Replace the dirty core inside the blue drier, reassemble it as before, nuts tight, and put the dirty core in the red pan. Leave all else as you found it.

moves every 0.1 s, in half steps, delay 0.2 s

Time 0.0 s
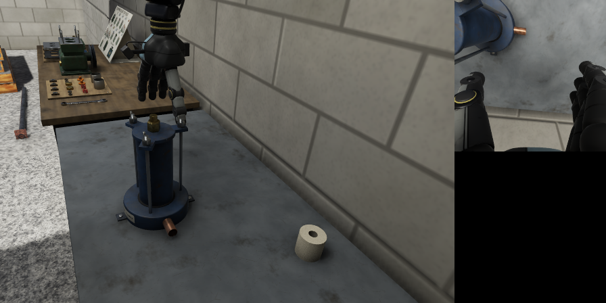C530 R465577439501600500446500584152t500408676i530590678m500590678r470590678e422433361

hold
Ri500503499r500503499
Ri500513494r500513494
Ri500520490r500520490
Ri500527483r500527483
Ri500521485r500521485
Ri500514489r500514489
Ri500507494r500507494
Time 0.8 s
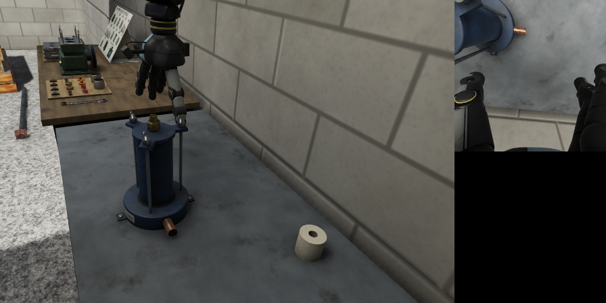C530 R465577439501600500446500584152t500407676i530614665m500590678r470614665e422433361

hold
hold
R504488502500508500500t500504500m500497500
R511468510501520502500t500507500m500493500
R519450512503532501500t500510500m500490500
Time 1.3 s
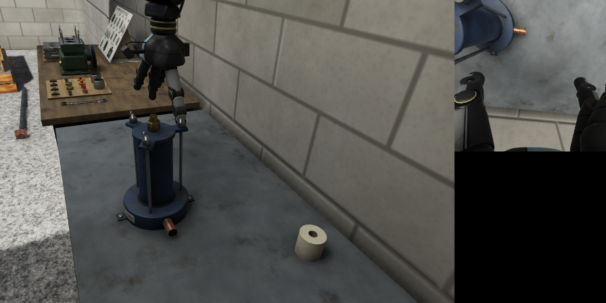C530 R465576439501600500448500585152t500408676i530624657m500589678r470624657e421432361

R527442510503542501500t500510499m500490499
R529442502504548502500t500509499m500490499
R531448494504550502500t500508500m500490500
R534458483503550501500t500507500m500490500
R533466474503550501500t500506500m500489500
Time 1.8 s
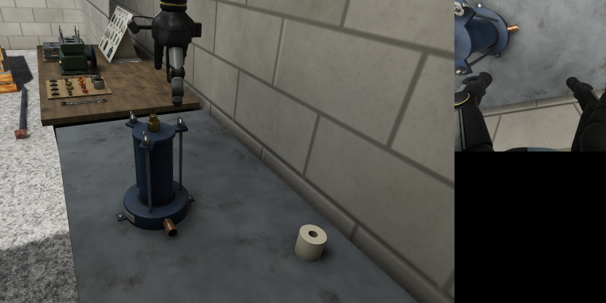C530 R472562440500600503485497599126t500423676i530625657m500573678r470625657e417430357

R534476464504550500500t500507500m500489500
R536486451504550500500t500507500m500489500
R537496444503548498500t500508499m500489500
R535504438503546498500t500509499m500489500
R529508442502540499500t500509500m500489500
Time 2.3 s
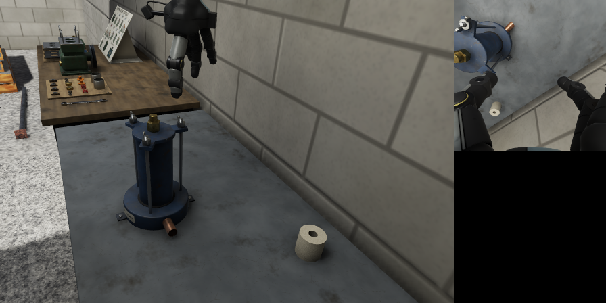C530 R481556431502600507527493596103t500431676i530625657m500558678r470625657e414427352

R524508454502530499500t500509500m500488500
R513508471500516500500t500509500m500488500
Rt500509500m500488500
Rt500509500m500489500
Rt500510500m500495500
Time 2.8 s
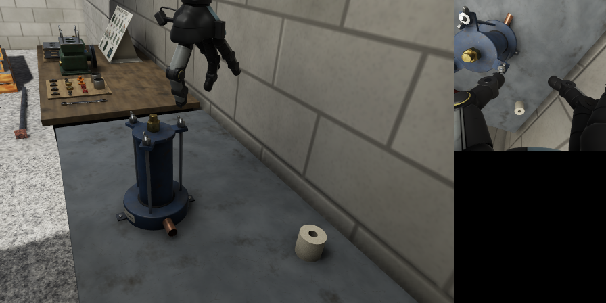C530 R487558419504600508553491584070t500445676i530625657m500539678r470625657e412426348

Rt500511500m500495500
Rt500512500
Rt500512500m500498500
Rt500502499m500496499
Rt500508498i500496504m500486496r500496504
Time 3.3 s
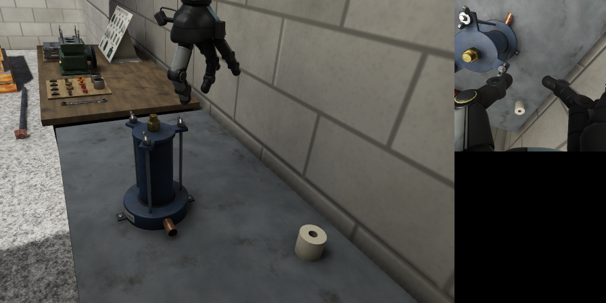C530 R487558419504600507552491585049t500459676i530625657m500531678r470625657e412426348

Rt500501500i500501500m500501500r500501500
R503508498t500504500
R506522494t500500501i500501499m500504502r500501499
R508534493t500509498i500498502m500487496r500498502
R508540493t500500501i500501499m500501500r500501499
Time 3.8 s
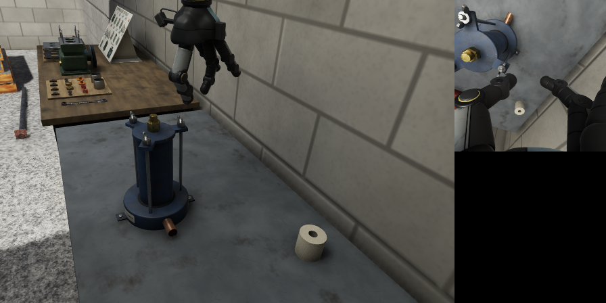C530 R487560419504600507552491585041t500465675i530624658m500529678r470624658e413426349

R504538495t500501500m500503500
R501532497t500499501m500509502
R500522500
Ri500502498r500502498
hold
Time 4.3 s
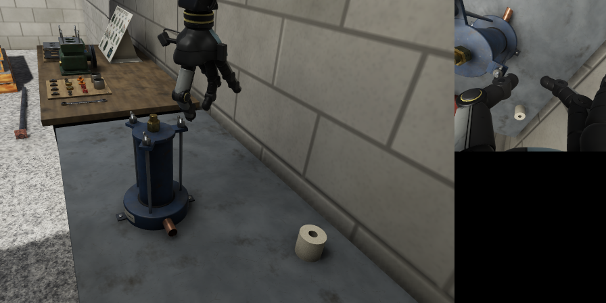C530 R488569418504600507552492585039t500467676i530623658m500530677r470623658e418428352

hold
hold
R478502501
R455502498
R446500483
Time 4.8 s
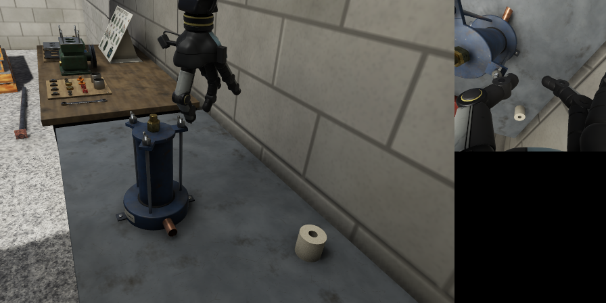C530 R488569418504600507552491585040t500467676i530623659m500531678r470623659e418428352

R451500464i500503497r500503497
R484500445500502500500t500495501
R521500441t500494501
R554500469t500494501
R565502504t500496501
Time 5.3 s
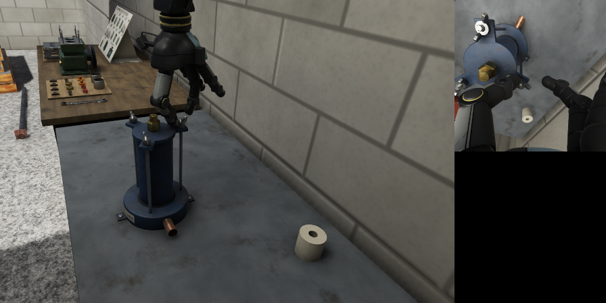C530 R480569409505600508553491584038t500469675i530622659m500531678r470622659e411425345

R544502544
R511500563
R470498552t500503500
R439500526t500504500
R435498484
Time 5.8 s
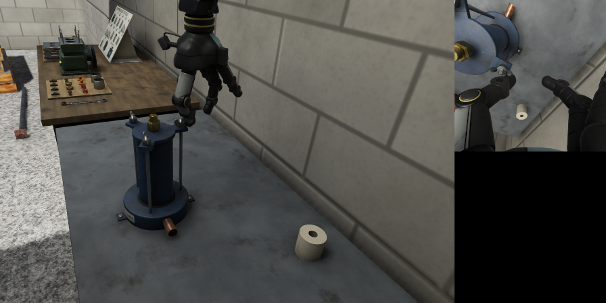C530 R487570417504600507553492585042t500466676i530622659m500531678r470622659e417428351

R455500450t500499500
R499502438
R536502447t500497500
R558500480
R559500519t500498500
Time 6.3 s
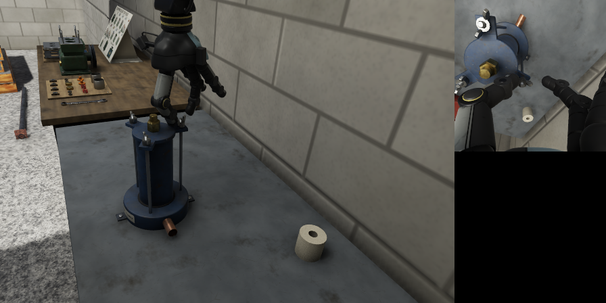C530 R480569410505600508553491585039t500469676i530622659m500531678r470622659e410425346

R532500551
R497500562
R457498541t500503500
R434498513t500503500
R440498472
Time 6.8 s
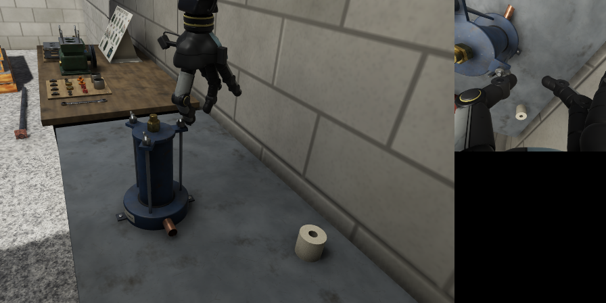C530 R487569417504600507553492585042t500465676i530622659m500531678r470622659e417428351

R467502440
R512502437
R547500454t500497501
R560502495t500497500
R553500532t500498500
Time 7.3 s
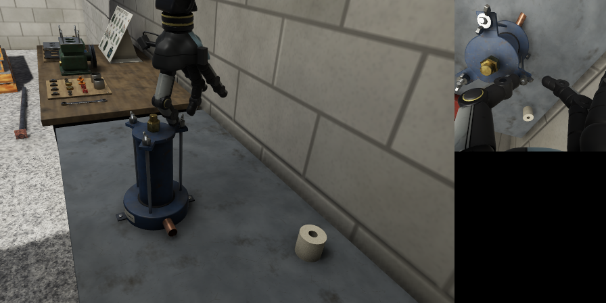C530 R481569409505600508553491584039t500469676i530622659m500531678r470622659e410425346

R519500556
R479500559t500502499
R446498531t500503499
R432498498t500502500
R450500458
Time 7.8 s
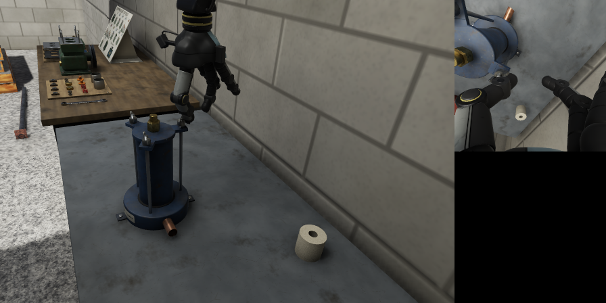C530 R484569418505600507553492585040t500467675i530622659m500531678r470622659e415427351

R483502436
R527502443t500497501
R555500468t500497501
R559502510t500497501
R544500544t500499500
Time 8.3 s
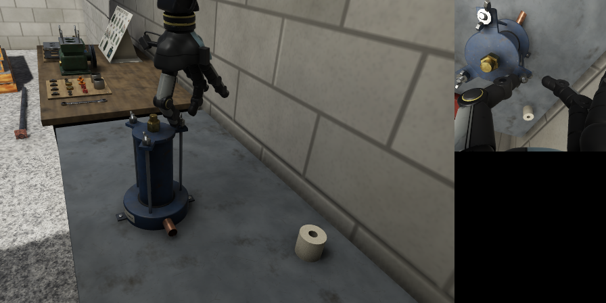C530 R482569408505600508553491584039t500468676i530622659m500531678r470622659e411425345

R504500558
R466498552t500503499
R439498519
R433500481t500501500
R464500447
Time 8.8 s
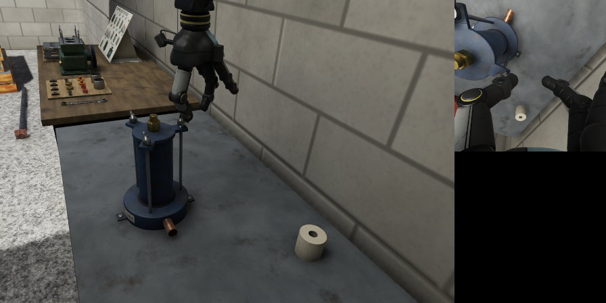C530 R483569419505600507553492585040t500467676i530622659m500531678r470622659e414427350

R502498436
R539500459
R551502484
R527504487
R490502478
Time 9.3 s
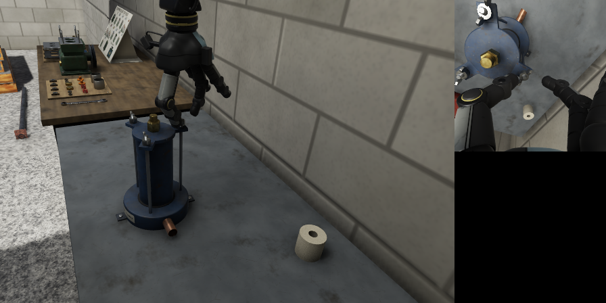C530 R483568408505600508553491584040t500467676i530622659m500531678r470622659e411425345

R480500482
R492500493
hold
hold
hold
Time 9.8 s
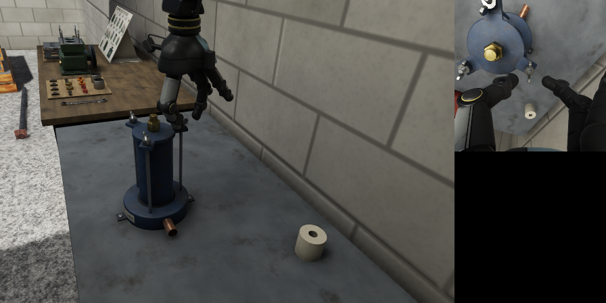C530 R483569405505600508553491584040t500467676i530622659m500531678r470622659e411424344

hold
R500500500500502500500t500504500i500502498m500497500r500502498
R499498498t500505500m500496500
R498498497500502500500t500505500
R498498497t500505500m500496500r500503497
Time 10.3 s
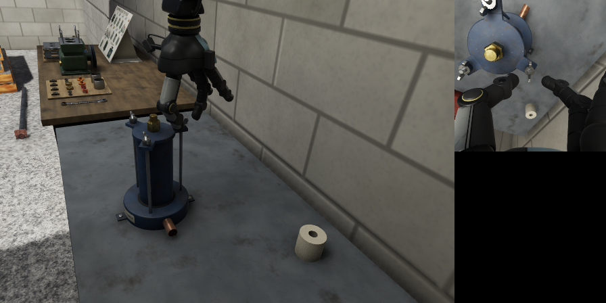C530 R483569405505600508554491584035t500470676i530622660m500529678r470622660e411424344

Rt500505500m500496500
Rt500505500m500496500
Rt500505500m500496500
Rt500505500m500496500
Rt500505500m500496500
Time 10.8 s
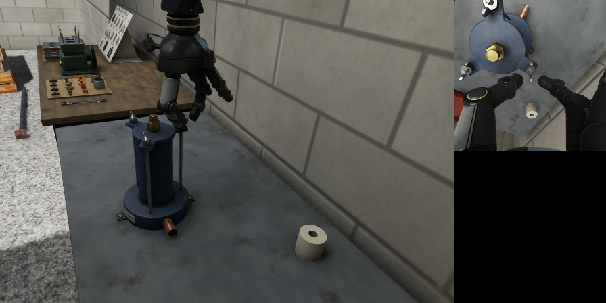C530 R482569404505600507554491584022t500477676i530621660m500523678r470621660e411424344

Rt500505500m500496500
Rt500505500m500496500
Rt500505500m500496500
Rt500505500m500496500
Rt500505500m500496500
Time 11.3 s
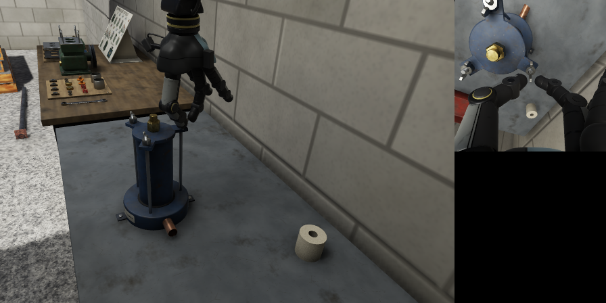C530 R482569404505600507554491584010t500484676i530621660m500517678r470621660e411424344

Rt500505500m500496500
Rt500504500m500496500
Rt500501500m500501500
Rt500504498i500502498m500494497r500503498
Rt500508496i500498501m500487494r500499501
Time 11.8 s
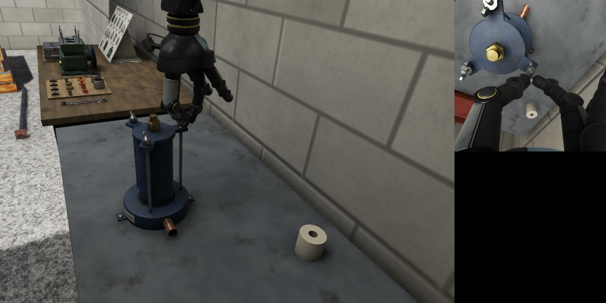C530 R482569404505600507554491584001t500489676i530621660m500513678r470621660e411424344

Rt500511495i500494504m500483493r500494505
Rt500510495i500493505r500492506
Ri500495503r500491507
Ri500498501r500492505
Ri500501499r500492505
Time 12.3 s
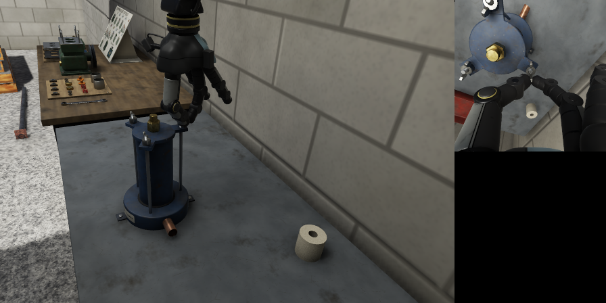C530 R482569404505600507554491584000t500490675i530608670m500512677r470614666e411424344

R500498500i500503498r500493504
R500486500r500492505
R502472499r500492504
R511462498500494500500
R524468498500486500500
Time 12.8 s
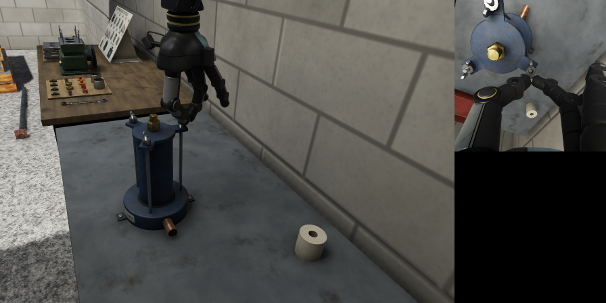C530 R483566404505600507554491584000t500490675i530604673m500512677r470602673e409424342

R549502497500472500500i500503498r500495502
R569542495500458500500
R571570495500452500500
R557582495500450500500
R542590496502450499500
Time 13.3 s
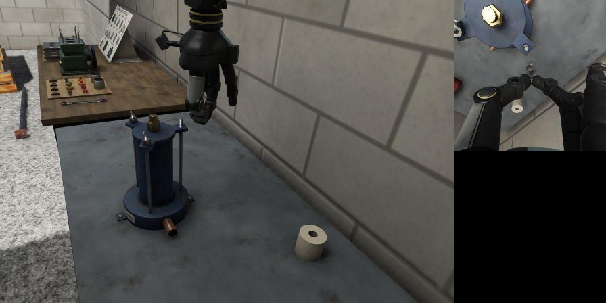C530 R494568403503600508532491594000t500490675i530604673m500512677r470595676e416426344

R533598497502450499500
R524604498502450499500e582548522
R518606499502450499500
R513604499502452499500
R515600498501456497500
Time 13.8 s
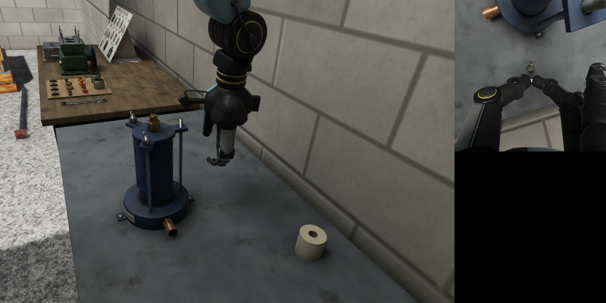C530 R504597403497600508480491598000t500490675i530604673m500512677r470595676e445441351

R511588498501466497500
R504574500502478499500
R502560499502488499500
R502548499
R500532500
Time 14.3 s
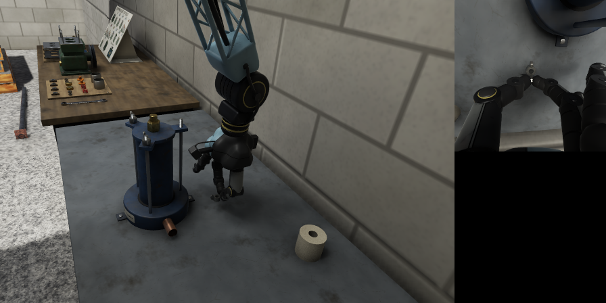C530 R506620402495600508454491588000t500490675i530605673m500512677r470595676e461454354

R500518500500500500500
R500506500
hold
hold
Rt500507497m500488495
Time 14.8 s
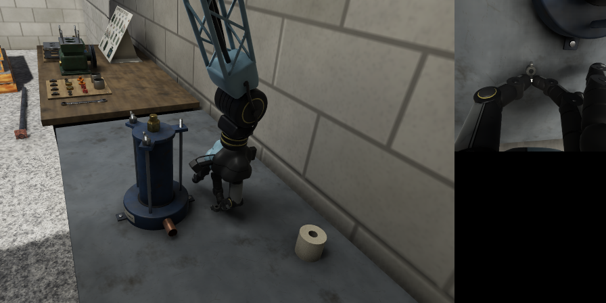C530 R506625402496600508453491588000t500490675i530605672m500512677r470595676e464457355

R500498500t500502499i500501499m500496499
Rt500499500i500501500m500501500
Ri500501500
Rt500499500
Rm500501500
Rt500497500i500501499m500503500r500502499
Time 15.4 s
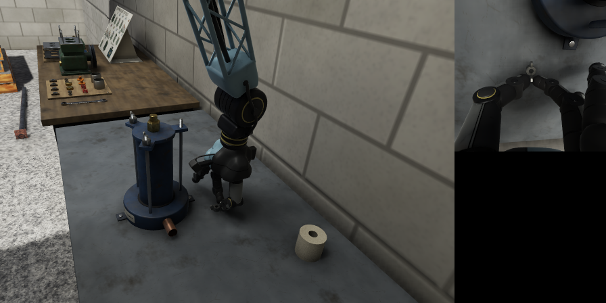C530 R506625402496600508453491588002t500488676i530605672m500514678r470595676e464457355

Rt500490500i500508495m500508500r500511494
Rt500487500i500508495m500510500r500517491
Rt500486500i500515490m500512500r500517490
Rt500487500i500509493m500512500r500515490
Ri500512490m500508500r500513490
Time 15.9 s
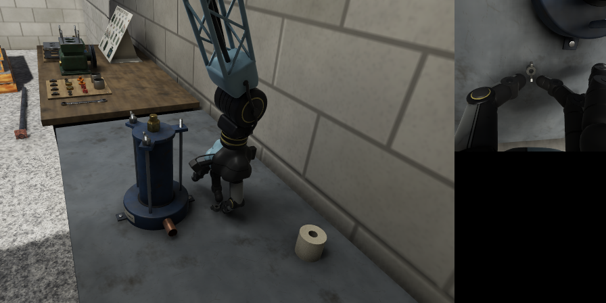C530 R506625402496600508453491588020t500479676i530609669m500522678r470608669e464457355

Ri500510492m500503500r500510492
R500496500i500510491
R500476500i500505496
R499452503t500499500i500503497
R491428512500498500500r500501499
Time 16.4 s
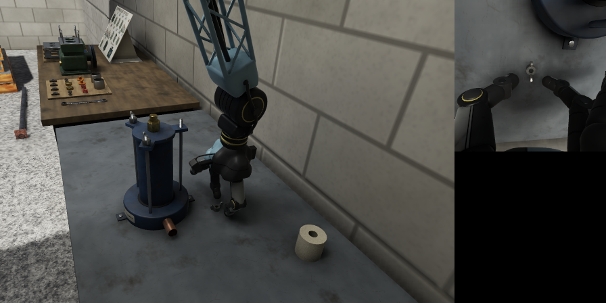C530 R507623402496600508453491588040t500468676i530623658m500531678r470623658e463456355

R484414523500496500500
R477404532500496500500
R474402536498496501500
R474404538498494501500
R473404541
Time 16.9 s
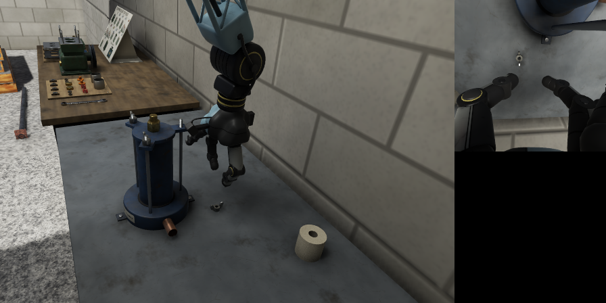C530 R503602408496600508451491587040t500467676i530625657m500531678r470624657e452446351

R474404538500496500500
R471404538500492500500
R462406534499488503500
R451410526499484503500
R438420513500474500500
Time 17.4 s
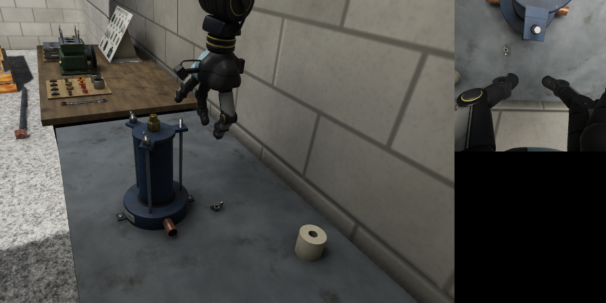C530 R495576418496600508446492584040t500467676i530625657m500531678r470624657e436435349

R424432500500464500500
R411452487499458503500
R405474472499452503500
R404490463501450502500
R405502456498450501500
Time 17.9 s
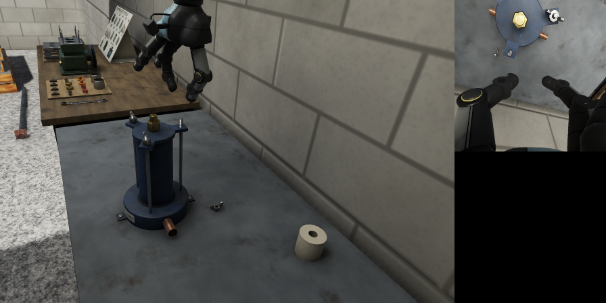C530 R473557418494600506420492560040t500467676i530625657m500531678r470624657e415425340

R406508453498450501500
R407510455499450503500
R414512455499452503500
R427518462499460503500
R450530474498472501500
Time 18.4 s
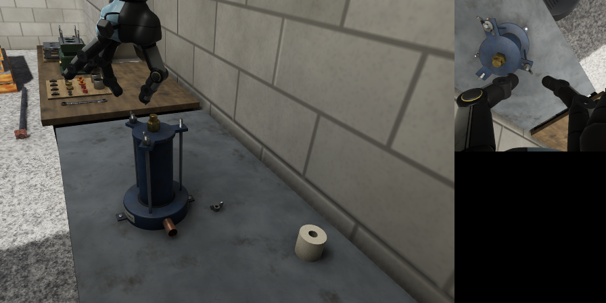C530 R447559407492600502402492517040t500467676i530625657m500531678r470624657e396420332

R471540487500484500500
R490544494
R498538497
R499522498
hold
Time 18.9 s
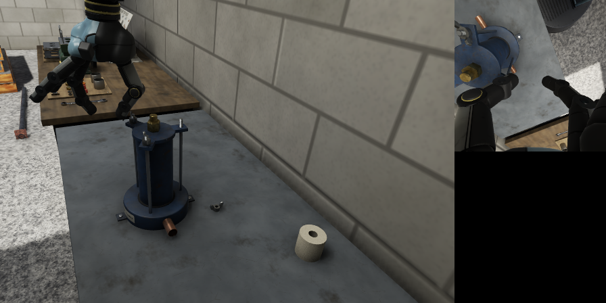C530 R440567403492600501400492503040t500467676i530625657m500531678r470624657e395420332

R500500500
hold
hold
hold
R523500500
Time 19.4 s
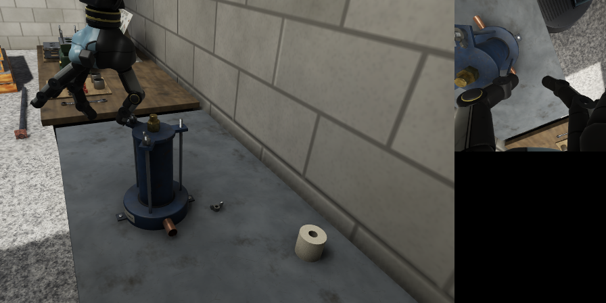C530 R440569403492600501400492503040t500467676i530625657m500531678r470624657e398420333

R547502505
R555502519
R546500536
R516500551
R481500555t500497501
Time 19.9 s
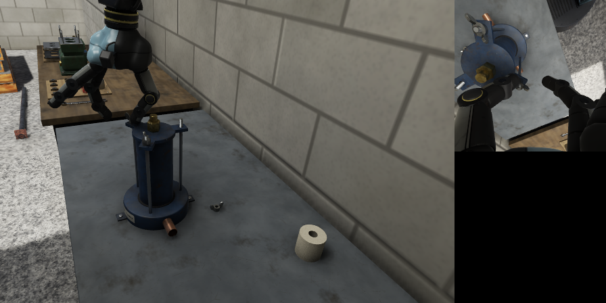C530 R449569406491600501400491504039t500469675i530625657m500531678r470624657e406422336

R449498532
R437498500
R453500463t500502500
R481500439
R521502437t500503499
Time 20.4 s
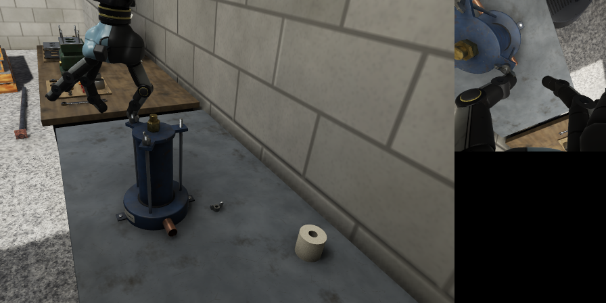C530 R440569412492600501400492503043t500465677i530625657m500531678r470624657e403421337

R550500459499502503500
R561502501
R552500534t500497501
R518500554
R482500557t500496501
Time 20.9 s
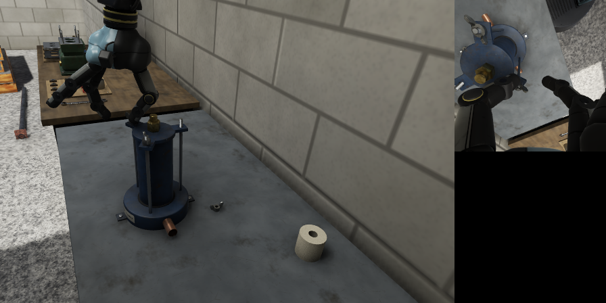C530 R448569405491600501400491503037t500470675i530625657m500531678r470624657e403421335

R452498533
R439498499
R453498463
R482500441t500503499
R521500437t500503499
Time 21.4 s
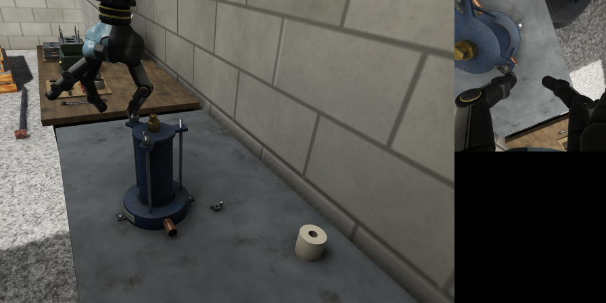C530 R439569411492600501400492503043t500465676i530625657m500531678r470624657e403421337

R552500458
R561502501
R553502536
R519500556t500497501
R482498557
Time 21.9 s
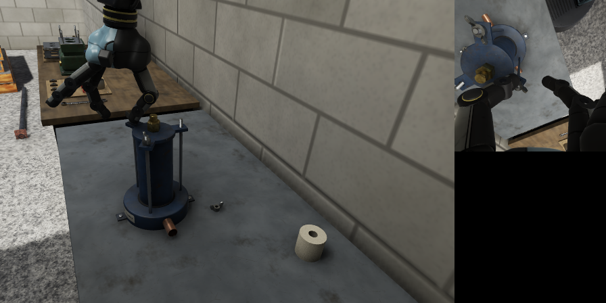C530 R449569406491600501400491503038t500470675i530625657m500531678r470624657e406422336

R452498533t500498501
R439500499
R453500463
R481500439t500503499
R522500439
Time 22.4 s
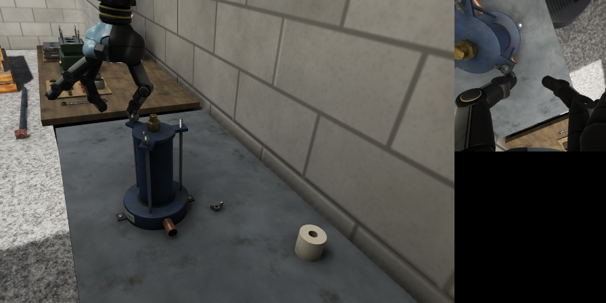C530 R439569411492600501400492503042t500465677i530625657m500531678r470624657e402421337

R553500460t500501500
R561502501
R552500534
R518498554t500497501
R483500558t500497501
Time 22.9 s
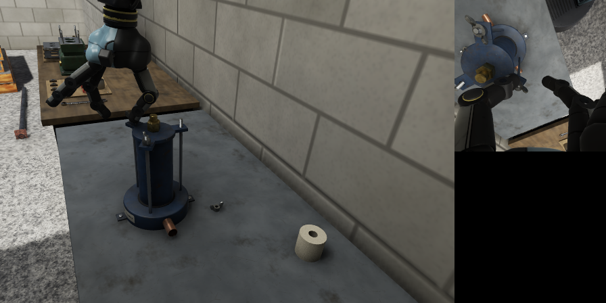C530 R449569406491600500400491503038t500469676i530625657m500531678r470624657e406422336

R452500533t500498500
R440500500
R453498463
R479498440t500503499
R521500437
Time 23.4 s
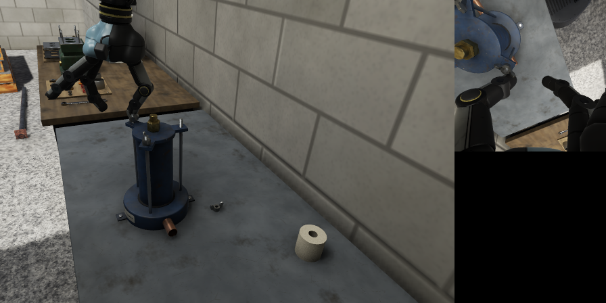C530 R440569411492600501400492503042t500465676i530625657m500531678r470624657e402421337

R552500458t500501500
R561502501
R552502534t500498501
R516500551
R485500550
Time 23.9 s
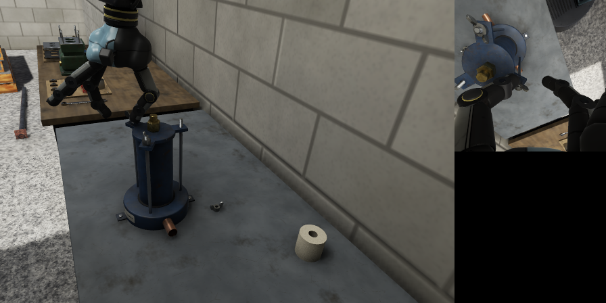C530 R450569406491600501400491503039t500468676i530625657m500531678r470624657e406422336

R496500525
R525502499
R527502491
hold
hold
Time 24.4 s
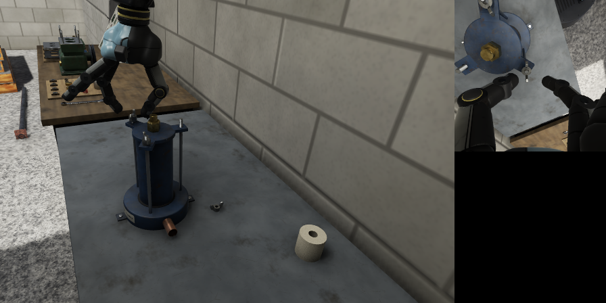C530 R452569412491600500400491504040t500468676i530625657m500531678r470624657e410423339

R500500500
R502500499t500502500
R500498500500498500500t500505500m500496501
R500498500500494500500t500505500
Rt500505500m500496500
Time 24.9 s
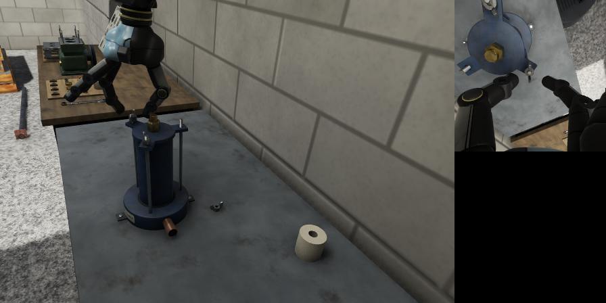C530 R452569412491600500400491503039t500468676i530625657m500531678r470624657e410423339

Rt500505500m500494500
R500500500t500505500m500494500
Rt500505500m500495500
Rt500505500m500494500
Rt500505500m500494500
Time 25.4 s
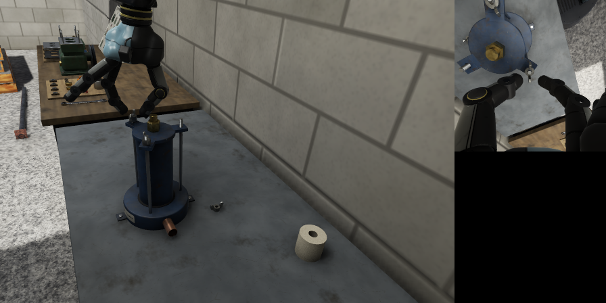C530 R452569412491600500400491501022t500476676i530625657m500522678r470624657e410423339

R500500500t500505500m500494500
Rt500505500m500494500
Rt500505500m500494500
Rt500505500m500494500
Rt500505500m500494500
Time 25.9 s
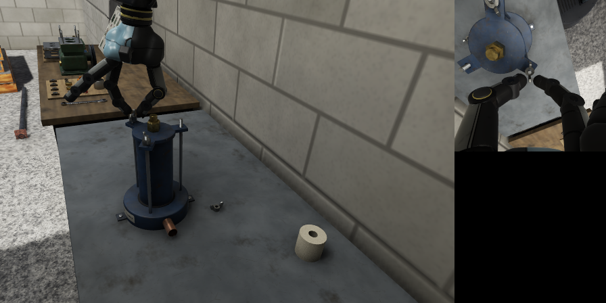C530 R452569412491600500400491501008t500483676i530625657m500514678r470624657e411423339

Rt500505500m500495500
Rt500502499i500499501m500496498
Rt500506497i500495505m500489495r500496504
Rt500510495i500493506m500483491r500493506
Rt500511495i500493506m500483491r500493506
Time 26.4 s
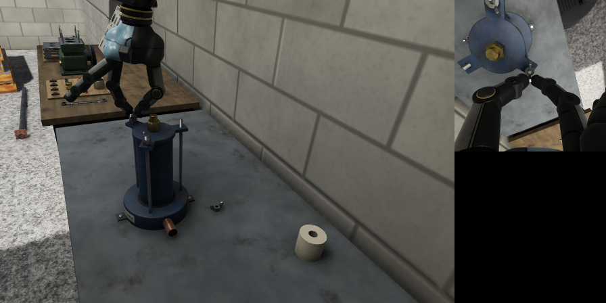C530 R452569412491600500400491501000t500487676i530624658m500510678r470624657e410423339

Rt500511495i500492506m500482491r500492506
Rt500511495i500492506r500492506
Ri500492506r500492506
Ri500492505r500492505
Ri500492505r500492505
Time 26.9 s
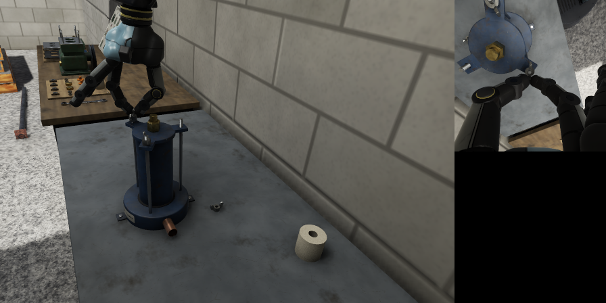C530 R452569412491600500400491501000t500487675i530613667m500509678r470613666e411423339

Ri500494504r500492505
R500498500i500494503r500492505
R500486500
R498472501
R491460501i500496502m500483492r500499500
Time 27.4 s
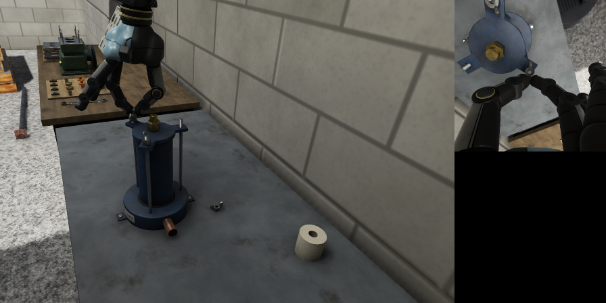C530 R452568412491600500400491501000t500487675i530601674m500509678r470600674e410423338

R481464504500496500500
R463504508500492500500i500496502r500499500
R447552512500488500500r500497501
R446582515500484500500
R451592512500484500500
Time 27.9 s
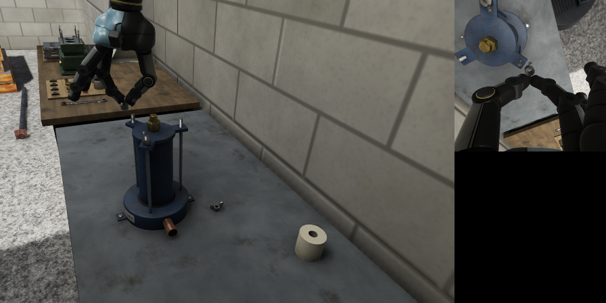C530 R444567414491600500400491495000t500487675i530596676m500509678r470597675e406422338

R457596509500484500500
R458598508500484500500
R458596508500484500500e548534567
R459596510503486501500e541538574
R461596509502486499500e539542579
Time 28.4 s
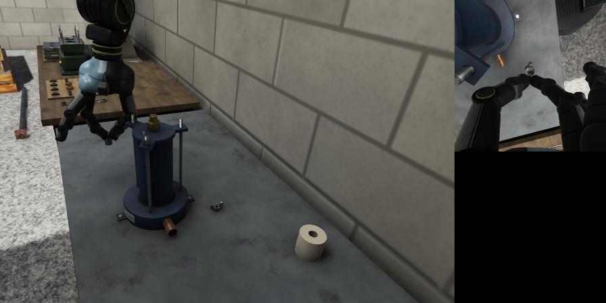C530 R432593417491600497402491480000t500487675i530596676m500509678r470596676e421430353

R463594508502486499500e534546582
R472582507500490500500e524544576
R481570504500494500500e516540567
R491556501502496499500e512534553
R496546500e508528542
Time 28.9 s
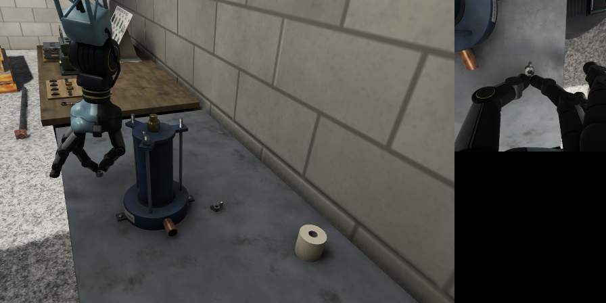C530 R424617419492600497405491470000t500487675i530596676m500509678r470596676e429442374

R499530498e504520527
R500518500e501512518
Re500504507
R500502500
hold
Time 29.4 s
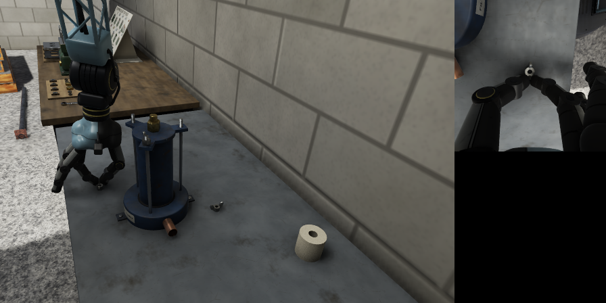C530 R423625419492600497405491469000t500487675i530596676m500509678r470596676e431447381

hold
R500498500t500508496i500499500m500487494r500499500
Rt500503499m500495498
R500498500t500499500i500501500m500501500r500501500
Ri500501500r500501500
Rt500499500
Rt500499500m500500499
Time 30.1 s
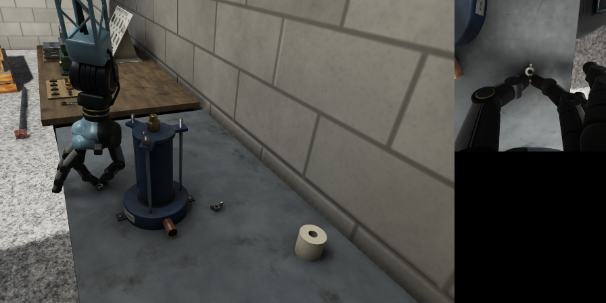C530 R423625419492600497405492469002t500486676i530596676m500511678r470596676e430446381

Rt500497500m500502500
Rt500493500i500509495m500508500r500509495
Rt500490500i500516490m500511500r500517490
Rt500488500i500516490m500512500r500519488
Rt500488500i500516489m500511500r500518488
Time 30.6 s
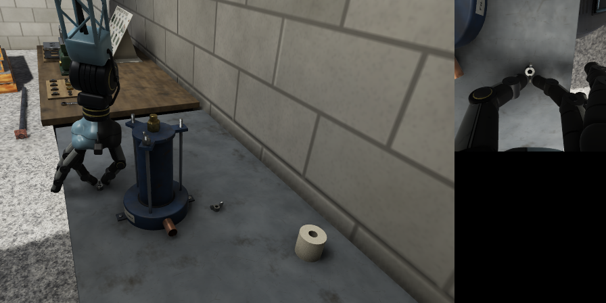C530 R423624419492600497405492469014t500480676i530604672m500517678r470604672e430446381

Rt500490500i500512491m500509500
Rt500494500i500510493m500506500r500508494
Ri500506495
R500488500i500504497r500502498
R501466497
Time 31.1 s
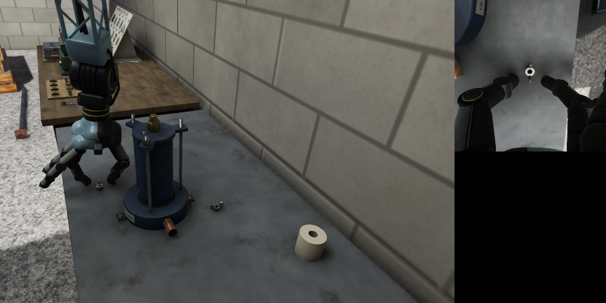C530 R423624419492600497405492469039t500467676i530623658m500530678r470623659e430446381

R499442491500502500500r500502498
R497424479500506500500r500503497
R495412468498508501500
R493408460498510501500e448440403
R494410455499512503500e436442403
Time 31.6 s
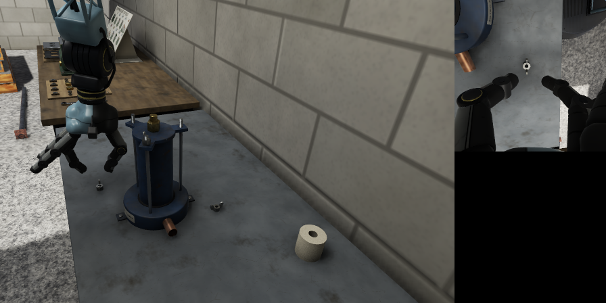C530 R423611416492600498404492472040t500467676i530625657m500530678r470622659e427439370

R501414453501512502500e430450404
R509416451498512501500
R521418448498514501500
R536420447498514501500
R551426445498514501500
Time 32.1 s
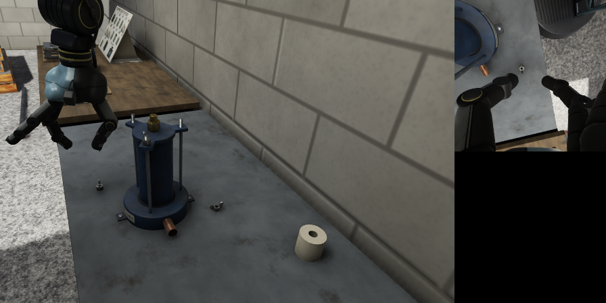C530 R424584402492600499402492484040t500467676i530625657m500530678r470622659e404422339

R563432445498514501500
R571440447498514501500
R575446447498514501500
R575452450500514500500
R569462455500512500500
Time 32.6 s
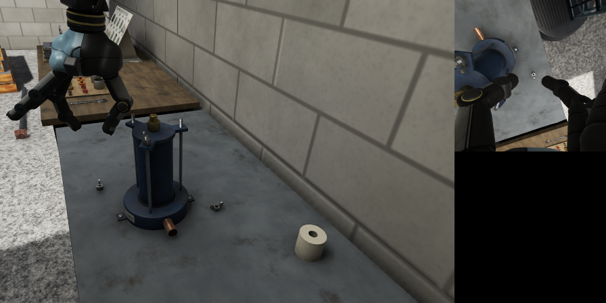C530 R441567388491600500400491497040t500467676i530625657m500530678r470622659e387418327

R550492466497508499500
R530524480497504499500
R514538492
R505534497
R500520500
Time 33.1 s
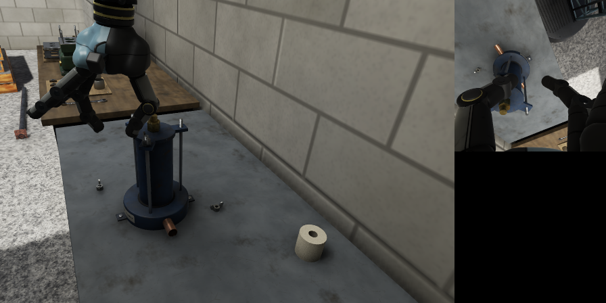C530 R452566380491600501400491503040t500467676i530625657m500530678r470622659e389419327

hold
hold
hold
R523502496
R546500496
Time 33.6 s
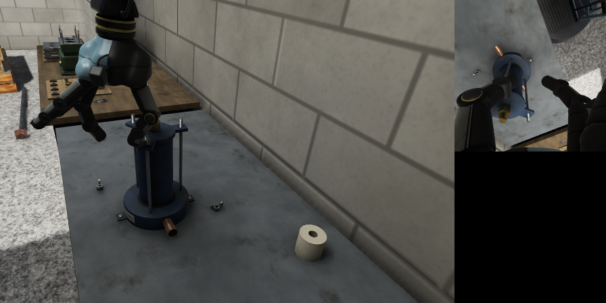C530 R452569380491600500400491503040t500467676i530625657m500530678r470622659e393419328

R555500512
R548500535
R516500551
R481500555
R449498532t500499500
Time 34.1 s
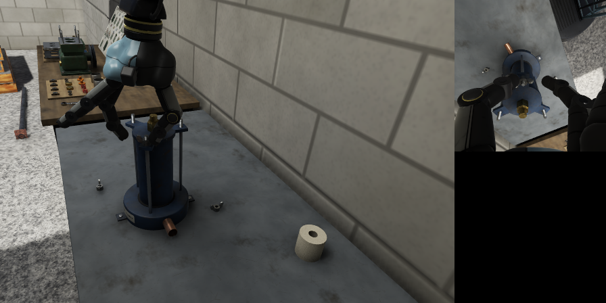C530 R462569385491600500401491503039t500468676i530625657m500530678r470622659e404421331

R437500500
R453498463
R482500441
R521500441t500502500
R551500461t500501500
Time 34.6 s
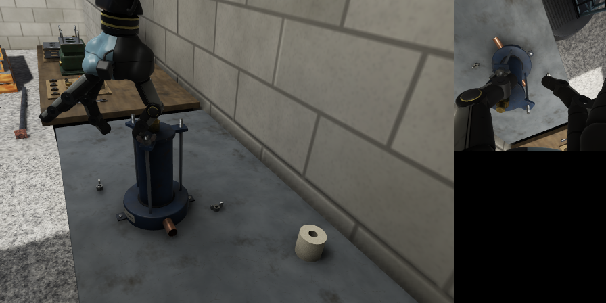C530 R451569385492600500400492502041t500466676i530625657m500530678r470622659e396420330

R561502501
R551500535
R516500555t500497501
R480500558
R452498533t500498501
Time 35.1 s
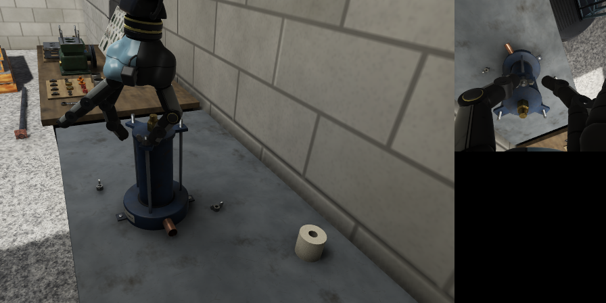C530 R462569385491600500400491503039t500468676i530625657m500530678r470622659e403421331

R439498499
R453498463t500501499
R479500440t500503499
R522500439
R551500461t500501500
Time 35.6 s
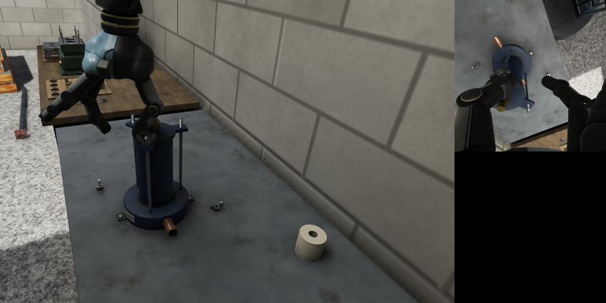C530 R451569385492600500400492502041t500466676i530625657m500530678r470622659e396419330

R561502501t500499500
R551502535
R516500555t500497500
R481498559
R452498533t500498501
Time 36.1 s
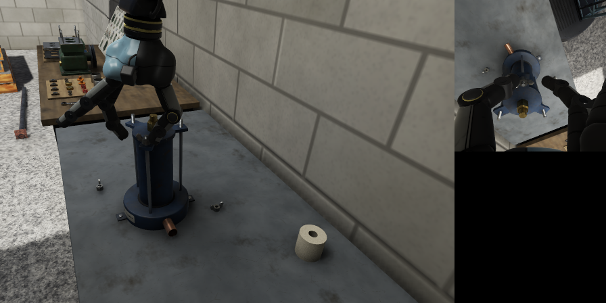C530 R462569385491600500400491503039t500468675i530625657m500530678r470622659e403421331

R439500499
R455500462
R481500439t500503500
R519500438t500502499
R551500461t500501499
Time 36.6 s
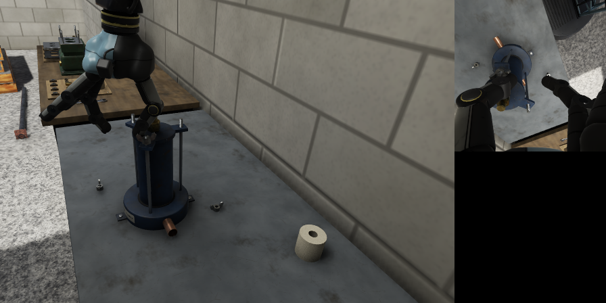C530 R452569384492600500400492502040t500467676i530625657m500530678r470622659e394419329

R561502501
R551500535
R518498554t500497501
R483500558t500497501
R453500534t500498501
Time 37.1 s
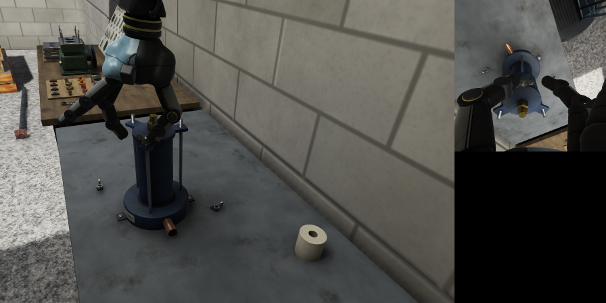C530 R462568385491600500400491503039t500468675i530625657m500530678r470622659e403421331

R440500500
R453498463
R479500440
R519500438t500502500
R550500459t500501500
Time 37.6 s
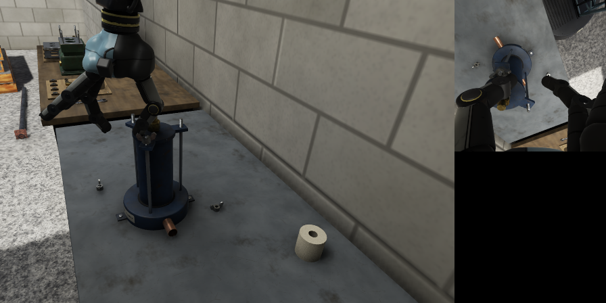C530 R451568384492600500400492502040t500467676i530625657m500530678r470622659e393419329

R561502501
R552500534t500498500
R516500551
R485500550
R499500526
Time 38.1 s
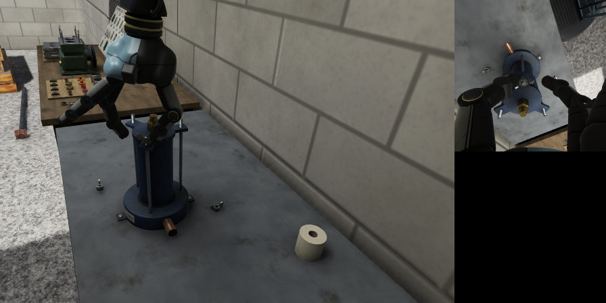C530 R462568385491600500400491503039t500468676i530625657m500530678r470622659e403421331

R529502502
R530504492
R511502496
hold
hold
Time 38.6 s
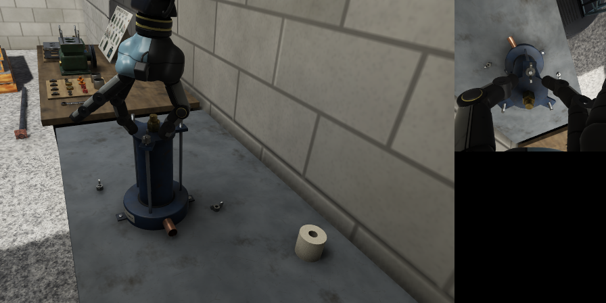C530 R465569388491600500400491503040t500467676i530625657m500530678r470622659e406421332

R500500500500494500500t500502500m500498500r500503497
R498500501500490500500t500505500m500495500
R498500501t500505500m500495500
R498500501500498500500t500505500m500495500r500503497
Rt500505500m500495500
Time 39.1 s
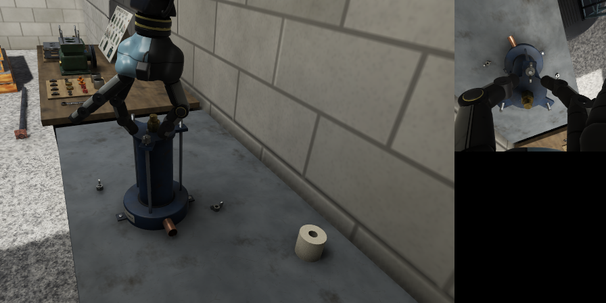C530 R465569388491600500400491499032t500471676i530625657m500527678r470621660e406421332

Rt500505500m500495500
Rt500505500m500495500
Rt500505500m500495500
Rt500505500m500495500
Rt500505500m500495500
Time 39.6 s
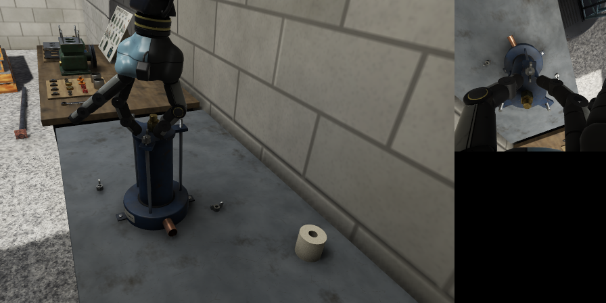C530 R465569388491600500400491498020t500477676i530625657m500520678r470621660e406421332

Rt500505500m500495500
Rt500505500m500495500
Rt500505500m500495500
Rt500505500m500495500
Rt500505500m500495500
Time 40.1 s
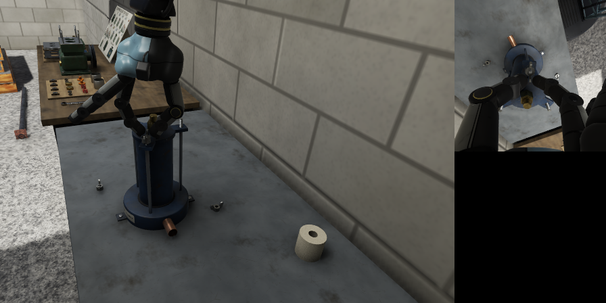C530 R465569388491600500400491498004t500485676i530625657m500512678r470621660e406421332

Rt500501499m500497498
Rt500505497i500497502m500491495r500501499
Rt500509495i500493506m500484492r500497502
Rt500511495i500493506m500483492r500494505
Ri500492506r500493505
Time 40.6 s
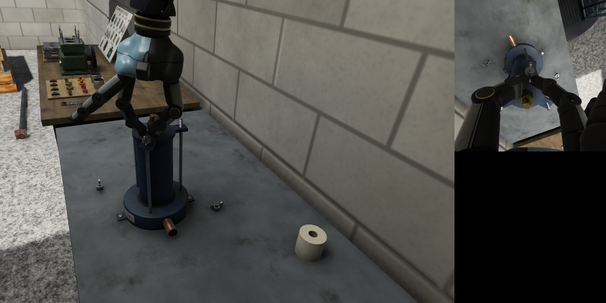C530 R465569388491600500400491498000t500487675i530621660m500509677r470618663e406421332

Ri500492506m500484493r500495503
Ri500492506r500496503
Ri500492505r500493504
Ri500492505
R500496500i500493504r500496502
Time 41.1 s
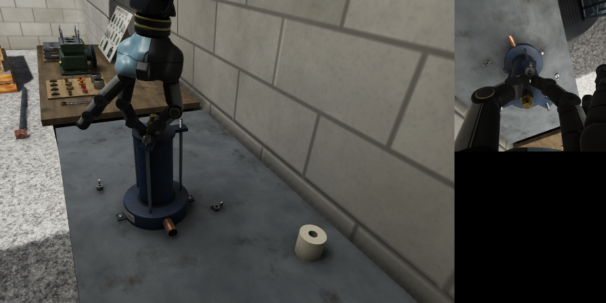C530 R465569388491600500400491498000t500487675i530610669m500509677r470609670e406421332

R500484500i500493504r500495502
R501472497r500494503
R500464488500502500500
R499468475500504500500i500497501r500494503
R498500448500510500500
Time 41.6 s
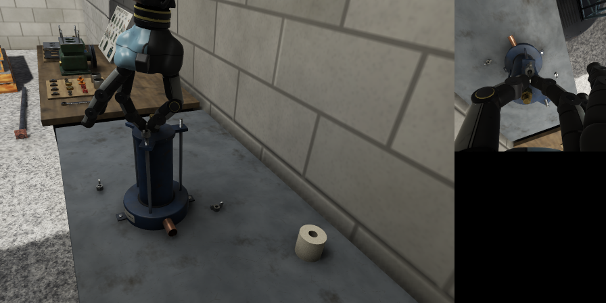C530 R465564387491600500400491499000t500487675i530600674m500509677r470599674e402420330

R498538425500516500500i500497501
R499566422500520500500i500496501
R498582434500520500500
R499594450500518500500
R499600463498520501500
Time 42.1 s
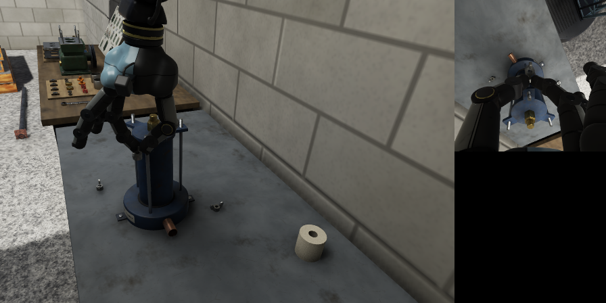C530 R464574370491600502401491513000t500487675i530594676m500509677r470595676e403420328

R501602474497520499500
R500604479499518498500
R499602482501518497500
R498600485499516498500
R498588489500512500500
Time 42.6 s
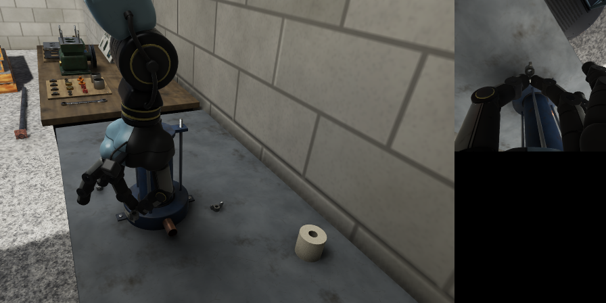C530 R464603363491600503405491531000t500487675i530594676m500509677r470595676e429429333

R499576494500508500500
R500560496
R500546500499502498500
R500532500
R499518498
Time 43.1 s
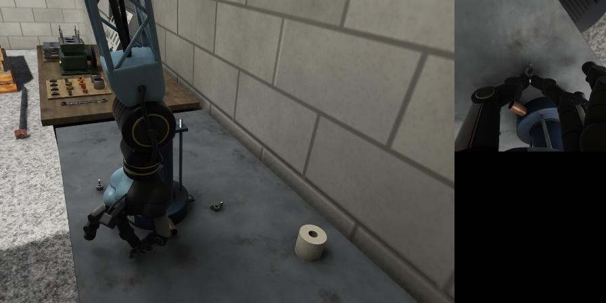C530 R464621361491600503408491537000t500487675i530594676m500509677r470595676e446439339

R502508499
R500502500
hold
hold
R500498500t500508497m500488495
R500498500t500503499m500496498
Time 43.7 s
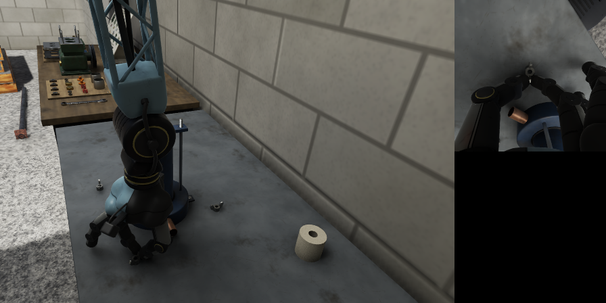C530 R464625361492600503408491537000t500487675i530594676m500509677r470595676e451442342

Rt500499500m500501500
hold
Rt500499500
Rt500499500m500500499
Rt500497500i500504498m500503500r500504498
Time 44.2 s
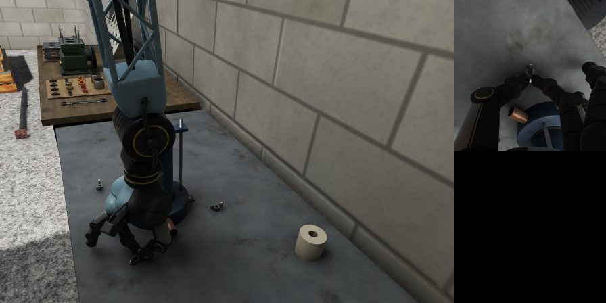C530 R464625361492600503408491537002t500486675i530594676m500511678r470595676e451442342

Rt500492500i500512494m500509500r500512494
Rt500489500i500516491m500512500r500517491
Rt500488500i500520488m500512500r500519487
Rt500488500m500512500r500516488
Ri500510493
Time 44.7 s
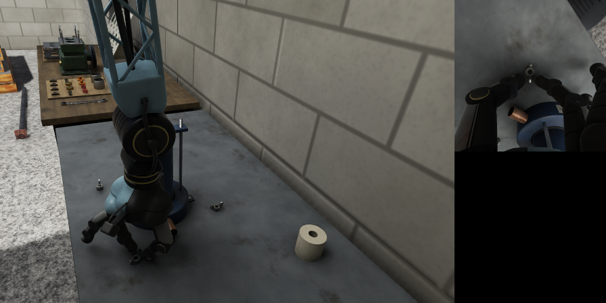C530 R464625361492600503408491537023t500476676i530610667m500522678r470612668e451442342

Ri500508494r500507494
R500498500t500500501i500507495m500500501r500504496
R500480500t500503500i500503497m500496500r500502498
R500458500t500501500i500501499m500500501r500502499
R499432505502496499500t500501500i500502498m500499500
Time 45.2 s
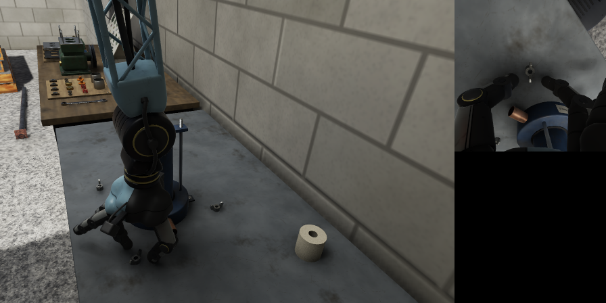C530 R464623361492600503408491537036t500469676i530624658m500529678r470623658e449441341

R500414512500492500500i500503497
R500402516499490498500i500504496
R500398521499488498500
R501396525500486500500
R501396530500486500500
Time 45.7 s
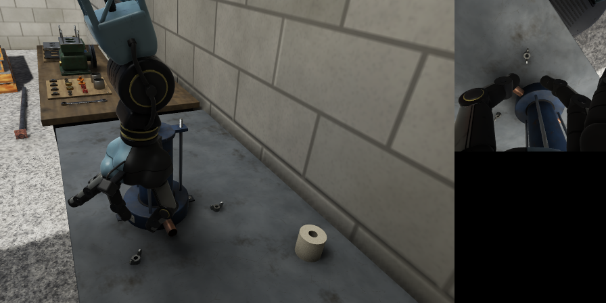C530 R464600364493600502405493530035t500470676i530621660m500528678r470625657e425427332

R503400537500486500500
R501404546500486500500
R504412558499484498500
R502420571499484498500
R503434584500486500500
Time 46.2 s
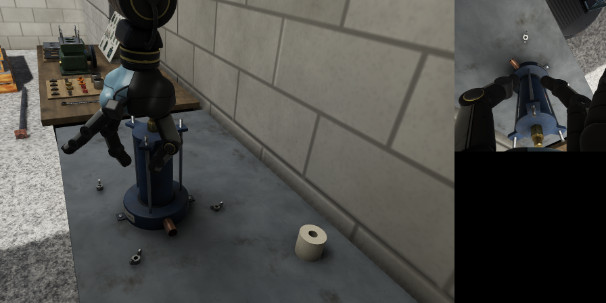C530 R464573375495600501402495517035t500470676i530621660m500528678r470625657e402420329

R505446592500486500500
R506464587500486500500
R503482572502488499500
R501512546
R500536521
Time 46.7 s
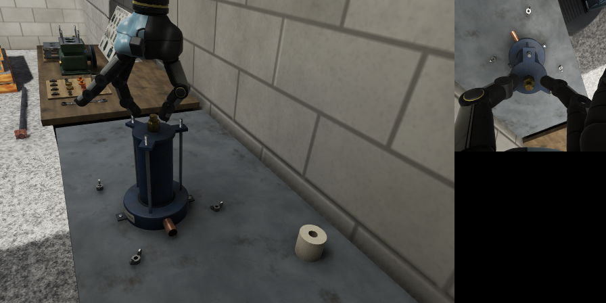C530 R465561397495600500400495505035t500470676i530621660m500528678r470625657e403421332

R501546506
R501540502
R499526498
hold
hold
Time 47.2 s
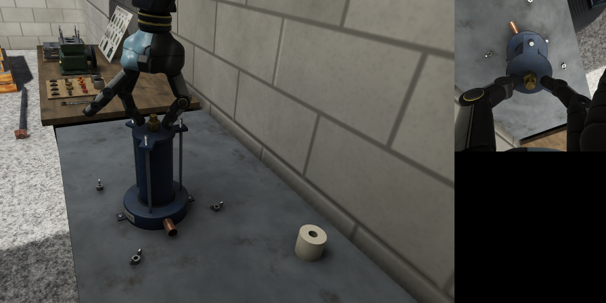C530 R465570400495600500400495504035t500470676i530621660m500528678r470625657e410423335

R500500500
Rt500501500i500503497m500499500
Rt500505500m500495500
Rt500508500m500492500
Rt500511500m500490500
Rt500506499m500495499
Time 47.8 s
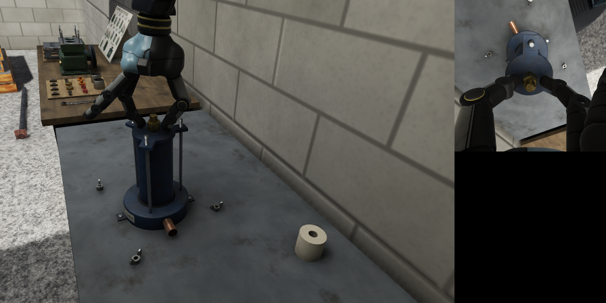C530 R465570400496600500400496504027t500474676i530620661m500524678r470625657e411423336

Rt500508497i500502498m500487495r500498502
Rt500518492i500499501m500472486r500495504
Rt500527487i500496503m500460478r500492507
R500498500i500494505r500492506
R500498500t500527487i500493505m500460478r500492506
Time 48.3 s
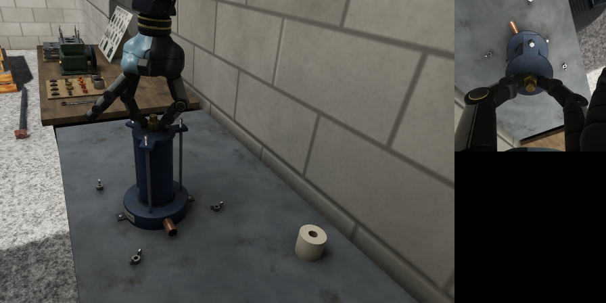C530 R465571400496600500400496504018t500478675i530618663m500519677r470620661e411423336

Ri500492506r500492506
R500500500i500493504r500492505
Ri500495503r500492505
Ri500497502r500493504
Ri500494503r500493504
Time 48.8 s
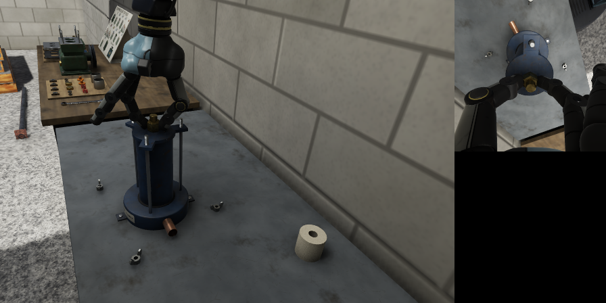C530 R465571400496600500400496504017t500479675i530607671m500519677r470607670e411423336

Ri500495503r500494503
Rr500495503
Ri500497501r500496502
hold
hold
R500484500i500496502r500498500
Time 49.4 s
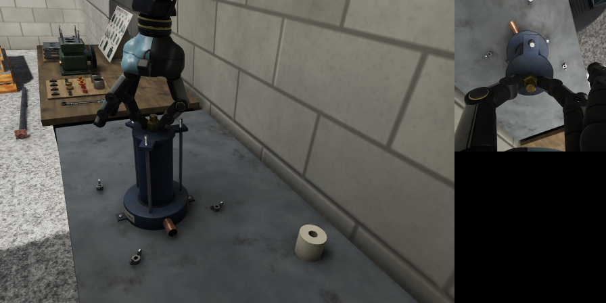C530 R465571400496600500400496504017t500479675i530599674m500519677r470598675e411423336

R500470500
R500458500i500496502r500498501
R500452500
R500434500498498501500
R500420500496498505500
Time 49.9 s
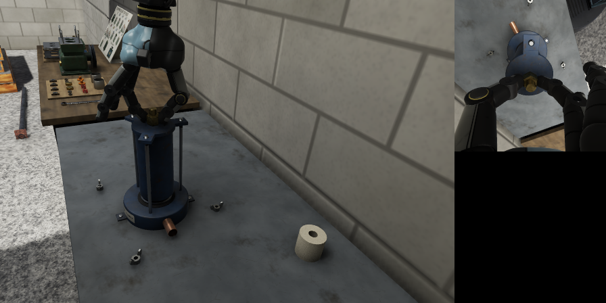C530 R465566400496600501400496505017t500479675i530595676m500519677r470595676e408422334

R500406500
R500398500
R500388500
R500384500
R502384499498502501500
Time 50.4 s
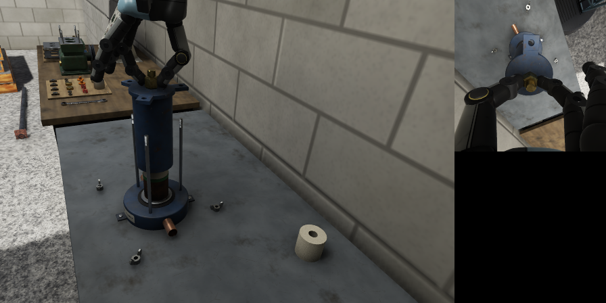C530 R465541400494600499400494504017t500479675i530595677m500519677r470595677e394419329

R508386493
R525398479500504500500
R547418461500508500500
R568458442500512500500
R575496431500516500500
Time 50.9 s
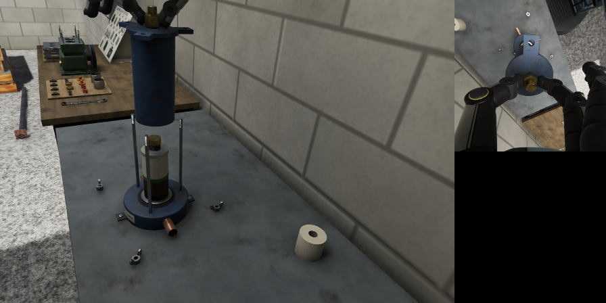C530 R470514395494600499400494507017t500479675i530595677m500519677r470595677e386418326

R566530427500518500500
R550552427499518498500
R534568431499516498500
R522578434499516498500
R512584437499516498500
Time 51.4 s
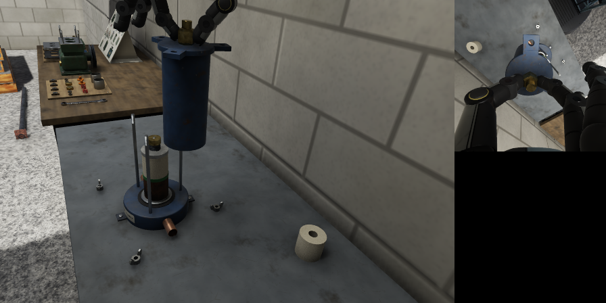C530 R485522378493600500402494521017t500479675i530595677m500519678r470595677e391419326

R505584441499516498500
R502584443499516498500
R500586444500516500500
R498586445502514499500
R498584448501514497500
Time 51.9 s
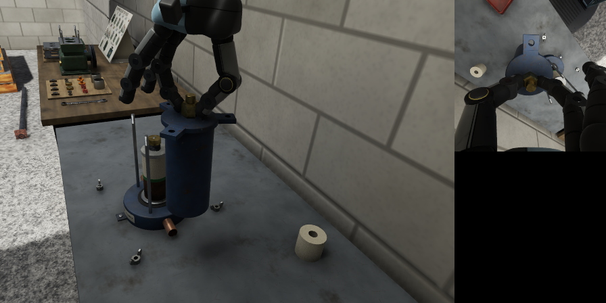C530 R488547362494600501407494535017t500479675i530595677m500519678r470595677e398419325

R498578457499512498500
R499570470499508498500
R499560482499504498500
R498552489500502500500
R500536496500502500500
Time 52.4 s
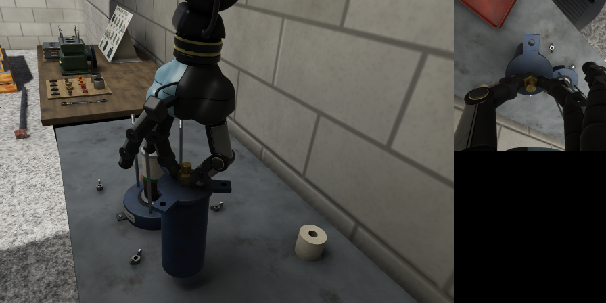C530 R488572350495600502411495545017t500479675i530595677m500519678r470595677e411422325

R501522497
R497510499
R498506501
hold
hold
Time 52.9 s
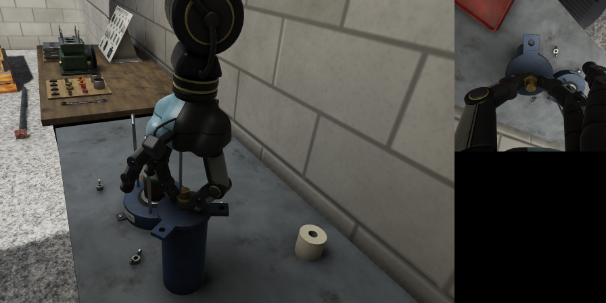C530 R488580350495600502411494546017t500479675i530595677m500519678r470595677e418424325

hold
R500498500
R500502500
R500492500
hold
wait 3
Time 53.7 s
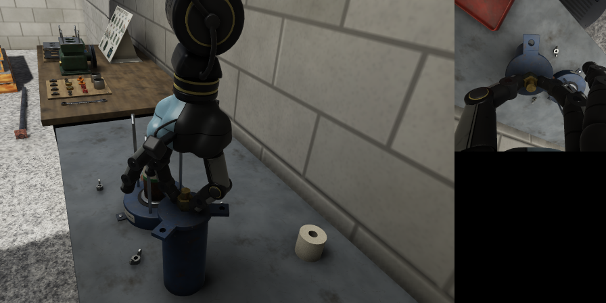C530 R488580350495600502411494546017t500479675i530595677m500519678r470595677e418424326

hold
R498500501t500520492m500468485
R498498501t500507498m500489496
Rt500499500m500500501
Rm500501500
Rt500500499
R500496500t500500499m500501499
R500476500t500499499m500503499
R498454501t500495500i500510495m500507500r500510495
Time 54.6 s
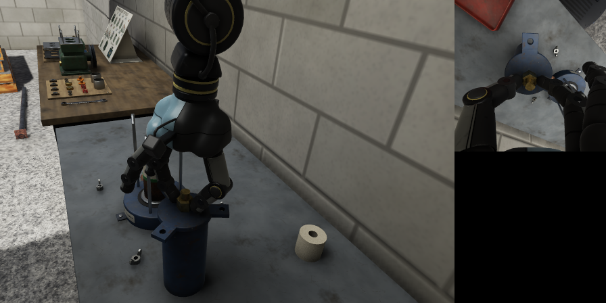C530 R488580350495600502411495546022t500475676i530595677m500521678r470595677e418424326

R497448499t500492500i500517491m500509501r500517491
R500456500t500494500i500522486r500521487
R500476500i500518487m500504500r500518487
R500492500t500499500
Ri500507494r500508493
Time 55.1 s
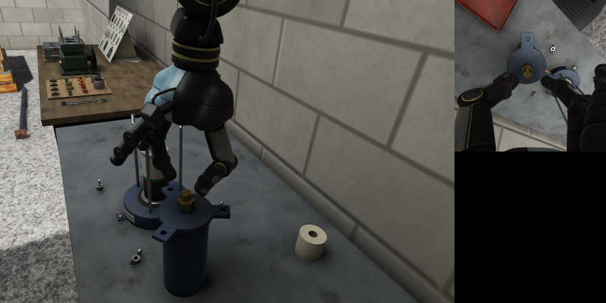C530 R488569350495600502411495546039t500468675i530617664m500530678r470616664e409422325

Ri500504496
hold
Rt500491504m500509503r500502499
Rt500471506i500501499m500528505
Rt500453504m500547503
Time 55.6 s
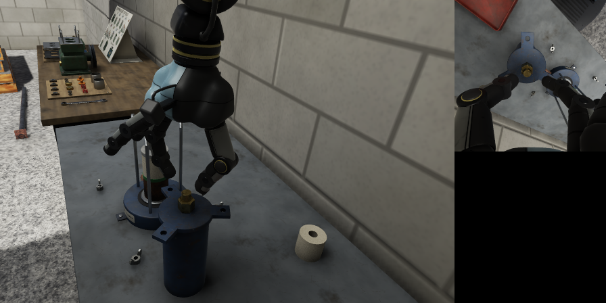C530 R488569350495600502411495546043t500466676i530624657m500532679r470624657e409422325

Rt500450497i500501500m500547497
Rt500467495m500533495
Rt500482495
Rt500490496m500506498
hold
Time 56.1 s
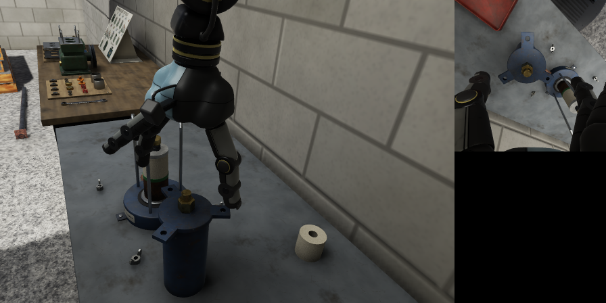C530 R488569350495600502411494546150t500414678i530625656m500588679r470625657e409422325

R498500501500498500500t500499499m500499500
R492500509500488500500t500504500m500495500
R484500516499476498500t500508500m500492500
R480500521499470498500t500510499m500490499
R476500523500470500500t500510499m500490499
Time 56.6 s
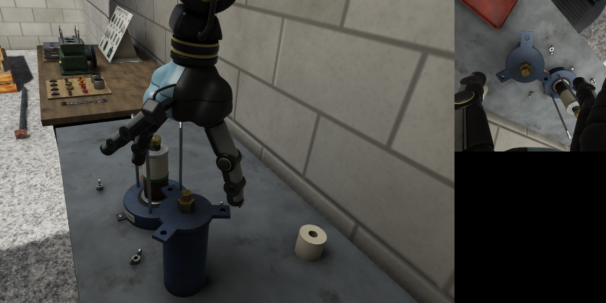C530 R486569351495600501407495538148t500413677i530625657m500585679r470625657e408421325

R479500524500470500500t500509499m500490499
R479498524500468500500t500507500m500490500
R479498524502468499500t500506500m500490500
R478498522502470499500t500507500m500494500
R478498522499470498500t500507500m500495500
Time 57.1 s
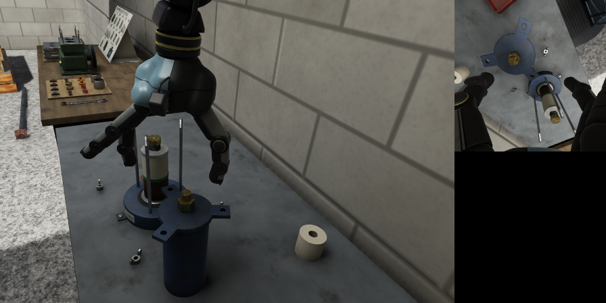C530 R480569358496600500400496509119t500426676i530625657m500568678r470625657e405421326

R479498524499468498500t500508500m500495500
R479500524502468499500t500499500m500494500
R480498521502470499500t500509501i500497503m500479500r500497503
R478498522500470500500t500499500i500500499m500499500r500500499
R480498521500470500500t500503499i500500499m500505500r500501499
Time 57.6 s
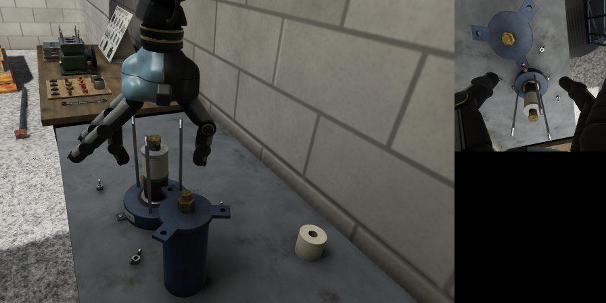C530 R474569364498600499402497479101t500432676i530624657m500557678r470624657e401420326

R486498515502478499500t500503499i500502498m500508500r500502498
R492498507502488499500t500502500m500504500
R496498505500494500500t500501500m500502500
R496500505501494502500
R496500505501494502500
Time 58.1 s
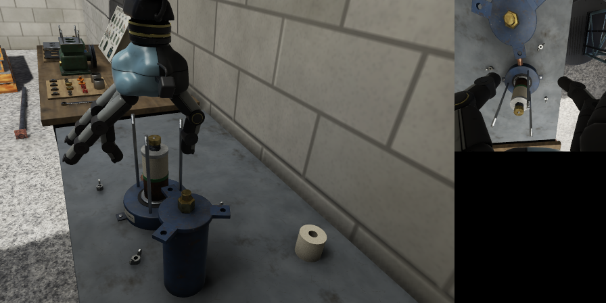C530 R471568368499600498407498462101t500436676i530625656m500561678r470625657e399420327

R495500503500494500500e503500494
R496500505500494500500e505500488
R496500505500494500500e506500487
R496498505500492500500e505500488
R494498506500492500500e504500486
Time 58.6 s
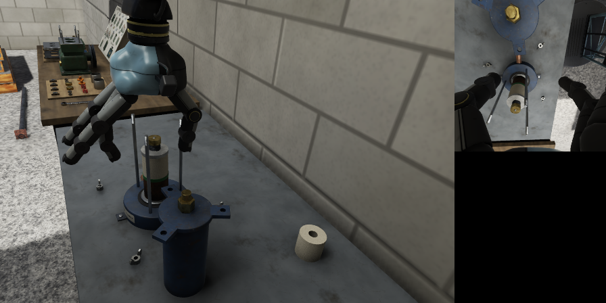C530 R470568369498600499410498457102t500436676i530625657m500561678r470625657e399420325

R493500504500492500500e505500485
R494500506500492500500e507500484
R494498506500492500500e507500484
R496498505500492500500e507502484
R496500505500492500500e507502484
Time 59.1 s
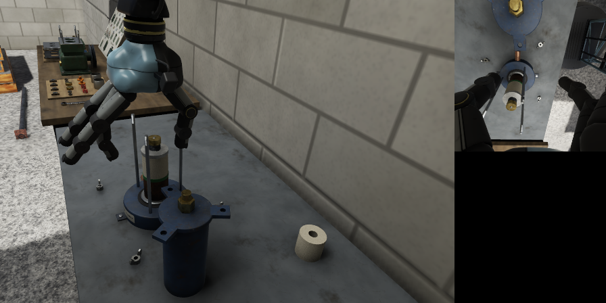C530 R468568371499600498413498450102t500436676i530625657m500561678r470625657e401420321

R494500506502490499500e507502484
R492498509503488501500e510500481
R490496511500484500500e514502473
R489496513500480500500e518506467
R486492515500476500500e522508459
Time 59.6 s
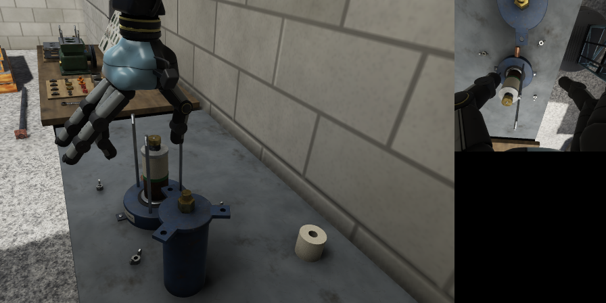C530 R467567372499600499418498443102t500436676i530625657m500561678r470625657e403420318

R482488517502472499500e526508450
R482486517503470501500e534512443
R482488517503468501500e541518444
R487502517500472500500e552522451
R487524514500478500500e565526464
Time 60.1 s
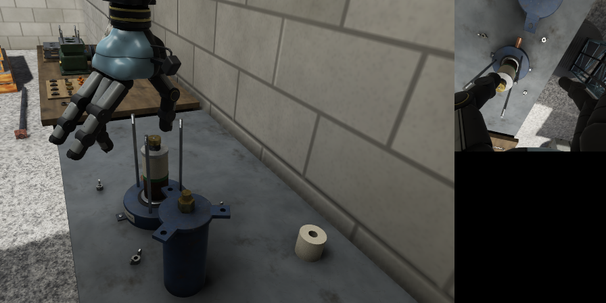C530 R462564377500600500438500422102t500436676i530625657m500561678r470625657e411423303

R492544509500486500500e577530474
R497558502e587536479
R500560500502498499500e583538484
R502552499e572534488
R500532500e547524493
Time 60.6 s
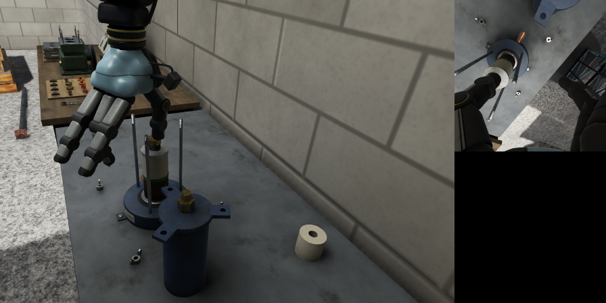C530 R460576379500600500447500415102t500436676i530625657m500561678r470625657e432432296

Re518510499
hold
hold
R502500503
R508500525
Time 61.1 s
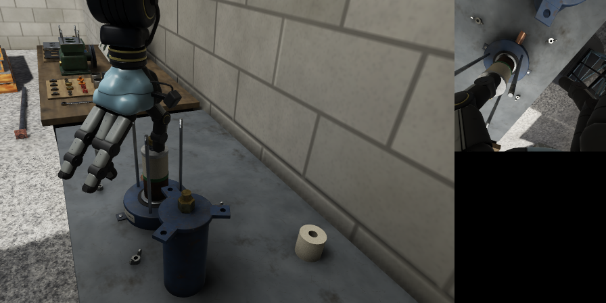C530 R460580380500600500447500415102t500436676i530625657m500561678r470625657e438435295

R512498549
R496500556
R467500551
R443498529t500499500
R438498497t500504500
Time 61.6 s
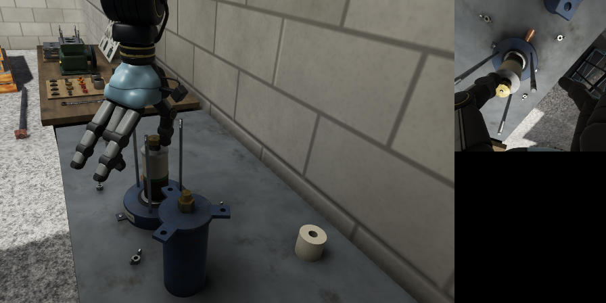C530 R460580390500600500446500416106t500432676i530625657m500561678r470625657e443436303

R458500464t500506500
R485500446t500507501
R519500445t500508501
R549500457499504503500t500506501
R563502489
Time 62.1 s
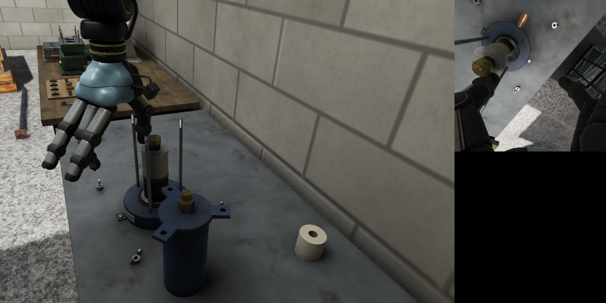C530 R450580385501600500449501414102t500436676i530625657m500561678r470625657e436433301

R552500521t500498500
R522498545t500496500
R496498556t500493499
R462500550t500491499
R433500537t500490499
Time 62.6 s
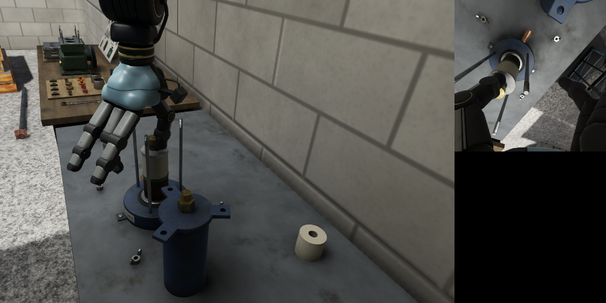C530 R462580385499600499446499416092t500445676i530625657m500561678r470625657e442437298

R434498494
R460498459e456480480
R497500446t500504501
R526500445t500506501
R555500463t500505501
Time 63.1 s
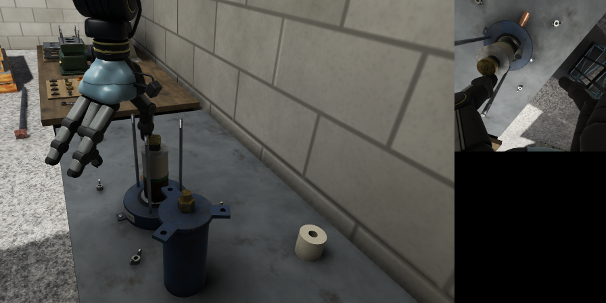C530 R450580387500600500448500415107t500431675i530625657m500561678r470625657e437433303

R568502490
R548502527t500496500
R520500551t500493499
R487498554t500491499
R455498547t500490499
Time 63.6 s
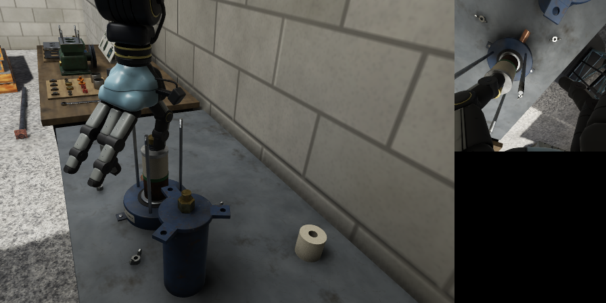C530 R462580385499600500446499416095t500443676i530625657m500561678r470625657e442437298

R437498518
R444500484
R471500454t500504500
R497500444t500507501
R532500447t500509501
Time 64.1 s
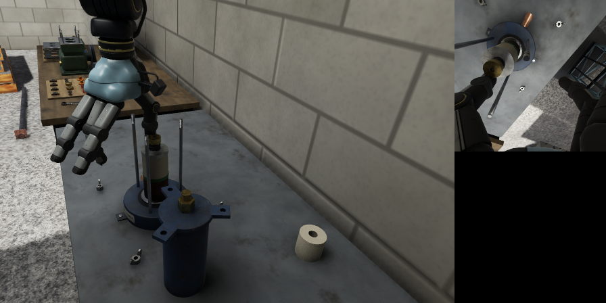C530 R451580388500600500448500415110t500428675i530625657m500561678r470625657e438434302

R562500464t500507501
R566502498
R542500533t500497500
R509500551t500495500
R481500555t500493500
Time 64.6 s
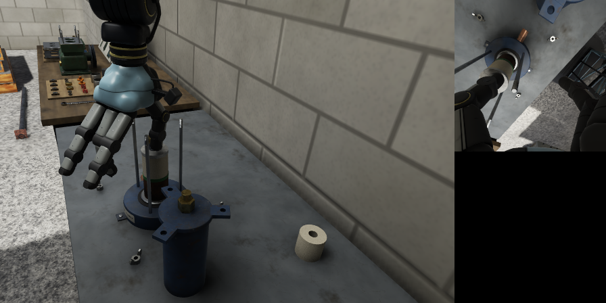C530 R461580383499600500447500415095t500443676i530625657m500561678r470625657e441437296

R451498543t500492500
R429498518t500498500
R445500477
R474500451t500505500
R510500446t500506500e473492458
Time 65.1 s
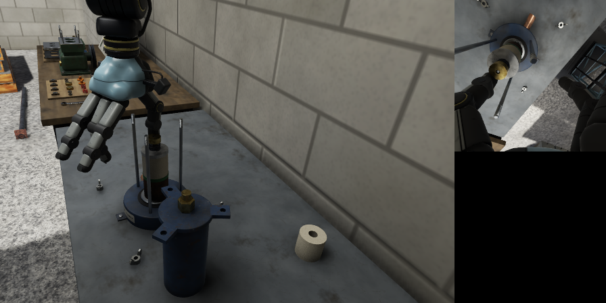C530 R452579391500600500446500416107t500431676i530625657m500561678r470625657e441435304

R541500451t500506500e490502459
R562500475t500502500e514512476
R558500508e532518500
R533500541t500496500
R511500554t500494500
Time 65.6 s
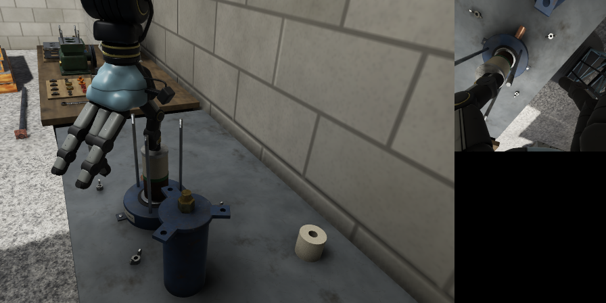C530 R460579382499600500447500415096t500442676i530625657m500561678r470625657e439436295

R499498561t500492500
R493500555t500494500
R498500532
Rt500501500
hold
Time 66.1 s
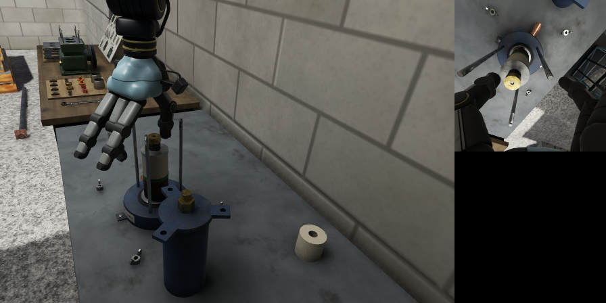C530 R461579394500600499447499415103t500435676i530625657m500561678r470625657e446438305

hold
R509506511t500503500m500498500
R515512521t500506500m500495500
R517514525497504502500t500509500m500492500
R512512521493506504500t500510500m500490500
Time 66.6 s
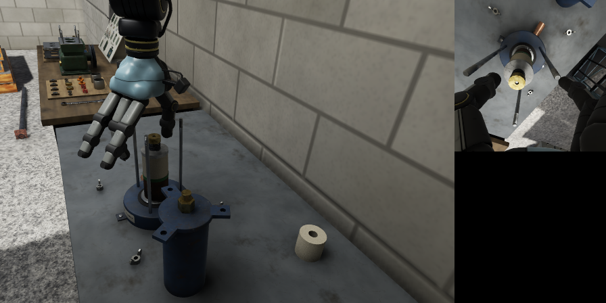C530 R463581397499600500447499415098t500438676i530625657m500560678r470625657e449440307

R507506512t500508500m500489499
Rt500506500m500488493
Rt500505500m500488489
R500500500t500508494m500489485
R501502502500502500500t500510489m500491488
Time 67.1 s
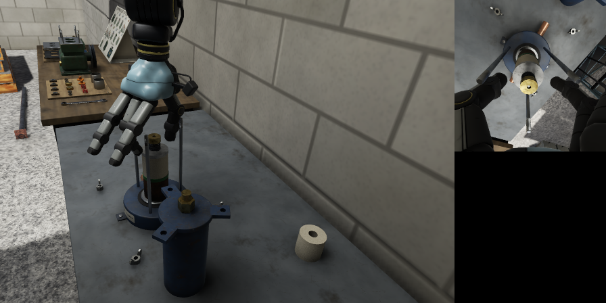C530 R465582399498600496445496417069t500449676i530625657m500541672r470625657e453442311

R500500500t500511485m500497493
Rt500510487m500497498
Rt500509492m500499500
Rt500505503i500497502m500492498r500497502
Rt500493507i500500501m500499500r500500501
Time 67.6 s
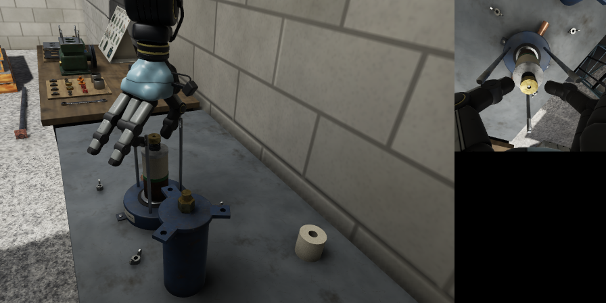C530 R465582399497600496444496417044t500465659i530625657m500532660r470625657e453442311

Rt500495500m500499500
Rt500500496i500502499r500502499
Rt500504495
Rt500506498m500499501
Rt500508499m500495500
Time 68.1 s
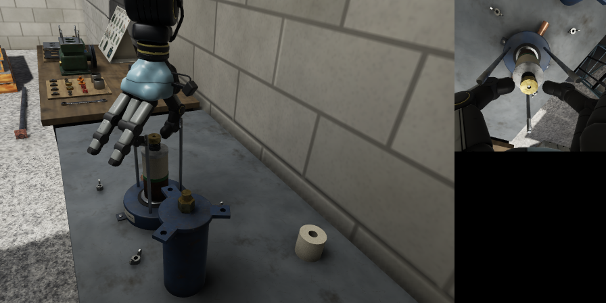C530 R465582399497600496444496417042t500464659i530625656m500530660r470625656e453442311

Rt500510499m500492500
Rt500511500m500490500
Rt500510500m500495500
Rt500497499m500499499
Rt500498498i500498502m500495497r500498502
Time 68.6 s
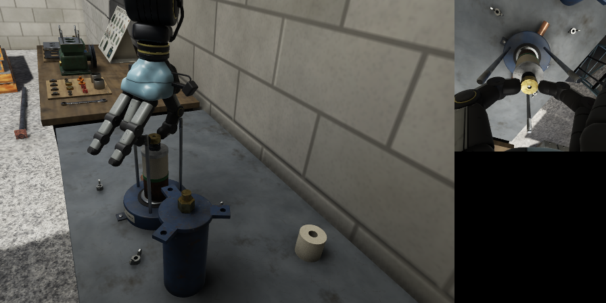C530 R465582400498600496444496417024t500475659i530625657m500522661r470625657e453442311

Rt500500497i500493506m500492496r500493506
Ri500491508m500494497r500491508
Rt500505498i500491507m500494498r500492507
R500500500i500492506r500492506
Ri500493505r500492506
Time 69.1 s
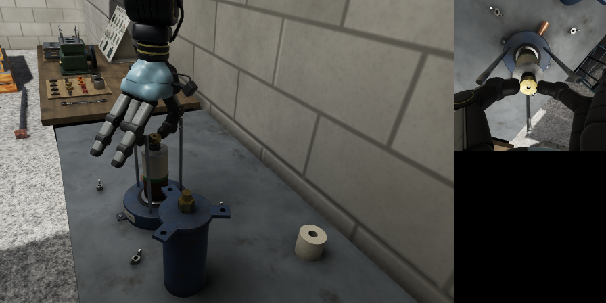C530 R465582399497600496444496417024t500472657i530616665m500520659r470617664e453442311

hold
Rm500494498r500498501
hold
hold
Rt500504499i500502499r500497502
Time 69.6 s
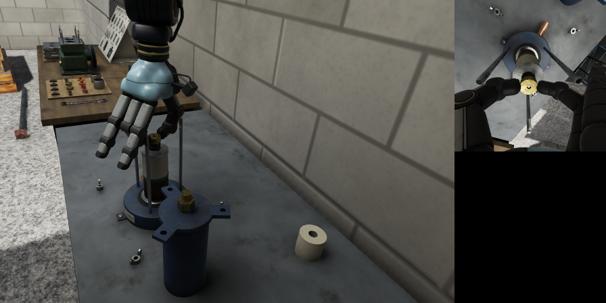C530 R465582399497600496444496417024t500473657i530606671m500520660r470608670e453442311

Rr500495503
hold
hold
R500500500500482500500
R500498500500468500500
R500492500500476500500r500498501
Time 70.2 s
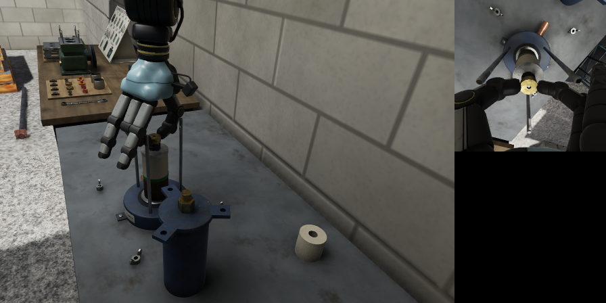C530 R465582399498600496445496416024t500473657i530608670m500520660r470603673e454443311

R498484501
R498476501
R500468500
R498448501
R492430507e481492472
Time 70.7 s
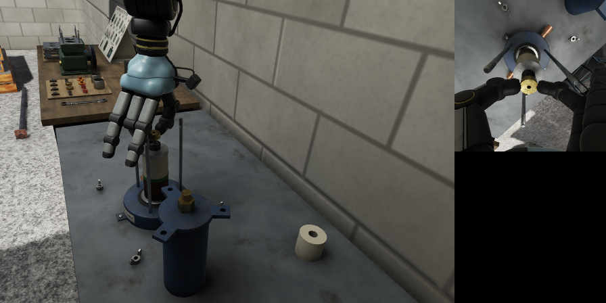C530 R465579400498600496458496409024t500473658i530608670m500520660r470601674e454443309

R467440531498506501500e499500494
R444466556498514501500e508500534
R428496572497518502500e535518556
R424518572497518502500e568546562
R437546562498518501500e574556571
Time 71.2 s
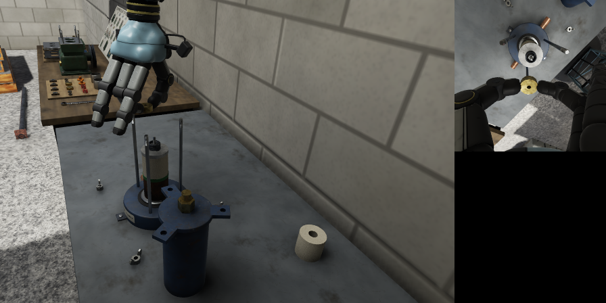C530 R456565408498600495451495413024t500473658i530608670m500520660r470601674e453442311

R444564556499518503500e548540583
R448578549499518503500e527528591
R454586545499518503500e521530592
R460592539501518502500e522536589
R464594537500518500500e521540587
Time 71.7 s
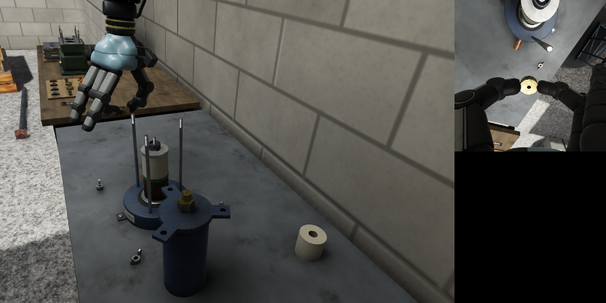C530 R441579422495600493439492422024t500473658i530608670m500520660r470601674e464451329

R465596535500518500500
R465596535501516502500
R468592533501514502500
R474586527501514502500
R482578517501510502500
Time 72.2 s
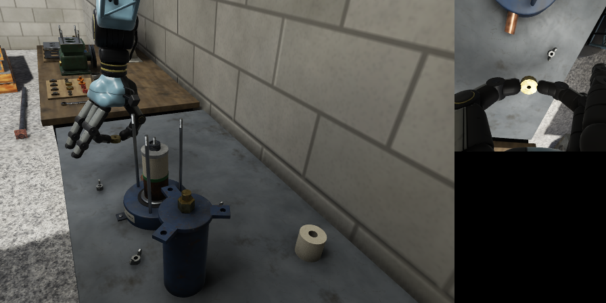C530 R430608434493599493426490434024t500473658i530608670m500520660r470601674e470465359

R490568511
R496552505502502499500e511534531
R500540500e509526520
R501528497e505516513
R500516500e501510509
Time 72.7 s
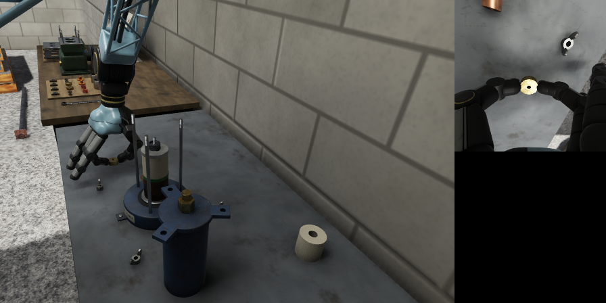C530 R426626437492599493422489439024t500473658i530608670m500520660r470601674e472476371

R500508500e500504504
Re499504503
hold
hold
R500498500t500503499r500499500
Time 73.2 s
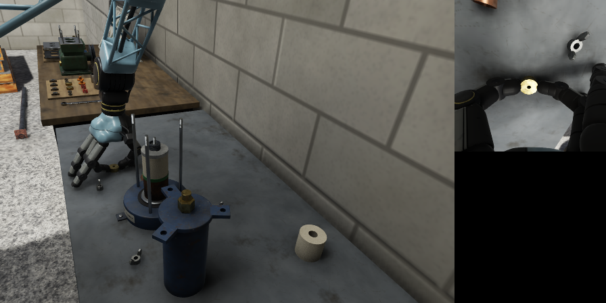C530 R426630437492599493422489439024t500473658i530608670m500520660r470601674e473477372

R500496500t500501499m500498499
Rt500499500m500501500r500501500
hold
Rt500499500m500501500
R500496500t500499500m500501500r500499500
R500480500t500497500i500506496m500505500r500508495
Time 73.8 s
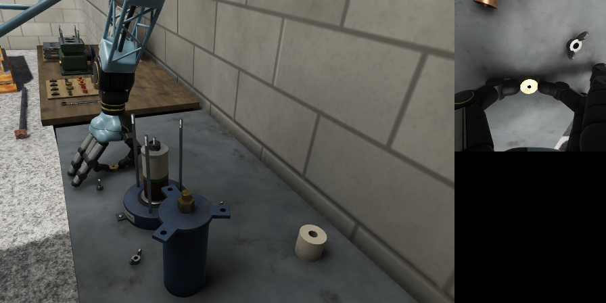C530 R426629437492599493422490439026t500472658i530608670m500522660r470602674e472477372

R500462500t500494500i500508494m500508500r500515490
R499454498t500495500i500508494m500507500r500517488
R500460500t500497500i500508493r500513489
R500478500i500509492m500502500r500509492
Rr500506495
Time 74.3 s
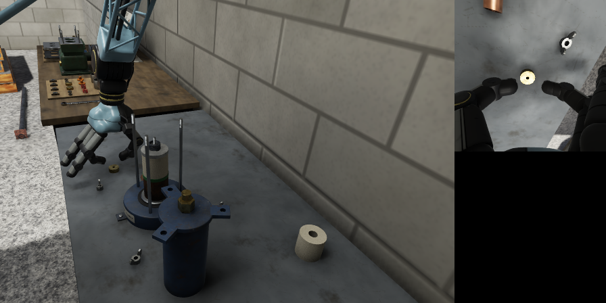C530 R426621437492599494422490439039t500467657i530617664m500530660r470618663e471471368

Ri500505496r500504497
hold
Rt500500501i500501499
Rt500494508m500507507
Rt500476519m500526517
Rt500454519m500546518
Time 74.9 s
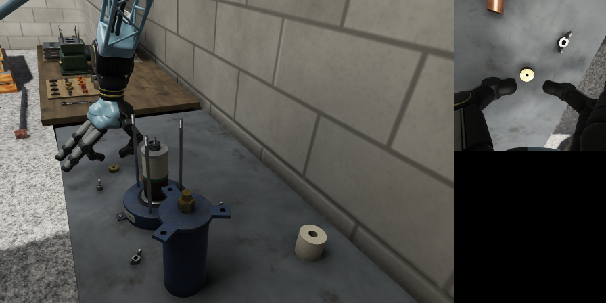C530 R426620437492599494422490439041t500466658i530624657m500531660r470625657e471471367

Rt500452510m500549509
Rt500468502
Rt500482497m500515498
Rt500491498
hold
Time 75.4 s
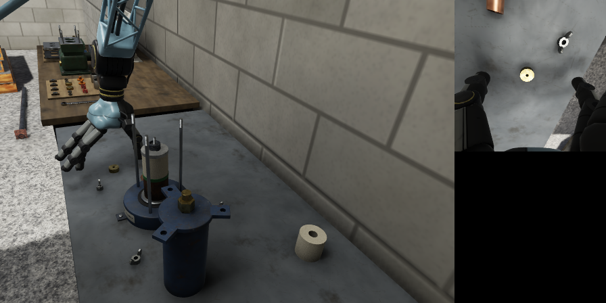C530 R426620437492599494422490439151t500414678i530624657m500588678r470625657e471471367

R501498497497498499500t500500499m500498500
R504490491487494489500t500505499m500494500
R507480484475492477500t500508499m500491500
R506474483469488467500t500509500m500490500
R509474479467486464500t500510500m500490500
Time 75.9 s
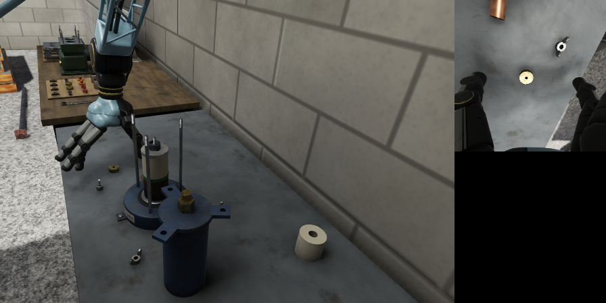C530 R427618435500599484423490437147t500413676i530624657m500584678r470625657e466469372

R510474478466484462500t500509500m500490500
R510472478465484460500t500508500m500490500
R509472476464484458500t500506500m500489500e433510580
R509474476466484457500t500506500m500489500
R511476475469484458500t500507500m500489500
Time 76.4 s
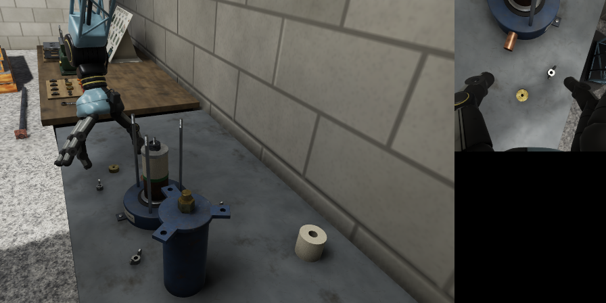C530 R431611428535584459430494429118t500426676i530624657m500568678r470625657e448466391

R511474475469484458500t500508499m500489500
R512476472470484457500t500508499m500489500
R515480470470482457500t500508500m500489500
R526482464472482456500t500509500m500489500
R540488458473484458500t500509500m500495500e468548553
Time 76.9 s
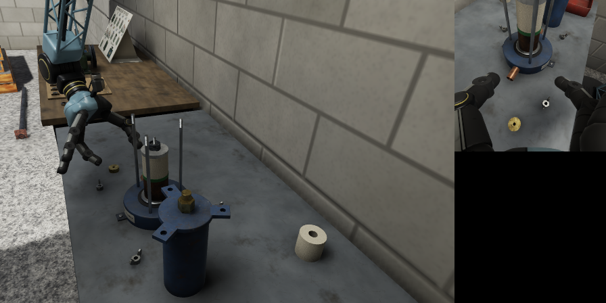C530 R434604422565555448438498421093t500436676i530624657m500552678r470625657e435470406

R558502452482488469500t500510500m500496500e498542532
R569516451490494483500t500509500
R559518459495498491500t500509500m500498500
R541514471t500502500m500495500
R521508488t500510499i500496504m500481497r500497503
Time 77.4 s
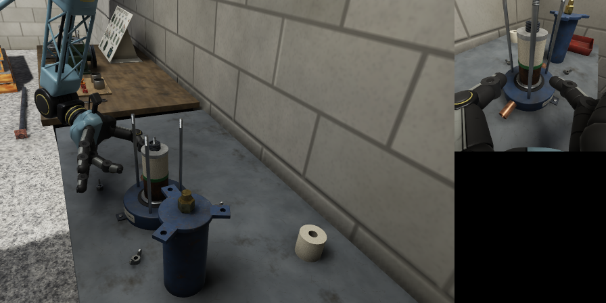C530 R450604409582526448447500415071t500449676i530624657m500544678r470625657e432481415

R506502494t500502500i500501500m500500499r500500499
Rt500504500i500501500m500501500r500500499
Rt500501500m500510501r500502498
R503500498t500501500m500505501
R514504492
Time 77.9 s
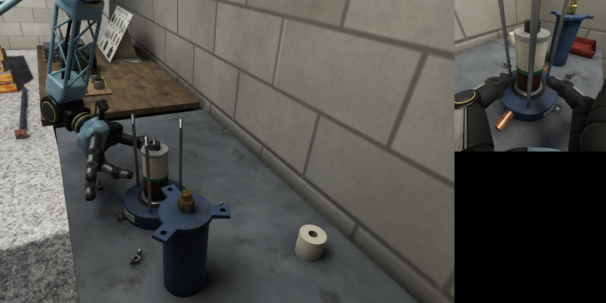C530 R452605407582526449447500415061t500454676i530624658m500539677r470623657e433481415

R525508483
R534510478
R537512476e527504487
R532510479
R523508484
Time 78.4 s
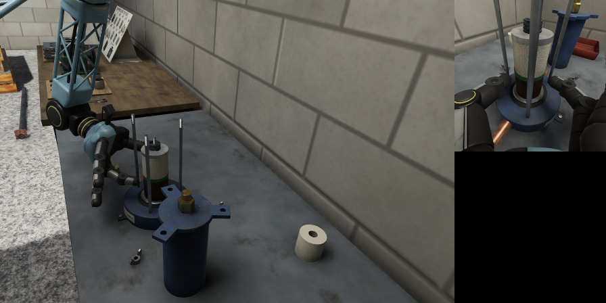C530 R459607403582526449447500415065t500455676i530624657m500543678r470625656e437482413

R511504491
hold
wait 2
R502498499t500503500m500496500
Rt500507500m500493500
Rt500510500m500490500
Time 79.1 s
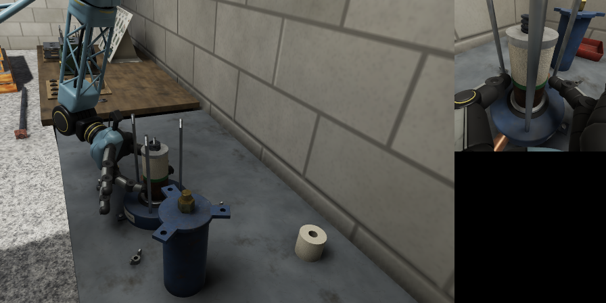C530 R462608401582526449447500415064t500455676i530624657m500542678r470625657e439482412

Rt500511500m500495500
R500502500t500500499m500495500
Rt500502499i500499501m500493498r500499501
Rt500508498i500494505m500484496r500493506
Rt500515497i500493506m500477493
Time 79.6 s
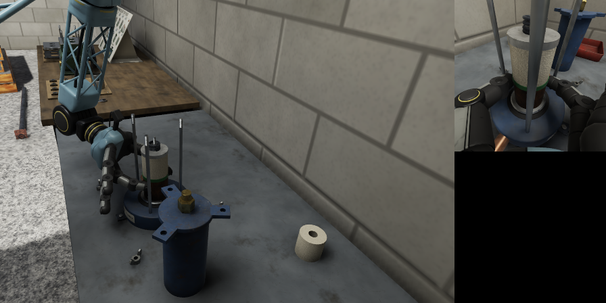C530 R463608401582526449447500415051t500461676i530624657m500536679r470625657e439482412

Ri500492506m500477493r500492506
Rt500516496i500492506m500477493r500492506
Ri500492506r500492506
Ri500492505r500492505
Ri500492505r500492505
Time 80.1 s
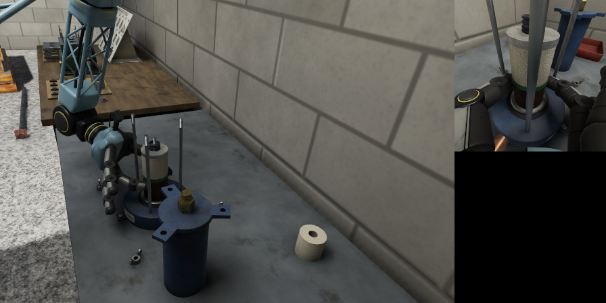C530 R463608401582526449447500415048t500462676i530614665m500534678r470614665e439482412

Ri500492505r500492505
R500496500i500492505r500492505
R500474500i500492504r500492505
R499450498
R499426498i500495502r500496502e486432457
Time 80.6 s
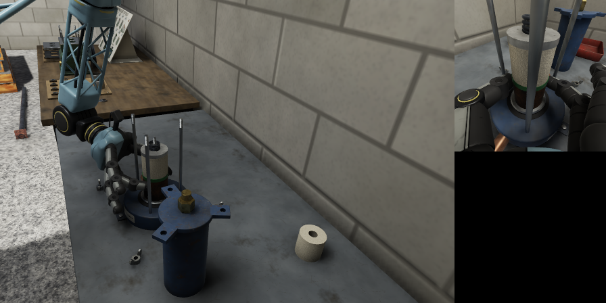C530 R463608401582526449447500415048t500462675i530603672m500534678r470603672e439482412

R500412500e483424447
R499406498e477418444
R499406498e471422443
R499408498i500498501r500499500
R499408498
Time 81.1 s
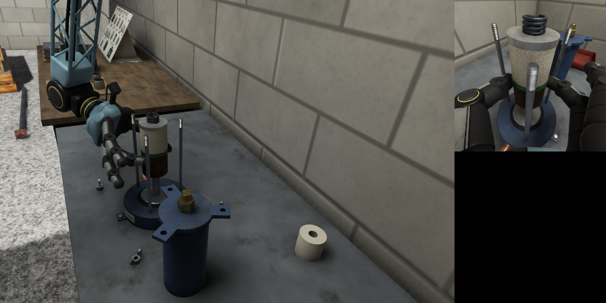C530 R463587401582526449447500415048t500462675i530596676m500534678r470597676e433460397

R499408498r500498500
R500408500
R501410506
R506416518
R520444546e493486481
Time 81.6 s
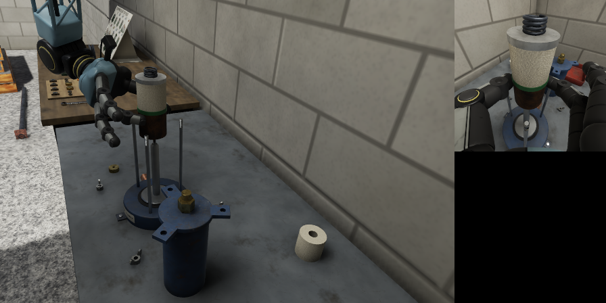C530 R463562401582527449447500415048t500462675i530595676m500534678r470594676e422441379

R535474579e519518517
R544496599e529536541
R543502602e529544550
R542512600e530550556
R544524599e514550564
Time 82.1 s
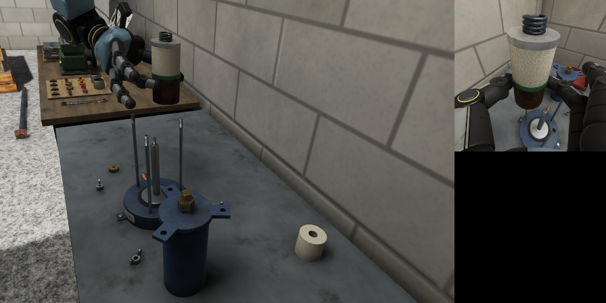C530 R470552419581526448446499416048t500462675i530594676m500534678r470594676e425445383

R541540594e500554572
R534556587e506564573
R532574574
R527588563
R519598549
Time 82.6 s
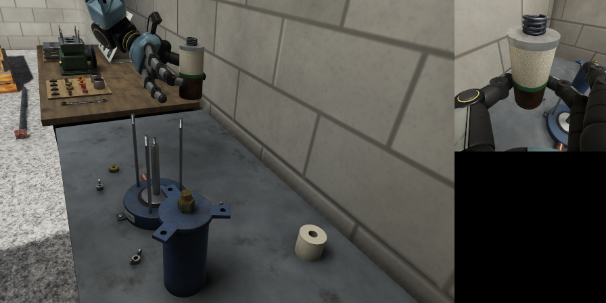C530 R481562444581526447446499416048t500462675i530594676m500534678r470594676e429462402

R516602539e522584554
R514604531e521584548
R511602526501498502500e516582544
R507590519e510570538
R504578511e508560530
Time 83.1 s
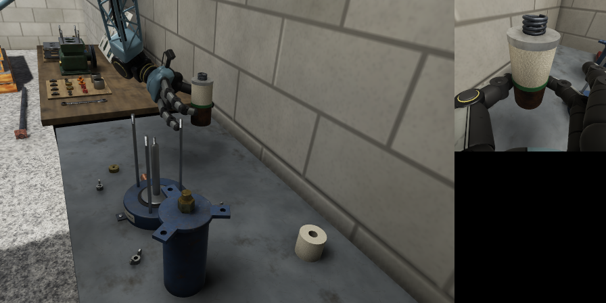C530 R486589455581525448446499416048t500462675i530594676m500534678r470594676e435485416

R504570507e507554524
R501568506e505552520
R500564504e504548519
R500560500e503544517
R500544500e503534512
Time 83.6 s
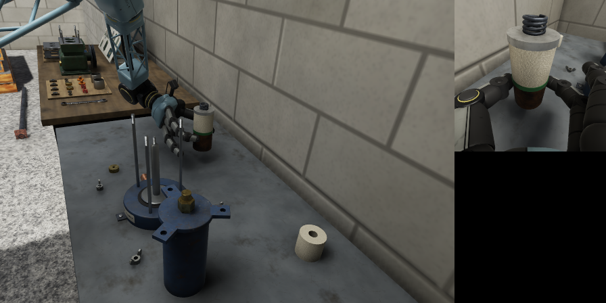C530 R487608458581526448446499416048t500462675i530594676m500534678r470594676e436498422

R500530500
R499518498
R499512498
hold
R500500500
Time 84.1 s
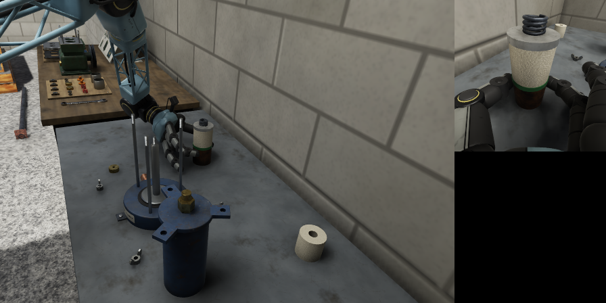C530 R487619458582526448447499415048t500462675i530594676m500534678r470594676e437507426

hold
hold
R500502500
R500504500
R500498500
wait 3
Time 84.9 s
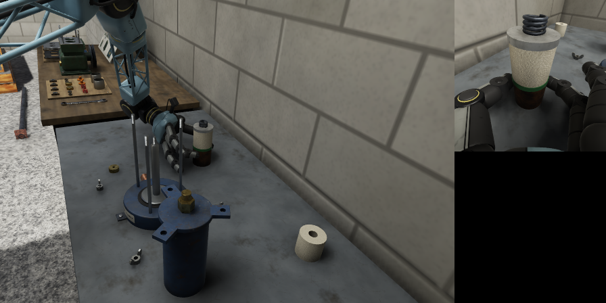C530 R487620458582526449447499415048t500463675i530594676m500534678r470594676e437508426

hold
hold
R497500499t500511498m500482495
Rt500504500m500494499
Rt500499500m500501500
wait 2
Rt500500499m500501500
R500500500t500497500i500502499m500503500r500502499
Rt500493500i500511494m500508500r500511495
Rt500489500i500519489m500510500r500516491
Rt500492500i500520488r500520488
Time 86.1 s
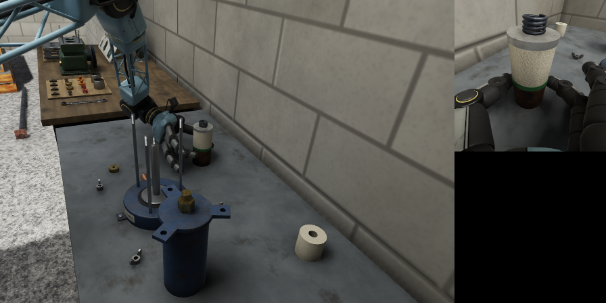C530 R487620458582526449447499415055t500459676i530595676m500538678r470595675e436508426

Rt500496500i500517488r500518488
Ri500511492r500513490
R497498502t500502500i500509493m500498500r500509493
R483490510i500505496r500505496
R464480521t500506500i500499501m500490499r500499501
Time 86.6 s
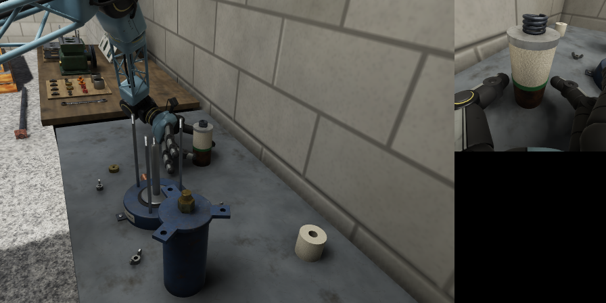C530 R487620458582526449447499415072t500451676i530620661m500546678r470620661e436508426

R450466534t500503500i500500499m500498500r500499500
R446454538t500505500i500499500m500494499r500499501e451476515
R461436537500502500500t500500501i500502498m500503500r500502498e446462511
R482418533500504500500t500499500i500502499
R504404527502506499500t500499500
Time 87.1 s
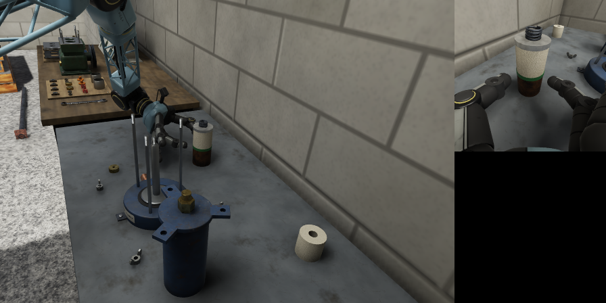C530 R476611466582526449447499415061t500456676i530623658m500540678r470624658e426502429

R521400520500506500500e473444486
R532400511499508498500e477446484
R538402501499508498500
R554418478500508500500
R565432457500508500500
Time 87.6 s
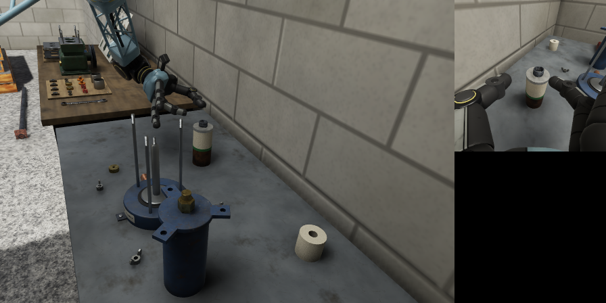C530 R479585472579526444442500418065t500455676i530625657m500543678r470624657e421487424

R571454440500508500500
R573472430499506498500
R573486423499506498500
R569492420500506500500e539472459
R569498420500506500500e541478460
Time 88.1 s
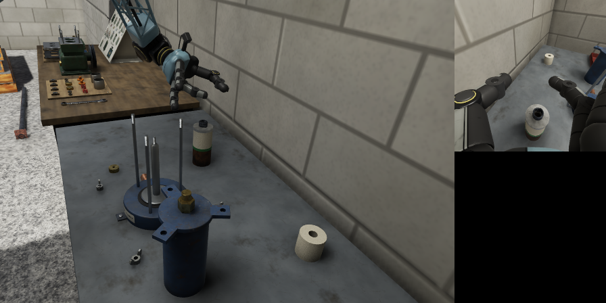C530 R498572457575526439437500422065t500455676i530625657m500543678r470624657e429476413

R568498419500508500500e538480462
R568502419500508500500e534482464
R568502419500506500500e534484464
R567506417500506500500e534488464
R563512417500506500500e534492466
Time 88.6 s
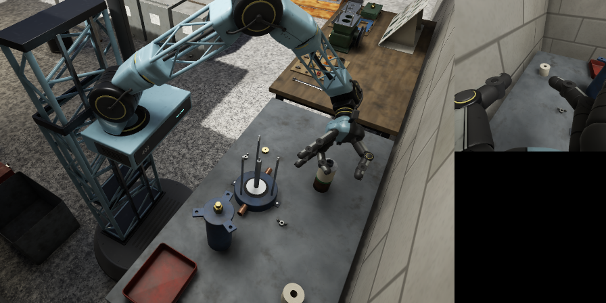C548 R585675388479526406402499521065t500455676i530625657m500543678r470624657e519574438

R460522406500506500500e492498454
R458530408500506500500
R454538412500508500500
R454544416500508500500
R454552422502506498500
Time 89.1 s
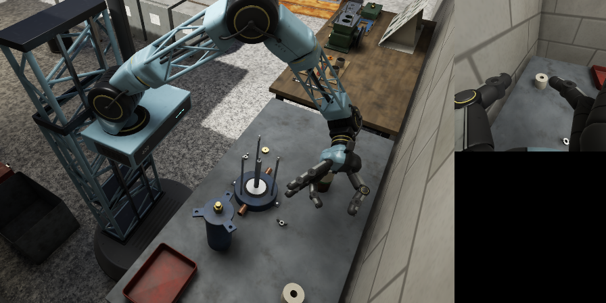C548 R574680362474525407404500527065t500455676i530625657m500543678r470624657e517574426

R452558426502506498500e504526454
R450566434500506500500e510536454
R452570438500506500500
R454568442500504500500
R456562446500504500500
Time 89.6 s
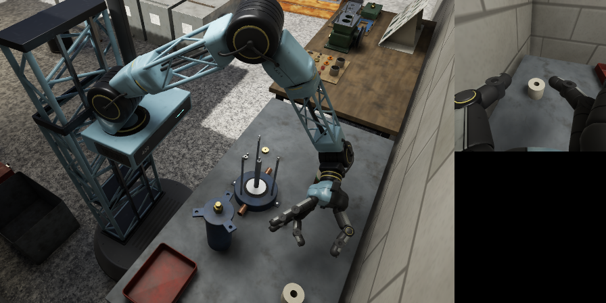C548 R562694344468526409405500533065t500455676i530625657m500543678r470624657e519580417

R466550460502504500500
R478532472
R490514488
R496504496500500500500
hold
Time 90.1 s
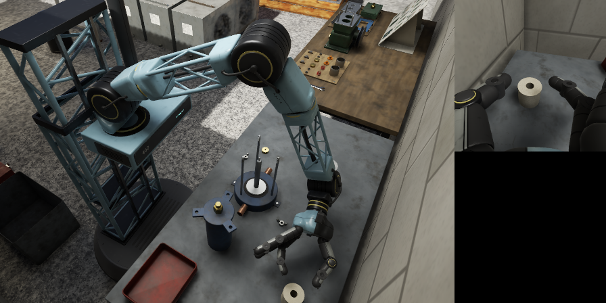C548 R552709331465526410407500536065t500455676i530625657m500543678r470624657e522590409

hold
R498520494
R494540488e510532482
R492548480
R490544478
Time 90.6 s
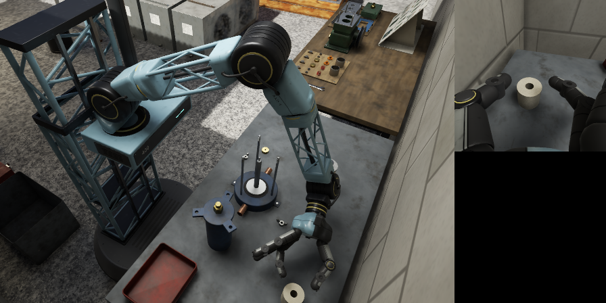C548 R552712330465526410407500536065t500455676i530625657m500543678r470624657e523593407

R492538480500500500500
R494532482
R496518488
hold
hold
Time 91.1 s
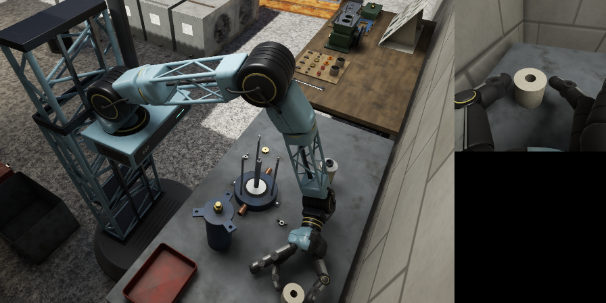C548 R549723325465526410407500537065t500455676i530625657m500543678r470624657e525601404

Rt500502500m500499500
Rt500505500m500495500
Rt500509500m500492500
Rt500511500m500489500
Rt500502500m500498500
Rt500505499i500498502m500493499r500497503
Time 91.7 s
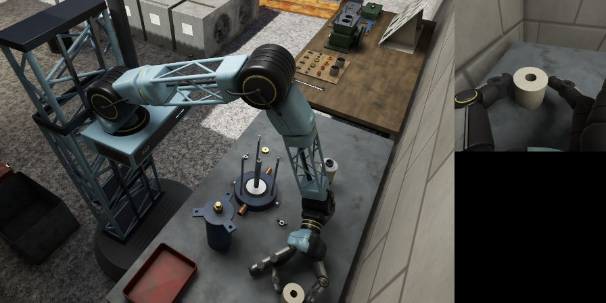C548 R549723325465526410407500536057t500459676i530625657m500539678r470624657e525601404

Rt500509498i500494505m500486497r500494505
Rt500511497i500491508m500482495r500493506
Rt500511497i500492507r500492506
Rt500513497i500492506m500482495r500492506
R500502500i500492506m500482496r500492506
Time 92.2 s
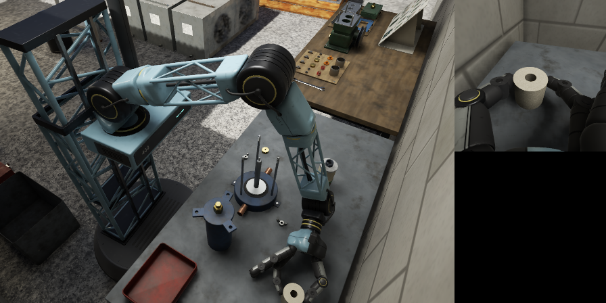C548 R549723325465526410407500536048t500463676i530620662m500535678r470619661e525601404

Rr500492505
Ri500498501r500492505
Rr500492505
Rr500492505
Ri500497502r500492504
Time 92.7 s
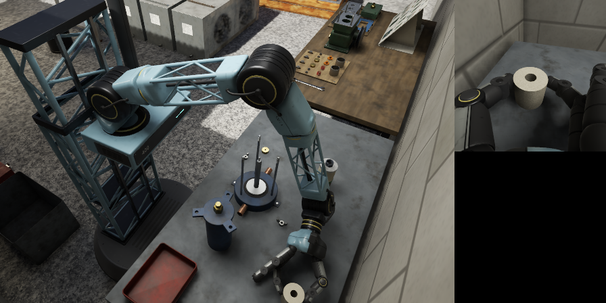C548 R550723325465526410407500536048t500463676i530608670m500535678r470607670e525601404

Ri500495503
hold
Ri500498501r500497501
Ri500498501
hold
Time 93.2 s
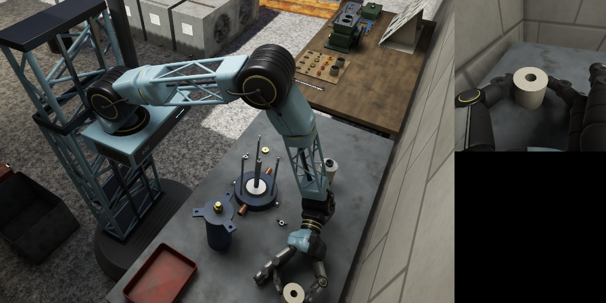C548 R550723325465526410407500536048t500463676i530602673m500535678r470595676e525601404

R498498500
R498476502i500498501
R500450504
R504426512500498500500e474438510
R506412520500496500500
R508404534500496500500
R512402550500494500500
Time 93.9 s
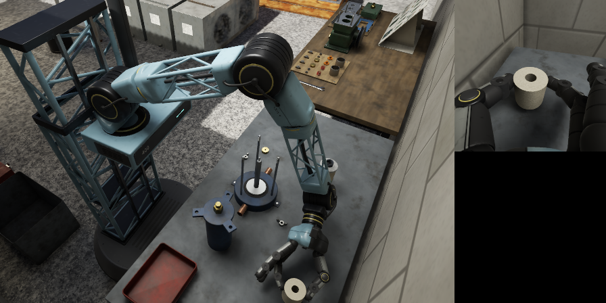C548 R550714326466526410407500536048t500464676i530601674m500535678r470595676e522593406

R514404556500492500500
R512406556500492500500e460426538
R510410562500492500500e458432536
R504414568498492500500e456434542
R496422578498490500500e456438546
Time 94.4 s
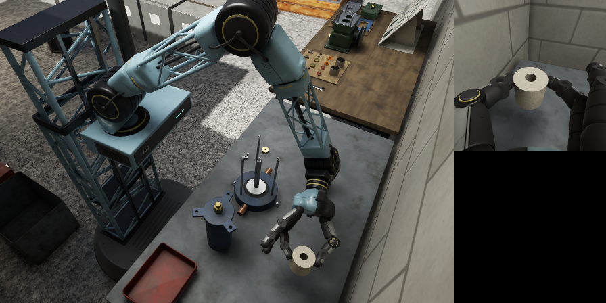C548 R553685340473527408404500528048t500464676i530601674m500535678r470595676e509567418

R486430584498490500500
R478442590500492500500
R472452594500492502500
R468462598500492502500
R462470598498492500500
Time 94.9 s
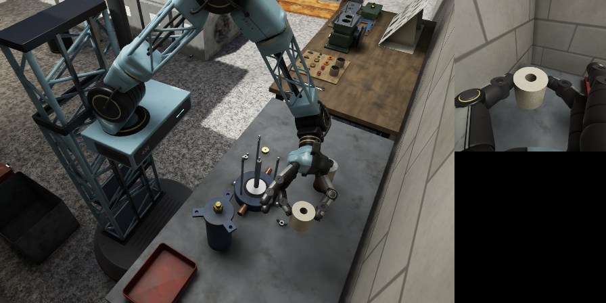C548 R550667363482526405402500519048t500464676i530601674m500535678r470595676e496551431

R457478600498492500500
R457482600500494500500
R457482600500494500500
R457480600500492500500
R455480600500494502500
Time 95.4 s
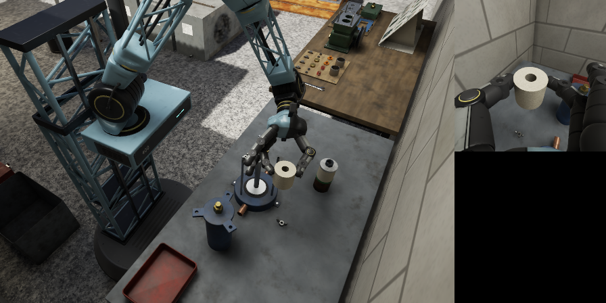C548 R541660387489526404401500511048t500464676i530601674m500535678r470595676e488543441

R458486598500494502500
R466504582500494500500
R472524562500496500500
R486546536e540526510
R496560514
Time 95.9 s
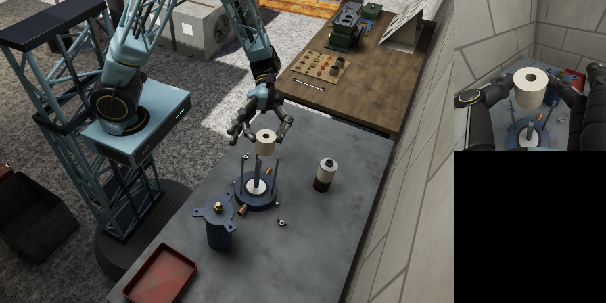C548 R529657414498526403400500502048t500464676i530601674m500535678r470595676e481539453

R500560500
R500546500
R498526500
hold
hold
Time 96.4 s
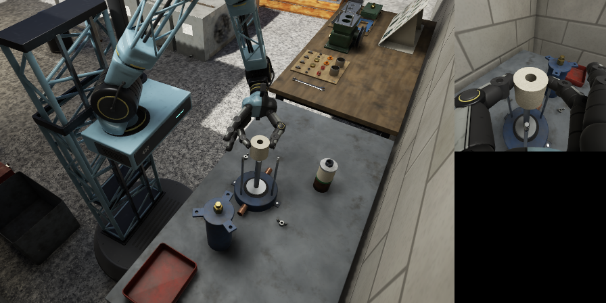C548 R528670418498526403400500502048t500464676i530601674m500535678r470595676e493547454

R500498500
R502502500
R502512500
R502522500
R504524500
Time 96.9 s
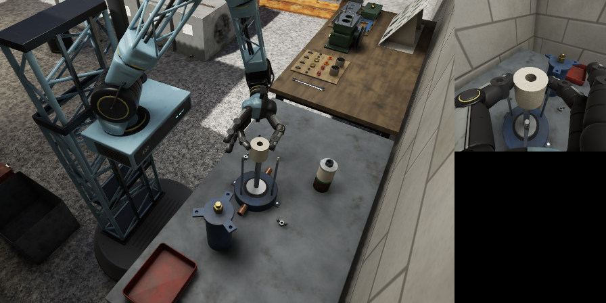C548 R528671417497526403400500503048t500464676i530601674m500535678r470595676e494548454

R504522498
R502514498
hold
hold
hold
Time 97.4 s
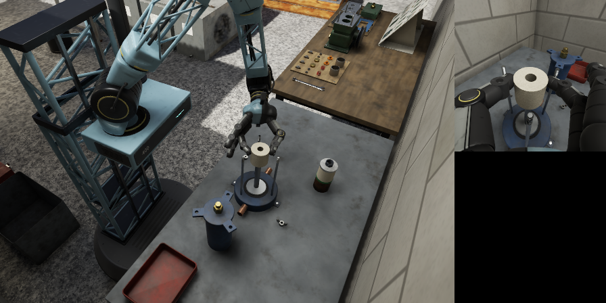C548 R529677417497526403400500503048t500464676i530601674m500535678r470595676e498551455

hold
R500500500
R500504500
R500506500
R500504500
R498504500
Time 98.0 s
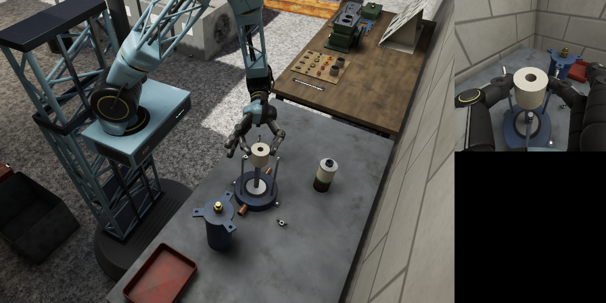C548 R529677417497526403400500503048t500464676i530601674m500535678r470595676e498552454

R498506500
R500506500
R500504500
hold
hold
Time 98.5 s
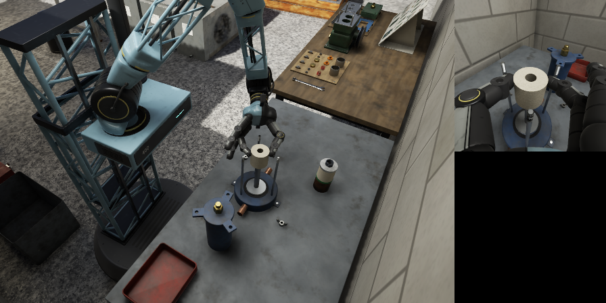C548 R529679417498526403400500503048t500464676i530601674m500535678r470595676e500553455

R500500500
hold
R500504500
R500522500
R500542500
R500556500
R500562500
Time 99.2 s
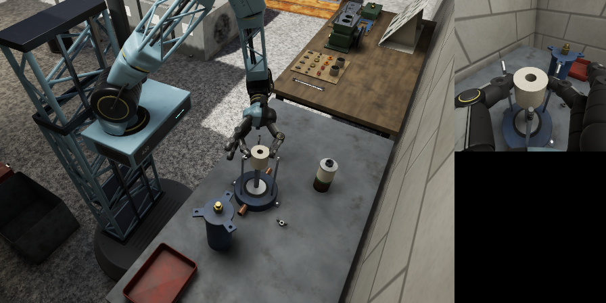C548 R529682417497526403400500503048t500464676i530601674m500535678r470595676e504557455

R500566500
R500566500
R500562500
R500556500e538550500
R500546502
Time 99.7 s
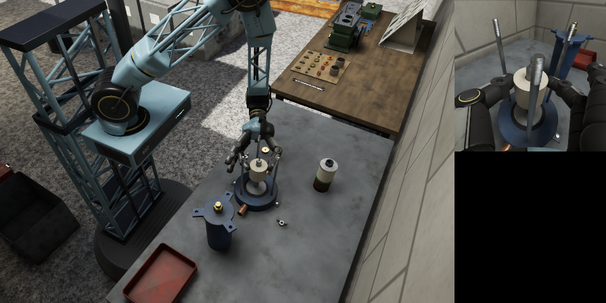C548 R529699417497525403400500503048t500464676i530601674m500535678r470595676e516571458

R500534500
R500526500
R500522500t500511498i500498500m500480495
R500512500
R500504502i500498501
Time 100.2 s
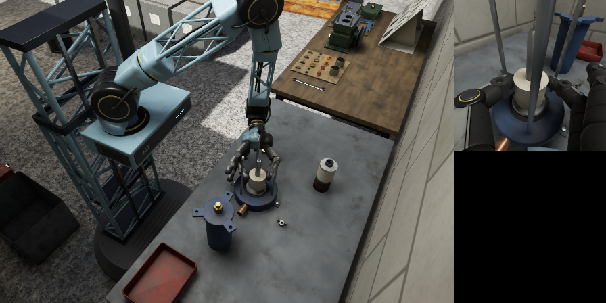C548 R529710417497526403400500503048t500464676i530600674m500535678r470595676e522580459

Ri500496502
hold
Rt500509498i500498501m500485496
Rt500503499i500502499m500495499
Rt500499500m500501500
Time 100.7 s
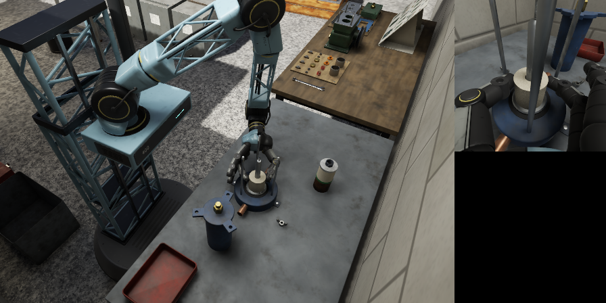C548 R529711417498526403400500502049t500464676i530596676m500536678r470595676e523580459

R500500502
Rt500499500
Rt500499500m500500499
Rt500496500m500502500
Rt500493500i500510495m500506500r500510495
Rt500491500i500517490m500509500r500517491
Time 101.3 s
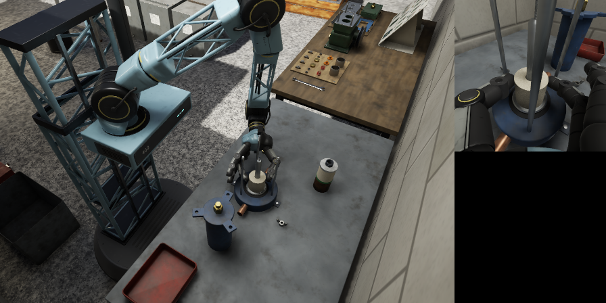C548 R529711418498526403400500502053t500462676i530597675m500538678r470595676e523580459

Ri500516490m500506500r500517490
Ri500515489r500516489
R500498504t500499500i500512491m500499500r500513490
R500494522i500509493m500499500r500510493
R500490544r500506495
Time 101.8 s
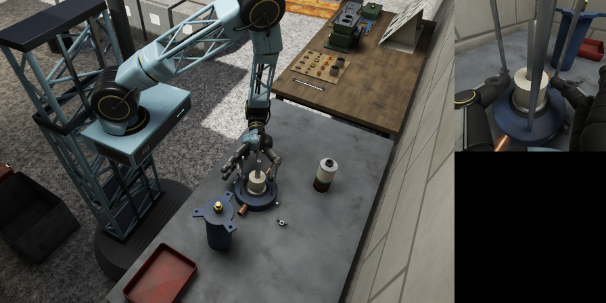C548 R529711418497526403400500503069t500453676i530618663m500545678r470616664e523580459

R502488564
R504486576r500501499
R512484578r500501499
R528488574e498506528
R558496552
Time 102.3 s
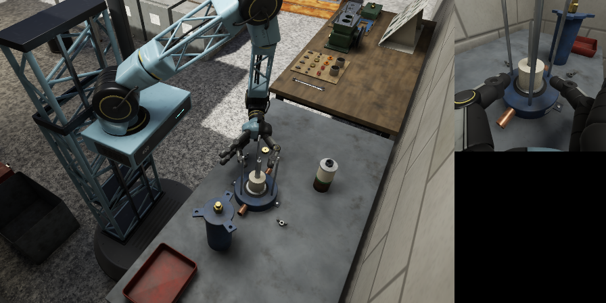C548 R530708435498526403400500502068t500453676i530624657m500545678r470624657e520579468

R584506526
R598510508
R602512503
R604514499
R604514497
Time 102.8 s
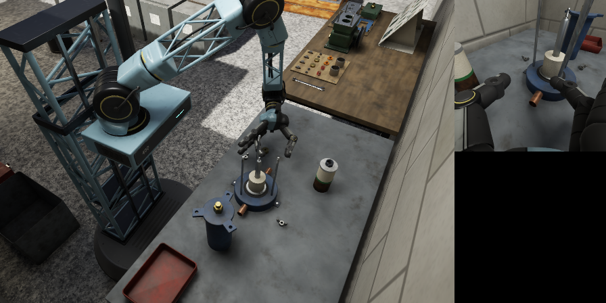C548 R552709443497526403400499503068t500453676i530624657m500545678r470624657e524586470

R604512497e524542492
R604512499
R600512497
R590512498
R570510498
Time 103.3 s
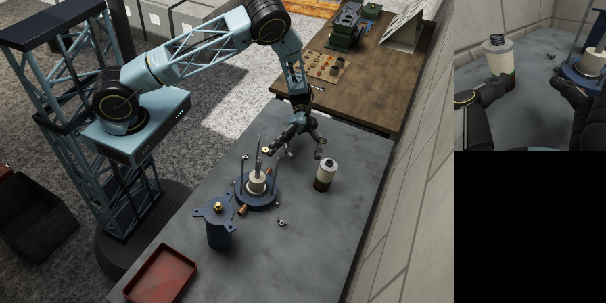C548 R580712443496526403400499504068t500453676i530624657m500545678r470624657e530598470

R550506496
R526502496
hold
hold
hold
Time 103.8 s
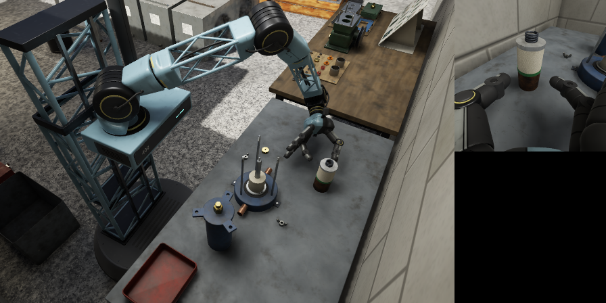C548 R591714443497526403400500503068t500453676i530624657m500545678r470624657e533605471

R500504482
R500510466
R498514454e504500470
R498514454502500500500
R498512454
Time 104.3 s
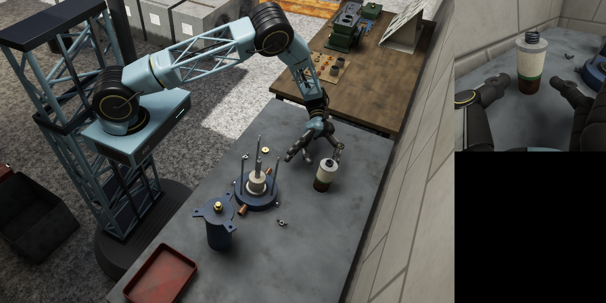C548 R591715437498525403400500502068t500453676i530624657m500545678r470624657e533605467

R500510456
R500510464
R498508470
R498506484
R500502494
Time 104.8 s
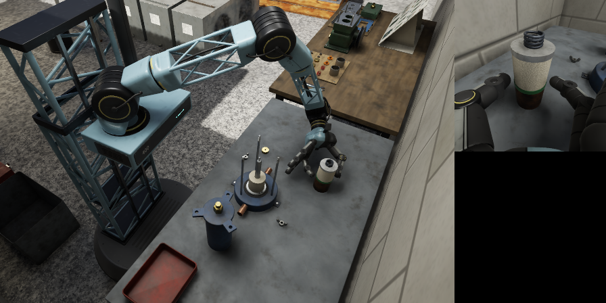C548 R591718427498526404400500502068t500453676i530624657m500545678r470624657e534605462

R500500500
hold
Rt500502500m500498500
R500498500t500505500m500495500
Rt500509500m500492500
Rt500511500m500490500
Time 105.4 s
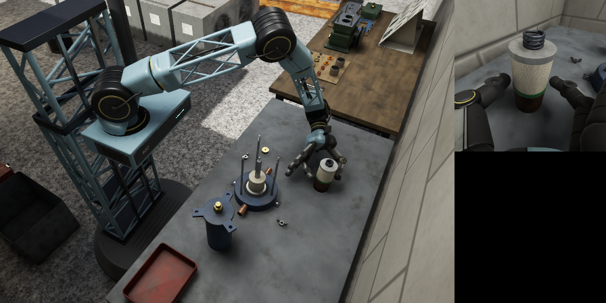C548 R591719425498526404400500502065t500455676i530624657m500543678r470624657e534605461

Rt500507500m500493500
R500502500t500504499m500494499r500499501
Rt500508498i500496503m500485496r500495504
Rt500513496i500492507m500477493r500493506
Ri500493506r500492506
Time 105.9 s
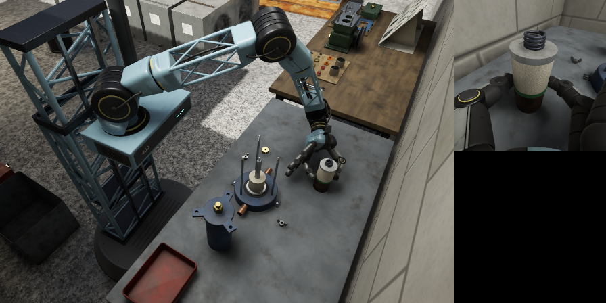C548 R591719425498526404400500502052t500462676i530624658m500537678r470624657e534605461

Rt500515496i500492506m500476494r500492506
Ri500491506r500492506
Ri500493505r500492505
Ri500492505r500492505
R498500500i500492505r500492505
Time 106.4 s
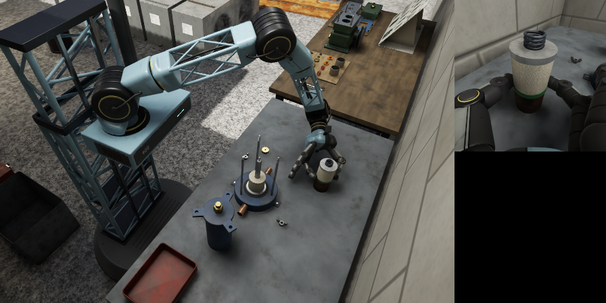C548 R591719425498526404400500502050t500463675i530611668m500536678r470612667e534605461

Rr500492505
R500496500i500495503r500492504
R500476500i500496502r500492504
R496452502
R488428506e478444494
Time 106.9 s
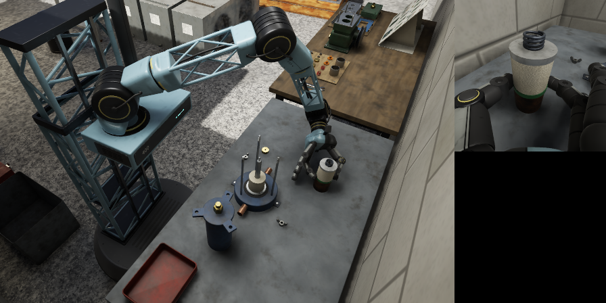C548 R591717425498526404400500502050t500463675i530601674m500536678r470598674e534603461

R476416514i500498501r500498501e470430494
R462412524e464424502
R448412532e458422508
R440416536e454424510
R436420536e452428510
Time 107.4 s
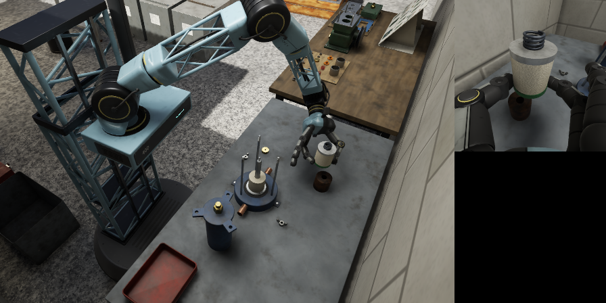C548 R583696430498527404400500502050t500463675i530599675m500536678r470595676e525584461

R436420536498502500500e450430510
R434420532e448432508
R428422524
R422426512
R416436496
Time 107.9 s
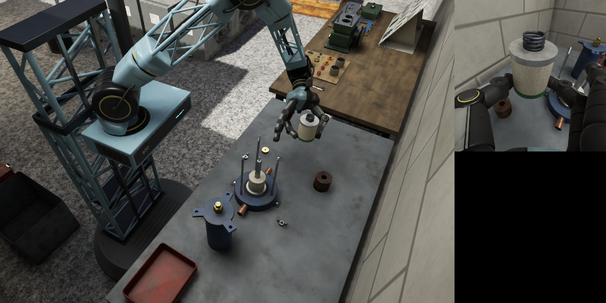C548 R565675439499526404400500501050t500463675i530598675m500536678r470595676e510564463

R414448478
R414468454
R416484438
R422496428
R428502426
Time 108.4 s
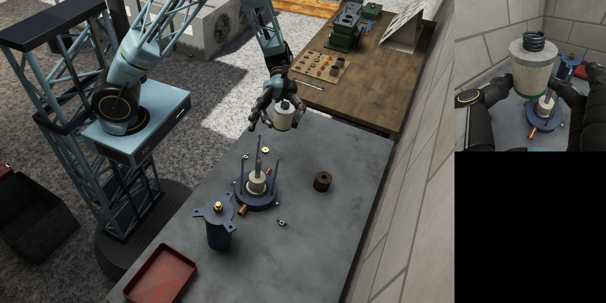C548 R544664433499526404400500502050t500463675i530598675m500536678r470595676e496550460

R442520440
R460538458
R480552480
R492560492e552540498
R498556500e550540498
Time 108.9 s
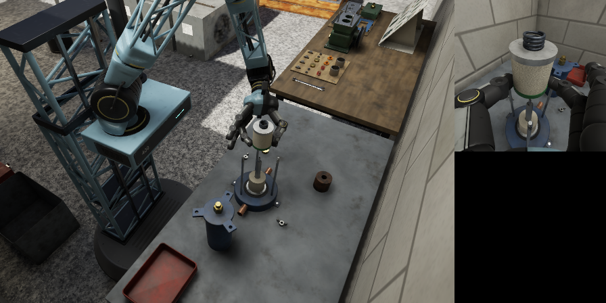C548 R529671417498526403400500502050t500463675i530598675m500536678r470595676e492547455

R500544500
R500522500
R500506500
hold
hold
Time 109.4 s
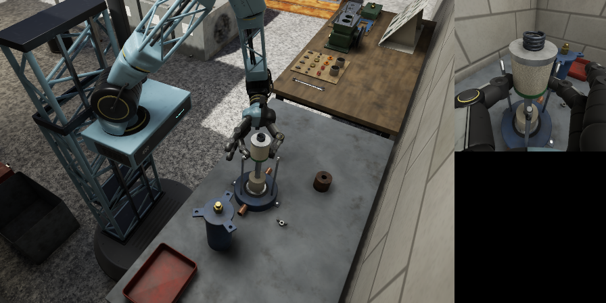C548 R529680417497526403400500503050t500463675i530598675m500536678r470595676e501554455

R500512500
R500524500
R502528500
R500526500
R500514500
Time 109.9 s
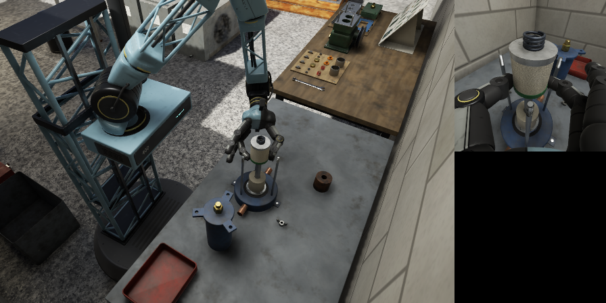C548 R529684417497526403400500503050t500463675i530598675m500536678r470595676e503556455

R500504500
hold
hold
hold
R500502500
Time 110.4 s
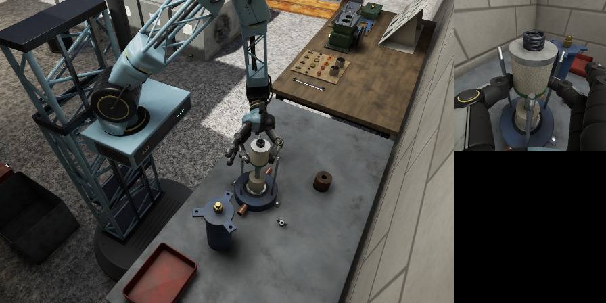C548 R529686417497526404400500503050t500463675i530598675m500536678r470595676e506558456

R500504500
R500504500
R498504502
R498504500
R500506500
R500506500
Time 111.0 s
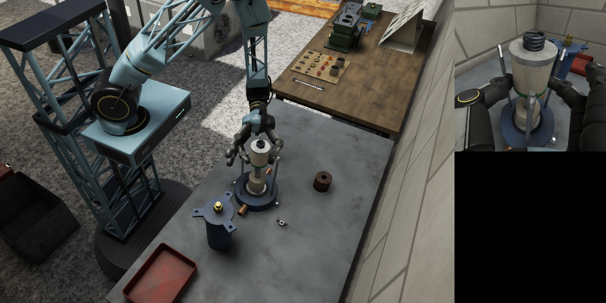C548 R529688417497526404400500503050t500463675i530598675m500536678r470595676e507559456

R500504502
hold
hold
R500522502
R500544502
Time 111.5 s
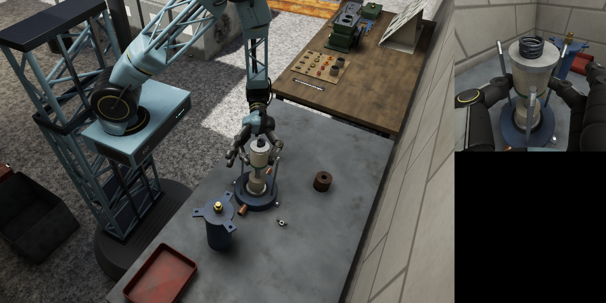C548 R529689417497526404400500503050t500463675i530598675m500536678r470595676e507560456

R500558502
R500558502
R500548502
R500536502
R500528502
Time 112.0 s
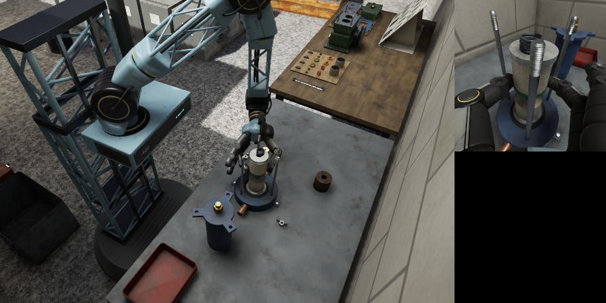C548 R529700417497526403400500503050t500463675i530598675m500536678r470595676e515570458

R500524502
R500514502
hold
hold
hold
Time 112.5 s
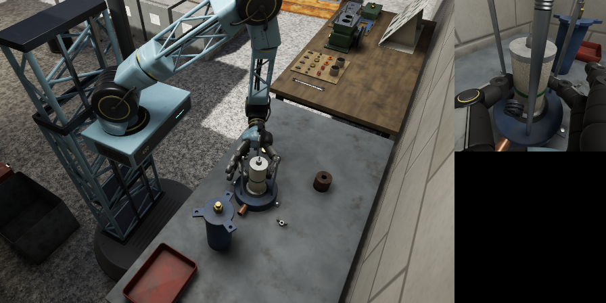C548 R529707417497526403400500503050t500463675i530598675m500536678r470595676e520576459

R500500502t500514497i500499500m500478494
Rt500509500i500501499m500482496r500502499
Rt500492505i500510494m500502503r500511494
Rt500466506i500517490m500528505r500517491
Rt500450500i500523484m500549501r500522487
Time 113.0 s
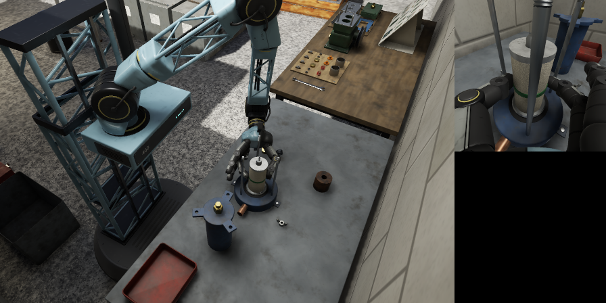C548 R529707417497526404400500503051t500462676i530599675m500536678r470596676e520576459

Rt500456496m500544497r500519487
Rt500473494i500511491r500513490
Rt500488496i500505496m500513497
Rm500507498
Rt500496499
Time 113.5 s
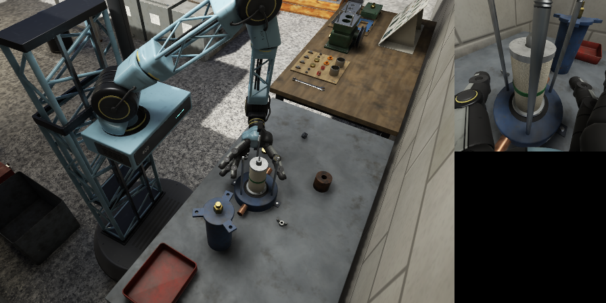C548 R529707418497526404400500503147t500413678i530623659m500584680r470622659e520576459

Rt500497499
Rt500499499
hold
hold
hold
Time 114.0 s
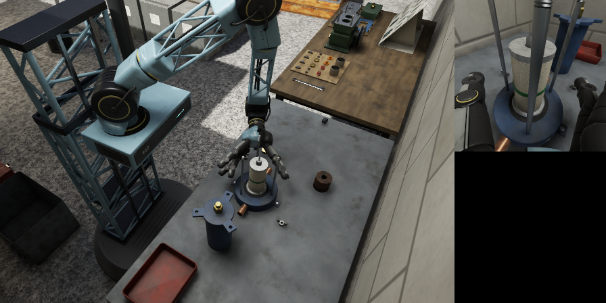C548 R529707418497526404400500503152t500407676i530625657m500591678r470623658e520576459

hold
hold
hold
hold
hold
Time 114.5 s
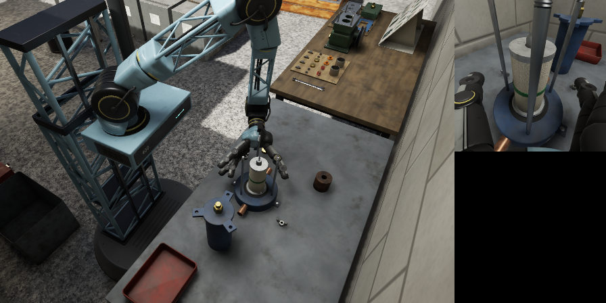C548 R529707418497526404400500503152t500407676i530625657m500591678r470623658e520576459

hold
hold
hold
hold
hold
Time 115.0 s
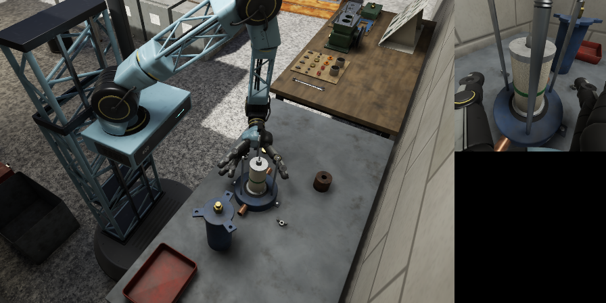C548 R529707418497526404400500503152t500407676i530625657m500591678r470623658e520576459

hold
hold
hold
hold
hold
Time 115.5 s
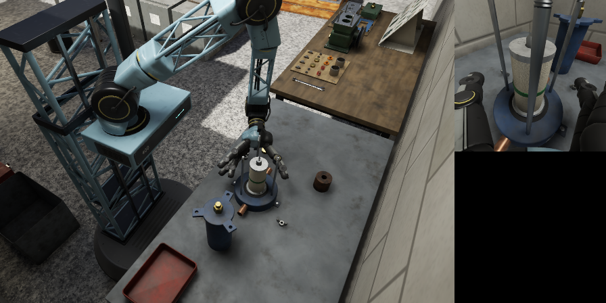C548 R529707418497526404400500503152t500407676i530625657m500591678r470623658e520576459

hold
hold
hold
hold
hold
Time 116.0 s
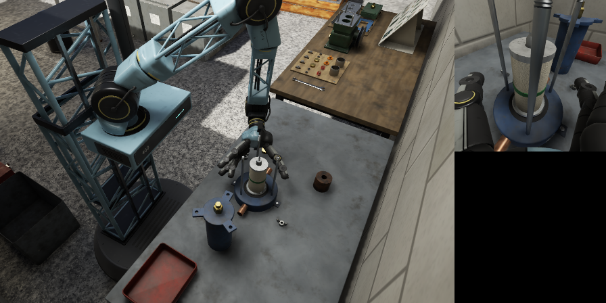C548 R529707418497526404400500503152t500407676i530625657m500591678r470623658e520576459

hold
hold
hold
hold
hold
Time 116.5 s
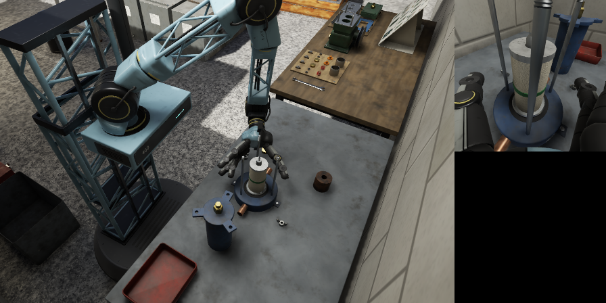C548 R529707418497526404400500503152t500407676i530625657m500591678r470623658e520576459

hold
hold
hold
hold
hold
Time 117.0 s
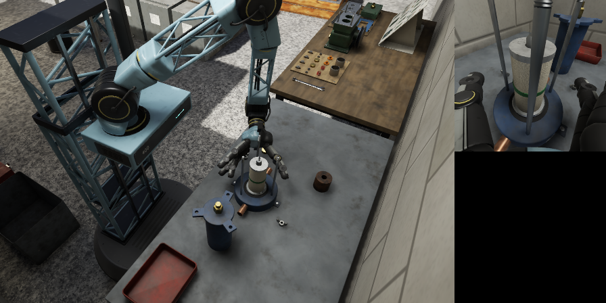C548 R529707418497526404400500503152t500407676i530625657m500591678r470623658e520576459

hold
hold
hold
hold
hold
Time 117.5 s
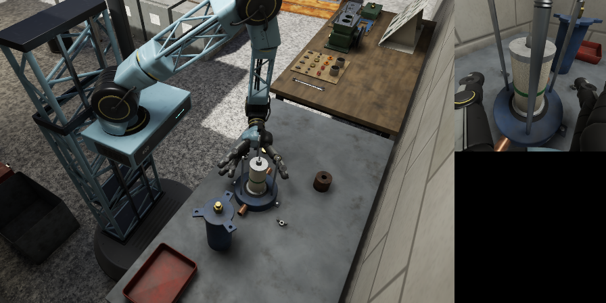C548 R529707418497526404400500503152t500407676i530625657m500591678r470623658e520576459

hold
hold
hold
hold
hold
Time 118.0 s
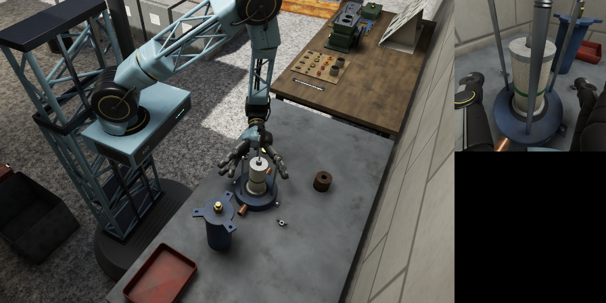C548 R529707418497526404400500503152t500407676i530625657m500591678r470623658e520576459

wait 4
R500496520t500502500m500499500e500500504
R502490542t500505500m500495500e498500516
R502488564t500508500m500492500e494498530
R500484574t500510500m500490500e492496536
R498480578506500500500t500511500m500490500
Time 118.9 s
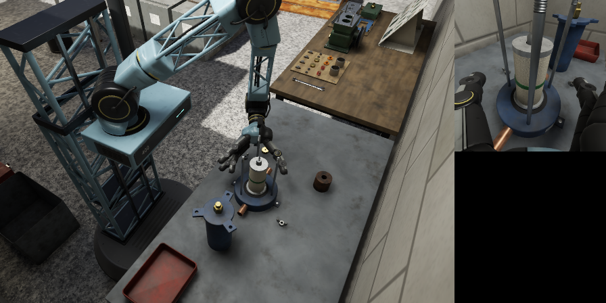C548 R529706426498526404400500502149t500412676i530625657m500585678r470623658e519576462

R496476576514500500500t500510500m500490500
R490470566528500500500t500507500m500490500
R484468556540500498500t500506500m500490500
R480466542546502498500t500506500m500489500
R482468532546502500500t500507500m500489500
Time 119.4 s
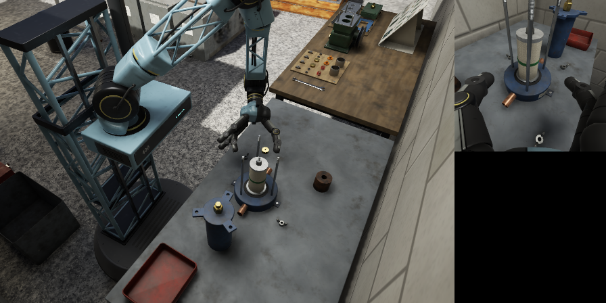C548 R528700444498540408400500502122t500425676i530625657m500571678r470623658e513568465

R486474524542500500500t500507500m500489500
R486480516534500498500t500508500m500489500
R492488508520500500500t500508500m500489500
Rt500509500m500488496
R502500500502502500500t500509499m500488490
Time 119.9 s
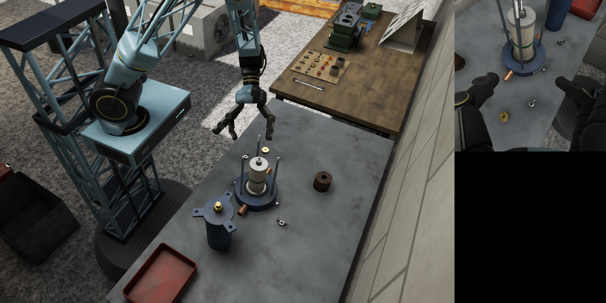C548 R523694452499570429400500502093t500436676i530625657m500552678r470623658e491546451

Rt500509499m500489486
Rt500509499m500490486
Rt500509499m500496493
Rt500510494m500496496
Rt500511489m500496499
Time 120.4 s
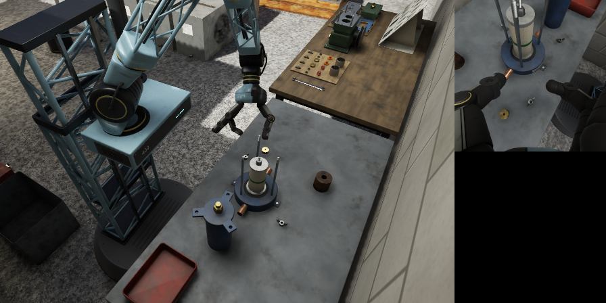C548 R524694452498571429400500503063t500448675i530625657m500534661r470623658e491545451

Rt500511485
Rt500510488
Rt500507496i500499501m500496498r500501499
Rt500505503i500496504m500488495r500498501
Rt500496502i500499500m500501500r500501499
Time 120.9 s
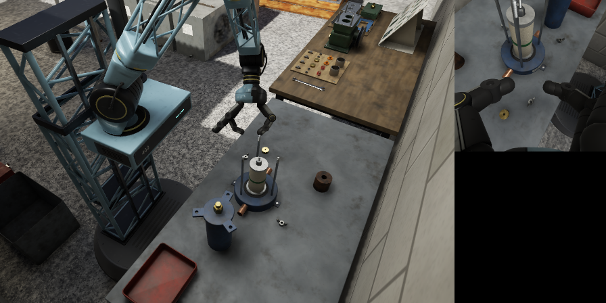C548 R523694452498571429400500503041t500465659i530625657m500530660r470623658e491545451

R500498502500502500500t500496500i500501499m500509503r500504496
R498496518506512500500t500493503i500504497m500515509r500503497
R494492534512524500500t500492508m500513512r500505496
R490488548514536498500t500491512i500502498m500512514r500503497
R488484556518544496500t500491511m500508510r500505496
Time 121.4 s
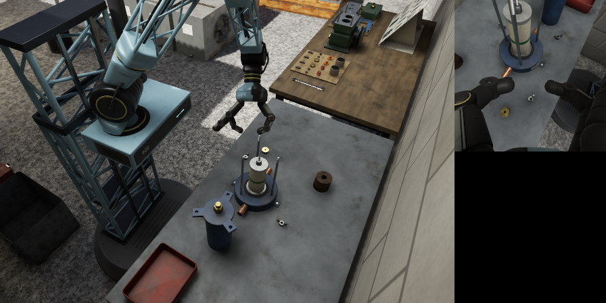C548 R523693456492574433401500511056t500460664i530624658m500539667r470620661e491545450

R488484560520546494500m500505506r500504496
R488484560518546494500m500502503
R488486560518546492500r500501499
R488486560518546490500
R484484558518546490500t500500499
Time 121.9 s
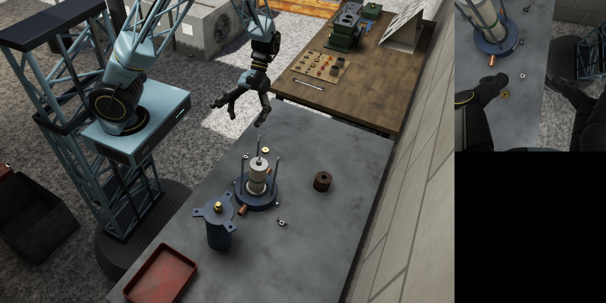C548 R520689471474583450412501547075t500450676i530625657m500548678r470625657e488543449

R484484560516546488500
R486484560514546486500
R484484560514546486500
R484486560512546484500t500500501
R484486560512546484500
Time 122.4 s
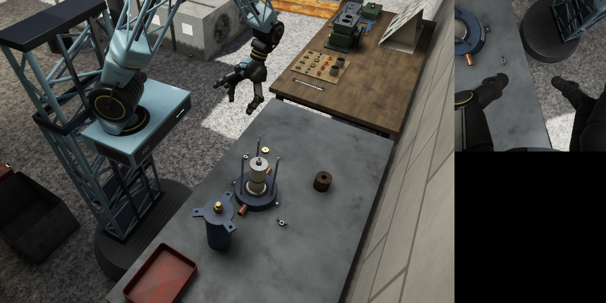C548 R515685489469592477442501582075t500450675i530625657m500548678r470624657e479538448

R482486560510546482500
R484486560508544482500
R482486562506544482500
R484486562504546480500
R482484560502546480500
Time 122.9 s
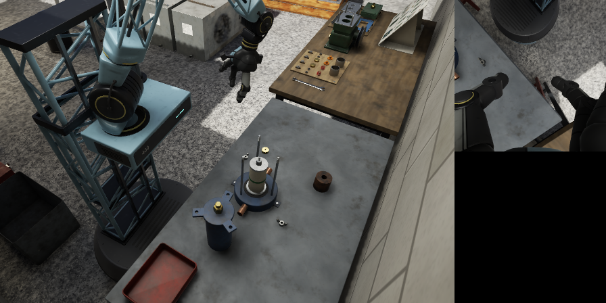C548 R511681506480598495481501598075t500450676i530625657m500548678r470624657e467531452

R482484560502544480500
R484486562500544480500
R482486562498544480500
R482488562496542482500
R484486560494540482500
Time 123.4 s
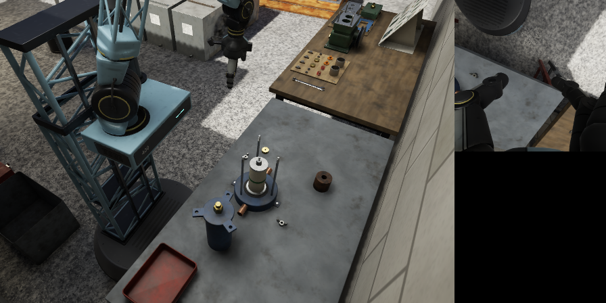C548 R507677523498600500524501597075t500450676i530625657m500548678r470624657e455527460

R488488548494534486500
R490492538496526488500
R494496520498514494500
R498498506500504498500
hold
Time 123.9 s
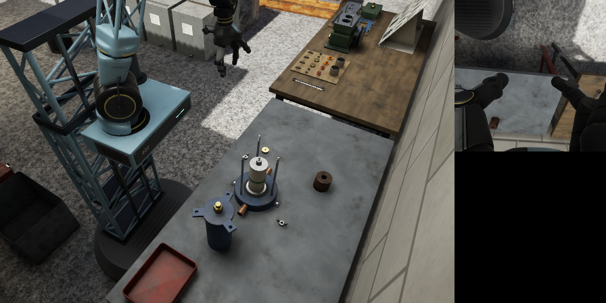C548 R504675535509599494550500587075t500450676i530625657m500548678r470624657e451527467

hold
R500524506500500502500t500499500m500501500
R500550512502502502500t500495500m500505500
R504576520502502504500t500492500m500508500
R502590524502502504500t500489500m500511500
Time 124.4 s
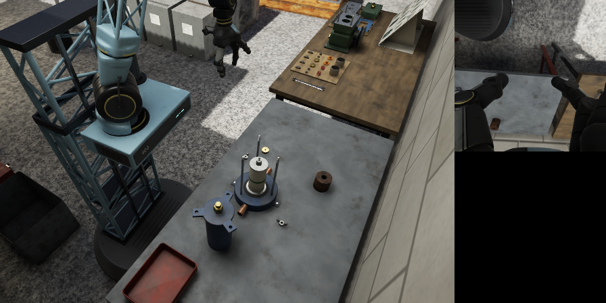C548 R504680536508600495550500586077t500449676i530625657m500549678r470624657e456529469

R502602526504502504500t500488500m500511500
R502604528504502504500t500488500m500512500
R502604528504502504500t500488500m500511500
R504604528506502504500t500488500m500511500
R504604526506502504500t500487500m500511500
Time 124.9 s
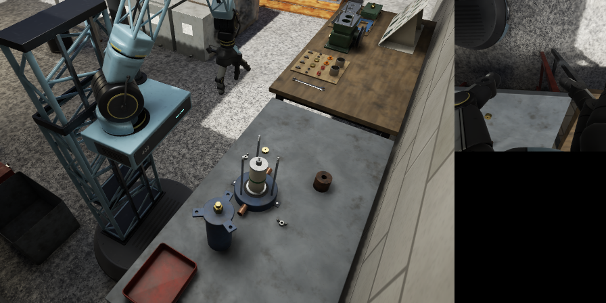C548 R505704543504600496552501586107t500434676i530625657m500564678r470624657e472539481

R502604526504502504500t500488499m500511499
R502604528504502504500t500489500m500511500
R504604528506504504500t500491500m500511500
R504602528506504504500t500488500m500510500
R502604528506502504500
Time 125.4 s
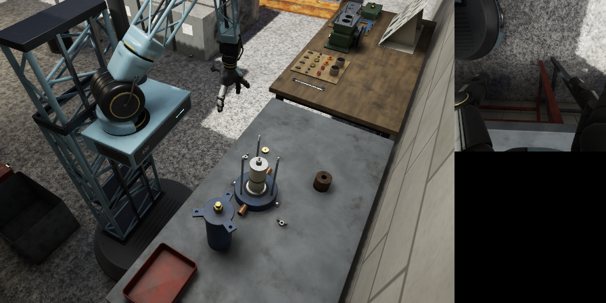C548 R505733550499600500553501584142t500417676i530625657m500582678r470624657e489558499

R502604528504502504500t500495499
R504604526504502504500
R504604526506502504500
R504604528506502504500
R504598526506502504500
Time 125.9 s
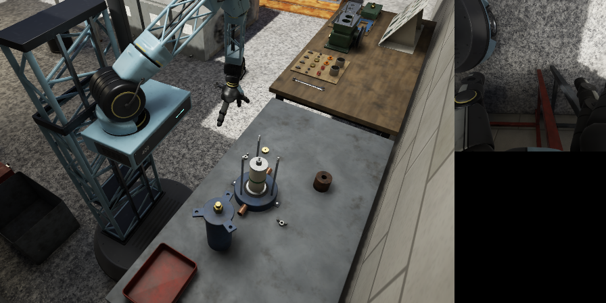C548 R506765558493600503556501583152t500408676i530625657m500590678r470624657e504587515

R502590524504502504500
R502570518504502502500
R500548514504502500500
R500522506
R500506502
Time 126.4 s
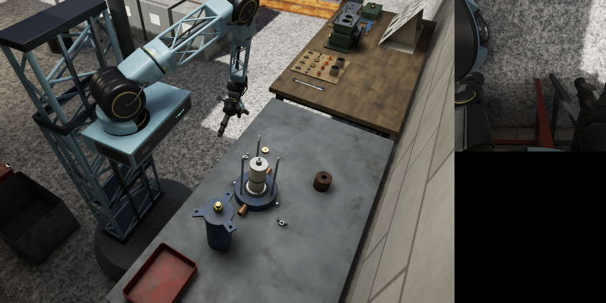C548 R507786564490599506557501582152t500407676i530625657m500590678r470624657e510608521

hold
hold
R500474494
R502446488
R502416484
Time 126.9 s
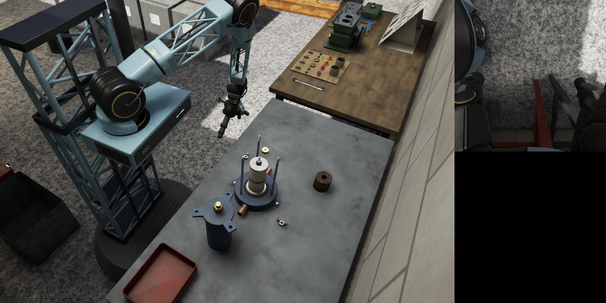C548 R507785564490599507557500582152t500407676i530625657m500590678r470624657e510607521

R502396480498498500500
R502378478498498498500e482398440
R502372474e480394430
R502370474498498500500e474398426
R504370476e470402422
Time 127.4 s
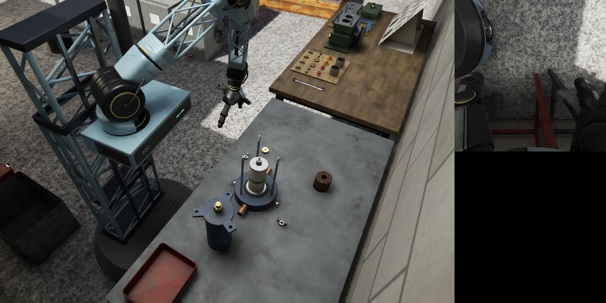C548 R507757559492599507557499582152t500407676i530625657m500590678r470624657e505582508

R504370476496498500500e466408418
R504370474e462412416
R504372466498498500500e456416412
R506374458498498500500e452420410
R510380448e446426408
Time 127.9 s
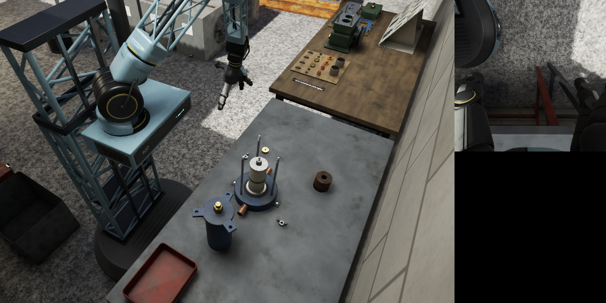C548 R508725553493600505555500583152t500407676i530625657m500590678r470624657e497561491

R512384440498500500500e442432408
R516392428e436438410
R518400418
R520412412498498502500
R522422408
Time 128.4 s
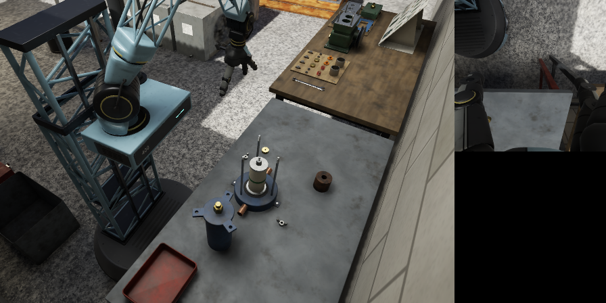C548 R512692534495600505555499584152t500407676i530625657m500590678r470624657e477537462

R524430402e418460456
R527436396e414464468
R525440392
R529444386
R529446384
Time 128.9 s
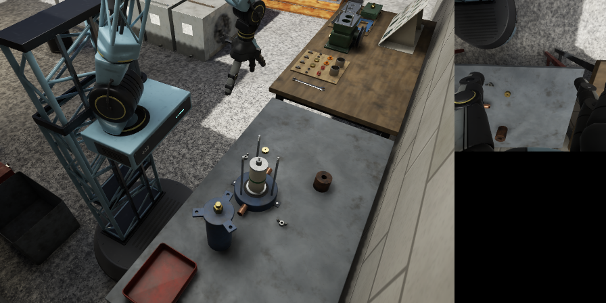C548 R517674510494600504554499584152t500407676i530625657m500590678r470624657e459528451

R525448382
R519452378
R511456376
R503460374
R497466374
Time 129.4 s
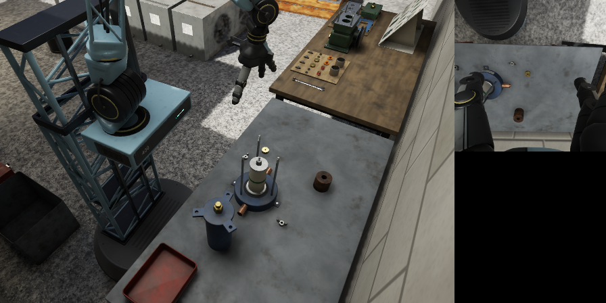C548 R523659474494600504554500584152t500407676i530625657m500590678r470624657e437523446

R489474372
R481480370
R473486372
R467492374
R461496374
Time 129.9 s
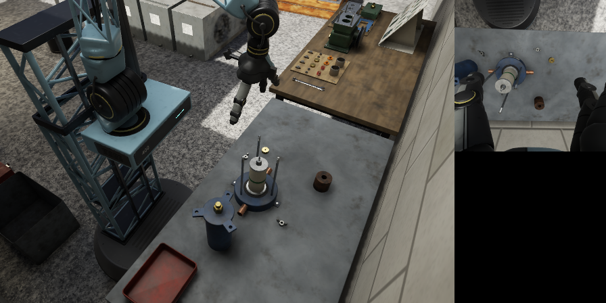C548 R519652440494600504554500584152t500407676i530625657m500590678r470624657e426521448

R457498374498500500500
R449502378
R443506380
R435508386
R427508390
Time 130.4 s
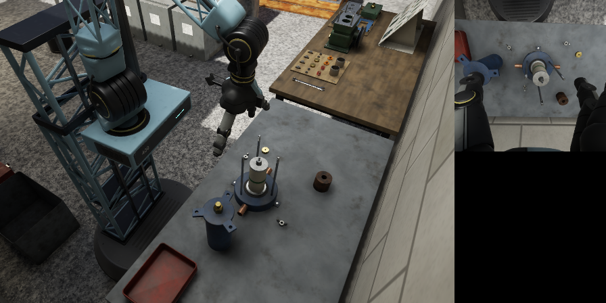C548 R506652407495600504554499584152t500407676i530625657m500590678r470624657e422521447

R419510396
R412514404
R404516412
R396518417
R392518423
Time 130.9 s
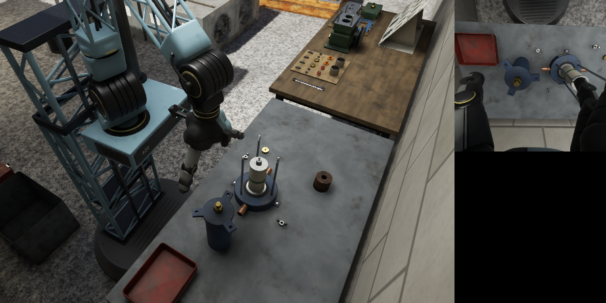C548 R486655382495600504554499584152t500407676i530625657m500590678r470624657e420521446

R388520431
R392520437
R402520444
R422516456
R446510470
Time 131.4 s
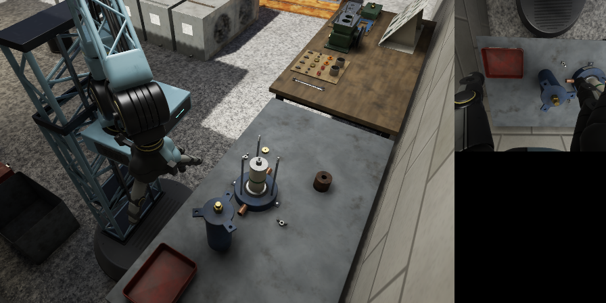C548 R455660362495600504554499584152t500407676i530625657m500590678r470624657e418521443

R470506484
R490504494500500502500
R498502498
hold
hold
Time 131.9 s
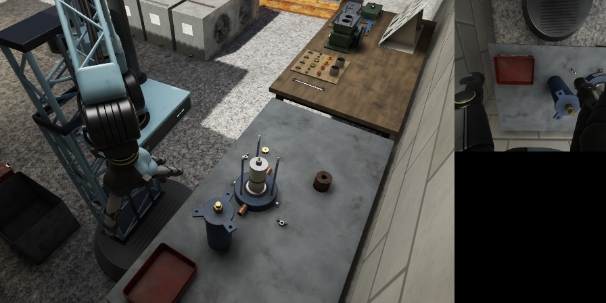C548 R447662358494600504554500584152t500407676i530625657m500590678r470624657e419521441

R486506494
R468516486498500498500
R444528478498502496500
R426538470498502496500
R416544464498500496500
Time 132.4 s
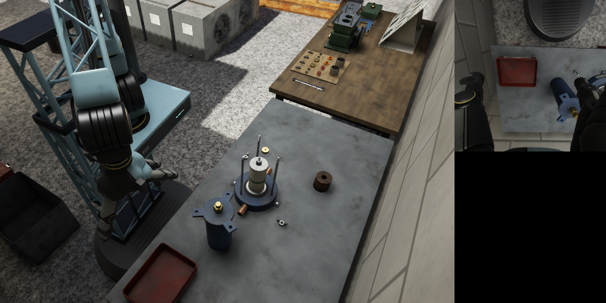C548 R440665355495600503554500584152t500407676i530625657m500590678r470624657e419521439

R412544464496500496500
R410546466496500498500
R412552466496500498500
R418560466496500498500e496516424
R424566470496498496500
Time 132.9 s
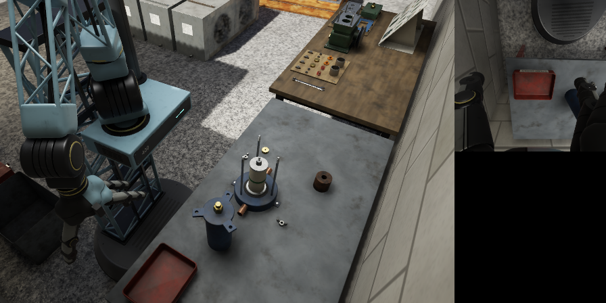C548 R417678346499600501554499584152t500407676i530625657m500590678r470624657e421523424

R430576474496498496500
R442582476496498498500
R460572484496498498500
R474558492
R480552496e468522452
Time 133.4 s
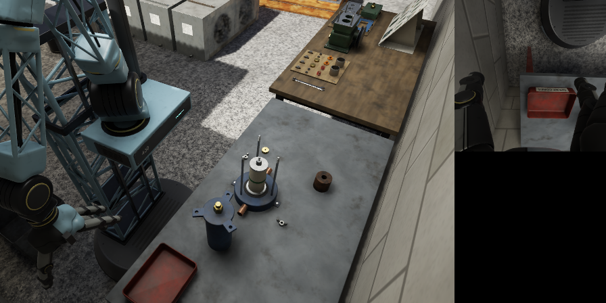C548 R401696340502600500553499585152t500407676i530625657m500590678r470624657e418529404

R486554496496498498500e452524452
R486564496e442530444
R486576498498496498500e436540436
R488586500498496498500e428552430
R490590500498496498500e422560428
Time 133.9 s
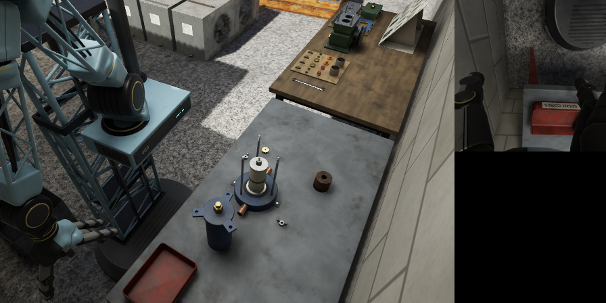C548 R396715339504600498551500586152t500407676i530625657m500590678r470624657e405539384

R494594502498496498500e424568428
R494594502498498496500e432572430
R494592502496498496500e444574434
R492586502496496498500e456574438
R494570502
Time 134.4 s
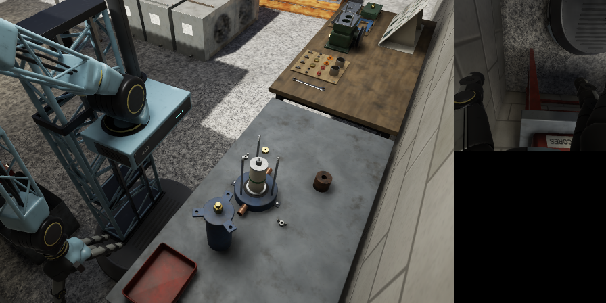C548 R394740339506600496548500588152t500407676i530625657m500590678r470624657e387557365

R496548500
R498526500500500500500
hold
R500500502
hold
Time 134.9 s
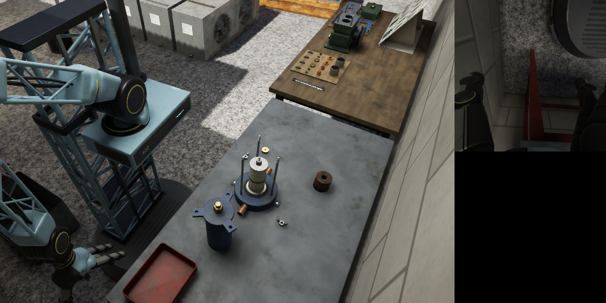C548 R393752339507600496547500588152t500407676i530625657m500590678r470624657e383568356

hold
hold
R484484504500508500500
R466468508500516502500
R448450512502526504500
R440440512504536504500
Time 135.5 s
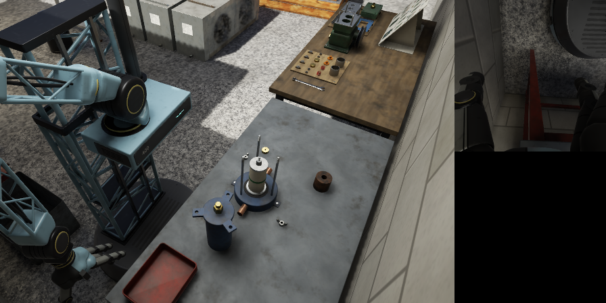C548 R392751339507600496549500587152t500407676i530625657m500590678r470624657e382566358

R444444512504542502500
R454456510504546502500
R468470506504550502500
R480478504502554502500
R484484504502554502500
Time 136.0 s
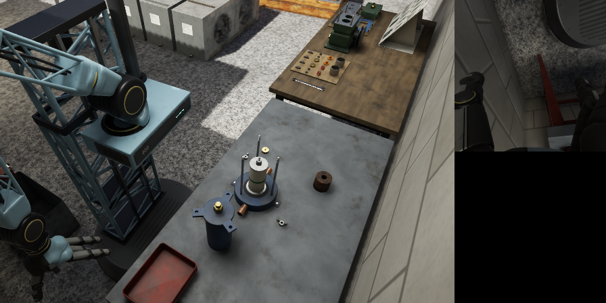C548 R377736342503600497579500562152t500407676i530625657m500590678r470624657e380554372

R488488502502554502500
R490492500502554502500
R494492502502554500500
R494492502502554500500
R492494502502554500500
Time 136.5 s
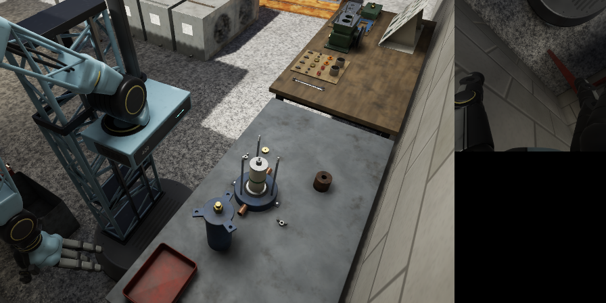C548 R373733343500600497598500520152t500407676i530625657m500590678r470624657e384551373

R494494502502554500500
R494494502502554500500
R494494502500554500500
R492496502500554500500
R490496504500554500500
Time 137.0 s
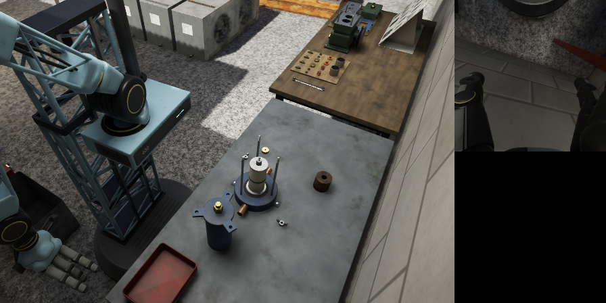C548 R371731344500600499593500463152t500407676i530625657m500590678r470624657e390550372

R490496504500554502500
R490496504500554502500
R490498504498554502500
R488498506498554502500
R488498508498554504500
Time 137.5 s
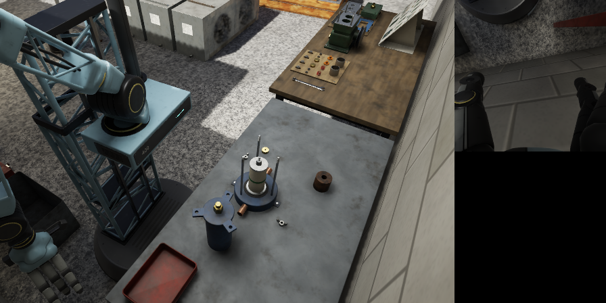C548 R368730345498600498562500422152t500407676i530625657m500590678r470624657e394550371

R488500508500552504500
R488500508500552506500
R486500506500554506500
R488500508500554506500
R486502508500554506500
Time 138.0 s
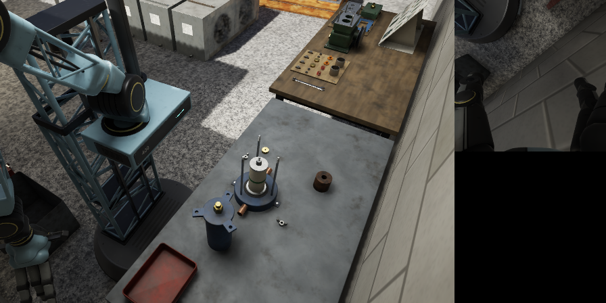C548 R365729346494600499516500401152t500407676i530625657m500590678r470624657e401551368

R486502506502554506500e556518470
R486500506502554504500e564524468
R488500506502552504500e562526468
R488500506502548506500e554526470
R490502504504540506500e546526474
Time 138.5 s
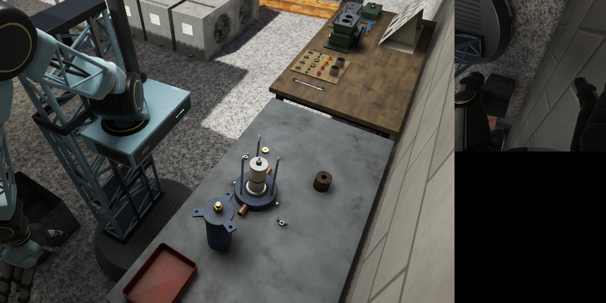C548 R361729348490599504464500407152t500407676i530625657m500590678r470624657e415556361

R494502502502522502500e528518484
R498500502500508500500
hold
hold
R510480498500492500500
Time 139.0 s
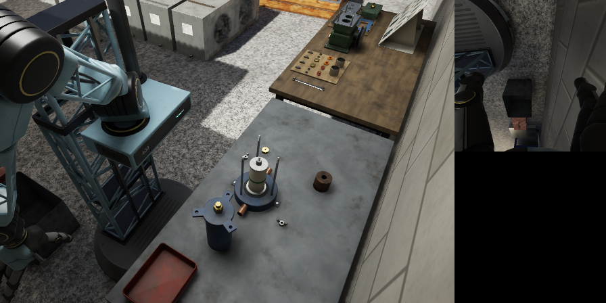C548 R359729349489599507442500418152t500407676i530625657m500590678r470624657e421559358

R520454496500484498500
R532424492498476494500
R540408490496470494500
R548396488496466492500
R556392490498462492500
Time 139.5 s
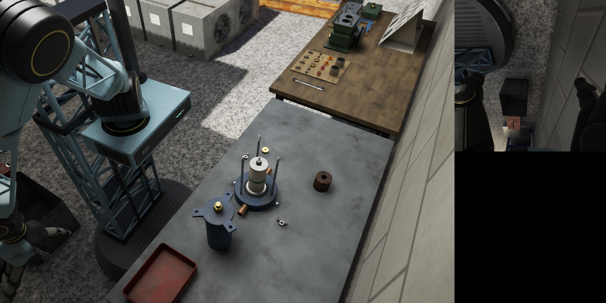C548 R364717348491599505454500411152t500407676i530625657m500590678r470624657e428548371

R562398492500460492500
R568408494500462494500
R572418498502462496500
R576426500502462496500
R580434502502462496500
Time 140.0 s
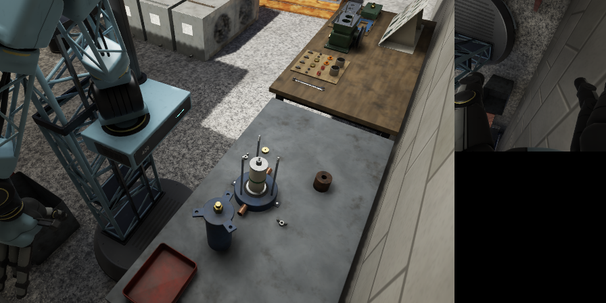C548 R380691346496600500487499401152t500407676i530625657m500590678r470624657e433531402

R584444504502462496500
R588450506500462496500
R594452510500460498500
R604452515502456498500
R614454517502452498500
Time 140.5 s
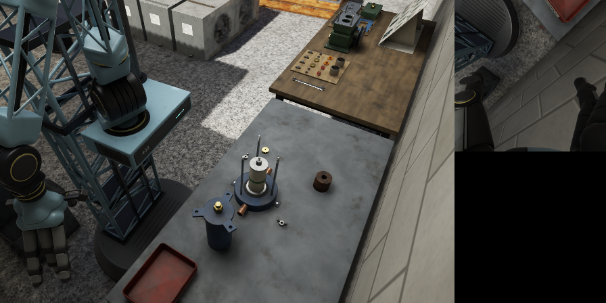C548 R401676346498600500520500402152t500407676i530625657m500590678r470624657e428524423

R618456517502452498500
R618456525502452498500
R620460531502450496500
R618464539500450496500
R618470547502450498500
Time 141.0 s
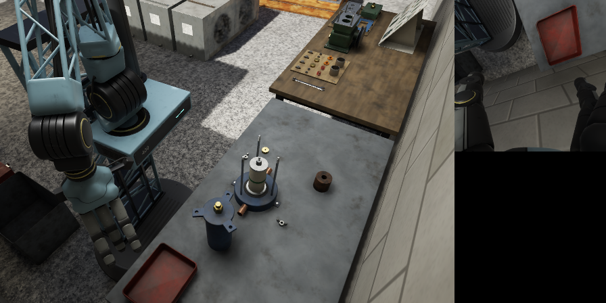C548 R435662352498600500563501423152t500407676i530625657m500590678r470624657e413521441

R616476557502450498500
R614482563502450498500
R608484571502450496500
R606488575502450496500
R604492581502450498500
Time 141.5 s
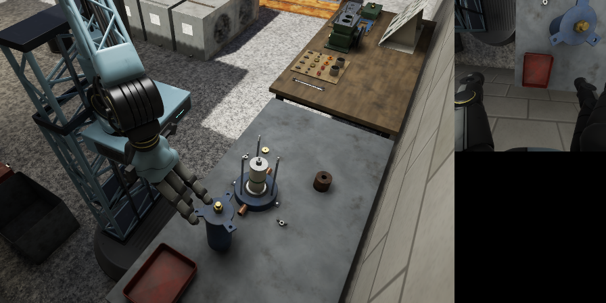C548 R466655366499600499592501460152t500407676i530625657m500590678r470624657e409521444

R600494585502450498500
R594494590502450498500
R586494594502448498500
R579494600504448498500
R573496604504448498500
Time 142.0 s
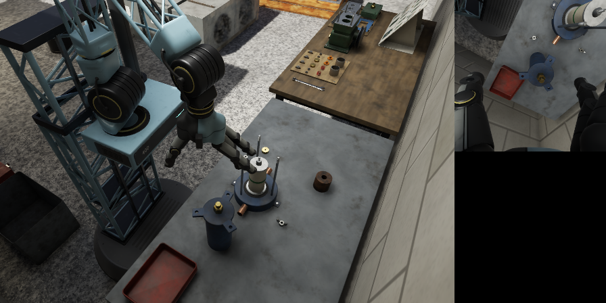C548 R492653389499600499600501507152t500407676i530625657m500590678r470624657e412521444

R565498610502448498500
R557500614502448498500
R551500618504450498500
R545500620504450498500
R541502624504448498500
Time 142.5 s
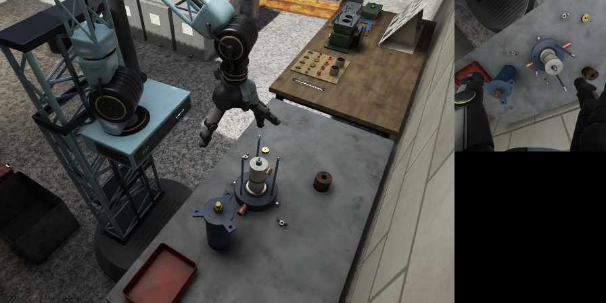C548 R510652418499600499585501553152t500407676i530625657m500590678r470624657e416521445

R535504626502448500500
R526506594502462500500
R512504542
R502502506504496498500
hold
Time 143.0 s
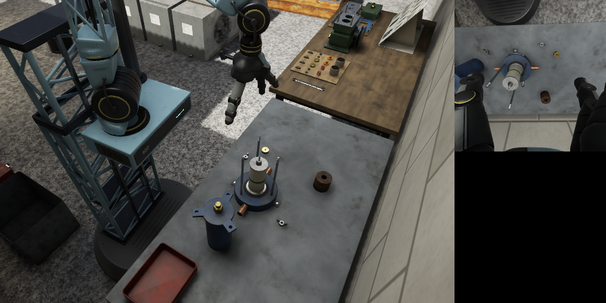C548 R519652447500600499556501583152t500407676i530625657m500590678r470624657e421521447

hold
R508506532502488500500
R518514582502468500500
R519520616500454500500
R513526626500450498500
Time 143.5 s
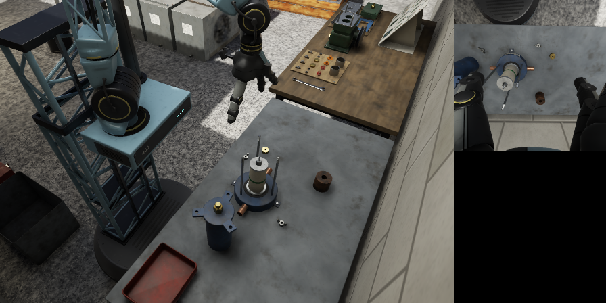C548 R520653451500600501550499586152t500407676i530625657m500590678r470624657e424521448

R503530624500450498500
R497534626502450498500
R491540624502452498500
R485546620502454496500e540508538
R479550618502456496500
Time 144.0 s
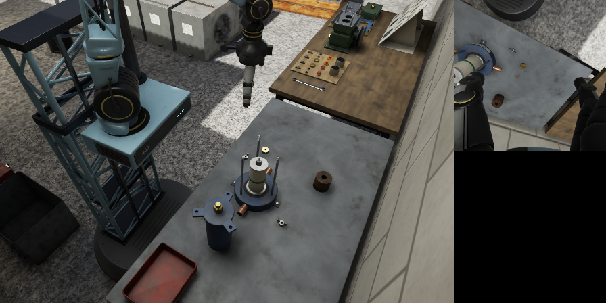C548 R523661485501600500506500600152t500407676i530625657m500590678r470624657e436523454

R473556628504452496500
R473558624502454496500
R475554614504456496500
R475556614504456496500
R479560614504460496500
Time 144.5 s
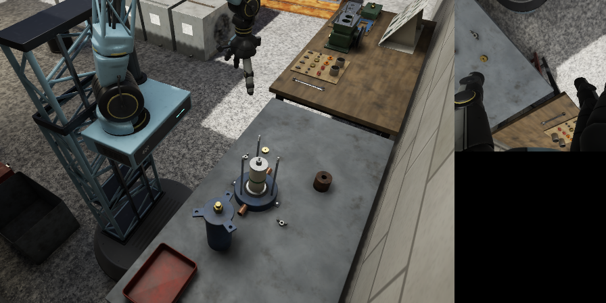C548 R517675517503600501465500594152t500407676i530625657m500590678r470624657e449527467

R483568608506464494500
R487574602508466492500
R490580596510470490500e544540576
R496586588512476488500
R500592580514482486500
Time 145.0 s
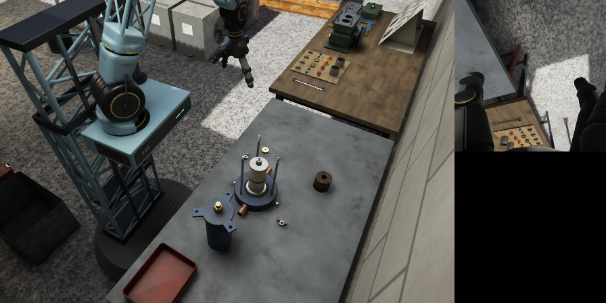C548 R512693547507600506435500576152t500407676i530625657m500590678r470624657e463536486

R506596572516486486500
R508600564518492486500
R512604558520496484500
R514606550520498482500
R518604544520502482500
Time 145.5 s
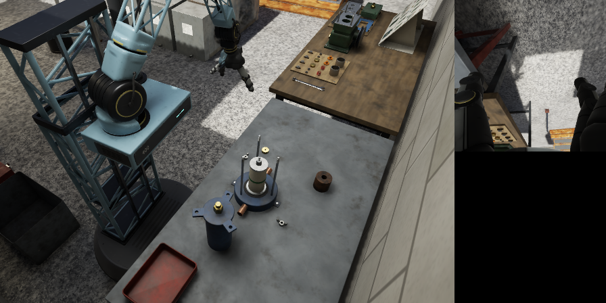C548 R513716566516597518425500566152t500407676i530625657m500590678r470624657e470548505

R520600538520504482500e481592612
R520600536520504482500e498598596
R520602536520504482500e520604576
R520600536518504482500e540608558
R520598534518504482500e538612552
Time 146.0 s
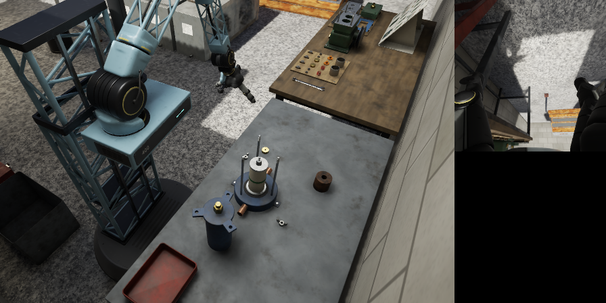C548 R518747580531588535426499567152t500407676i530625657m500590678r470624657e470577537

R520598536518504482500e530618552
R518600536518502482500e538624540
R518598534518504482500e534626534
R518596532518504484500e516628536
R514582530516502486500e502610532
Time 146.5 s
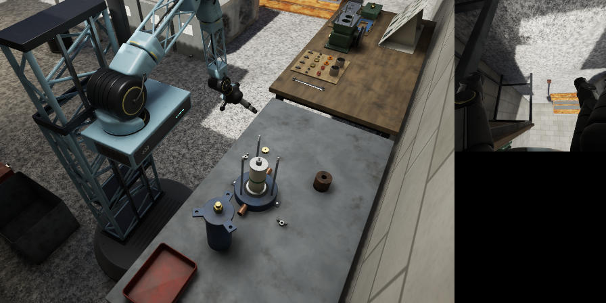C548 R523773591544576547427500569152t500407676i530625657m500590678r470624657e479609550

R512560520512502490500e498584522
R508532510508502494500e504550508
R504512504
R502502500500500498500
hold
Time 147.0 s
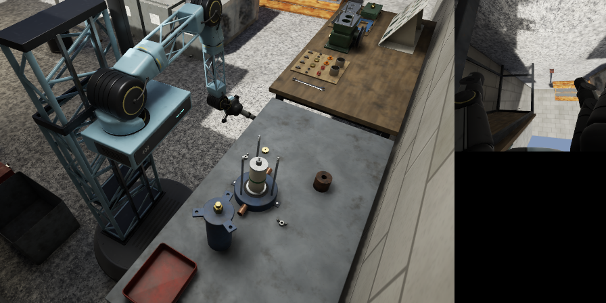C548 R526789597552567553429499570152t500407676i530625657m500590678r470624657e479627554

hold
R502498496
R504498496
R502500498 B500500501
B500500502
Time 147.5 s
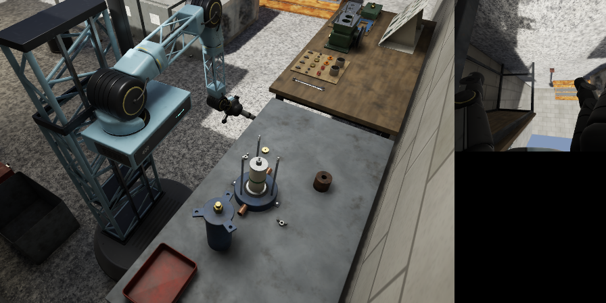C548 R526789597552567553429500570152t500407676i530625657m500590678r470624657e479627555

R500500500 B500500503
R504498498500502500500 B500500504
R506498494 B500500504
R506500494 B500500504
R506500494 B500500505
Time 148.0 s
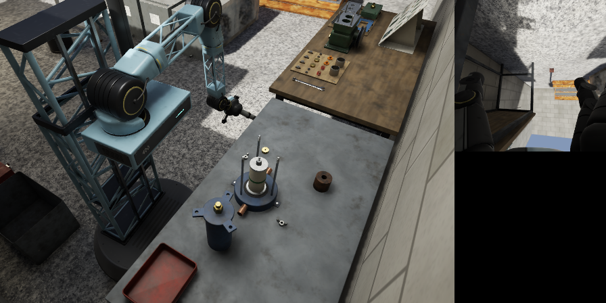C548 R525789597552567553429500570152t500407676i530625657m500590678r470624657e478627555

R508500492500502500500 B500500506
R510498490 B500500506
R510500490500502500500 B500500506
R512500490500504500500 B500500507
R512500490 B500500508
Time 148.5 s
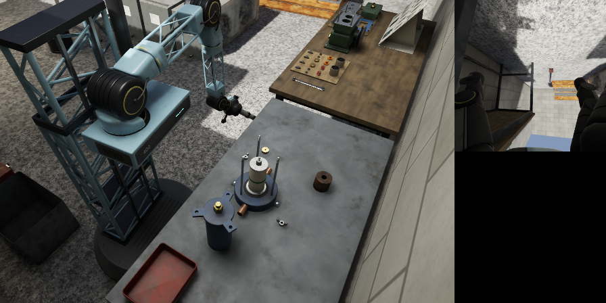C548 R525789598552567554428500570152t500407676i530625657m500590678r470624657e478627556

R514498488500502500500 B500500509
R516498486500502500500 B500500509
R516500484500504500500 B500500509
R518500484500504500500 B500500510
R520500484500504500500 B500500511
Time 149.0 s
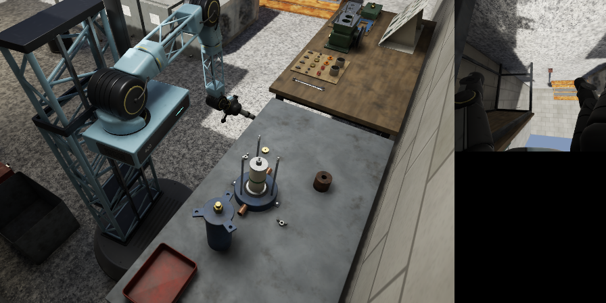C548 R524789599551567554428500569152t500407676i530625657m500590678r470624657e477627557

R520498482500504500500 B500500511
R520500482500504500500 B500500511
R522500482500504500500 B500500512
R522500480500506500500 B500500513
R522498478500506500500 B500500513
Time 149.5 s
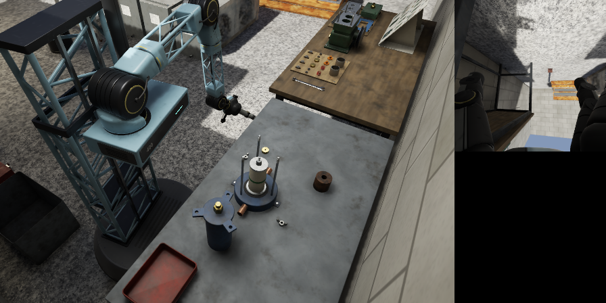C548 R524789599551567554428500569152t500407676i530625657m500590678r470624657e476627558

R524498478500506500500 B500500514
R526500478 B500500514
R526500478500504500500 B500500515
R530500476500506500500 B500500515
R530498476500506500500 B500500516
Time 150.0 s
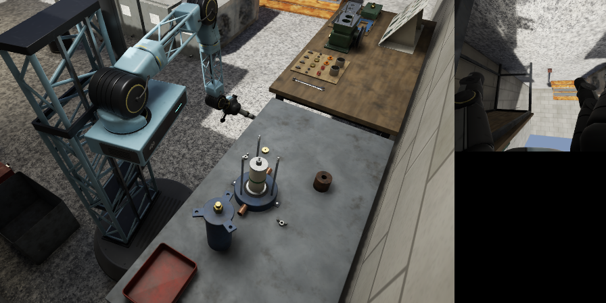C548 R523789599551567554427500569152t500407676i530625657m500590678r470624657e474627560

R530500474500506500500 B500500516
R530500472500508500500 B500500517
R532500472500508500500 B500500517
R534498472500506498500 B500500518
R534498470500506498500 B500500518
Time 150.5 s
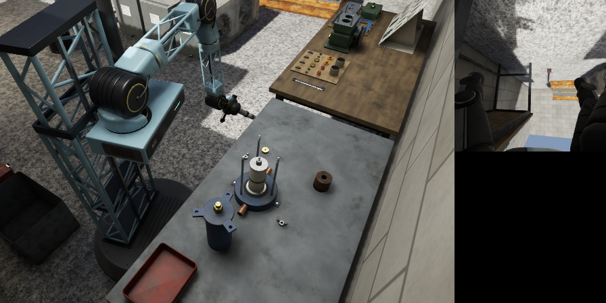C548 R522789600551567554427499569152t500407676i530625657m500590678r470624657e473627562

R534500470500508500500 B500500518
R536500470500508500500 B500500519
R536500468500508500500e528500486 B500500520
R536500468500508500500 B500500520
R538500466500508500500 B500500520
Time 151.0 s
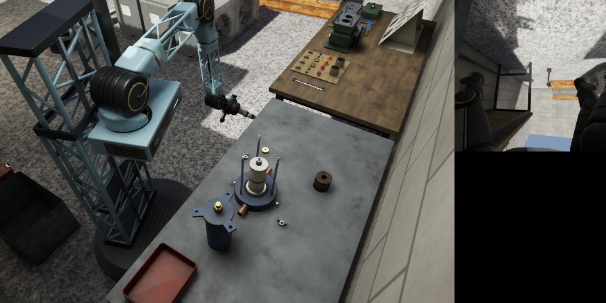C548 R522789600551567555427500568152t500407676i530625657m500590678r470624657e471628564

R540500466500508500500 B500500520
R542498466500508500500 B500500521
R542498464500508500500 B500500521
R540500464500508500500 B500500521
R540500464500508500500 B500500522
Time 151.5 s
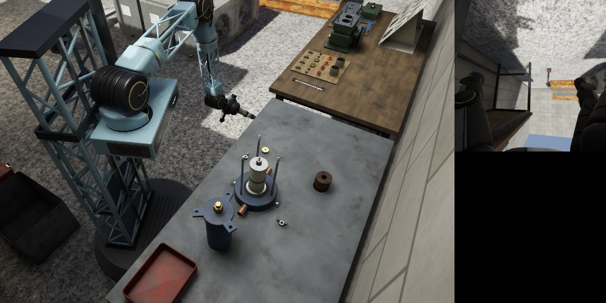C548 R522789601551567555427499568152t500407676i530625657m500590678r470624657e470628565

R542500464500508500500 B500500522
R544500464500510500500 B500500522
R546500462500510500500 B500500523
R544498462500510500500 B500500523
R544498462500508500500 B500500523
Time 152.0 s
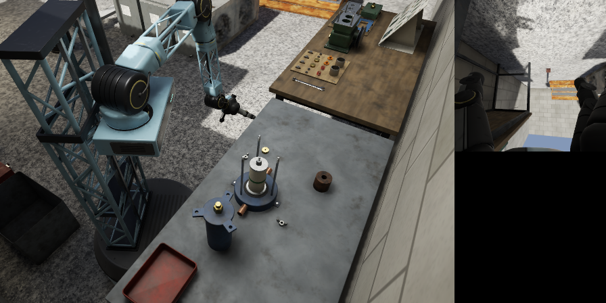C548 R522789601550567555427499568152t500407676i530625657m500590678r470624657e468628568

R546498462500510500500 B500500524
R546500462500510500500 B500500524
R546500462500510498500 B500500524
R548500458500510498500 B500500524
R548498458500510500500 B500500524
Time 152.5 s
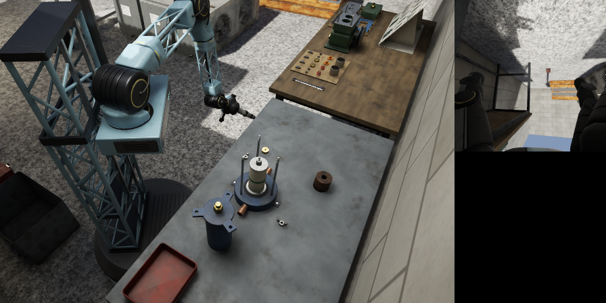C548 R521789601550567555427499568152t500407676i530625657m500590678r470624657e466629570

R550498458500510500500 B500500525
R550500460500510500500 B500500525
R548500460500510500500e538500484 B500500525
R548500458500510500500 B500500525
R550500456500510500500 B500500525
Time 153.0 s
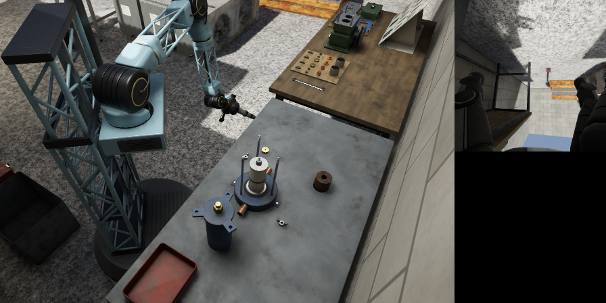C548 R521789601551566555427499568152t500407676i530625657m500590678r470624657e464629572

R550500456500510500500 B500500525
R552500456500510500500 B500500526
R550500458500510500500 B500500526
R550500458498510500500 B500500526
R550498456498510500500 B500500525
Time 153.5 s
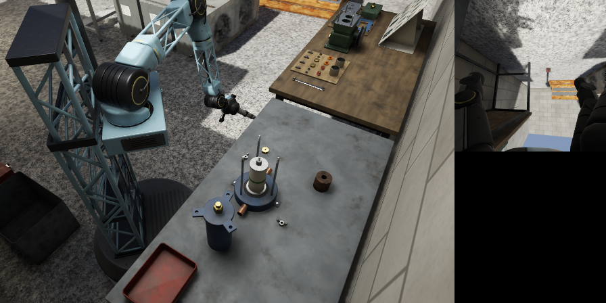C548 R521789601550566555426499568152t500407676i530625657m500590678r470624657e462630574

R552498456500512500500 B500500525
R552500456500512500500 B500500526
R552500456500510500500 B500500526
R550500456500510500500 B500500526
R552500456500510500500 B500500526
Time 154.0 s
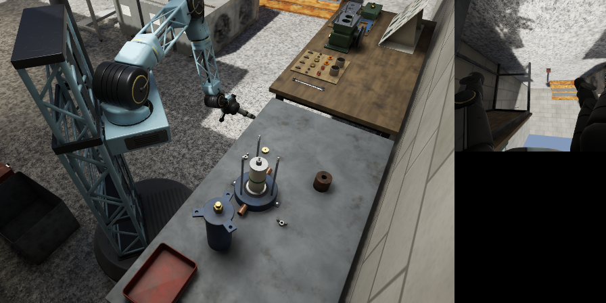C548 R521789601550567555427499568152t500407676i530625657m500590678r470624657e459630577

R550500458500510498500 B500500526
R552500456500512498500 B500500526
R552500456500512500500 B500500526
R552498456500510500500 B500500525
R552498456500510500500 B500500525
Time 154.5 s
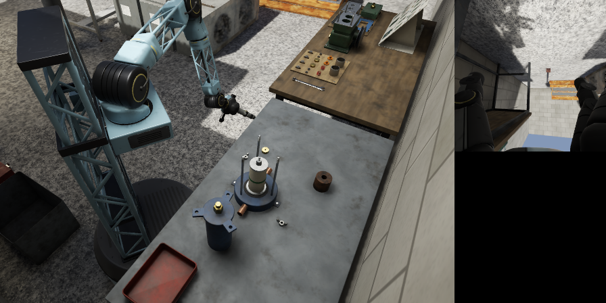C548 R521789601551566555427500568152t500407676i530625657m500590678r470624657e456632579

R552500456500510500500e544502484 B500500526
R550500458500510500500 B500500526
R550500456500510500500 B500500525
R550500456500512500500 B500500525
R552500456500512500500 B500500525
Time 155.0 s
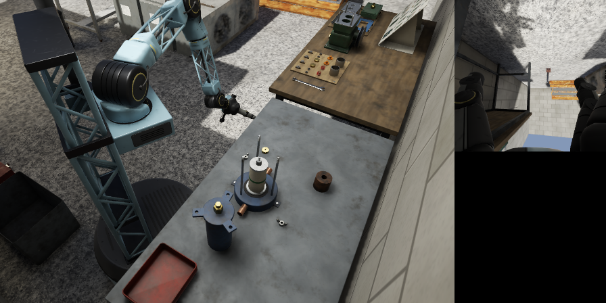C548 R521789601550567555427499568152t500407676i530625657m500590678r470624657e455632580

R550498458500510500500 B500500525
R550498458500510500500 B500500524
R550500458500510500500 B500500524
R548500458500510500500 B500500524
R548500458500510500500 B500500525
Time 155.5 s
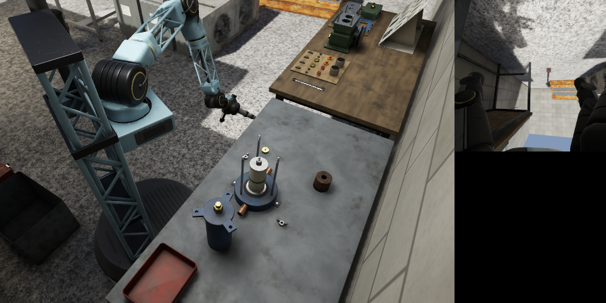C548 R522789600551567555427499568152t500407676i530625657m500590678r470624657e453633582

R548500458500510500500 B500500524
R548500458498510500500 B500500524
R548500458498510500500 B500500523
R546500460500510498500 B500500523
R548500460500510498500 B500500523
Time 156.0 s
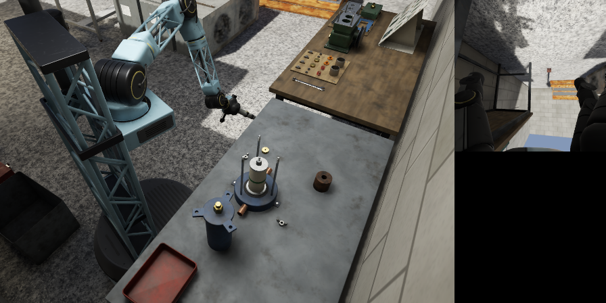C548 R522789600550567555427499568152t500407676i530625657m500590678r470624657e451634584

R546500460500510500500 B500500523
R546500460500510500500 B500500522
R544500460500508500500 B500500522
R544500462500508500500 B500500522
R544500464500510500500 B500500521
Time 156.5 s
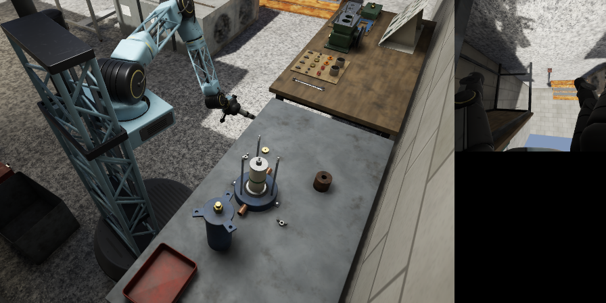C548 R523789600551567554427500569152t500407676i530625657m500590678r470624657e448636585

R544498464500510500500 B500500520
R542498464500508500500e538500488 B500500520
R542500464500508500500 B500500520
R540500466500508500500 B500500520
R538500466500508500500 B500500520
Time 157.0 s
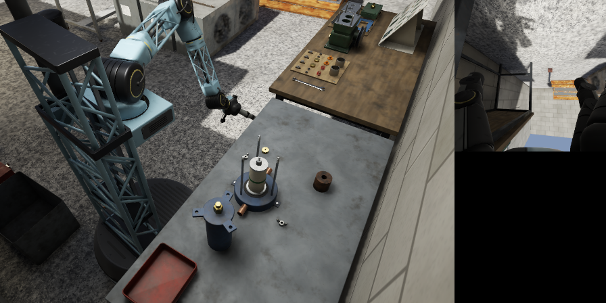C548 R523789599551567554428499569152t500407676i530625657m500590678r470624657e448637586

R538500466500508500500 B500500519
R540500466500508500500 B500500519
R540500466500508500500 B500500518
R536500468500508500500 B500500518
R536500468500508500500 B500500517
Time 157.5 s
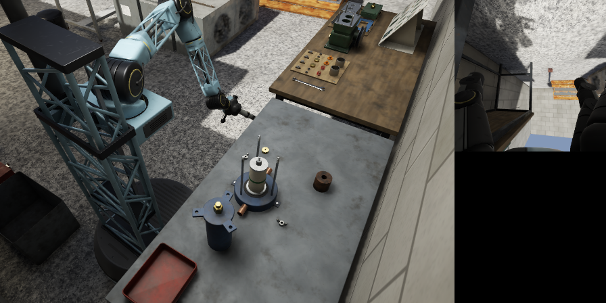C548 R524789599551567554428499569152t500407676i530625657m500590678r470624657e446638587

R534500470500508500500 B500500517
R534500470500508500500 B500500516
R534498470500508500500 B500500516
R534498472500506500500 B500500515
R532500472500506498500 B500500515
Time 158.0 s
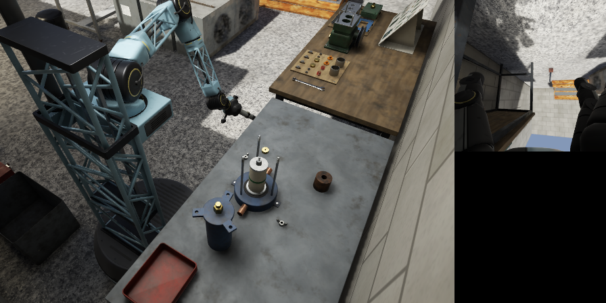C548 R524789598552567554428499570152t500407676i530625657m500590678r470624657e445639588

R530500474500506500500 B500500515
R528500476500506500500 B500500514
R528500474500506500500 B500500513
R528500474498506500500 B500500513
R526498478500506500500 B500500513
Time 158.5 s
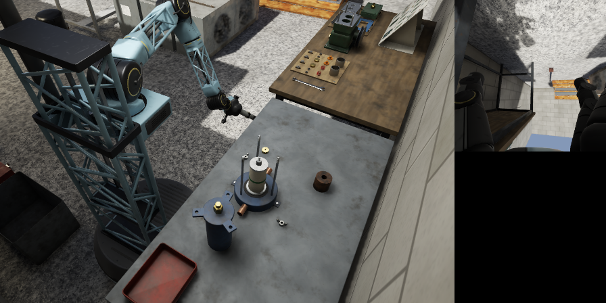C548 R525789598552566554428499570152t500407676i530625657m500590678r470624657e444640588

R526498480500506500500 B500500512
R526500476500506500500 B500500511
R524500478500504500500 B500500510
R522500480500504500500 B500500510
R522500482500504500500 B500500510
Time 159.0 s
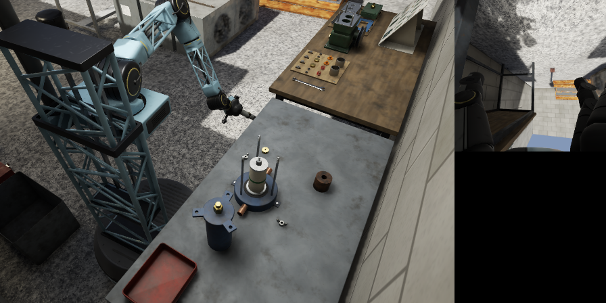C548 R526789597552567553429499570152t500407676i530625657m500590678r470624657e443641589

R520500482500504500500 B500500509
R518500482500504500500 B500500508
R516500484500504500500 B500500508
R516500486500504500500 B500500508
R516500488 B500500507
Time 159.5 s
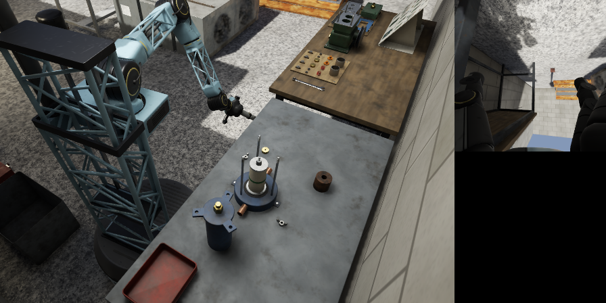C548 R526789596552567553429499570152t500407676i530625657m500590678r470624657e442641589

R516500486500504500500 B500500506
R514500486 B500500505
R510500490500502500500 B500500505
R510500490500502500500 B500500505
R510500492 B500500504
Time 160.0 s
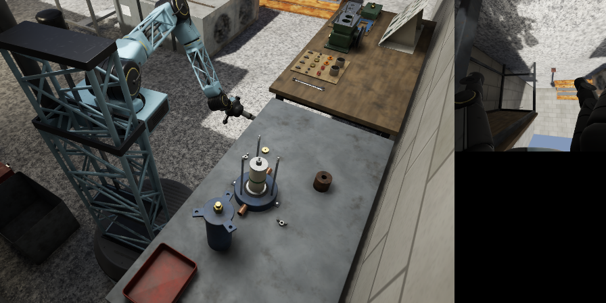C548 R527789596552567553429499571152t500407676i530625657m500590678r470624657e442642589

R510500492500502500500 B500500503
R508500492 B500500502
R506500494500502500500 B500500502
R506500494
R504500496
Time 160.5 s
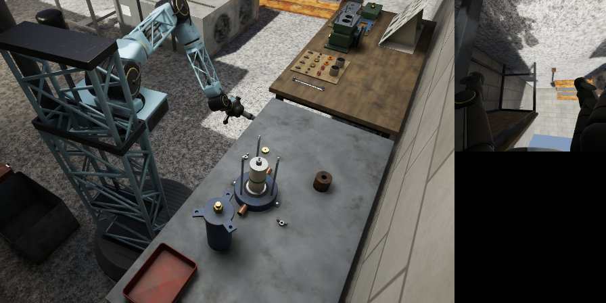C548 R528789595553567553430499571152t500407676i530625657m500590678r470624657e443642589

R504500496
hold
R502498498500502498500
hold
R500500500500500500500
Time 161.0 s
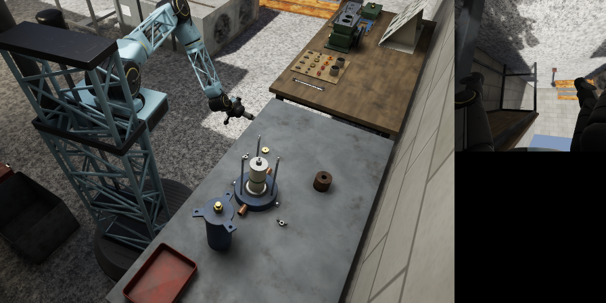C548 R529789595553567553430499571152t500407676i530625657m500590678r470624657e443642589

hold
hold
hold
hold
B503500500
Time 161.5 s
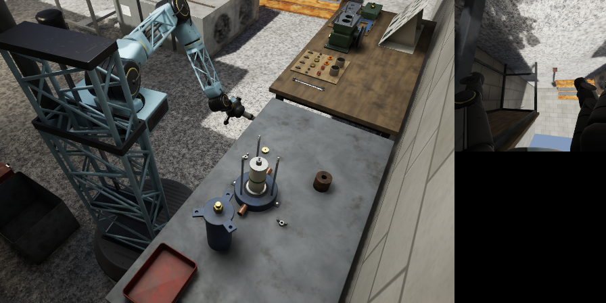C548 R529789594553566552430499572152t500407676i530625657m500590678r470624657e443642589

B507500500
B512500500
B516500500
B520500500
B524500500
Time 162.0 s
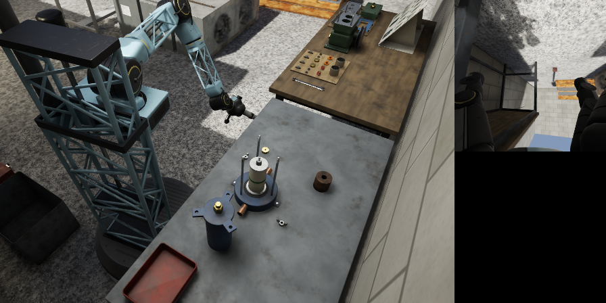C548 R530789599553566553430499572152t500407676i530625657m500590678r470624657e445642593

B528500500
B531500500
B535500500
B539500500
B543500500
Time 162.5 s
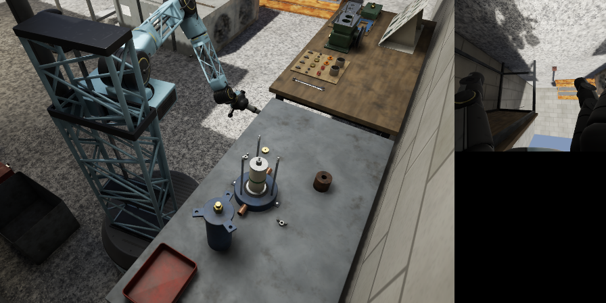C548 R536789613553566553430499572152t500407676i530625657m500590678r470624657e450642608

B547500500
B550500500
B553500500
B556500500
B558500500
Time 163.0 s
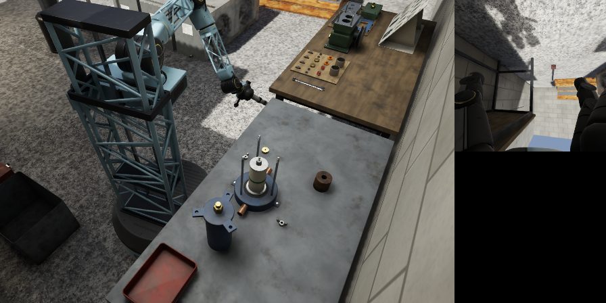C548 R545789637553566552430499572152t500407676i530625657m500590678r470624657e459642632

B561500500
B564500500
B566500500
B568500500
B570500500
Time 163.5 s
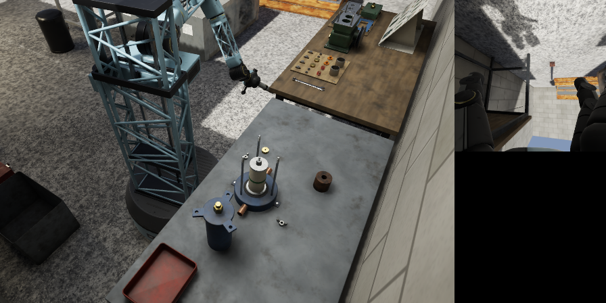C548 R557789669553566552430499572152t500407676i530625657m500590678r470624657e471642663

B571500500
B573500500
B574500500
B575500500
B575500500
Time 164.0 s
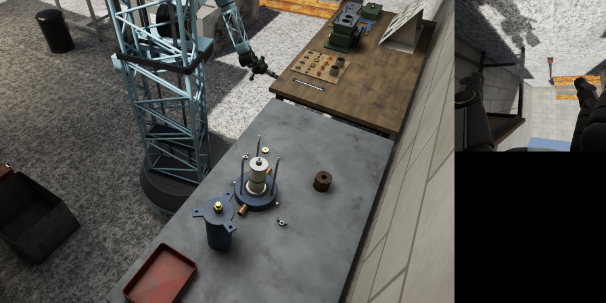C548 R571789705553566552430499572152t500407676i530625657m500590678r470624657e485642699

B576500500
B576500500
B576500500
B576500500
B576500500
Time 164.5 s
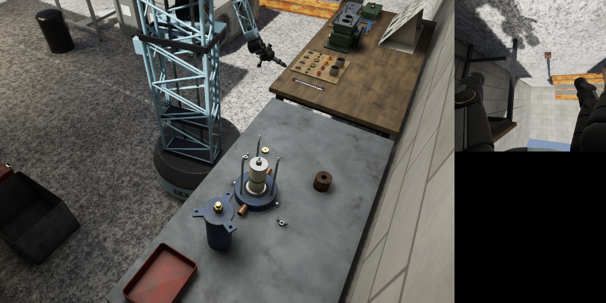C548 R586789743553566552430499572152t500407676i530625657m500590678r470624657e500642738

B575500500
B574500500
B573500500
B571500500
B569500500
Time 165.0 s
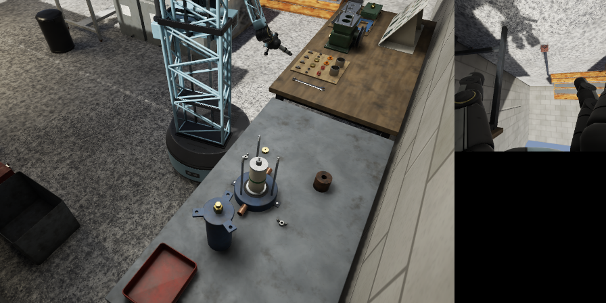C548 R599789778553566552430499572152t500407676i530625657m500590678r470624657e512642768

B568500500
B566500500
B564500500
B561500500
B558500500
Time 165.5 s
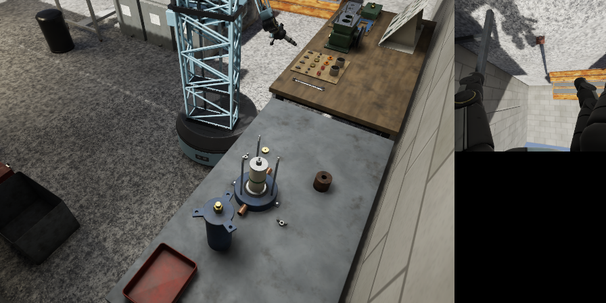C548 R613789815553566552430499572152t500407676i530625657m500590678r470624657e528642810

B555500500
B553500500
B550500500
B546500500
B542500500
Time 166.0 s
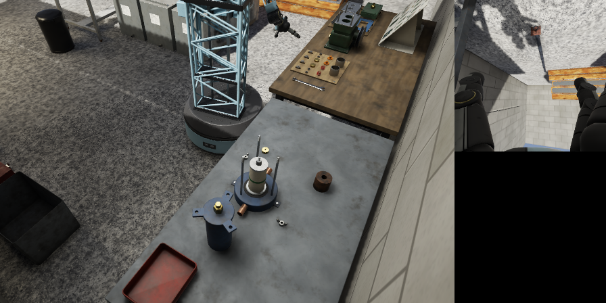C548 R624789843553566552430499572152t500407676i530625657m500590678r470624657e538642837

B539500500
B535500500
B531500500
B527500500
B524500500
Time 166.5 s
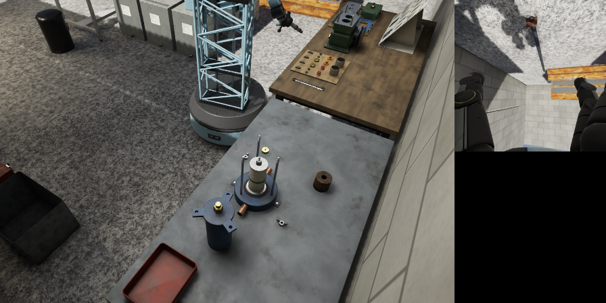C548 R631789861553566552430499572152t500407676i530625657m500590678r470624657e544642853

B520500500
B515500500
B511500500
B507500500
hold
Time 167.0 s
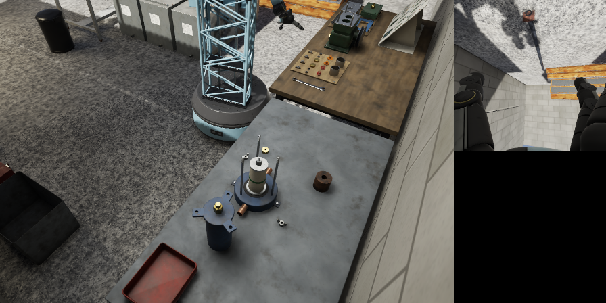C548 R635789871553566552430499572152t500407676i530625657m500590678r470624657e549642866

hold
hold
hold
R510494508494510506500
R518490516490520512500
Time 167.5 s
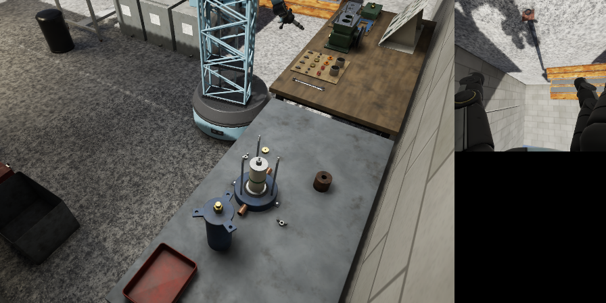C548 R635789872553566552430499572152t500407676i530625657m500590678r470624657e549642866

R522486522488526516500
R524486522488528518500
R524482524488528518500
R526484522488528518500
R524484522490526520500
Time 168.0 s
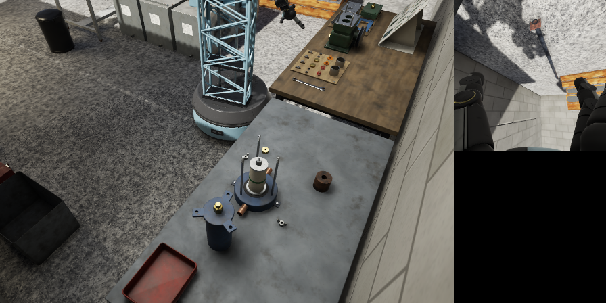C548 R641786877553578533449499586152t500407676i530625657m500590678r470624657e553628864

R524486520490526520500
R528484520492528520500
R526486522492528520500
R526484522494528522500
R526486520496526522500
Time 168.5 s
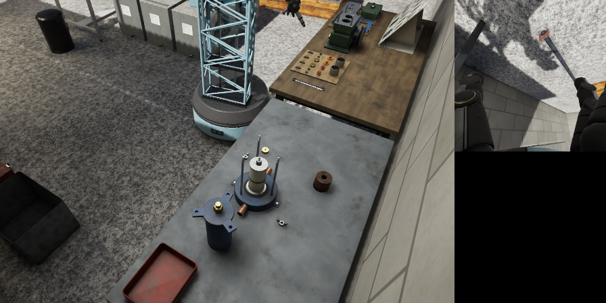C548 R648783882545588513473500596152t500407676i530625657m500590678r470624657e565619857

R528486520498526522500
R528486520498526522500
R528484522498526522500
R526486520500526520500
R524488518502524518500
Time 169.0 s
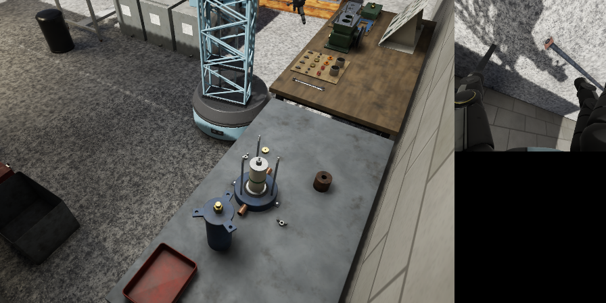C548 R654779886530595501495500600152t500407676i530625657m500590678r470624657e578617850

R520490514502520516500
R512494508502512510500
R504498502
hold
R500500500500500500500
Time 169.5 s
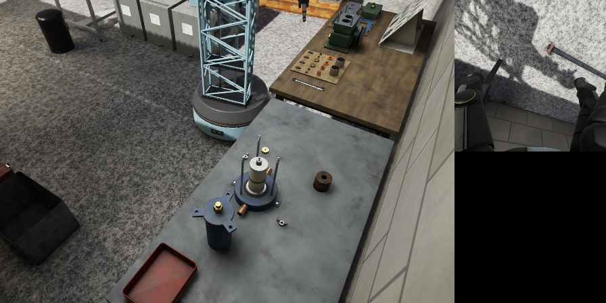C548 R659777890517598498513500599152t500407676i530625657m500590678r470624657e588620844

R500500500
hold
hold
Re510498492
Re522496482
Re530494474
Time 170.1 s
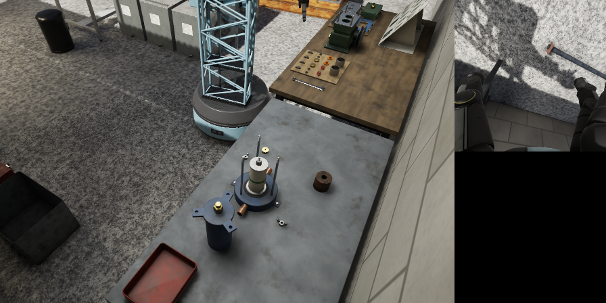C548 R659777890517598498513500599152t500407676i530625657m500590678r470624657e589620844

Re530496474
Re530498474
Re532500472
Re532498470
Re532502472
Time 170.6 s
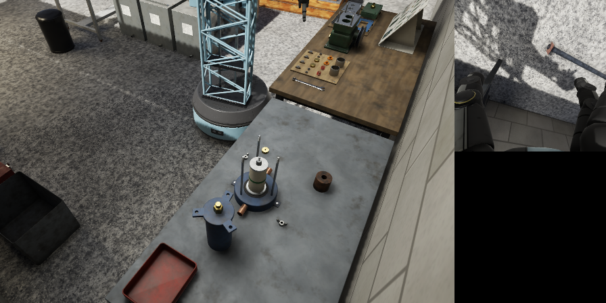C548 R659777890517598498513500599152t500407676i530625657m500590678r470624657e595620838

Re532504470
R500500500e532506470
Re532506468
Re532508468
Re532510466
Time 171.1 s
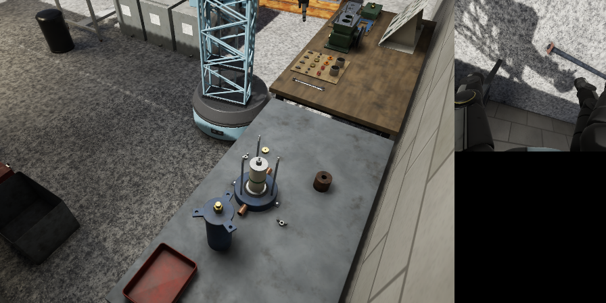C548 R659777890517598498513500599152t500407676i530625657m500590678r470624657e605620829

R502498500e532510464
Re534516464
Re534518462
Re532518460
Re532522460
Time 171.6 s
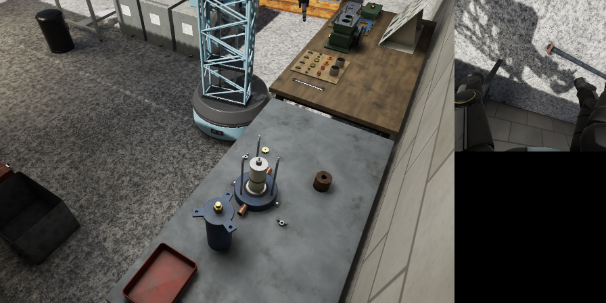C548 R659777890517599498513500599152t500407676i530625657m500590678r470624657e614624820

Re532526460
Re530528462
R500500500e530532460
Re528532458
Re528538456
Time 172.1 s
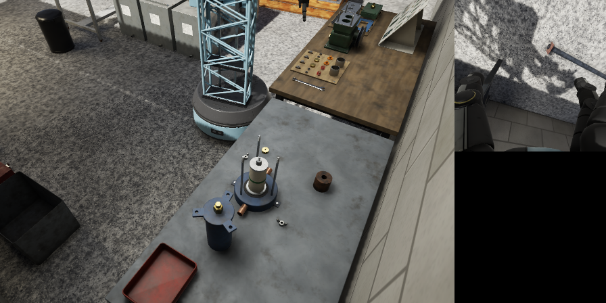C548 R659777890517599498513500599152t500407676i530625657m500590678r470624657e620629811

R500498500e526540458
Re524544458
R500500500e522550460
Re520552460
hold
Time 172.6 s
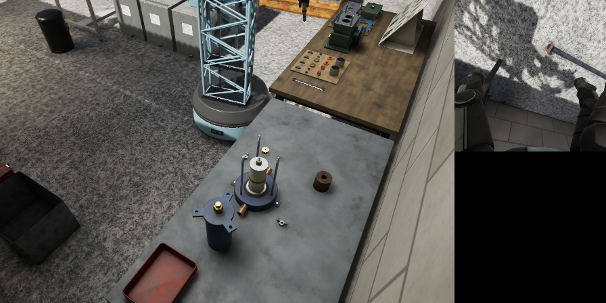C548 R659777890517599498513500599152t500407676i530625657m500590678r470624657e628640800

R500500500
R500500500
R502500500
hold
hold
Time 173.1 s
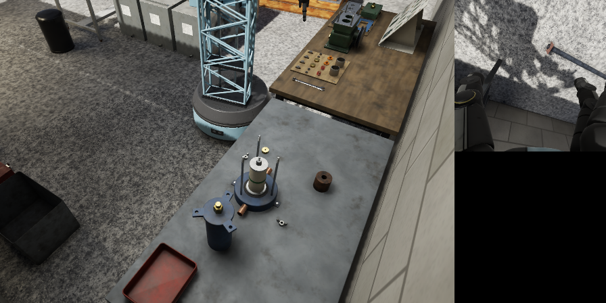C548 R659777890517599498513500599152t500407676i530625657m500590678r470624657e630646795

hold
hold
R498500500
hold
hold
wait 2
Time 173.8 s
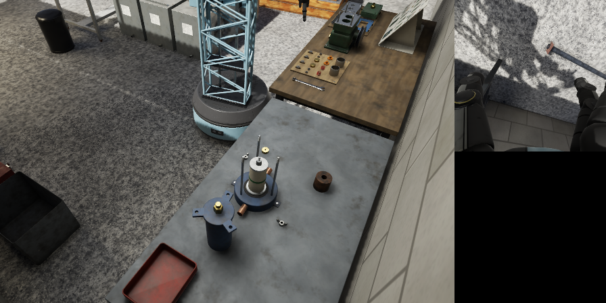C548 R659777890517599498513500599152t500407676i530625657m500590678r470624657e630646795

hold
R498502498
hold
R500500500
hold
Re441388602
Re377326685
Re353336697
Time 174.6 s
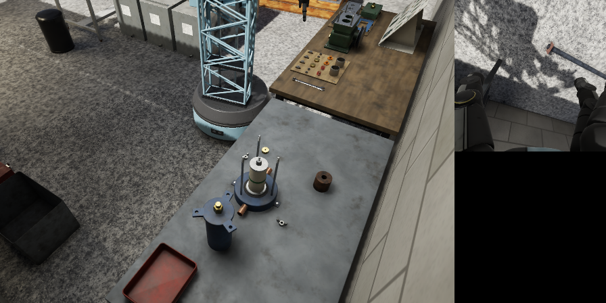C548 R658778889516599498513500599152t500407676i530625657m500590678r470624657e630646795

R522480502e371380657
Re391412619
Re416444588
Re442472558
Re464492536
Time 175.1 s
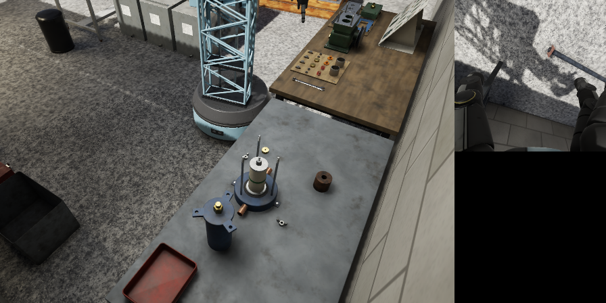C548 R659777890517599498513500599152t500407676i530625657m500590678r470624657e606621827

Re476500524
hold
hold
hold
hold
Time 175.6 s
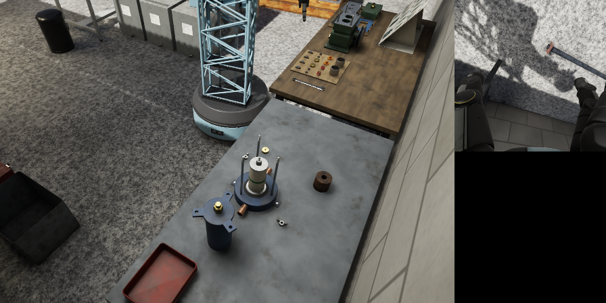C548 R659777890517599498513500599152t500407676i530625657m500590678r470624657e601620833

R498502498
R496504494498498502500
R494504492e494500506
R492506490496498502500e490500510
R486508488496496504500e490500510
R484510484494496504500e488502512
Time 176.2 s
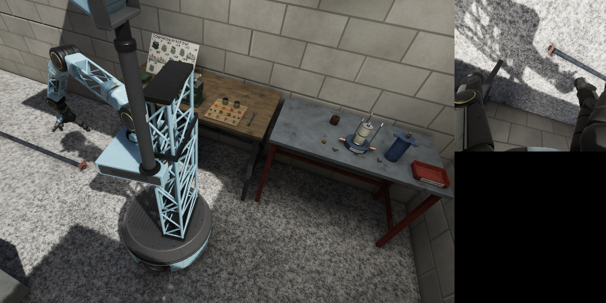C545 R251809597501599516400502494152t500407676i530625657m500590678r470624657e315651549

R523510488497496493500e489502484
R525510486495496493500e489500482
R527510485495494493500e487502481
R528512483496494491500e487502479
R530510483494494491500e484504475
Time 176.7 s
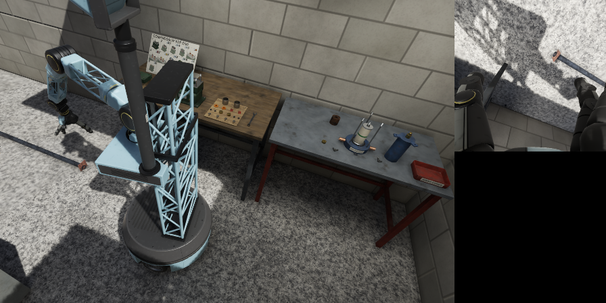C545 R257812594505599513401507490152t500407676i530625657m500590678r470624657e313651546

R531510483493494493500e484502475
R531508483493494493500e485502473
R530506483493492493500e485502473
R527506485493492493500e483504469
R529502487493492493500e482504466
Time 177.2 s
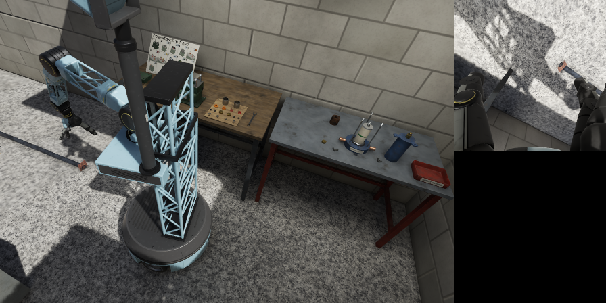C545 R266814588512599508402513483152t500407676i530625657m500590678r470624657e308651538

R527500487495492495500e483502469
R523498488494492497500e484500465
R520496491494494499500e482504462
R516492493494492499500e482504462
R513488496496492501500e483502460
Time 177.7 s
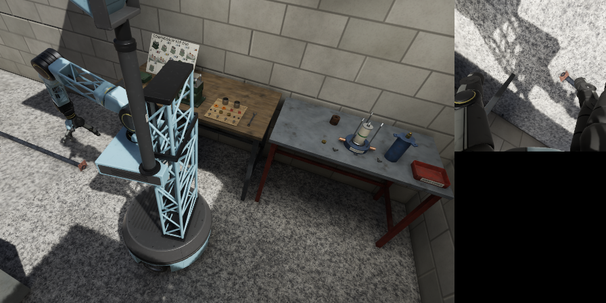C545 R273814585515599503405516475152t500407676i530625657m500590678r470624657e304652529

R508488499497492504500e483502458
R504486501497492504500e485504461
R500480502497492506500e486502457
R495478505499490508500e486502455
R491476506502490509500e487500459
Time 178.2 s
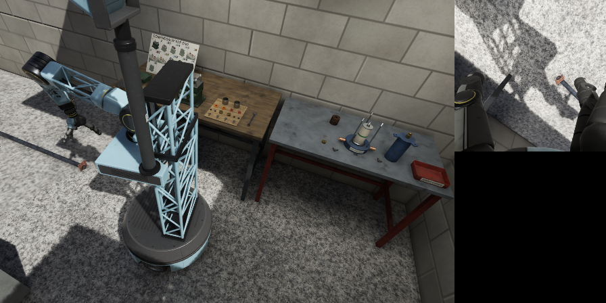C545 R274810585512599501406512467152t500407676i530625657m500590678r470624657e300652518

R486474508502490509500e489500461
R484472511502490511500e489502459
R479468514504490513500e489504459
R477466514506490513500e491500460
R475464516508490514500e493498462
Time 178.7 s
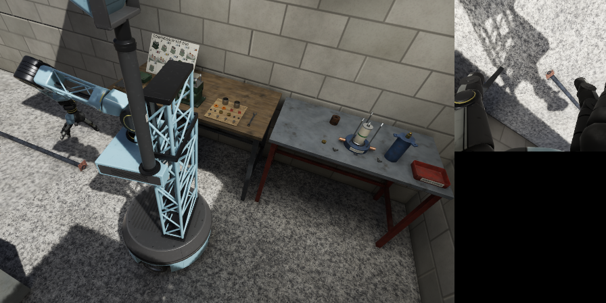C545 R271804587503600503409504459152t500407676i530625657m500590678r470624657e297652510

R472464517508488514500e494498464
R473462515508488514500e494500464
R473462515510490514500e494500464
R471460515510490514500e496498467
R473460515510490512500e497498473
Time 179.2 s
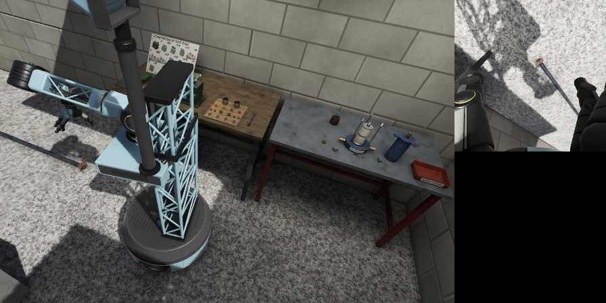C545 R262792592489599510414495448152t500407676i530625657m500590678r470624657e295652498

R475462514510492512500e497498473
R475464514510492512500e498496475
R475466512508492510500e498500477
R480470511507492507500e500498480
R482472507507494507500e499500484
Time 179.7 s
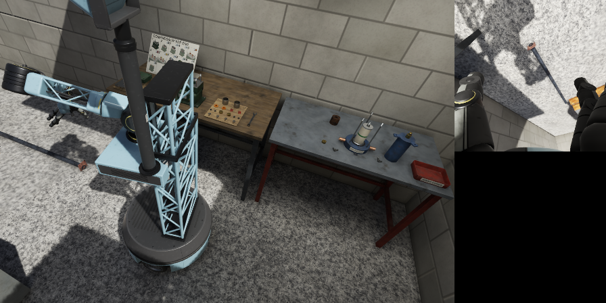C545 R255783595478596516419491441152t500407676i530625657m500590678r470624657e294651492

R484476507507496507500e499500484
R489482506505496505500e499502486
R493488505503496505500
R495492503
hold
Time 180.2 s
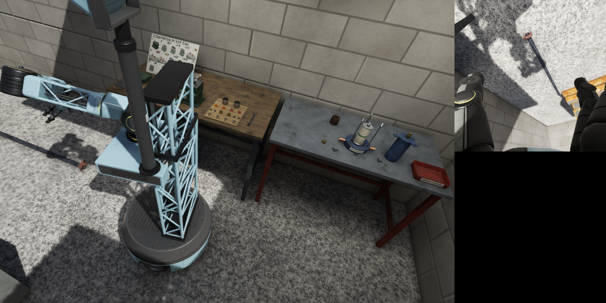C545 R251777597472594520423490437152t500407676i530625657m500590678r470624657e294651488

hold
hold
B502500498
B507500495
B514500490
R498500500 B521500485
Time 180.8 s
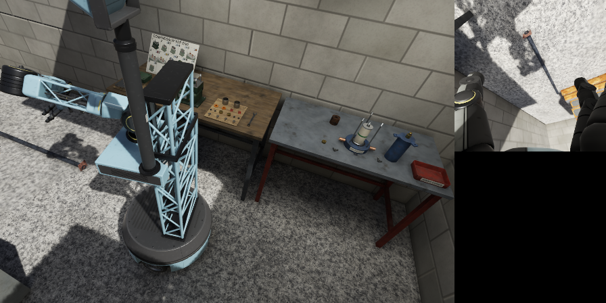C545 R251776598471594520423490437152t500407676i530625657m500590678r470624657e294650488

B527500480
R500500502 B533499475
B538499470
B544499467
R500500500 B549498464
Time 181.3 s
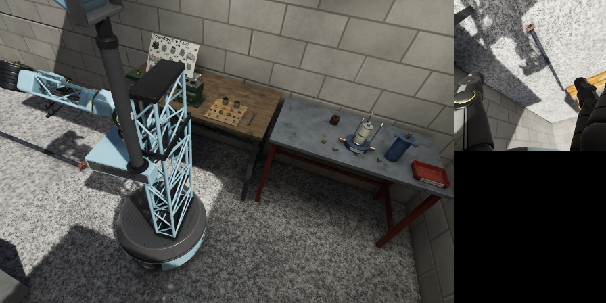C545 R246775614473593523419490443152t500407676i530625657m500590678r470624657e279650504

B554498460
B559498458
B563497455
B565497451
R504502503 B568497450
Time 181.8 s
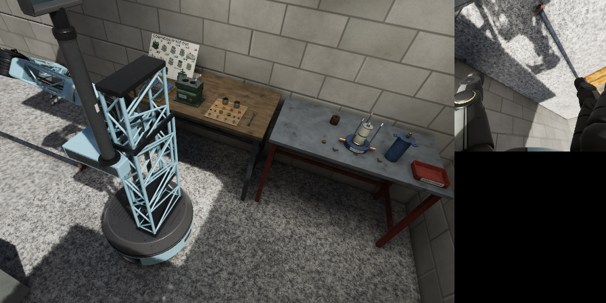C545 R241776643475594526412490453152t500407676i530625657m500590678r470624657e261650527

B570497449
B572496447
B573496446
B574496447
B573496448
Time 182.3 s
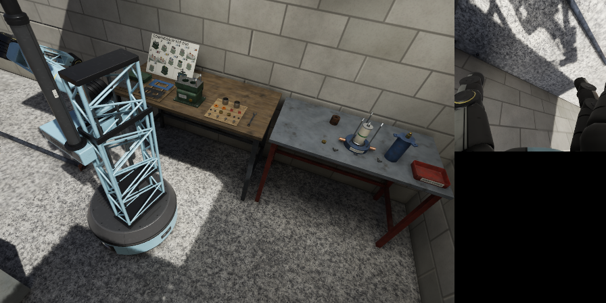C545 R242776692482594530404490473152t500407676i530625657m500590678r470624657e234650579

B572496447
B571496448
B569496450
B566497453
B563497455
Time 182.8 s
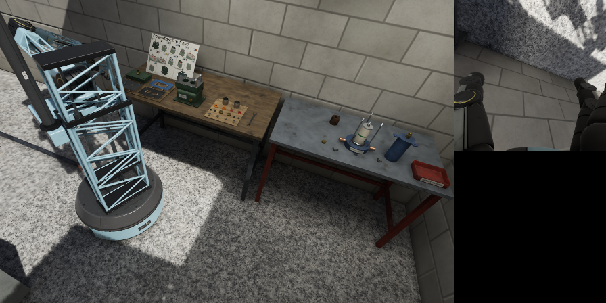C545 R251776738488594533401490493152t500407676i530625657m500590678r470624657e222650628

B560497457
B556497459
B551498464
B545498468
R498498500 B540498471
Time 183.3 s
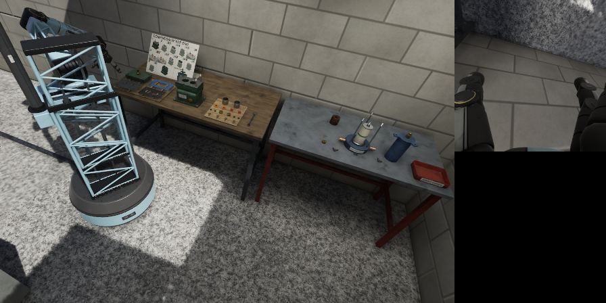C545 R266776773494594535401490510152t500407676i530625657m500590678r470624657e218650668

B535499475
B529499481
B522499485
R498498498 B516499489
B509499494
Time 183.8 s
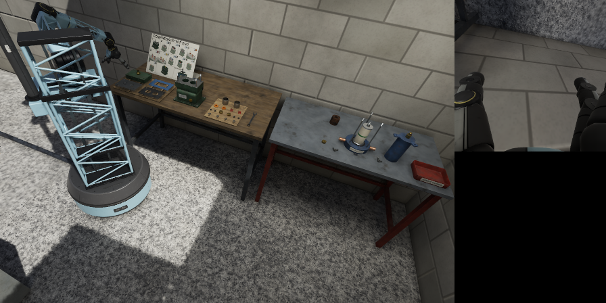C545 R276776791497594535402490519152t500407676i530625657m500590678r470624657e219650688

hold
hold
hold
hold
hold
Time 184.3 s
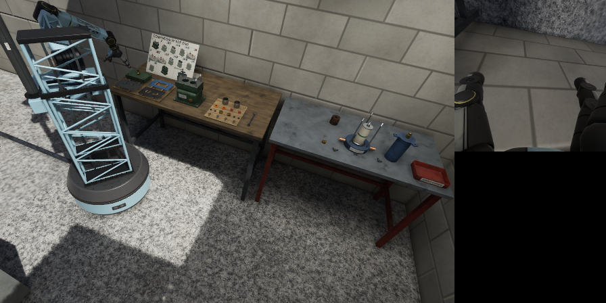C545 R278776795498594535403490521152t500407676i530625657m500590678r470624657e218650693

hold
hold
hold
hold
hold
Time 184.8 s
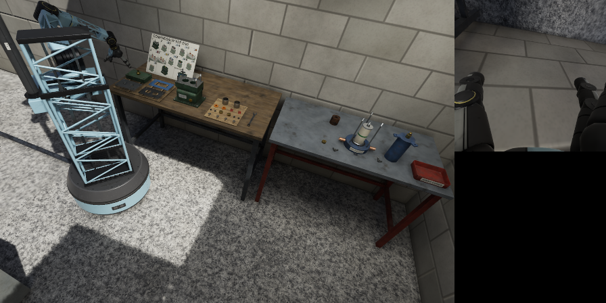C545 R279776796498594535403490521152t500407676i530625657m500590678r470624657e219650694

R500504500
R500510500e500510500
R500518500e500518500
R500524500e500526500
R500528500e500530500
R500536500e500536500
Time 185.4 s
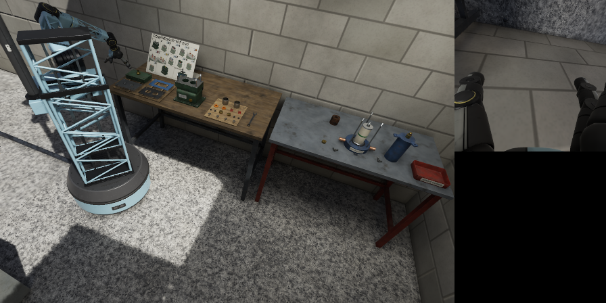C545 R278779796498594535403490521152t500407676i530625657m500590678r470624657e219654694

R500542500e500540500
R500546500e502544502
R500546500e502544502
R500544500e500542500
R500542498e500542500
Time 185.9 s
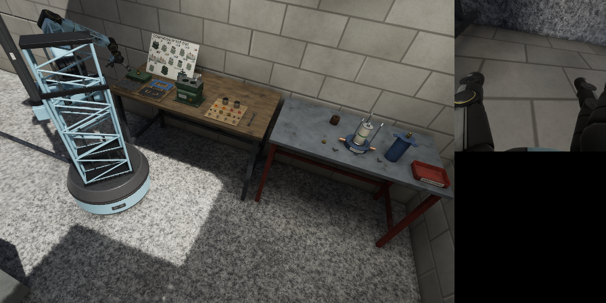C545 R278791796498594535403490521152t500407676i530625657m500590678r470624657e219665694

R500540498e500540500
R500538500e500540500
R500540500e500540500
R500538500e500540500
R500540500e500540500
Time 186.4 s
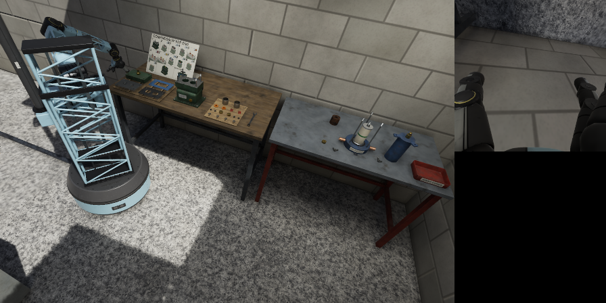C545 R278802795498594535403490521152t500407676i530625657m500590678r470624657e219676694

R500538500e500540500
R500542500e500540500
R500540500e502540500
R500542500e500542500
R500542500e500542500
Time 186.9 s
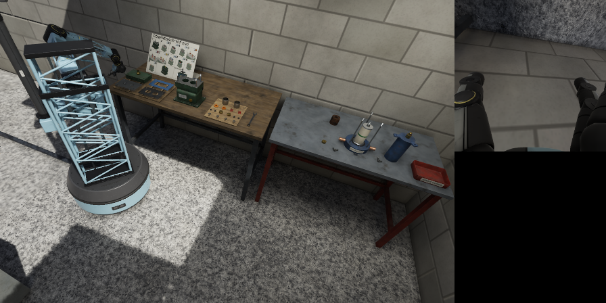C545 R278813796498594535403490521152t500407676i530625657m500590678r470624657e219687694

R500540500e500540500
R500538500e500540500
R500538500e500540500
R500540500e500540500
R500540500e500540500
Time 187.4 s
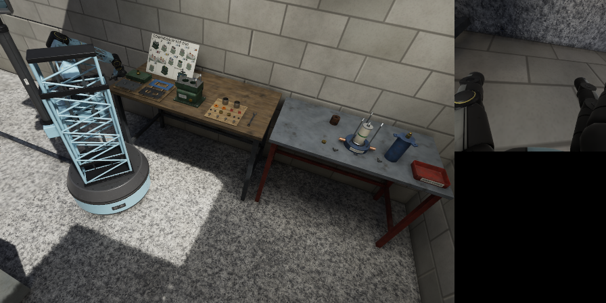C545 R278823796498594535403490521152t500407676i530625657m500590678r470624657e219696694

R500540500e500540500
R500538500e500540500
R500538500e500540500
R500542498e500540500
R500542498e500540500
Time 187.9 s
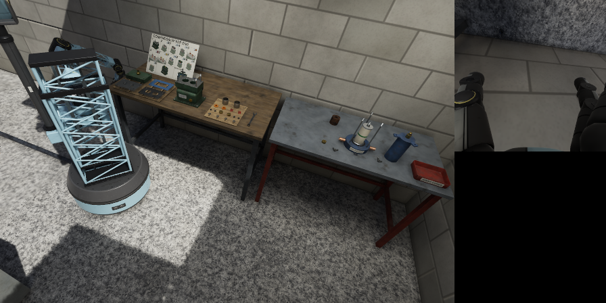C545 R278835796498594535403490521152t500407676i530625657m500590678r470624657e219709694

R502538500e500540500
R500536500e500538500
R500536500e500538500
R500540500e500540500
R500542500e500542500
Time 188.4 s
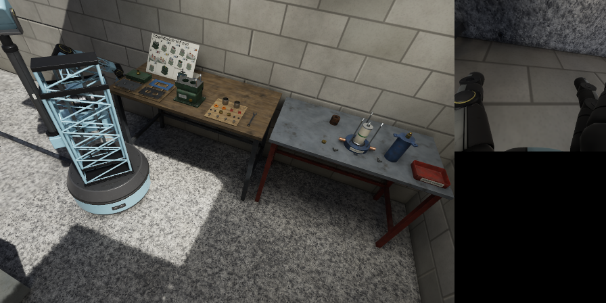C545 R279846795498594535403490521152t500407676i530625657m500590678r470624657e219720694

R500542500e500542500
R500538500e500540500
R500540500e500540500
R500538500e500540500
R500542500e500540500
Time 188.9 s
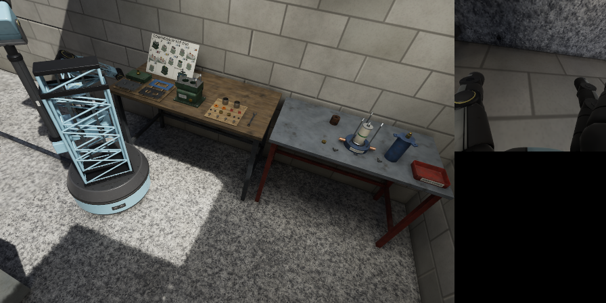C545 R279857795498594535403490521152t500407676i530625657m500590678r470624657e219731694

R500540500e500538500
R500538500e500538500
R500536500e500538500
R500536500e500538500
R500534500e500536500
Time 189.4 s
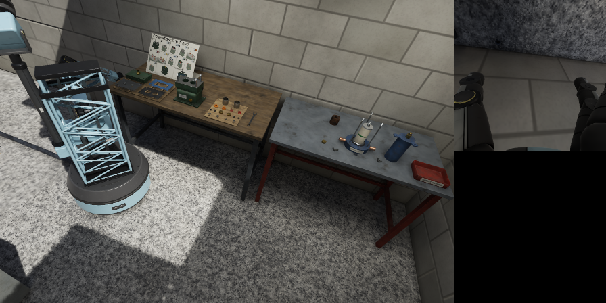C545 R279868795498594535403490521152t500407676i530625657m500590678r470624657e219741694

R500530500e500532498
R500524500e498530498
R500518500e498522498
R500510500e500512500
R500506500
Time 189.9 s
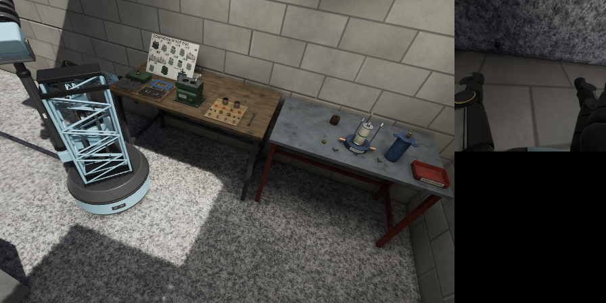C545 R278875795498594535403490521152t500407676i530625657m500590678r470624657e219750693

hold
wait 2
R500502500
R500510500e500512500
R500526500e500528500
R500542500e500540500
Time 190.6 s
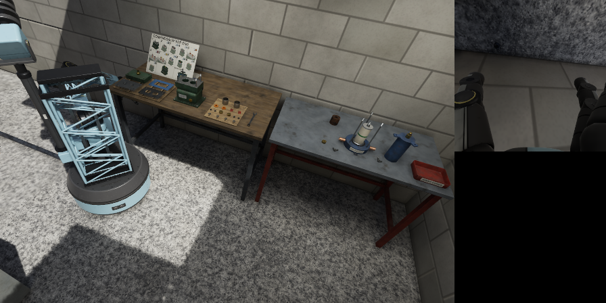C545 R278876795498594535403490521152t500407676i530625657m500590678r470624657e219750693

R500550500e502546502
R500552500e502546502
R500544500e502542500
R500530500e498536498
Re498520498
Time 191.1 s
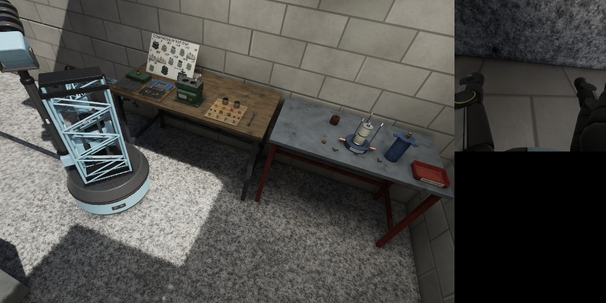C545 R278887795498594535403490521152t500407676i530625657m500590678r470624657e219761694

R500502500
hold
hold
hold
R518518503t500502500m500498500
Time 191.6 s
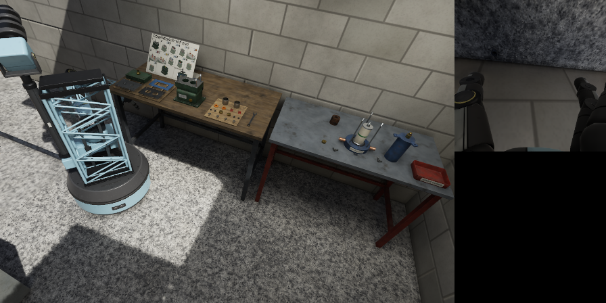C545 R278891796498594535403490521152t500407676i530625657m500590678r470624657e219765693

R535536508500498500500t500506500m500495500
R548554513t500509500m500492500
R554560514502496500500t500510500m500491500e544548537
R560566515t500510500m500490500e546558537
R560562515500498500500t500509500m500490500
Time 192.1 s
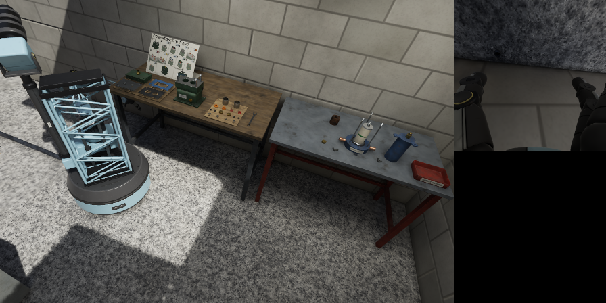C545 R286899798498594535403490520145t500415676i530625657m500583678r470624657e226773700

R560562515500498500500t500507500m500490500
R560564515502496500500t500506500m500489500
R560566517t500506500m500489500e556560528
R558564517502498500500t500507499m500489499
R554564516502498498500t500508499m500489499
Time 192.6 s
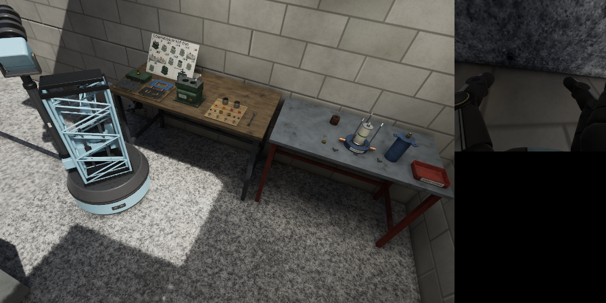C545 R303917802496594535402490517116t500427677i530625657m500566678r470624657e241788709

R548560517502498498500t500508500m500489500
R532554514500498500500t500508500m500489501
R520544514t500509500m500489496e531546508
R509540516t500509500m500489491
R506542513t500509500m500489486
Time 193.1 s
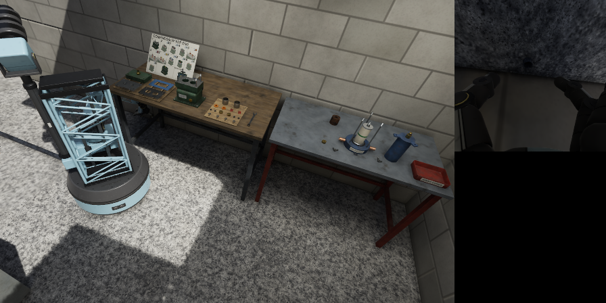C545 R315933806496594535402490515089t500437676i530625657m500550678r470624657e254802713

R501538514t500509500m500490487
R502532513t500509498m500496493
R501518508t500510493m500497496
Rt500511488m500498498
Rt500511484
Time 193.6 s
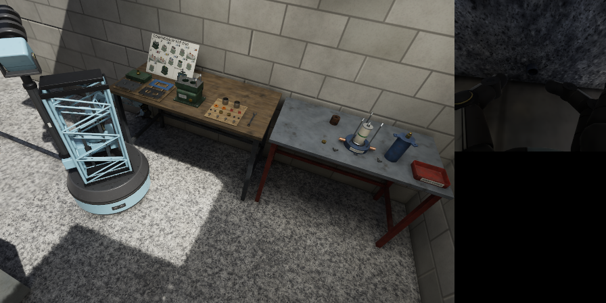C545 R316942809496594535402490515062t500449676i530625657m500534662r470624657e258809713

Rt500510488
Rt500507498i500498502m500492497r500498502
Rt500495505i500500499m500499500r500500499
Rt500497500i500500499
R500502500t500501496i500501499
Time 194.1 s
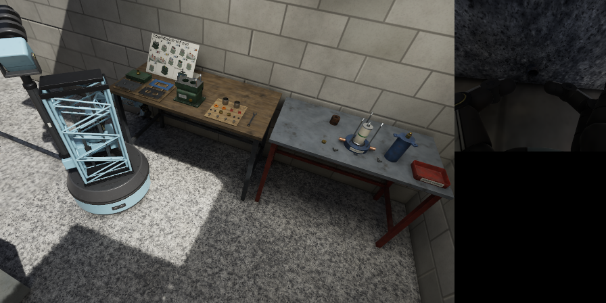C545 R316943810496594535402490515039t500466660i530624658m500529659r470624658e259810713

R500506502t500502497m500498499r500503497
R497510504t500507498i500498503m500488495r500502499
R497510504500500498500t500500499i500500501m500501500r500505496
R497508504498500498500t500502500m500504502
R497510504t500499500m500507503
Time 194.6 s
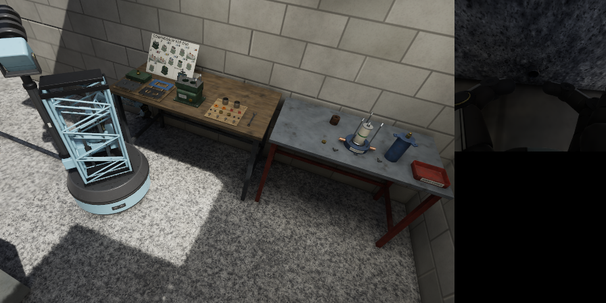C545 R315944810496594535402490515038t500466658i530624657m500527658r470620661e259811713

R499510504
R499512504500500498500i500501499
R497510504
R498510502498500498500
R497510504i500502498
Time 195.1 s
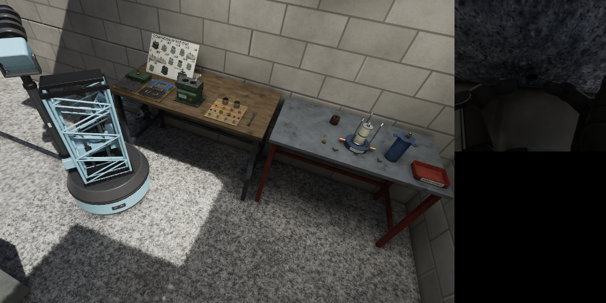C545 R315947811498594534401492515041t500466658i530623658m500531660r470624657e260814713

R497510504e499516496
R499510504500502500500
R499510504
R499510504
R499510504
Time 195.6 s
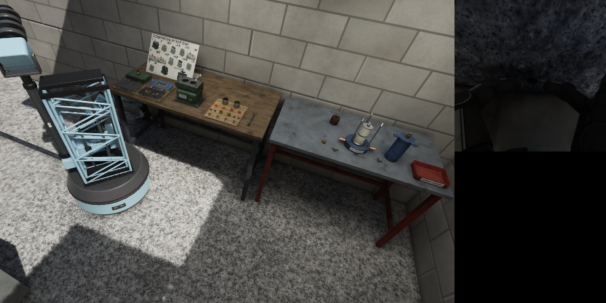C545 R314950812499594533402493516042t500466658i530623659m500531660r470624657e260817712

R501510504
R501510504
R499510504
R499512504
R502510502
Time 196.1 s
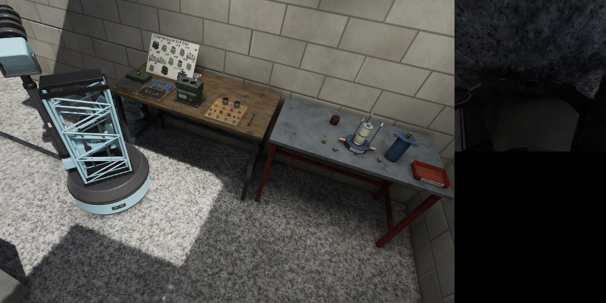C545 R314953813499594534402493516042t500466658i530623659m500531660r470624657e262821712

R498498500 B500500500
hold
hold
hold
hold
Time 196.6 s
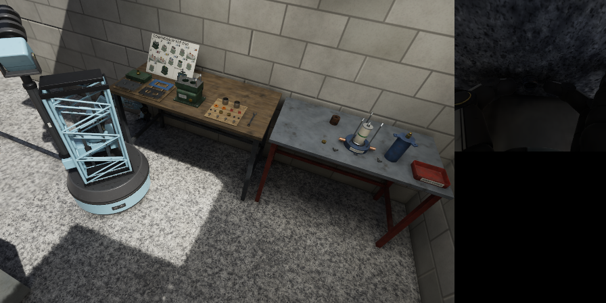C545 R314953813499594534402493516041t500466658i530623659m500531660r470624657e262821712

hold
R502502500494500499500
R500502500491500496500
R500502502491500496500
R498502502492502499500
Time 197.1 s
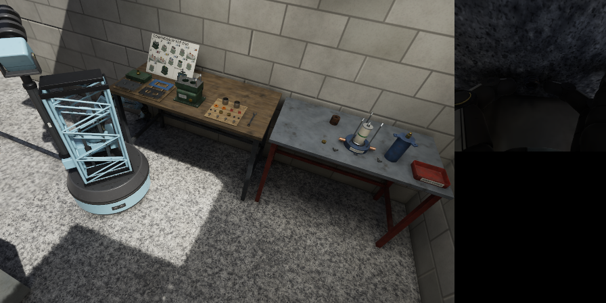C545 R314954813500595531402494516041t500467658i530623659m500531660r470624657e263821712

R500502502494502499500
hold
hold
R498500498t500502500i500502498m500498500
R497500495t500506500m500495500
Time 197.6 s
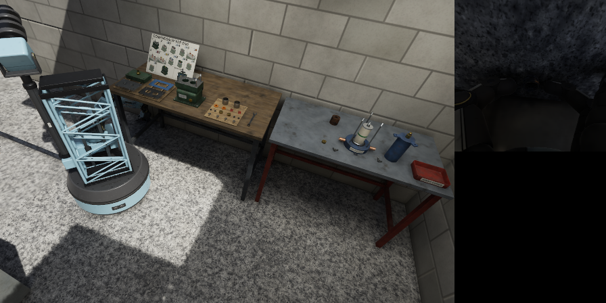C545 R314954813502597526402497517041t500466658i530623659m500531660r470624657e264824712

Rt500509500m500491500
Rt500511500m500489500
Rt500510500m500494500
Rt500507500m500495500
Rt500496499i500502498m500497498
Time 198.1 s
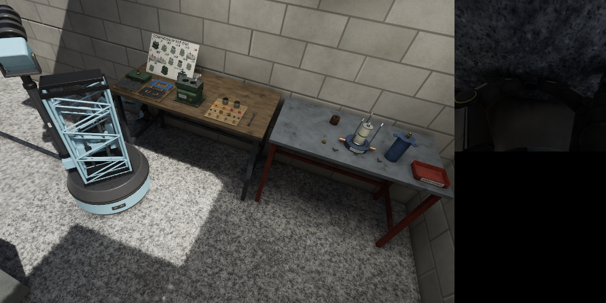C545 R314954813502597526402497517023t500476658i530622660m500522661r470624657e263824712

Rt500497498i500499501m500493496r500496503
Ri500494505r500493506
Rt500503499i500491507m500493498r500493506
Rt500504499i500490508m500495499r500492506
Rr500492506
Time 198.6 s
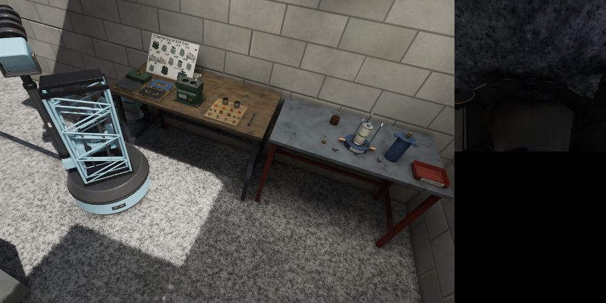C545 R314954813501597526402497517023t500473658i530620661m500519659r470620661e263824712

Rt500504498m500494498r500492506
Ri500491507r500492505
Rr500493505
Re507490505
Rt500504499i500492506r500496502e515476509
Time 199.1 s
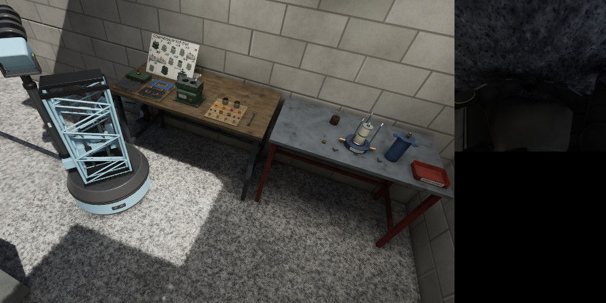C545 R313954813500597526402496517022t500474657i530616665m500519660r470607671e264823712

Rr500502499e519470509
Rr500502498e523472510
R502502498r500499500e523472510
Re523478510
Rr500495503e523478508
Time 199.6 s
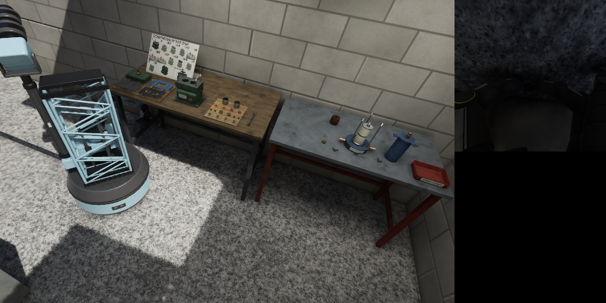C545 R313954813500596526402495517022t500474658i530615665m500519660r470605672e270815715

R502504498r500495503e523480506
Re525482507
Re526482505
Re524486504
Re520490504
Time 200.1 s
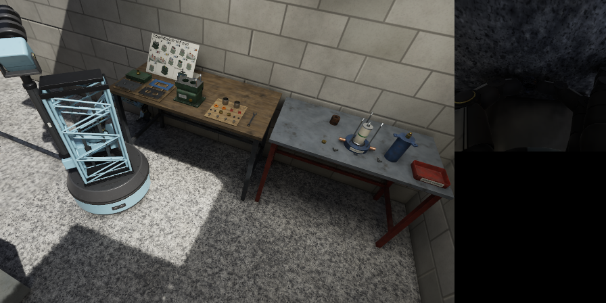C545 R314954813500596526402495518022t500474658i530615665m500519660r470599675e279808717

Re522488502
R500502498e526488505
Re520488502
Re518492501
R502500498
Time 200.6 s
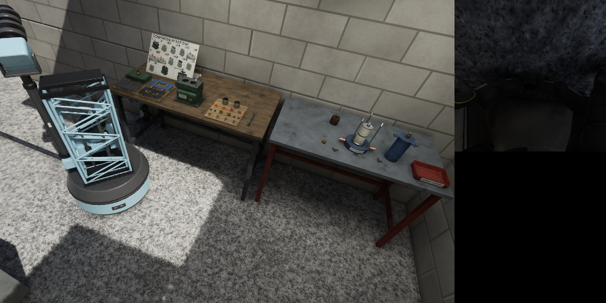C545 R313953813500596526402495518022t500474658i530614666m500519660r470599675e287804718

R502494498
R498488498
R498484498
R495478495
R492470488
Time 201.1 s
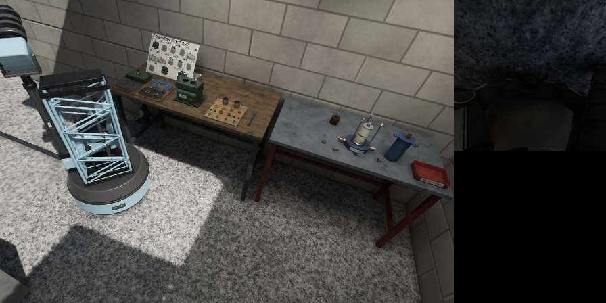C545 R314951812501596526402496518022t500474658i530609670m500519660r470599675e288800718

R485460481
R482450476
R478446476
R474446473498498500500
R469442470
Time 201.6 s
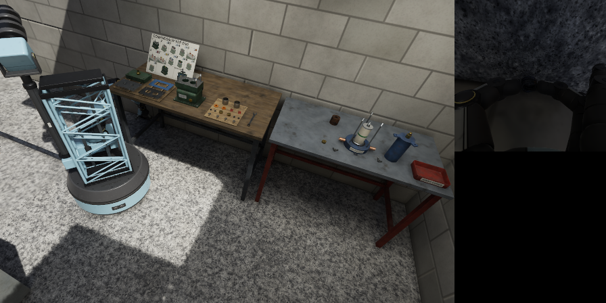C545 R310941808502596527402497518022t500474658i530608670m500519660r470599675e286789718

R461434467498496500500
R452428463
R444424459500494500500
R442422459500494500500
R440422459498494502500
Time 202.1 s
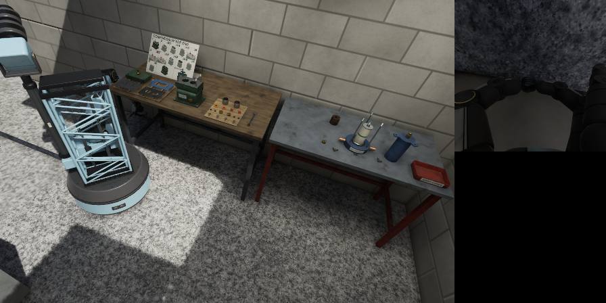C545 R298922798501596527401497514022t500474658i530608670m500519660r470599675e280761714

R441422457496492501500
R443420457498492500500e456418462
R440422459498494500500
R442422459498494500500
R442422459498494500500
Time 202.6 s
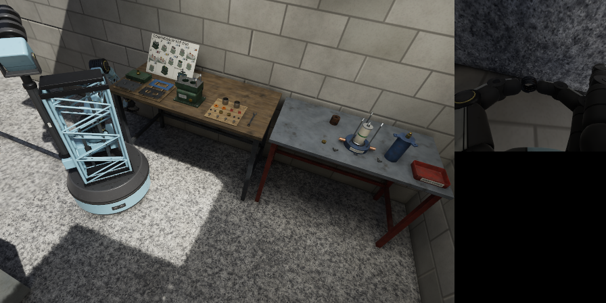C545 R282901787499596527400497508022t500474658i530608670m500519660r470599675e271738704

R440420459498494500500
R440422459498494500500
R442422459498494500500e454434441
R443422457498494500500e454438439
R441422457500492500500e455440435
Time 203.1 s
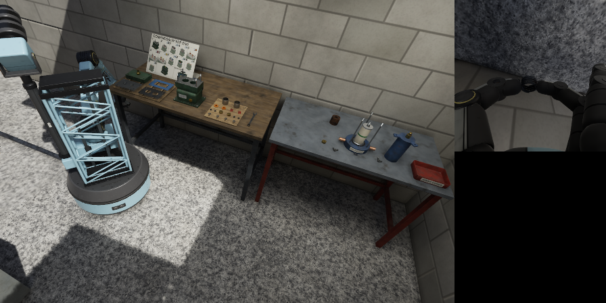C545 R266879775497596526400497502022t500474658i530608670m500519660r470599675e260718690

R444424459500492500500
R444428461498494500500
R453436467498496500500
R464454475498496500500
R480472486
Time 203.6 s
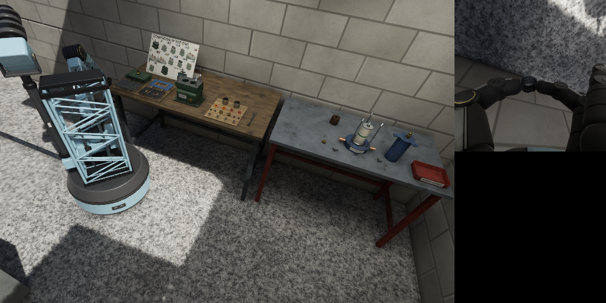C545 R251859764496596526400497496022t500474658i530608670m500519660r470599675e251703672

R491488494
hold
hold
hold
R500498500
R500494500
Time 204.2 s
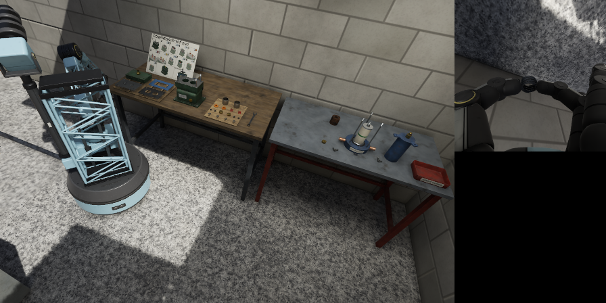C545 R249856763496597526400497495022t500474658i530608670m500519660r470599675e249701669

R500488500e498488500
R500482500e498480502
R500474500e500474502
R500470500e500470500
R500462500e500464500
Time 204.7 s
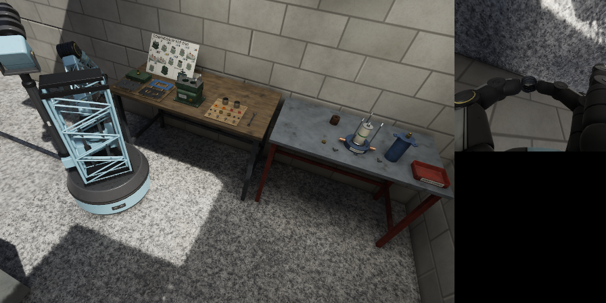C545 R249852763496597526400497495022t500474658i530608670m500519660r470599675e249697669

R500456500e500458498
R500452500e501456496
R500452500e501456496
R500454500e500458498
R500458500e500460500
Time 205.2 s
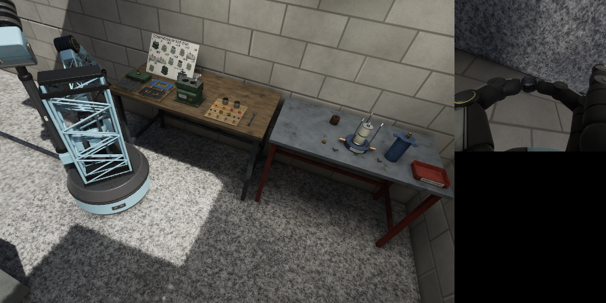C545 R249840763495597526400497495022t500474658i530608670m500519660r470599675e249686668

R500462500e500462502
R500462500e500460502
R500458500e500458502
R500454500e500456500
R500454500e500456498
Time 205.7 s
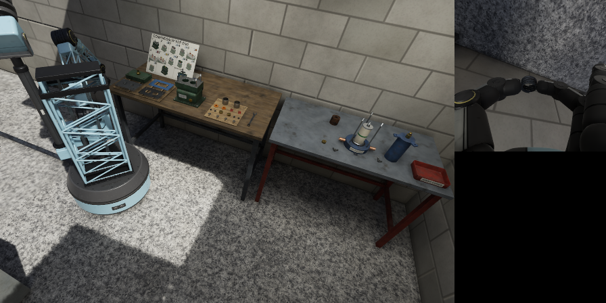C545 R249829763496597526400497495022t500474658i530608670m500519660r470599675e249675668

R500458500e500458500
R500458500e500458500
R500458500e500458500
R500460500e500460502
R500458500e500458500
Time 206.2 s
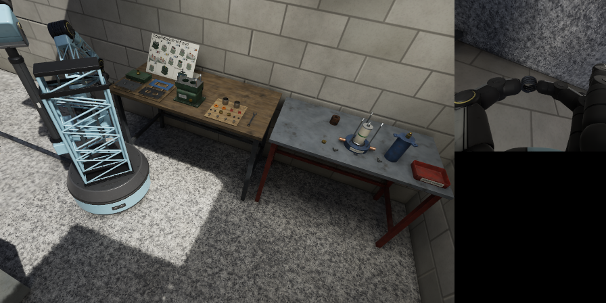C545 R249817763495597526400497495022t500474658i530608670m500519660r470599675e249663668

R500458500e500458500
R500458500e500458500
R500460500e500460502
R500456500e500458500
R500458500e500458500
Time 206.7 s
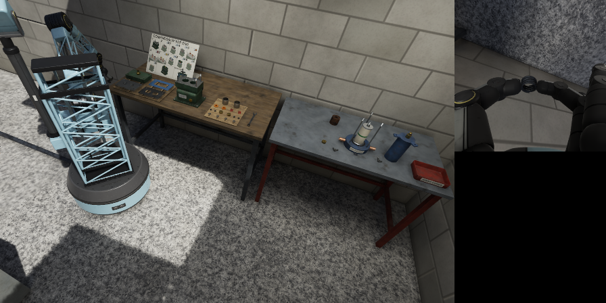C545 R248806763495597526400497495022t500474658i530608670m500519660r470599675e249652668

R500460500e500460500
R500462500e500460500
R500460500e500460500
R500456500e498458498
R500458500e498460500
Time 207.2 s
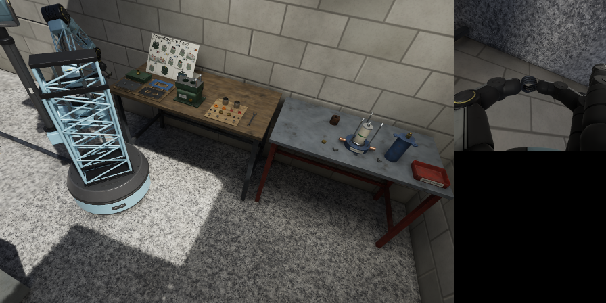C545 R248795763496597526400497495022t500474658i530608670m500519660r470599675e249641668

R500462500e500460502
R502460500e502460502
R502456500e500458500
R500456500e500458500
R500460500e500458500
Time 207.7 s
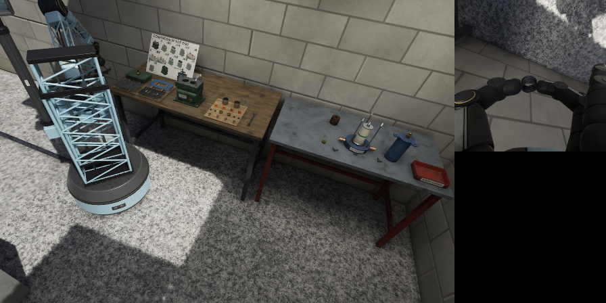C545 R249783763495597526400497495022t500474658i530608670m500519660r470599675e249629668

R500458500e500458500
R500458500e500458500
R500458500e500458500
R500458500e500458500
R500458500e500458500
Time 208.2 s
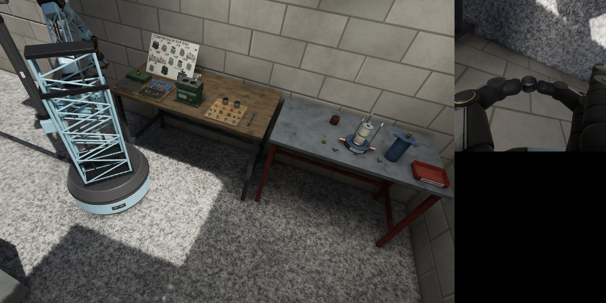C545 R249772763496597526400497495022t500474658i530608670m500519660r470599675e249618668

R500458500e500458500
R500458500e500458500
R500460498e500458500
R500466500e499462504
R500472500e499466506
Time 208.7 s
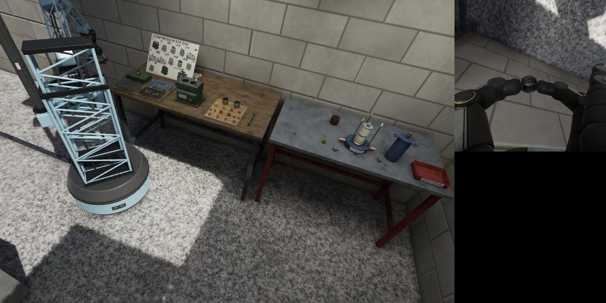C545 R249761763495597526400497495022t500474658i530608670m500519660r470599675e249607668

R500478500e499476504
R500486500e500486502
R500494500
hold
hold
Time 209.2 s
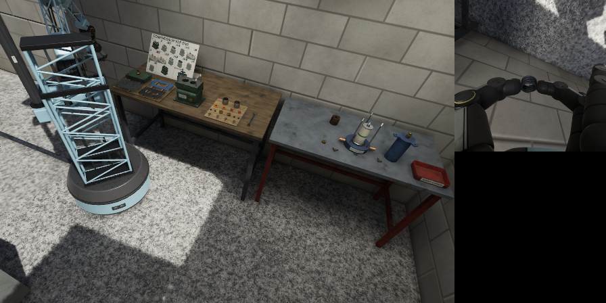C545 R249756763496597526400497495022t500474658i530608670m500519660r470599675e249601669

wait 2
R500492500e500492500
R500478500e500480500
R500462500e500464498
R500452500e501456496
R500448500e499454494
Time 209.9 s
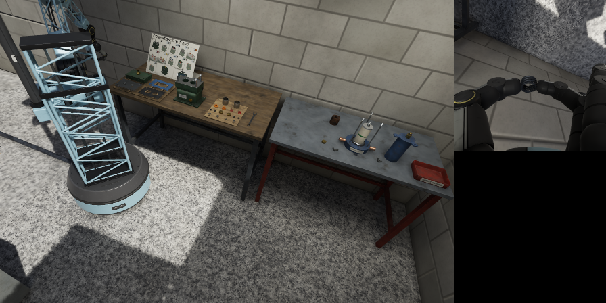C545 R249754763496597526400497495022t500474658i530608670m500519660r470599675e249599669

R500454500e499456496
R500464500e500460502
R500478500e501470508
Re501486506
hold
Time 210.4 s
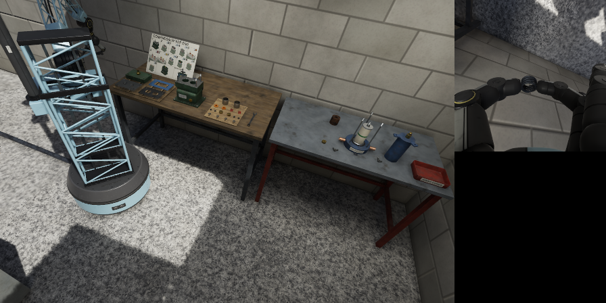C545 R249741763496597526400497495022t500474658i530608670m500519660r470599675e249586669

hold
hold
hold
hold
R498498498500498500500
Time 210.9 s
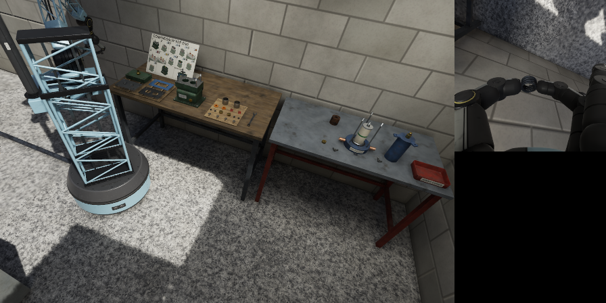C545 R248741763496597526400497495022t500474658i530608670m500519660r470599675e249586669

R495496493
R492492490500496500500
R488490486500494500500
R487488483500492500500
R483484481500490500500
R480480478500488500500
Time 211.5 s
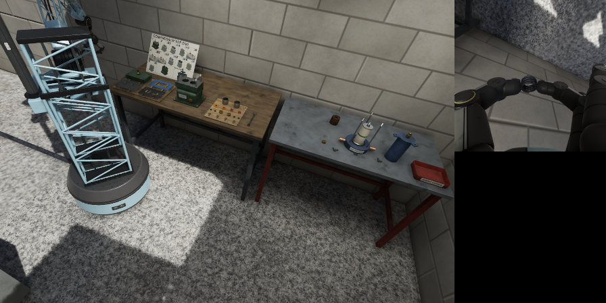C545 R246739760495597526400497491022t500474658i530608670m500519660r470599675e250584667

R476478473500486500500
R475474471500484500500e519476475
R475470469498482500500e523474474
R474466467498482500500e524472470
R472462464500480500500e522472467
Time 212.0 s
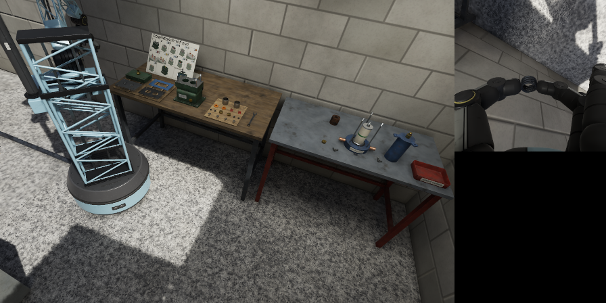C545 R241734754492596525402497480022t500474658i530608670m500519660r470599675e252579662

R470460464500478502500e525470466
R472456462500478502500e529470465
R473454460500478500500e533470461
R471450456498474500500e536470460
R470448452498472500500e540470460
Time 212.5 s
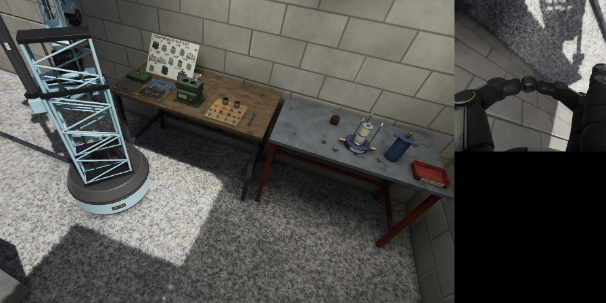C545 R233724745487596523408497462022t500474658i530608670m500519660r470599675e258571652

R472446452500472500500e542470457
R474446451500472502500e542472457
R477448449498472502500e542476459
R480452452498472500500e538480460
R484456454498474500500e533482463
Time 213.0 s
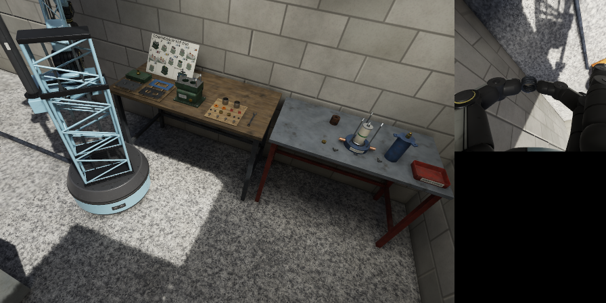C545 R225709730481596519422497437022t500474658i530608670m500519660r470599675e271562638

R484460454498476502500e531484465
R488464457500476502500e528486467
R489466457500478500500e525488466
R491468460498478500500e522490467
R491472460498478500500e518490469
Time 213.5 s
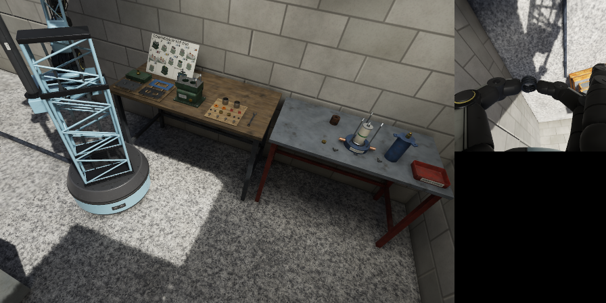C545 R220698718477596514439497421022t500474658i530608670m500519660r470599675e279557628

R493474460498478500500e516490468
R493474460498480500500e514490468
R495478462500480502500e512492470
R497480463500480502500e510492469
R499482463498482500500e507494471
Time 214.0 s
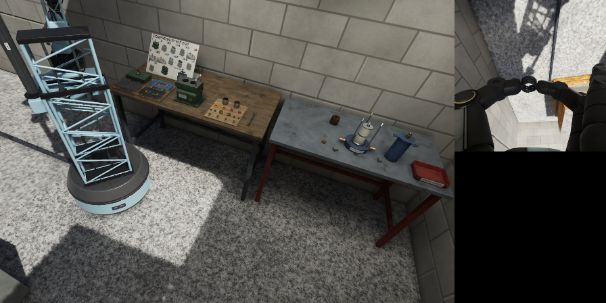C545 R218691708476597509454497411022t500474658i530608670m500519660r470599675e282555621

R498484465498484500500e505496472
R498488467500484500500e505496472
R500488467500484500500
R502490468498484500500
R499492471498484500500
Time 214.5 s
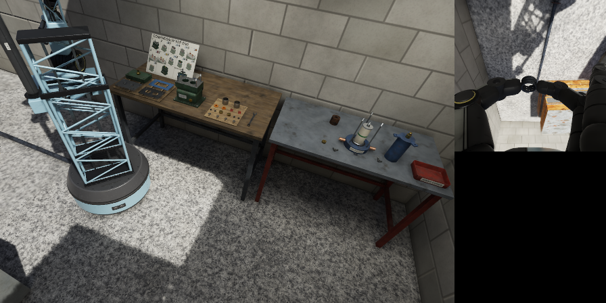C545 R217686697474597505472497404022t500474658i530608670m500519660r470599675e284553611

R501494474500486500500
R500494476500488502500
R502496478500490502500
R503498482498490500500
R501498484498492500500
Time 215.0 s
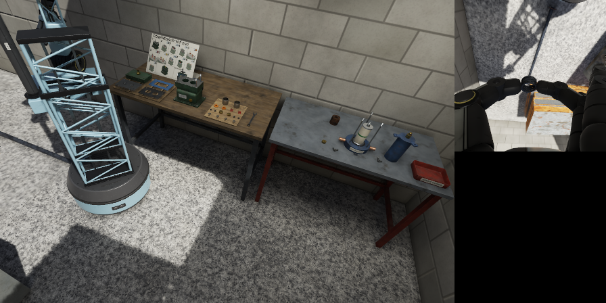C545 R217684690474596501483497401022t500474658i530608670m500519660r470599675e284553605

R500498488500494500500
R502498490500496500500
hold
hold
R500500500
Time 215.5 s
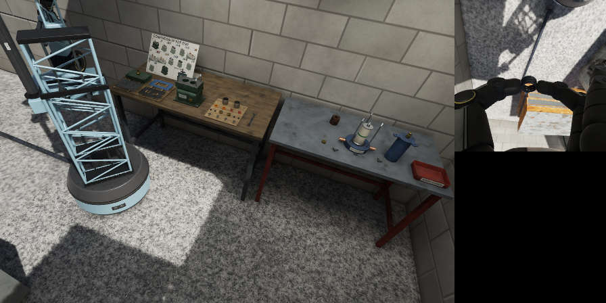C545 R218683686474596499490496401022t500474658i530608670m500519660r470599675e283553602

B498500502
B493500505
B486500510
R500498498 B480500515
B474500519
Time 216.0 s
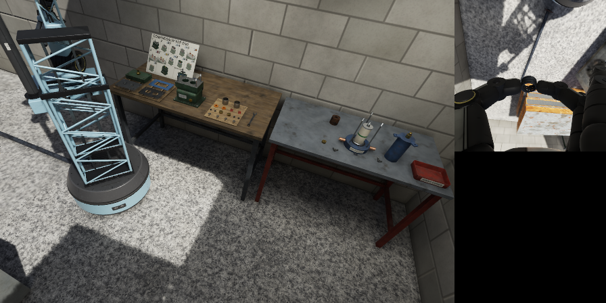C545 R218683683474597499491496400022t500474658i530608670m500519660r470599675e284553599

B467499524
R500498498502498500500 B461499528
B456499531
B451498535
B446498539
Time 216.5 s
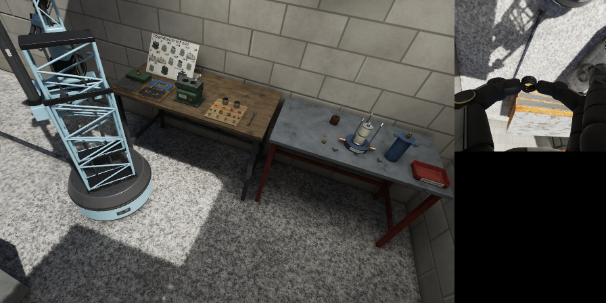C545 R217683661474597497501497400022t500474658i530608670m500519660r470599675e292553581

B442498541
B438498544
R500500500 B434497547
R500500498 B432497549
B430497550
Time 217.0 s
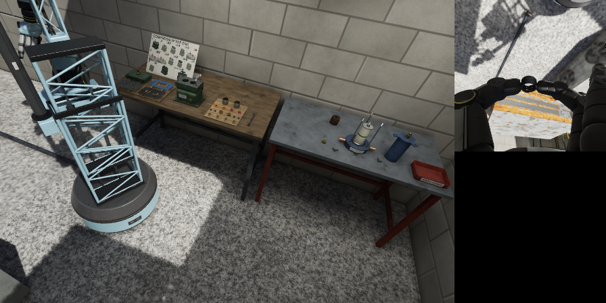C545 R222683622475597493516497401022t500474658i530608670m500519660r470599675e308553554

B428497551
B427496552
B426496553
B426496551
B427496550
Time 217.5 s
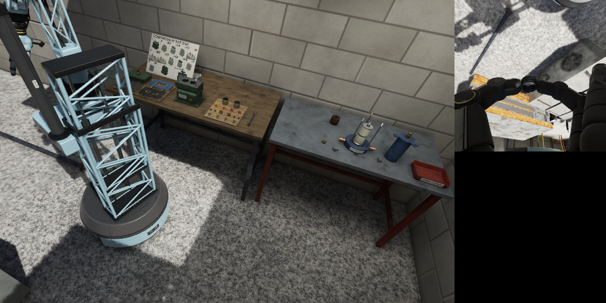C545 R235683573477597488535497406022t500474658i530608670m500519660r470599675e334553524

B429496550
B431497548
B433497546
B436497546
B440497544
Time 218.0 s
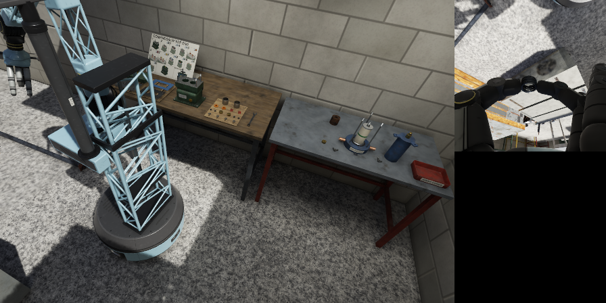C545 R256683534479597484551497414022t500474658i530608670m500519660r470599675e359553504

B444497539
B448498535
B453498531
B459498529
B465498525
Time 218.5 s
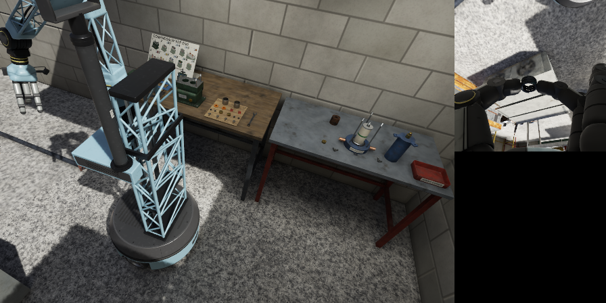C545 R283683499482597481565497424022t500474658i530608670m500519660r470599675e391553486

B471499520
R500500502 B476499515
R499500504 B483499511
B489499506
hold
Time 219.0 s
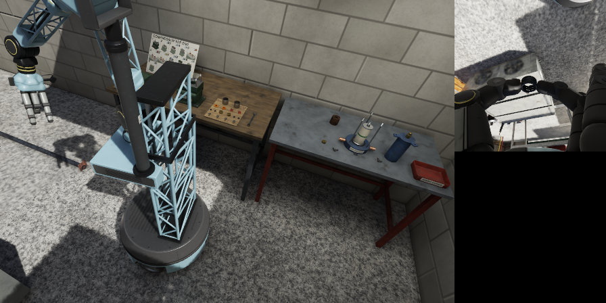C545 R298683483484596479571497430022t500474658i530608670m500519660r470599675e405553480

hold
hold
hold
hold
hold
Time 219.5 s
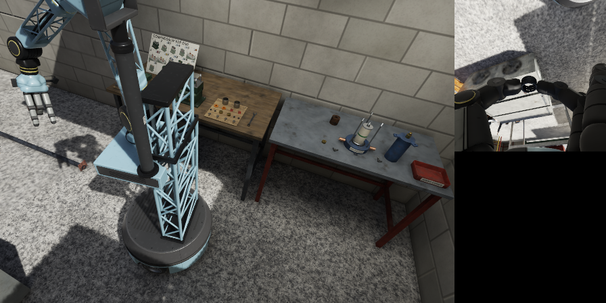C545 R300683483484596479571497430022t500474658i530608670m500519660r470599675e407553480

hold
hold
B500500500
B498500500
B494500500
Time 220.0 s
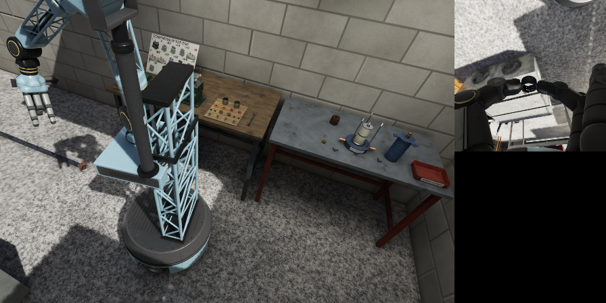C545 R300683482484596479571497430022t500474658i530608670m500519660r470599675e406553480

B490500499
B486500498
B482500497
B478500496
B474500496
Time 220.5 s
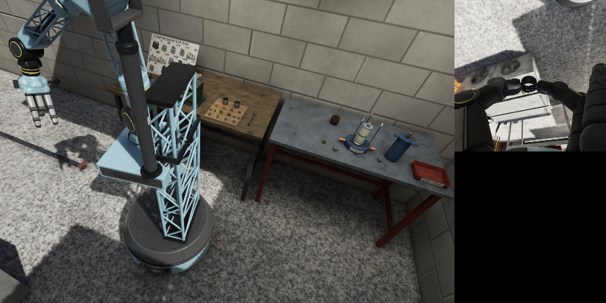C545 R304683480484597479572497431022t500474658i530608670m500519660r470599675e410553479

B469500496
B466501496
B462501495
B459501497
B455501498
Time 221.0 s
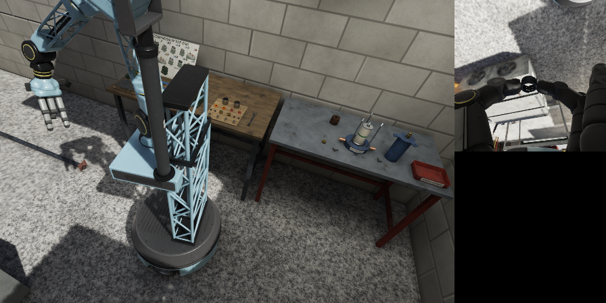C545 R318683477484597479572497431022t500474658i530608670m500519660r470599675e425553476

B452501499
B449501500
B446501501
B442501501
B440501502
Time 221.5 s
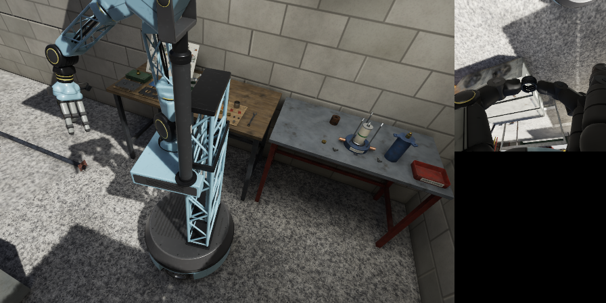C545 R345683472484596479572497431022t500474658i530608670m500519660r470599675e455553470

B438501503
B435500504
B433500504
B431500502
B429501501
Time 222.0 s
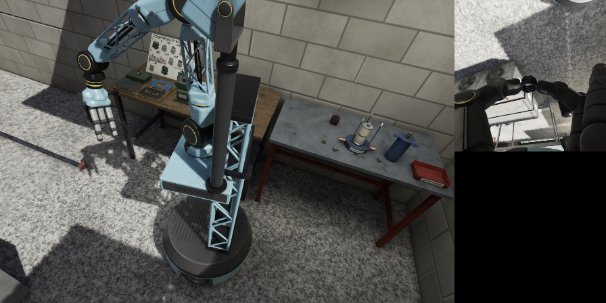C545 R378683464484596479572497431022t500474658i530608670m500519660r470599675e489553462

B428500502
B427500504
B426500503
B425500502
B424500502
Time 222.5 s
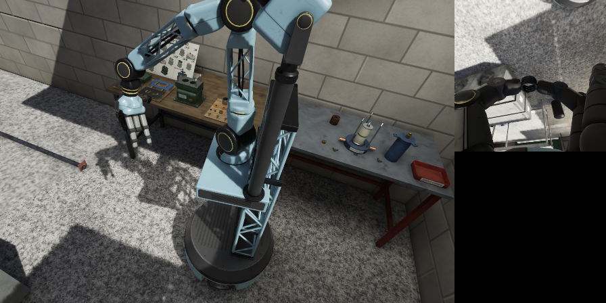C545 R416683456484597479573497432022t500474658i530608670m500519660r470599675e527553455

B424500502
B424500502
B424500503
B424500502
B424500502
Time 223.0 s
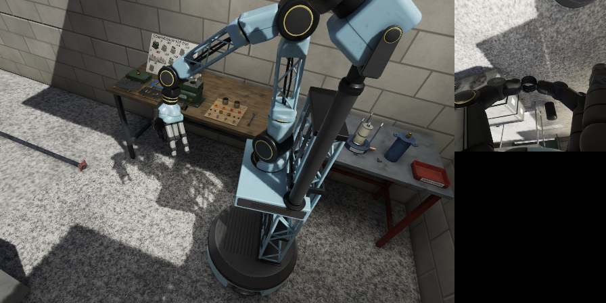C545 R453683448484596479573497432022t500474658i530608670m500519660r470599675e559553448

B425500502
B426500502
B428500502
B429500502
B431500502
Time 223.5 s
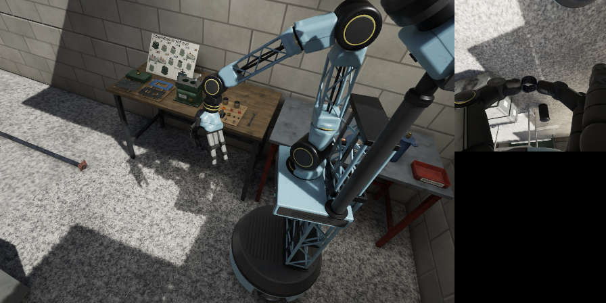C545 R497683439485596479574497432022t500474658i530608670m500519660r470599675e607553439

B432500502
B434500502
B437500502
B440500502
B442500501
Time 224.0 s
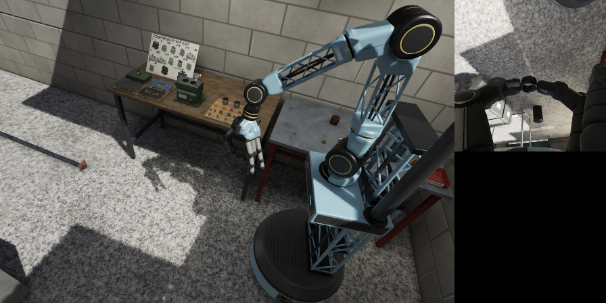C545 R533683432485596479574497433022t500474658i530608670m500519660r470599675e643553433

B444500501
B447500501
B451500502
B455500502
B458500501
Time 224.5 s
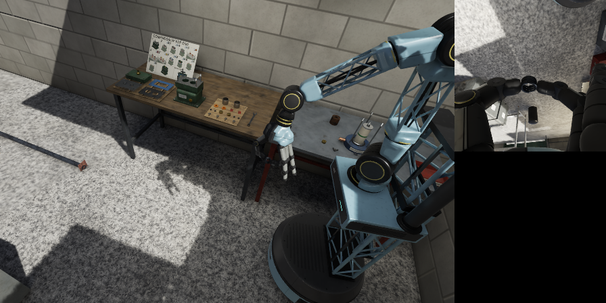C545 R563683426485596479574497433022t500474658i530608670m500519660r470599675e672553428

B461500501
B465500501
B469500501
B472500500
B476500500
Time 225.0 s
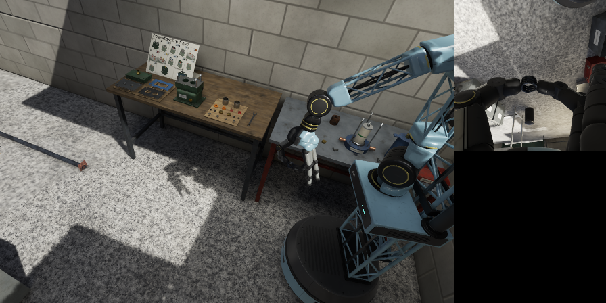C545 R584683422485596479575497434022t500474658i530608670m500519660r470599675e692553424

B480500500
B485500501
B489500500
B493500500
hold
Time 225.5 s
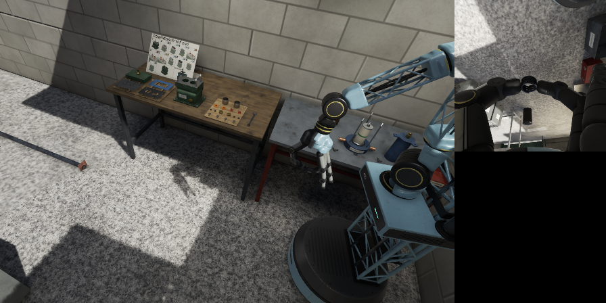C545 R595683420485596478575497434022t500474658i530608670m500519660r470599675e702553422

hold
hold
hold
B500500496
B500500490
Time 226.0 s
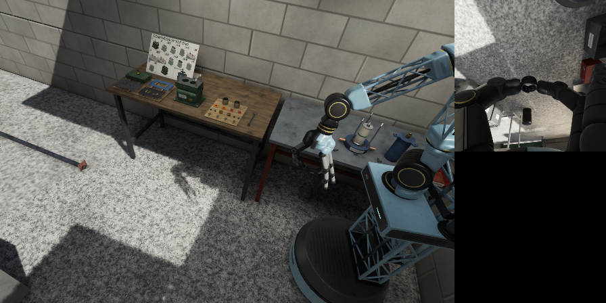C545 R596683419485596478575497434022t500474658i530608670m500519660r470599675e703553422

B500500483
B500500477
R500500502 B500500472
B500500467
B500500462
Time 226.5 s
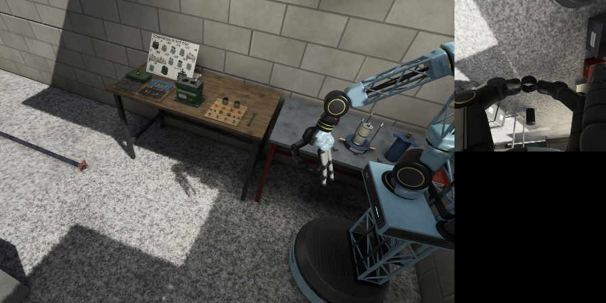C545 R596683427484597479571497430022t500474658i530608670m500519660r470599675e703553424

B500500457
B500500452
B500500447
B500500443
R502500502 B500500439
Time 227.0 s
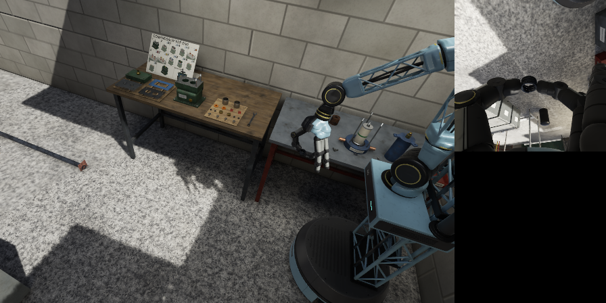C545 R599683448481596482559497419022t500474658i530608670m500519660r470599675e704553428

B500500435
B500500432
B500500429
B500500426
B500500424
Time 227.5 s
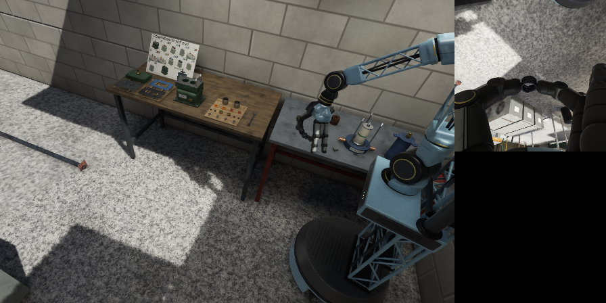C545 R610683478477596487538497408022t500474658i530608670m500519660r470599675e707553434

B500500422
B500500420
B500500419
B500500419
B500500419
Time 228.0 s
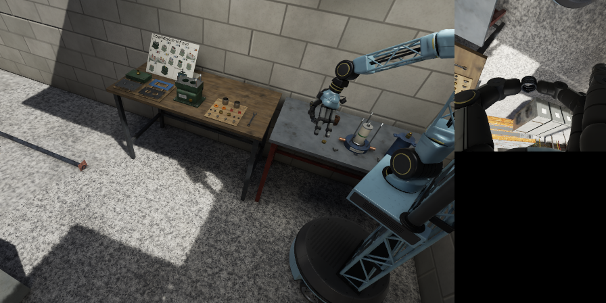C545 R632683509474596494510497401022t500474658i530608670m500519660r470599675e712553439

B500500419
B500500419
B500500420
B500500421
B500500423
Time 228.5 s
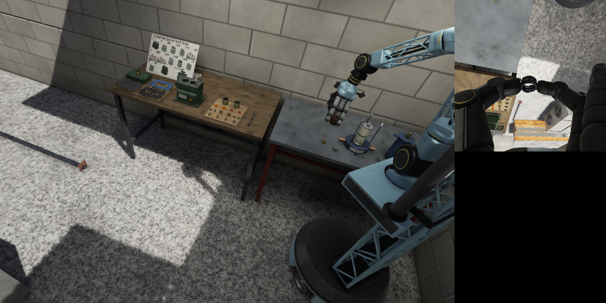C545 R660683532474596502482497402022t500474658i530608670m500519660r470599675e717553442

B500500426
B500500429
B500500431
B500500434
B500500438
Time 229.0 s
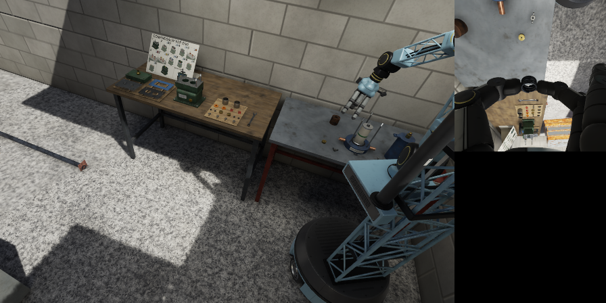C545 R698683547475596510453497412022t500474658i530608670m500519660r470599675e726553444

B500500443
B500500447
Rt500504498m500495499r500500499 B500500451
B500500455
R498498500r500499500 B500500460
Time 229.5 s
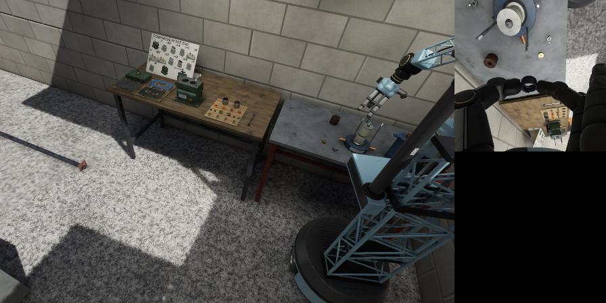C545 R724683551478596514436497423022t500474658i530608670m500519660r470599675e730553444

Rm500494497r500496501 B500500466
B500500472
B500500477
B500500482
R498500500 B500500488
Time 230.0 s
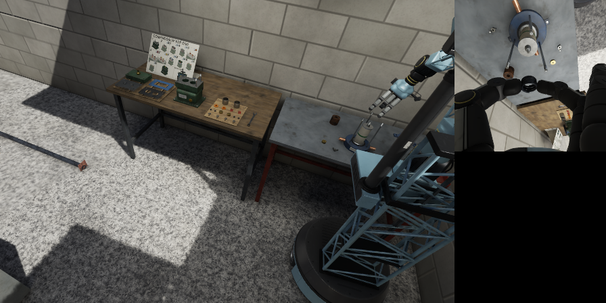C545 R744683550480596518425497434022t500475657i530608670m500520661r470594676e734553443

B500500494
hold
hold
R498504500
R489520504
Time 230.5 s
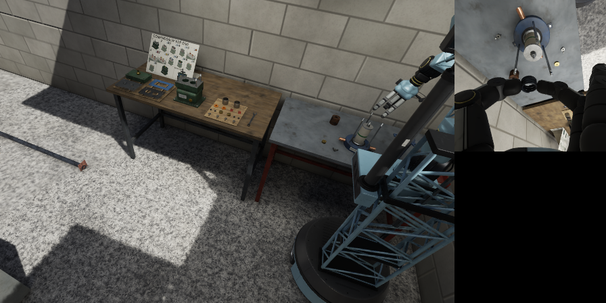C545 R748683549481596518423497436021t500475657i530608670m500520661r470594676e734553443

R480540509500498500500
R471558513500496500500
R467568512500496500500
R474566509
R483558505500498500500
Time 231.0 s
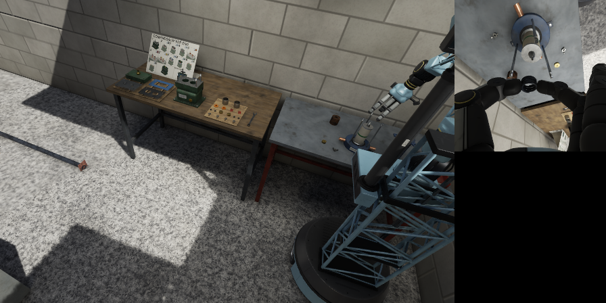C545 R743693551481597518424497435021t500475657i530608670m500520661r470594676e742554451

R494552501
R498550502
R502546500
R502538498
R500522498
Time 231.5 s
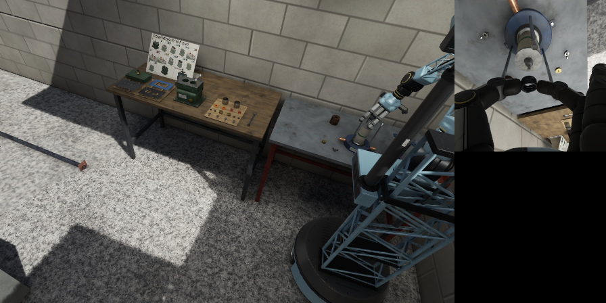C545 R740709552480597517425497434021t500475657i530608670m500520661r470594676e752557462

hold
hold
hold
hold
hold
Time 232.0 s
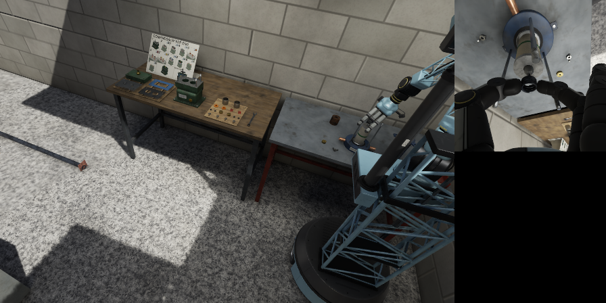C545 R740713552481597517425497434021t500475657i530608670m500520661r470594676e754558464

R500510502
R500520502
R500524502
R498520500
R498512500
hold
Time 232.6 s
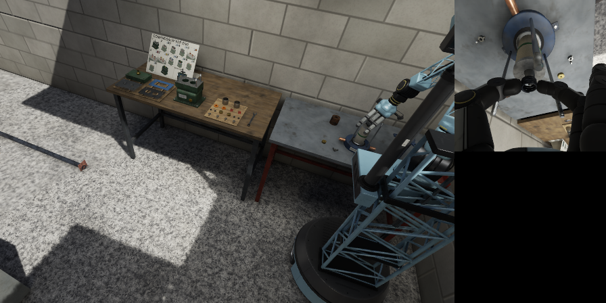C545 R740717553480597517425497434021t500475657i530608670m500520661r470594676e757560468

hold
hold
hold
hold
R500504500
R500508500
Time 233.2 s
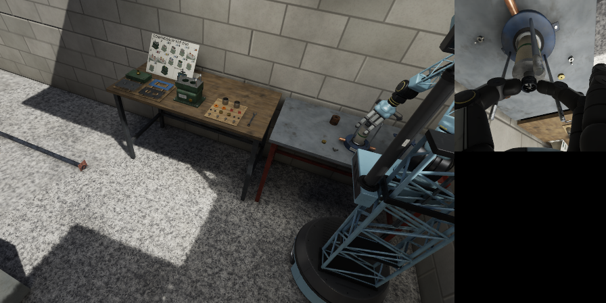C545 R739718553480597517425497434021t500475657i530608670m500520661r470594676e757560469

R500510500t500503499m500493496
R500510498
R500510498
R502510500
R500508500
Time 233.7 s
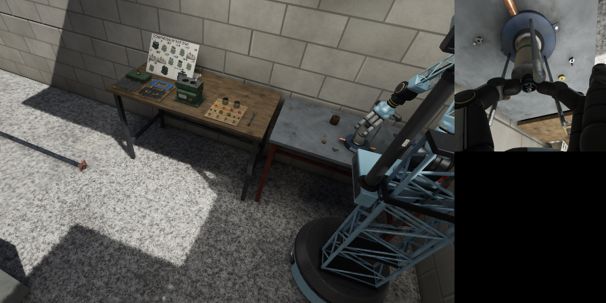C545 R739720552480597517425497434021t500474657i530608670m500519660r470594676e758561471

R500508500
R500500500
hold
hold
hold
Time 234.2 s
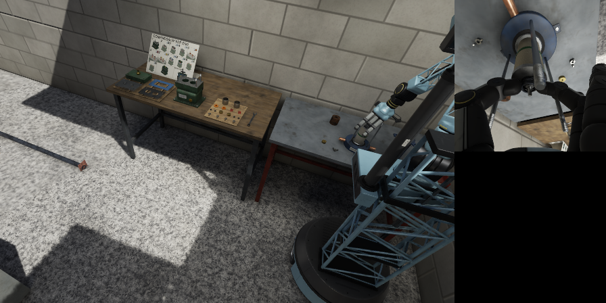C545 R740721552481597517425497434021t500475657i530608670m500519660r470594676e759561472

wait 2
R502498500t500502499m500495498
Rt500501500m500498499
R500498500t500499500m500499500
Rm500500499
Rt500499500m500501500
Rt500499500
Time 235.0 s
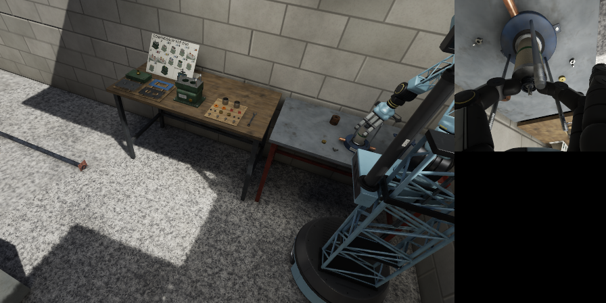C545 R740721552481597517425497434023t500474658i530608670m500520660r470594676e759561471

Rt500497500i500502499m500503500r500504498
Rt500493501i500505496m500508500r500510495
Rt500493500i500511492m500510500r500515492
Rt500496500m500507500r500520488
Rt500499500i500508494m500503500
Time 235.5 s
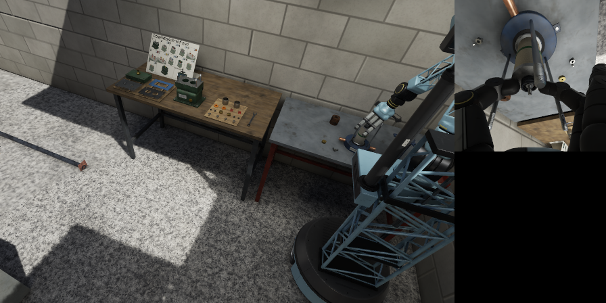C545 R740721553481597517425497434033t500469658i530609670m500526660r470601673e759561471

R500496500i500505496r500511493
R500478500i500505496r500508494
R500456500i500505496r500506495
R500434498i500505495
R496422497i500504496r500505496
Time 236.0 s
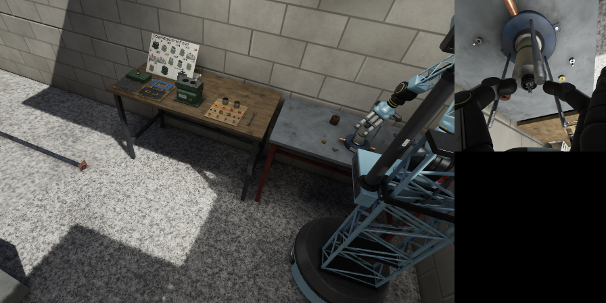C545 R740719553480597517425497434040t500467658i530619662m500531660r470622660e758560470

R484424487498496500500i500505496
R466434474496492499500i500505496r500503497
R445454455496488497500i500504496
R429474442495484495500
R420490439493480495500i500502498
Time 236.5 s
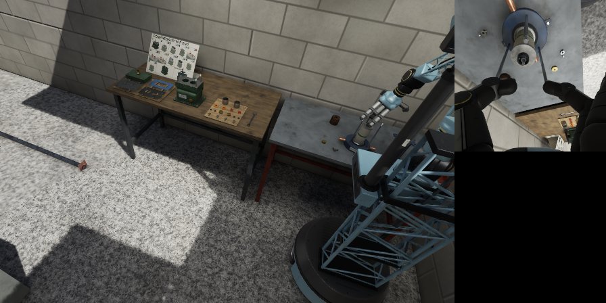C545 R735699549481597516428497431040t500467658i530624658m500531660r470625657e740553450

R417504444493478495500i500503497
R419530465493476495500i500505496
R424552484493474493500
R440562505493478495500i500502498
R452562516495482495500
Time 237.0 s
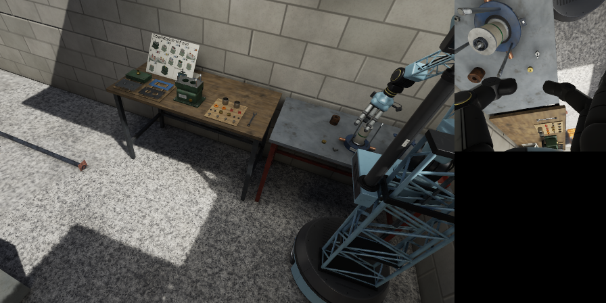C545 R715699535484598508440497420040t500467658i530623659m500531660r470625657e732553445

R460564521497484495500
R465568526499484496500
R468570531499484496500
R468574533497484495500
R465578534497484495500
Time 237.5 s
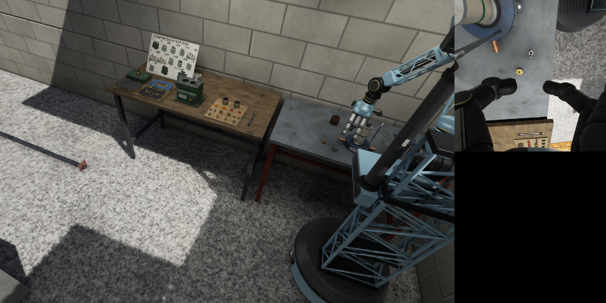C545 R701719540490599501457496410040t500467658i530625657m500531660r470625657e745562479

R465582534499484494500
R465584536499484494500
R463582538499484494500e449558590
R465578536501484494500
R473562528501486494500
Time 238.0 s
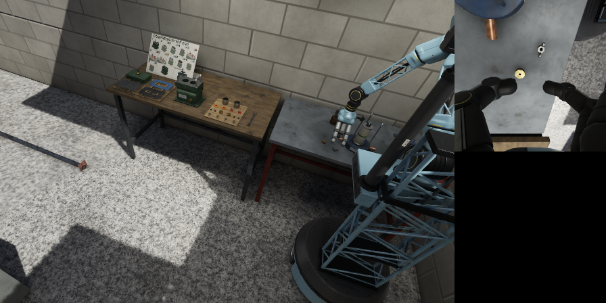C545 R693739549494600496470495405040t500467658i530625657m500531660r470625657e741574503

R482544519501490496500
R492522511
R495508503
hold
R502498500
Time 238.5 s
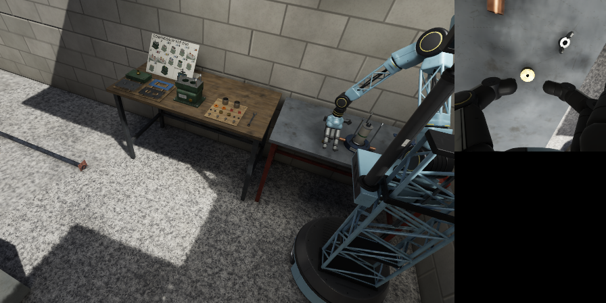C545 R686754555499600495480495402040t500467658i530625657m500531660r470625657e731586518

hold
R500510500
R500524502
R500532502
R500532500
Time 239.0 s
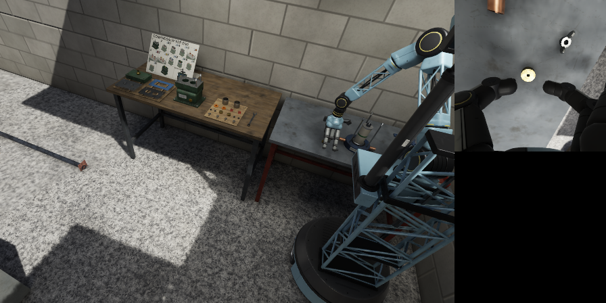C545 R686755555499600496480496402040t500467658i530625657m500531660r470625657e731586519

R500530498
R502528500
R502518500
hold
hold
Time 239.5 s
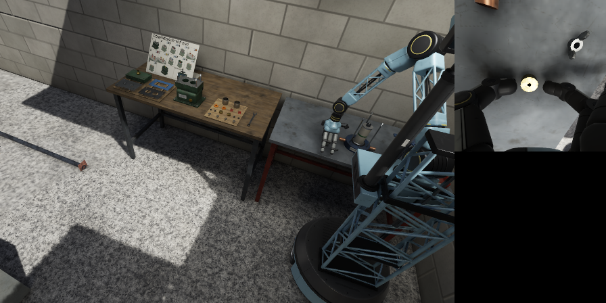C545 R686764556499600496480495402040t500467658i530625657m500531660r470625657e728592525

hold
Rt500501500m500499500
R498498498t500505500m500496500
Rt500508500m500492500
R500500500t500511500m500490500
Rt500507500m500493500
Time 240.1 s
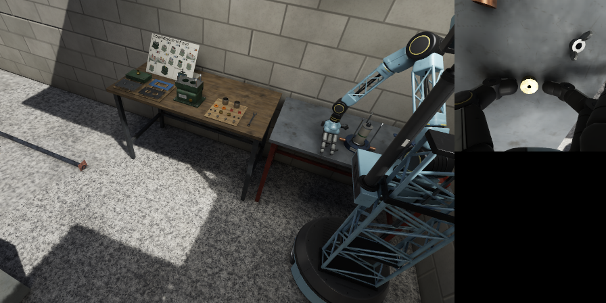C545 R686764555499600496480496402033t500471658i530625657m500527660r470625657e727591524

Rt500499499i500498502m500499499r500498502
Rt500498498i500493506m500496497r500493506
Ri500493506m500496497r500493506
Rt500503499i500492506m500495498r500492506
Ri500492506r500492506
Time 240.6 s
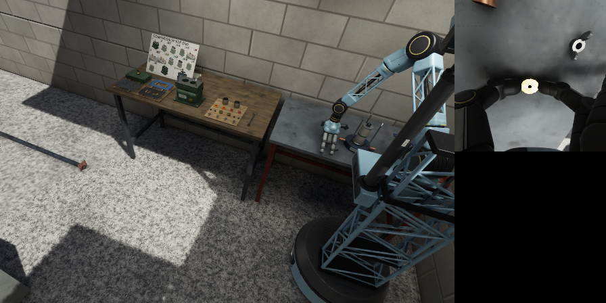C545 R686764556499600496480496402024t500474657i530619662m500521659r470620661e727592524

Rt500504499i500492506r500492506
Rt500504499i500492505m500496499r500492505
Ri500492505r500492505
Ri500492505r500492505
R500498500i500492505m500495499r500492505
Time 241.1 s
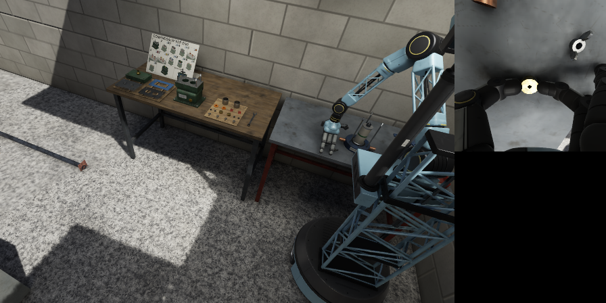C545 R686764556499600496480495402022t500475657i530608669m500521659r470608669e727592524

R502482500i500492504r500492505
R504464501502498500500
R508448501
R515438507500496498500t500504499i500497501m500495498r500499500
R526424511500492500500i500497501
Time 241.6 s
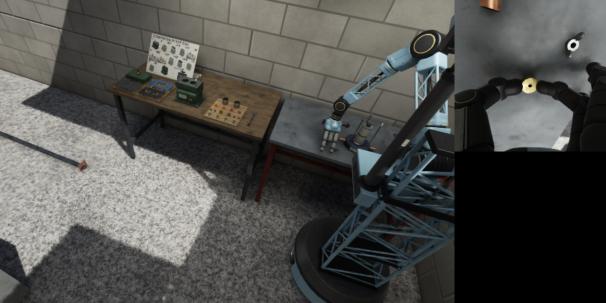C545 R687757556499600496480496402020t500476657i530599674m500519660r470600675e731587520

R536412515500490500500i500497502r500499500
R544406516500490500500i500498501m500494498r500497501
R544406516498490500500i500498501r500496502
R543406518498488500500e538460436
R544404516500488500500e530460434
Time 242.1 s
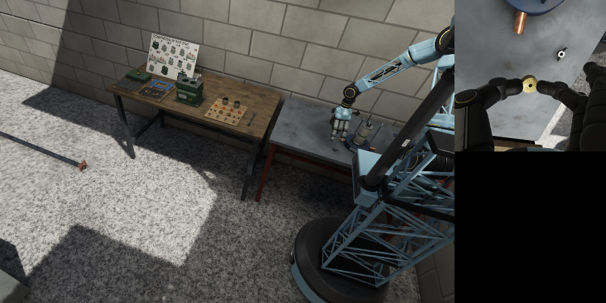C545 R695737559500600496488496401020t500477658i530596676m500520660r470597675e742578508

R544406514500490500500e526464434
R548408513498490500500e522468435
R555412510498488500500
R562416503500488500500
R572428493500488500500
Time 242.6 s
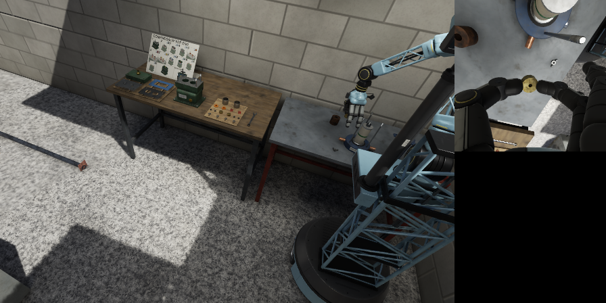C545 R710709563500600496500496400020t500476658i530595676m500520661r470595676e751566486

R579446482498486500500
R569472476498490500500
R557490476500494500500
R549500476500494500500
R547504474498494500500e516496479
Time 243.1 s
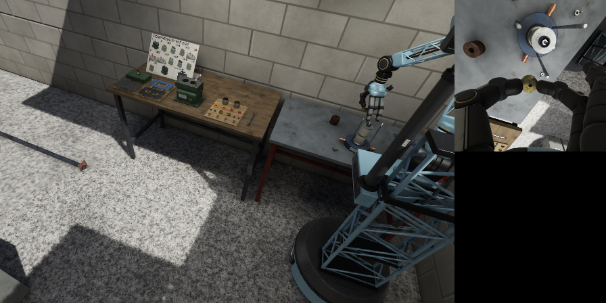C545 R728696559500600496510496401020t500476658i530595676m500520661r470595676e753560470

R547514476498496500500e537502486
R545526476498496498500e548508493
R534540482500496498500e559516509
R516552491e568526529
R504554499e566532538
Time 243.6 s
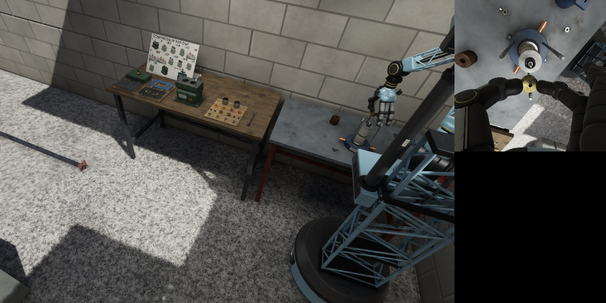C545 R739701553501600496514496401020t500476658i530595676m500520661r470595676e759560467

R500548500e554532536
R498528500500500500500e533520522
R500510500
hold
hold
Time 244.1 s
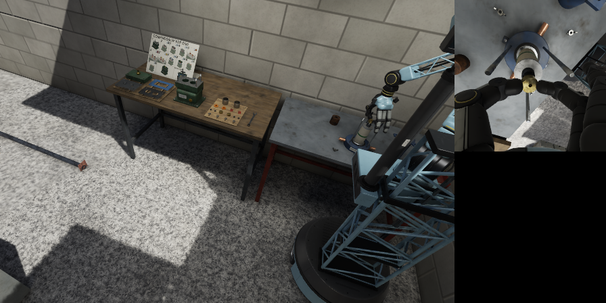C545 R740712552501600495515495401020t500476658i530595676m500520661r470595676e774567474

hold
R502500502491500496500
R502500502477500490500
R499504504477500490500
R500506502487500494500
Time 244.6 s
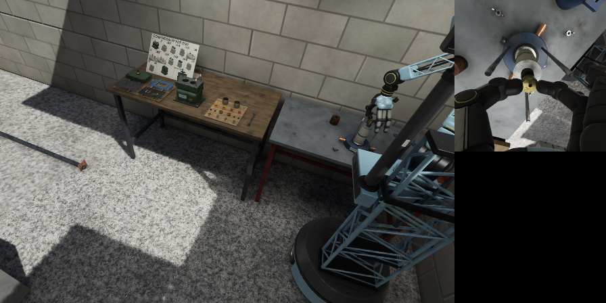C545 R741712552504599488514488402020t500476658i530595676m500520661r470595676e775569479

R500506498494500497500m500493496
R500510500
R500512500
R500510498
R500506500
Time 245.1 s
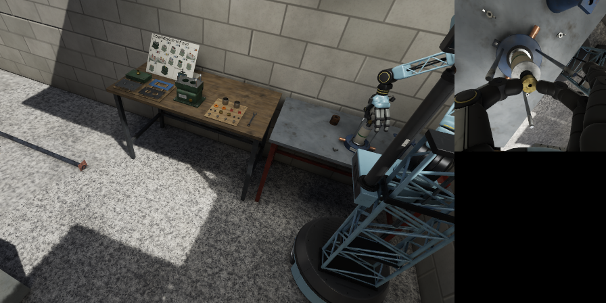C545 R741715552507598482514481403020t500476658i530595676m500519660r470595676e776572485

hold
R500500500
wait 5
Rt500501502i500501499m500497501r500501499
Rt500489512i500509495m500512513r500509495
Rt500464521i500517491m500541521r500517491
Rt500440517i500522487m500558518r500523486
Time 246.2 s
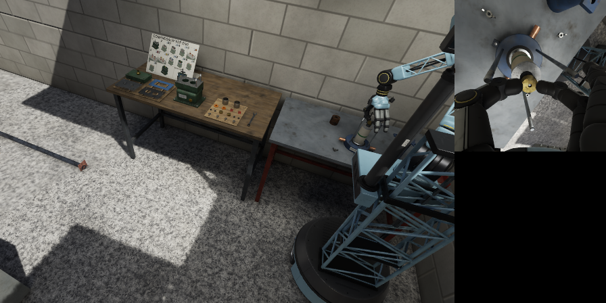C545 R740715552507598482514481403023t500474661i530597675m500520663r470597675e776572486

Rt500445506i500517489m500551505r500519486
Rt500466498i500514489m500529498
Rm500517497r500507494
Rt500495499m500509498
hold
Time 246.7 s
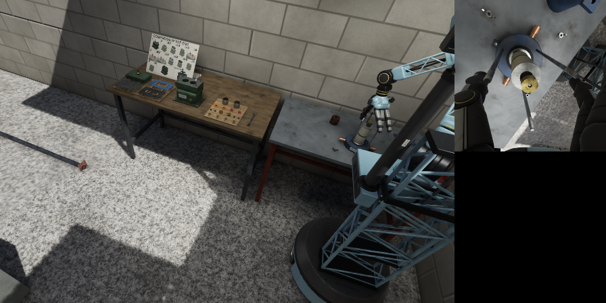C545 R740715552507598482514481403151t500412677i530623658m500586679r470622659e776572486

R499498496t500500499m500496500
R496498489502500502500t500504499m500492500
R491498480506500503500t500507499m500490500
R487498473509500504500t500509499m500490499
R486498467509500504500t500509499m500490499
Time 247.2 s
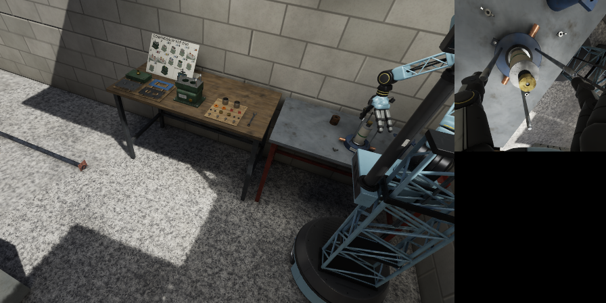C545 R740715550506598484514483402143t500415677i530625657m500582679r470624657e775571483

R484498465509500504500t500508499m500490499
R486498467509500504500t500507500m500490500
R488496467509500504500t500506500m500495500
R492496468509500504500t500507500m500494500e486480457
R499498469509500504500t500508499m500495500e502486456
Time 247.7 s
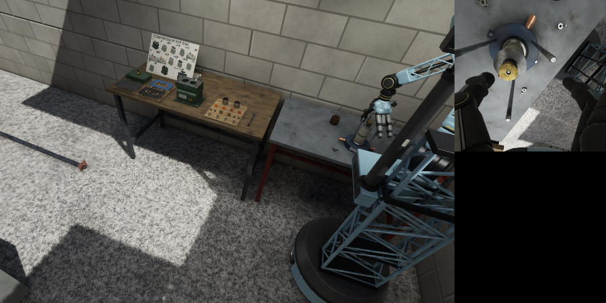C545 R735714541503600493515493401117t500427676i530625657m500567678r470624657e769564471

R505498472508500503500t500504500m500499500e511494461
R504498478506500503500t500504501i500497502m500487501r500497502e512496468
R508498499504500503500t500497500i500501500m500498500r500500499e528506489
R521500528t500501500i500501499r500501499e544520514
R540502538m500501500e546522516
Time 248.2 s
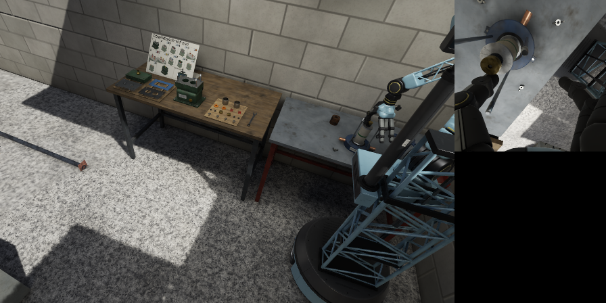C545 R736713536500600500515500401101t500433677i530623658m500557678r470622658e772562463

R555502522t500505499m500502500e553522499
R554500492t500507499m500502500e559520478
R545500467e552512463
R517500452t500509500e524500460
R485500448t500509500e492488468
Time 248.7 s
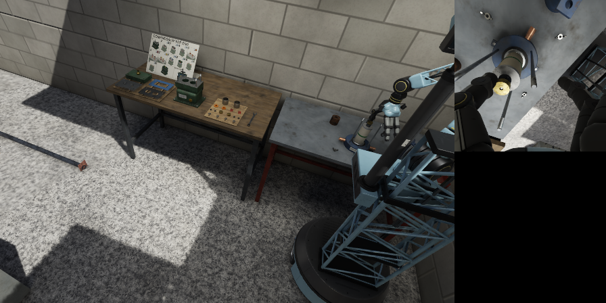C545 R748714539499600500515500401105t500432675i530625657m500561678r470625657e786568460

R458502464
R437502489
R446502517t500500501
R468500541t500497501
R499500551t500494501
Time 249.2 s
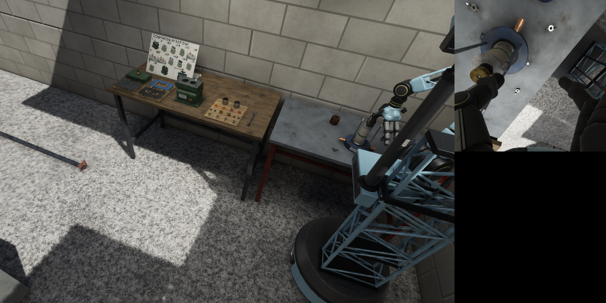C545 R738714532500600500514500401094t500444675i530625657m500561678r470625657e782565460

R530500546t500491500
R554500528t500488500
R575502503t500489499
R558502470500508500500
R521500449t500503500
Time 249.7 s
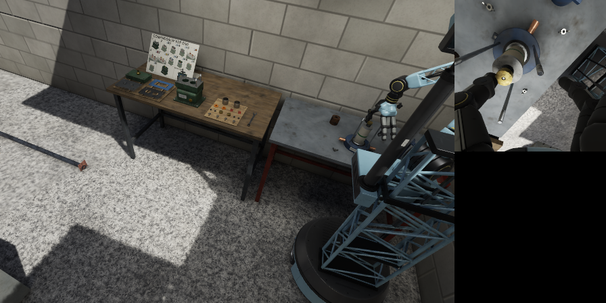C545 R745714541500600500517500401108t500430675i530625657m500561678r470625657e788569464

R487500451t500505501
R458502462t500506501
R439502487t500505501
R436502517
R464502542
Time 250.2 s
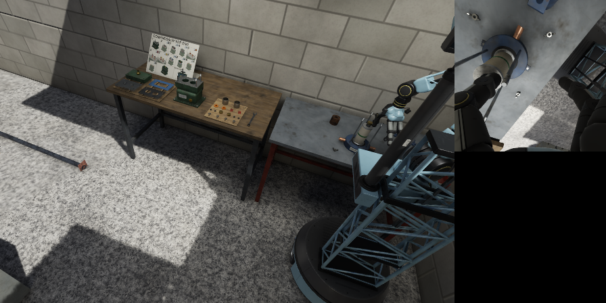C545 R742714531500600501512501401098t500440676i530625657m500561678r470625657e782565457

R496500554t500494499
R528500550t500491499
R555500534t500488499
R569502502t500492499
R552502469
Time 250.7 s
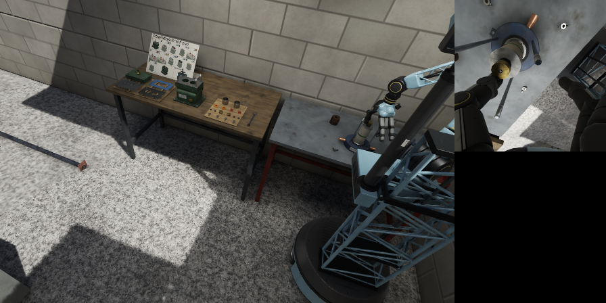C545 R741714541500600500517500401105t500433675i530625657m500561678r470625657e787569466

R521500453t500503500
R489500449t500505501e468476466
R462500461t500507501e462480487
R436500482t500507501e467488512
R435502512e483502540
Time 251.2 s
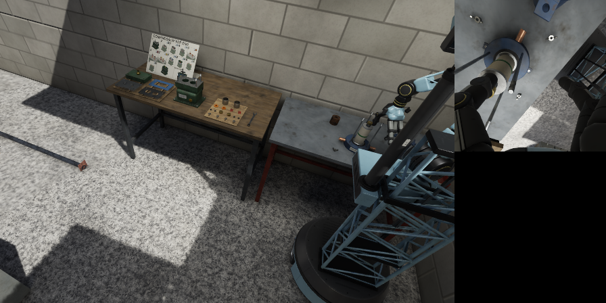C545 R747714532500600500512500401105t500433675i530625657m500561678r470625657e786567457

R460502541
R495502552t500495500
R526502549t500492500
R538500535t500490500
R536500517t500493499
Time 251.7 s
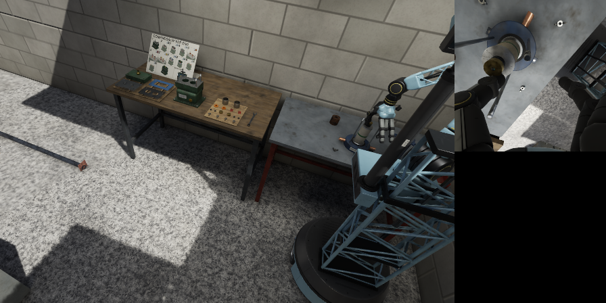C545 R737714539500600500516500401099t500439676i530625657m500561678r470625657e784568466

hold
Rt500502500
Rt500503500
R500500498t500504500
R501500496t500505500
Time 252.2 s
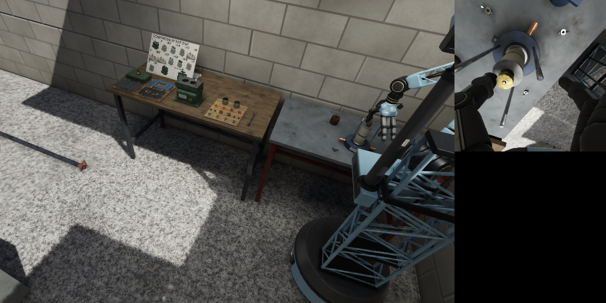C545 R742715541500600500515500401106t500432675i530625657m500561678r470625657e786569466

R511500494
R528500493t500507501
R533500486t500508501
R529500475t500509501
R515500464t500509501
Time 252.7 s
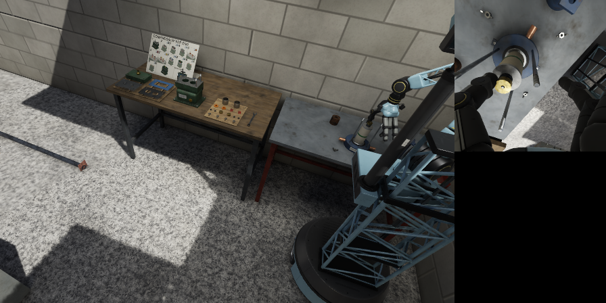C545 R745715541500600500514500401106t500432675i530625657m500561678r470625657e786569465

R501500460
R486500465t500507501
R470500472
R459500480t500502500
R452500487t500499499
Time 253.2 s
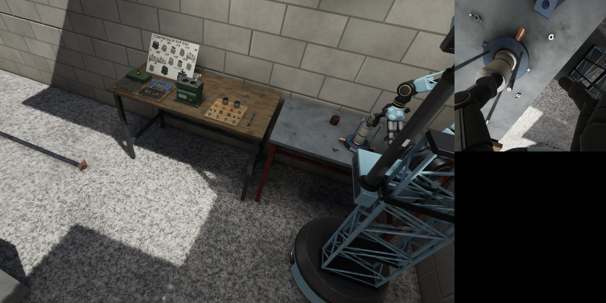C545 R745714532500600500513500401096t500442677i530625657m500561678r470625657e783565457

R453500504t500496499
R463500526t500495500
R484500542t500496500
R508500544
R526500533
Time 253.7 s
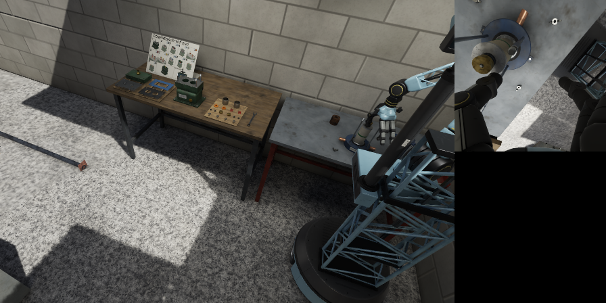C545 R735714535500600500514500401100t500438676i530625657m500561678r470625657e780566464

R536500525
R546500515t500499500
R551500501
R543500486t500505500
R529500473t500507500
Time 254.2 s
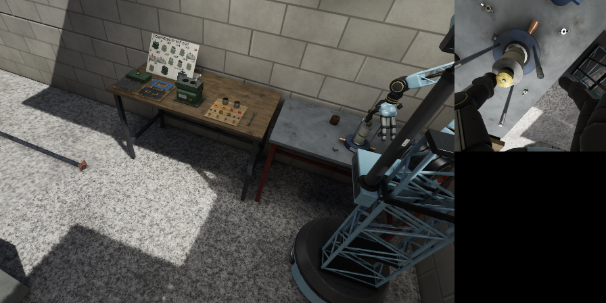C545 R744715541500600500515500401107t500431675i530625657m500561678r470625657e787569465

R522500469t500508500
R521500473
R514500499t500507501e527514495
R501500539t500501501e539530532
R483502558504496501500t500498500
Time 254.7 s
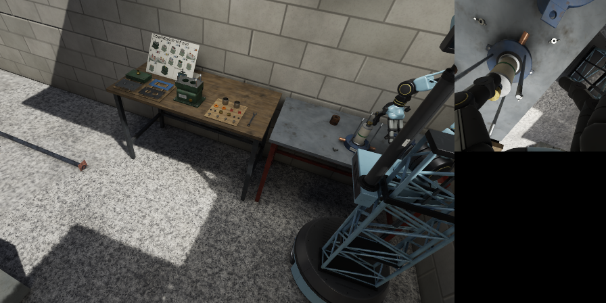C545 R750714537500600500514500401100t500438676i530625657m500561678r470625657e790569459

R458506549510488502500
R457506527512486502500
R478504510
hold
R498498500502500500500
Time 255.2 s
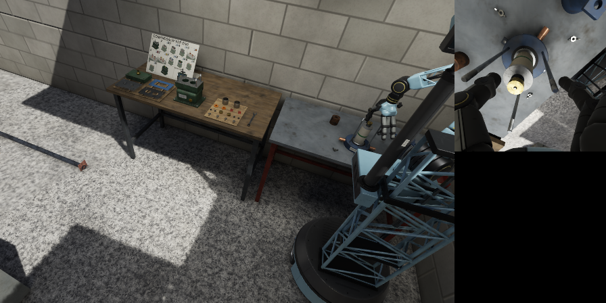C545 R743716547498600506521506402101t500436676i530625657m500561678r470625657e792573468

R500500500
hold
R497498506t500504500m500497500
R491496517t500508500m500493500
R488494522504496501500t500511500m500490500
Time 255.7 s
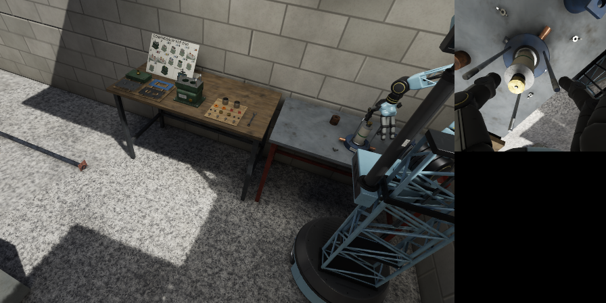C545 R743716547498600506521507403101t500436676i530625657m500561678r470625657e791572467

R488496520512488502500t500510500m500489500
R492496513514488503500m500489500
Rt500505500m500489500
Rt500506500m500488500
Rt500508500m500488500
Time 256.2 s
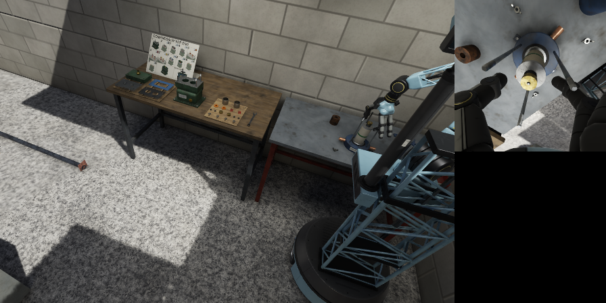C545 R740715552497599513527514405073t500449676i530625657m500545678r470625657e791572468

Rt500510500m500488500
Rt500512500m500495500
Rt500512500m500496500
Rt500502500i500499501m500494499
Rt500510498i500495504m500480495r500495504
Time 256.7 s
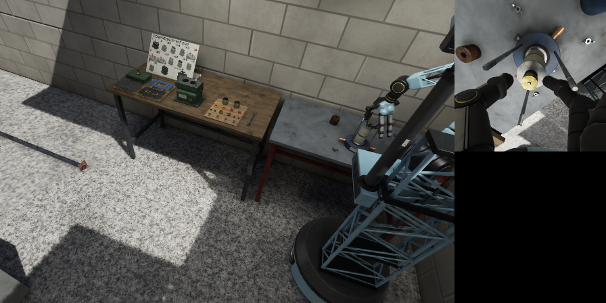C545 R740715552496599513527514405047t500462676i530625657m500532678r470625657e791572467

Rt500502500i500500501m500499500r500501500
Rt500503500m500501500r500501500
Rt500501501m500509502r500502498
Ri500501499m500505501
Rt500502500m500498501
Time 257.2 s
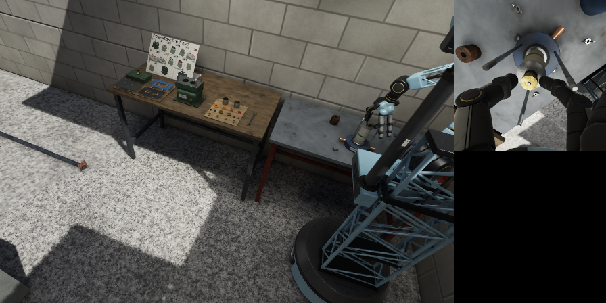C545 R740715552496599513527514405036t500467676i530624657m500527677r470624657e791572467

R500498500t500505500m500491500
R500498502t500508500m500488500
Rt500511500m500495500
R500502500t500501499m500496498
Rt500509496i500496504m500480492r500503498
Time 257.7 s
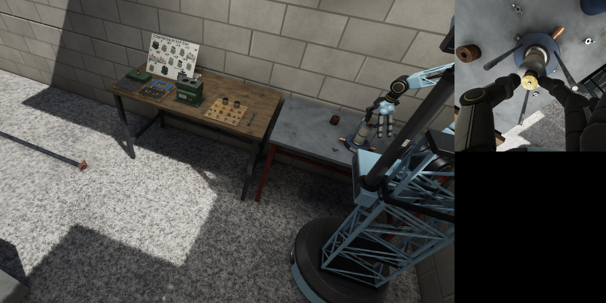C545 R740714552496599513527514405026t500474676i530625657m500523679r470619662e791572467

R498502500500508500500t500519491i500493506m500465483r500499501
R498500502500522500500t500526488i500493506m500459478r500495504
R498498502500532500500t500525489i500492506m500460479r500492506
R498498502502536500500t500525490i500492506m500459479r500492506
R498498502502538500500i500492506r500493505
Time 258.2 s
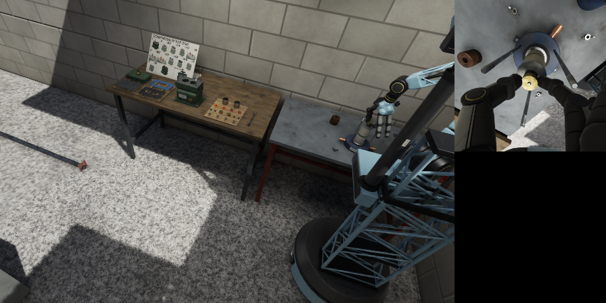C545 R740715552498599513514513402022t500475675i530617663m500521677r470615665e787570468

R498498502502538500500i500492505r500493505
R500498502500538500500i500492505
R500498502502538500500i500492505m500461479
R500498502502538500500t500525489i500492505r500500499
R500498502502540498500
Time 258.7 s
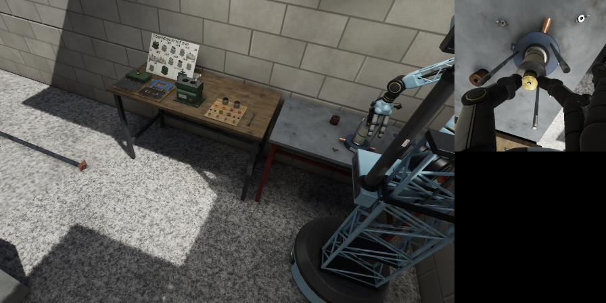C545 R740715552502599513480513403021t500476675i530605672m500520677r470607671e776566468

R500498502500540498500i500497501r500500499
R500498502502538500500r500494503
R500498502502538500500i500499500r500492505
R500498502502538498500i500497501r500492504
R500498502500538498500
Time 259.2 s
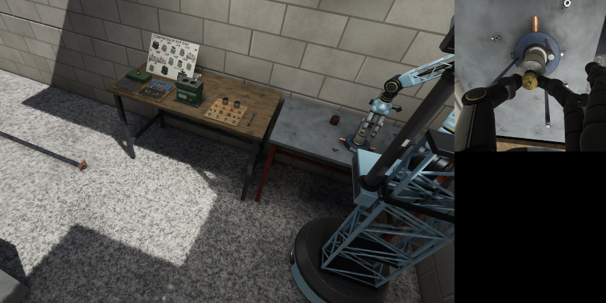C545 R740715552507599511448513416020t500476675i530599675m500520677r470602673e768563470

R500498502502538500500i500496501m500461480
R502498502502532500500i500498501r500497501
R502498500502524498500
R502498500500516498500
R502498500500514498500
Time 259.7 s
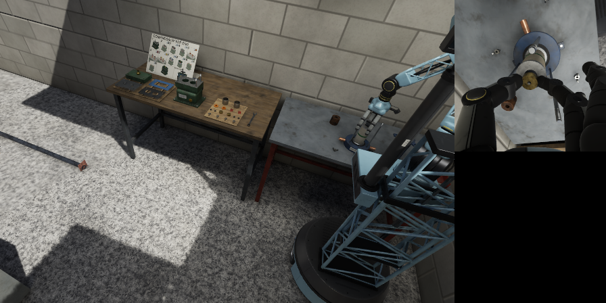C545 R739715552510599509426513435020t500476675i530595676m500520677r470595676e763562472

R502498500502514500500
R500500500500500500500
hold
hold
hold
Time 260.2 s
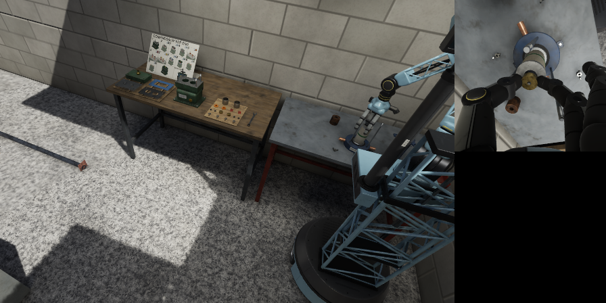C545 R740715552510599507423513437020t500476675i530595676m500520677r470595676e763562472

hold
R500498500t500522491m500465483
Rt500510497m500483494
Rt500499500m500499500
Rm500501500
hold
Rt500500499
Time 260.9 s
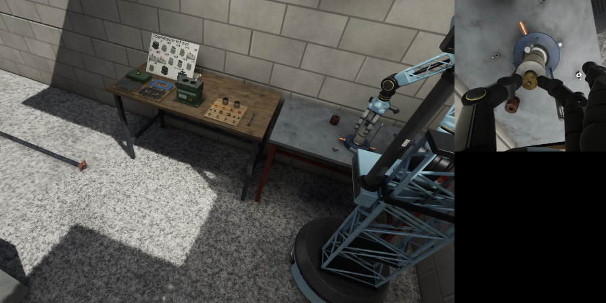C545 R739714552510599507423513437024t500474675i530595676m500521678r470595676e762562472

Rt500499500m500501500
Rt500496500m500503500
hold
R500498500t500499500i500502499m500500499r500502499
R500482500t500499500i500515492m500503500r500515492
R500460498i500517491r500517491
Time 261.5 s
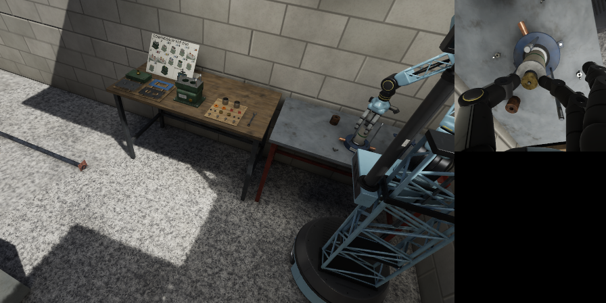C545 R739714552511599508423513438031t500470675i530595676m500524677r470595676e762562472

R501436496t500500501i500519488r500516490
R503422496i500515489m500502501r500515489
R518424493498504502500i500512490r500513491e443474433
R537432484497510504500e433476435
R558450474497516506500i500504496r500505496e443482443
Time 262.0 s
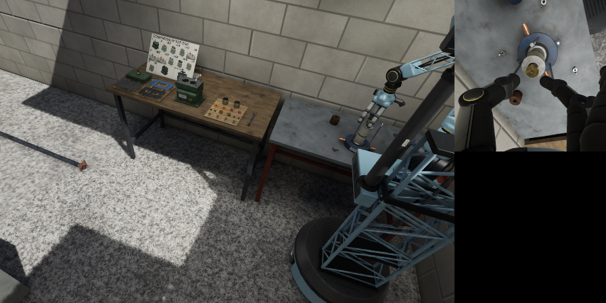C545 R741698551511599508422513439034t500470676i530620661m500528678r470620661e752556457

R578474463495522507500e466490461
R593500460494526509500t500499500i500502499
R597518459494526509500i500501500
R595530456495524507500
R593536456497524508500i500499501
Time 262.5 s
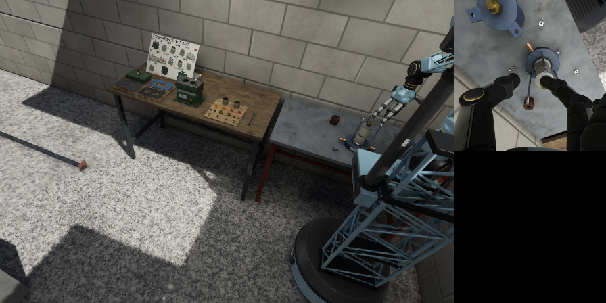C545 R762693541504600503411505455035t500470676i530626656m500528678r470624657e745554448

R589538457497524508500
R586538461497522506500
R573534467497518506500
R553524475499514504500
R533512486500508500500
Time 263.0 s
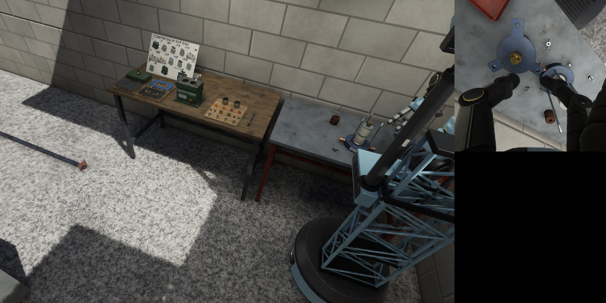C545 R785703530496600499403496474035t500469676i530625657m500528678r470624657e760556449

R513504494
hold
R500500500500500500500
hold
hold
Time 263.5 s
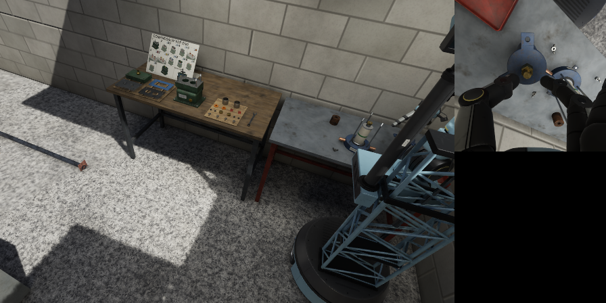C545 R790704528496600500403496478035t500469676i530625657m500528678r470624657e762557449

R502514500
R506528499
R506536499
R504534501500498500500e539514511
R500530500
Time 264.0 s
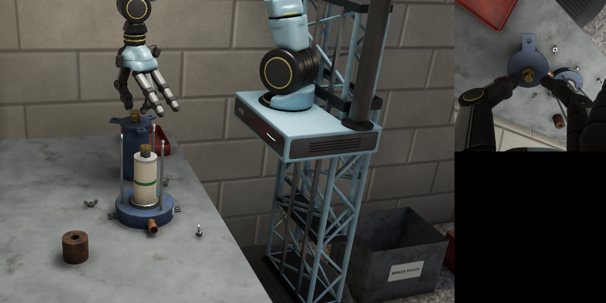C524 R443636623503600497580496440035t500469676i530625657m500528678r470624657e519485655

R500524500
R502514499
hold
hold
R500504500t500504500m500496500
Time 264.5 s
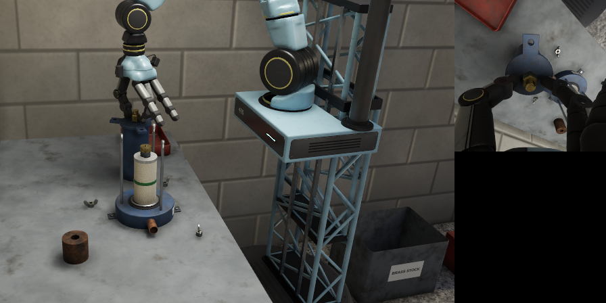C524 R443642623503600497581496441035t500469676i530625657m500528678r470624657e512487658

Rt500507500m500492500
Rt500510500m500490500
Rt500512500m500489500
Rt500504500m500498499
Rt500508496i500498502m500484493r500497503
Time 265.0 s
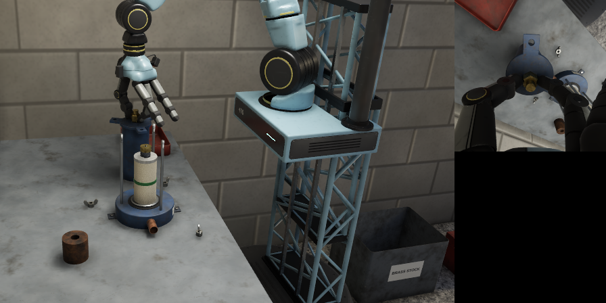C524 R443642623503600497581496441021t500477676i530625657m500520679r470624657e512487658

Rt500518491i500495505m500468484r500493506
Rt500526487i500491508m500459476
Rt500525488i500492507m500460477r500492506
Rt500526488i500492506m500459477r500492506
Ri500492506r500492506
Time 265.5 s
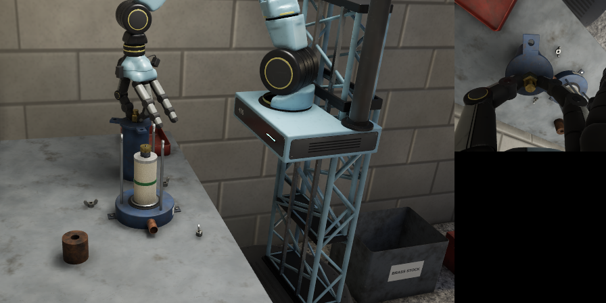C524 R443642623503600497581496441017t500478675i530618663m500519677r470618663e512488658

Rr500492505
Ri500498501r500492505
Rr500493504
R500498500r500492504
R502478499i500496502
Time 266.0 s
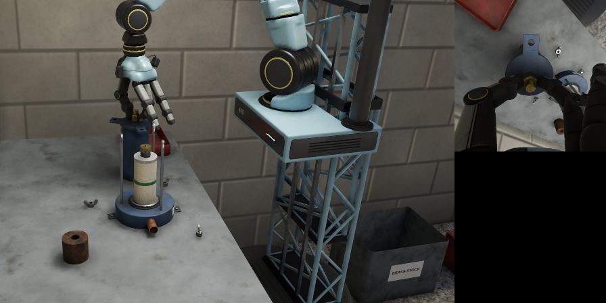C524 R443642623503600497581496441017t500478675i530608670m500519678r470605671e512488658

R500454497i500495503r500494503
R500430490500498500500i500495503r500494502
R496410480500494500500i500495502
R494400464500490500500
R492396449502486499500i500497501
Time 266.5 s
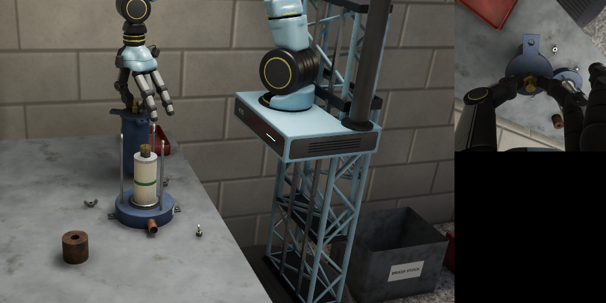C524 R443630621503600497582496443017t500478675i530602674m500519678r470595676e522484653

R490394444500486497500i500495502
R490394444499486498500
R493396444499484498500
R498398440500484500500
R501400438502484499500
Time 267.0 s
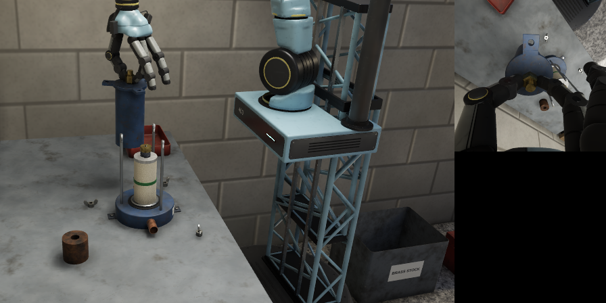C524 R441603606504600498589495454017t500478675i530596676m500519678r470594676e535481643

R507404435500484497500
R517410429500482497500
R526420425499484498500
R545434419499484498500
R558452419502484499500
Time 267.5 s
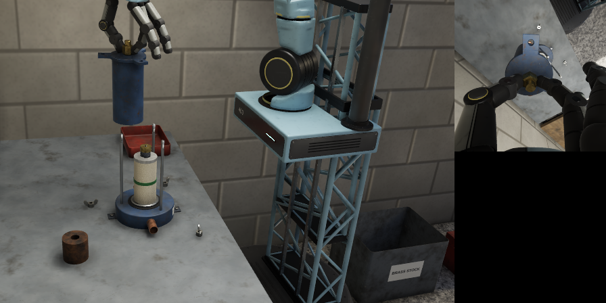C524 R444580588506600500595495469017t500478675i530595676m500518678r470594676e541480637

R559478426502486499500
R550502438499490498500
R532530464499492498500
R515550483
R503552495
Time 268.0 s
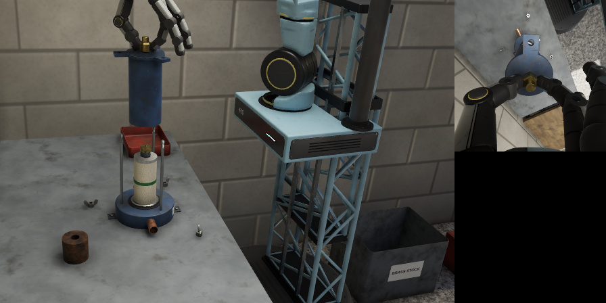C524 R457576570506600501598494479017t500478675i530595676m500519678r470594676e546480633

R498540501
R501518502e482500512
Re491500508
R500494503
hold
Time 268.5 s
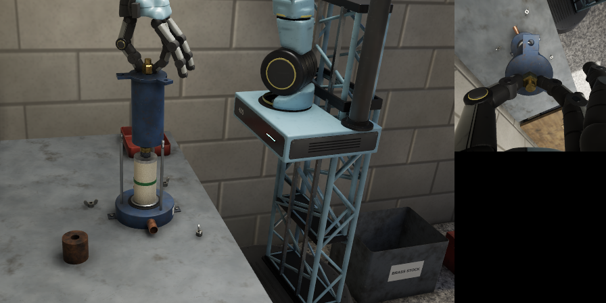C524 R458588569506600501598494480017t500478675i530595676m500518678r470594676e539480637

R500494500
R498500501498500501500
R497512503497502503500
R498530501497502503500
R498546501
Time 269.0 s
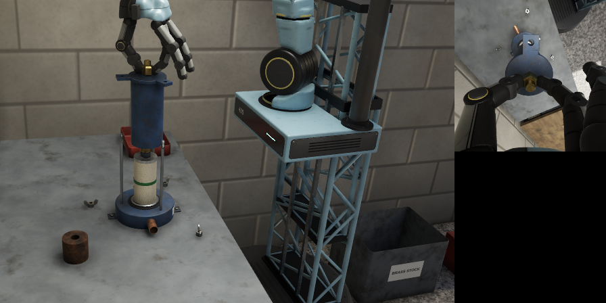C524 R458590569505600500598495480017t500478675i530595676m500518678r470594676e539480637

R498560501
R498568501
R500570500
R500568500
R500556503
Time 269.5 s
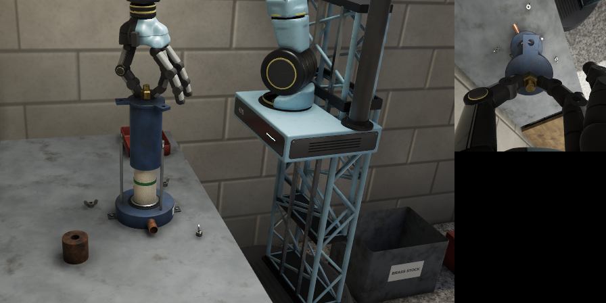C524 R457609569505600499598495479017t500478675i530595676m500518678r470594676e523483643

R500544503
R500532500
R500524500
R500508500
hold
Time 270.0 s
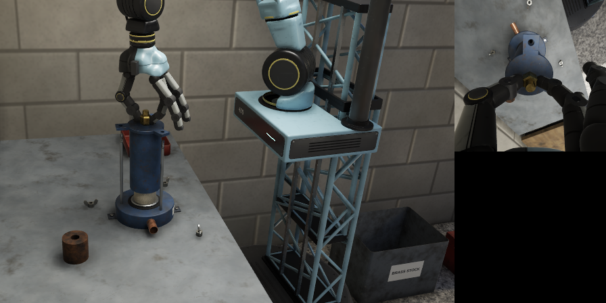C524 R457623569505600499598495480017t500478675i530595676m500518678r470594676e512486644

hold
hold
hold
R501492502
R501494502
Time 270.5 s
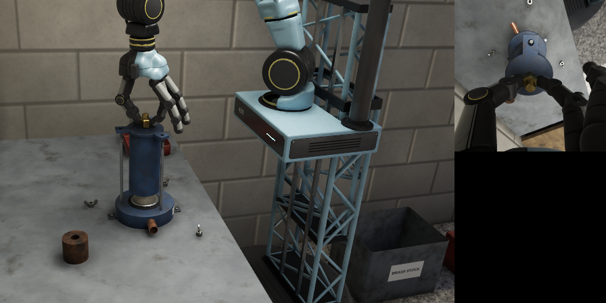C524 R457623569505600499598495480017t500478675i530595676m500518678r470594676e511486644

R503498500501500502500
R502502499
R502502499
R500502500
R501502502
R500502500
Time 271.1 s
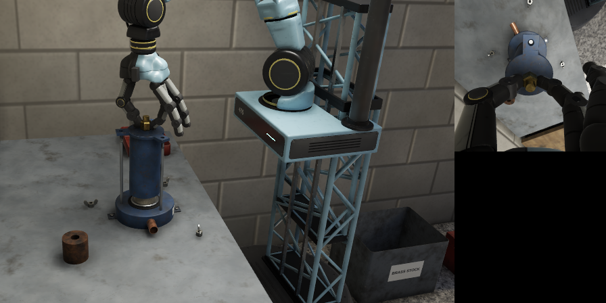C524 R458625569505600500598495479017t500478675i530595676m500518678r470594676e510487644

R500502500
R500502500
R500500500
R500500500
R501502502
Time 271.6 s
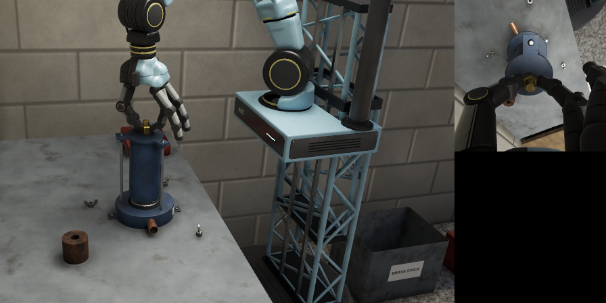C524 R458628569505600500598495479017t500478675i530595676m500518678r470594676e508488644

R501502502
R500502500
R500502500
R500502500
R501502502
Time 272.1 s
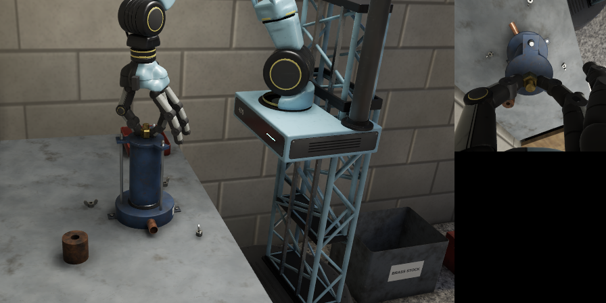C524 R458630569505600500598495480017t500478675i530595676m500518678r470594676e506488644

R501502502
R500492500
hold
hold
hold
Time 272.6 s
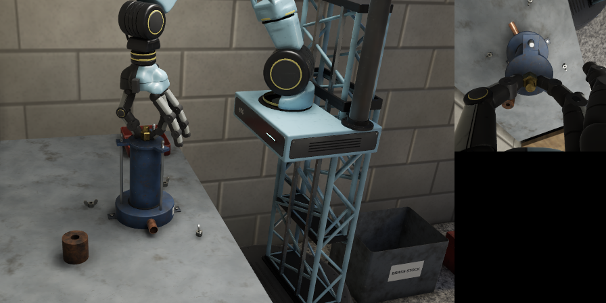C524 R458632569505600499598495479017t500478675i530595676m500519678r470594676e505489643

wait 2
R501498502t500520492m500468484
Rt500507498m500488496
Rt500499500m500500501
R500498500m500501500
Rt500500499
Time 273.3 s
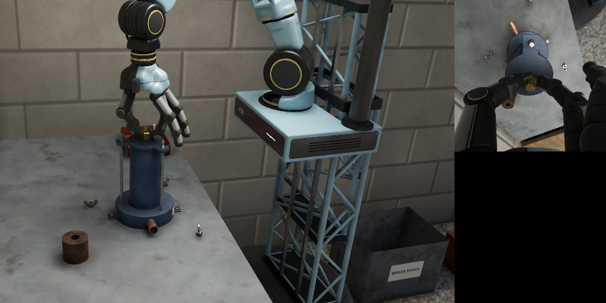C524 R458632569504600499598496480019t500477675i530595676m500519678r470594676e505489643

Rt500500499m500500499
Rt500497500i500504498m500503499r500504498
Rt500492500i500512494m500508499r500512494
Rt500491501i500520489m500509500r500516492
Rt500494500i500519488m500506500r500520488
R500496500t500501500i500518487m500498500r500520486
R500478500t500507500m500495500
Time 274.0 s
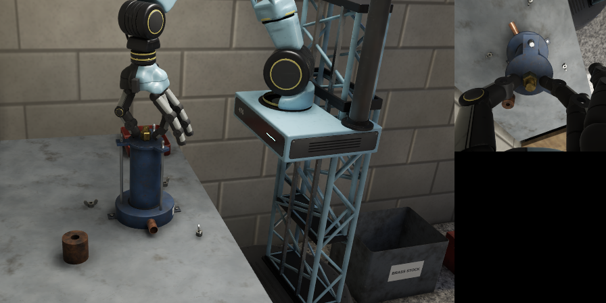C524 R458632569504600500598496480034t500470675i530607670m500527678r470605671e505489643

R502458499t500510500
R512444493t500504500m500496500
R526444484500496500500t500504500m500496500
R552472468500492497500t500503500m500496500
R573504454500490497500i500499500m500496499
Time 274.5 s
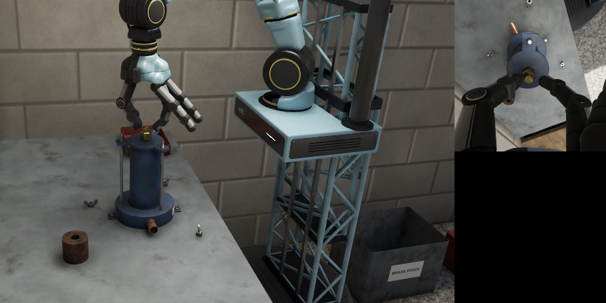C524 R459622568504600499598496480025t500475675i530624657m500524678r470624657e516485643

R580524446499488498500t500511497i500497503m500483494r500495504
R580532446499488498500t500501500i500501499m500499500r500501500
R572548455500488497500t500507498i500498502m500491497r500498502
R560566459499486498500t500496501i500501499m500507503r500503498
R549580468499486498500i500503497
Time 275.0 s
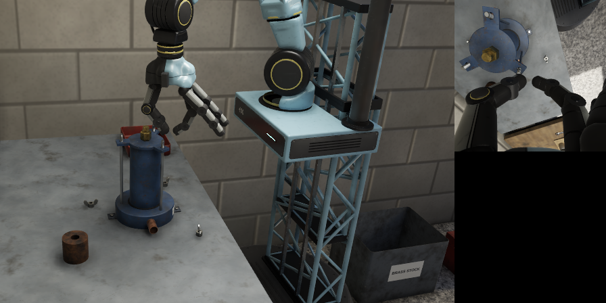C524 R477624556505600500599495489007t500482674i530624658m500512675r470622659e516485638

R541586474499488498500t500496502
R532592479497488497500
R525594483497488497500i500504496
R520596486499488498500
R518596488500488500500
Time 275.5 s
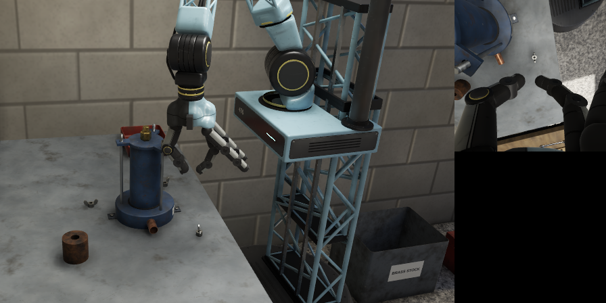C524 R490649547507600500600493502017t500478676i530622660m500519678r470625657e493496623

R517590489500490500500
R514582489497490500500
R511564491497492500500
R509542495
R504518499500498500500
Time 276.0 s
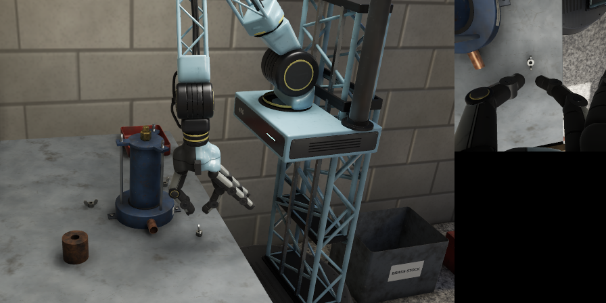C524 R495674544509600501599491512017t500478676i530622659m500519678r470625657e481508605

hold
R498500501
R500500500
R500502500
R502518499
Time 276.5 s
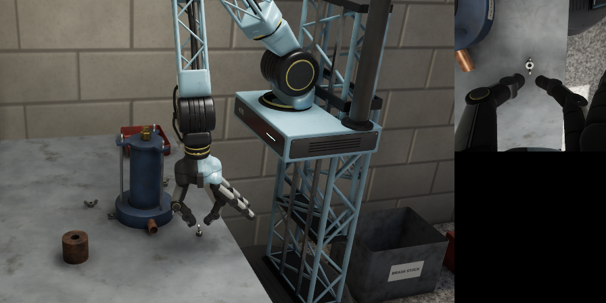C524 R496677544509600501599491514017t500478676i530622659m500519678r470625657e480510603

R503536497
R503540497
R500534500
R498520501498498501500
hold
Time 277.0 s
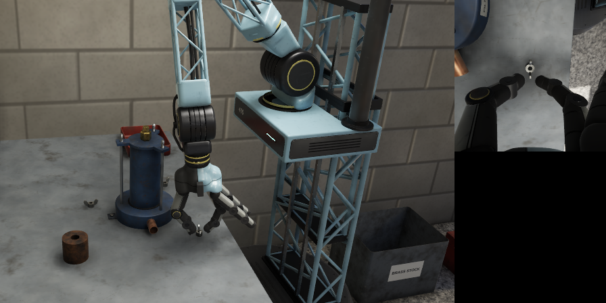C524 R496685543509600502599491514017t500478676i530622659m500519678r470625657e478514596

hold
hold
Rt500502500i500503497m500499500
R503500500t500505500m500496500
Rt500505500
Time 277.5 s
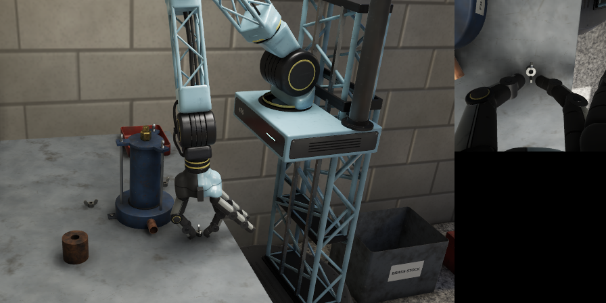C524 R496686543508600501599492515017t500479676i530622659m500519678r470625657e478515596

Rt500505500i500503497m500496500
Rt500505500m500496500
Rt500505500m500496500
Rt500505500m500496500
Rt500505500m500496500
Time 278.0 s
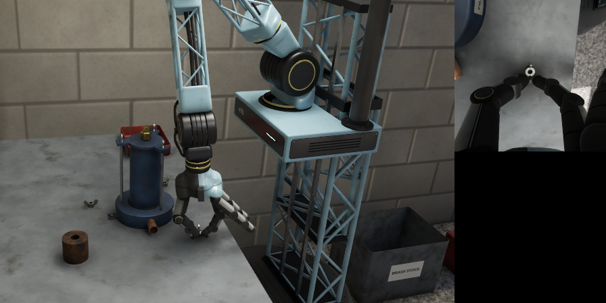C524 R497686543508600501599492515004t500486676i530621661m500513678r470625657e478515595

Rt500502499m500497499
Rt500505497i500502499m500490496r500497503
Rt500509495i500497502m500484492r500493506
Rt500511495i500493505m500483492r500492507
Rt500511495i500492506r500492506
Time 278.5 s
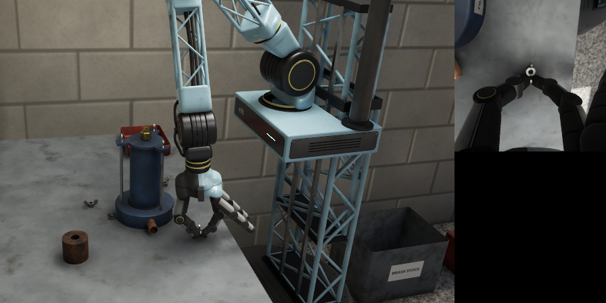C524 R497686543508600501599492515000t500488676i530620661m500511678r470622659e478515595

Ri500492506r500492506
R500496500i500492505r500492506
R498478501i500492505r500492505
R497454503500502500500i500492505r500493504
R494432505500506500500i500492505
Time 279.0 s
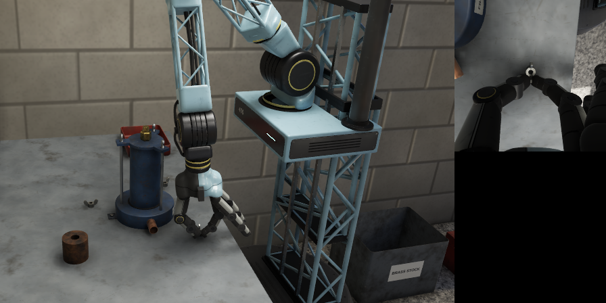C524 R497685543508600501599492515000t500489675i530607670m500511677r470610669e479514597

R489418506500508500500i500492504r500494503
R484404508502512499500i500495502r500493504
R480396511502514499500
R474394513500516500500i500496501r500495502
R469396515500516500500
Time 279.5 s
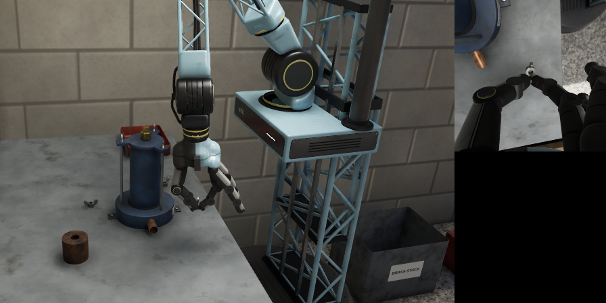C524 R493661545508600500600492506000t500489675i530598675m500511677r470600674e487501616

R460400517502516499500
R451404519500516497500r500498501
R444410523500516497500
R437414528502516499500
R435424527502514499500
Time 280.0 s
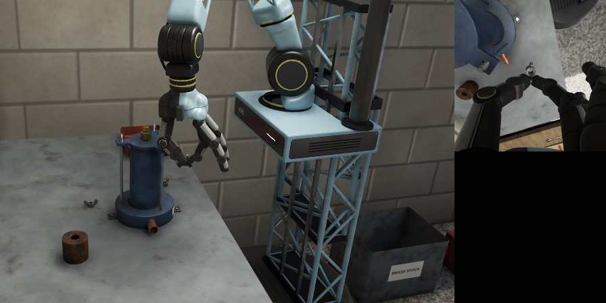C524 R481634550508600499599492491000t500489675i530594676m500511677r470596676e504490634

R442438524500512500500
R458474518500510500500
R476508509
R488518502
hold
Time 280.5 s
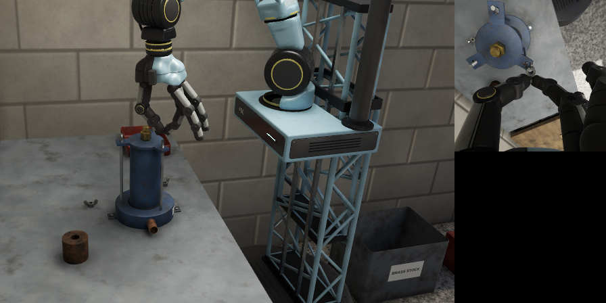C524 R469622556508600498598491481000t500489675i530594676m500511677r470595676e511487640

hold
hold
R498500501
R501502502
R502506499
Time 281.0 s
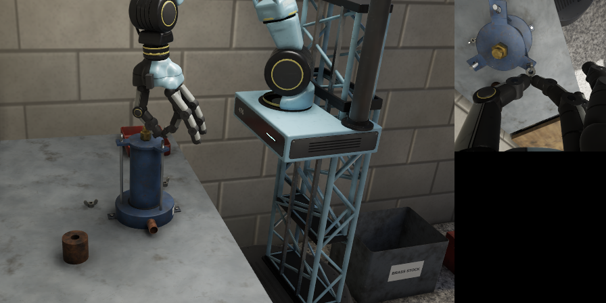C524 R468624556508600498598492481000t500489675i530594676m500511677r470595676e508488640

R500508497
R500510497
R500508497
R500508497
R500510497
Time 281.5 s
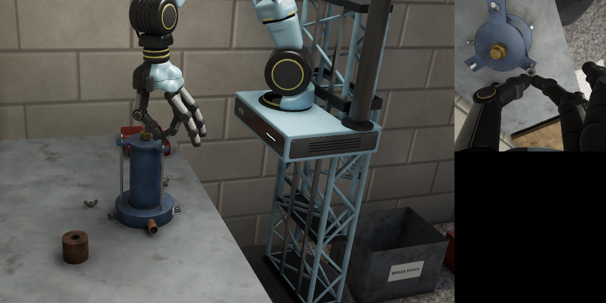C524 R469626555508600498598492481000t500489675i530594676m500511677r470595676e507488639

R500510500
R500510503
R500510503
R500510500
R500510500
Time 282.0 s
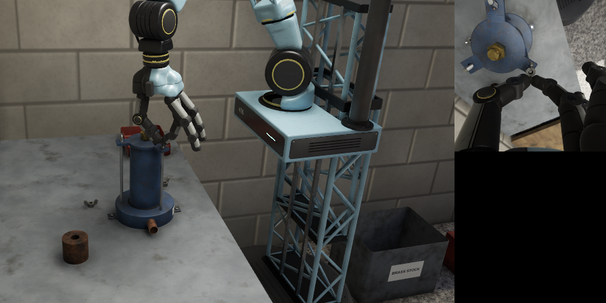C524 R469629555508600498598492481000t500489675i530594676m500511677r470595676e504489638

hold
hold
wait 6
R501498502t500505498m500491497
R501496502t500501500m500499500
Rt500499500m500501500
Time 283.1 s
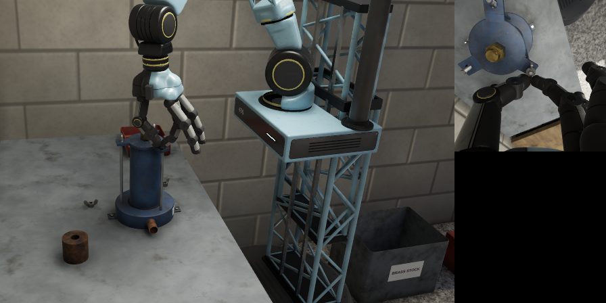C524 R468630555508600498598492481000t500489675i530594676m500511678r470595676e503490638

hold
Rt500499499m500501499
Rt500499499i500502499r500502499
Rt500494500i500506498m500505500r500505497
Rt500489500i500517491m500508501r500516491
Rt500488500i500520489m500511500r500520488
Rt500488500i500519488m500512500r500519488
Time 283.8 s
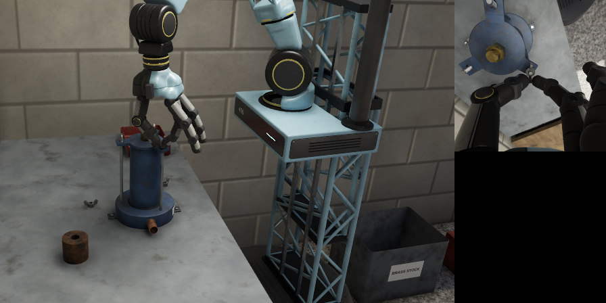C524 R469630555508600498598492481008t500484676i530598674m500515678r470598674e503489638

R505498503t500489500i500514490m500511500r500513491
R513496510i500508493r500509493
R521496529t500496500
R528498547i500503497r500502498
R544500539i500503497
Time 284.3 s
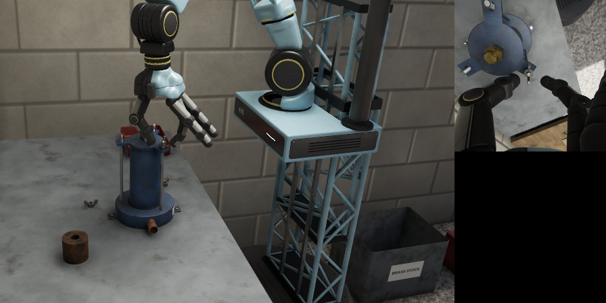C524 R471629557508600498598492481038t500468676i530621660m500530678r470623659e507488639

R555500514i500503497r500501498
R550502480i500503497r500503497
R535500454i500503497r500505496
R501500445i500503497r500503497
R471500449t500503500i500503497r500503497
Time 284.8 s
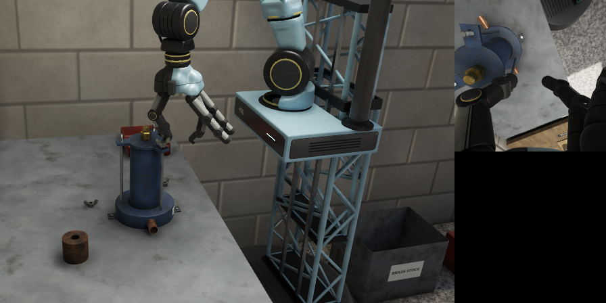C524 R481629561508600498598492481042t500465676i530619662m500531678r470621661e518484639

R447500473i500503497r500501499
R440500505500500500500i500504497
R457500535t500497501
R481502556t500496501
R516502554t500496501i500505496
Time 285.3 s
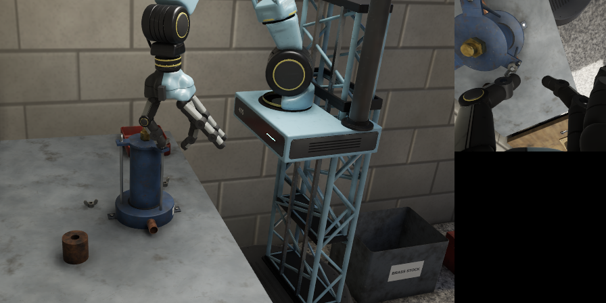C524 R474629553508600499598492481036t500471675i530616664m500531678r470625657e506488637

R546502540t500497500i500505496
R556500509i500504496
R552500476
R525500451i500503497
R496500441t500503499i500503497
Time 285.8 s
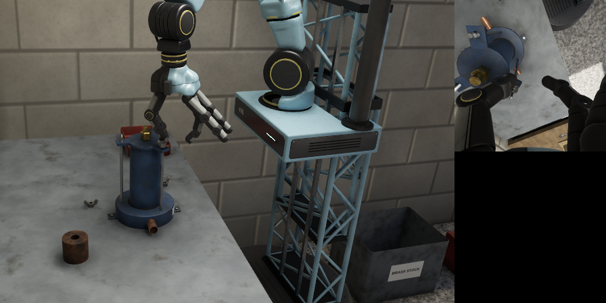C524 R479630563508600498598492481043t500464677i530623659m500531678r470625657e517484640

R463500455t500503499
R443500477t500502500
R443500513
R457502542t500498501i500503497
R493502558t500496501
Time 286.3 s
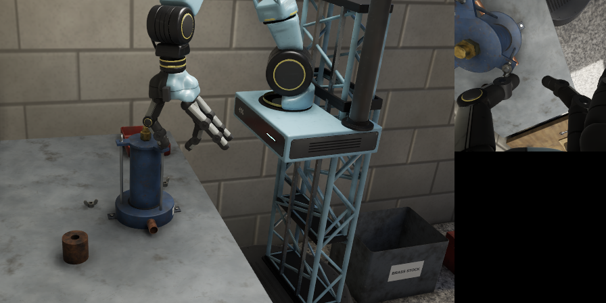C524 R477630552508600499598492481038t500470675i530621661m500531678r470625657e507488636

R524502555
R548500531i500503497
R557500500t500499500
R543500468t500501500i500503497
R521500447i500503497
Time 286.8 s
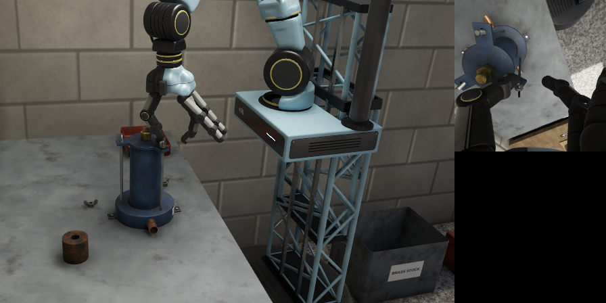C524 R477630563508600498598492481042t500465676i530619662m500531678r470625657e515485640

R487500446t500504499i500503497
R458500454i500503497
R443502487t500501500i500504496
R444502520
R467500548t500497501i500506495
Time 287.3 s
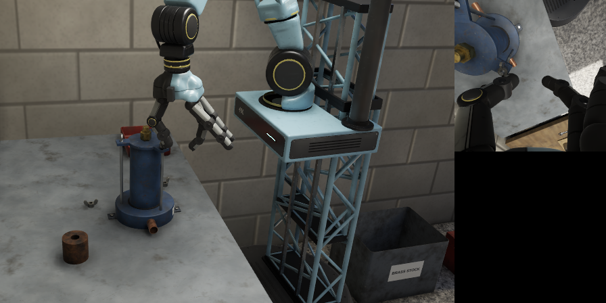C524 R479630552508600499598492480038t500469675i530616664m500531678r470625657e509487636

R498500561t500496501
R532500549
R554502526i500505496
R554502490i500505496
R543500460i500505496
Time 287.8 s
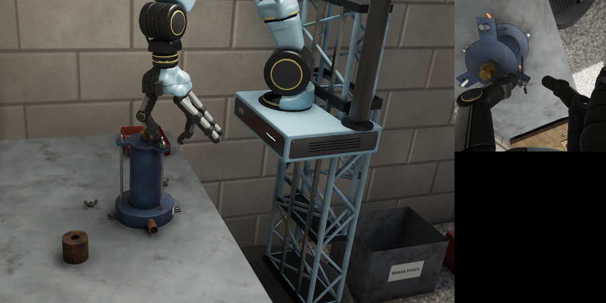C524 R475630562508600498598492481041t500466676i530618663m500531678r470625657e512486640

R511500447t500503500i500504496
R480500444
R453500464t500503499
R438500494
R450500528t500498500
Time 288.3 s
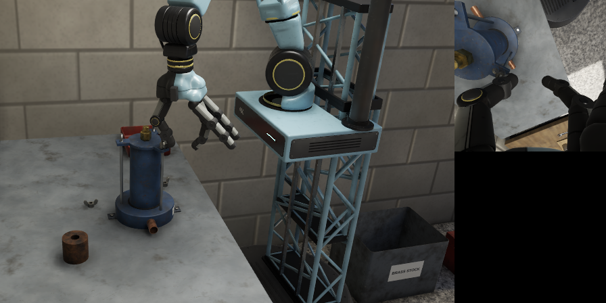C524 R481630554508600499598492480040t500468676i530623658m500531678r470625657e511487636

R473502553
R509502555t500496501
R535500543t500496501
R533500525
R516500510
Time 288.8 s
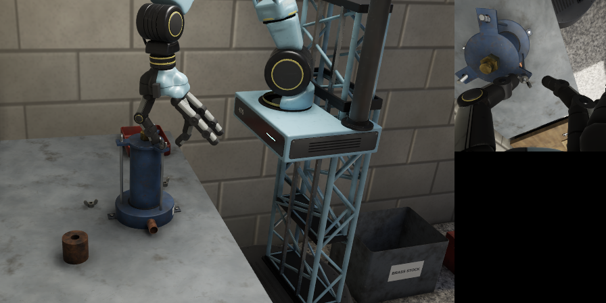C524 R473630560508600498598492481040t500468676i530624657m500531678r470625657e509487640

Rt500502500
Rt500503499
R502500499t500503499
Rt500504499
R502492499t500502499m500497500
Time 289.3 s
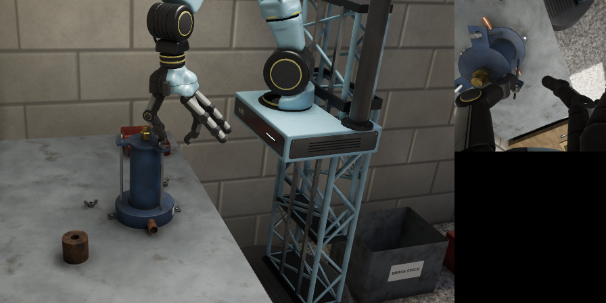C524 R477630563508600498598492481043t500464676i530624657m500531678r470625657e515485640

R502470499t500501500m500494500
R500458510500502500500m500491500
R500470538500506500500t500502500m500499500e565484507
R499494562500508500500t500501500m500499500e567486503
R498520584499510498500t500504500m500498500
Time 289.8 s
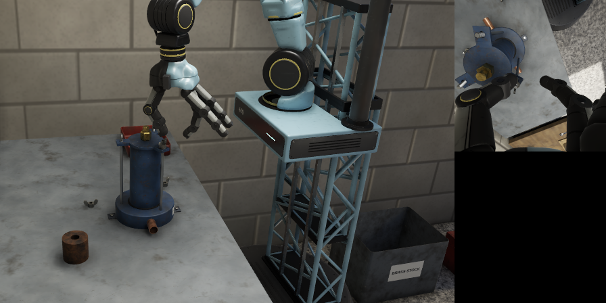C524 R477624565508600498598492480035t500465676i530624657m500524678r470625657e525482641

R499538594500512500500t500507500m500495500
R500548598502514499500t500510500m500495500
R497550595502514499500t500502499m500497499
R492558589500514500500t500506498i500496503m500490497r500496503
R487568580501514502500t500502500i500501500m500499500r500500499
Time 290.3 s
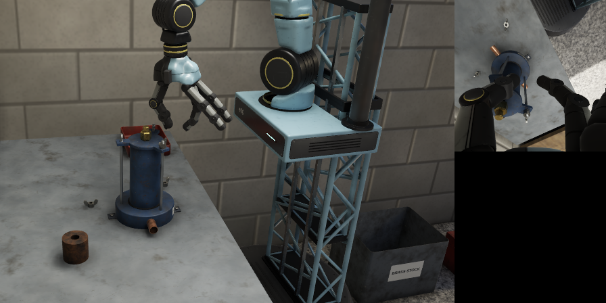C524 R477632588508600497595491469024t500473676i530624657m500521678r470625657e534481641

R483576565501514502500t500503501r500501499
R479580548501514502500t500503501
R477582532503514500500t500502499i500499501m500497499r500500501
R475584517503512500500t500506497i500493506m500489496r500495505
R472584507501512502500t500501500i500499500m500502500r500500501e391548499
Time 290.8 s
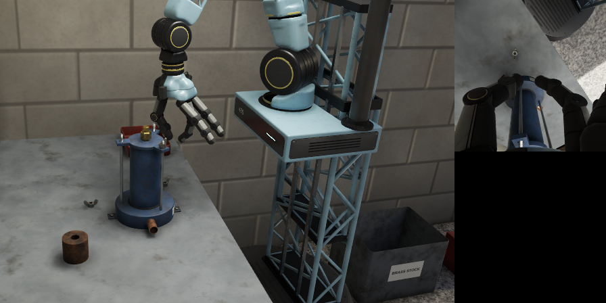C524 R473650605508600495590491458019t500476676i530625657m500518678r470625657e517485652

R472582500501512502500i500502498m500505502r500501499e391554499
R473574496501510502500i500504497e404552493
R477558493501506502500r500502498e432540480
R485536494501504504500e463522476
R495514497e486508483
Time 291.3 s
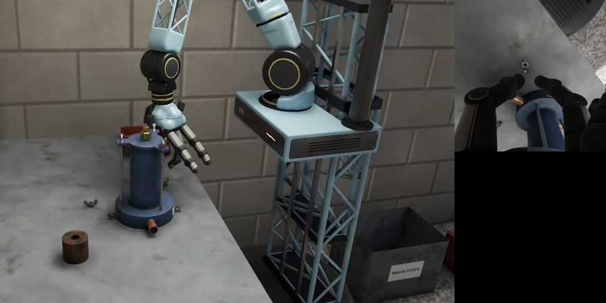C524 R467672608509600495585490448017t500478675i530625657m500518678r470623659e487499654

R499502498r500503497e498500491
R500500500500500500500e502500496
hold
hold
hold
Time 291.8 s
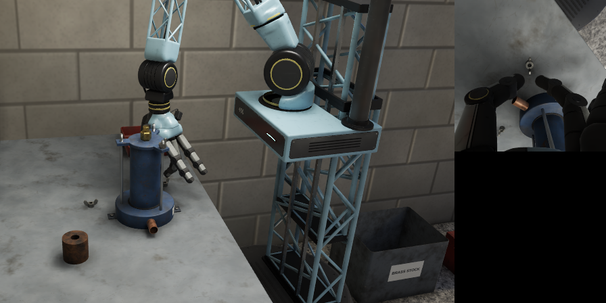C524 R465677607507600495584491447018t500478676i530625657m500519678r470622659e482502651

R500518497
R501536494500498500500
R499542496
R500536500
R501520502
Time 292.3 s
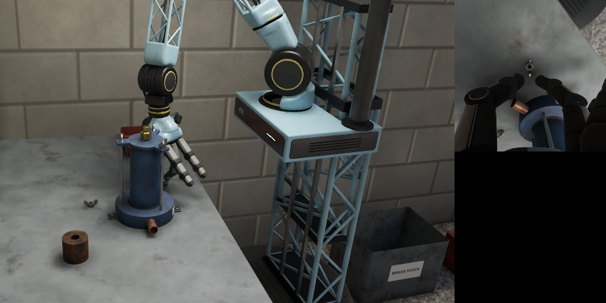C524 R465681607507600495585491447018t500478676i530625657m500519678r470622659e479504648

R500506500
hold
hold
R500498500t500501500m500498500r500502498
Rt500504500m500495500
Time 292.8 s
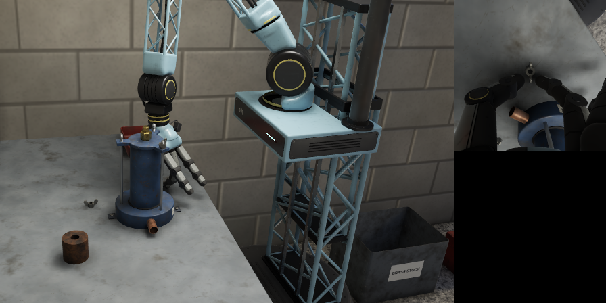C524 R465686607507600495585491448018t500478676i530625657m500519678r470622659e475507644

Rt500504500
R500502500t500504500m500495500r500503497
Rt500504500m500495500
Rt500504500m500495500
Rt500504500m500495500
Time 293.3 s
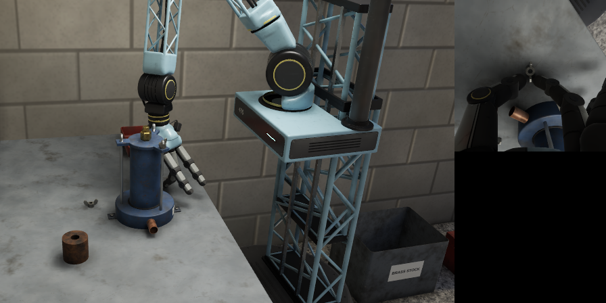C524 R465686607507600495585491448008t500482676i530625657m500514678r470621660e475507643

Rt500504500m500495500
Rt500499500m500499499
Rt500504498i500499501m500493496r500503498
Rt500508496i500495505m500486493r500499501
Rt500511495i500491508m500483492r500494505
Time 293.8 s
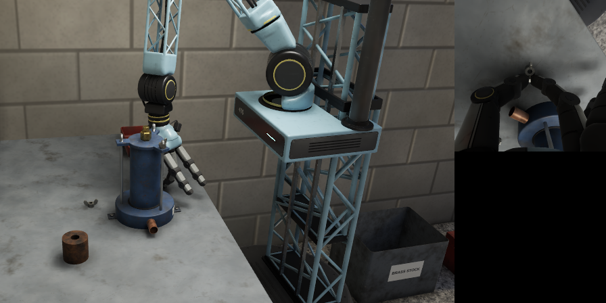C524 R465686607507600495585491448001t500485676i530625657m500510679r470621661e475507643

Ri500491507r500492506
Ri500492506m500485493r500491507
R500496500i500492506r500493505
R500478500i500492505r500492505
R498456501500498500500i500492505r500495503
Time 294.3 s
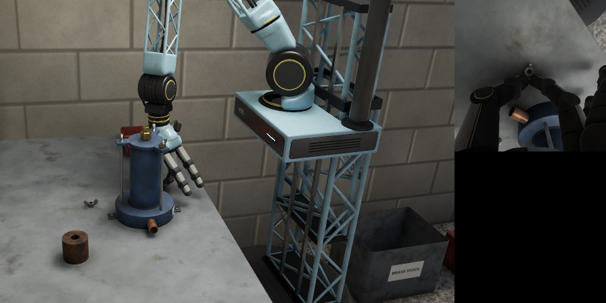C524 R465686607507600495585491448000t500486675i530614666m500508677r470613667e475507644

R494436502500496500500r500495503e554462541
R487426503500494500500i500494503r500494503e567458538
R481414502500490500500e581452530
R475404505499486498500i500495503r500495502e589450515
R473398501499486498500i500495503r500495502e591454511
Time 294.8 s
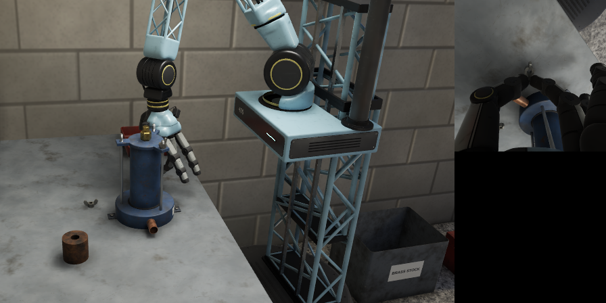C524 R463671607507600496587492451000t500486675i530603673m500508677r470603673e491497653

R473400499499486498500r500495502e586462510
R477400493499486498500i500498501r500495502e579468503
R482400481502484499500e575472491
R490406462502484499500e569476477
R499414444499484498500
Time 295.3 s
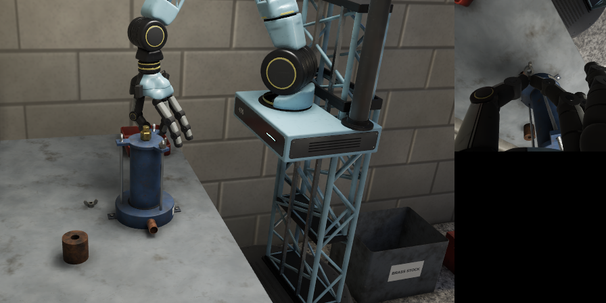C524 R457646607507600496592492461000t500486675i530598676m500508677r470596676e510487654

R509426428499484498500
R515438421500486500500
R518454421500486500500
R519468431499488498500
R512496454
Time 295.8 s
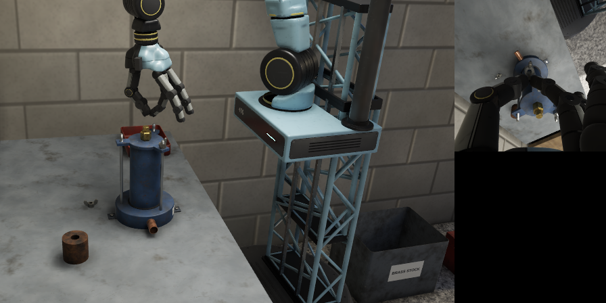C524 R458623590507600498597492476000t500486675i530598676m500508677r470594676e526482645

R505518478499498498500
R502520493
hold
hold
hold
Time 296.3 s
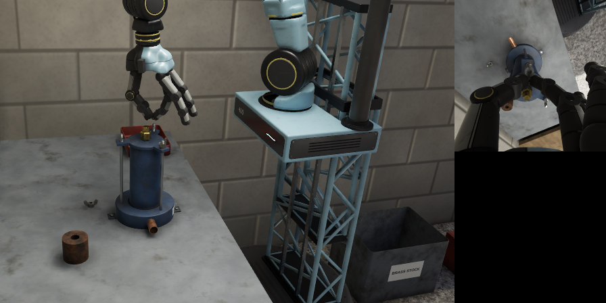C524 R460624581509600498598491481000t500486675i530598676m500508677r470594676e521483645

R498500501
hold
R500502500
R499506498
R497510497
R497510497
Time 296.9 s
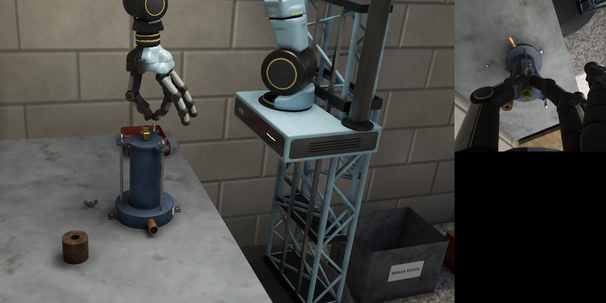C524 R460624581509600498598491481000t500486675i530598676m500508677r470594676e521484645

R499508496
R499508496
R500510497
R500510500
R501510502
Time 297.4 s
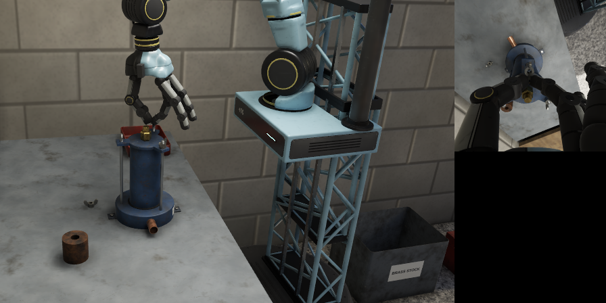C524 R460627580509600498598491481000t500486675i530598676m500508677r470594676e517485646

R500510500
R498510501
R498510501
R500508500
R500504500
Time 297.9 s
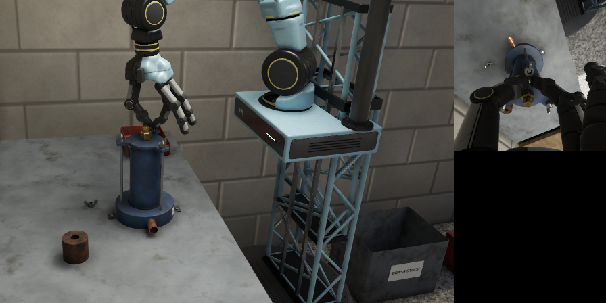C524 R460629580509600498598491481000t500486675i530598676m500508677r470594676e514486646

R500498500
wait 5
Rt500508497m500488495
R500496500t500503499m500495498
Rt500499500m500501500
hold
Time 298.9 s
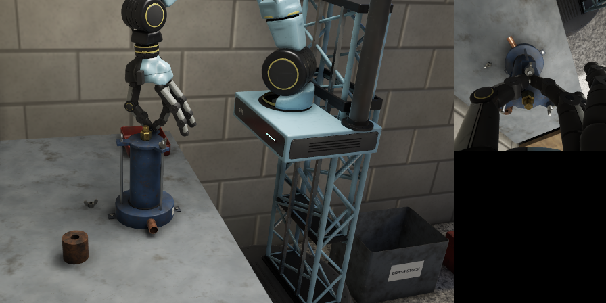C524 R460630580509600498598491481000t500486675i530598676m500508678r470594676e514486646

hold
Rt500499499m500500499
Rt500497500m500502500
Rt500493500i500508496m500509500r500509496
Rt500490500i500515491m500513500r500519490
Rt500488500i500519487m500514500r500520489
R504500505t500487501i500517488m500513501r500516489
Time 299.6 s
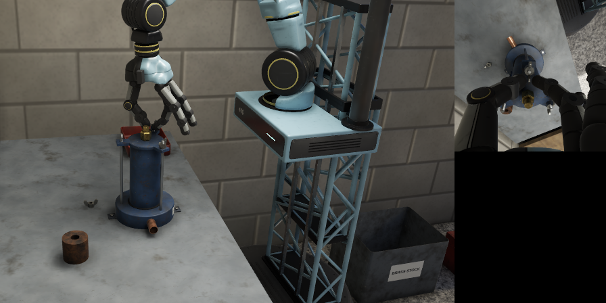C524 R460630580509600498598491481015t500479675i530605672m500517678r470603672e514485646

R509498511i500512490r500511491
R517498527t500495500i500507494m500505500r500505496
R525498547t500499500i500503497r500506495
R541500541i500503497
R556502519r500505496
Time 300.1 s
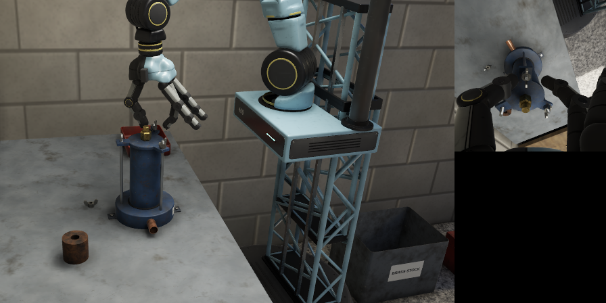C524 R463629586508600498598491481040t500467676i530620661m500530678r470619662e522483646

R553502483r500505496
R539500456i500503497r500504496
R506500447i500506494
R473498447500498500500t500503499r500503497
R449500469t500502500r500503497
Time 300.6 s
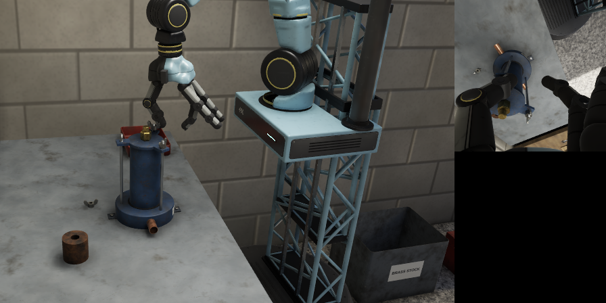C524 R474630581508600498598492480040t500467676i530618663m500530678r470621660e529482641

R439500501
R454502532t500497501
R479502556t500496501
R513500554t500495501r500503497
R543500540
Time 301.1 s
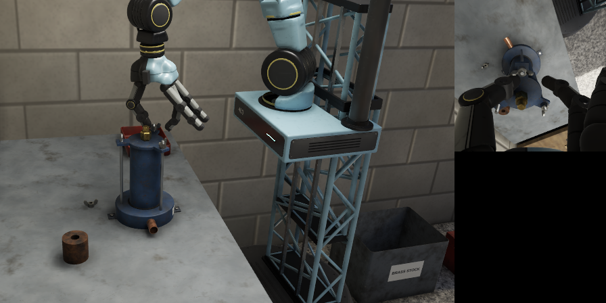C524 R463630584508600498598491481037t500469676i530619662m500530678r470620661e519484646

R554500510
R554500477r500503497
R530502455
R499500442t500503499r500503497
R465500451t500503499r500503497
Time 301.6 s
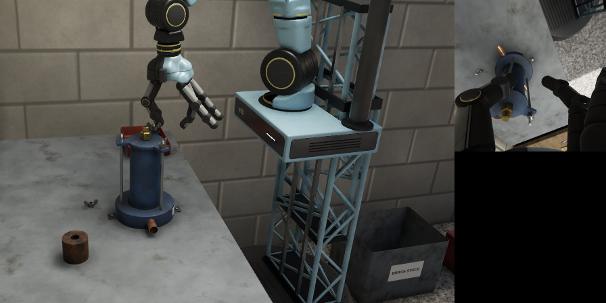C524 R474630584508600499598492481042t500465676i530619662m500530678r470618663e531481641

R443500474r500503497
R442500508
R455502539r500505496
R489502556t500497501r500506495
R521500555r500505496
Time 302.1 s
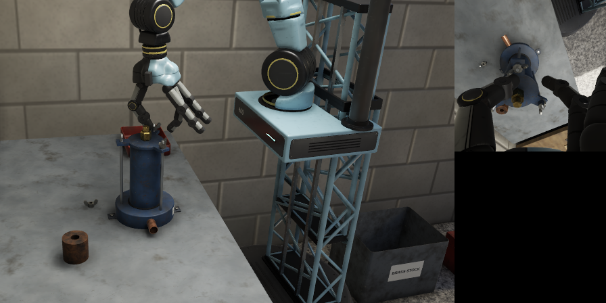C524 R464630579508600499598491481037t500470675i530619662m500530678r470615665e518484644

R546500532t500497501r500505496
R558500502t500499501r500505496
R546502471r500505496
R525500449t500503500
R489500445t500504499
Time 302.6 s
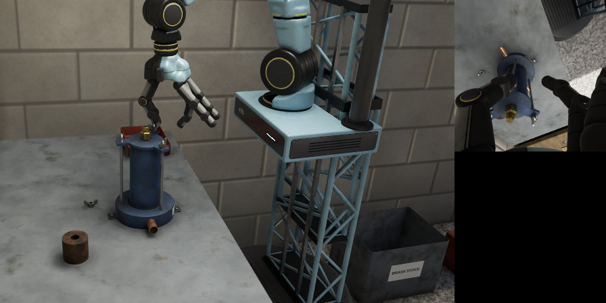C524 R472630587508600498598492481044t500463677i530619662m500530678r470622659e530481642

R458500452r500502498
R442500483e423520526
R441502517
R464502545
R495500558t500497501
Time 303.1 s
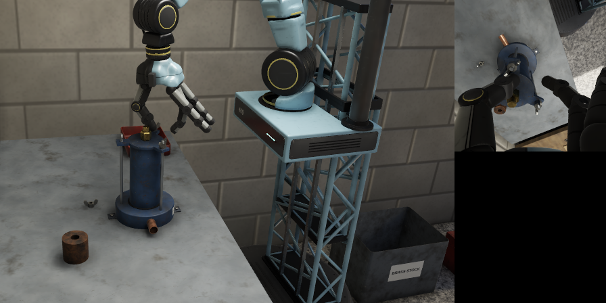C524 R464630579508600499598492481037t500470675i530619662m500530678r470623659e516485646

R528500550t500497501
R553500527t500498500
R553502493
R545500463
R515500449
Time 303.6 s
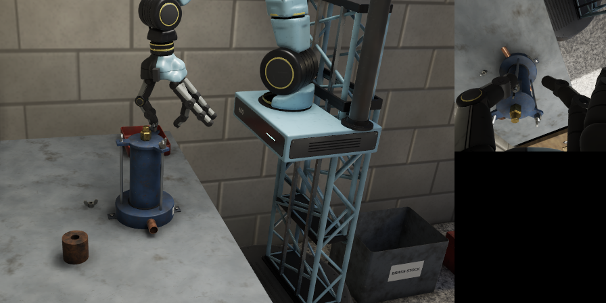C524 R470630588508600498598492481042t500465677i530619662m500530678r470623659e527482645

R482500443t500503499
R454500460
R440500489
R449500523t500498501
R468502549
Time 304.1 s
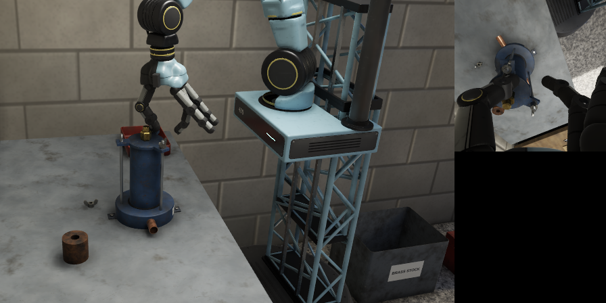C524 R466630578508600499598492481037t500470675i530619662m500530678r470623659e517484645

R502500553t500497501
R534500542t500497501
R537502527
R519502510
Rt500502500
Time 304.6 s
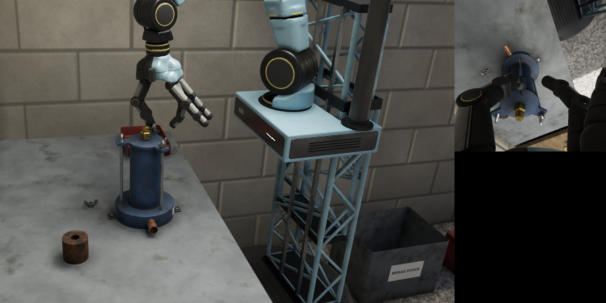C524 R467630588508600498598492481042t500465676i530619662m500530678r470623659e523483646

R500500500t500503500
hold
Rt500503499
R500494500t500502499m500498500r500502498
R500472500m500494500
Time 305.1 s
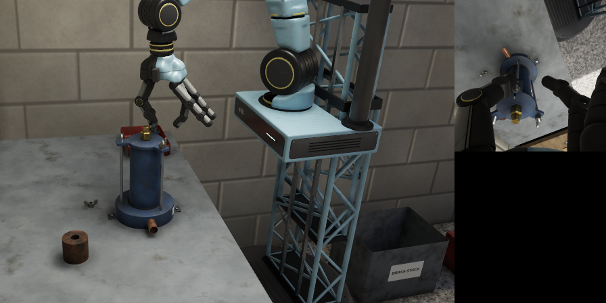C524 R468631589508600498598492481042t500465677i530619662m500530678r470623659e526482645

R493452498500504500500m500491500
R470448488500516500500t500502500m500499500
R442458480500530500500t500507499i500504496m500495498r500501499
R420474477500540500500t500502500i500506495m500498500r500503497
R412486474500544500500t500504500m500496501r500503497
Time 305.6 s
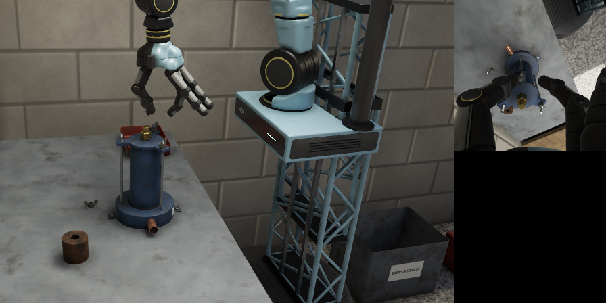C524 R462620586508600497595492470033t500468676i530619662m500524677r470622660e531481643

R406494470500546500500t500504500
R402496469500550500500t500505500m500497500
R402502469498552501500t500505500
R405514469500550503500t500504500m500499500
R412538471500546503500t500501500m500498500
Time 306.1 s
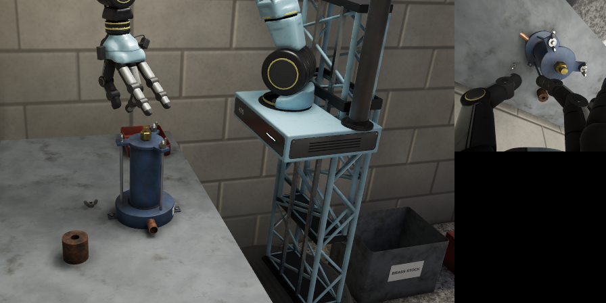C524 R436618579507600494572491431022t500474676i530625657m500520678r470621660e506489648

R422562473500542503500t500504498i500498502m500492497r500502498
R441582481500534503500t500501500i500500499m500501500r500504497
R460596489500524503500t500501500i500500499m500499500
R481604495500516503500t500504499i500499501m500495498r500501499e437542489
R492606496497510503500t500509497i500497503m500487495r500494505e443542490
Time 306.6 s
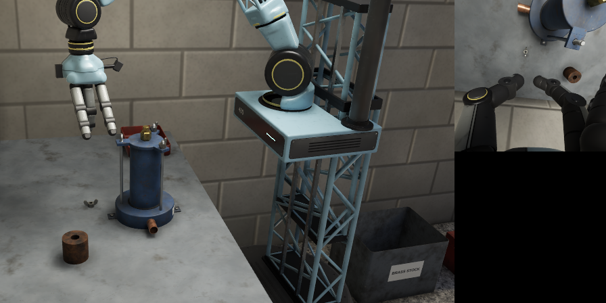C524 R418636573505600493543492410017t500477675i530621660m500517677r470623658e484500643

R499606498497506503500t500500501i500505496m500504501r500501499e446542484
R503606500500504503500t500498502
R501604502500504503500
R501596502
R501574502498502501500
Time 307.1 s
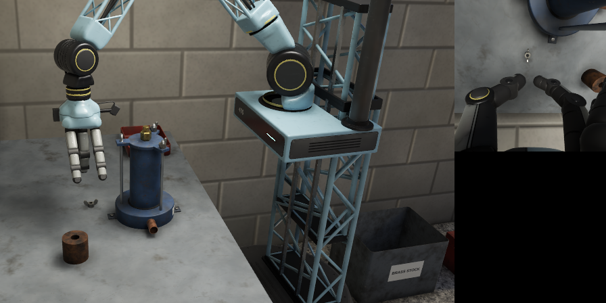C524 R416662572503600492537492408014t500480675i530624658m500517677r470623658e471510639

R503550500
R501524502
R500506500
hold
hold
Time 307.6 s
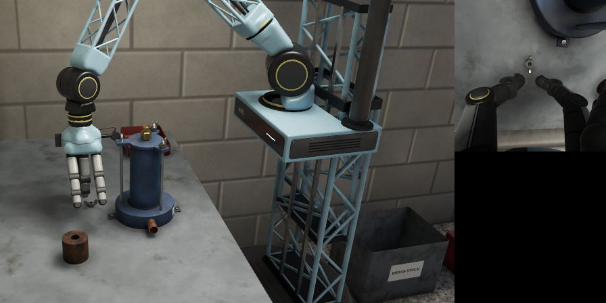C524 R416677573503600492536491407017t500479676i530625657m500519678r470624657e462519635

R502518499
R502538499
R500544497
R500534497
R501520502
hold
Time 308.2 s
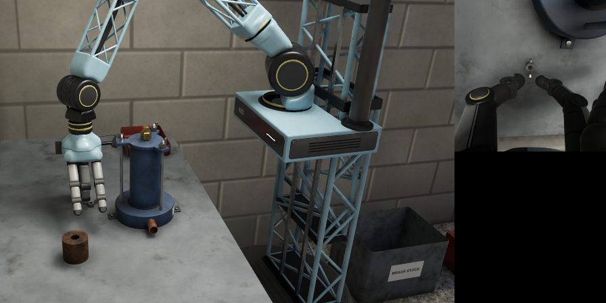C524 R417684572503600492536491407017t500479676i530625657m500519678r470624657e458523632

R500500500
hold
Rt500502500m500499500
R502498499t500505500m500496500
Rt500505500
Rt500505500m500496500
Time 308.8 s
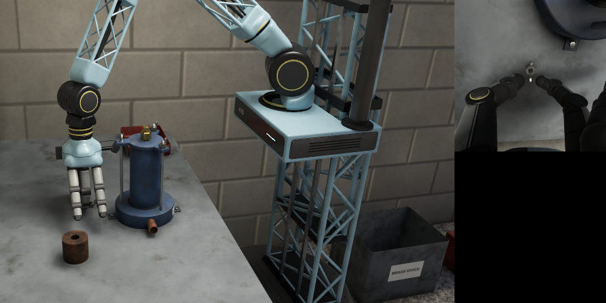C524 R417686572503600492536491407016t500479676i530625657m500519678r470624657e458523631

R501500502t500505500m500496500
Rt500505500m500496500
Rt500505500m500495500
Rt500505500m500495500
Rt500502499m500498499
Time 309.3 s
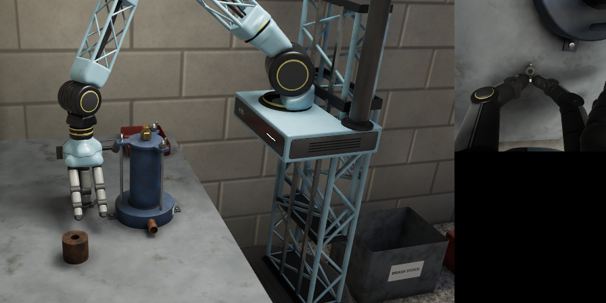C524 R417686572503600492536491407003t500487676i530625657m500513678r470624657e458523631

Rt500506497i500497503m500491496r500496503
Rt500509495i500493506m500485492r500493506
Rt500511495i500493506m500483492r500492506
Rt500511495i500492506r500492506
Ri500492506r500492506
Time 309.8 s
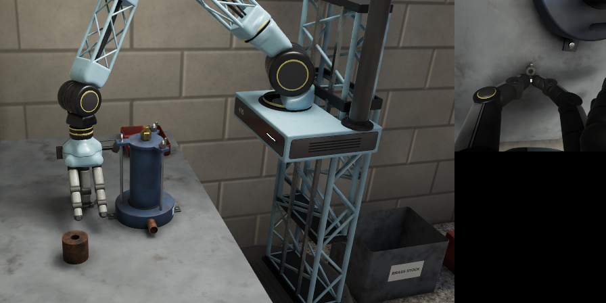C524 R417686572503600492536491407000t500489675i530621661m500511677r470620661e458523631

Ri500492506r500492505
R500496500i500492505r500492505
R500480500i500492505r500492505
R500460500500504500500i500493504r500492505
R500440500500512500500i500492504r500492505
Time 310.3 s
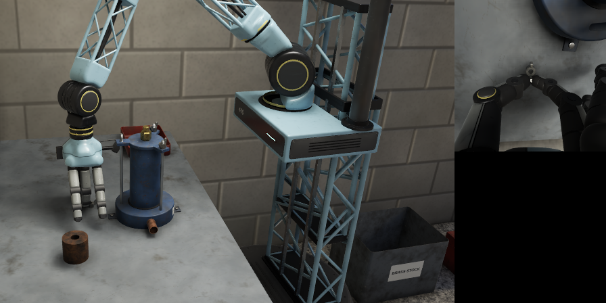C524 R417686572503600492536491407000t500489675i530610669m500511677r470608669e458523632

R501428502502518499500r500492504
R500414500502528499500i500494503
R500404500500538500500i500494503
R503398500500544500500r500498501
R506398501500544500500
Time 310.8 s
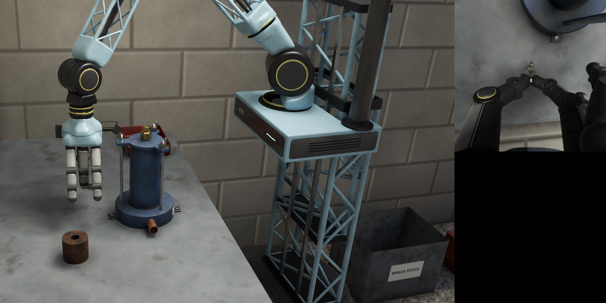C524 R417666572501600492519491402000t500489675i530598675m500511677r470596676e472509634

R512402498500544497500
R519404495500546497500
R532408492502546499500
R547412488500546500500
R561424486500546500500
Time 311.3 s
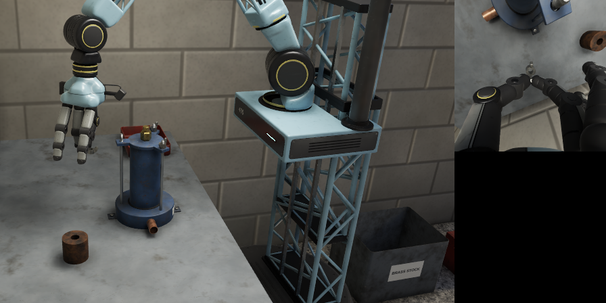C524 R420639572497600491476491403000t500489675i530595676m500511677r470595676e494494633

R570436485502544499500
R571452483502538499500
R563466485502532499500
R541494493499522498500
R519520498499510498500
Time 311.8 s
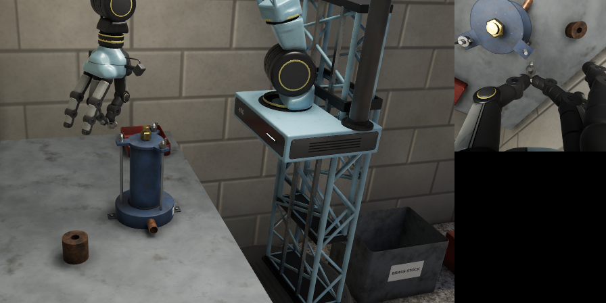C524 R437622568494600493441491420000t500489675i530595676m500511677r470595676e518485630

R504520499
hold
hold
hold
hold
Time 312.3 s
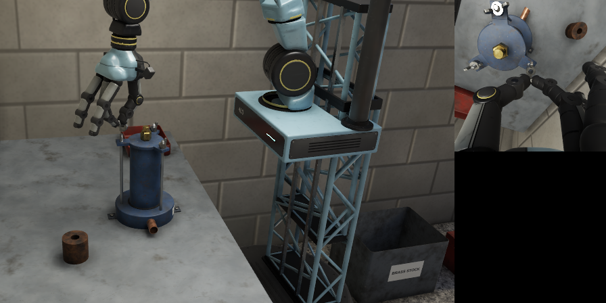C524 R441624567494600493435491425000t500489675i530595676m500511677r470595676e518485630

R500504500
R498508501
R497510503
R497508503
R496508501
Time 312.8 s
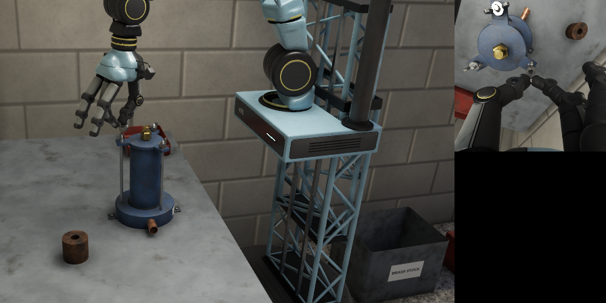C524 R441624567494600493435491425000t500489675i530595676m500511677r470595676e517485630

R497510500
R500510500
R503510500
R502510499
R500510500
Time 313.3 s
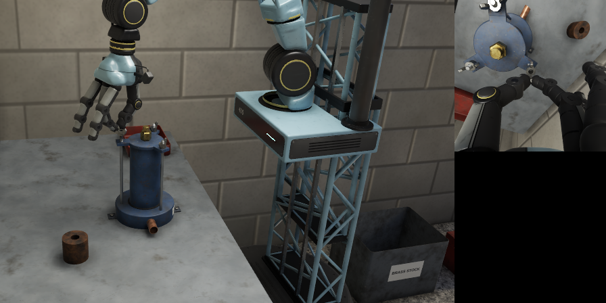C524 R440627567494600493435491425000t500489675i530595676m500511677r470595676e515486629

R500510500
R500508500
R500506500
hold
R500498500
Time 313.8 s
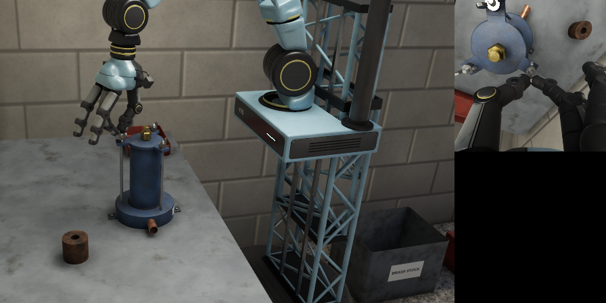C524 R440630567494600493435491425000t500489675i530595676m500511677r470595676e513486629

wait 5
Rt500508497m500487495
R500496500t500503499m500496498
Rt500499500m500501500
hold
hold
Rt500499499m500501499
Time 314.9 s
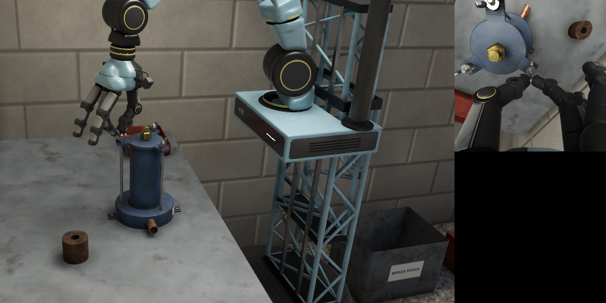C524 R440630567494600493435491425002t500487676i530595676m500513678r470595676e513486629

Rt500497499m500503499
Rt500491500i500510495m500507500r500510495
Rt500489500i500517491m500510501r500517491
Rt500488501i500519489m500511501r500520488
R501498494t500488500i500516489m500512500r500516489
R501498486t500490500i500511491r500512491
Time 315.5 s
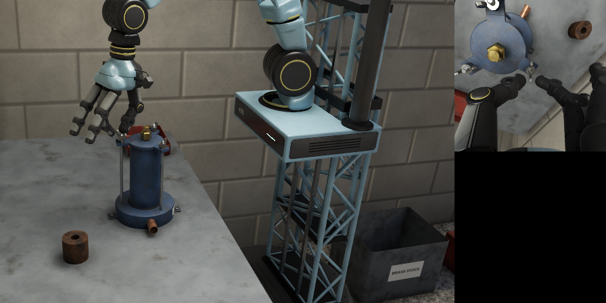C524 R440630567494600493435491425022t500477676i530610669m500522678r470610668e513486629

R513498469502500499500i500509492m500505500r500509493
R525500451i500506495
R513500443i500504497r500502498
R484500446i500502498r500502498
R455500467
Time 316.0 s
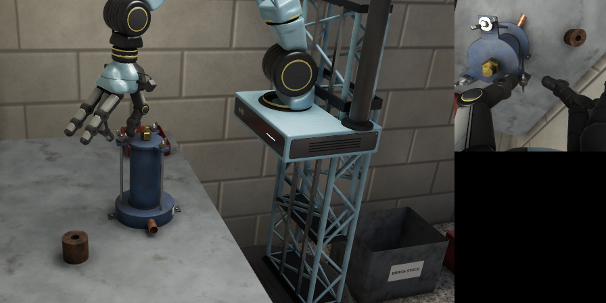C524 R443629557494600494435492425040t500467676i530624657m500530678r470623659e512487625

R441500491t500502500r500503497
R451500525t500504499
R467502555498500501500
R501500561t500502500r500504496
R533500553r500504496
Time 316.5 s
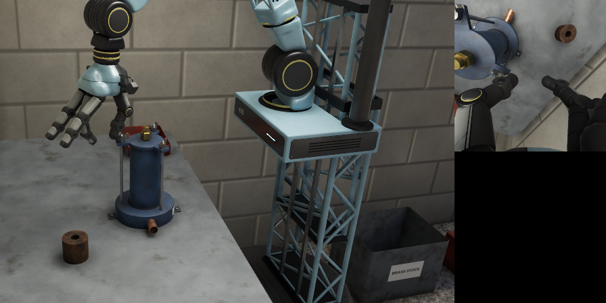C524 R433629558495600494434492425038t500469675i530624657m500530678r470622660e505490624

R555502523t500497501
R558500489
R538500461t500496501
R511500444t500496501
R477502449
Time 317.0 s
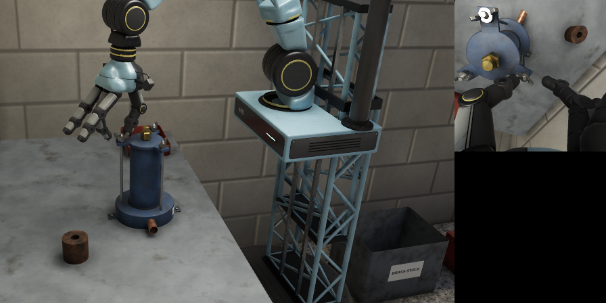C524 R443629560494600493435491425039t500468676i530624657m500530678r470622659e513487626

R452502467
R444500501t500502499r500503497
R448500534t500504499
R474502557r500504496
R506500562t500502500
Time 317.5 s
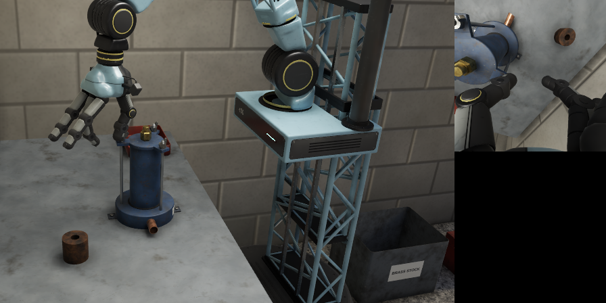C524 R433630555495600494434492425041t500466676i530624657m500530678r470622660e505490623

R540500543r500503497
R559502516t500498501
R555502482t500497501
R535500454t500496501
R501500445r500503497
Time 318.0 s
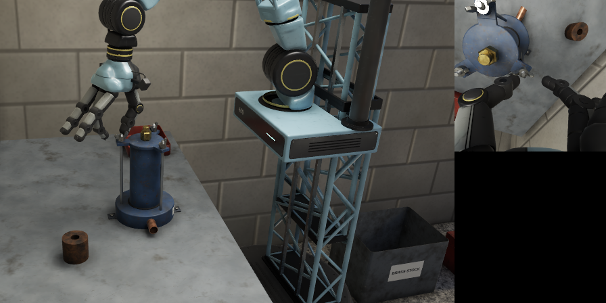C524 R442630562494600493435491425038t500469676i530624657m500530678r470621661e513487626

R470500450
R448500478
R441500509t500503499r500503497
R456500541
R482502561t500503499r500503497
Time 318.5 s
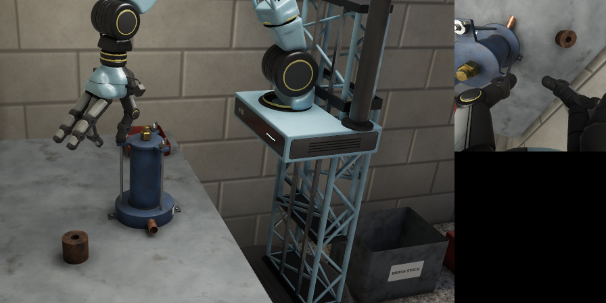C524 R435630553495600494434492425042t500465676i530624657m500530678r470619662e505490622

R517500556t500501500r500503497
R547500539r500503497
R556502506t500497501
R554502474
R527502450t500496501e494504487
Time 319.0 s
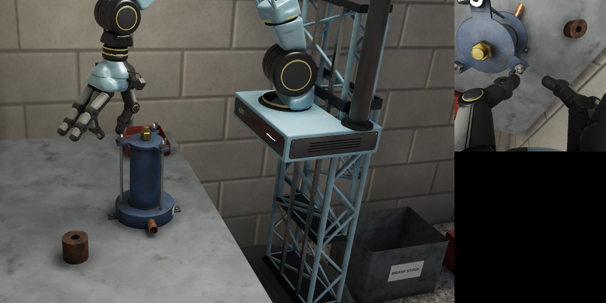C524 R440630564494600493435491425037t500470675i530624657m500530678r470616664e512487627

R495500443r500506495
R463500458
R444500481t500502500
R447500514r500505496
R457502548t500504499r500505496
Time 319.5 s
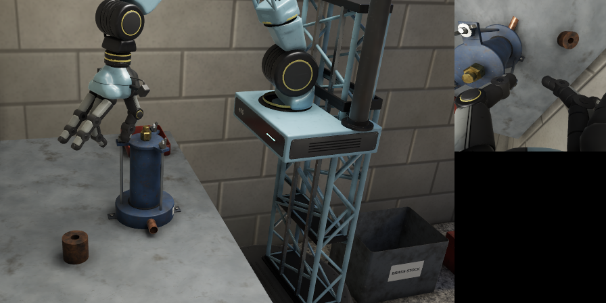C524 R438630553495600494434492425043t500464677i530624657m500530678r470618663e505490623

R489500560t500503499r500505496
R525500557r500504496
R549500532
R560502501t500497501r500503497
R544502469
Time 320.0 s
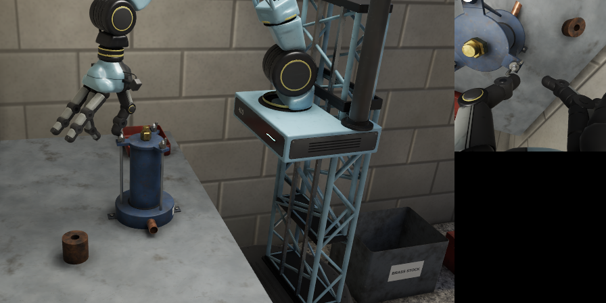C524 R437630564494600493435491425037t500470675i530624657m500531678r470622660e510488627

R520500448t500496501
R504500458r500504496
R499500480
hold
Rt500503499r500503497
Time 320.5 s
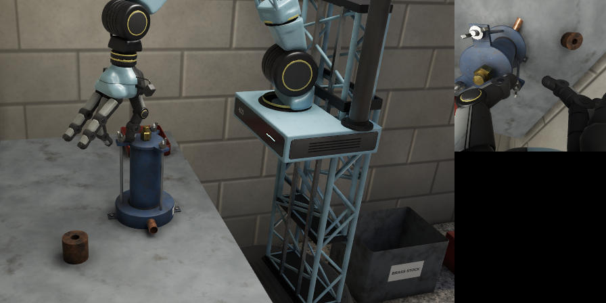C524 R443630556494600494435492425043t500464676i530624657m500531678r470622659e510488624

R500500500t500502499m500499500
R500480500m500496500r500503497
R500458500m500493500
R506450511500486500500t500501500m500490500
R515458524500470500500t500503499i500499501m500498499r500503497
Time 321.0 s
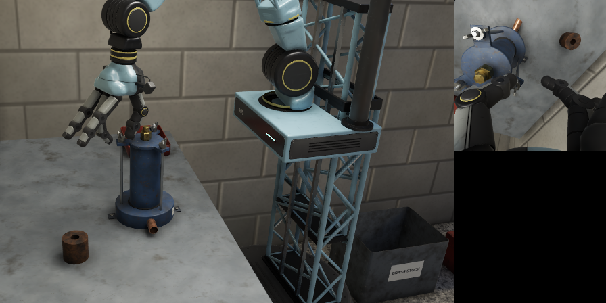C524 R443627556494600493435491425040t500465676i530624657m500528678r470621660e511488625

R518476535500458500500t500501500i500501500m500500501r500504496
R522492536500452500500t500503500m500498500r500504496
R522500536502450499500t500506500m500496500
R523502538502450499500t500509500i500499501
R522502539499448498500t500504500m500499500
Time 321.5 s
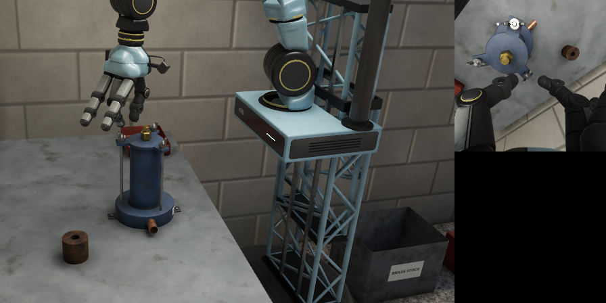C524 R448620564497600492468491406029t500469676i530626656m500522678r470620661e522484631

R523502538499448498500t500503499i500498502m500492498r500503497
R522500539502450499500t500501500i500499500m500499500r500505496
R523502538502450499500t500504501
R523502538500450500500t500503501
R522502539500450500500t500504501
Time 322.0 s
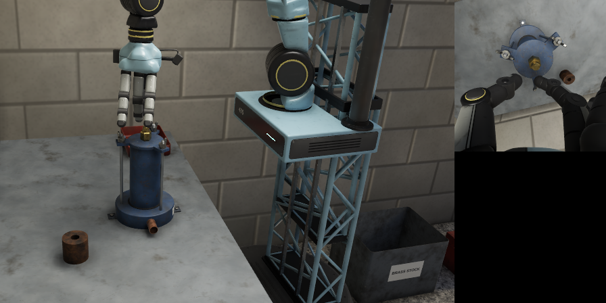C524 R454620574501600491515491402020t500475675i530621660m500518677r470621660e529482635

R522504536502448499500t500503499i500504496m500494499r500501499
R522510536502450499500t500501500i500505495m500500501r500502498
R516520526500464500500t500501500i500505496m500501501
R510532515500482500500i500508493r500503497
R502526506502494499500i500505496
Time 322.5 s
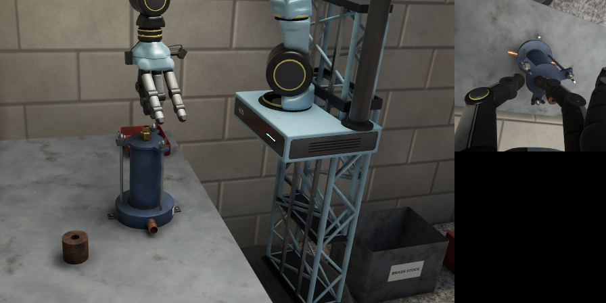C524 R460623584504600493556491418016t500478676i530619662m500517678r470622659e534481636

R498510501502498499500i500503497m500501500
R502500499r500504496
hold
hold
R501506502500510500500
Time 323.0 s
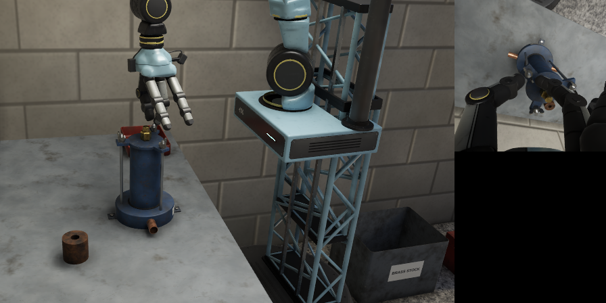C524 R460626584505600493559492419017t500479676i530624657m500519678r470622659e531481636

R503514500500522500500
R502518499500522500500
R500518500500516500500
R498512501500522500500
R498506501498532501500
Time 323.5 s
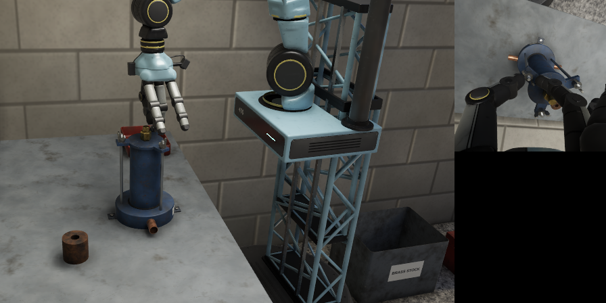C524 R461630584504600493547492412017t500479676i530625657m500519678r470622659e528482636

R501502502498538501500
R503500500500540500500
R502500499500540500500
R500500500500538500500
R501500502500538500500
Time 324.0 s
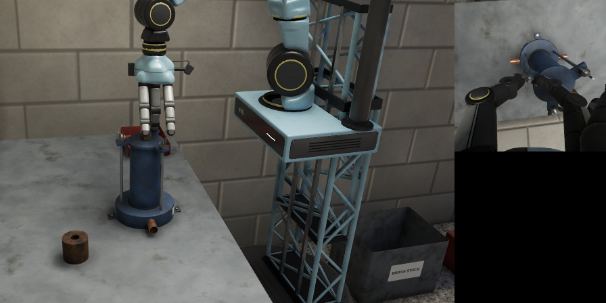C524 R461631584502600491518491402018t500478676i530625657m500519678r470622659e530481636

R502500499500538500500
R502500499500540500500t500501499
R501500502500540500500
R501500502502538499500t500502499
R502500499502538499500
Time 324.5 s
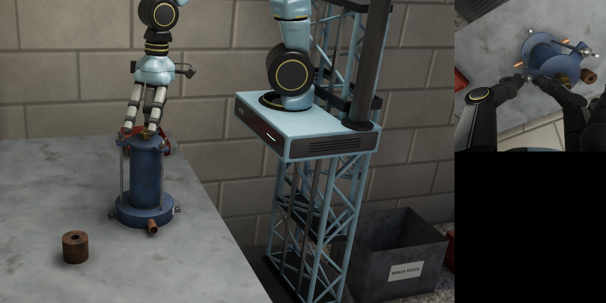C524 R460631584498600491477491403018t500478676i530625657m500520678r470622659e532481635

R502500499501540502500m500499499
R502498499501540502500t500502500
R502498499500538500500
R500500500500538500500m500498500
R502500499500540500500m500498500
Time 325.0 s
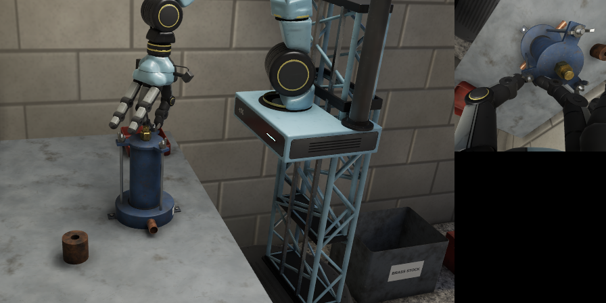C524 R460631584495600493444492418019t500478676i530625657m500520678r470622659e534481634

R502500499500540500500t500503499
R500500500500540500500
R502500499500540500500
R502500499500540500500m500497499
R500500497500538500500t500504499
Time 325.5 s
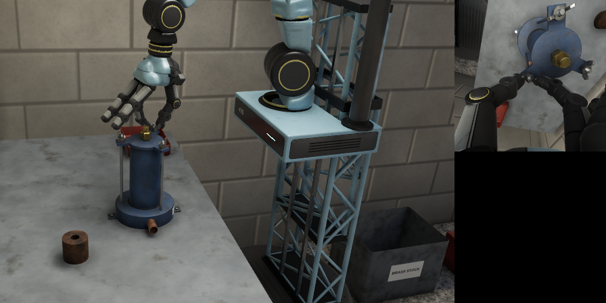C524 R461631585493600495418492444019t500478676i530625657m500520679r470622659e535481634

R500500497500540500500
R499500498500540500500m500496499
R499500498501540502500
R500500497501540502500m500496498
R499500498500532500500m500495498
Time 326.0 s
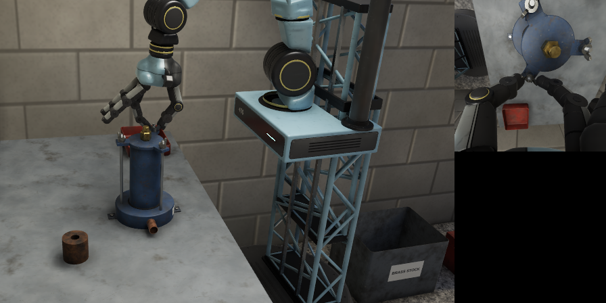C524 R461631585492600498404491473019t500478676i530625657m500520679r470622659e535481633

R499500498500522500500t500505498
R499500498500516500500m500494498
R499500498500514500500
R499500498500516500500m500493498
R500500500500496500500t500506498
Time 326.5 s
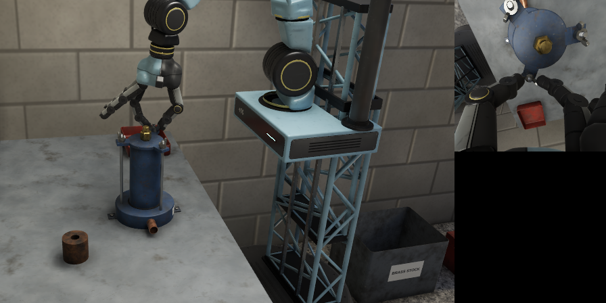C524 R461631585491600500400491496020t500478676i530625657m500521678r470622659e535481632

Rm500492498
hold
hold
Rm500492497
R500498500500496500500
R500492500500482500500t500506498
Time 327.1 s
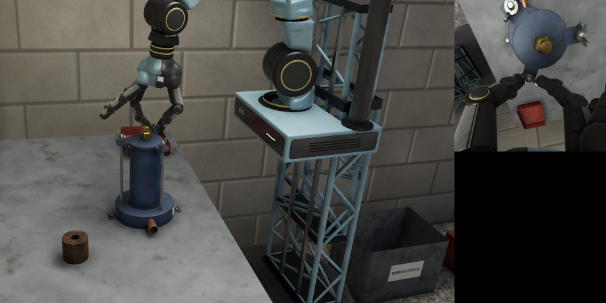C524 R461631585491600500401491493019t500478676i530625657m500520678r470622659e535481632

R499478498500472500500m500492497
R494454492500476500500m500492498
R482440481m500497500
R464444462499504498500t500498501m500504502
R447462445499512498500t500496502m500506502
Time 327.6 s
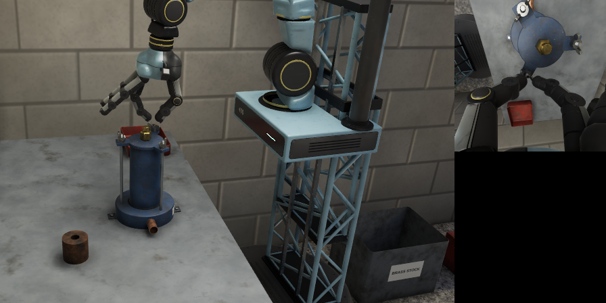C524 R459622583491600499403491476006t500483674i530625657m500513676r470622659e540480634

R440486435500516500500
R443508436500516500500t500497501
R453528445498512501500
R467538462498508501500m500501500
R485538481
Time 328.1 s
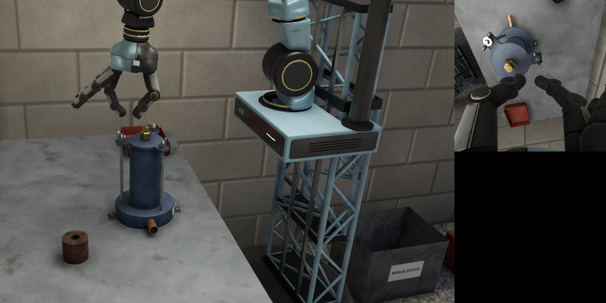C524 R445620567492600499401492489015t500480676i530625657m500518678r470622659e523483628

R496530495498502501500
R500514500
hold
hold
R500510500500510500500
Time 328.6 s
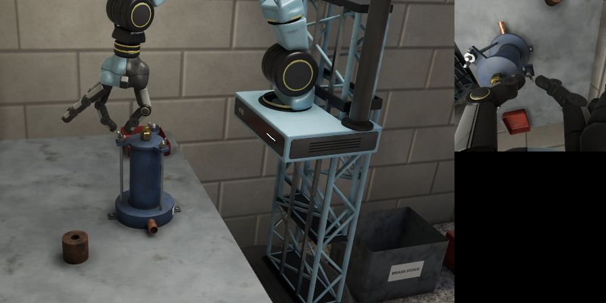C524 R443626564491600499401491491016t500479676i530625657m500519678r470622659e517485626

R500520500500520500500
R500522500500518500500
R500516500500514500500
R500510500500522500500
R500506500500534500500
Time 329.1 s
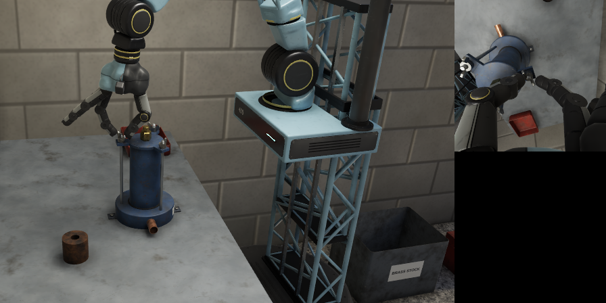C524 R443630565492600500400492504016t500479676i530625657m500519678r470622659e515486624

R500502500501538502500
R500500500501540502500
R499500498500540500500
R499500498500538500500
R499500498500538500500
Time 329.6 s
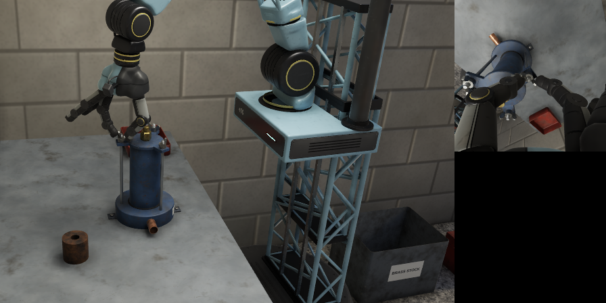C524 R443631565492600503406491534018t500478676i530625657m500519678r470622659e515487621

R499500498500540500500t500501499
R499500498500540500500
R497500497500540500500t500502499
R497500497500540500500m500499500
R496500498500540500500
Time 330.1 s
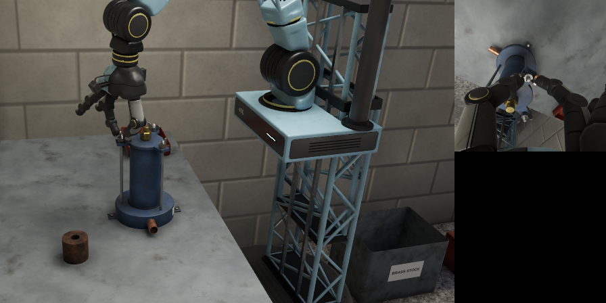C524 R443631565494600506427492568019t500478676i530625657m500520678r470622659e515487618

R496500498500540500500t500503499
R496500498500540500500m500498500
R496500498501540502500
R496500498501538502500
R496500498500530500500t500504499m500497499
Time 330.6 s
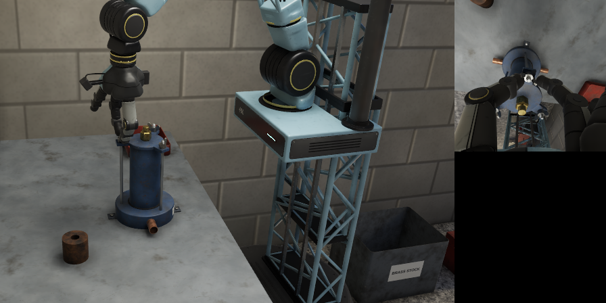C524 R443631565496600508456491590020t500477676i530625657m500520679r470622659e515488616

R494500499498520501500m500496499
R494500499498516501500e494502505
R494500499500516500500
R494500499500516500500t500505499m500495499
R494500499498514501500
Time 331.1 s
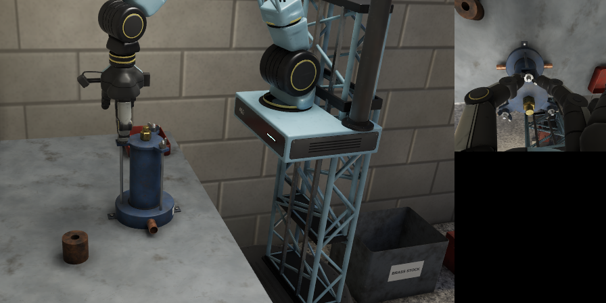C524 R443631565498600509474491596020t500477676i530625657m500521679r470622659e514488616

R494500499498514501500m500495498
R498500501500500500500m500494498
hold
Rt500506498m500493498
hold
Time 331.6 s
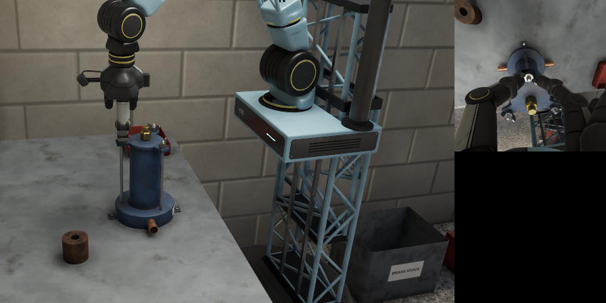C524 R444631565498600509478491597019t500478676i530625657m500521679r470622659e514488615

hold
R498498501500498500500
R498490501500484500500
R500478500500468500500m500493497
R503464500500460500500t500506498m500493497
R507458499500456500500
R510468497500454500500t500498500m500503501
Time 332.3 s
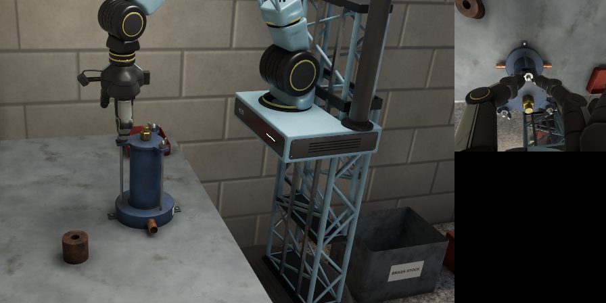C524 R444628565497600509462491592011t500481675i530625657m500516677r470622659e517487618

R513480497500450500500t500496501m500505502
R514490499499448498500m500505502
R514492499499448498500t500497501
R514490499500448500500
R513490497500448500500
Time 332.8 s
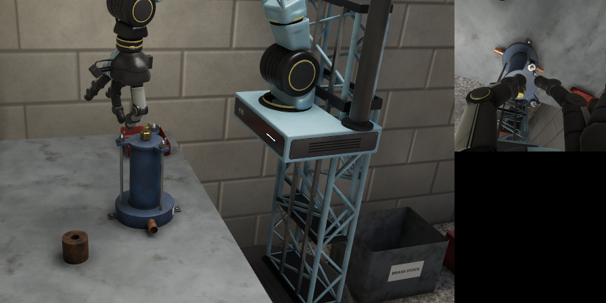C524 R446622564494600506428491569014t500480675i530625657m500518677r470622659e522485621

R513490497500448500500
R514492499500448500500
R514492499500450500500
R513492497499450498500
R513492497499448498500
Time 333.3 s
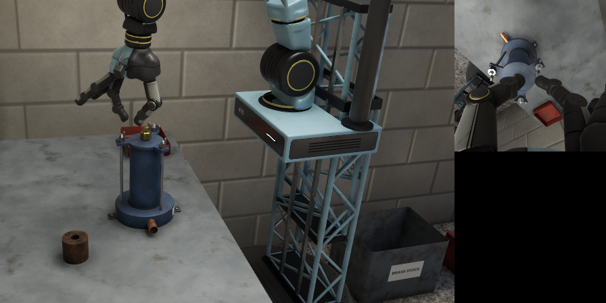C524 R450619563491600503404491527016t500479676i530625657m500519678r470622659e526483625

R514494499500448500500
R516494497500448500500
R513496497499448498500
R512496498499448498500
R514496499500448500500
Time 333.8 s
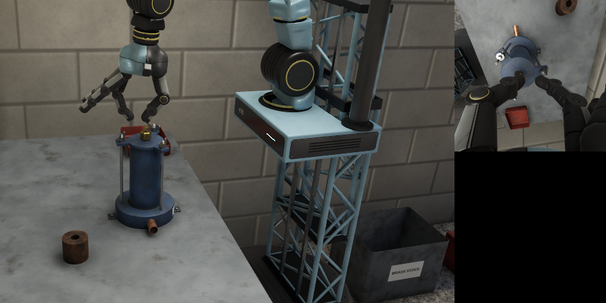C524 R454617562491600499403491478016t500479676i530625657m500519678r470622659e530482628

R516498497500448500500
R514500499500448500500
R513502497499448498500
R513502497499448498500
R513502497500448500500
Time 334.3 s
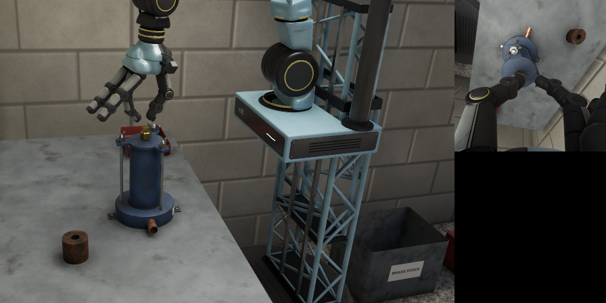C524 R458617561493600494428491431016t500479676i530625657m500519678r470622659e533481629

R515502496500448500500
R515502496500448500500
R514504499500450500500
R514506499499450498500
R513508497499448498500
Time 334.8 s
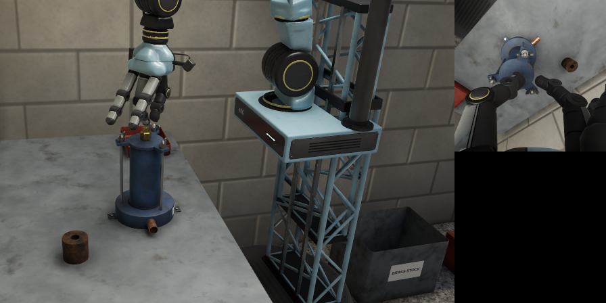C524 R462617560497600492470491405016t500479676i530625657m500519678r470622659e534481630

R513508497500448500500
R513508497500448500500
R515508496500448500500
R513508497500448500500
R513512497500448500500
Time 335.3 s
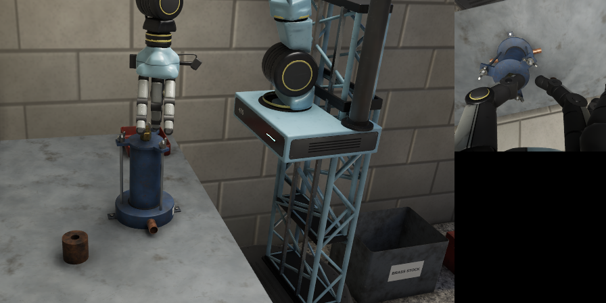C524 R466619559501600491518491402016t500479676i530625657m500519678r470622659e532481630

R513518497500452500500e476504502
R510528497500464500500e470506501
R504532499500478500500e471506496
R504522499
hold
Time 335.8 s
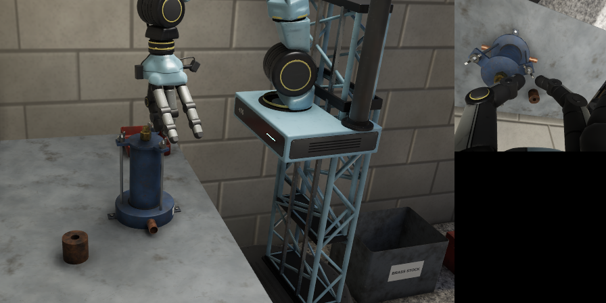C524 R469625559504600493556492418016t500479676i530625657m500519678r470622659e526483629

hold
hold
R498508501500512500500
R498516504500524500500
R500520503500522500500
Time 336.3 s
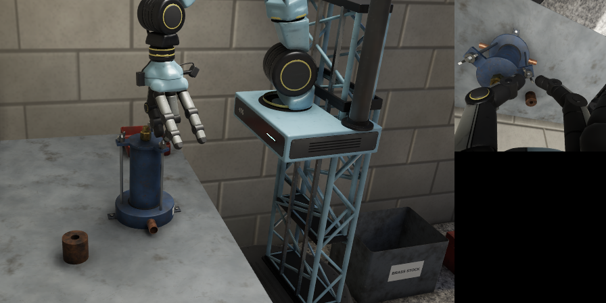C524 R469627559505600493557492418016t500479676i530625657m500519678r470622659e525483629

R500518500500518500500
R500512500500524500500
R500504500500532500500
R500500500500538500500
R500500500500540500500
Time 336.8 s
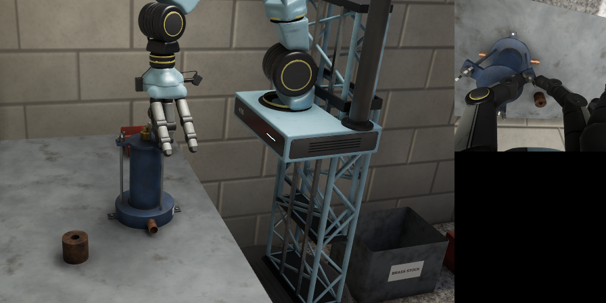C524 R469631559503600492537491408016t500479676i530625657m500519678r470622659e524483628

R500500500500538500500
R500500500500538500500
R500500500500540500500
R500500500500540500500
R500500500500538500500
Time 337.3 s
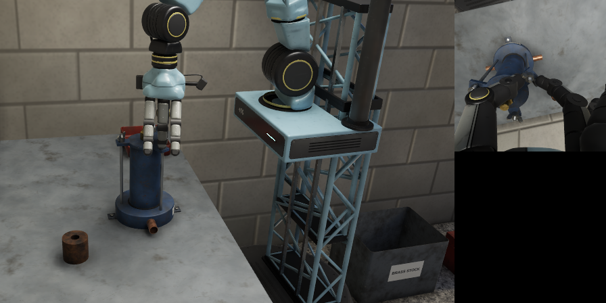C524 R469631559500600491501491400017t500478676i530625657m500519678r470622659e527483627

R500500500500538500500
R498500501500540500500t500501500
R500500500500540500500
R500500500500538500500m500499500
R500500500501538502500
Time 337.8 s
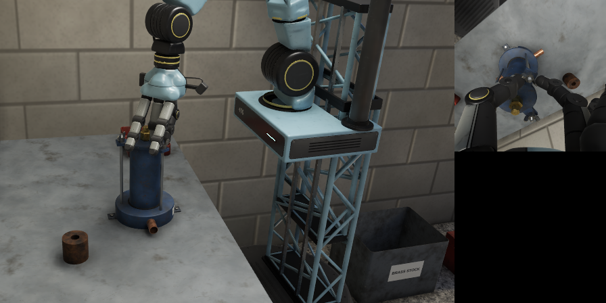C524 R469631559497600492465491407018t500478676i530625657m500520678r470622659e529482627

R500500500501540502500t500502500
R498500501500540500500m500498500
R500500500500540500500
R499500498500540500500t500503499
R497502500500540500500
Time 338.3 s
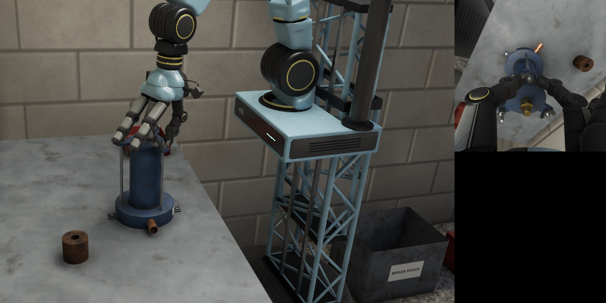C524 R469631559495600493434491425019t500478677i530625657m500520679r470622659e530482626

R498502501500540500500m500497499
R500500500500530500500t500504499
R500502500500520500500
R497502500500516500500t500505498
R500500500500500500500m500496498
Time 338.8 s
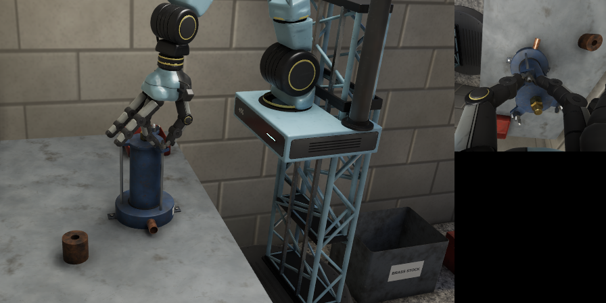C524 R469631559493600495415492448020t500477677i530625657m500520679r470622659e531482625

hold
Rt500506498
hold
hold
R500488500500484500500t500504498m500497498
R496474498500468500500t500500499m500501499
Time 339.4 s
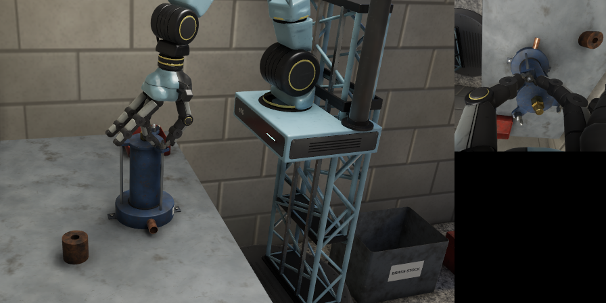C524 R469631559493600496414492449019t500478676i530625657m500520678r470622659e531482625

R483452485500474500500t500495499m500506499
R469442468500486500500t500489500m500512501
R448462449500498500500t500486501m500513501
R433492436500506500500t500486501m500513501
R427530433500508500500t500486500m500512500
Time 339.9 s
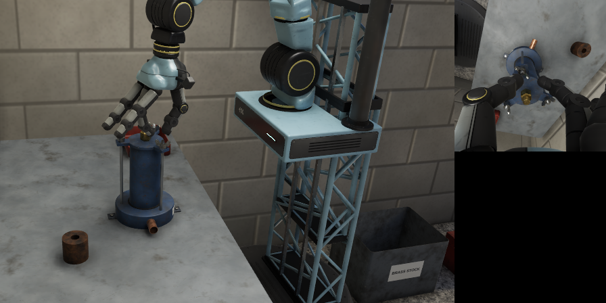C524 R465621554493600494425491434031t500472675i530625657m500527677r470622659e530482625

R434558435498508501500t500487500m500512500
R439574441497510503500
R442580444497510503500
R443584446498508501500
R446586449498508501500
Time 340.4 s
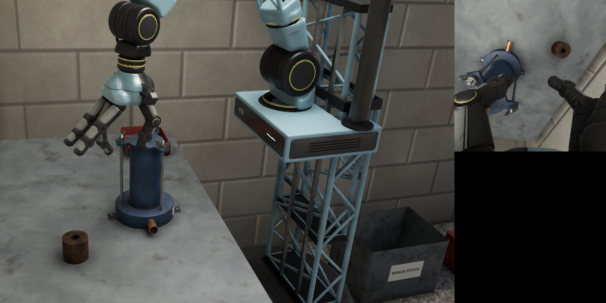C524 R448631539493600495421492440064t500456676i530625657m500543678r470622659e511490613

R446586449498508504500
R446584449498508504500
R448582449497508503500
R452578454498506501500
R463560463500504503500
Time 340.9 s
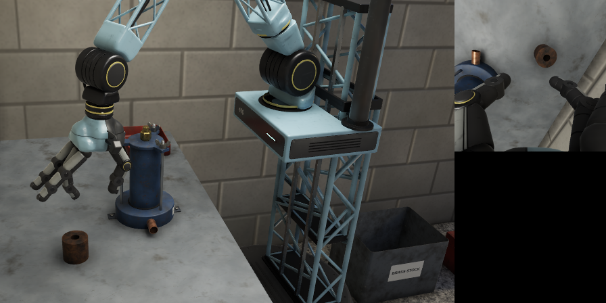C524 R433653525492600495416491446067t500454676i530625657m500544678r470622659e491506595

R474540475498504504500
R488520489
hold
hold
hold
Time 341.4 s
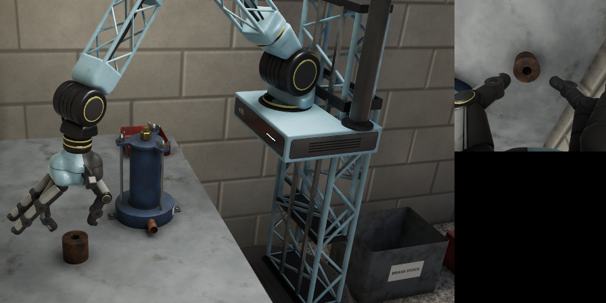C524 R424668516491599495414490450067t500454676i530625657m500544678r470622659e482517585

R500514500
R503530500
R503540500
R501538502
R498534501
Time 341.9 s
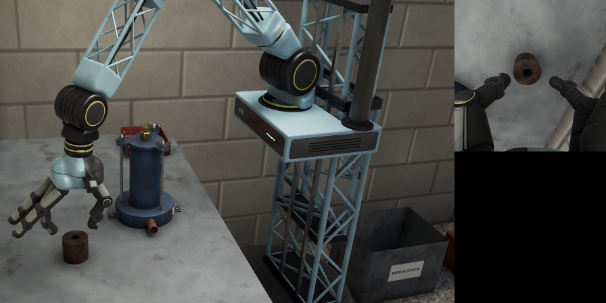C524 R425671516491599495414489450067t500454676i530625657m500544678r470622659e481519584

R500526500
R501516502
hold
hold
hold
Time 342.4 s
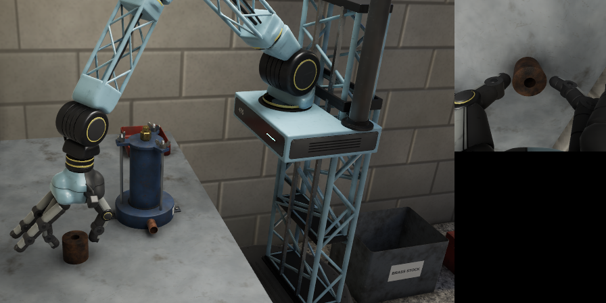C524 R425679516491599495414489450067t500454676i530625657m500544678r470622659e479523581

Rt500503500m500497500r500503497
R500498500t500507500m500493500
Rt500510500m500490500
Rt500512500m500489500r500503497
Rt500502500m500497500
Rt500504499i500496503m500493498r500501499
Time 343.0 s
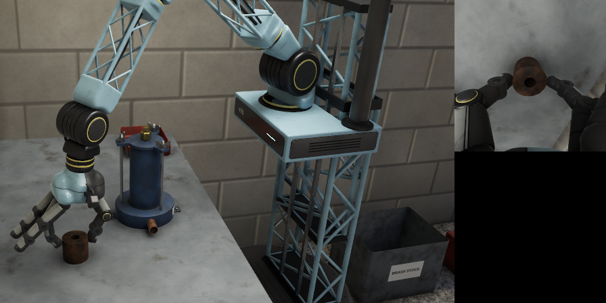C524 R425679516491599495414489450052t500461676i530625657m500537678r470621660e479523581

Rt500508498i500493506m500486496r500498502
Rt500511497i500493506m500483495r500494505
Ri500492506m500484496r500493506
R500500500t500512497i500492506m500482496r500492506
R500502500i500492506r500494504
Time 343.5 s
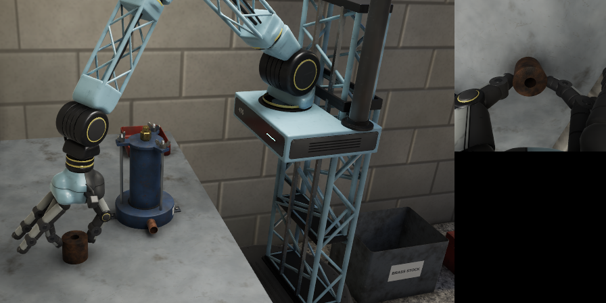C524 R425679516491599495414489450050t500462676i530618662m500535677r470617664e479523581

Ri500492505r500495503
Ri500492505r500496503
Ri500492505r500494503
Ri500492505r500496503
Ri500493504r500500499
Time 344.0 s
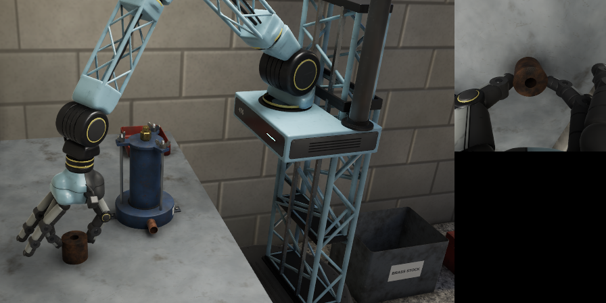C524 R425679516491599495414489450050t500462675i530605672m500536678r470608670e479523581

hold
hold
hold
hold
R498478504
R494456515
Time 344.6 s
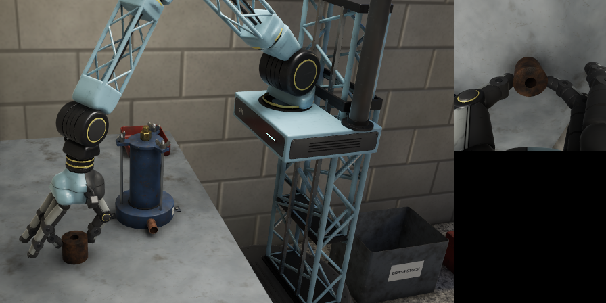C524 R425679516491599495414489450050t500462675i530598675m500536678r470602674e479523581

R480450545
R465458575
R456470592
R454476596e481478572
R460480600
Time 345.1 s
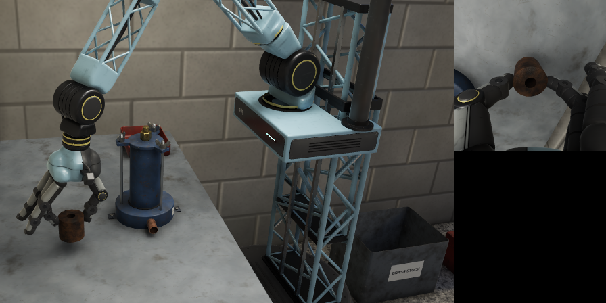C524 R419669528490599494414489450050t500462675i530598675m500536678r470602674e480517589

R464482601
R474484604
R482486605
R495488607
R504490607
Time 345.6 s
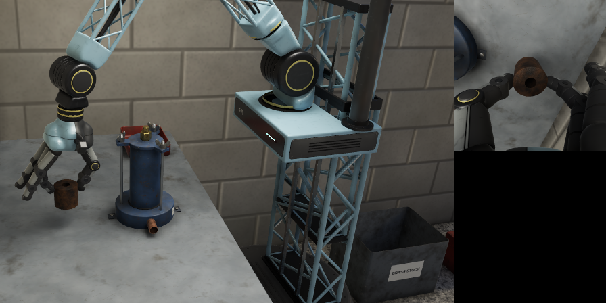C524 R410664558491599494414489450050t500462675i530598675m500536678r470602674e477509611

R513492608
R520494607
R527496607
R532498603
R535498603
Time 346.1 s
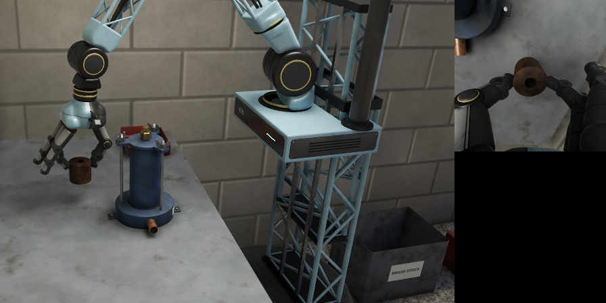C524 R414662587490599494414489450050t500462675i530598675m500536678r470602674e482502627

R535498603
R533498604
R533500604
R533498604
R534498602
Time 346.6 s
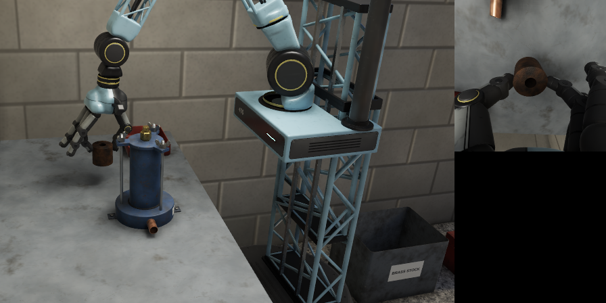C524 R423662616490599494414489450050t500462675i530598675m500536678r470602674e490496642

R534498602
R533500604
R533498604
R533498604e531494560
R535498603
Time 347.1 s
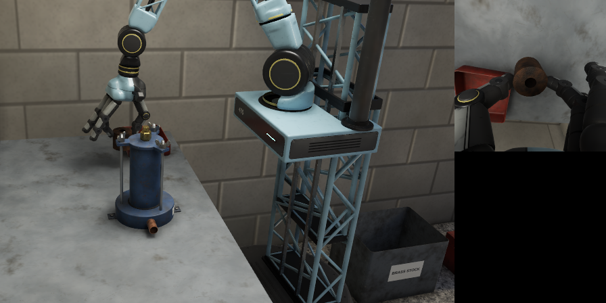C524 R432662644491599494414489450050t500462675i530598675m500536678r470602674e498493657

R535498603
R534498599
R530498591
R522500572
R515500547
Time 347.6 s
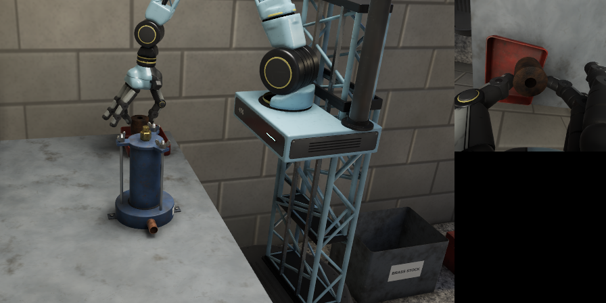C524 R442662671491599494414489450050t500462675i530598675m500536678r470602674e506493672

R508498522
hold
hold
R499500498
R500504500
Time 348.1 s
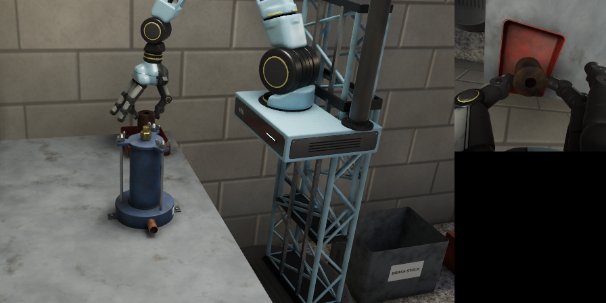C524 R444662677491599495414489450050t500462675i530598675m500535678r470602674e508493675

R500520500
R500540500
R500556500
R500560500
R500546500
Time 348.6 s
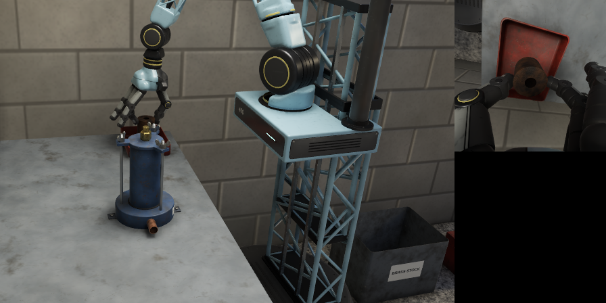C524 R444670677491599495414490450050t500462675i530598675m500535678r470602674e501497678

R500530500
R500518500
R500514500
hold
hold
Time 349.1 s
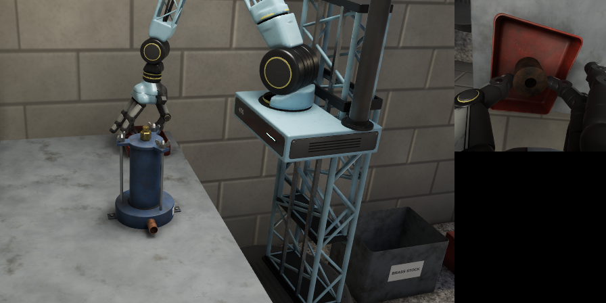C524 R444678677491599495414490450050t500463675i530598675m500536678r470602674e494501680

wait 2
Rt500507499m500488498r500504498
Rt500502500m500497500r500501499
Rt500499500m500501500r500499500
R502504499r500499501
Rt500499500
Rt500498500m500501500
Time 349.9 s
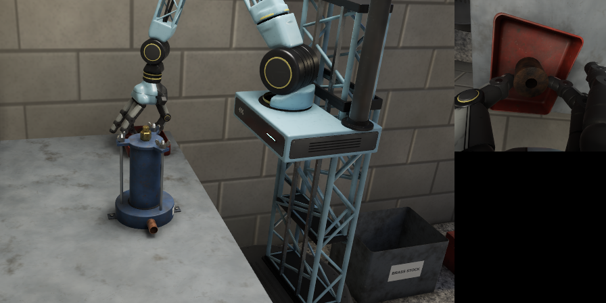C524 R444678677491599495414490450052t500462675i530598675m500538678r470602674e493502680

Rt500495500i500505497m500503500r500503498
Rt500491500i500514492m500508500r500511492
Ri500516490r500516489
Ri500515490r500516488
Ri500512491r500511491
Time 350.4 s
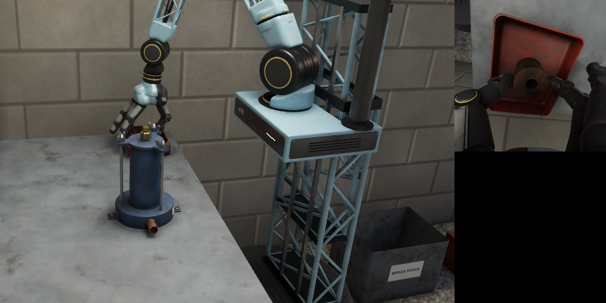C524 R444679677491599495414490450063t500456675i530607670m500543678r470609669e493502680

Ri500510492r500507494
R500496500t500498500m500501500
R500476500t500494500i500504497m500505500
R500454500t500491500m500508500r500501499
R500436500t500489500i500501499m500510500
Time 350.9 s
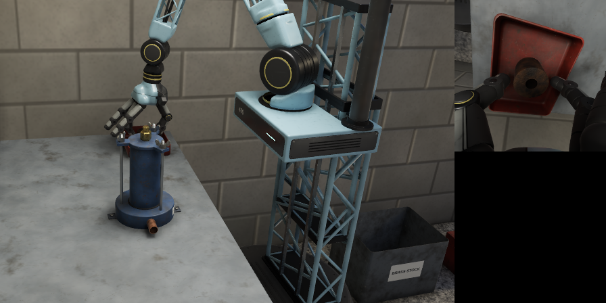C524 R444678677491599495414490450071t500452675i530623659m500546678r470624658e495500679

R500426500t500488500m500511500
R500410500t500488500i500502498m500512500
R501398502t500490500m500509500
R500394500
R500400500
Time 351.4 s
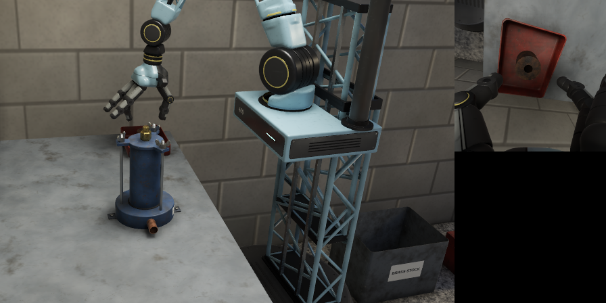C524 R444660677491599495414489450098t500438675i530623659m500560678r470624657e510492674

R499422498
R500446500m500501500
R500474500
hold
hold
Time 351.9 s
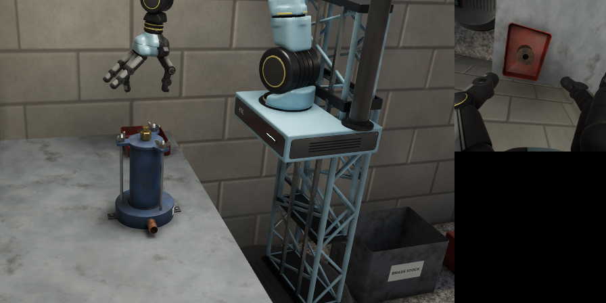C524 R444636677491599495414489450109t500433675i530623659m500565678r470624657e528483661

hold
hold
hold
hold
hold
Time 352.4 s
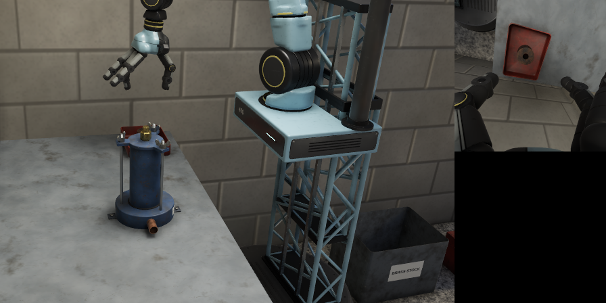C524 R444636677491599495414490450109t500432675i530623659m500565678r470624657e528483661

hold
hold
hold
hold
hold
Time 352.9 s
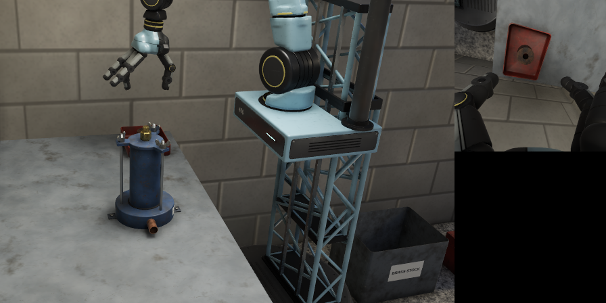C524 R444636677491599495414490450109t500432675i530623659m500565678r470624657e528483661

done
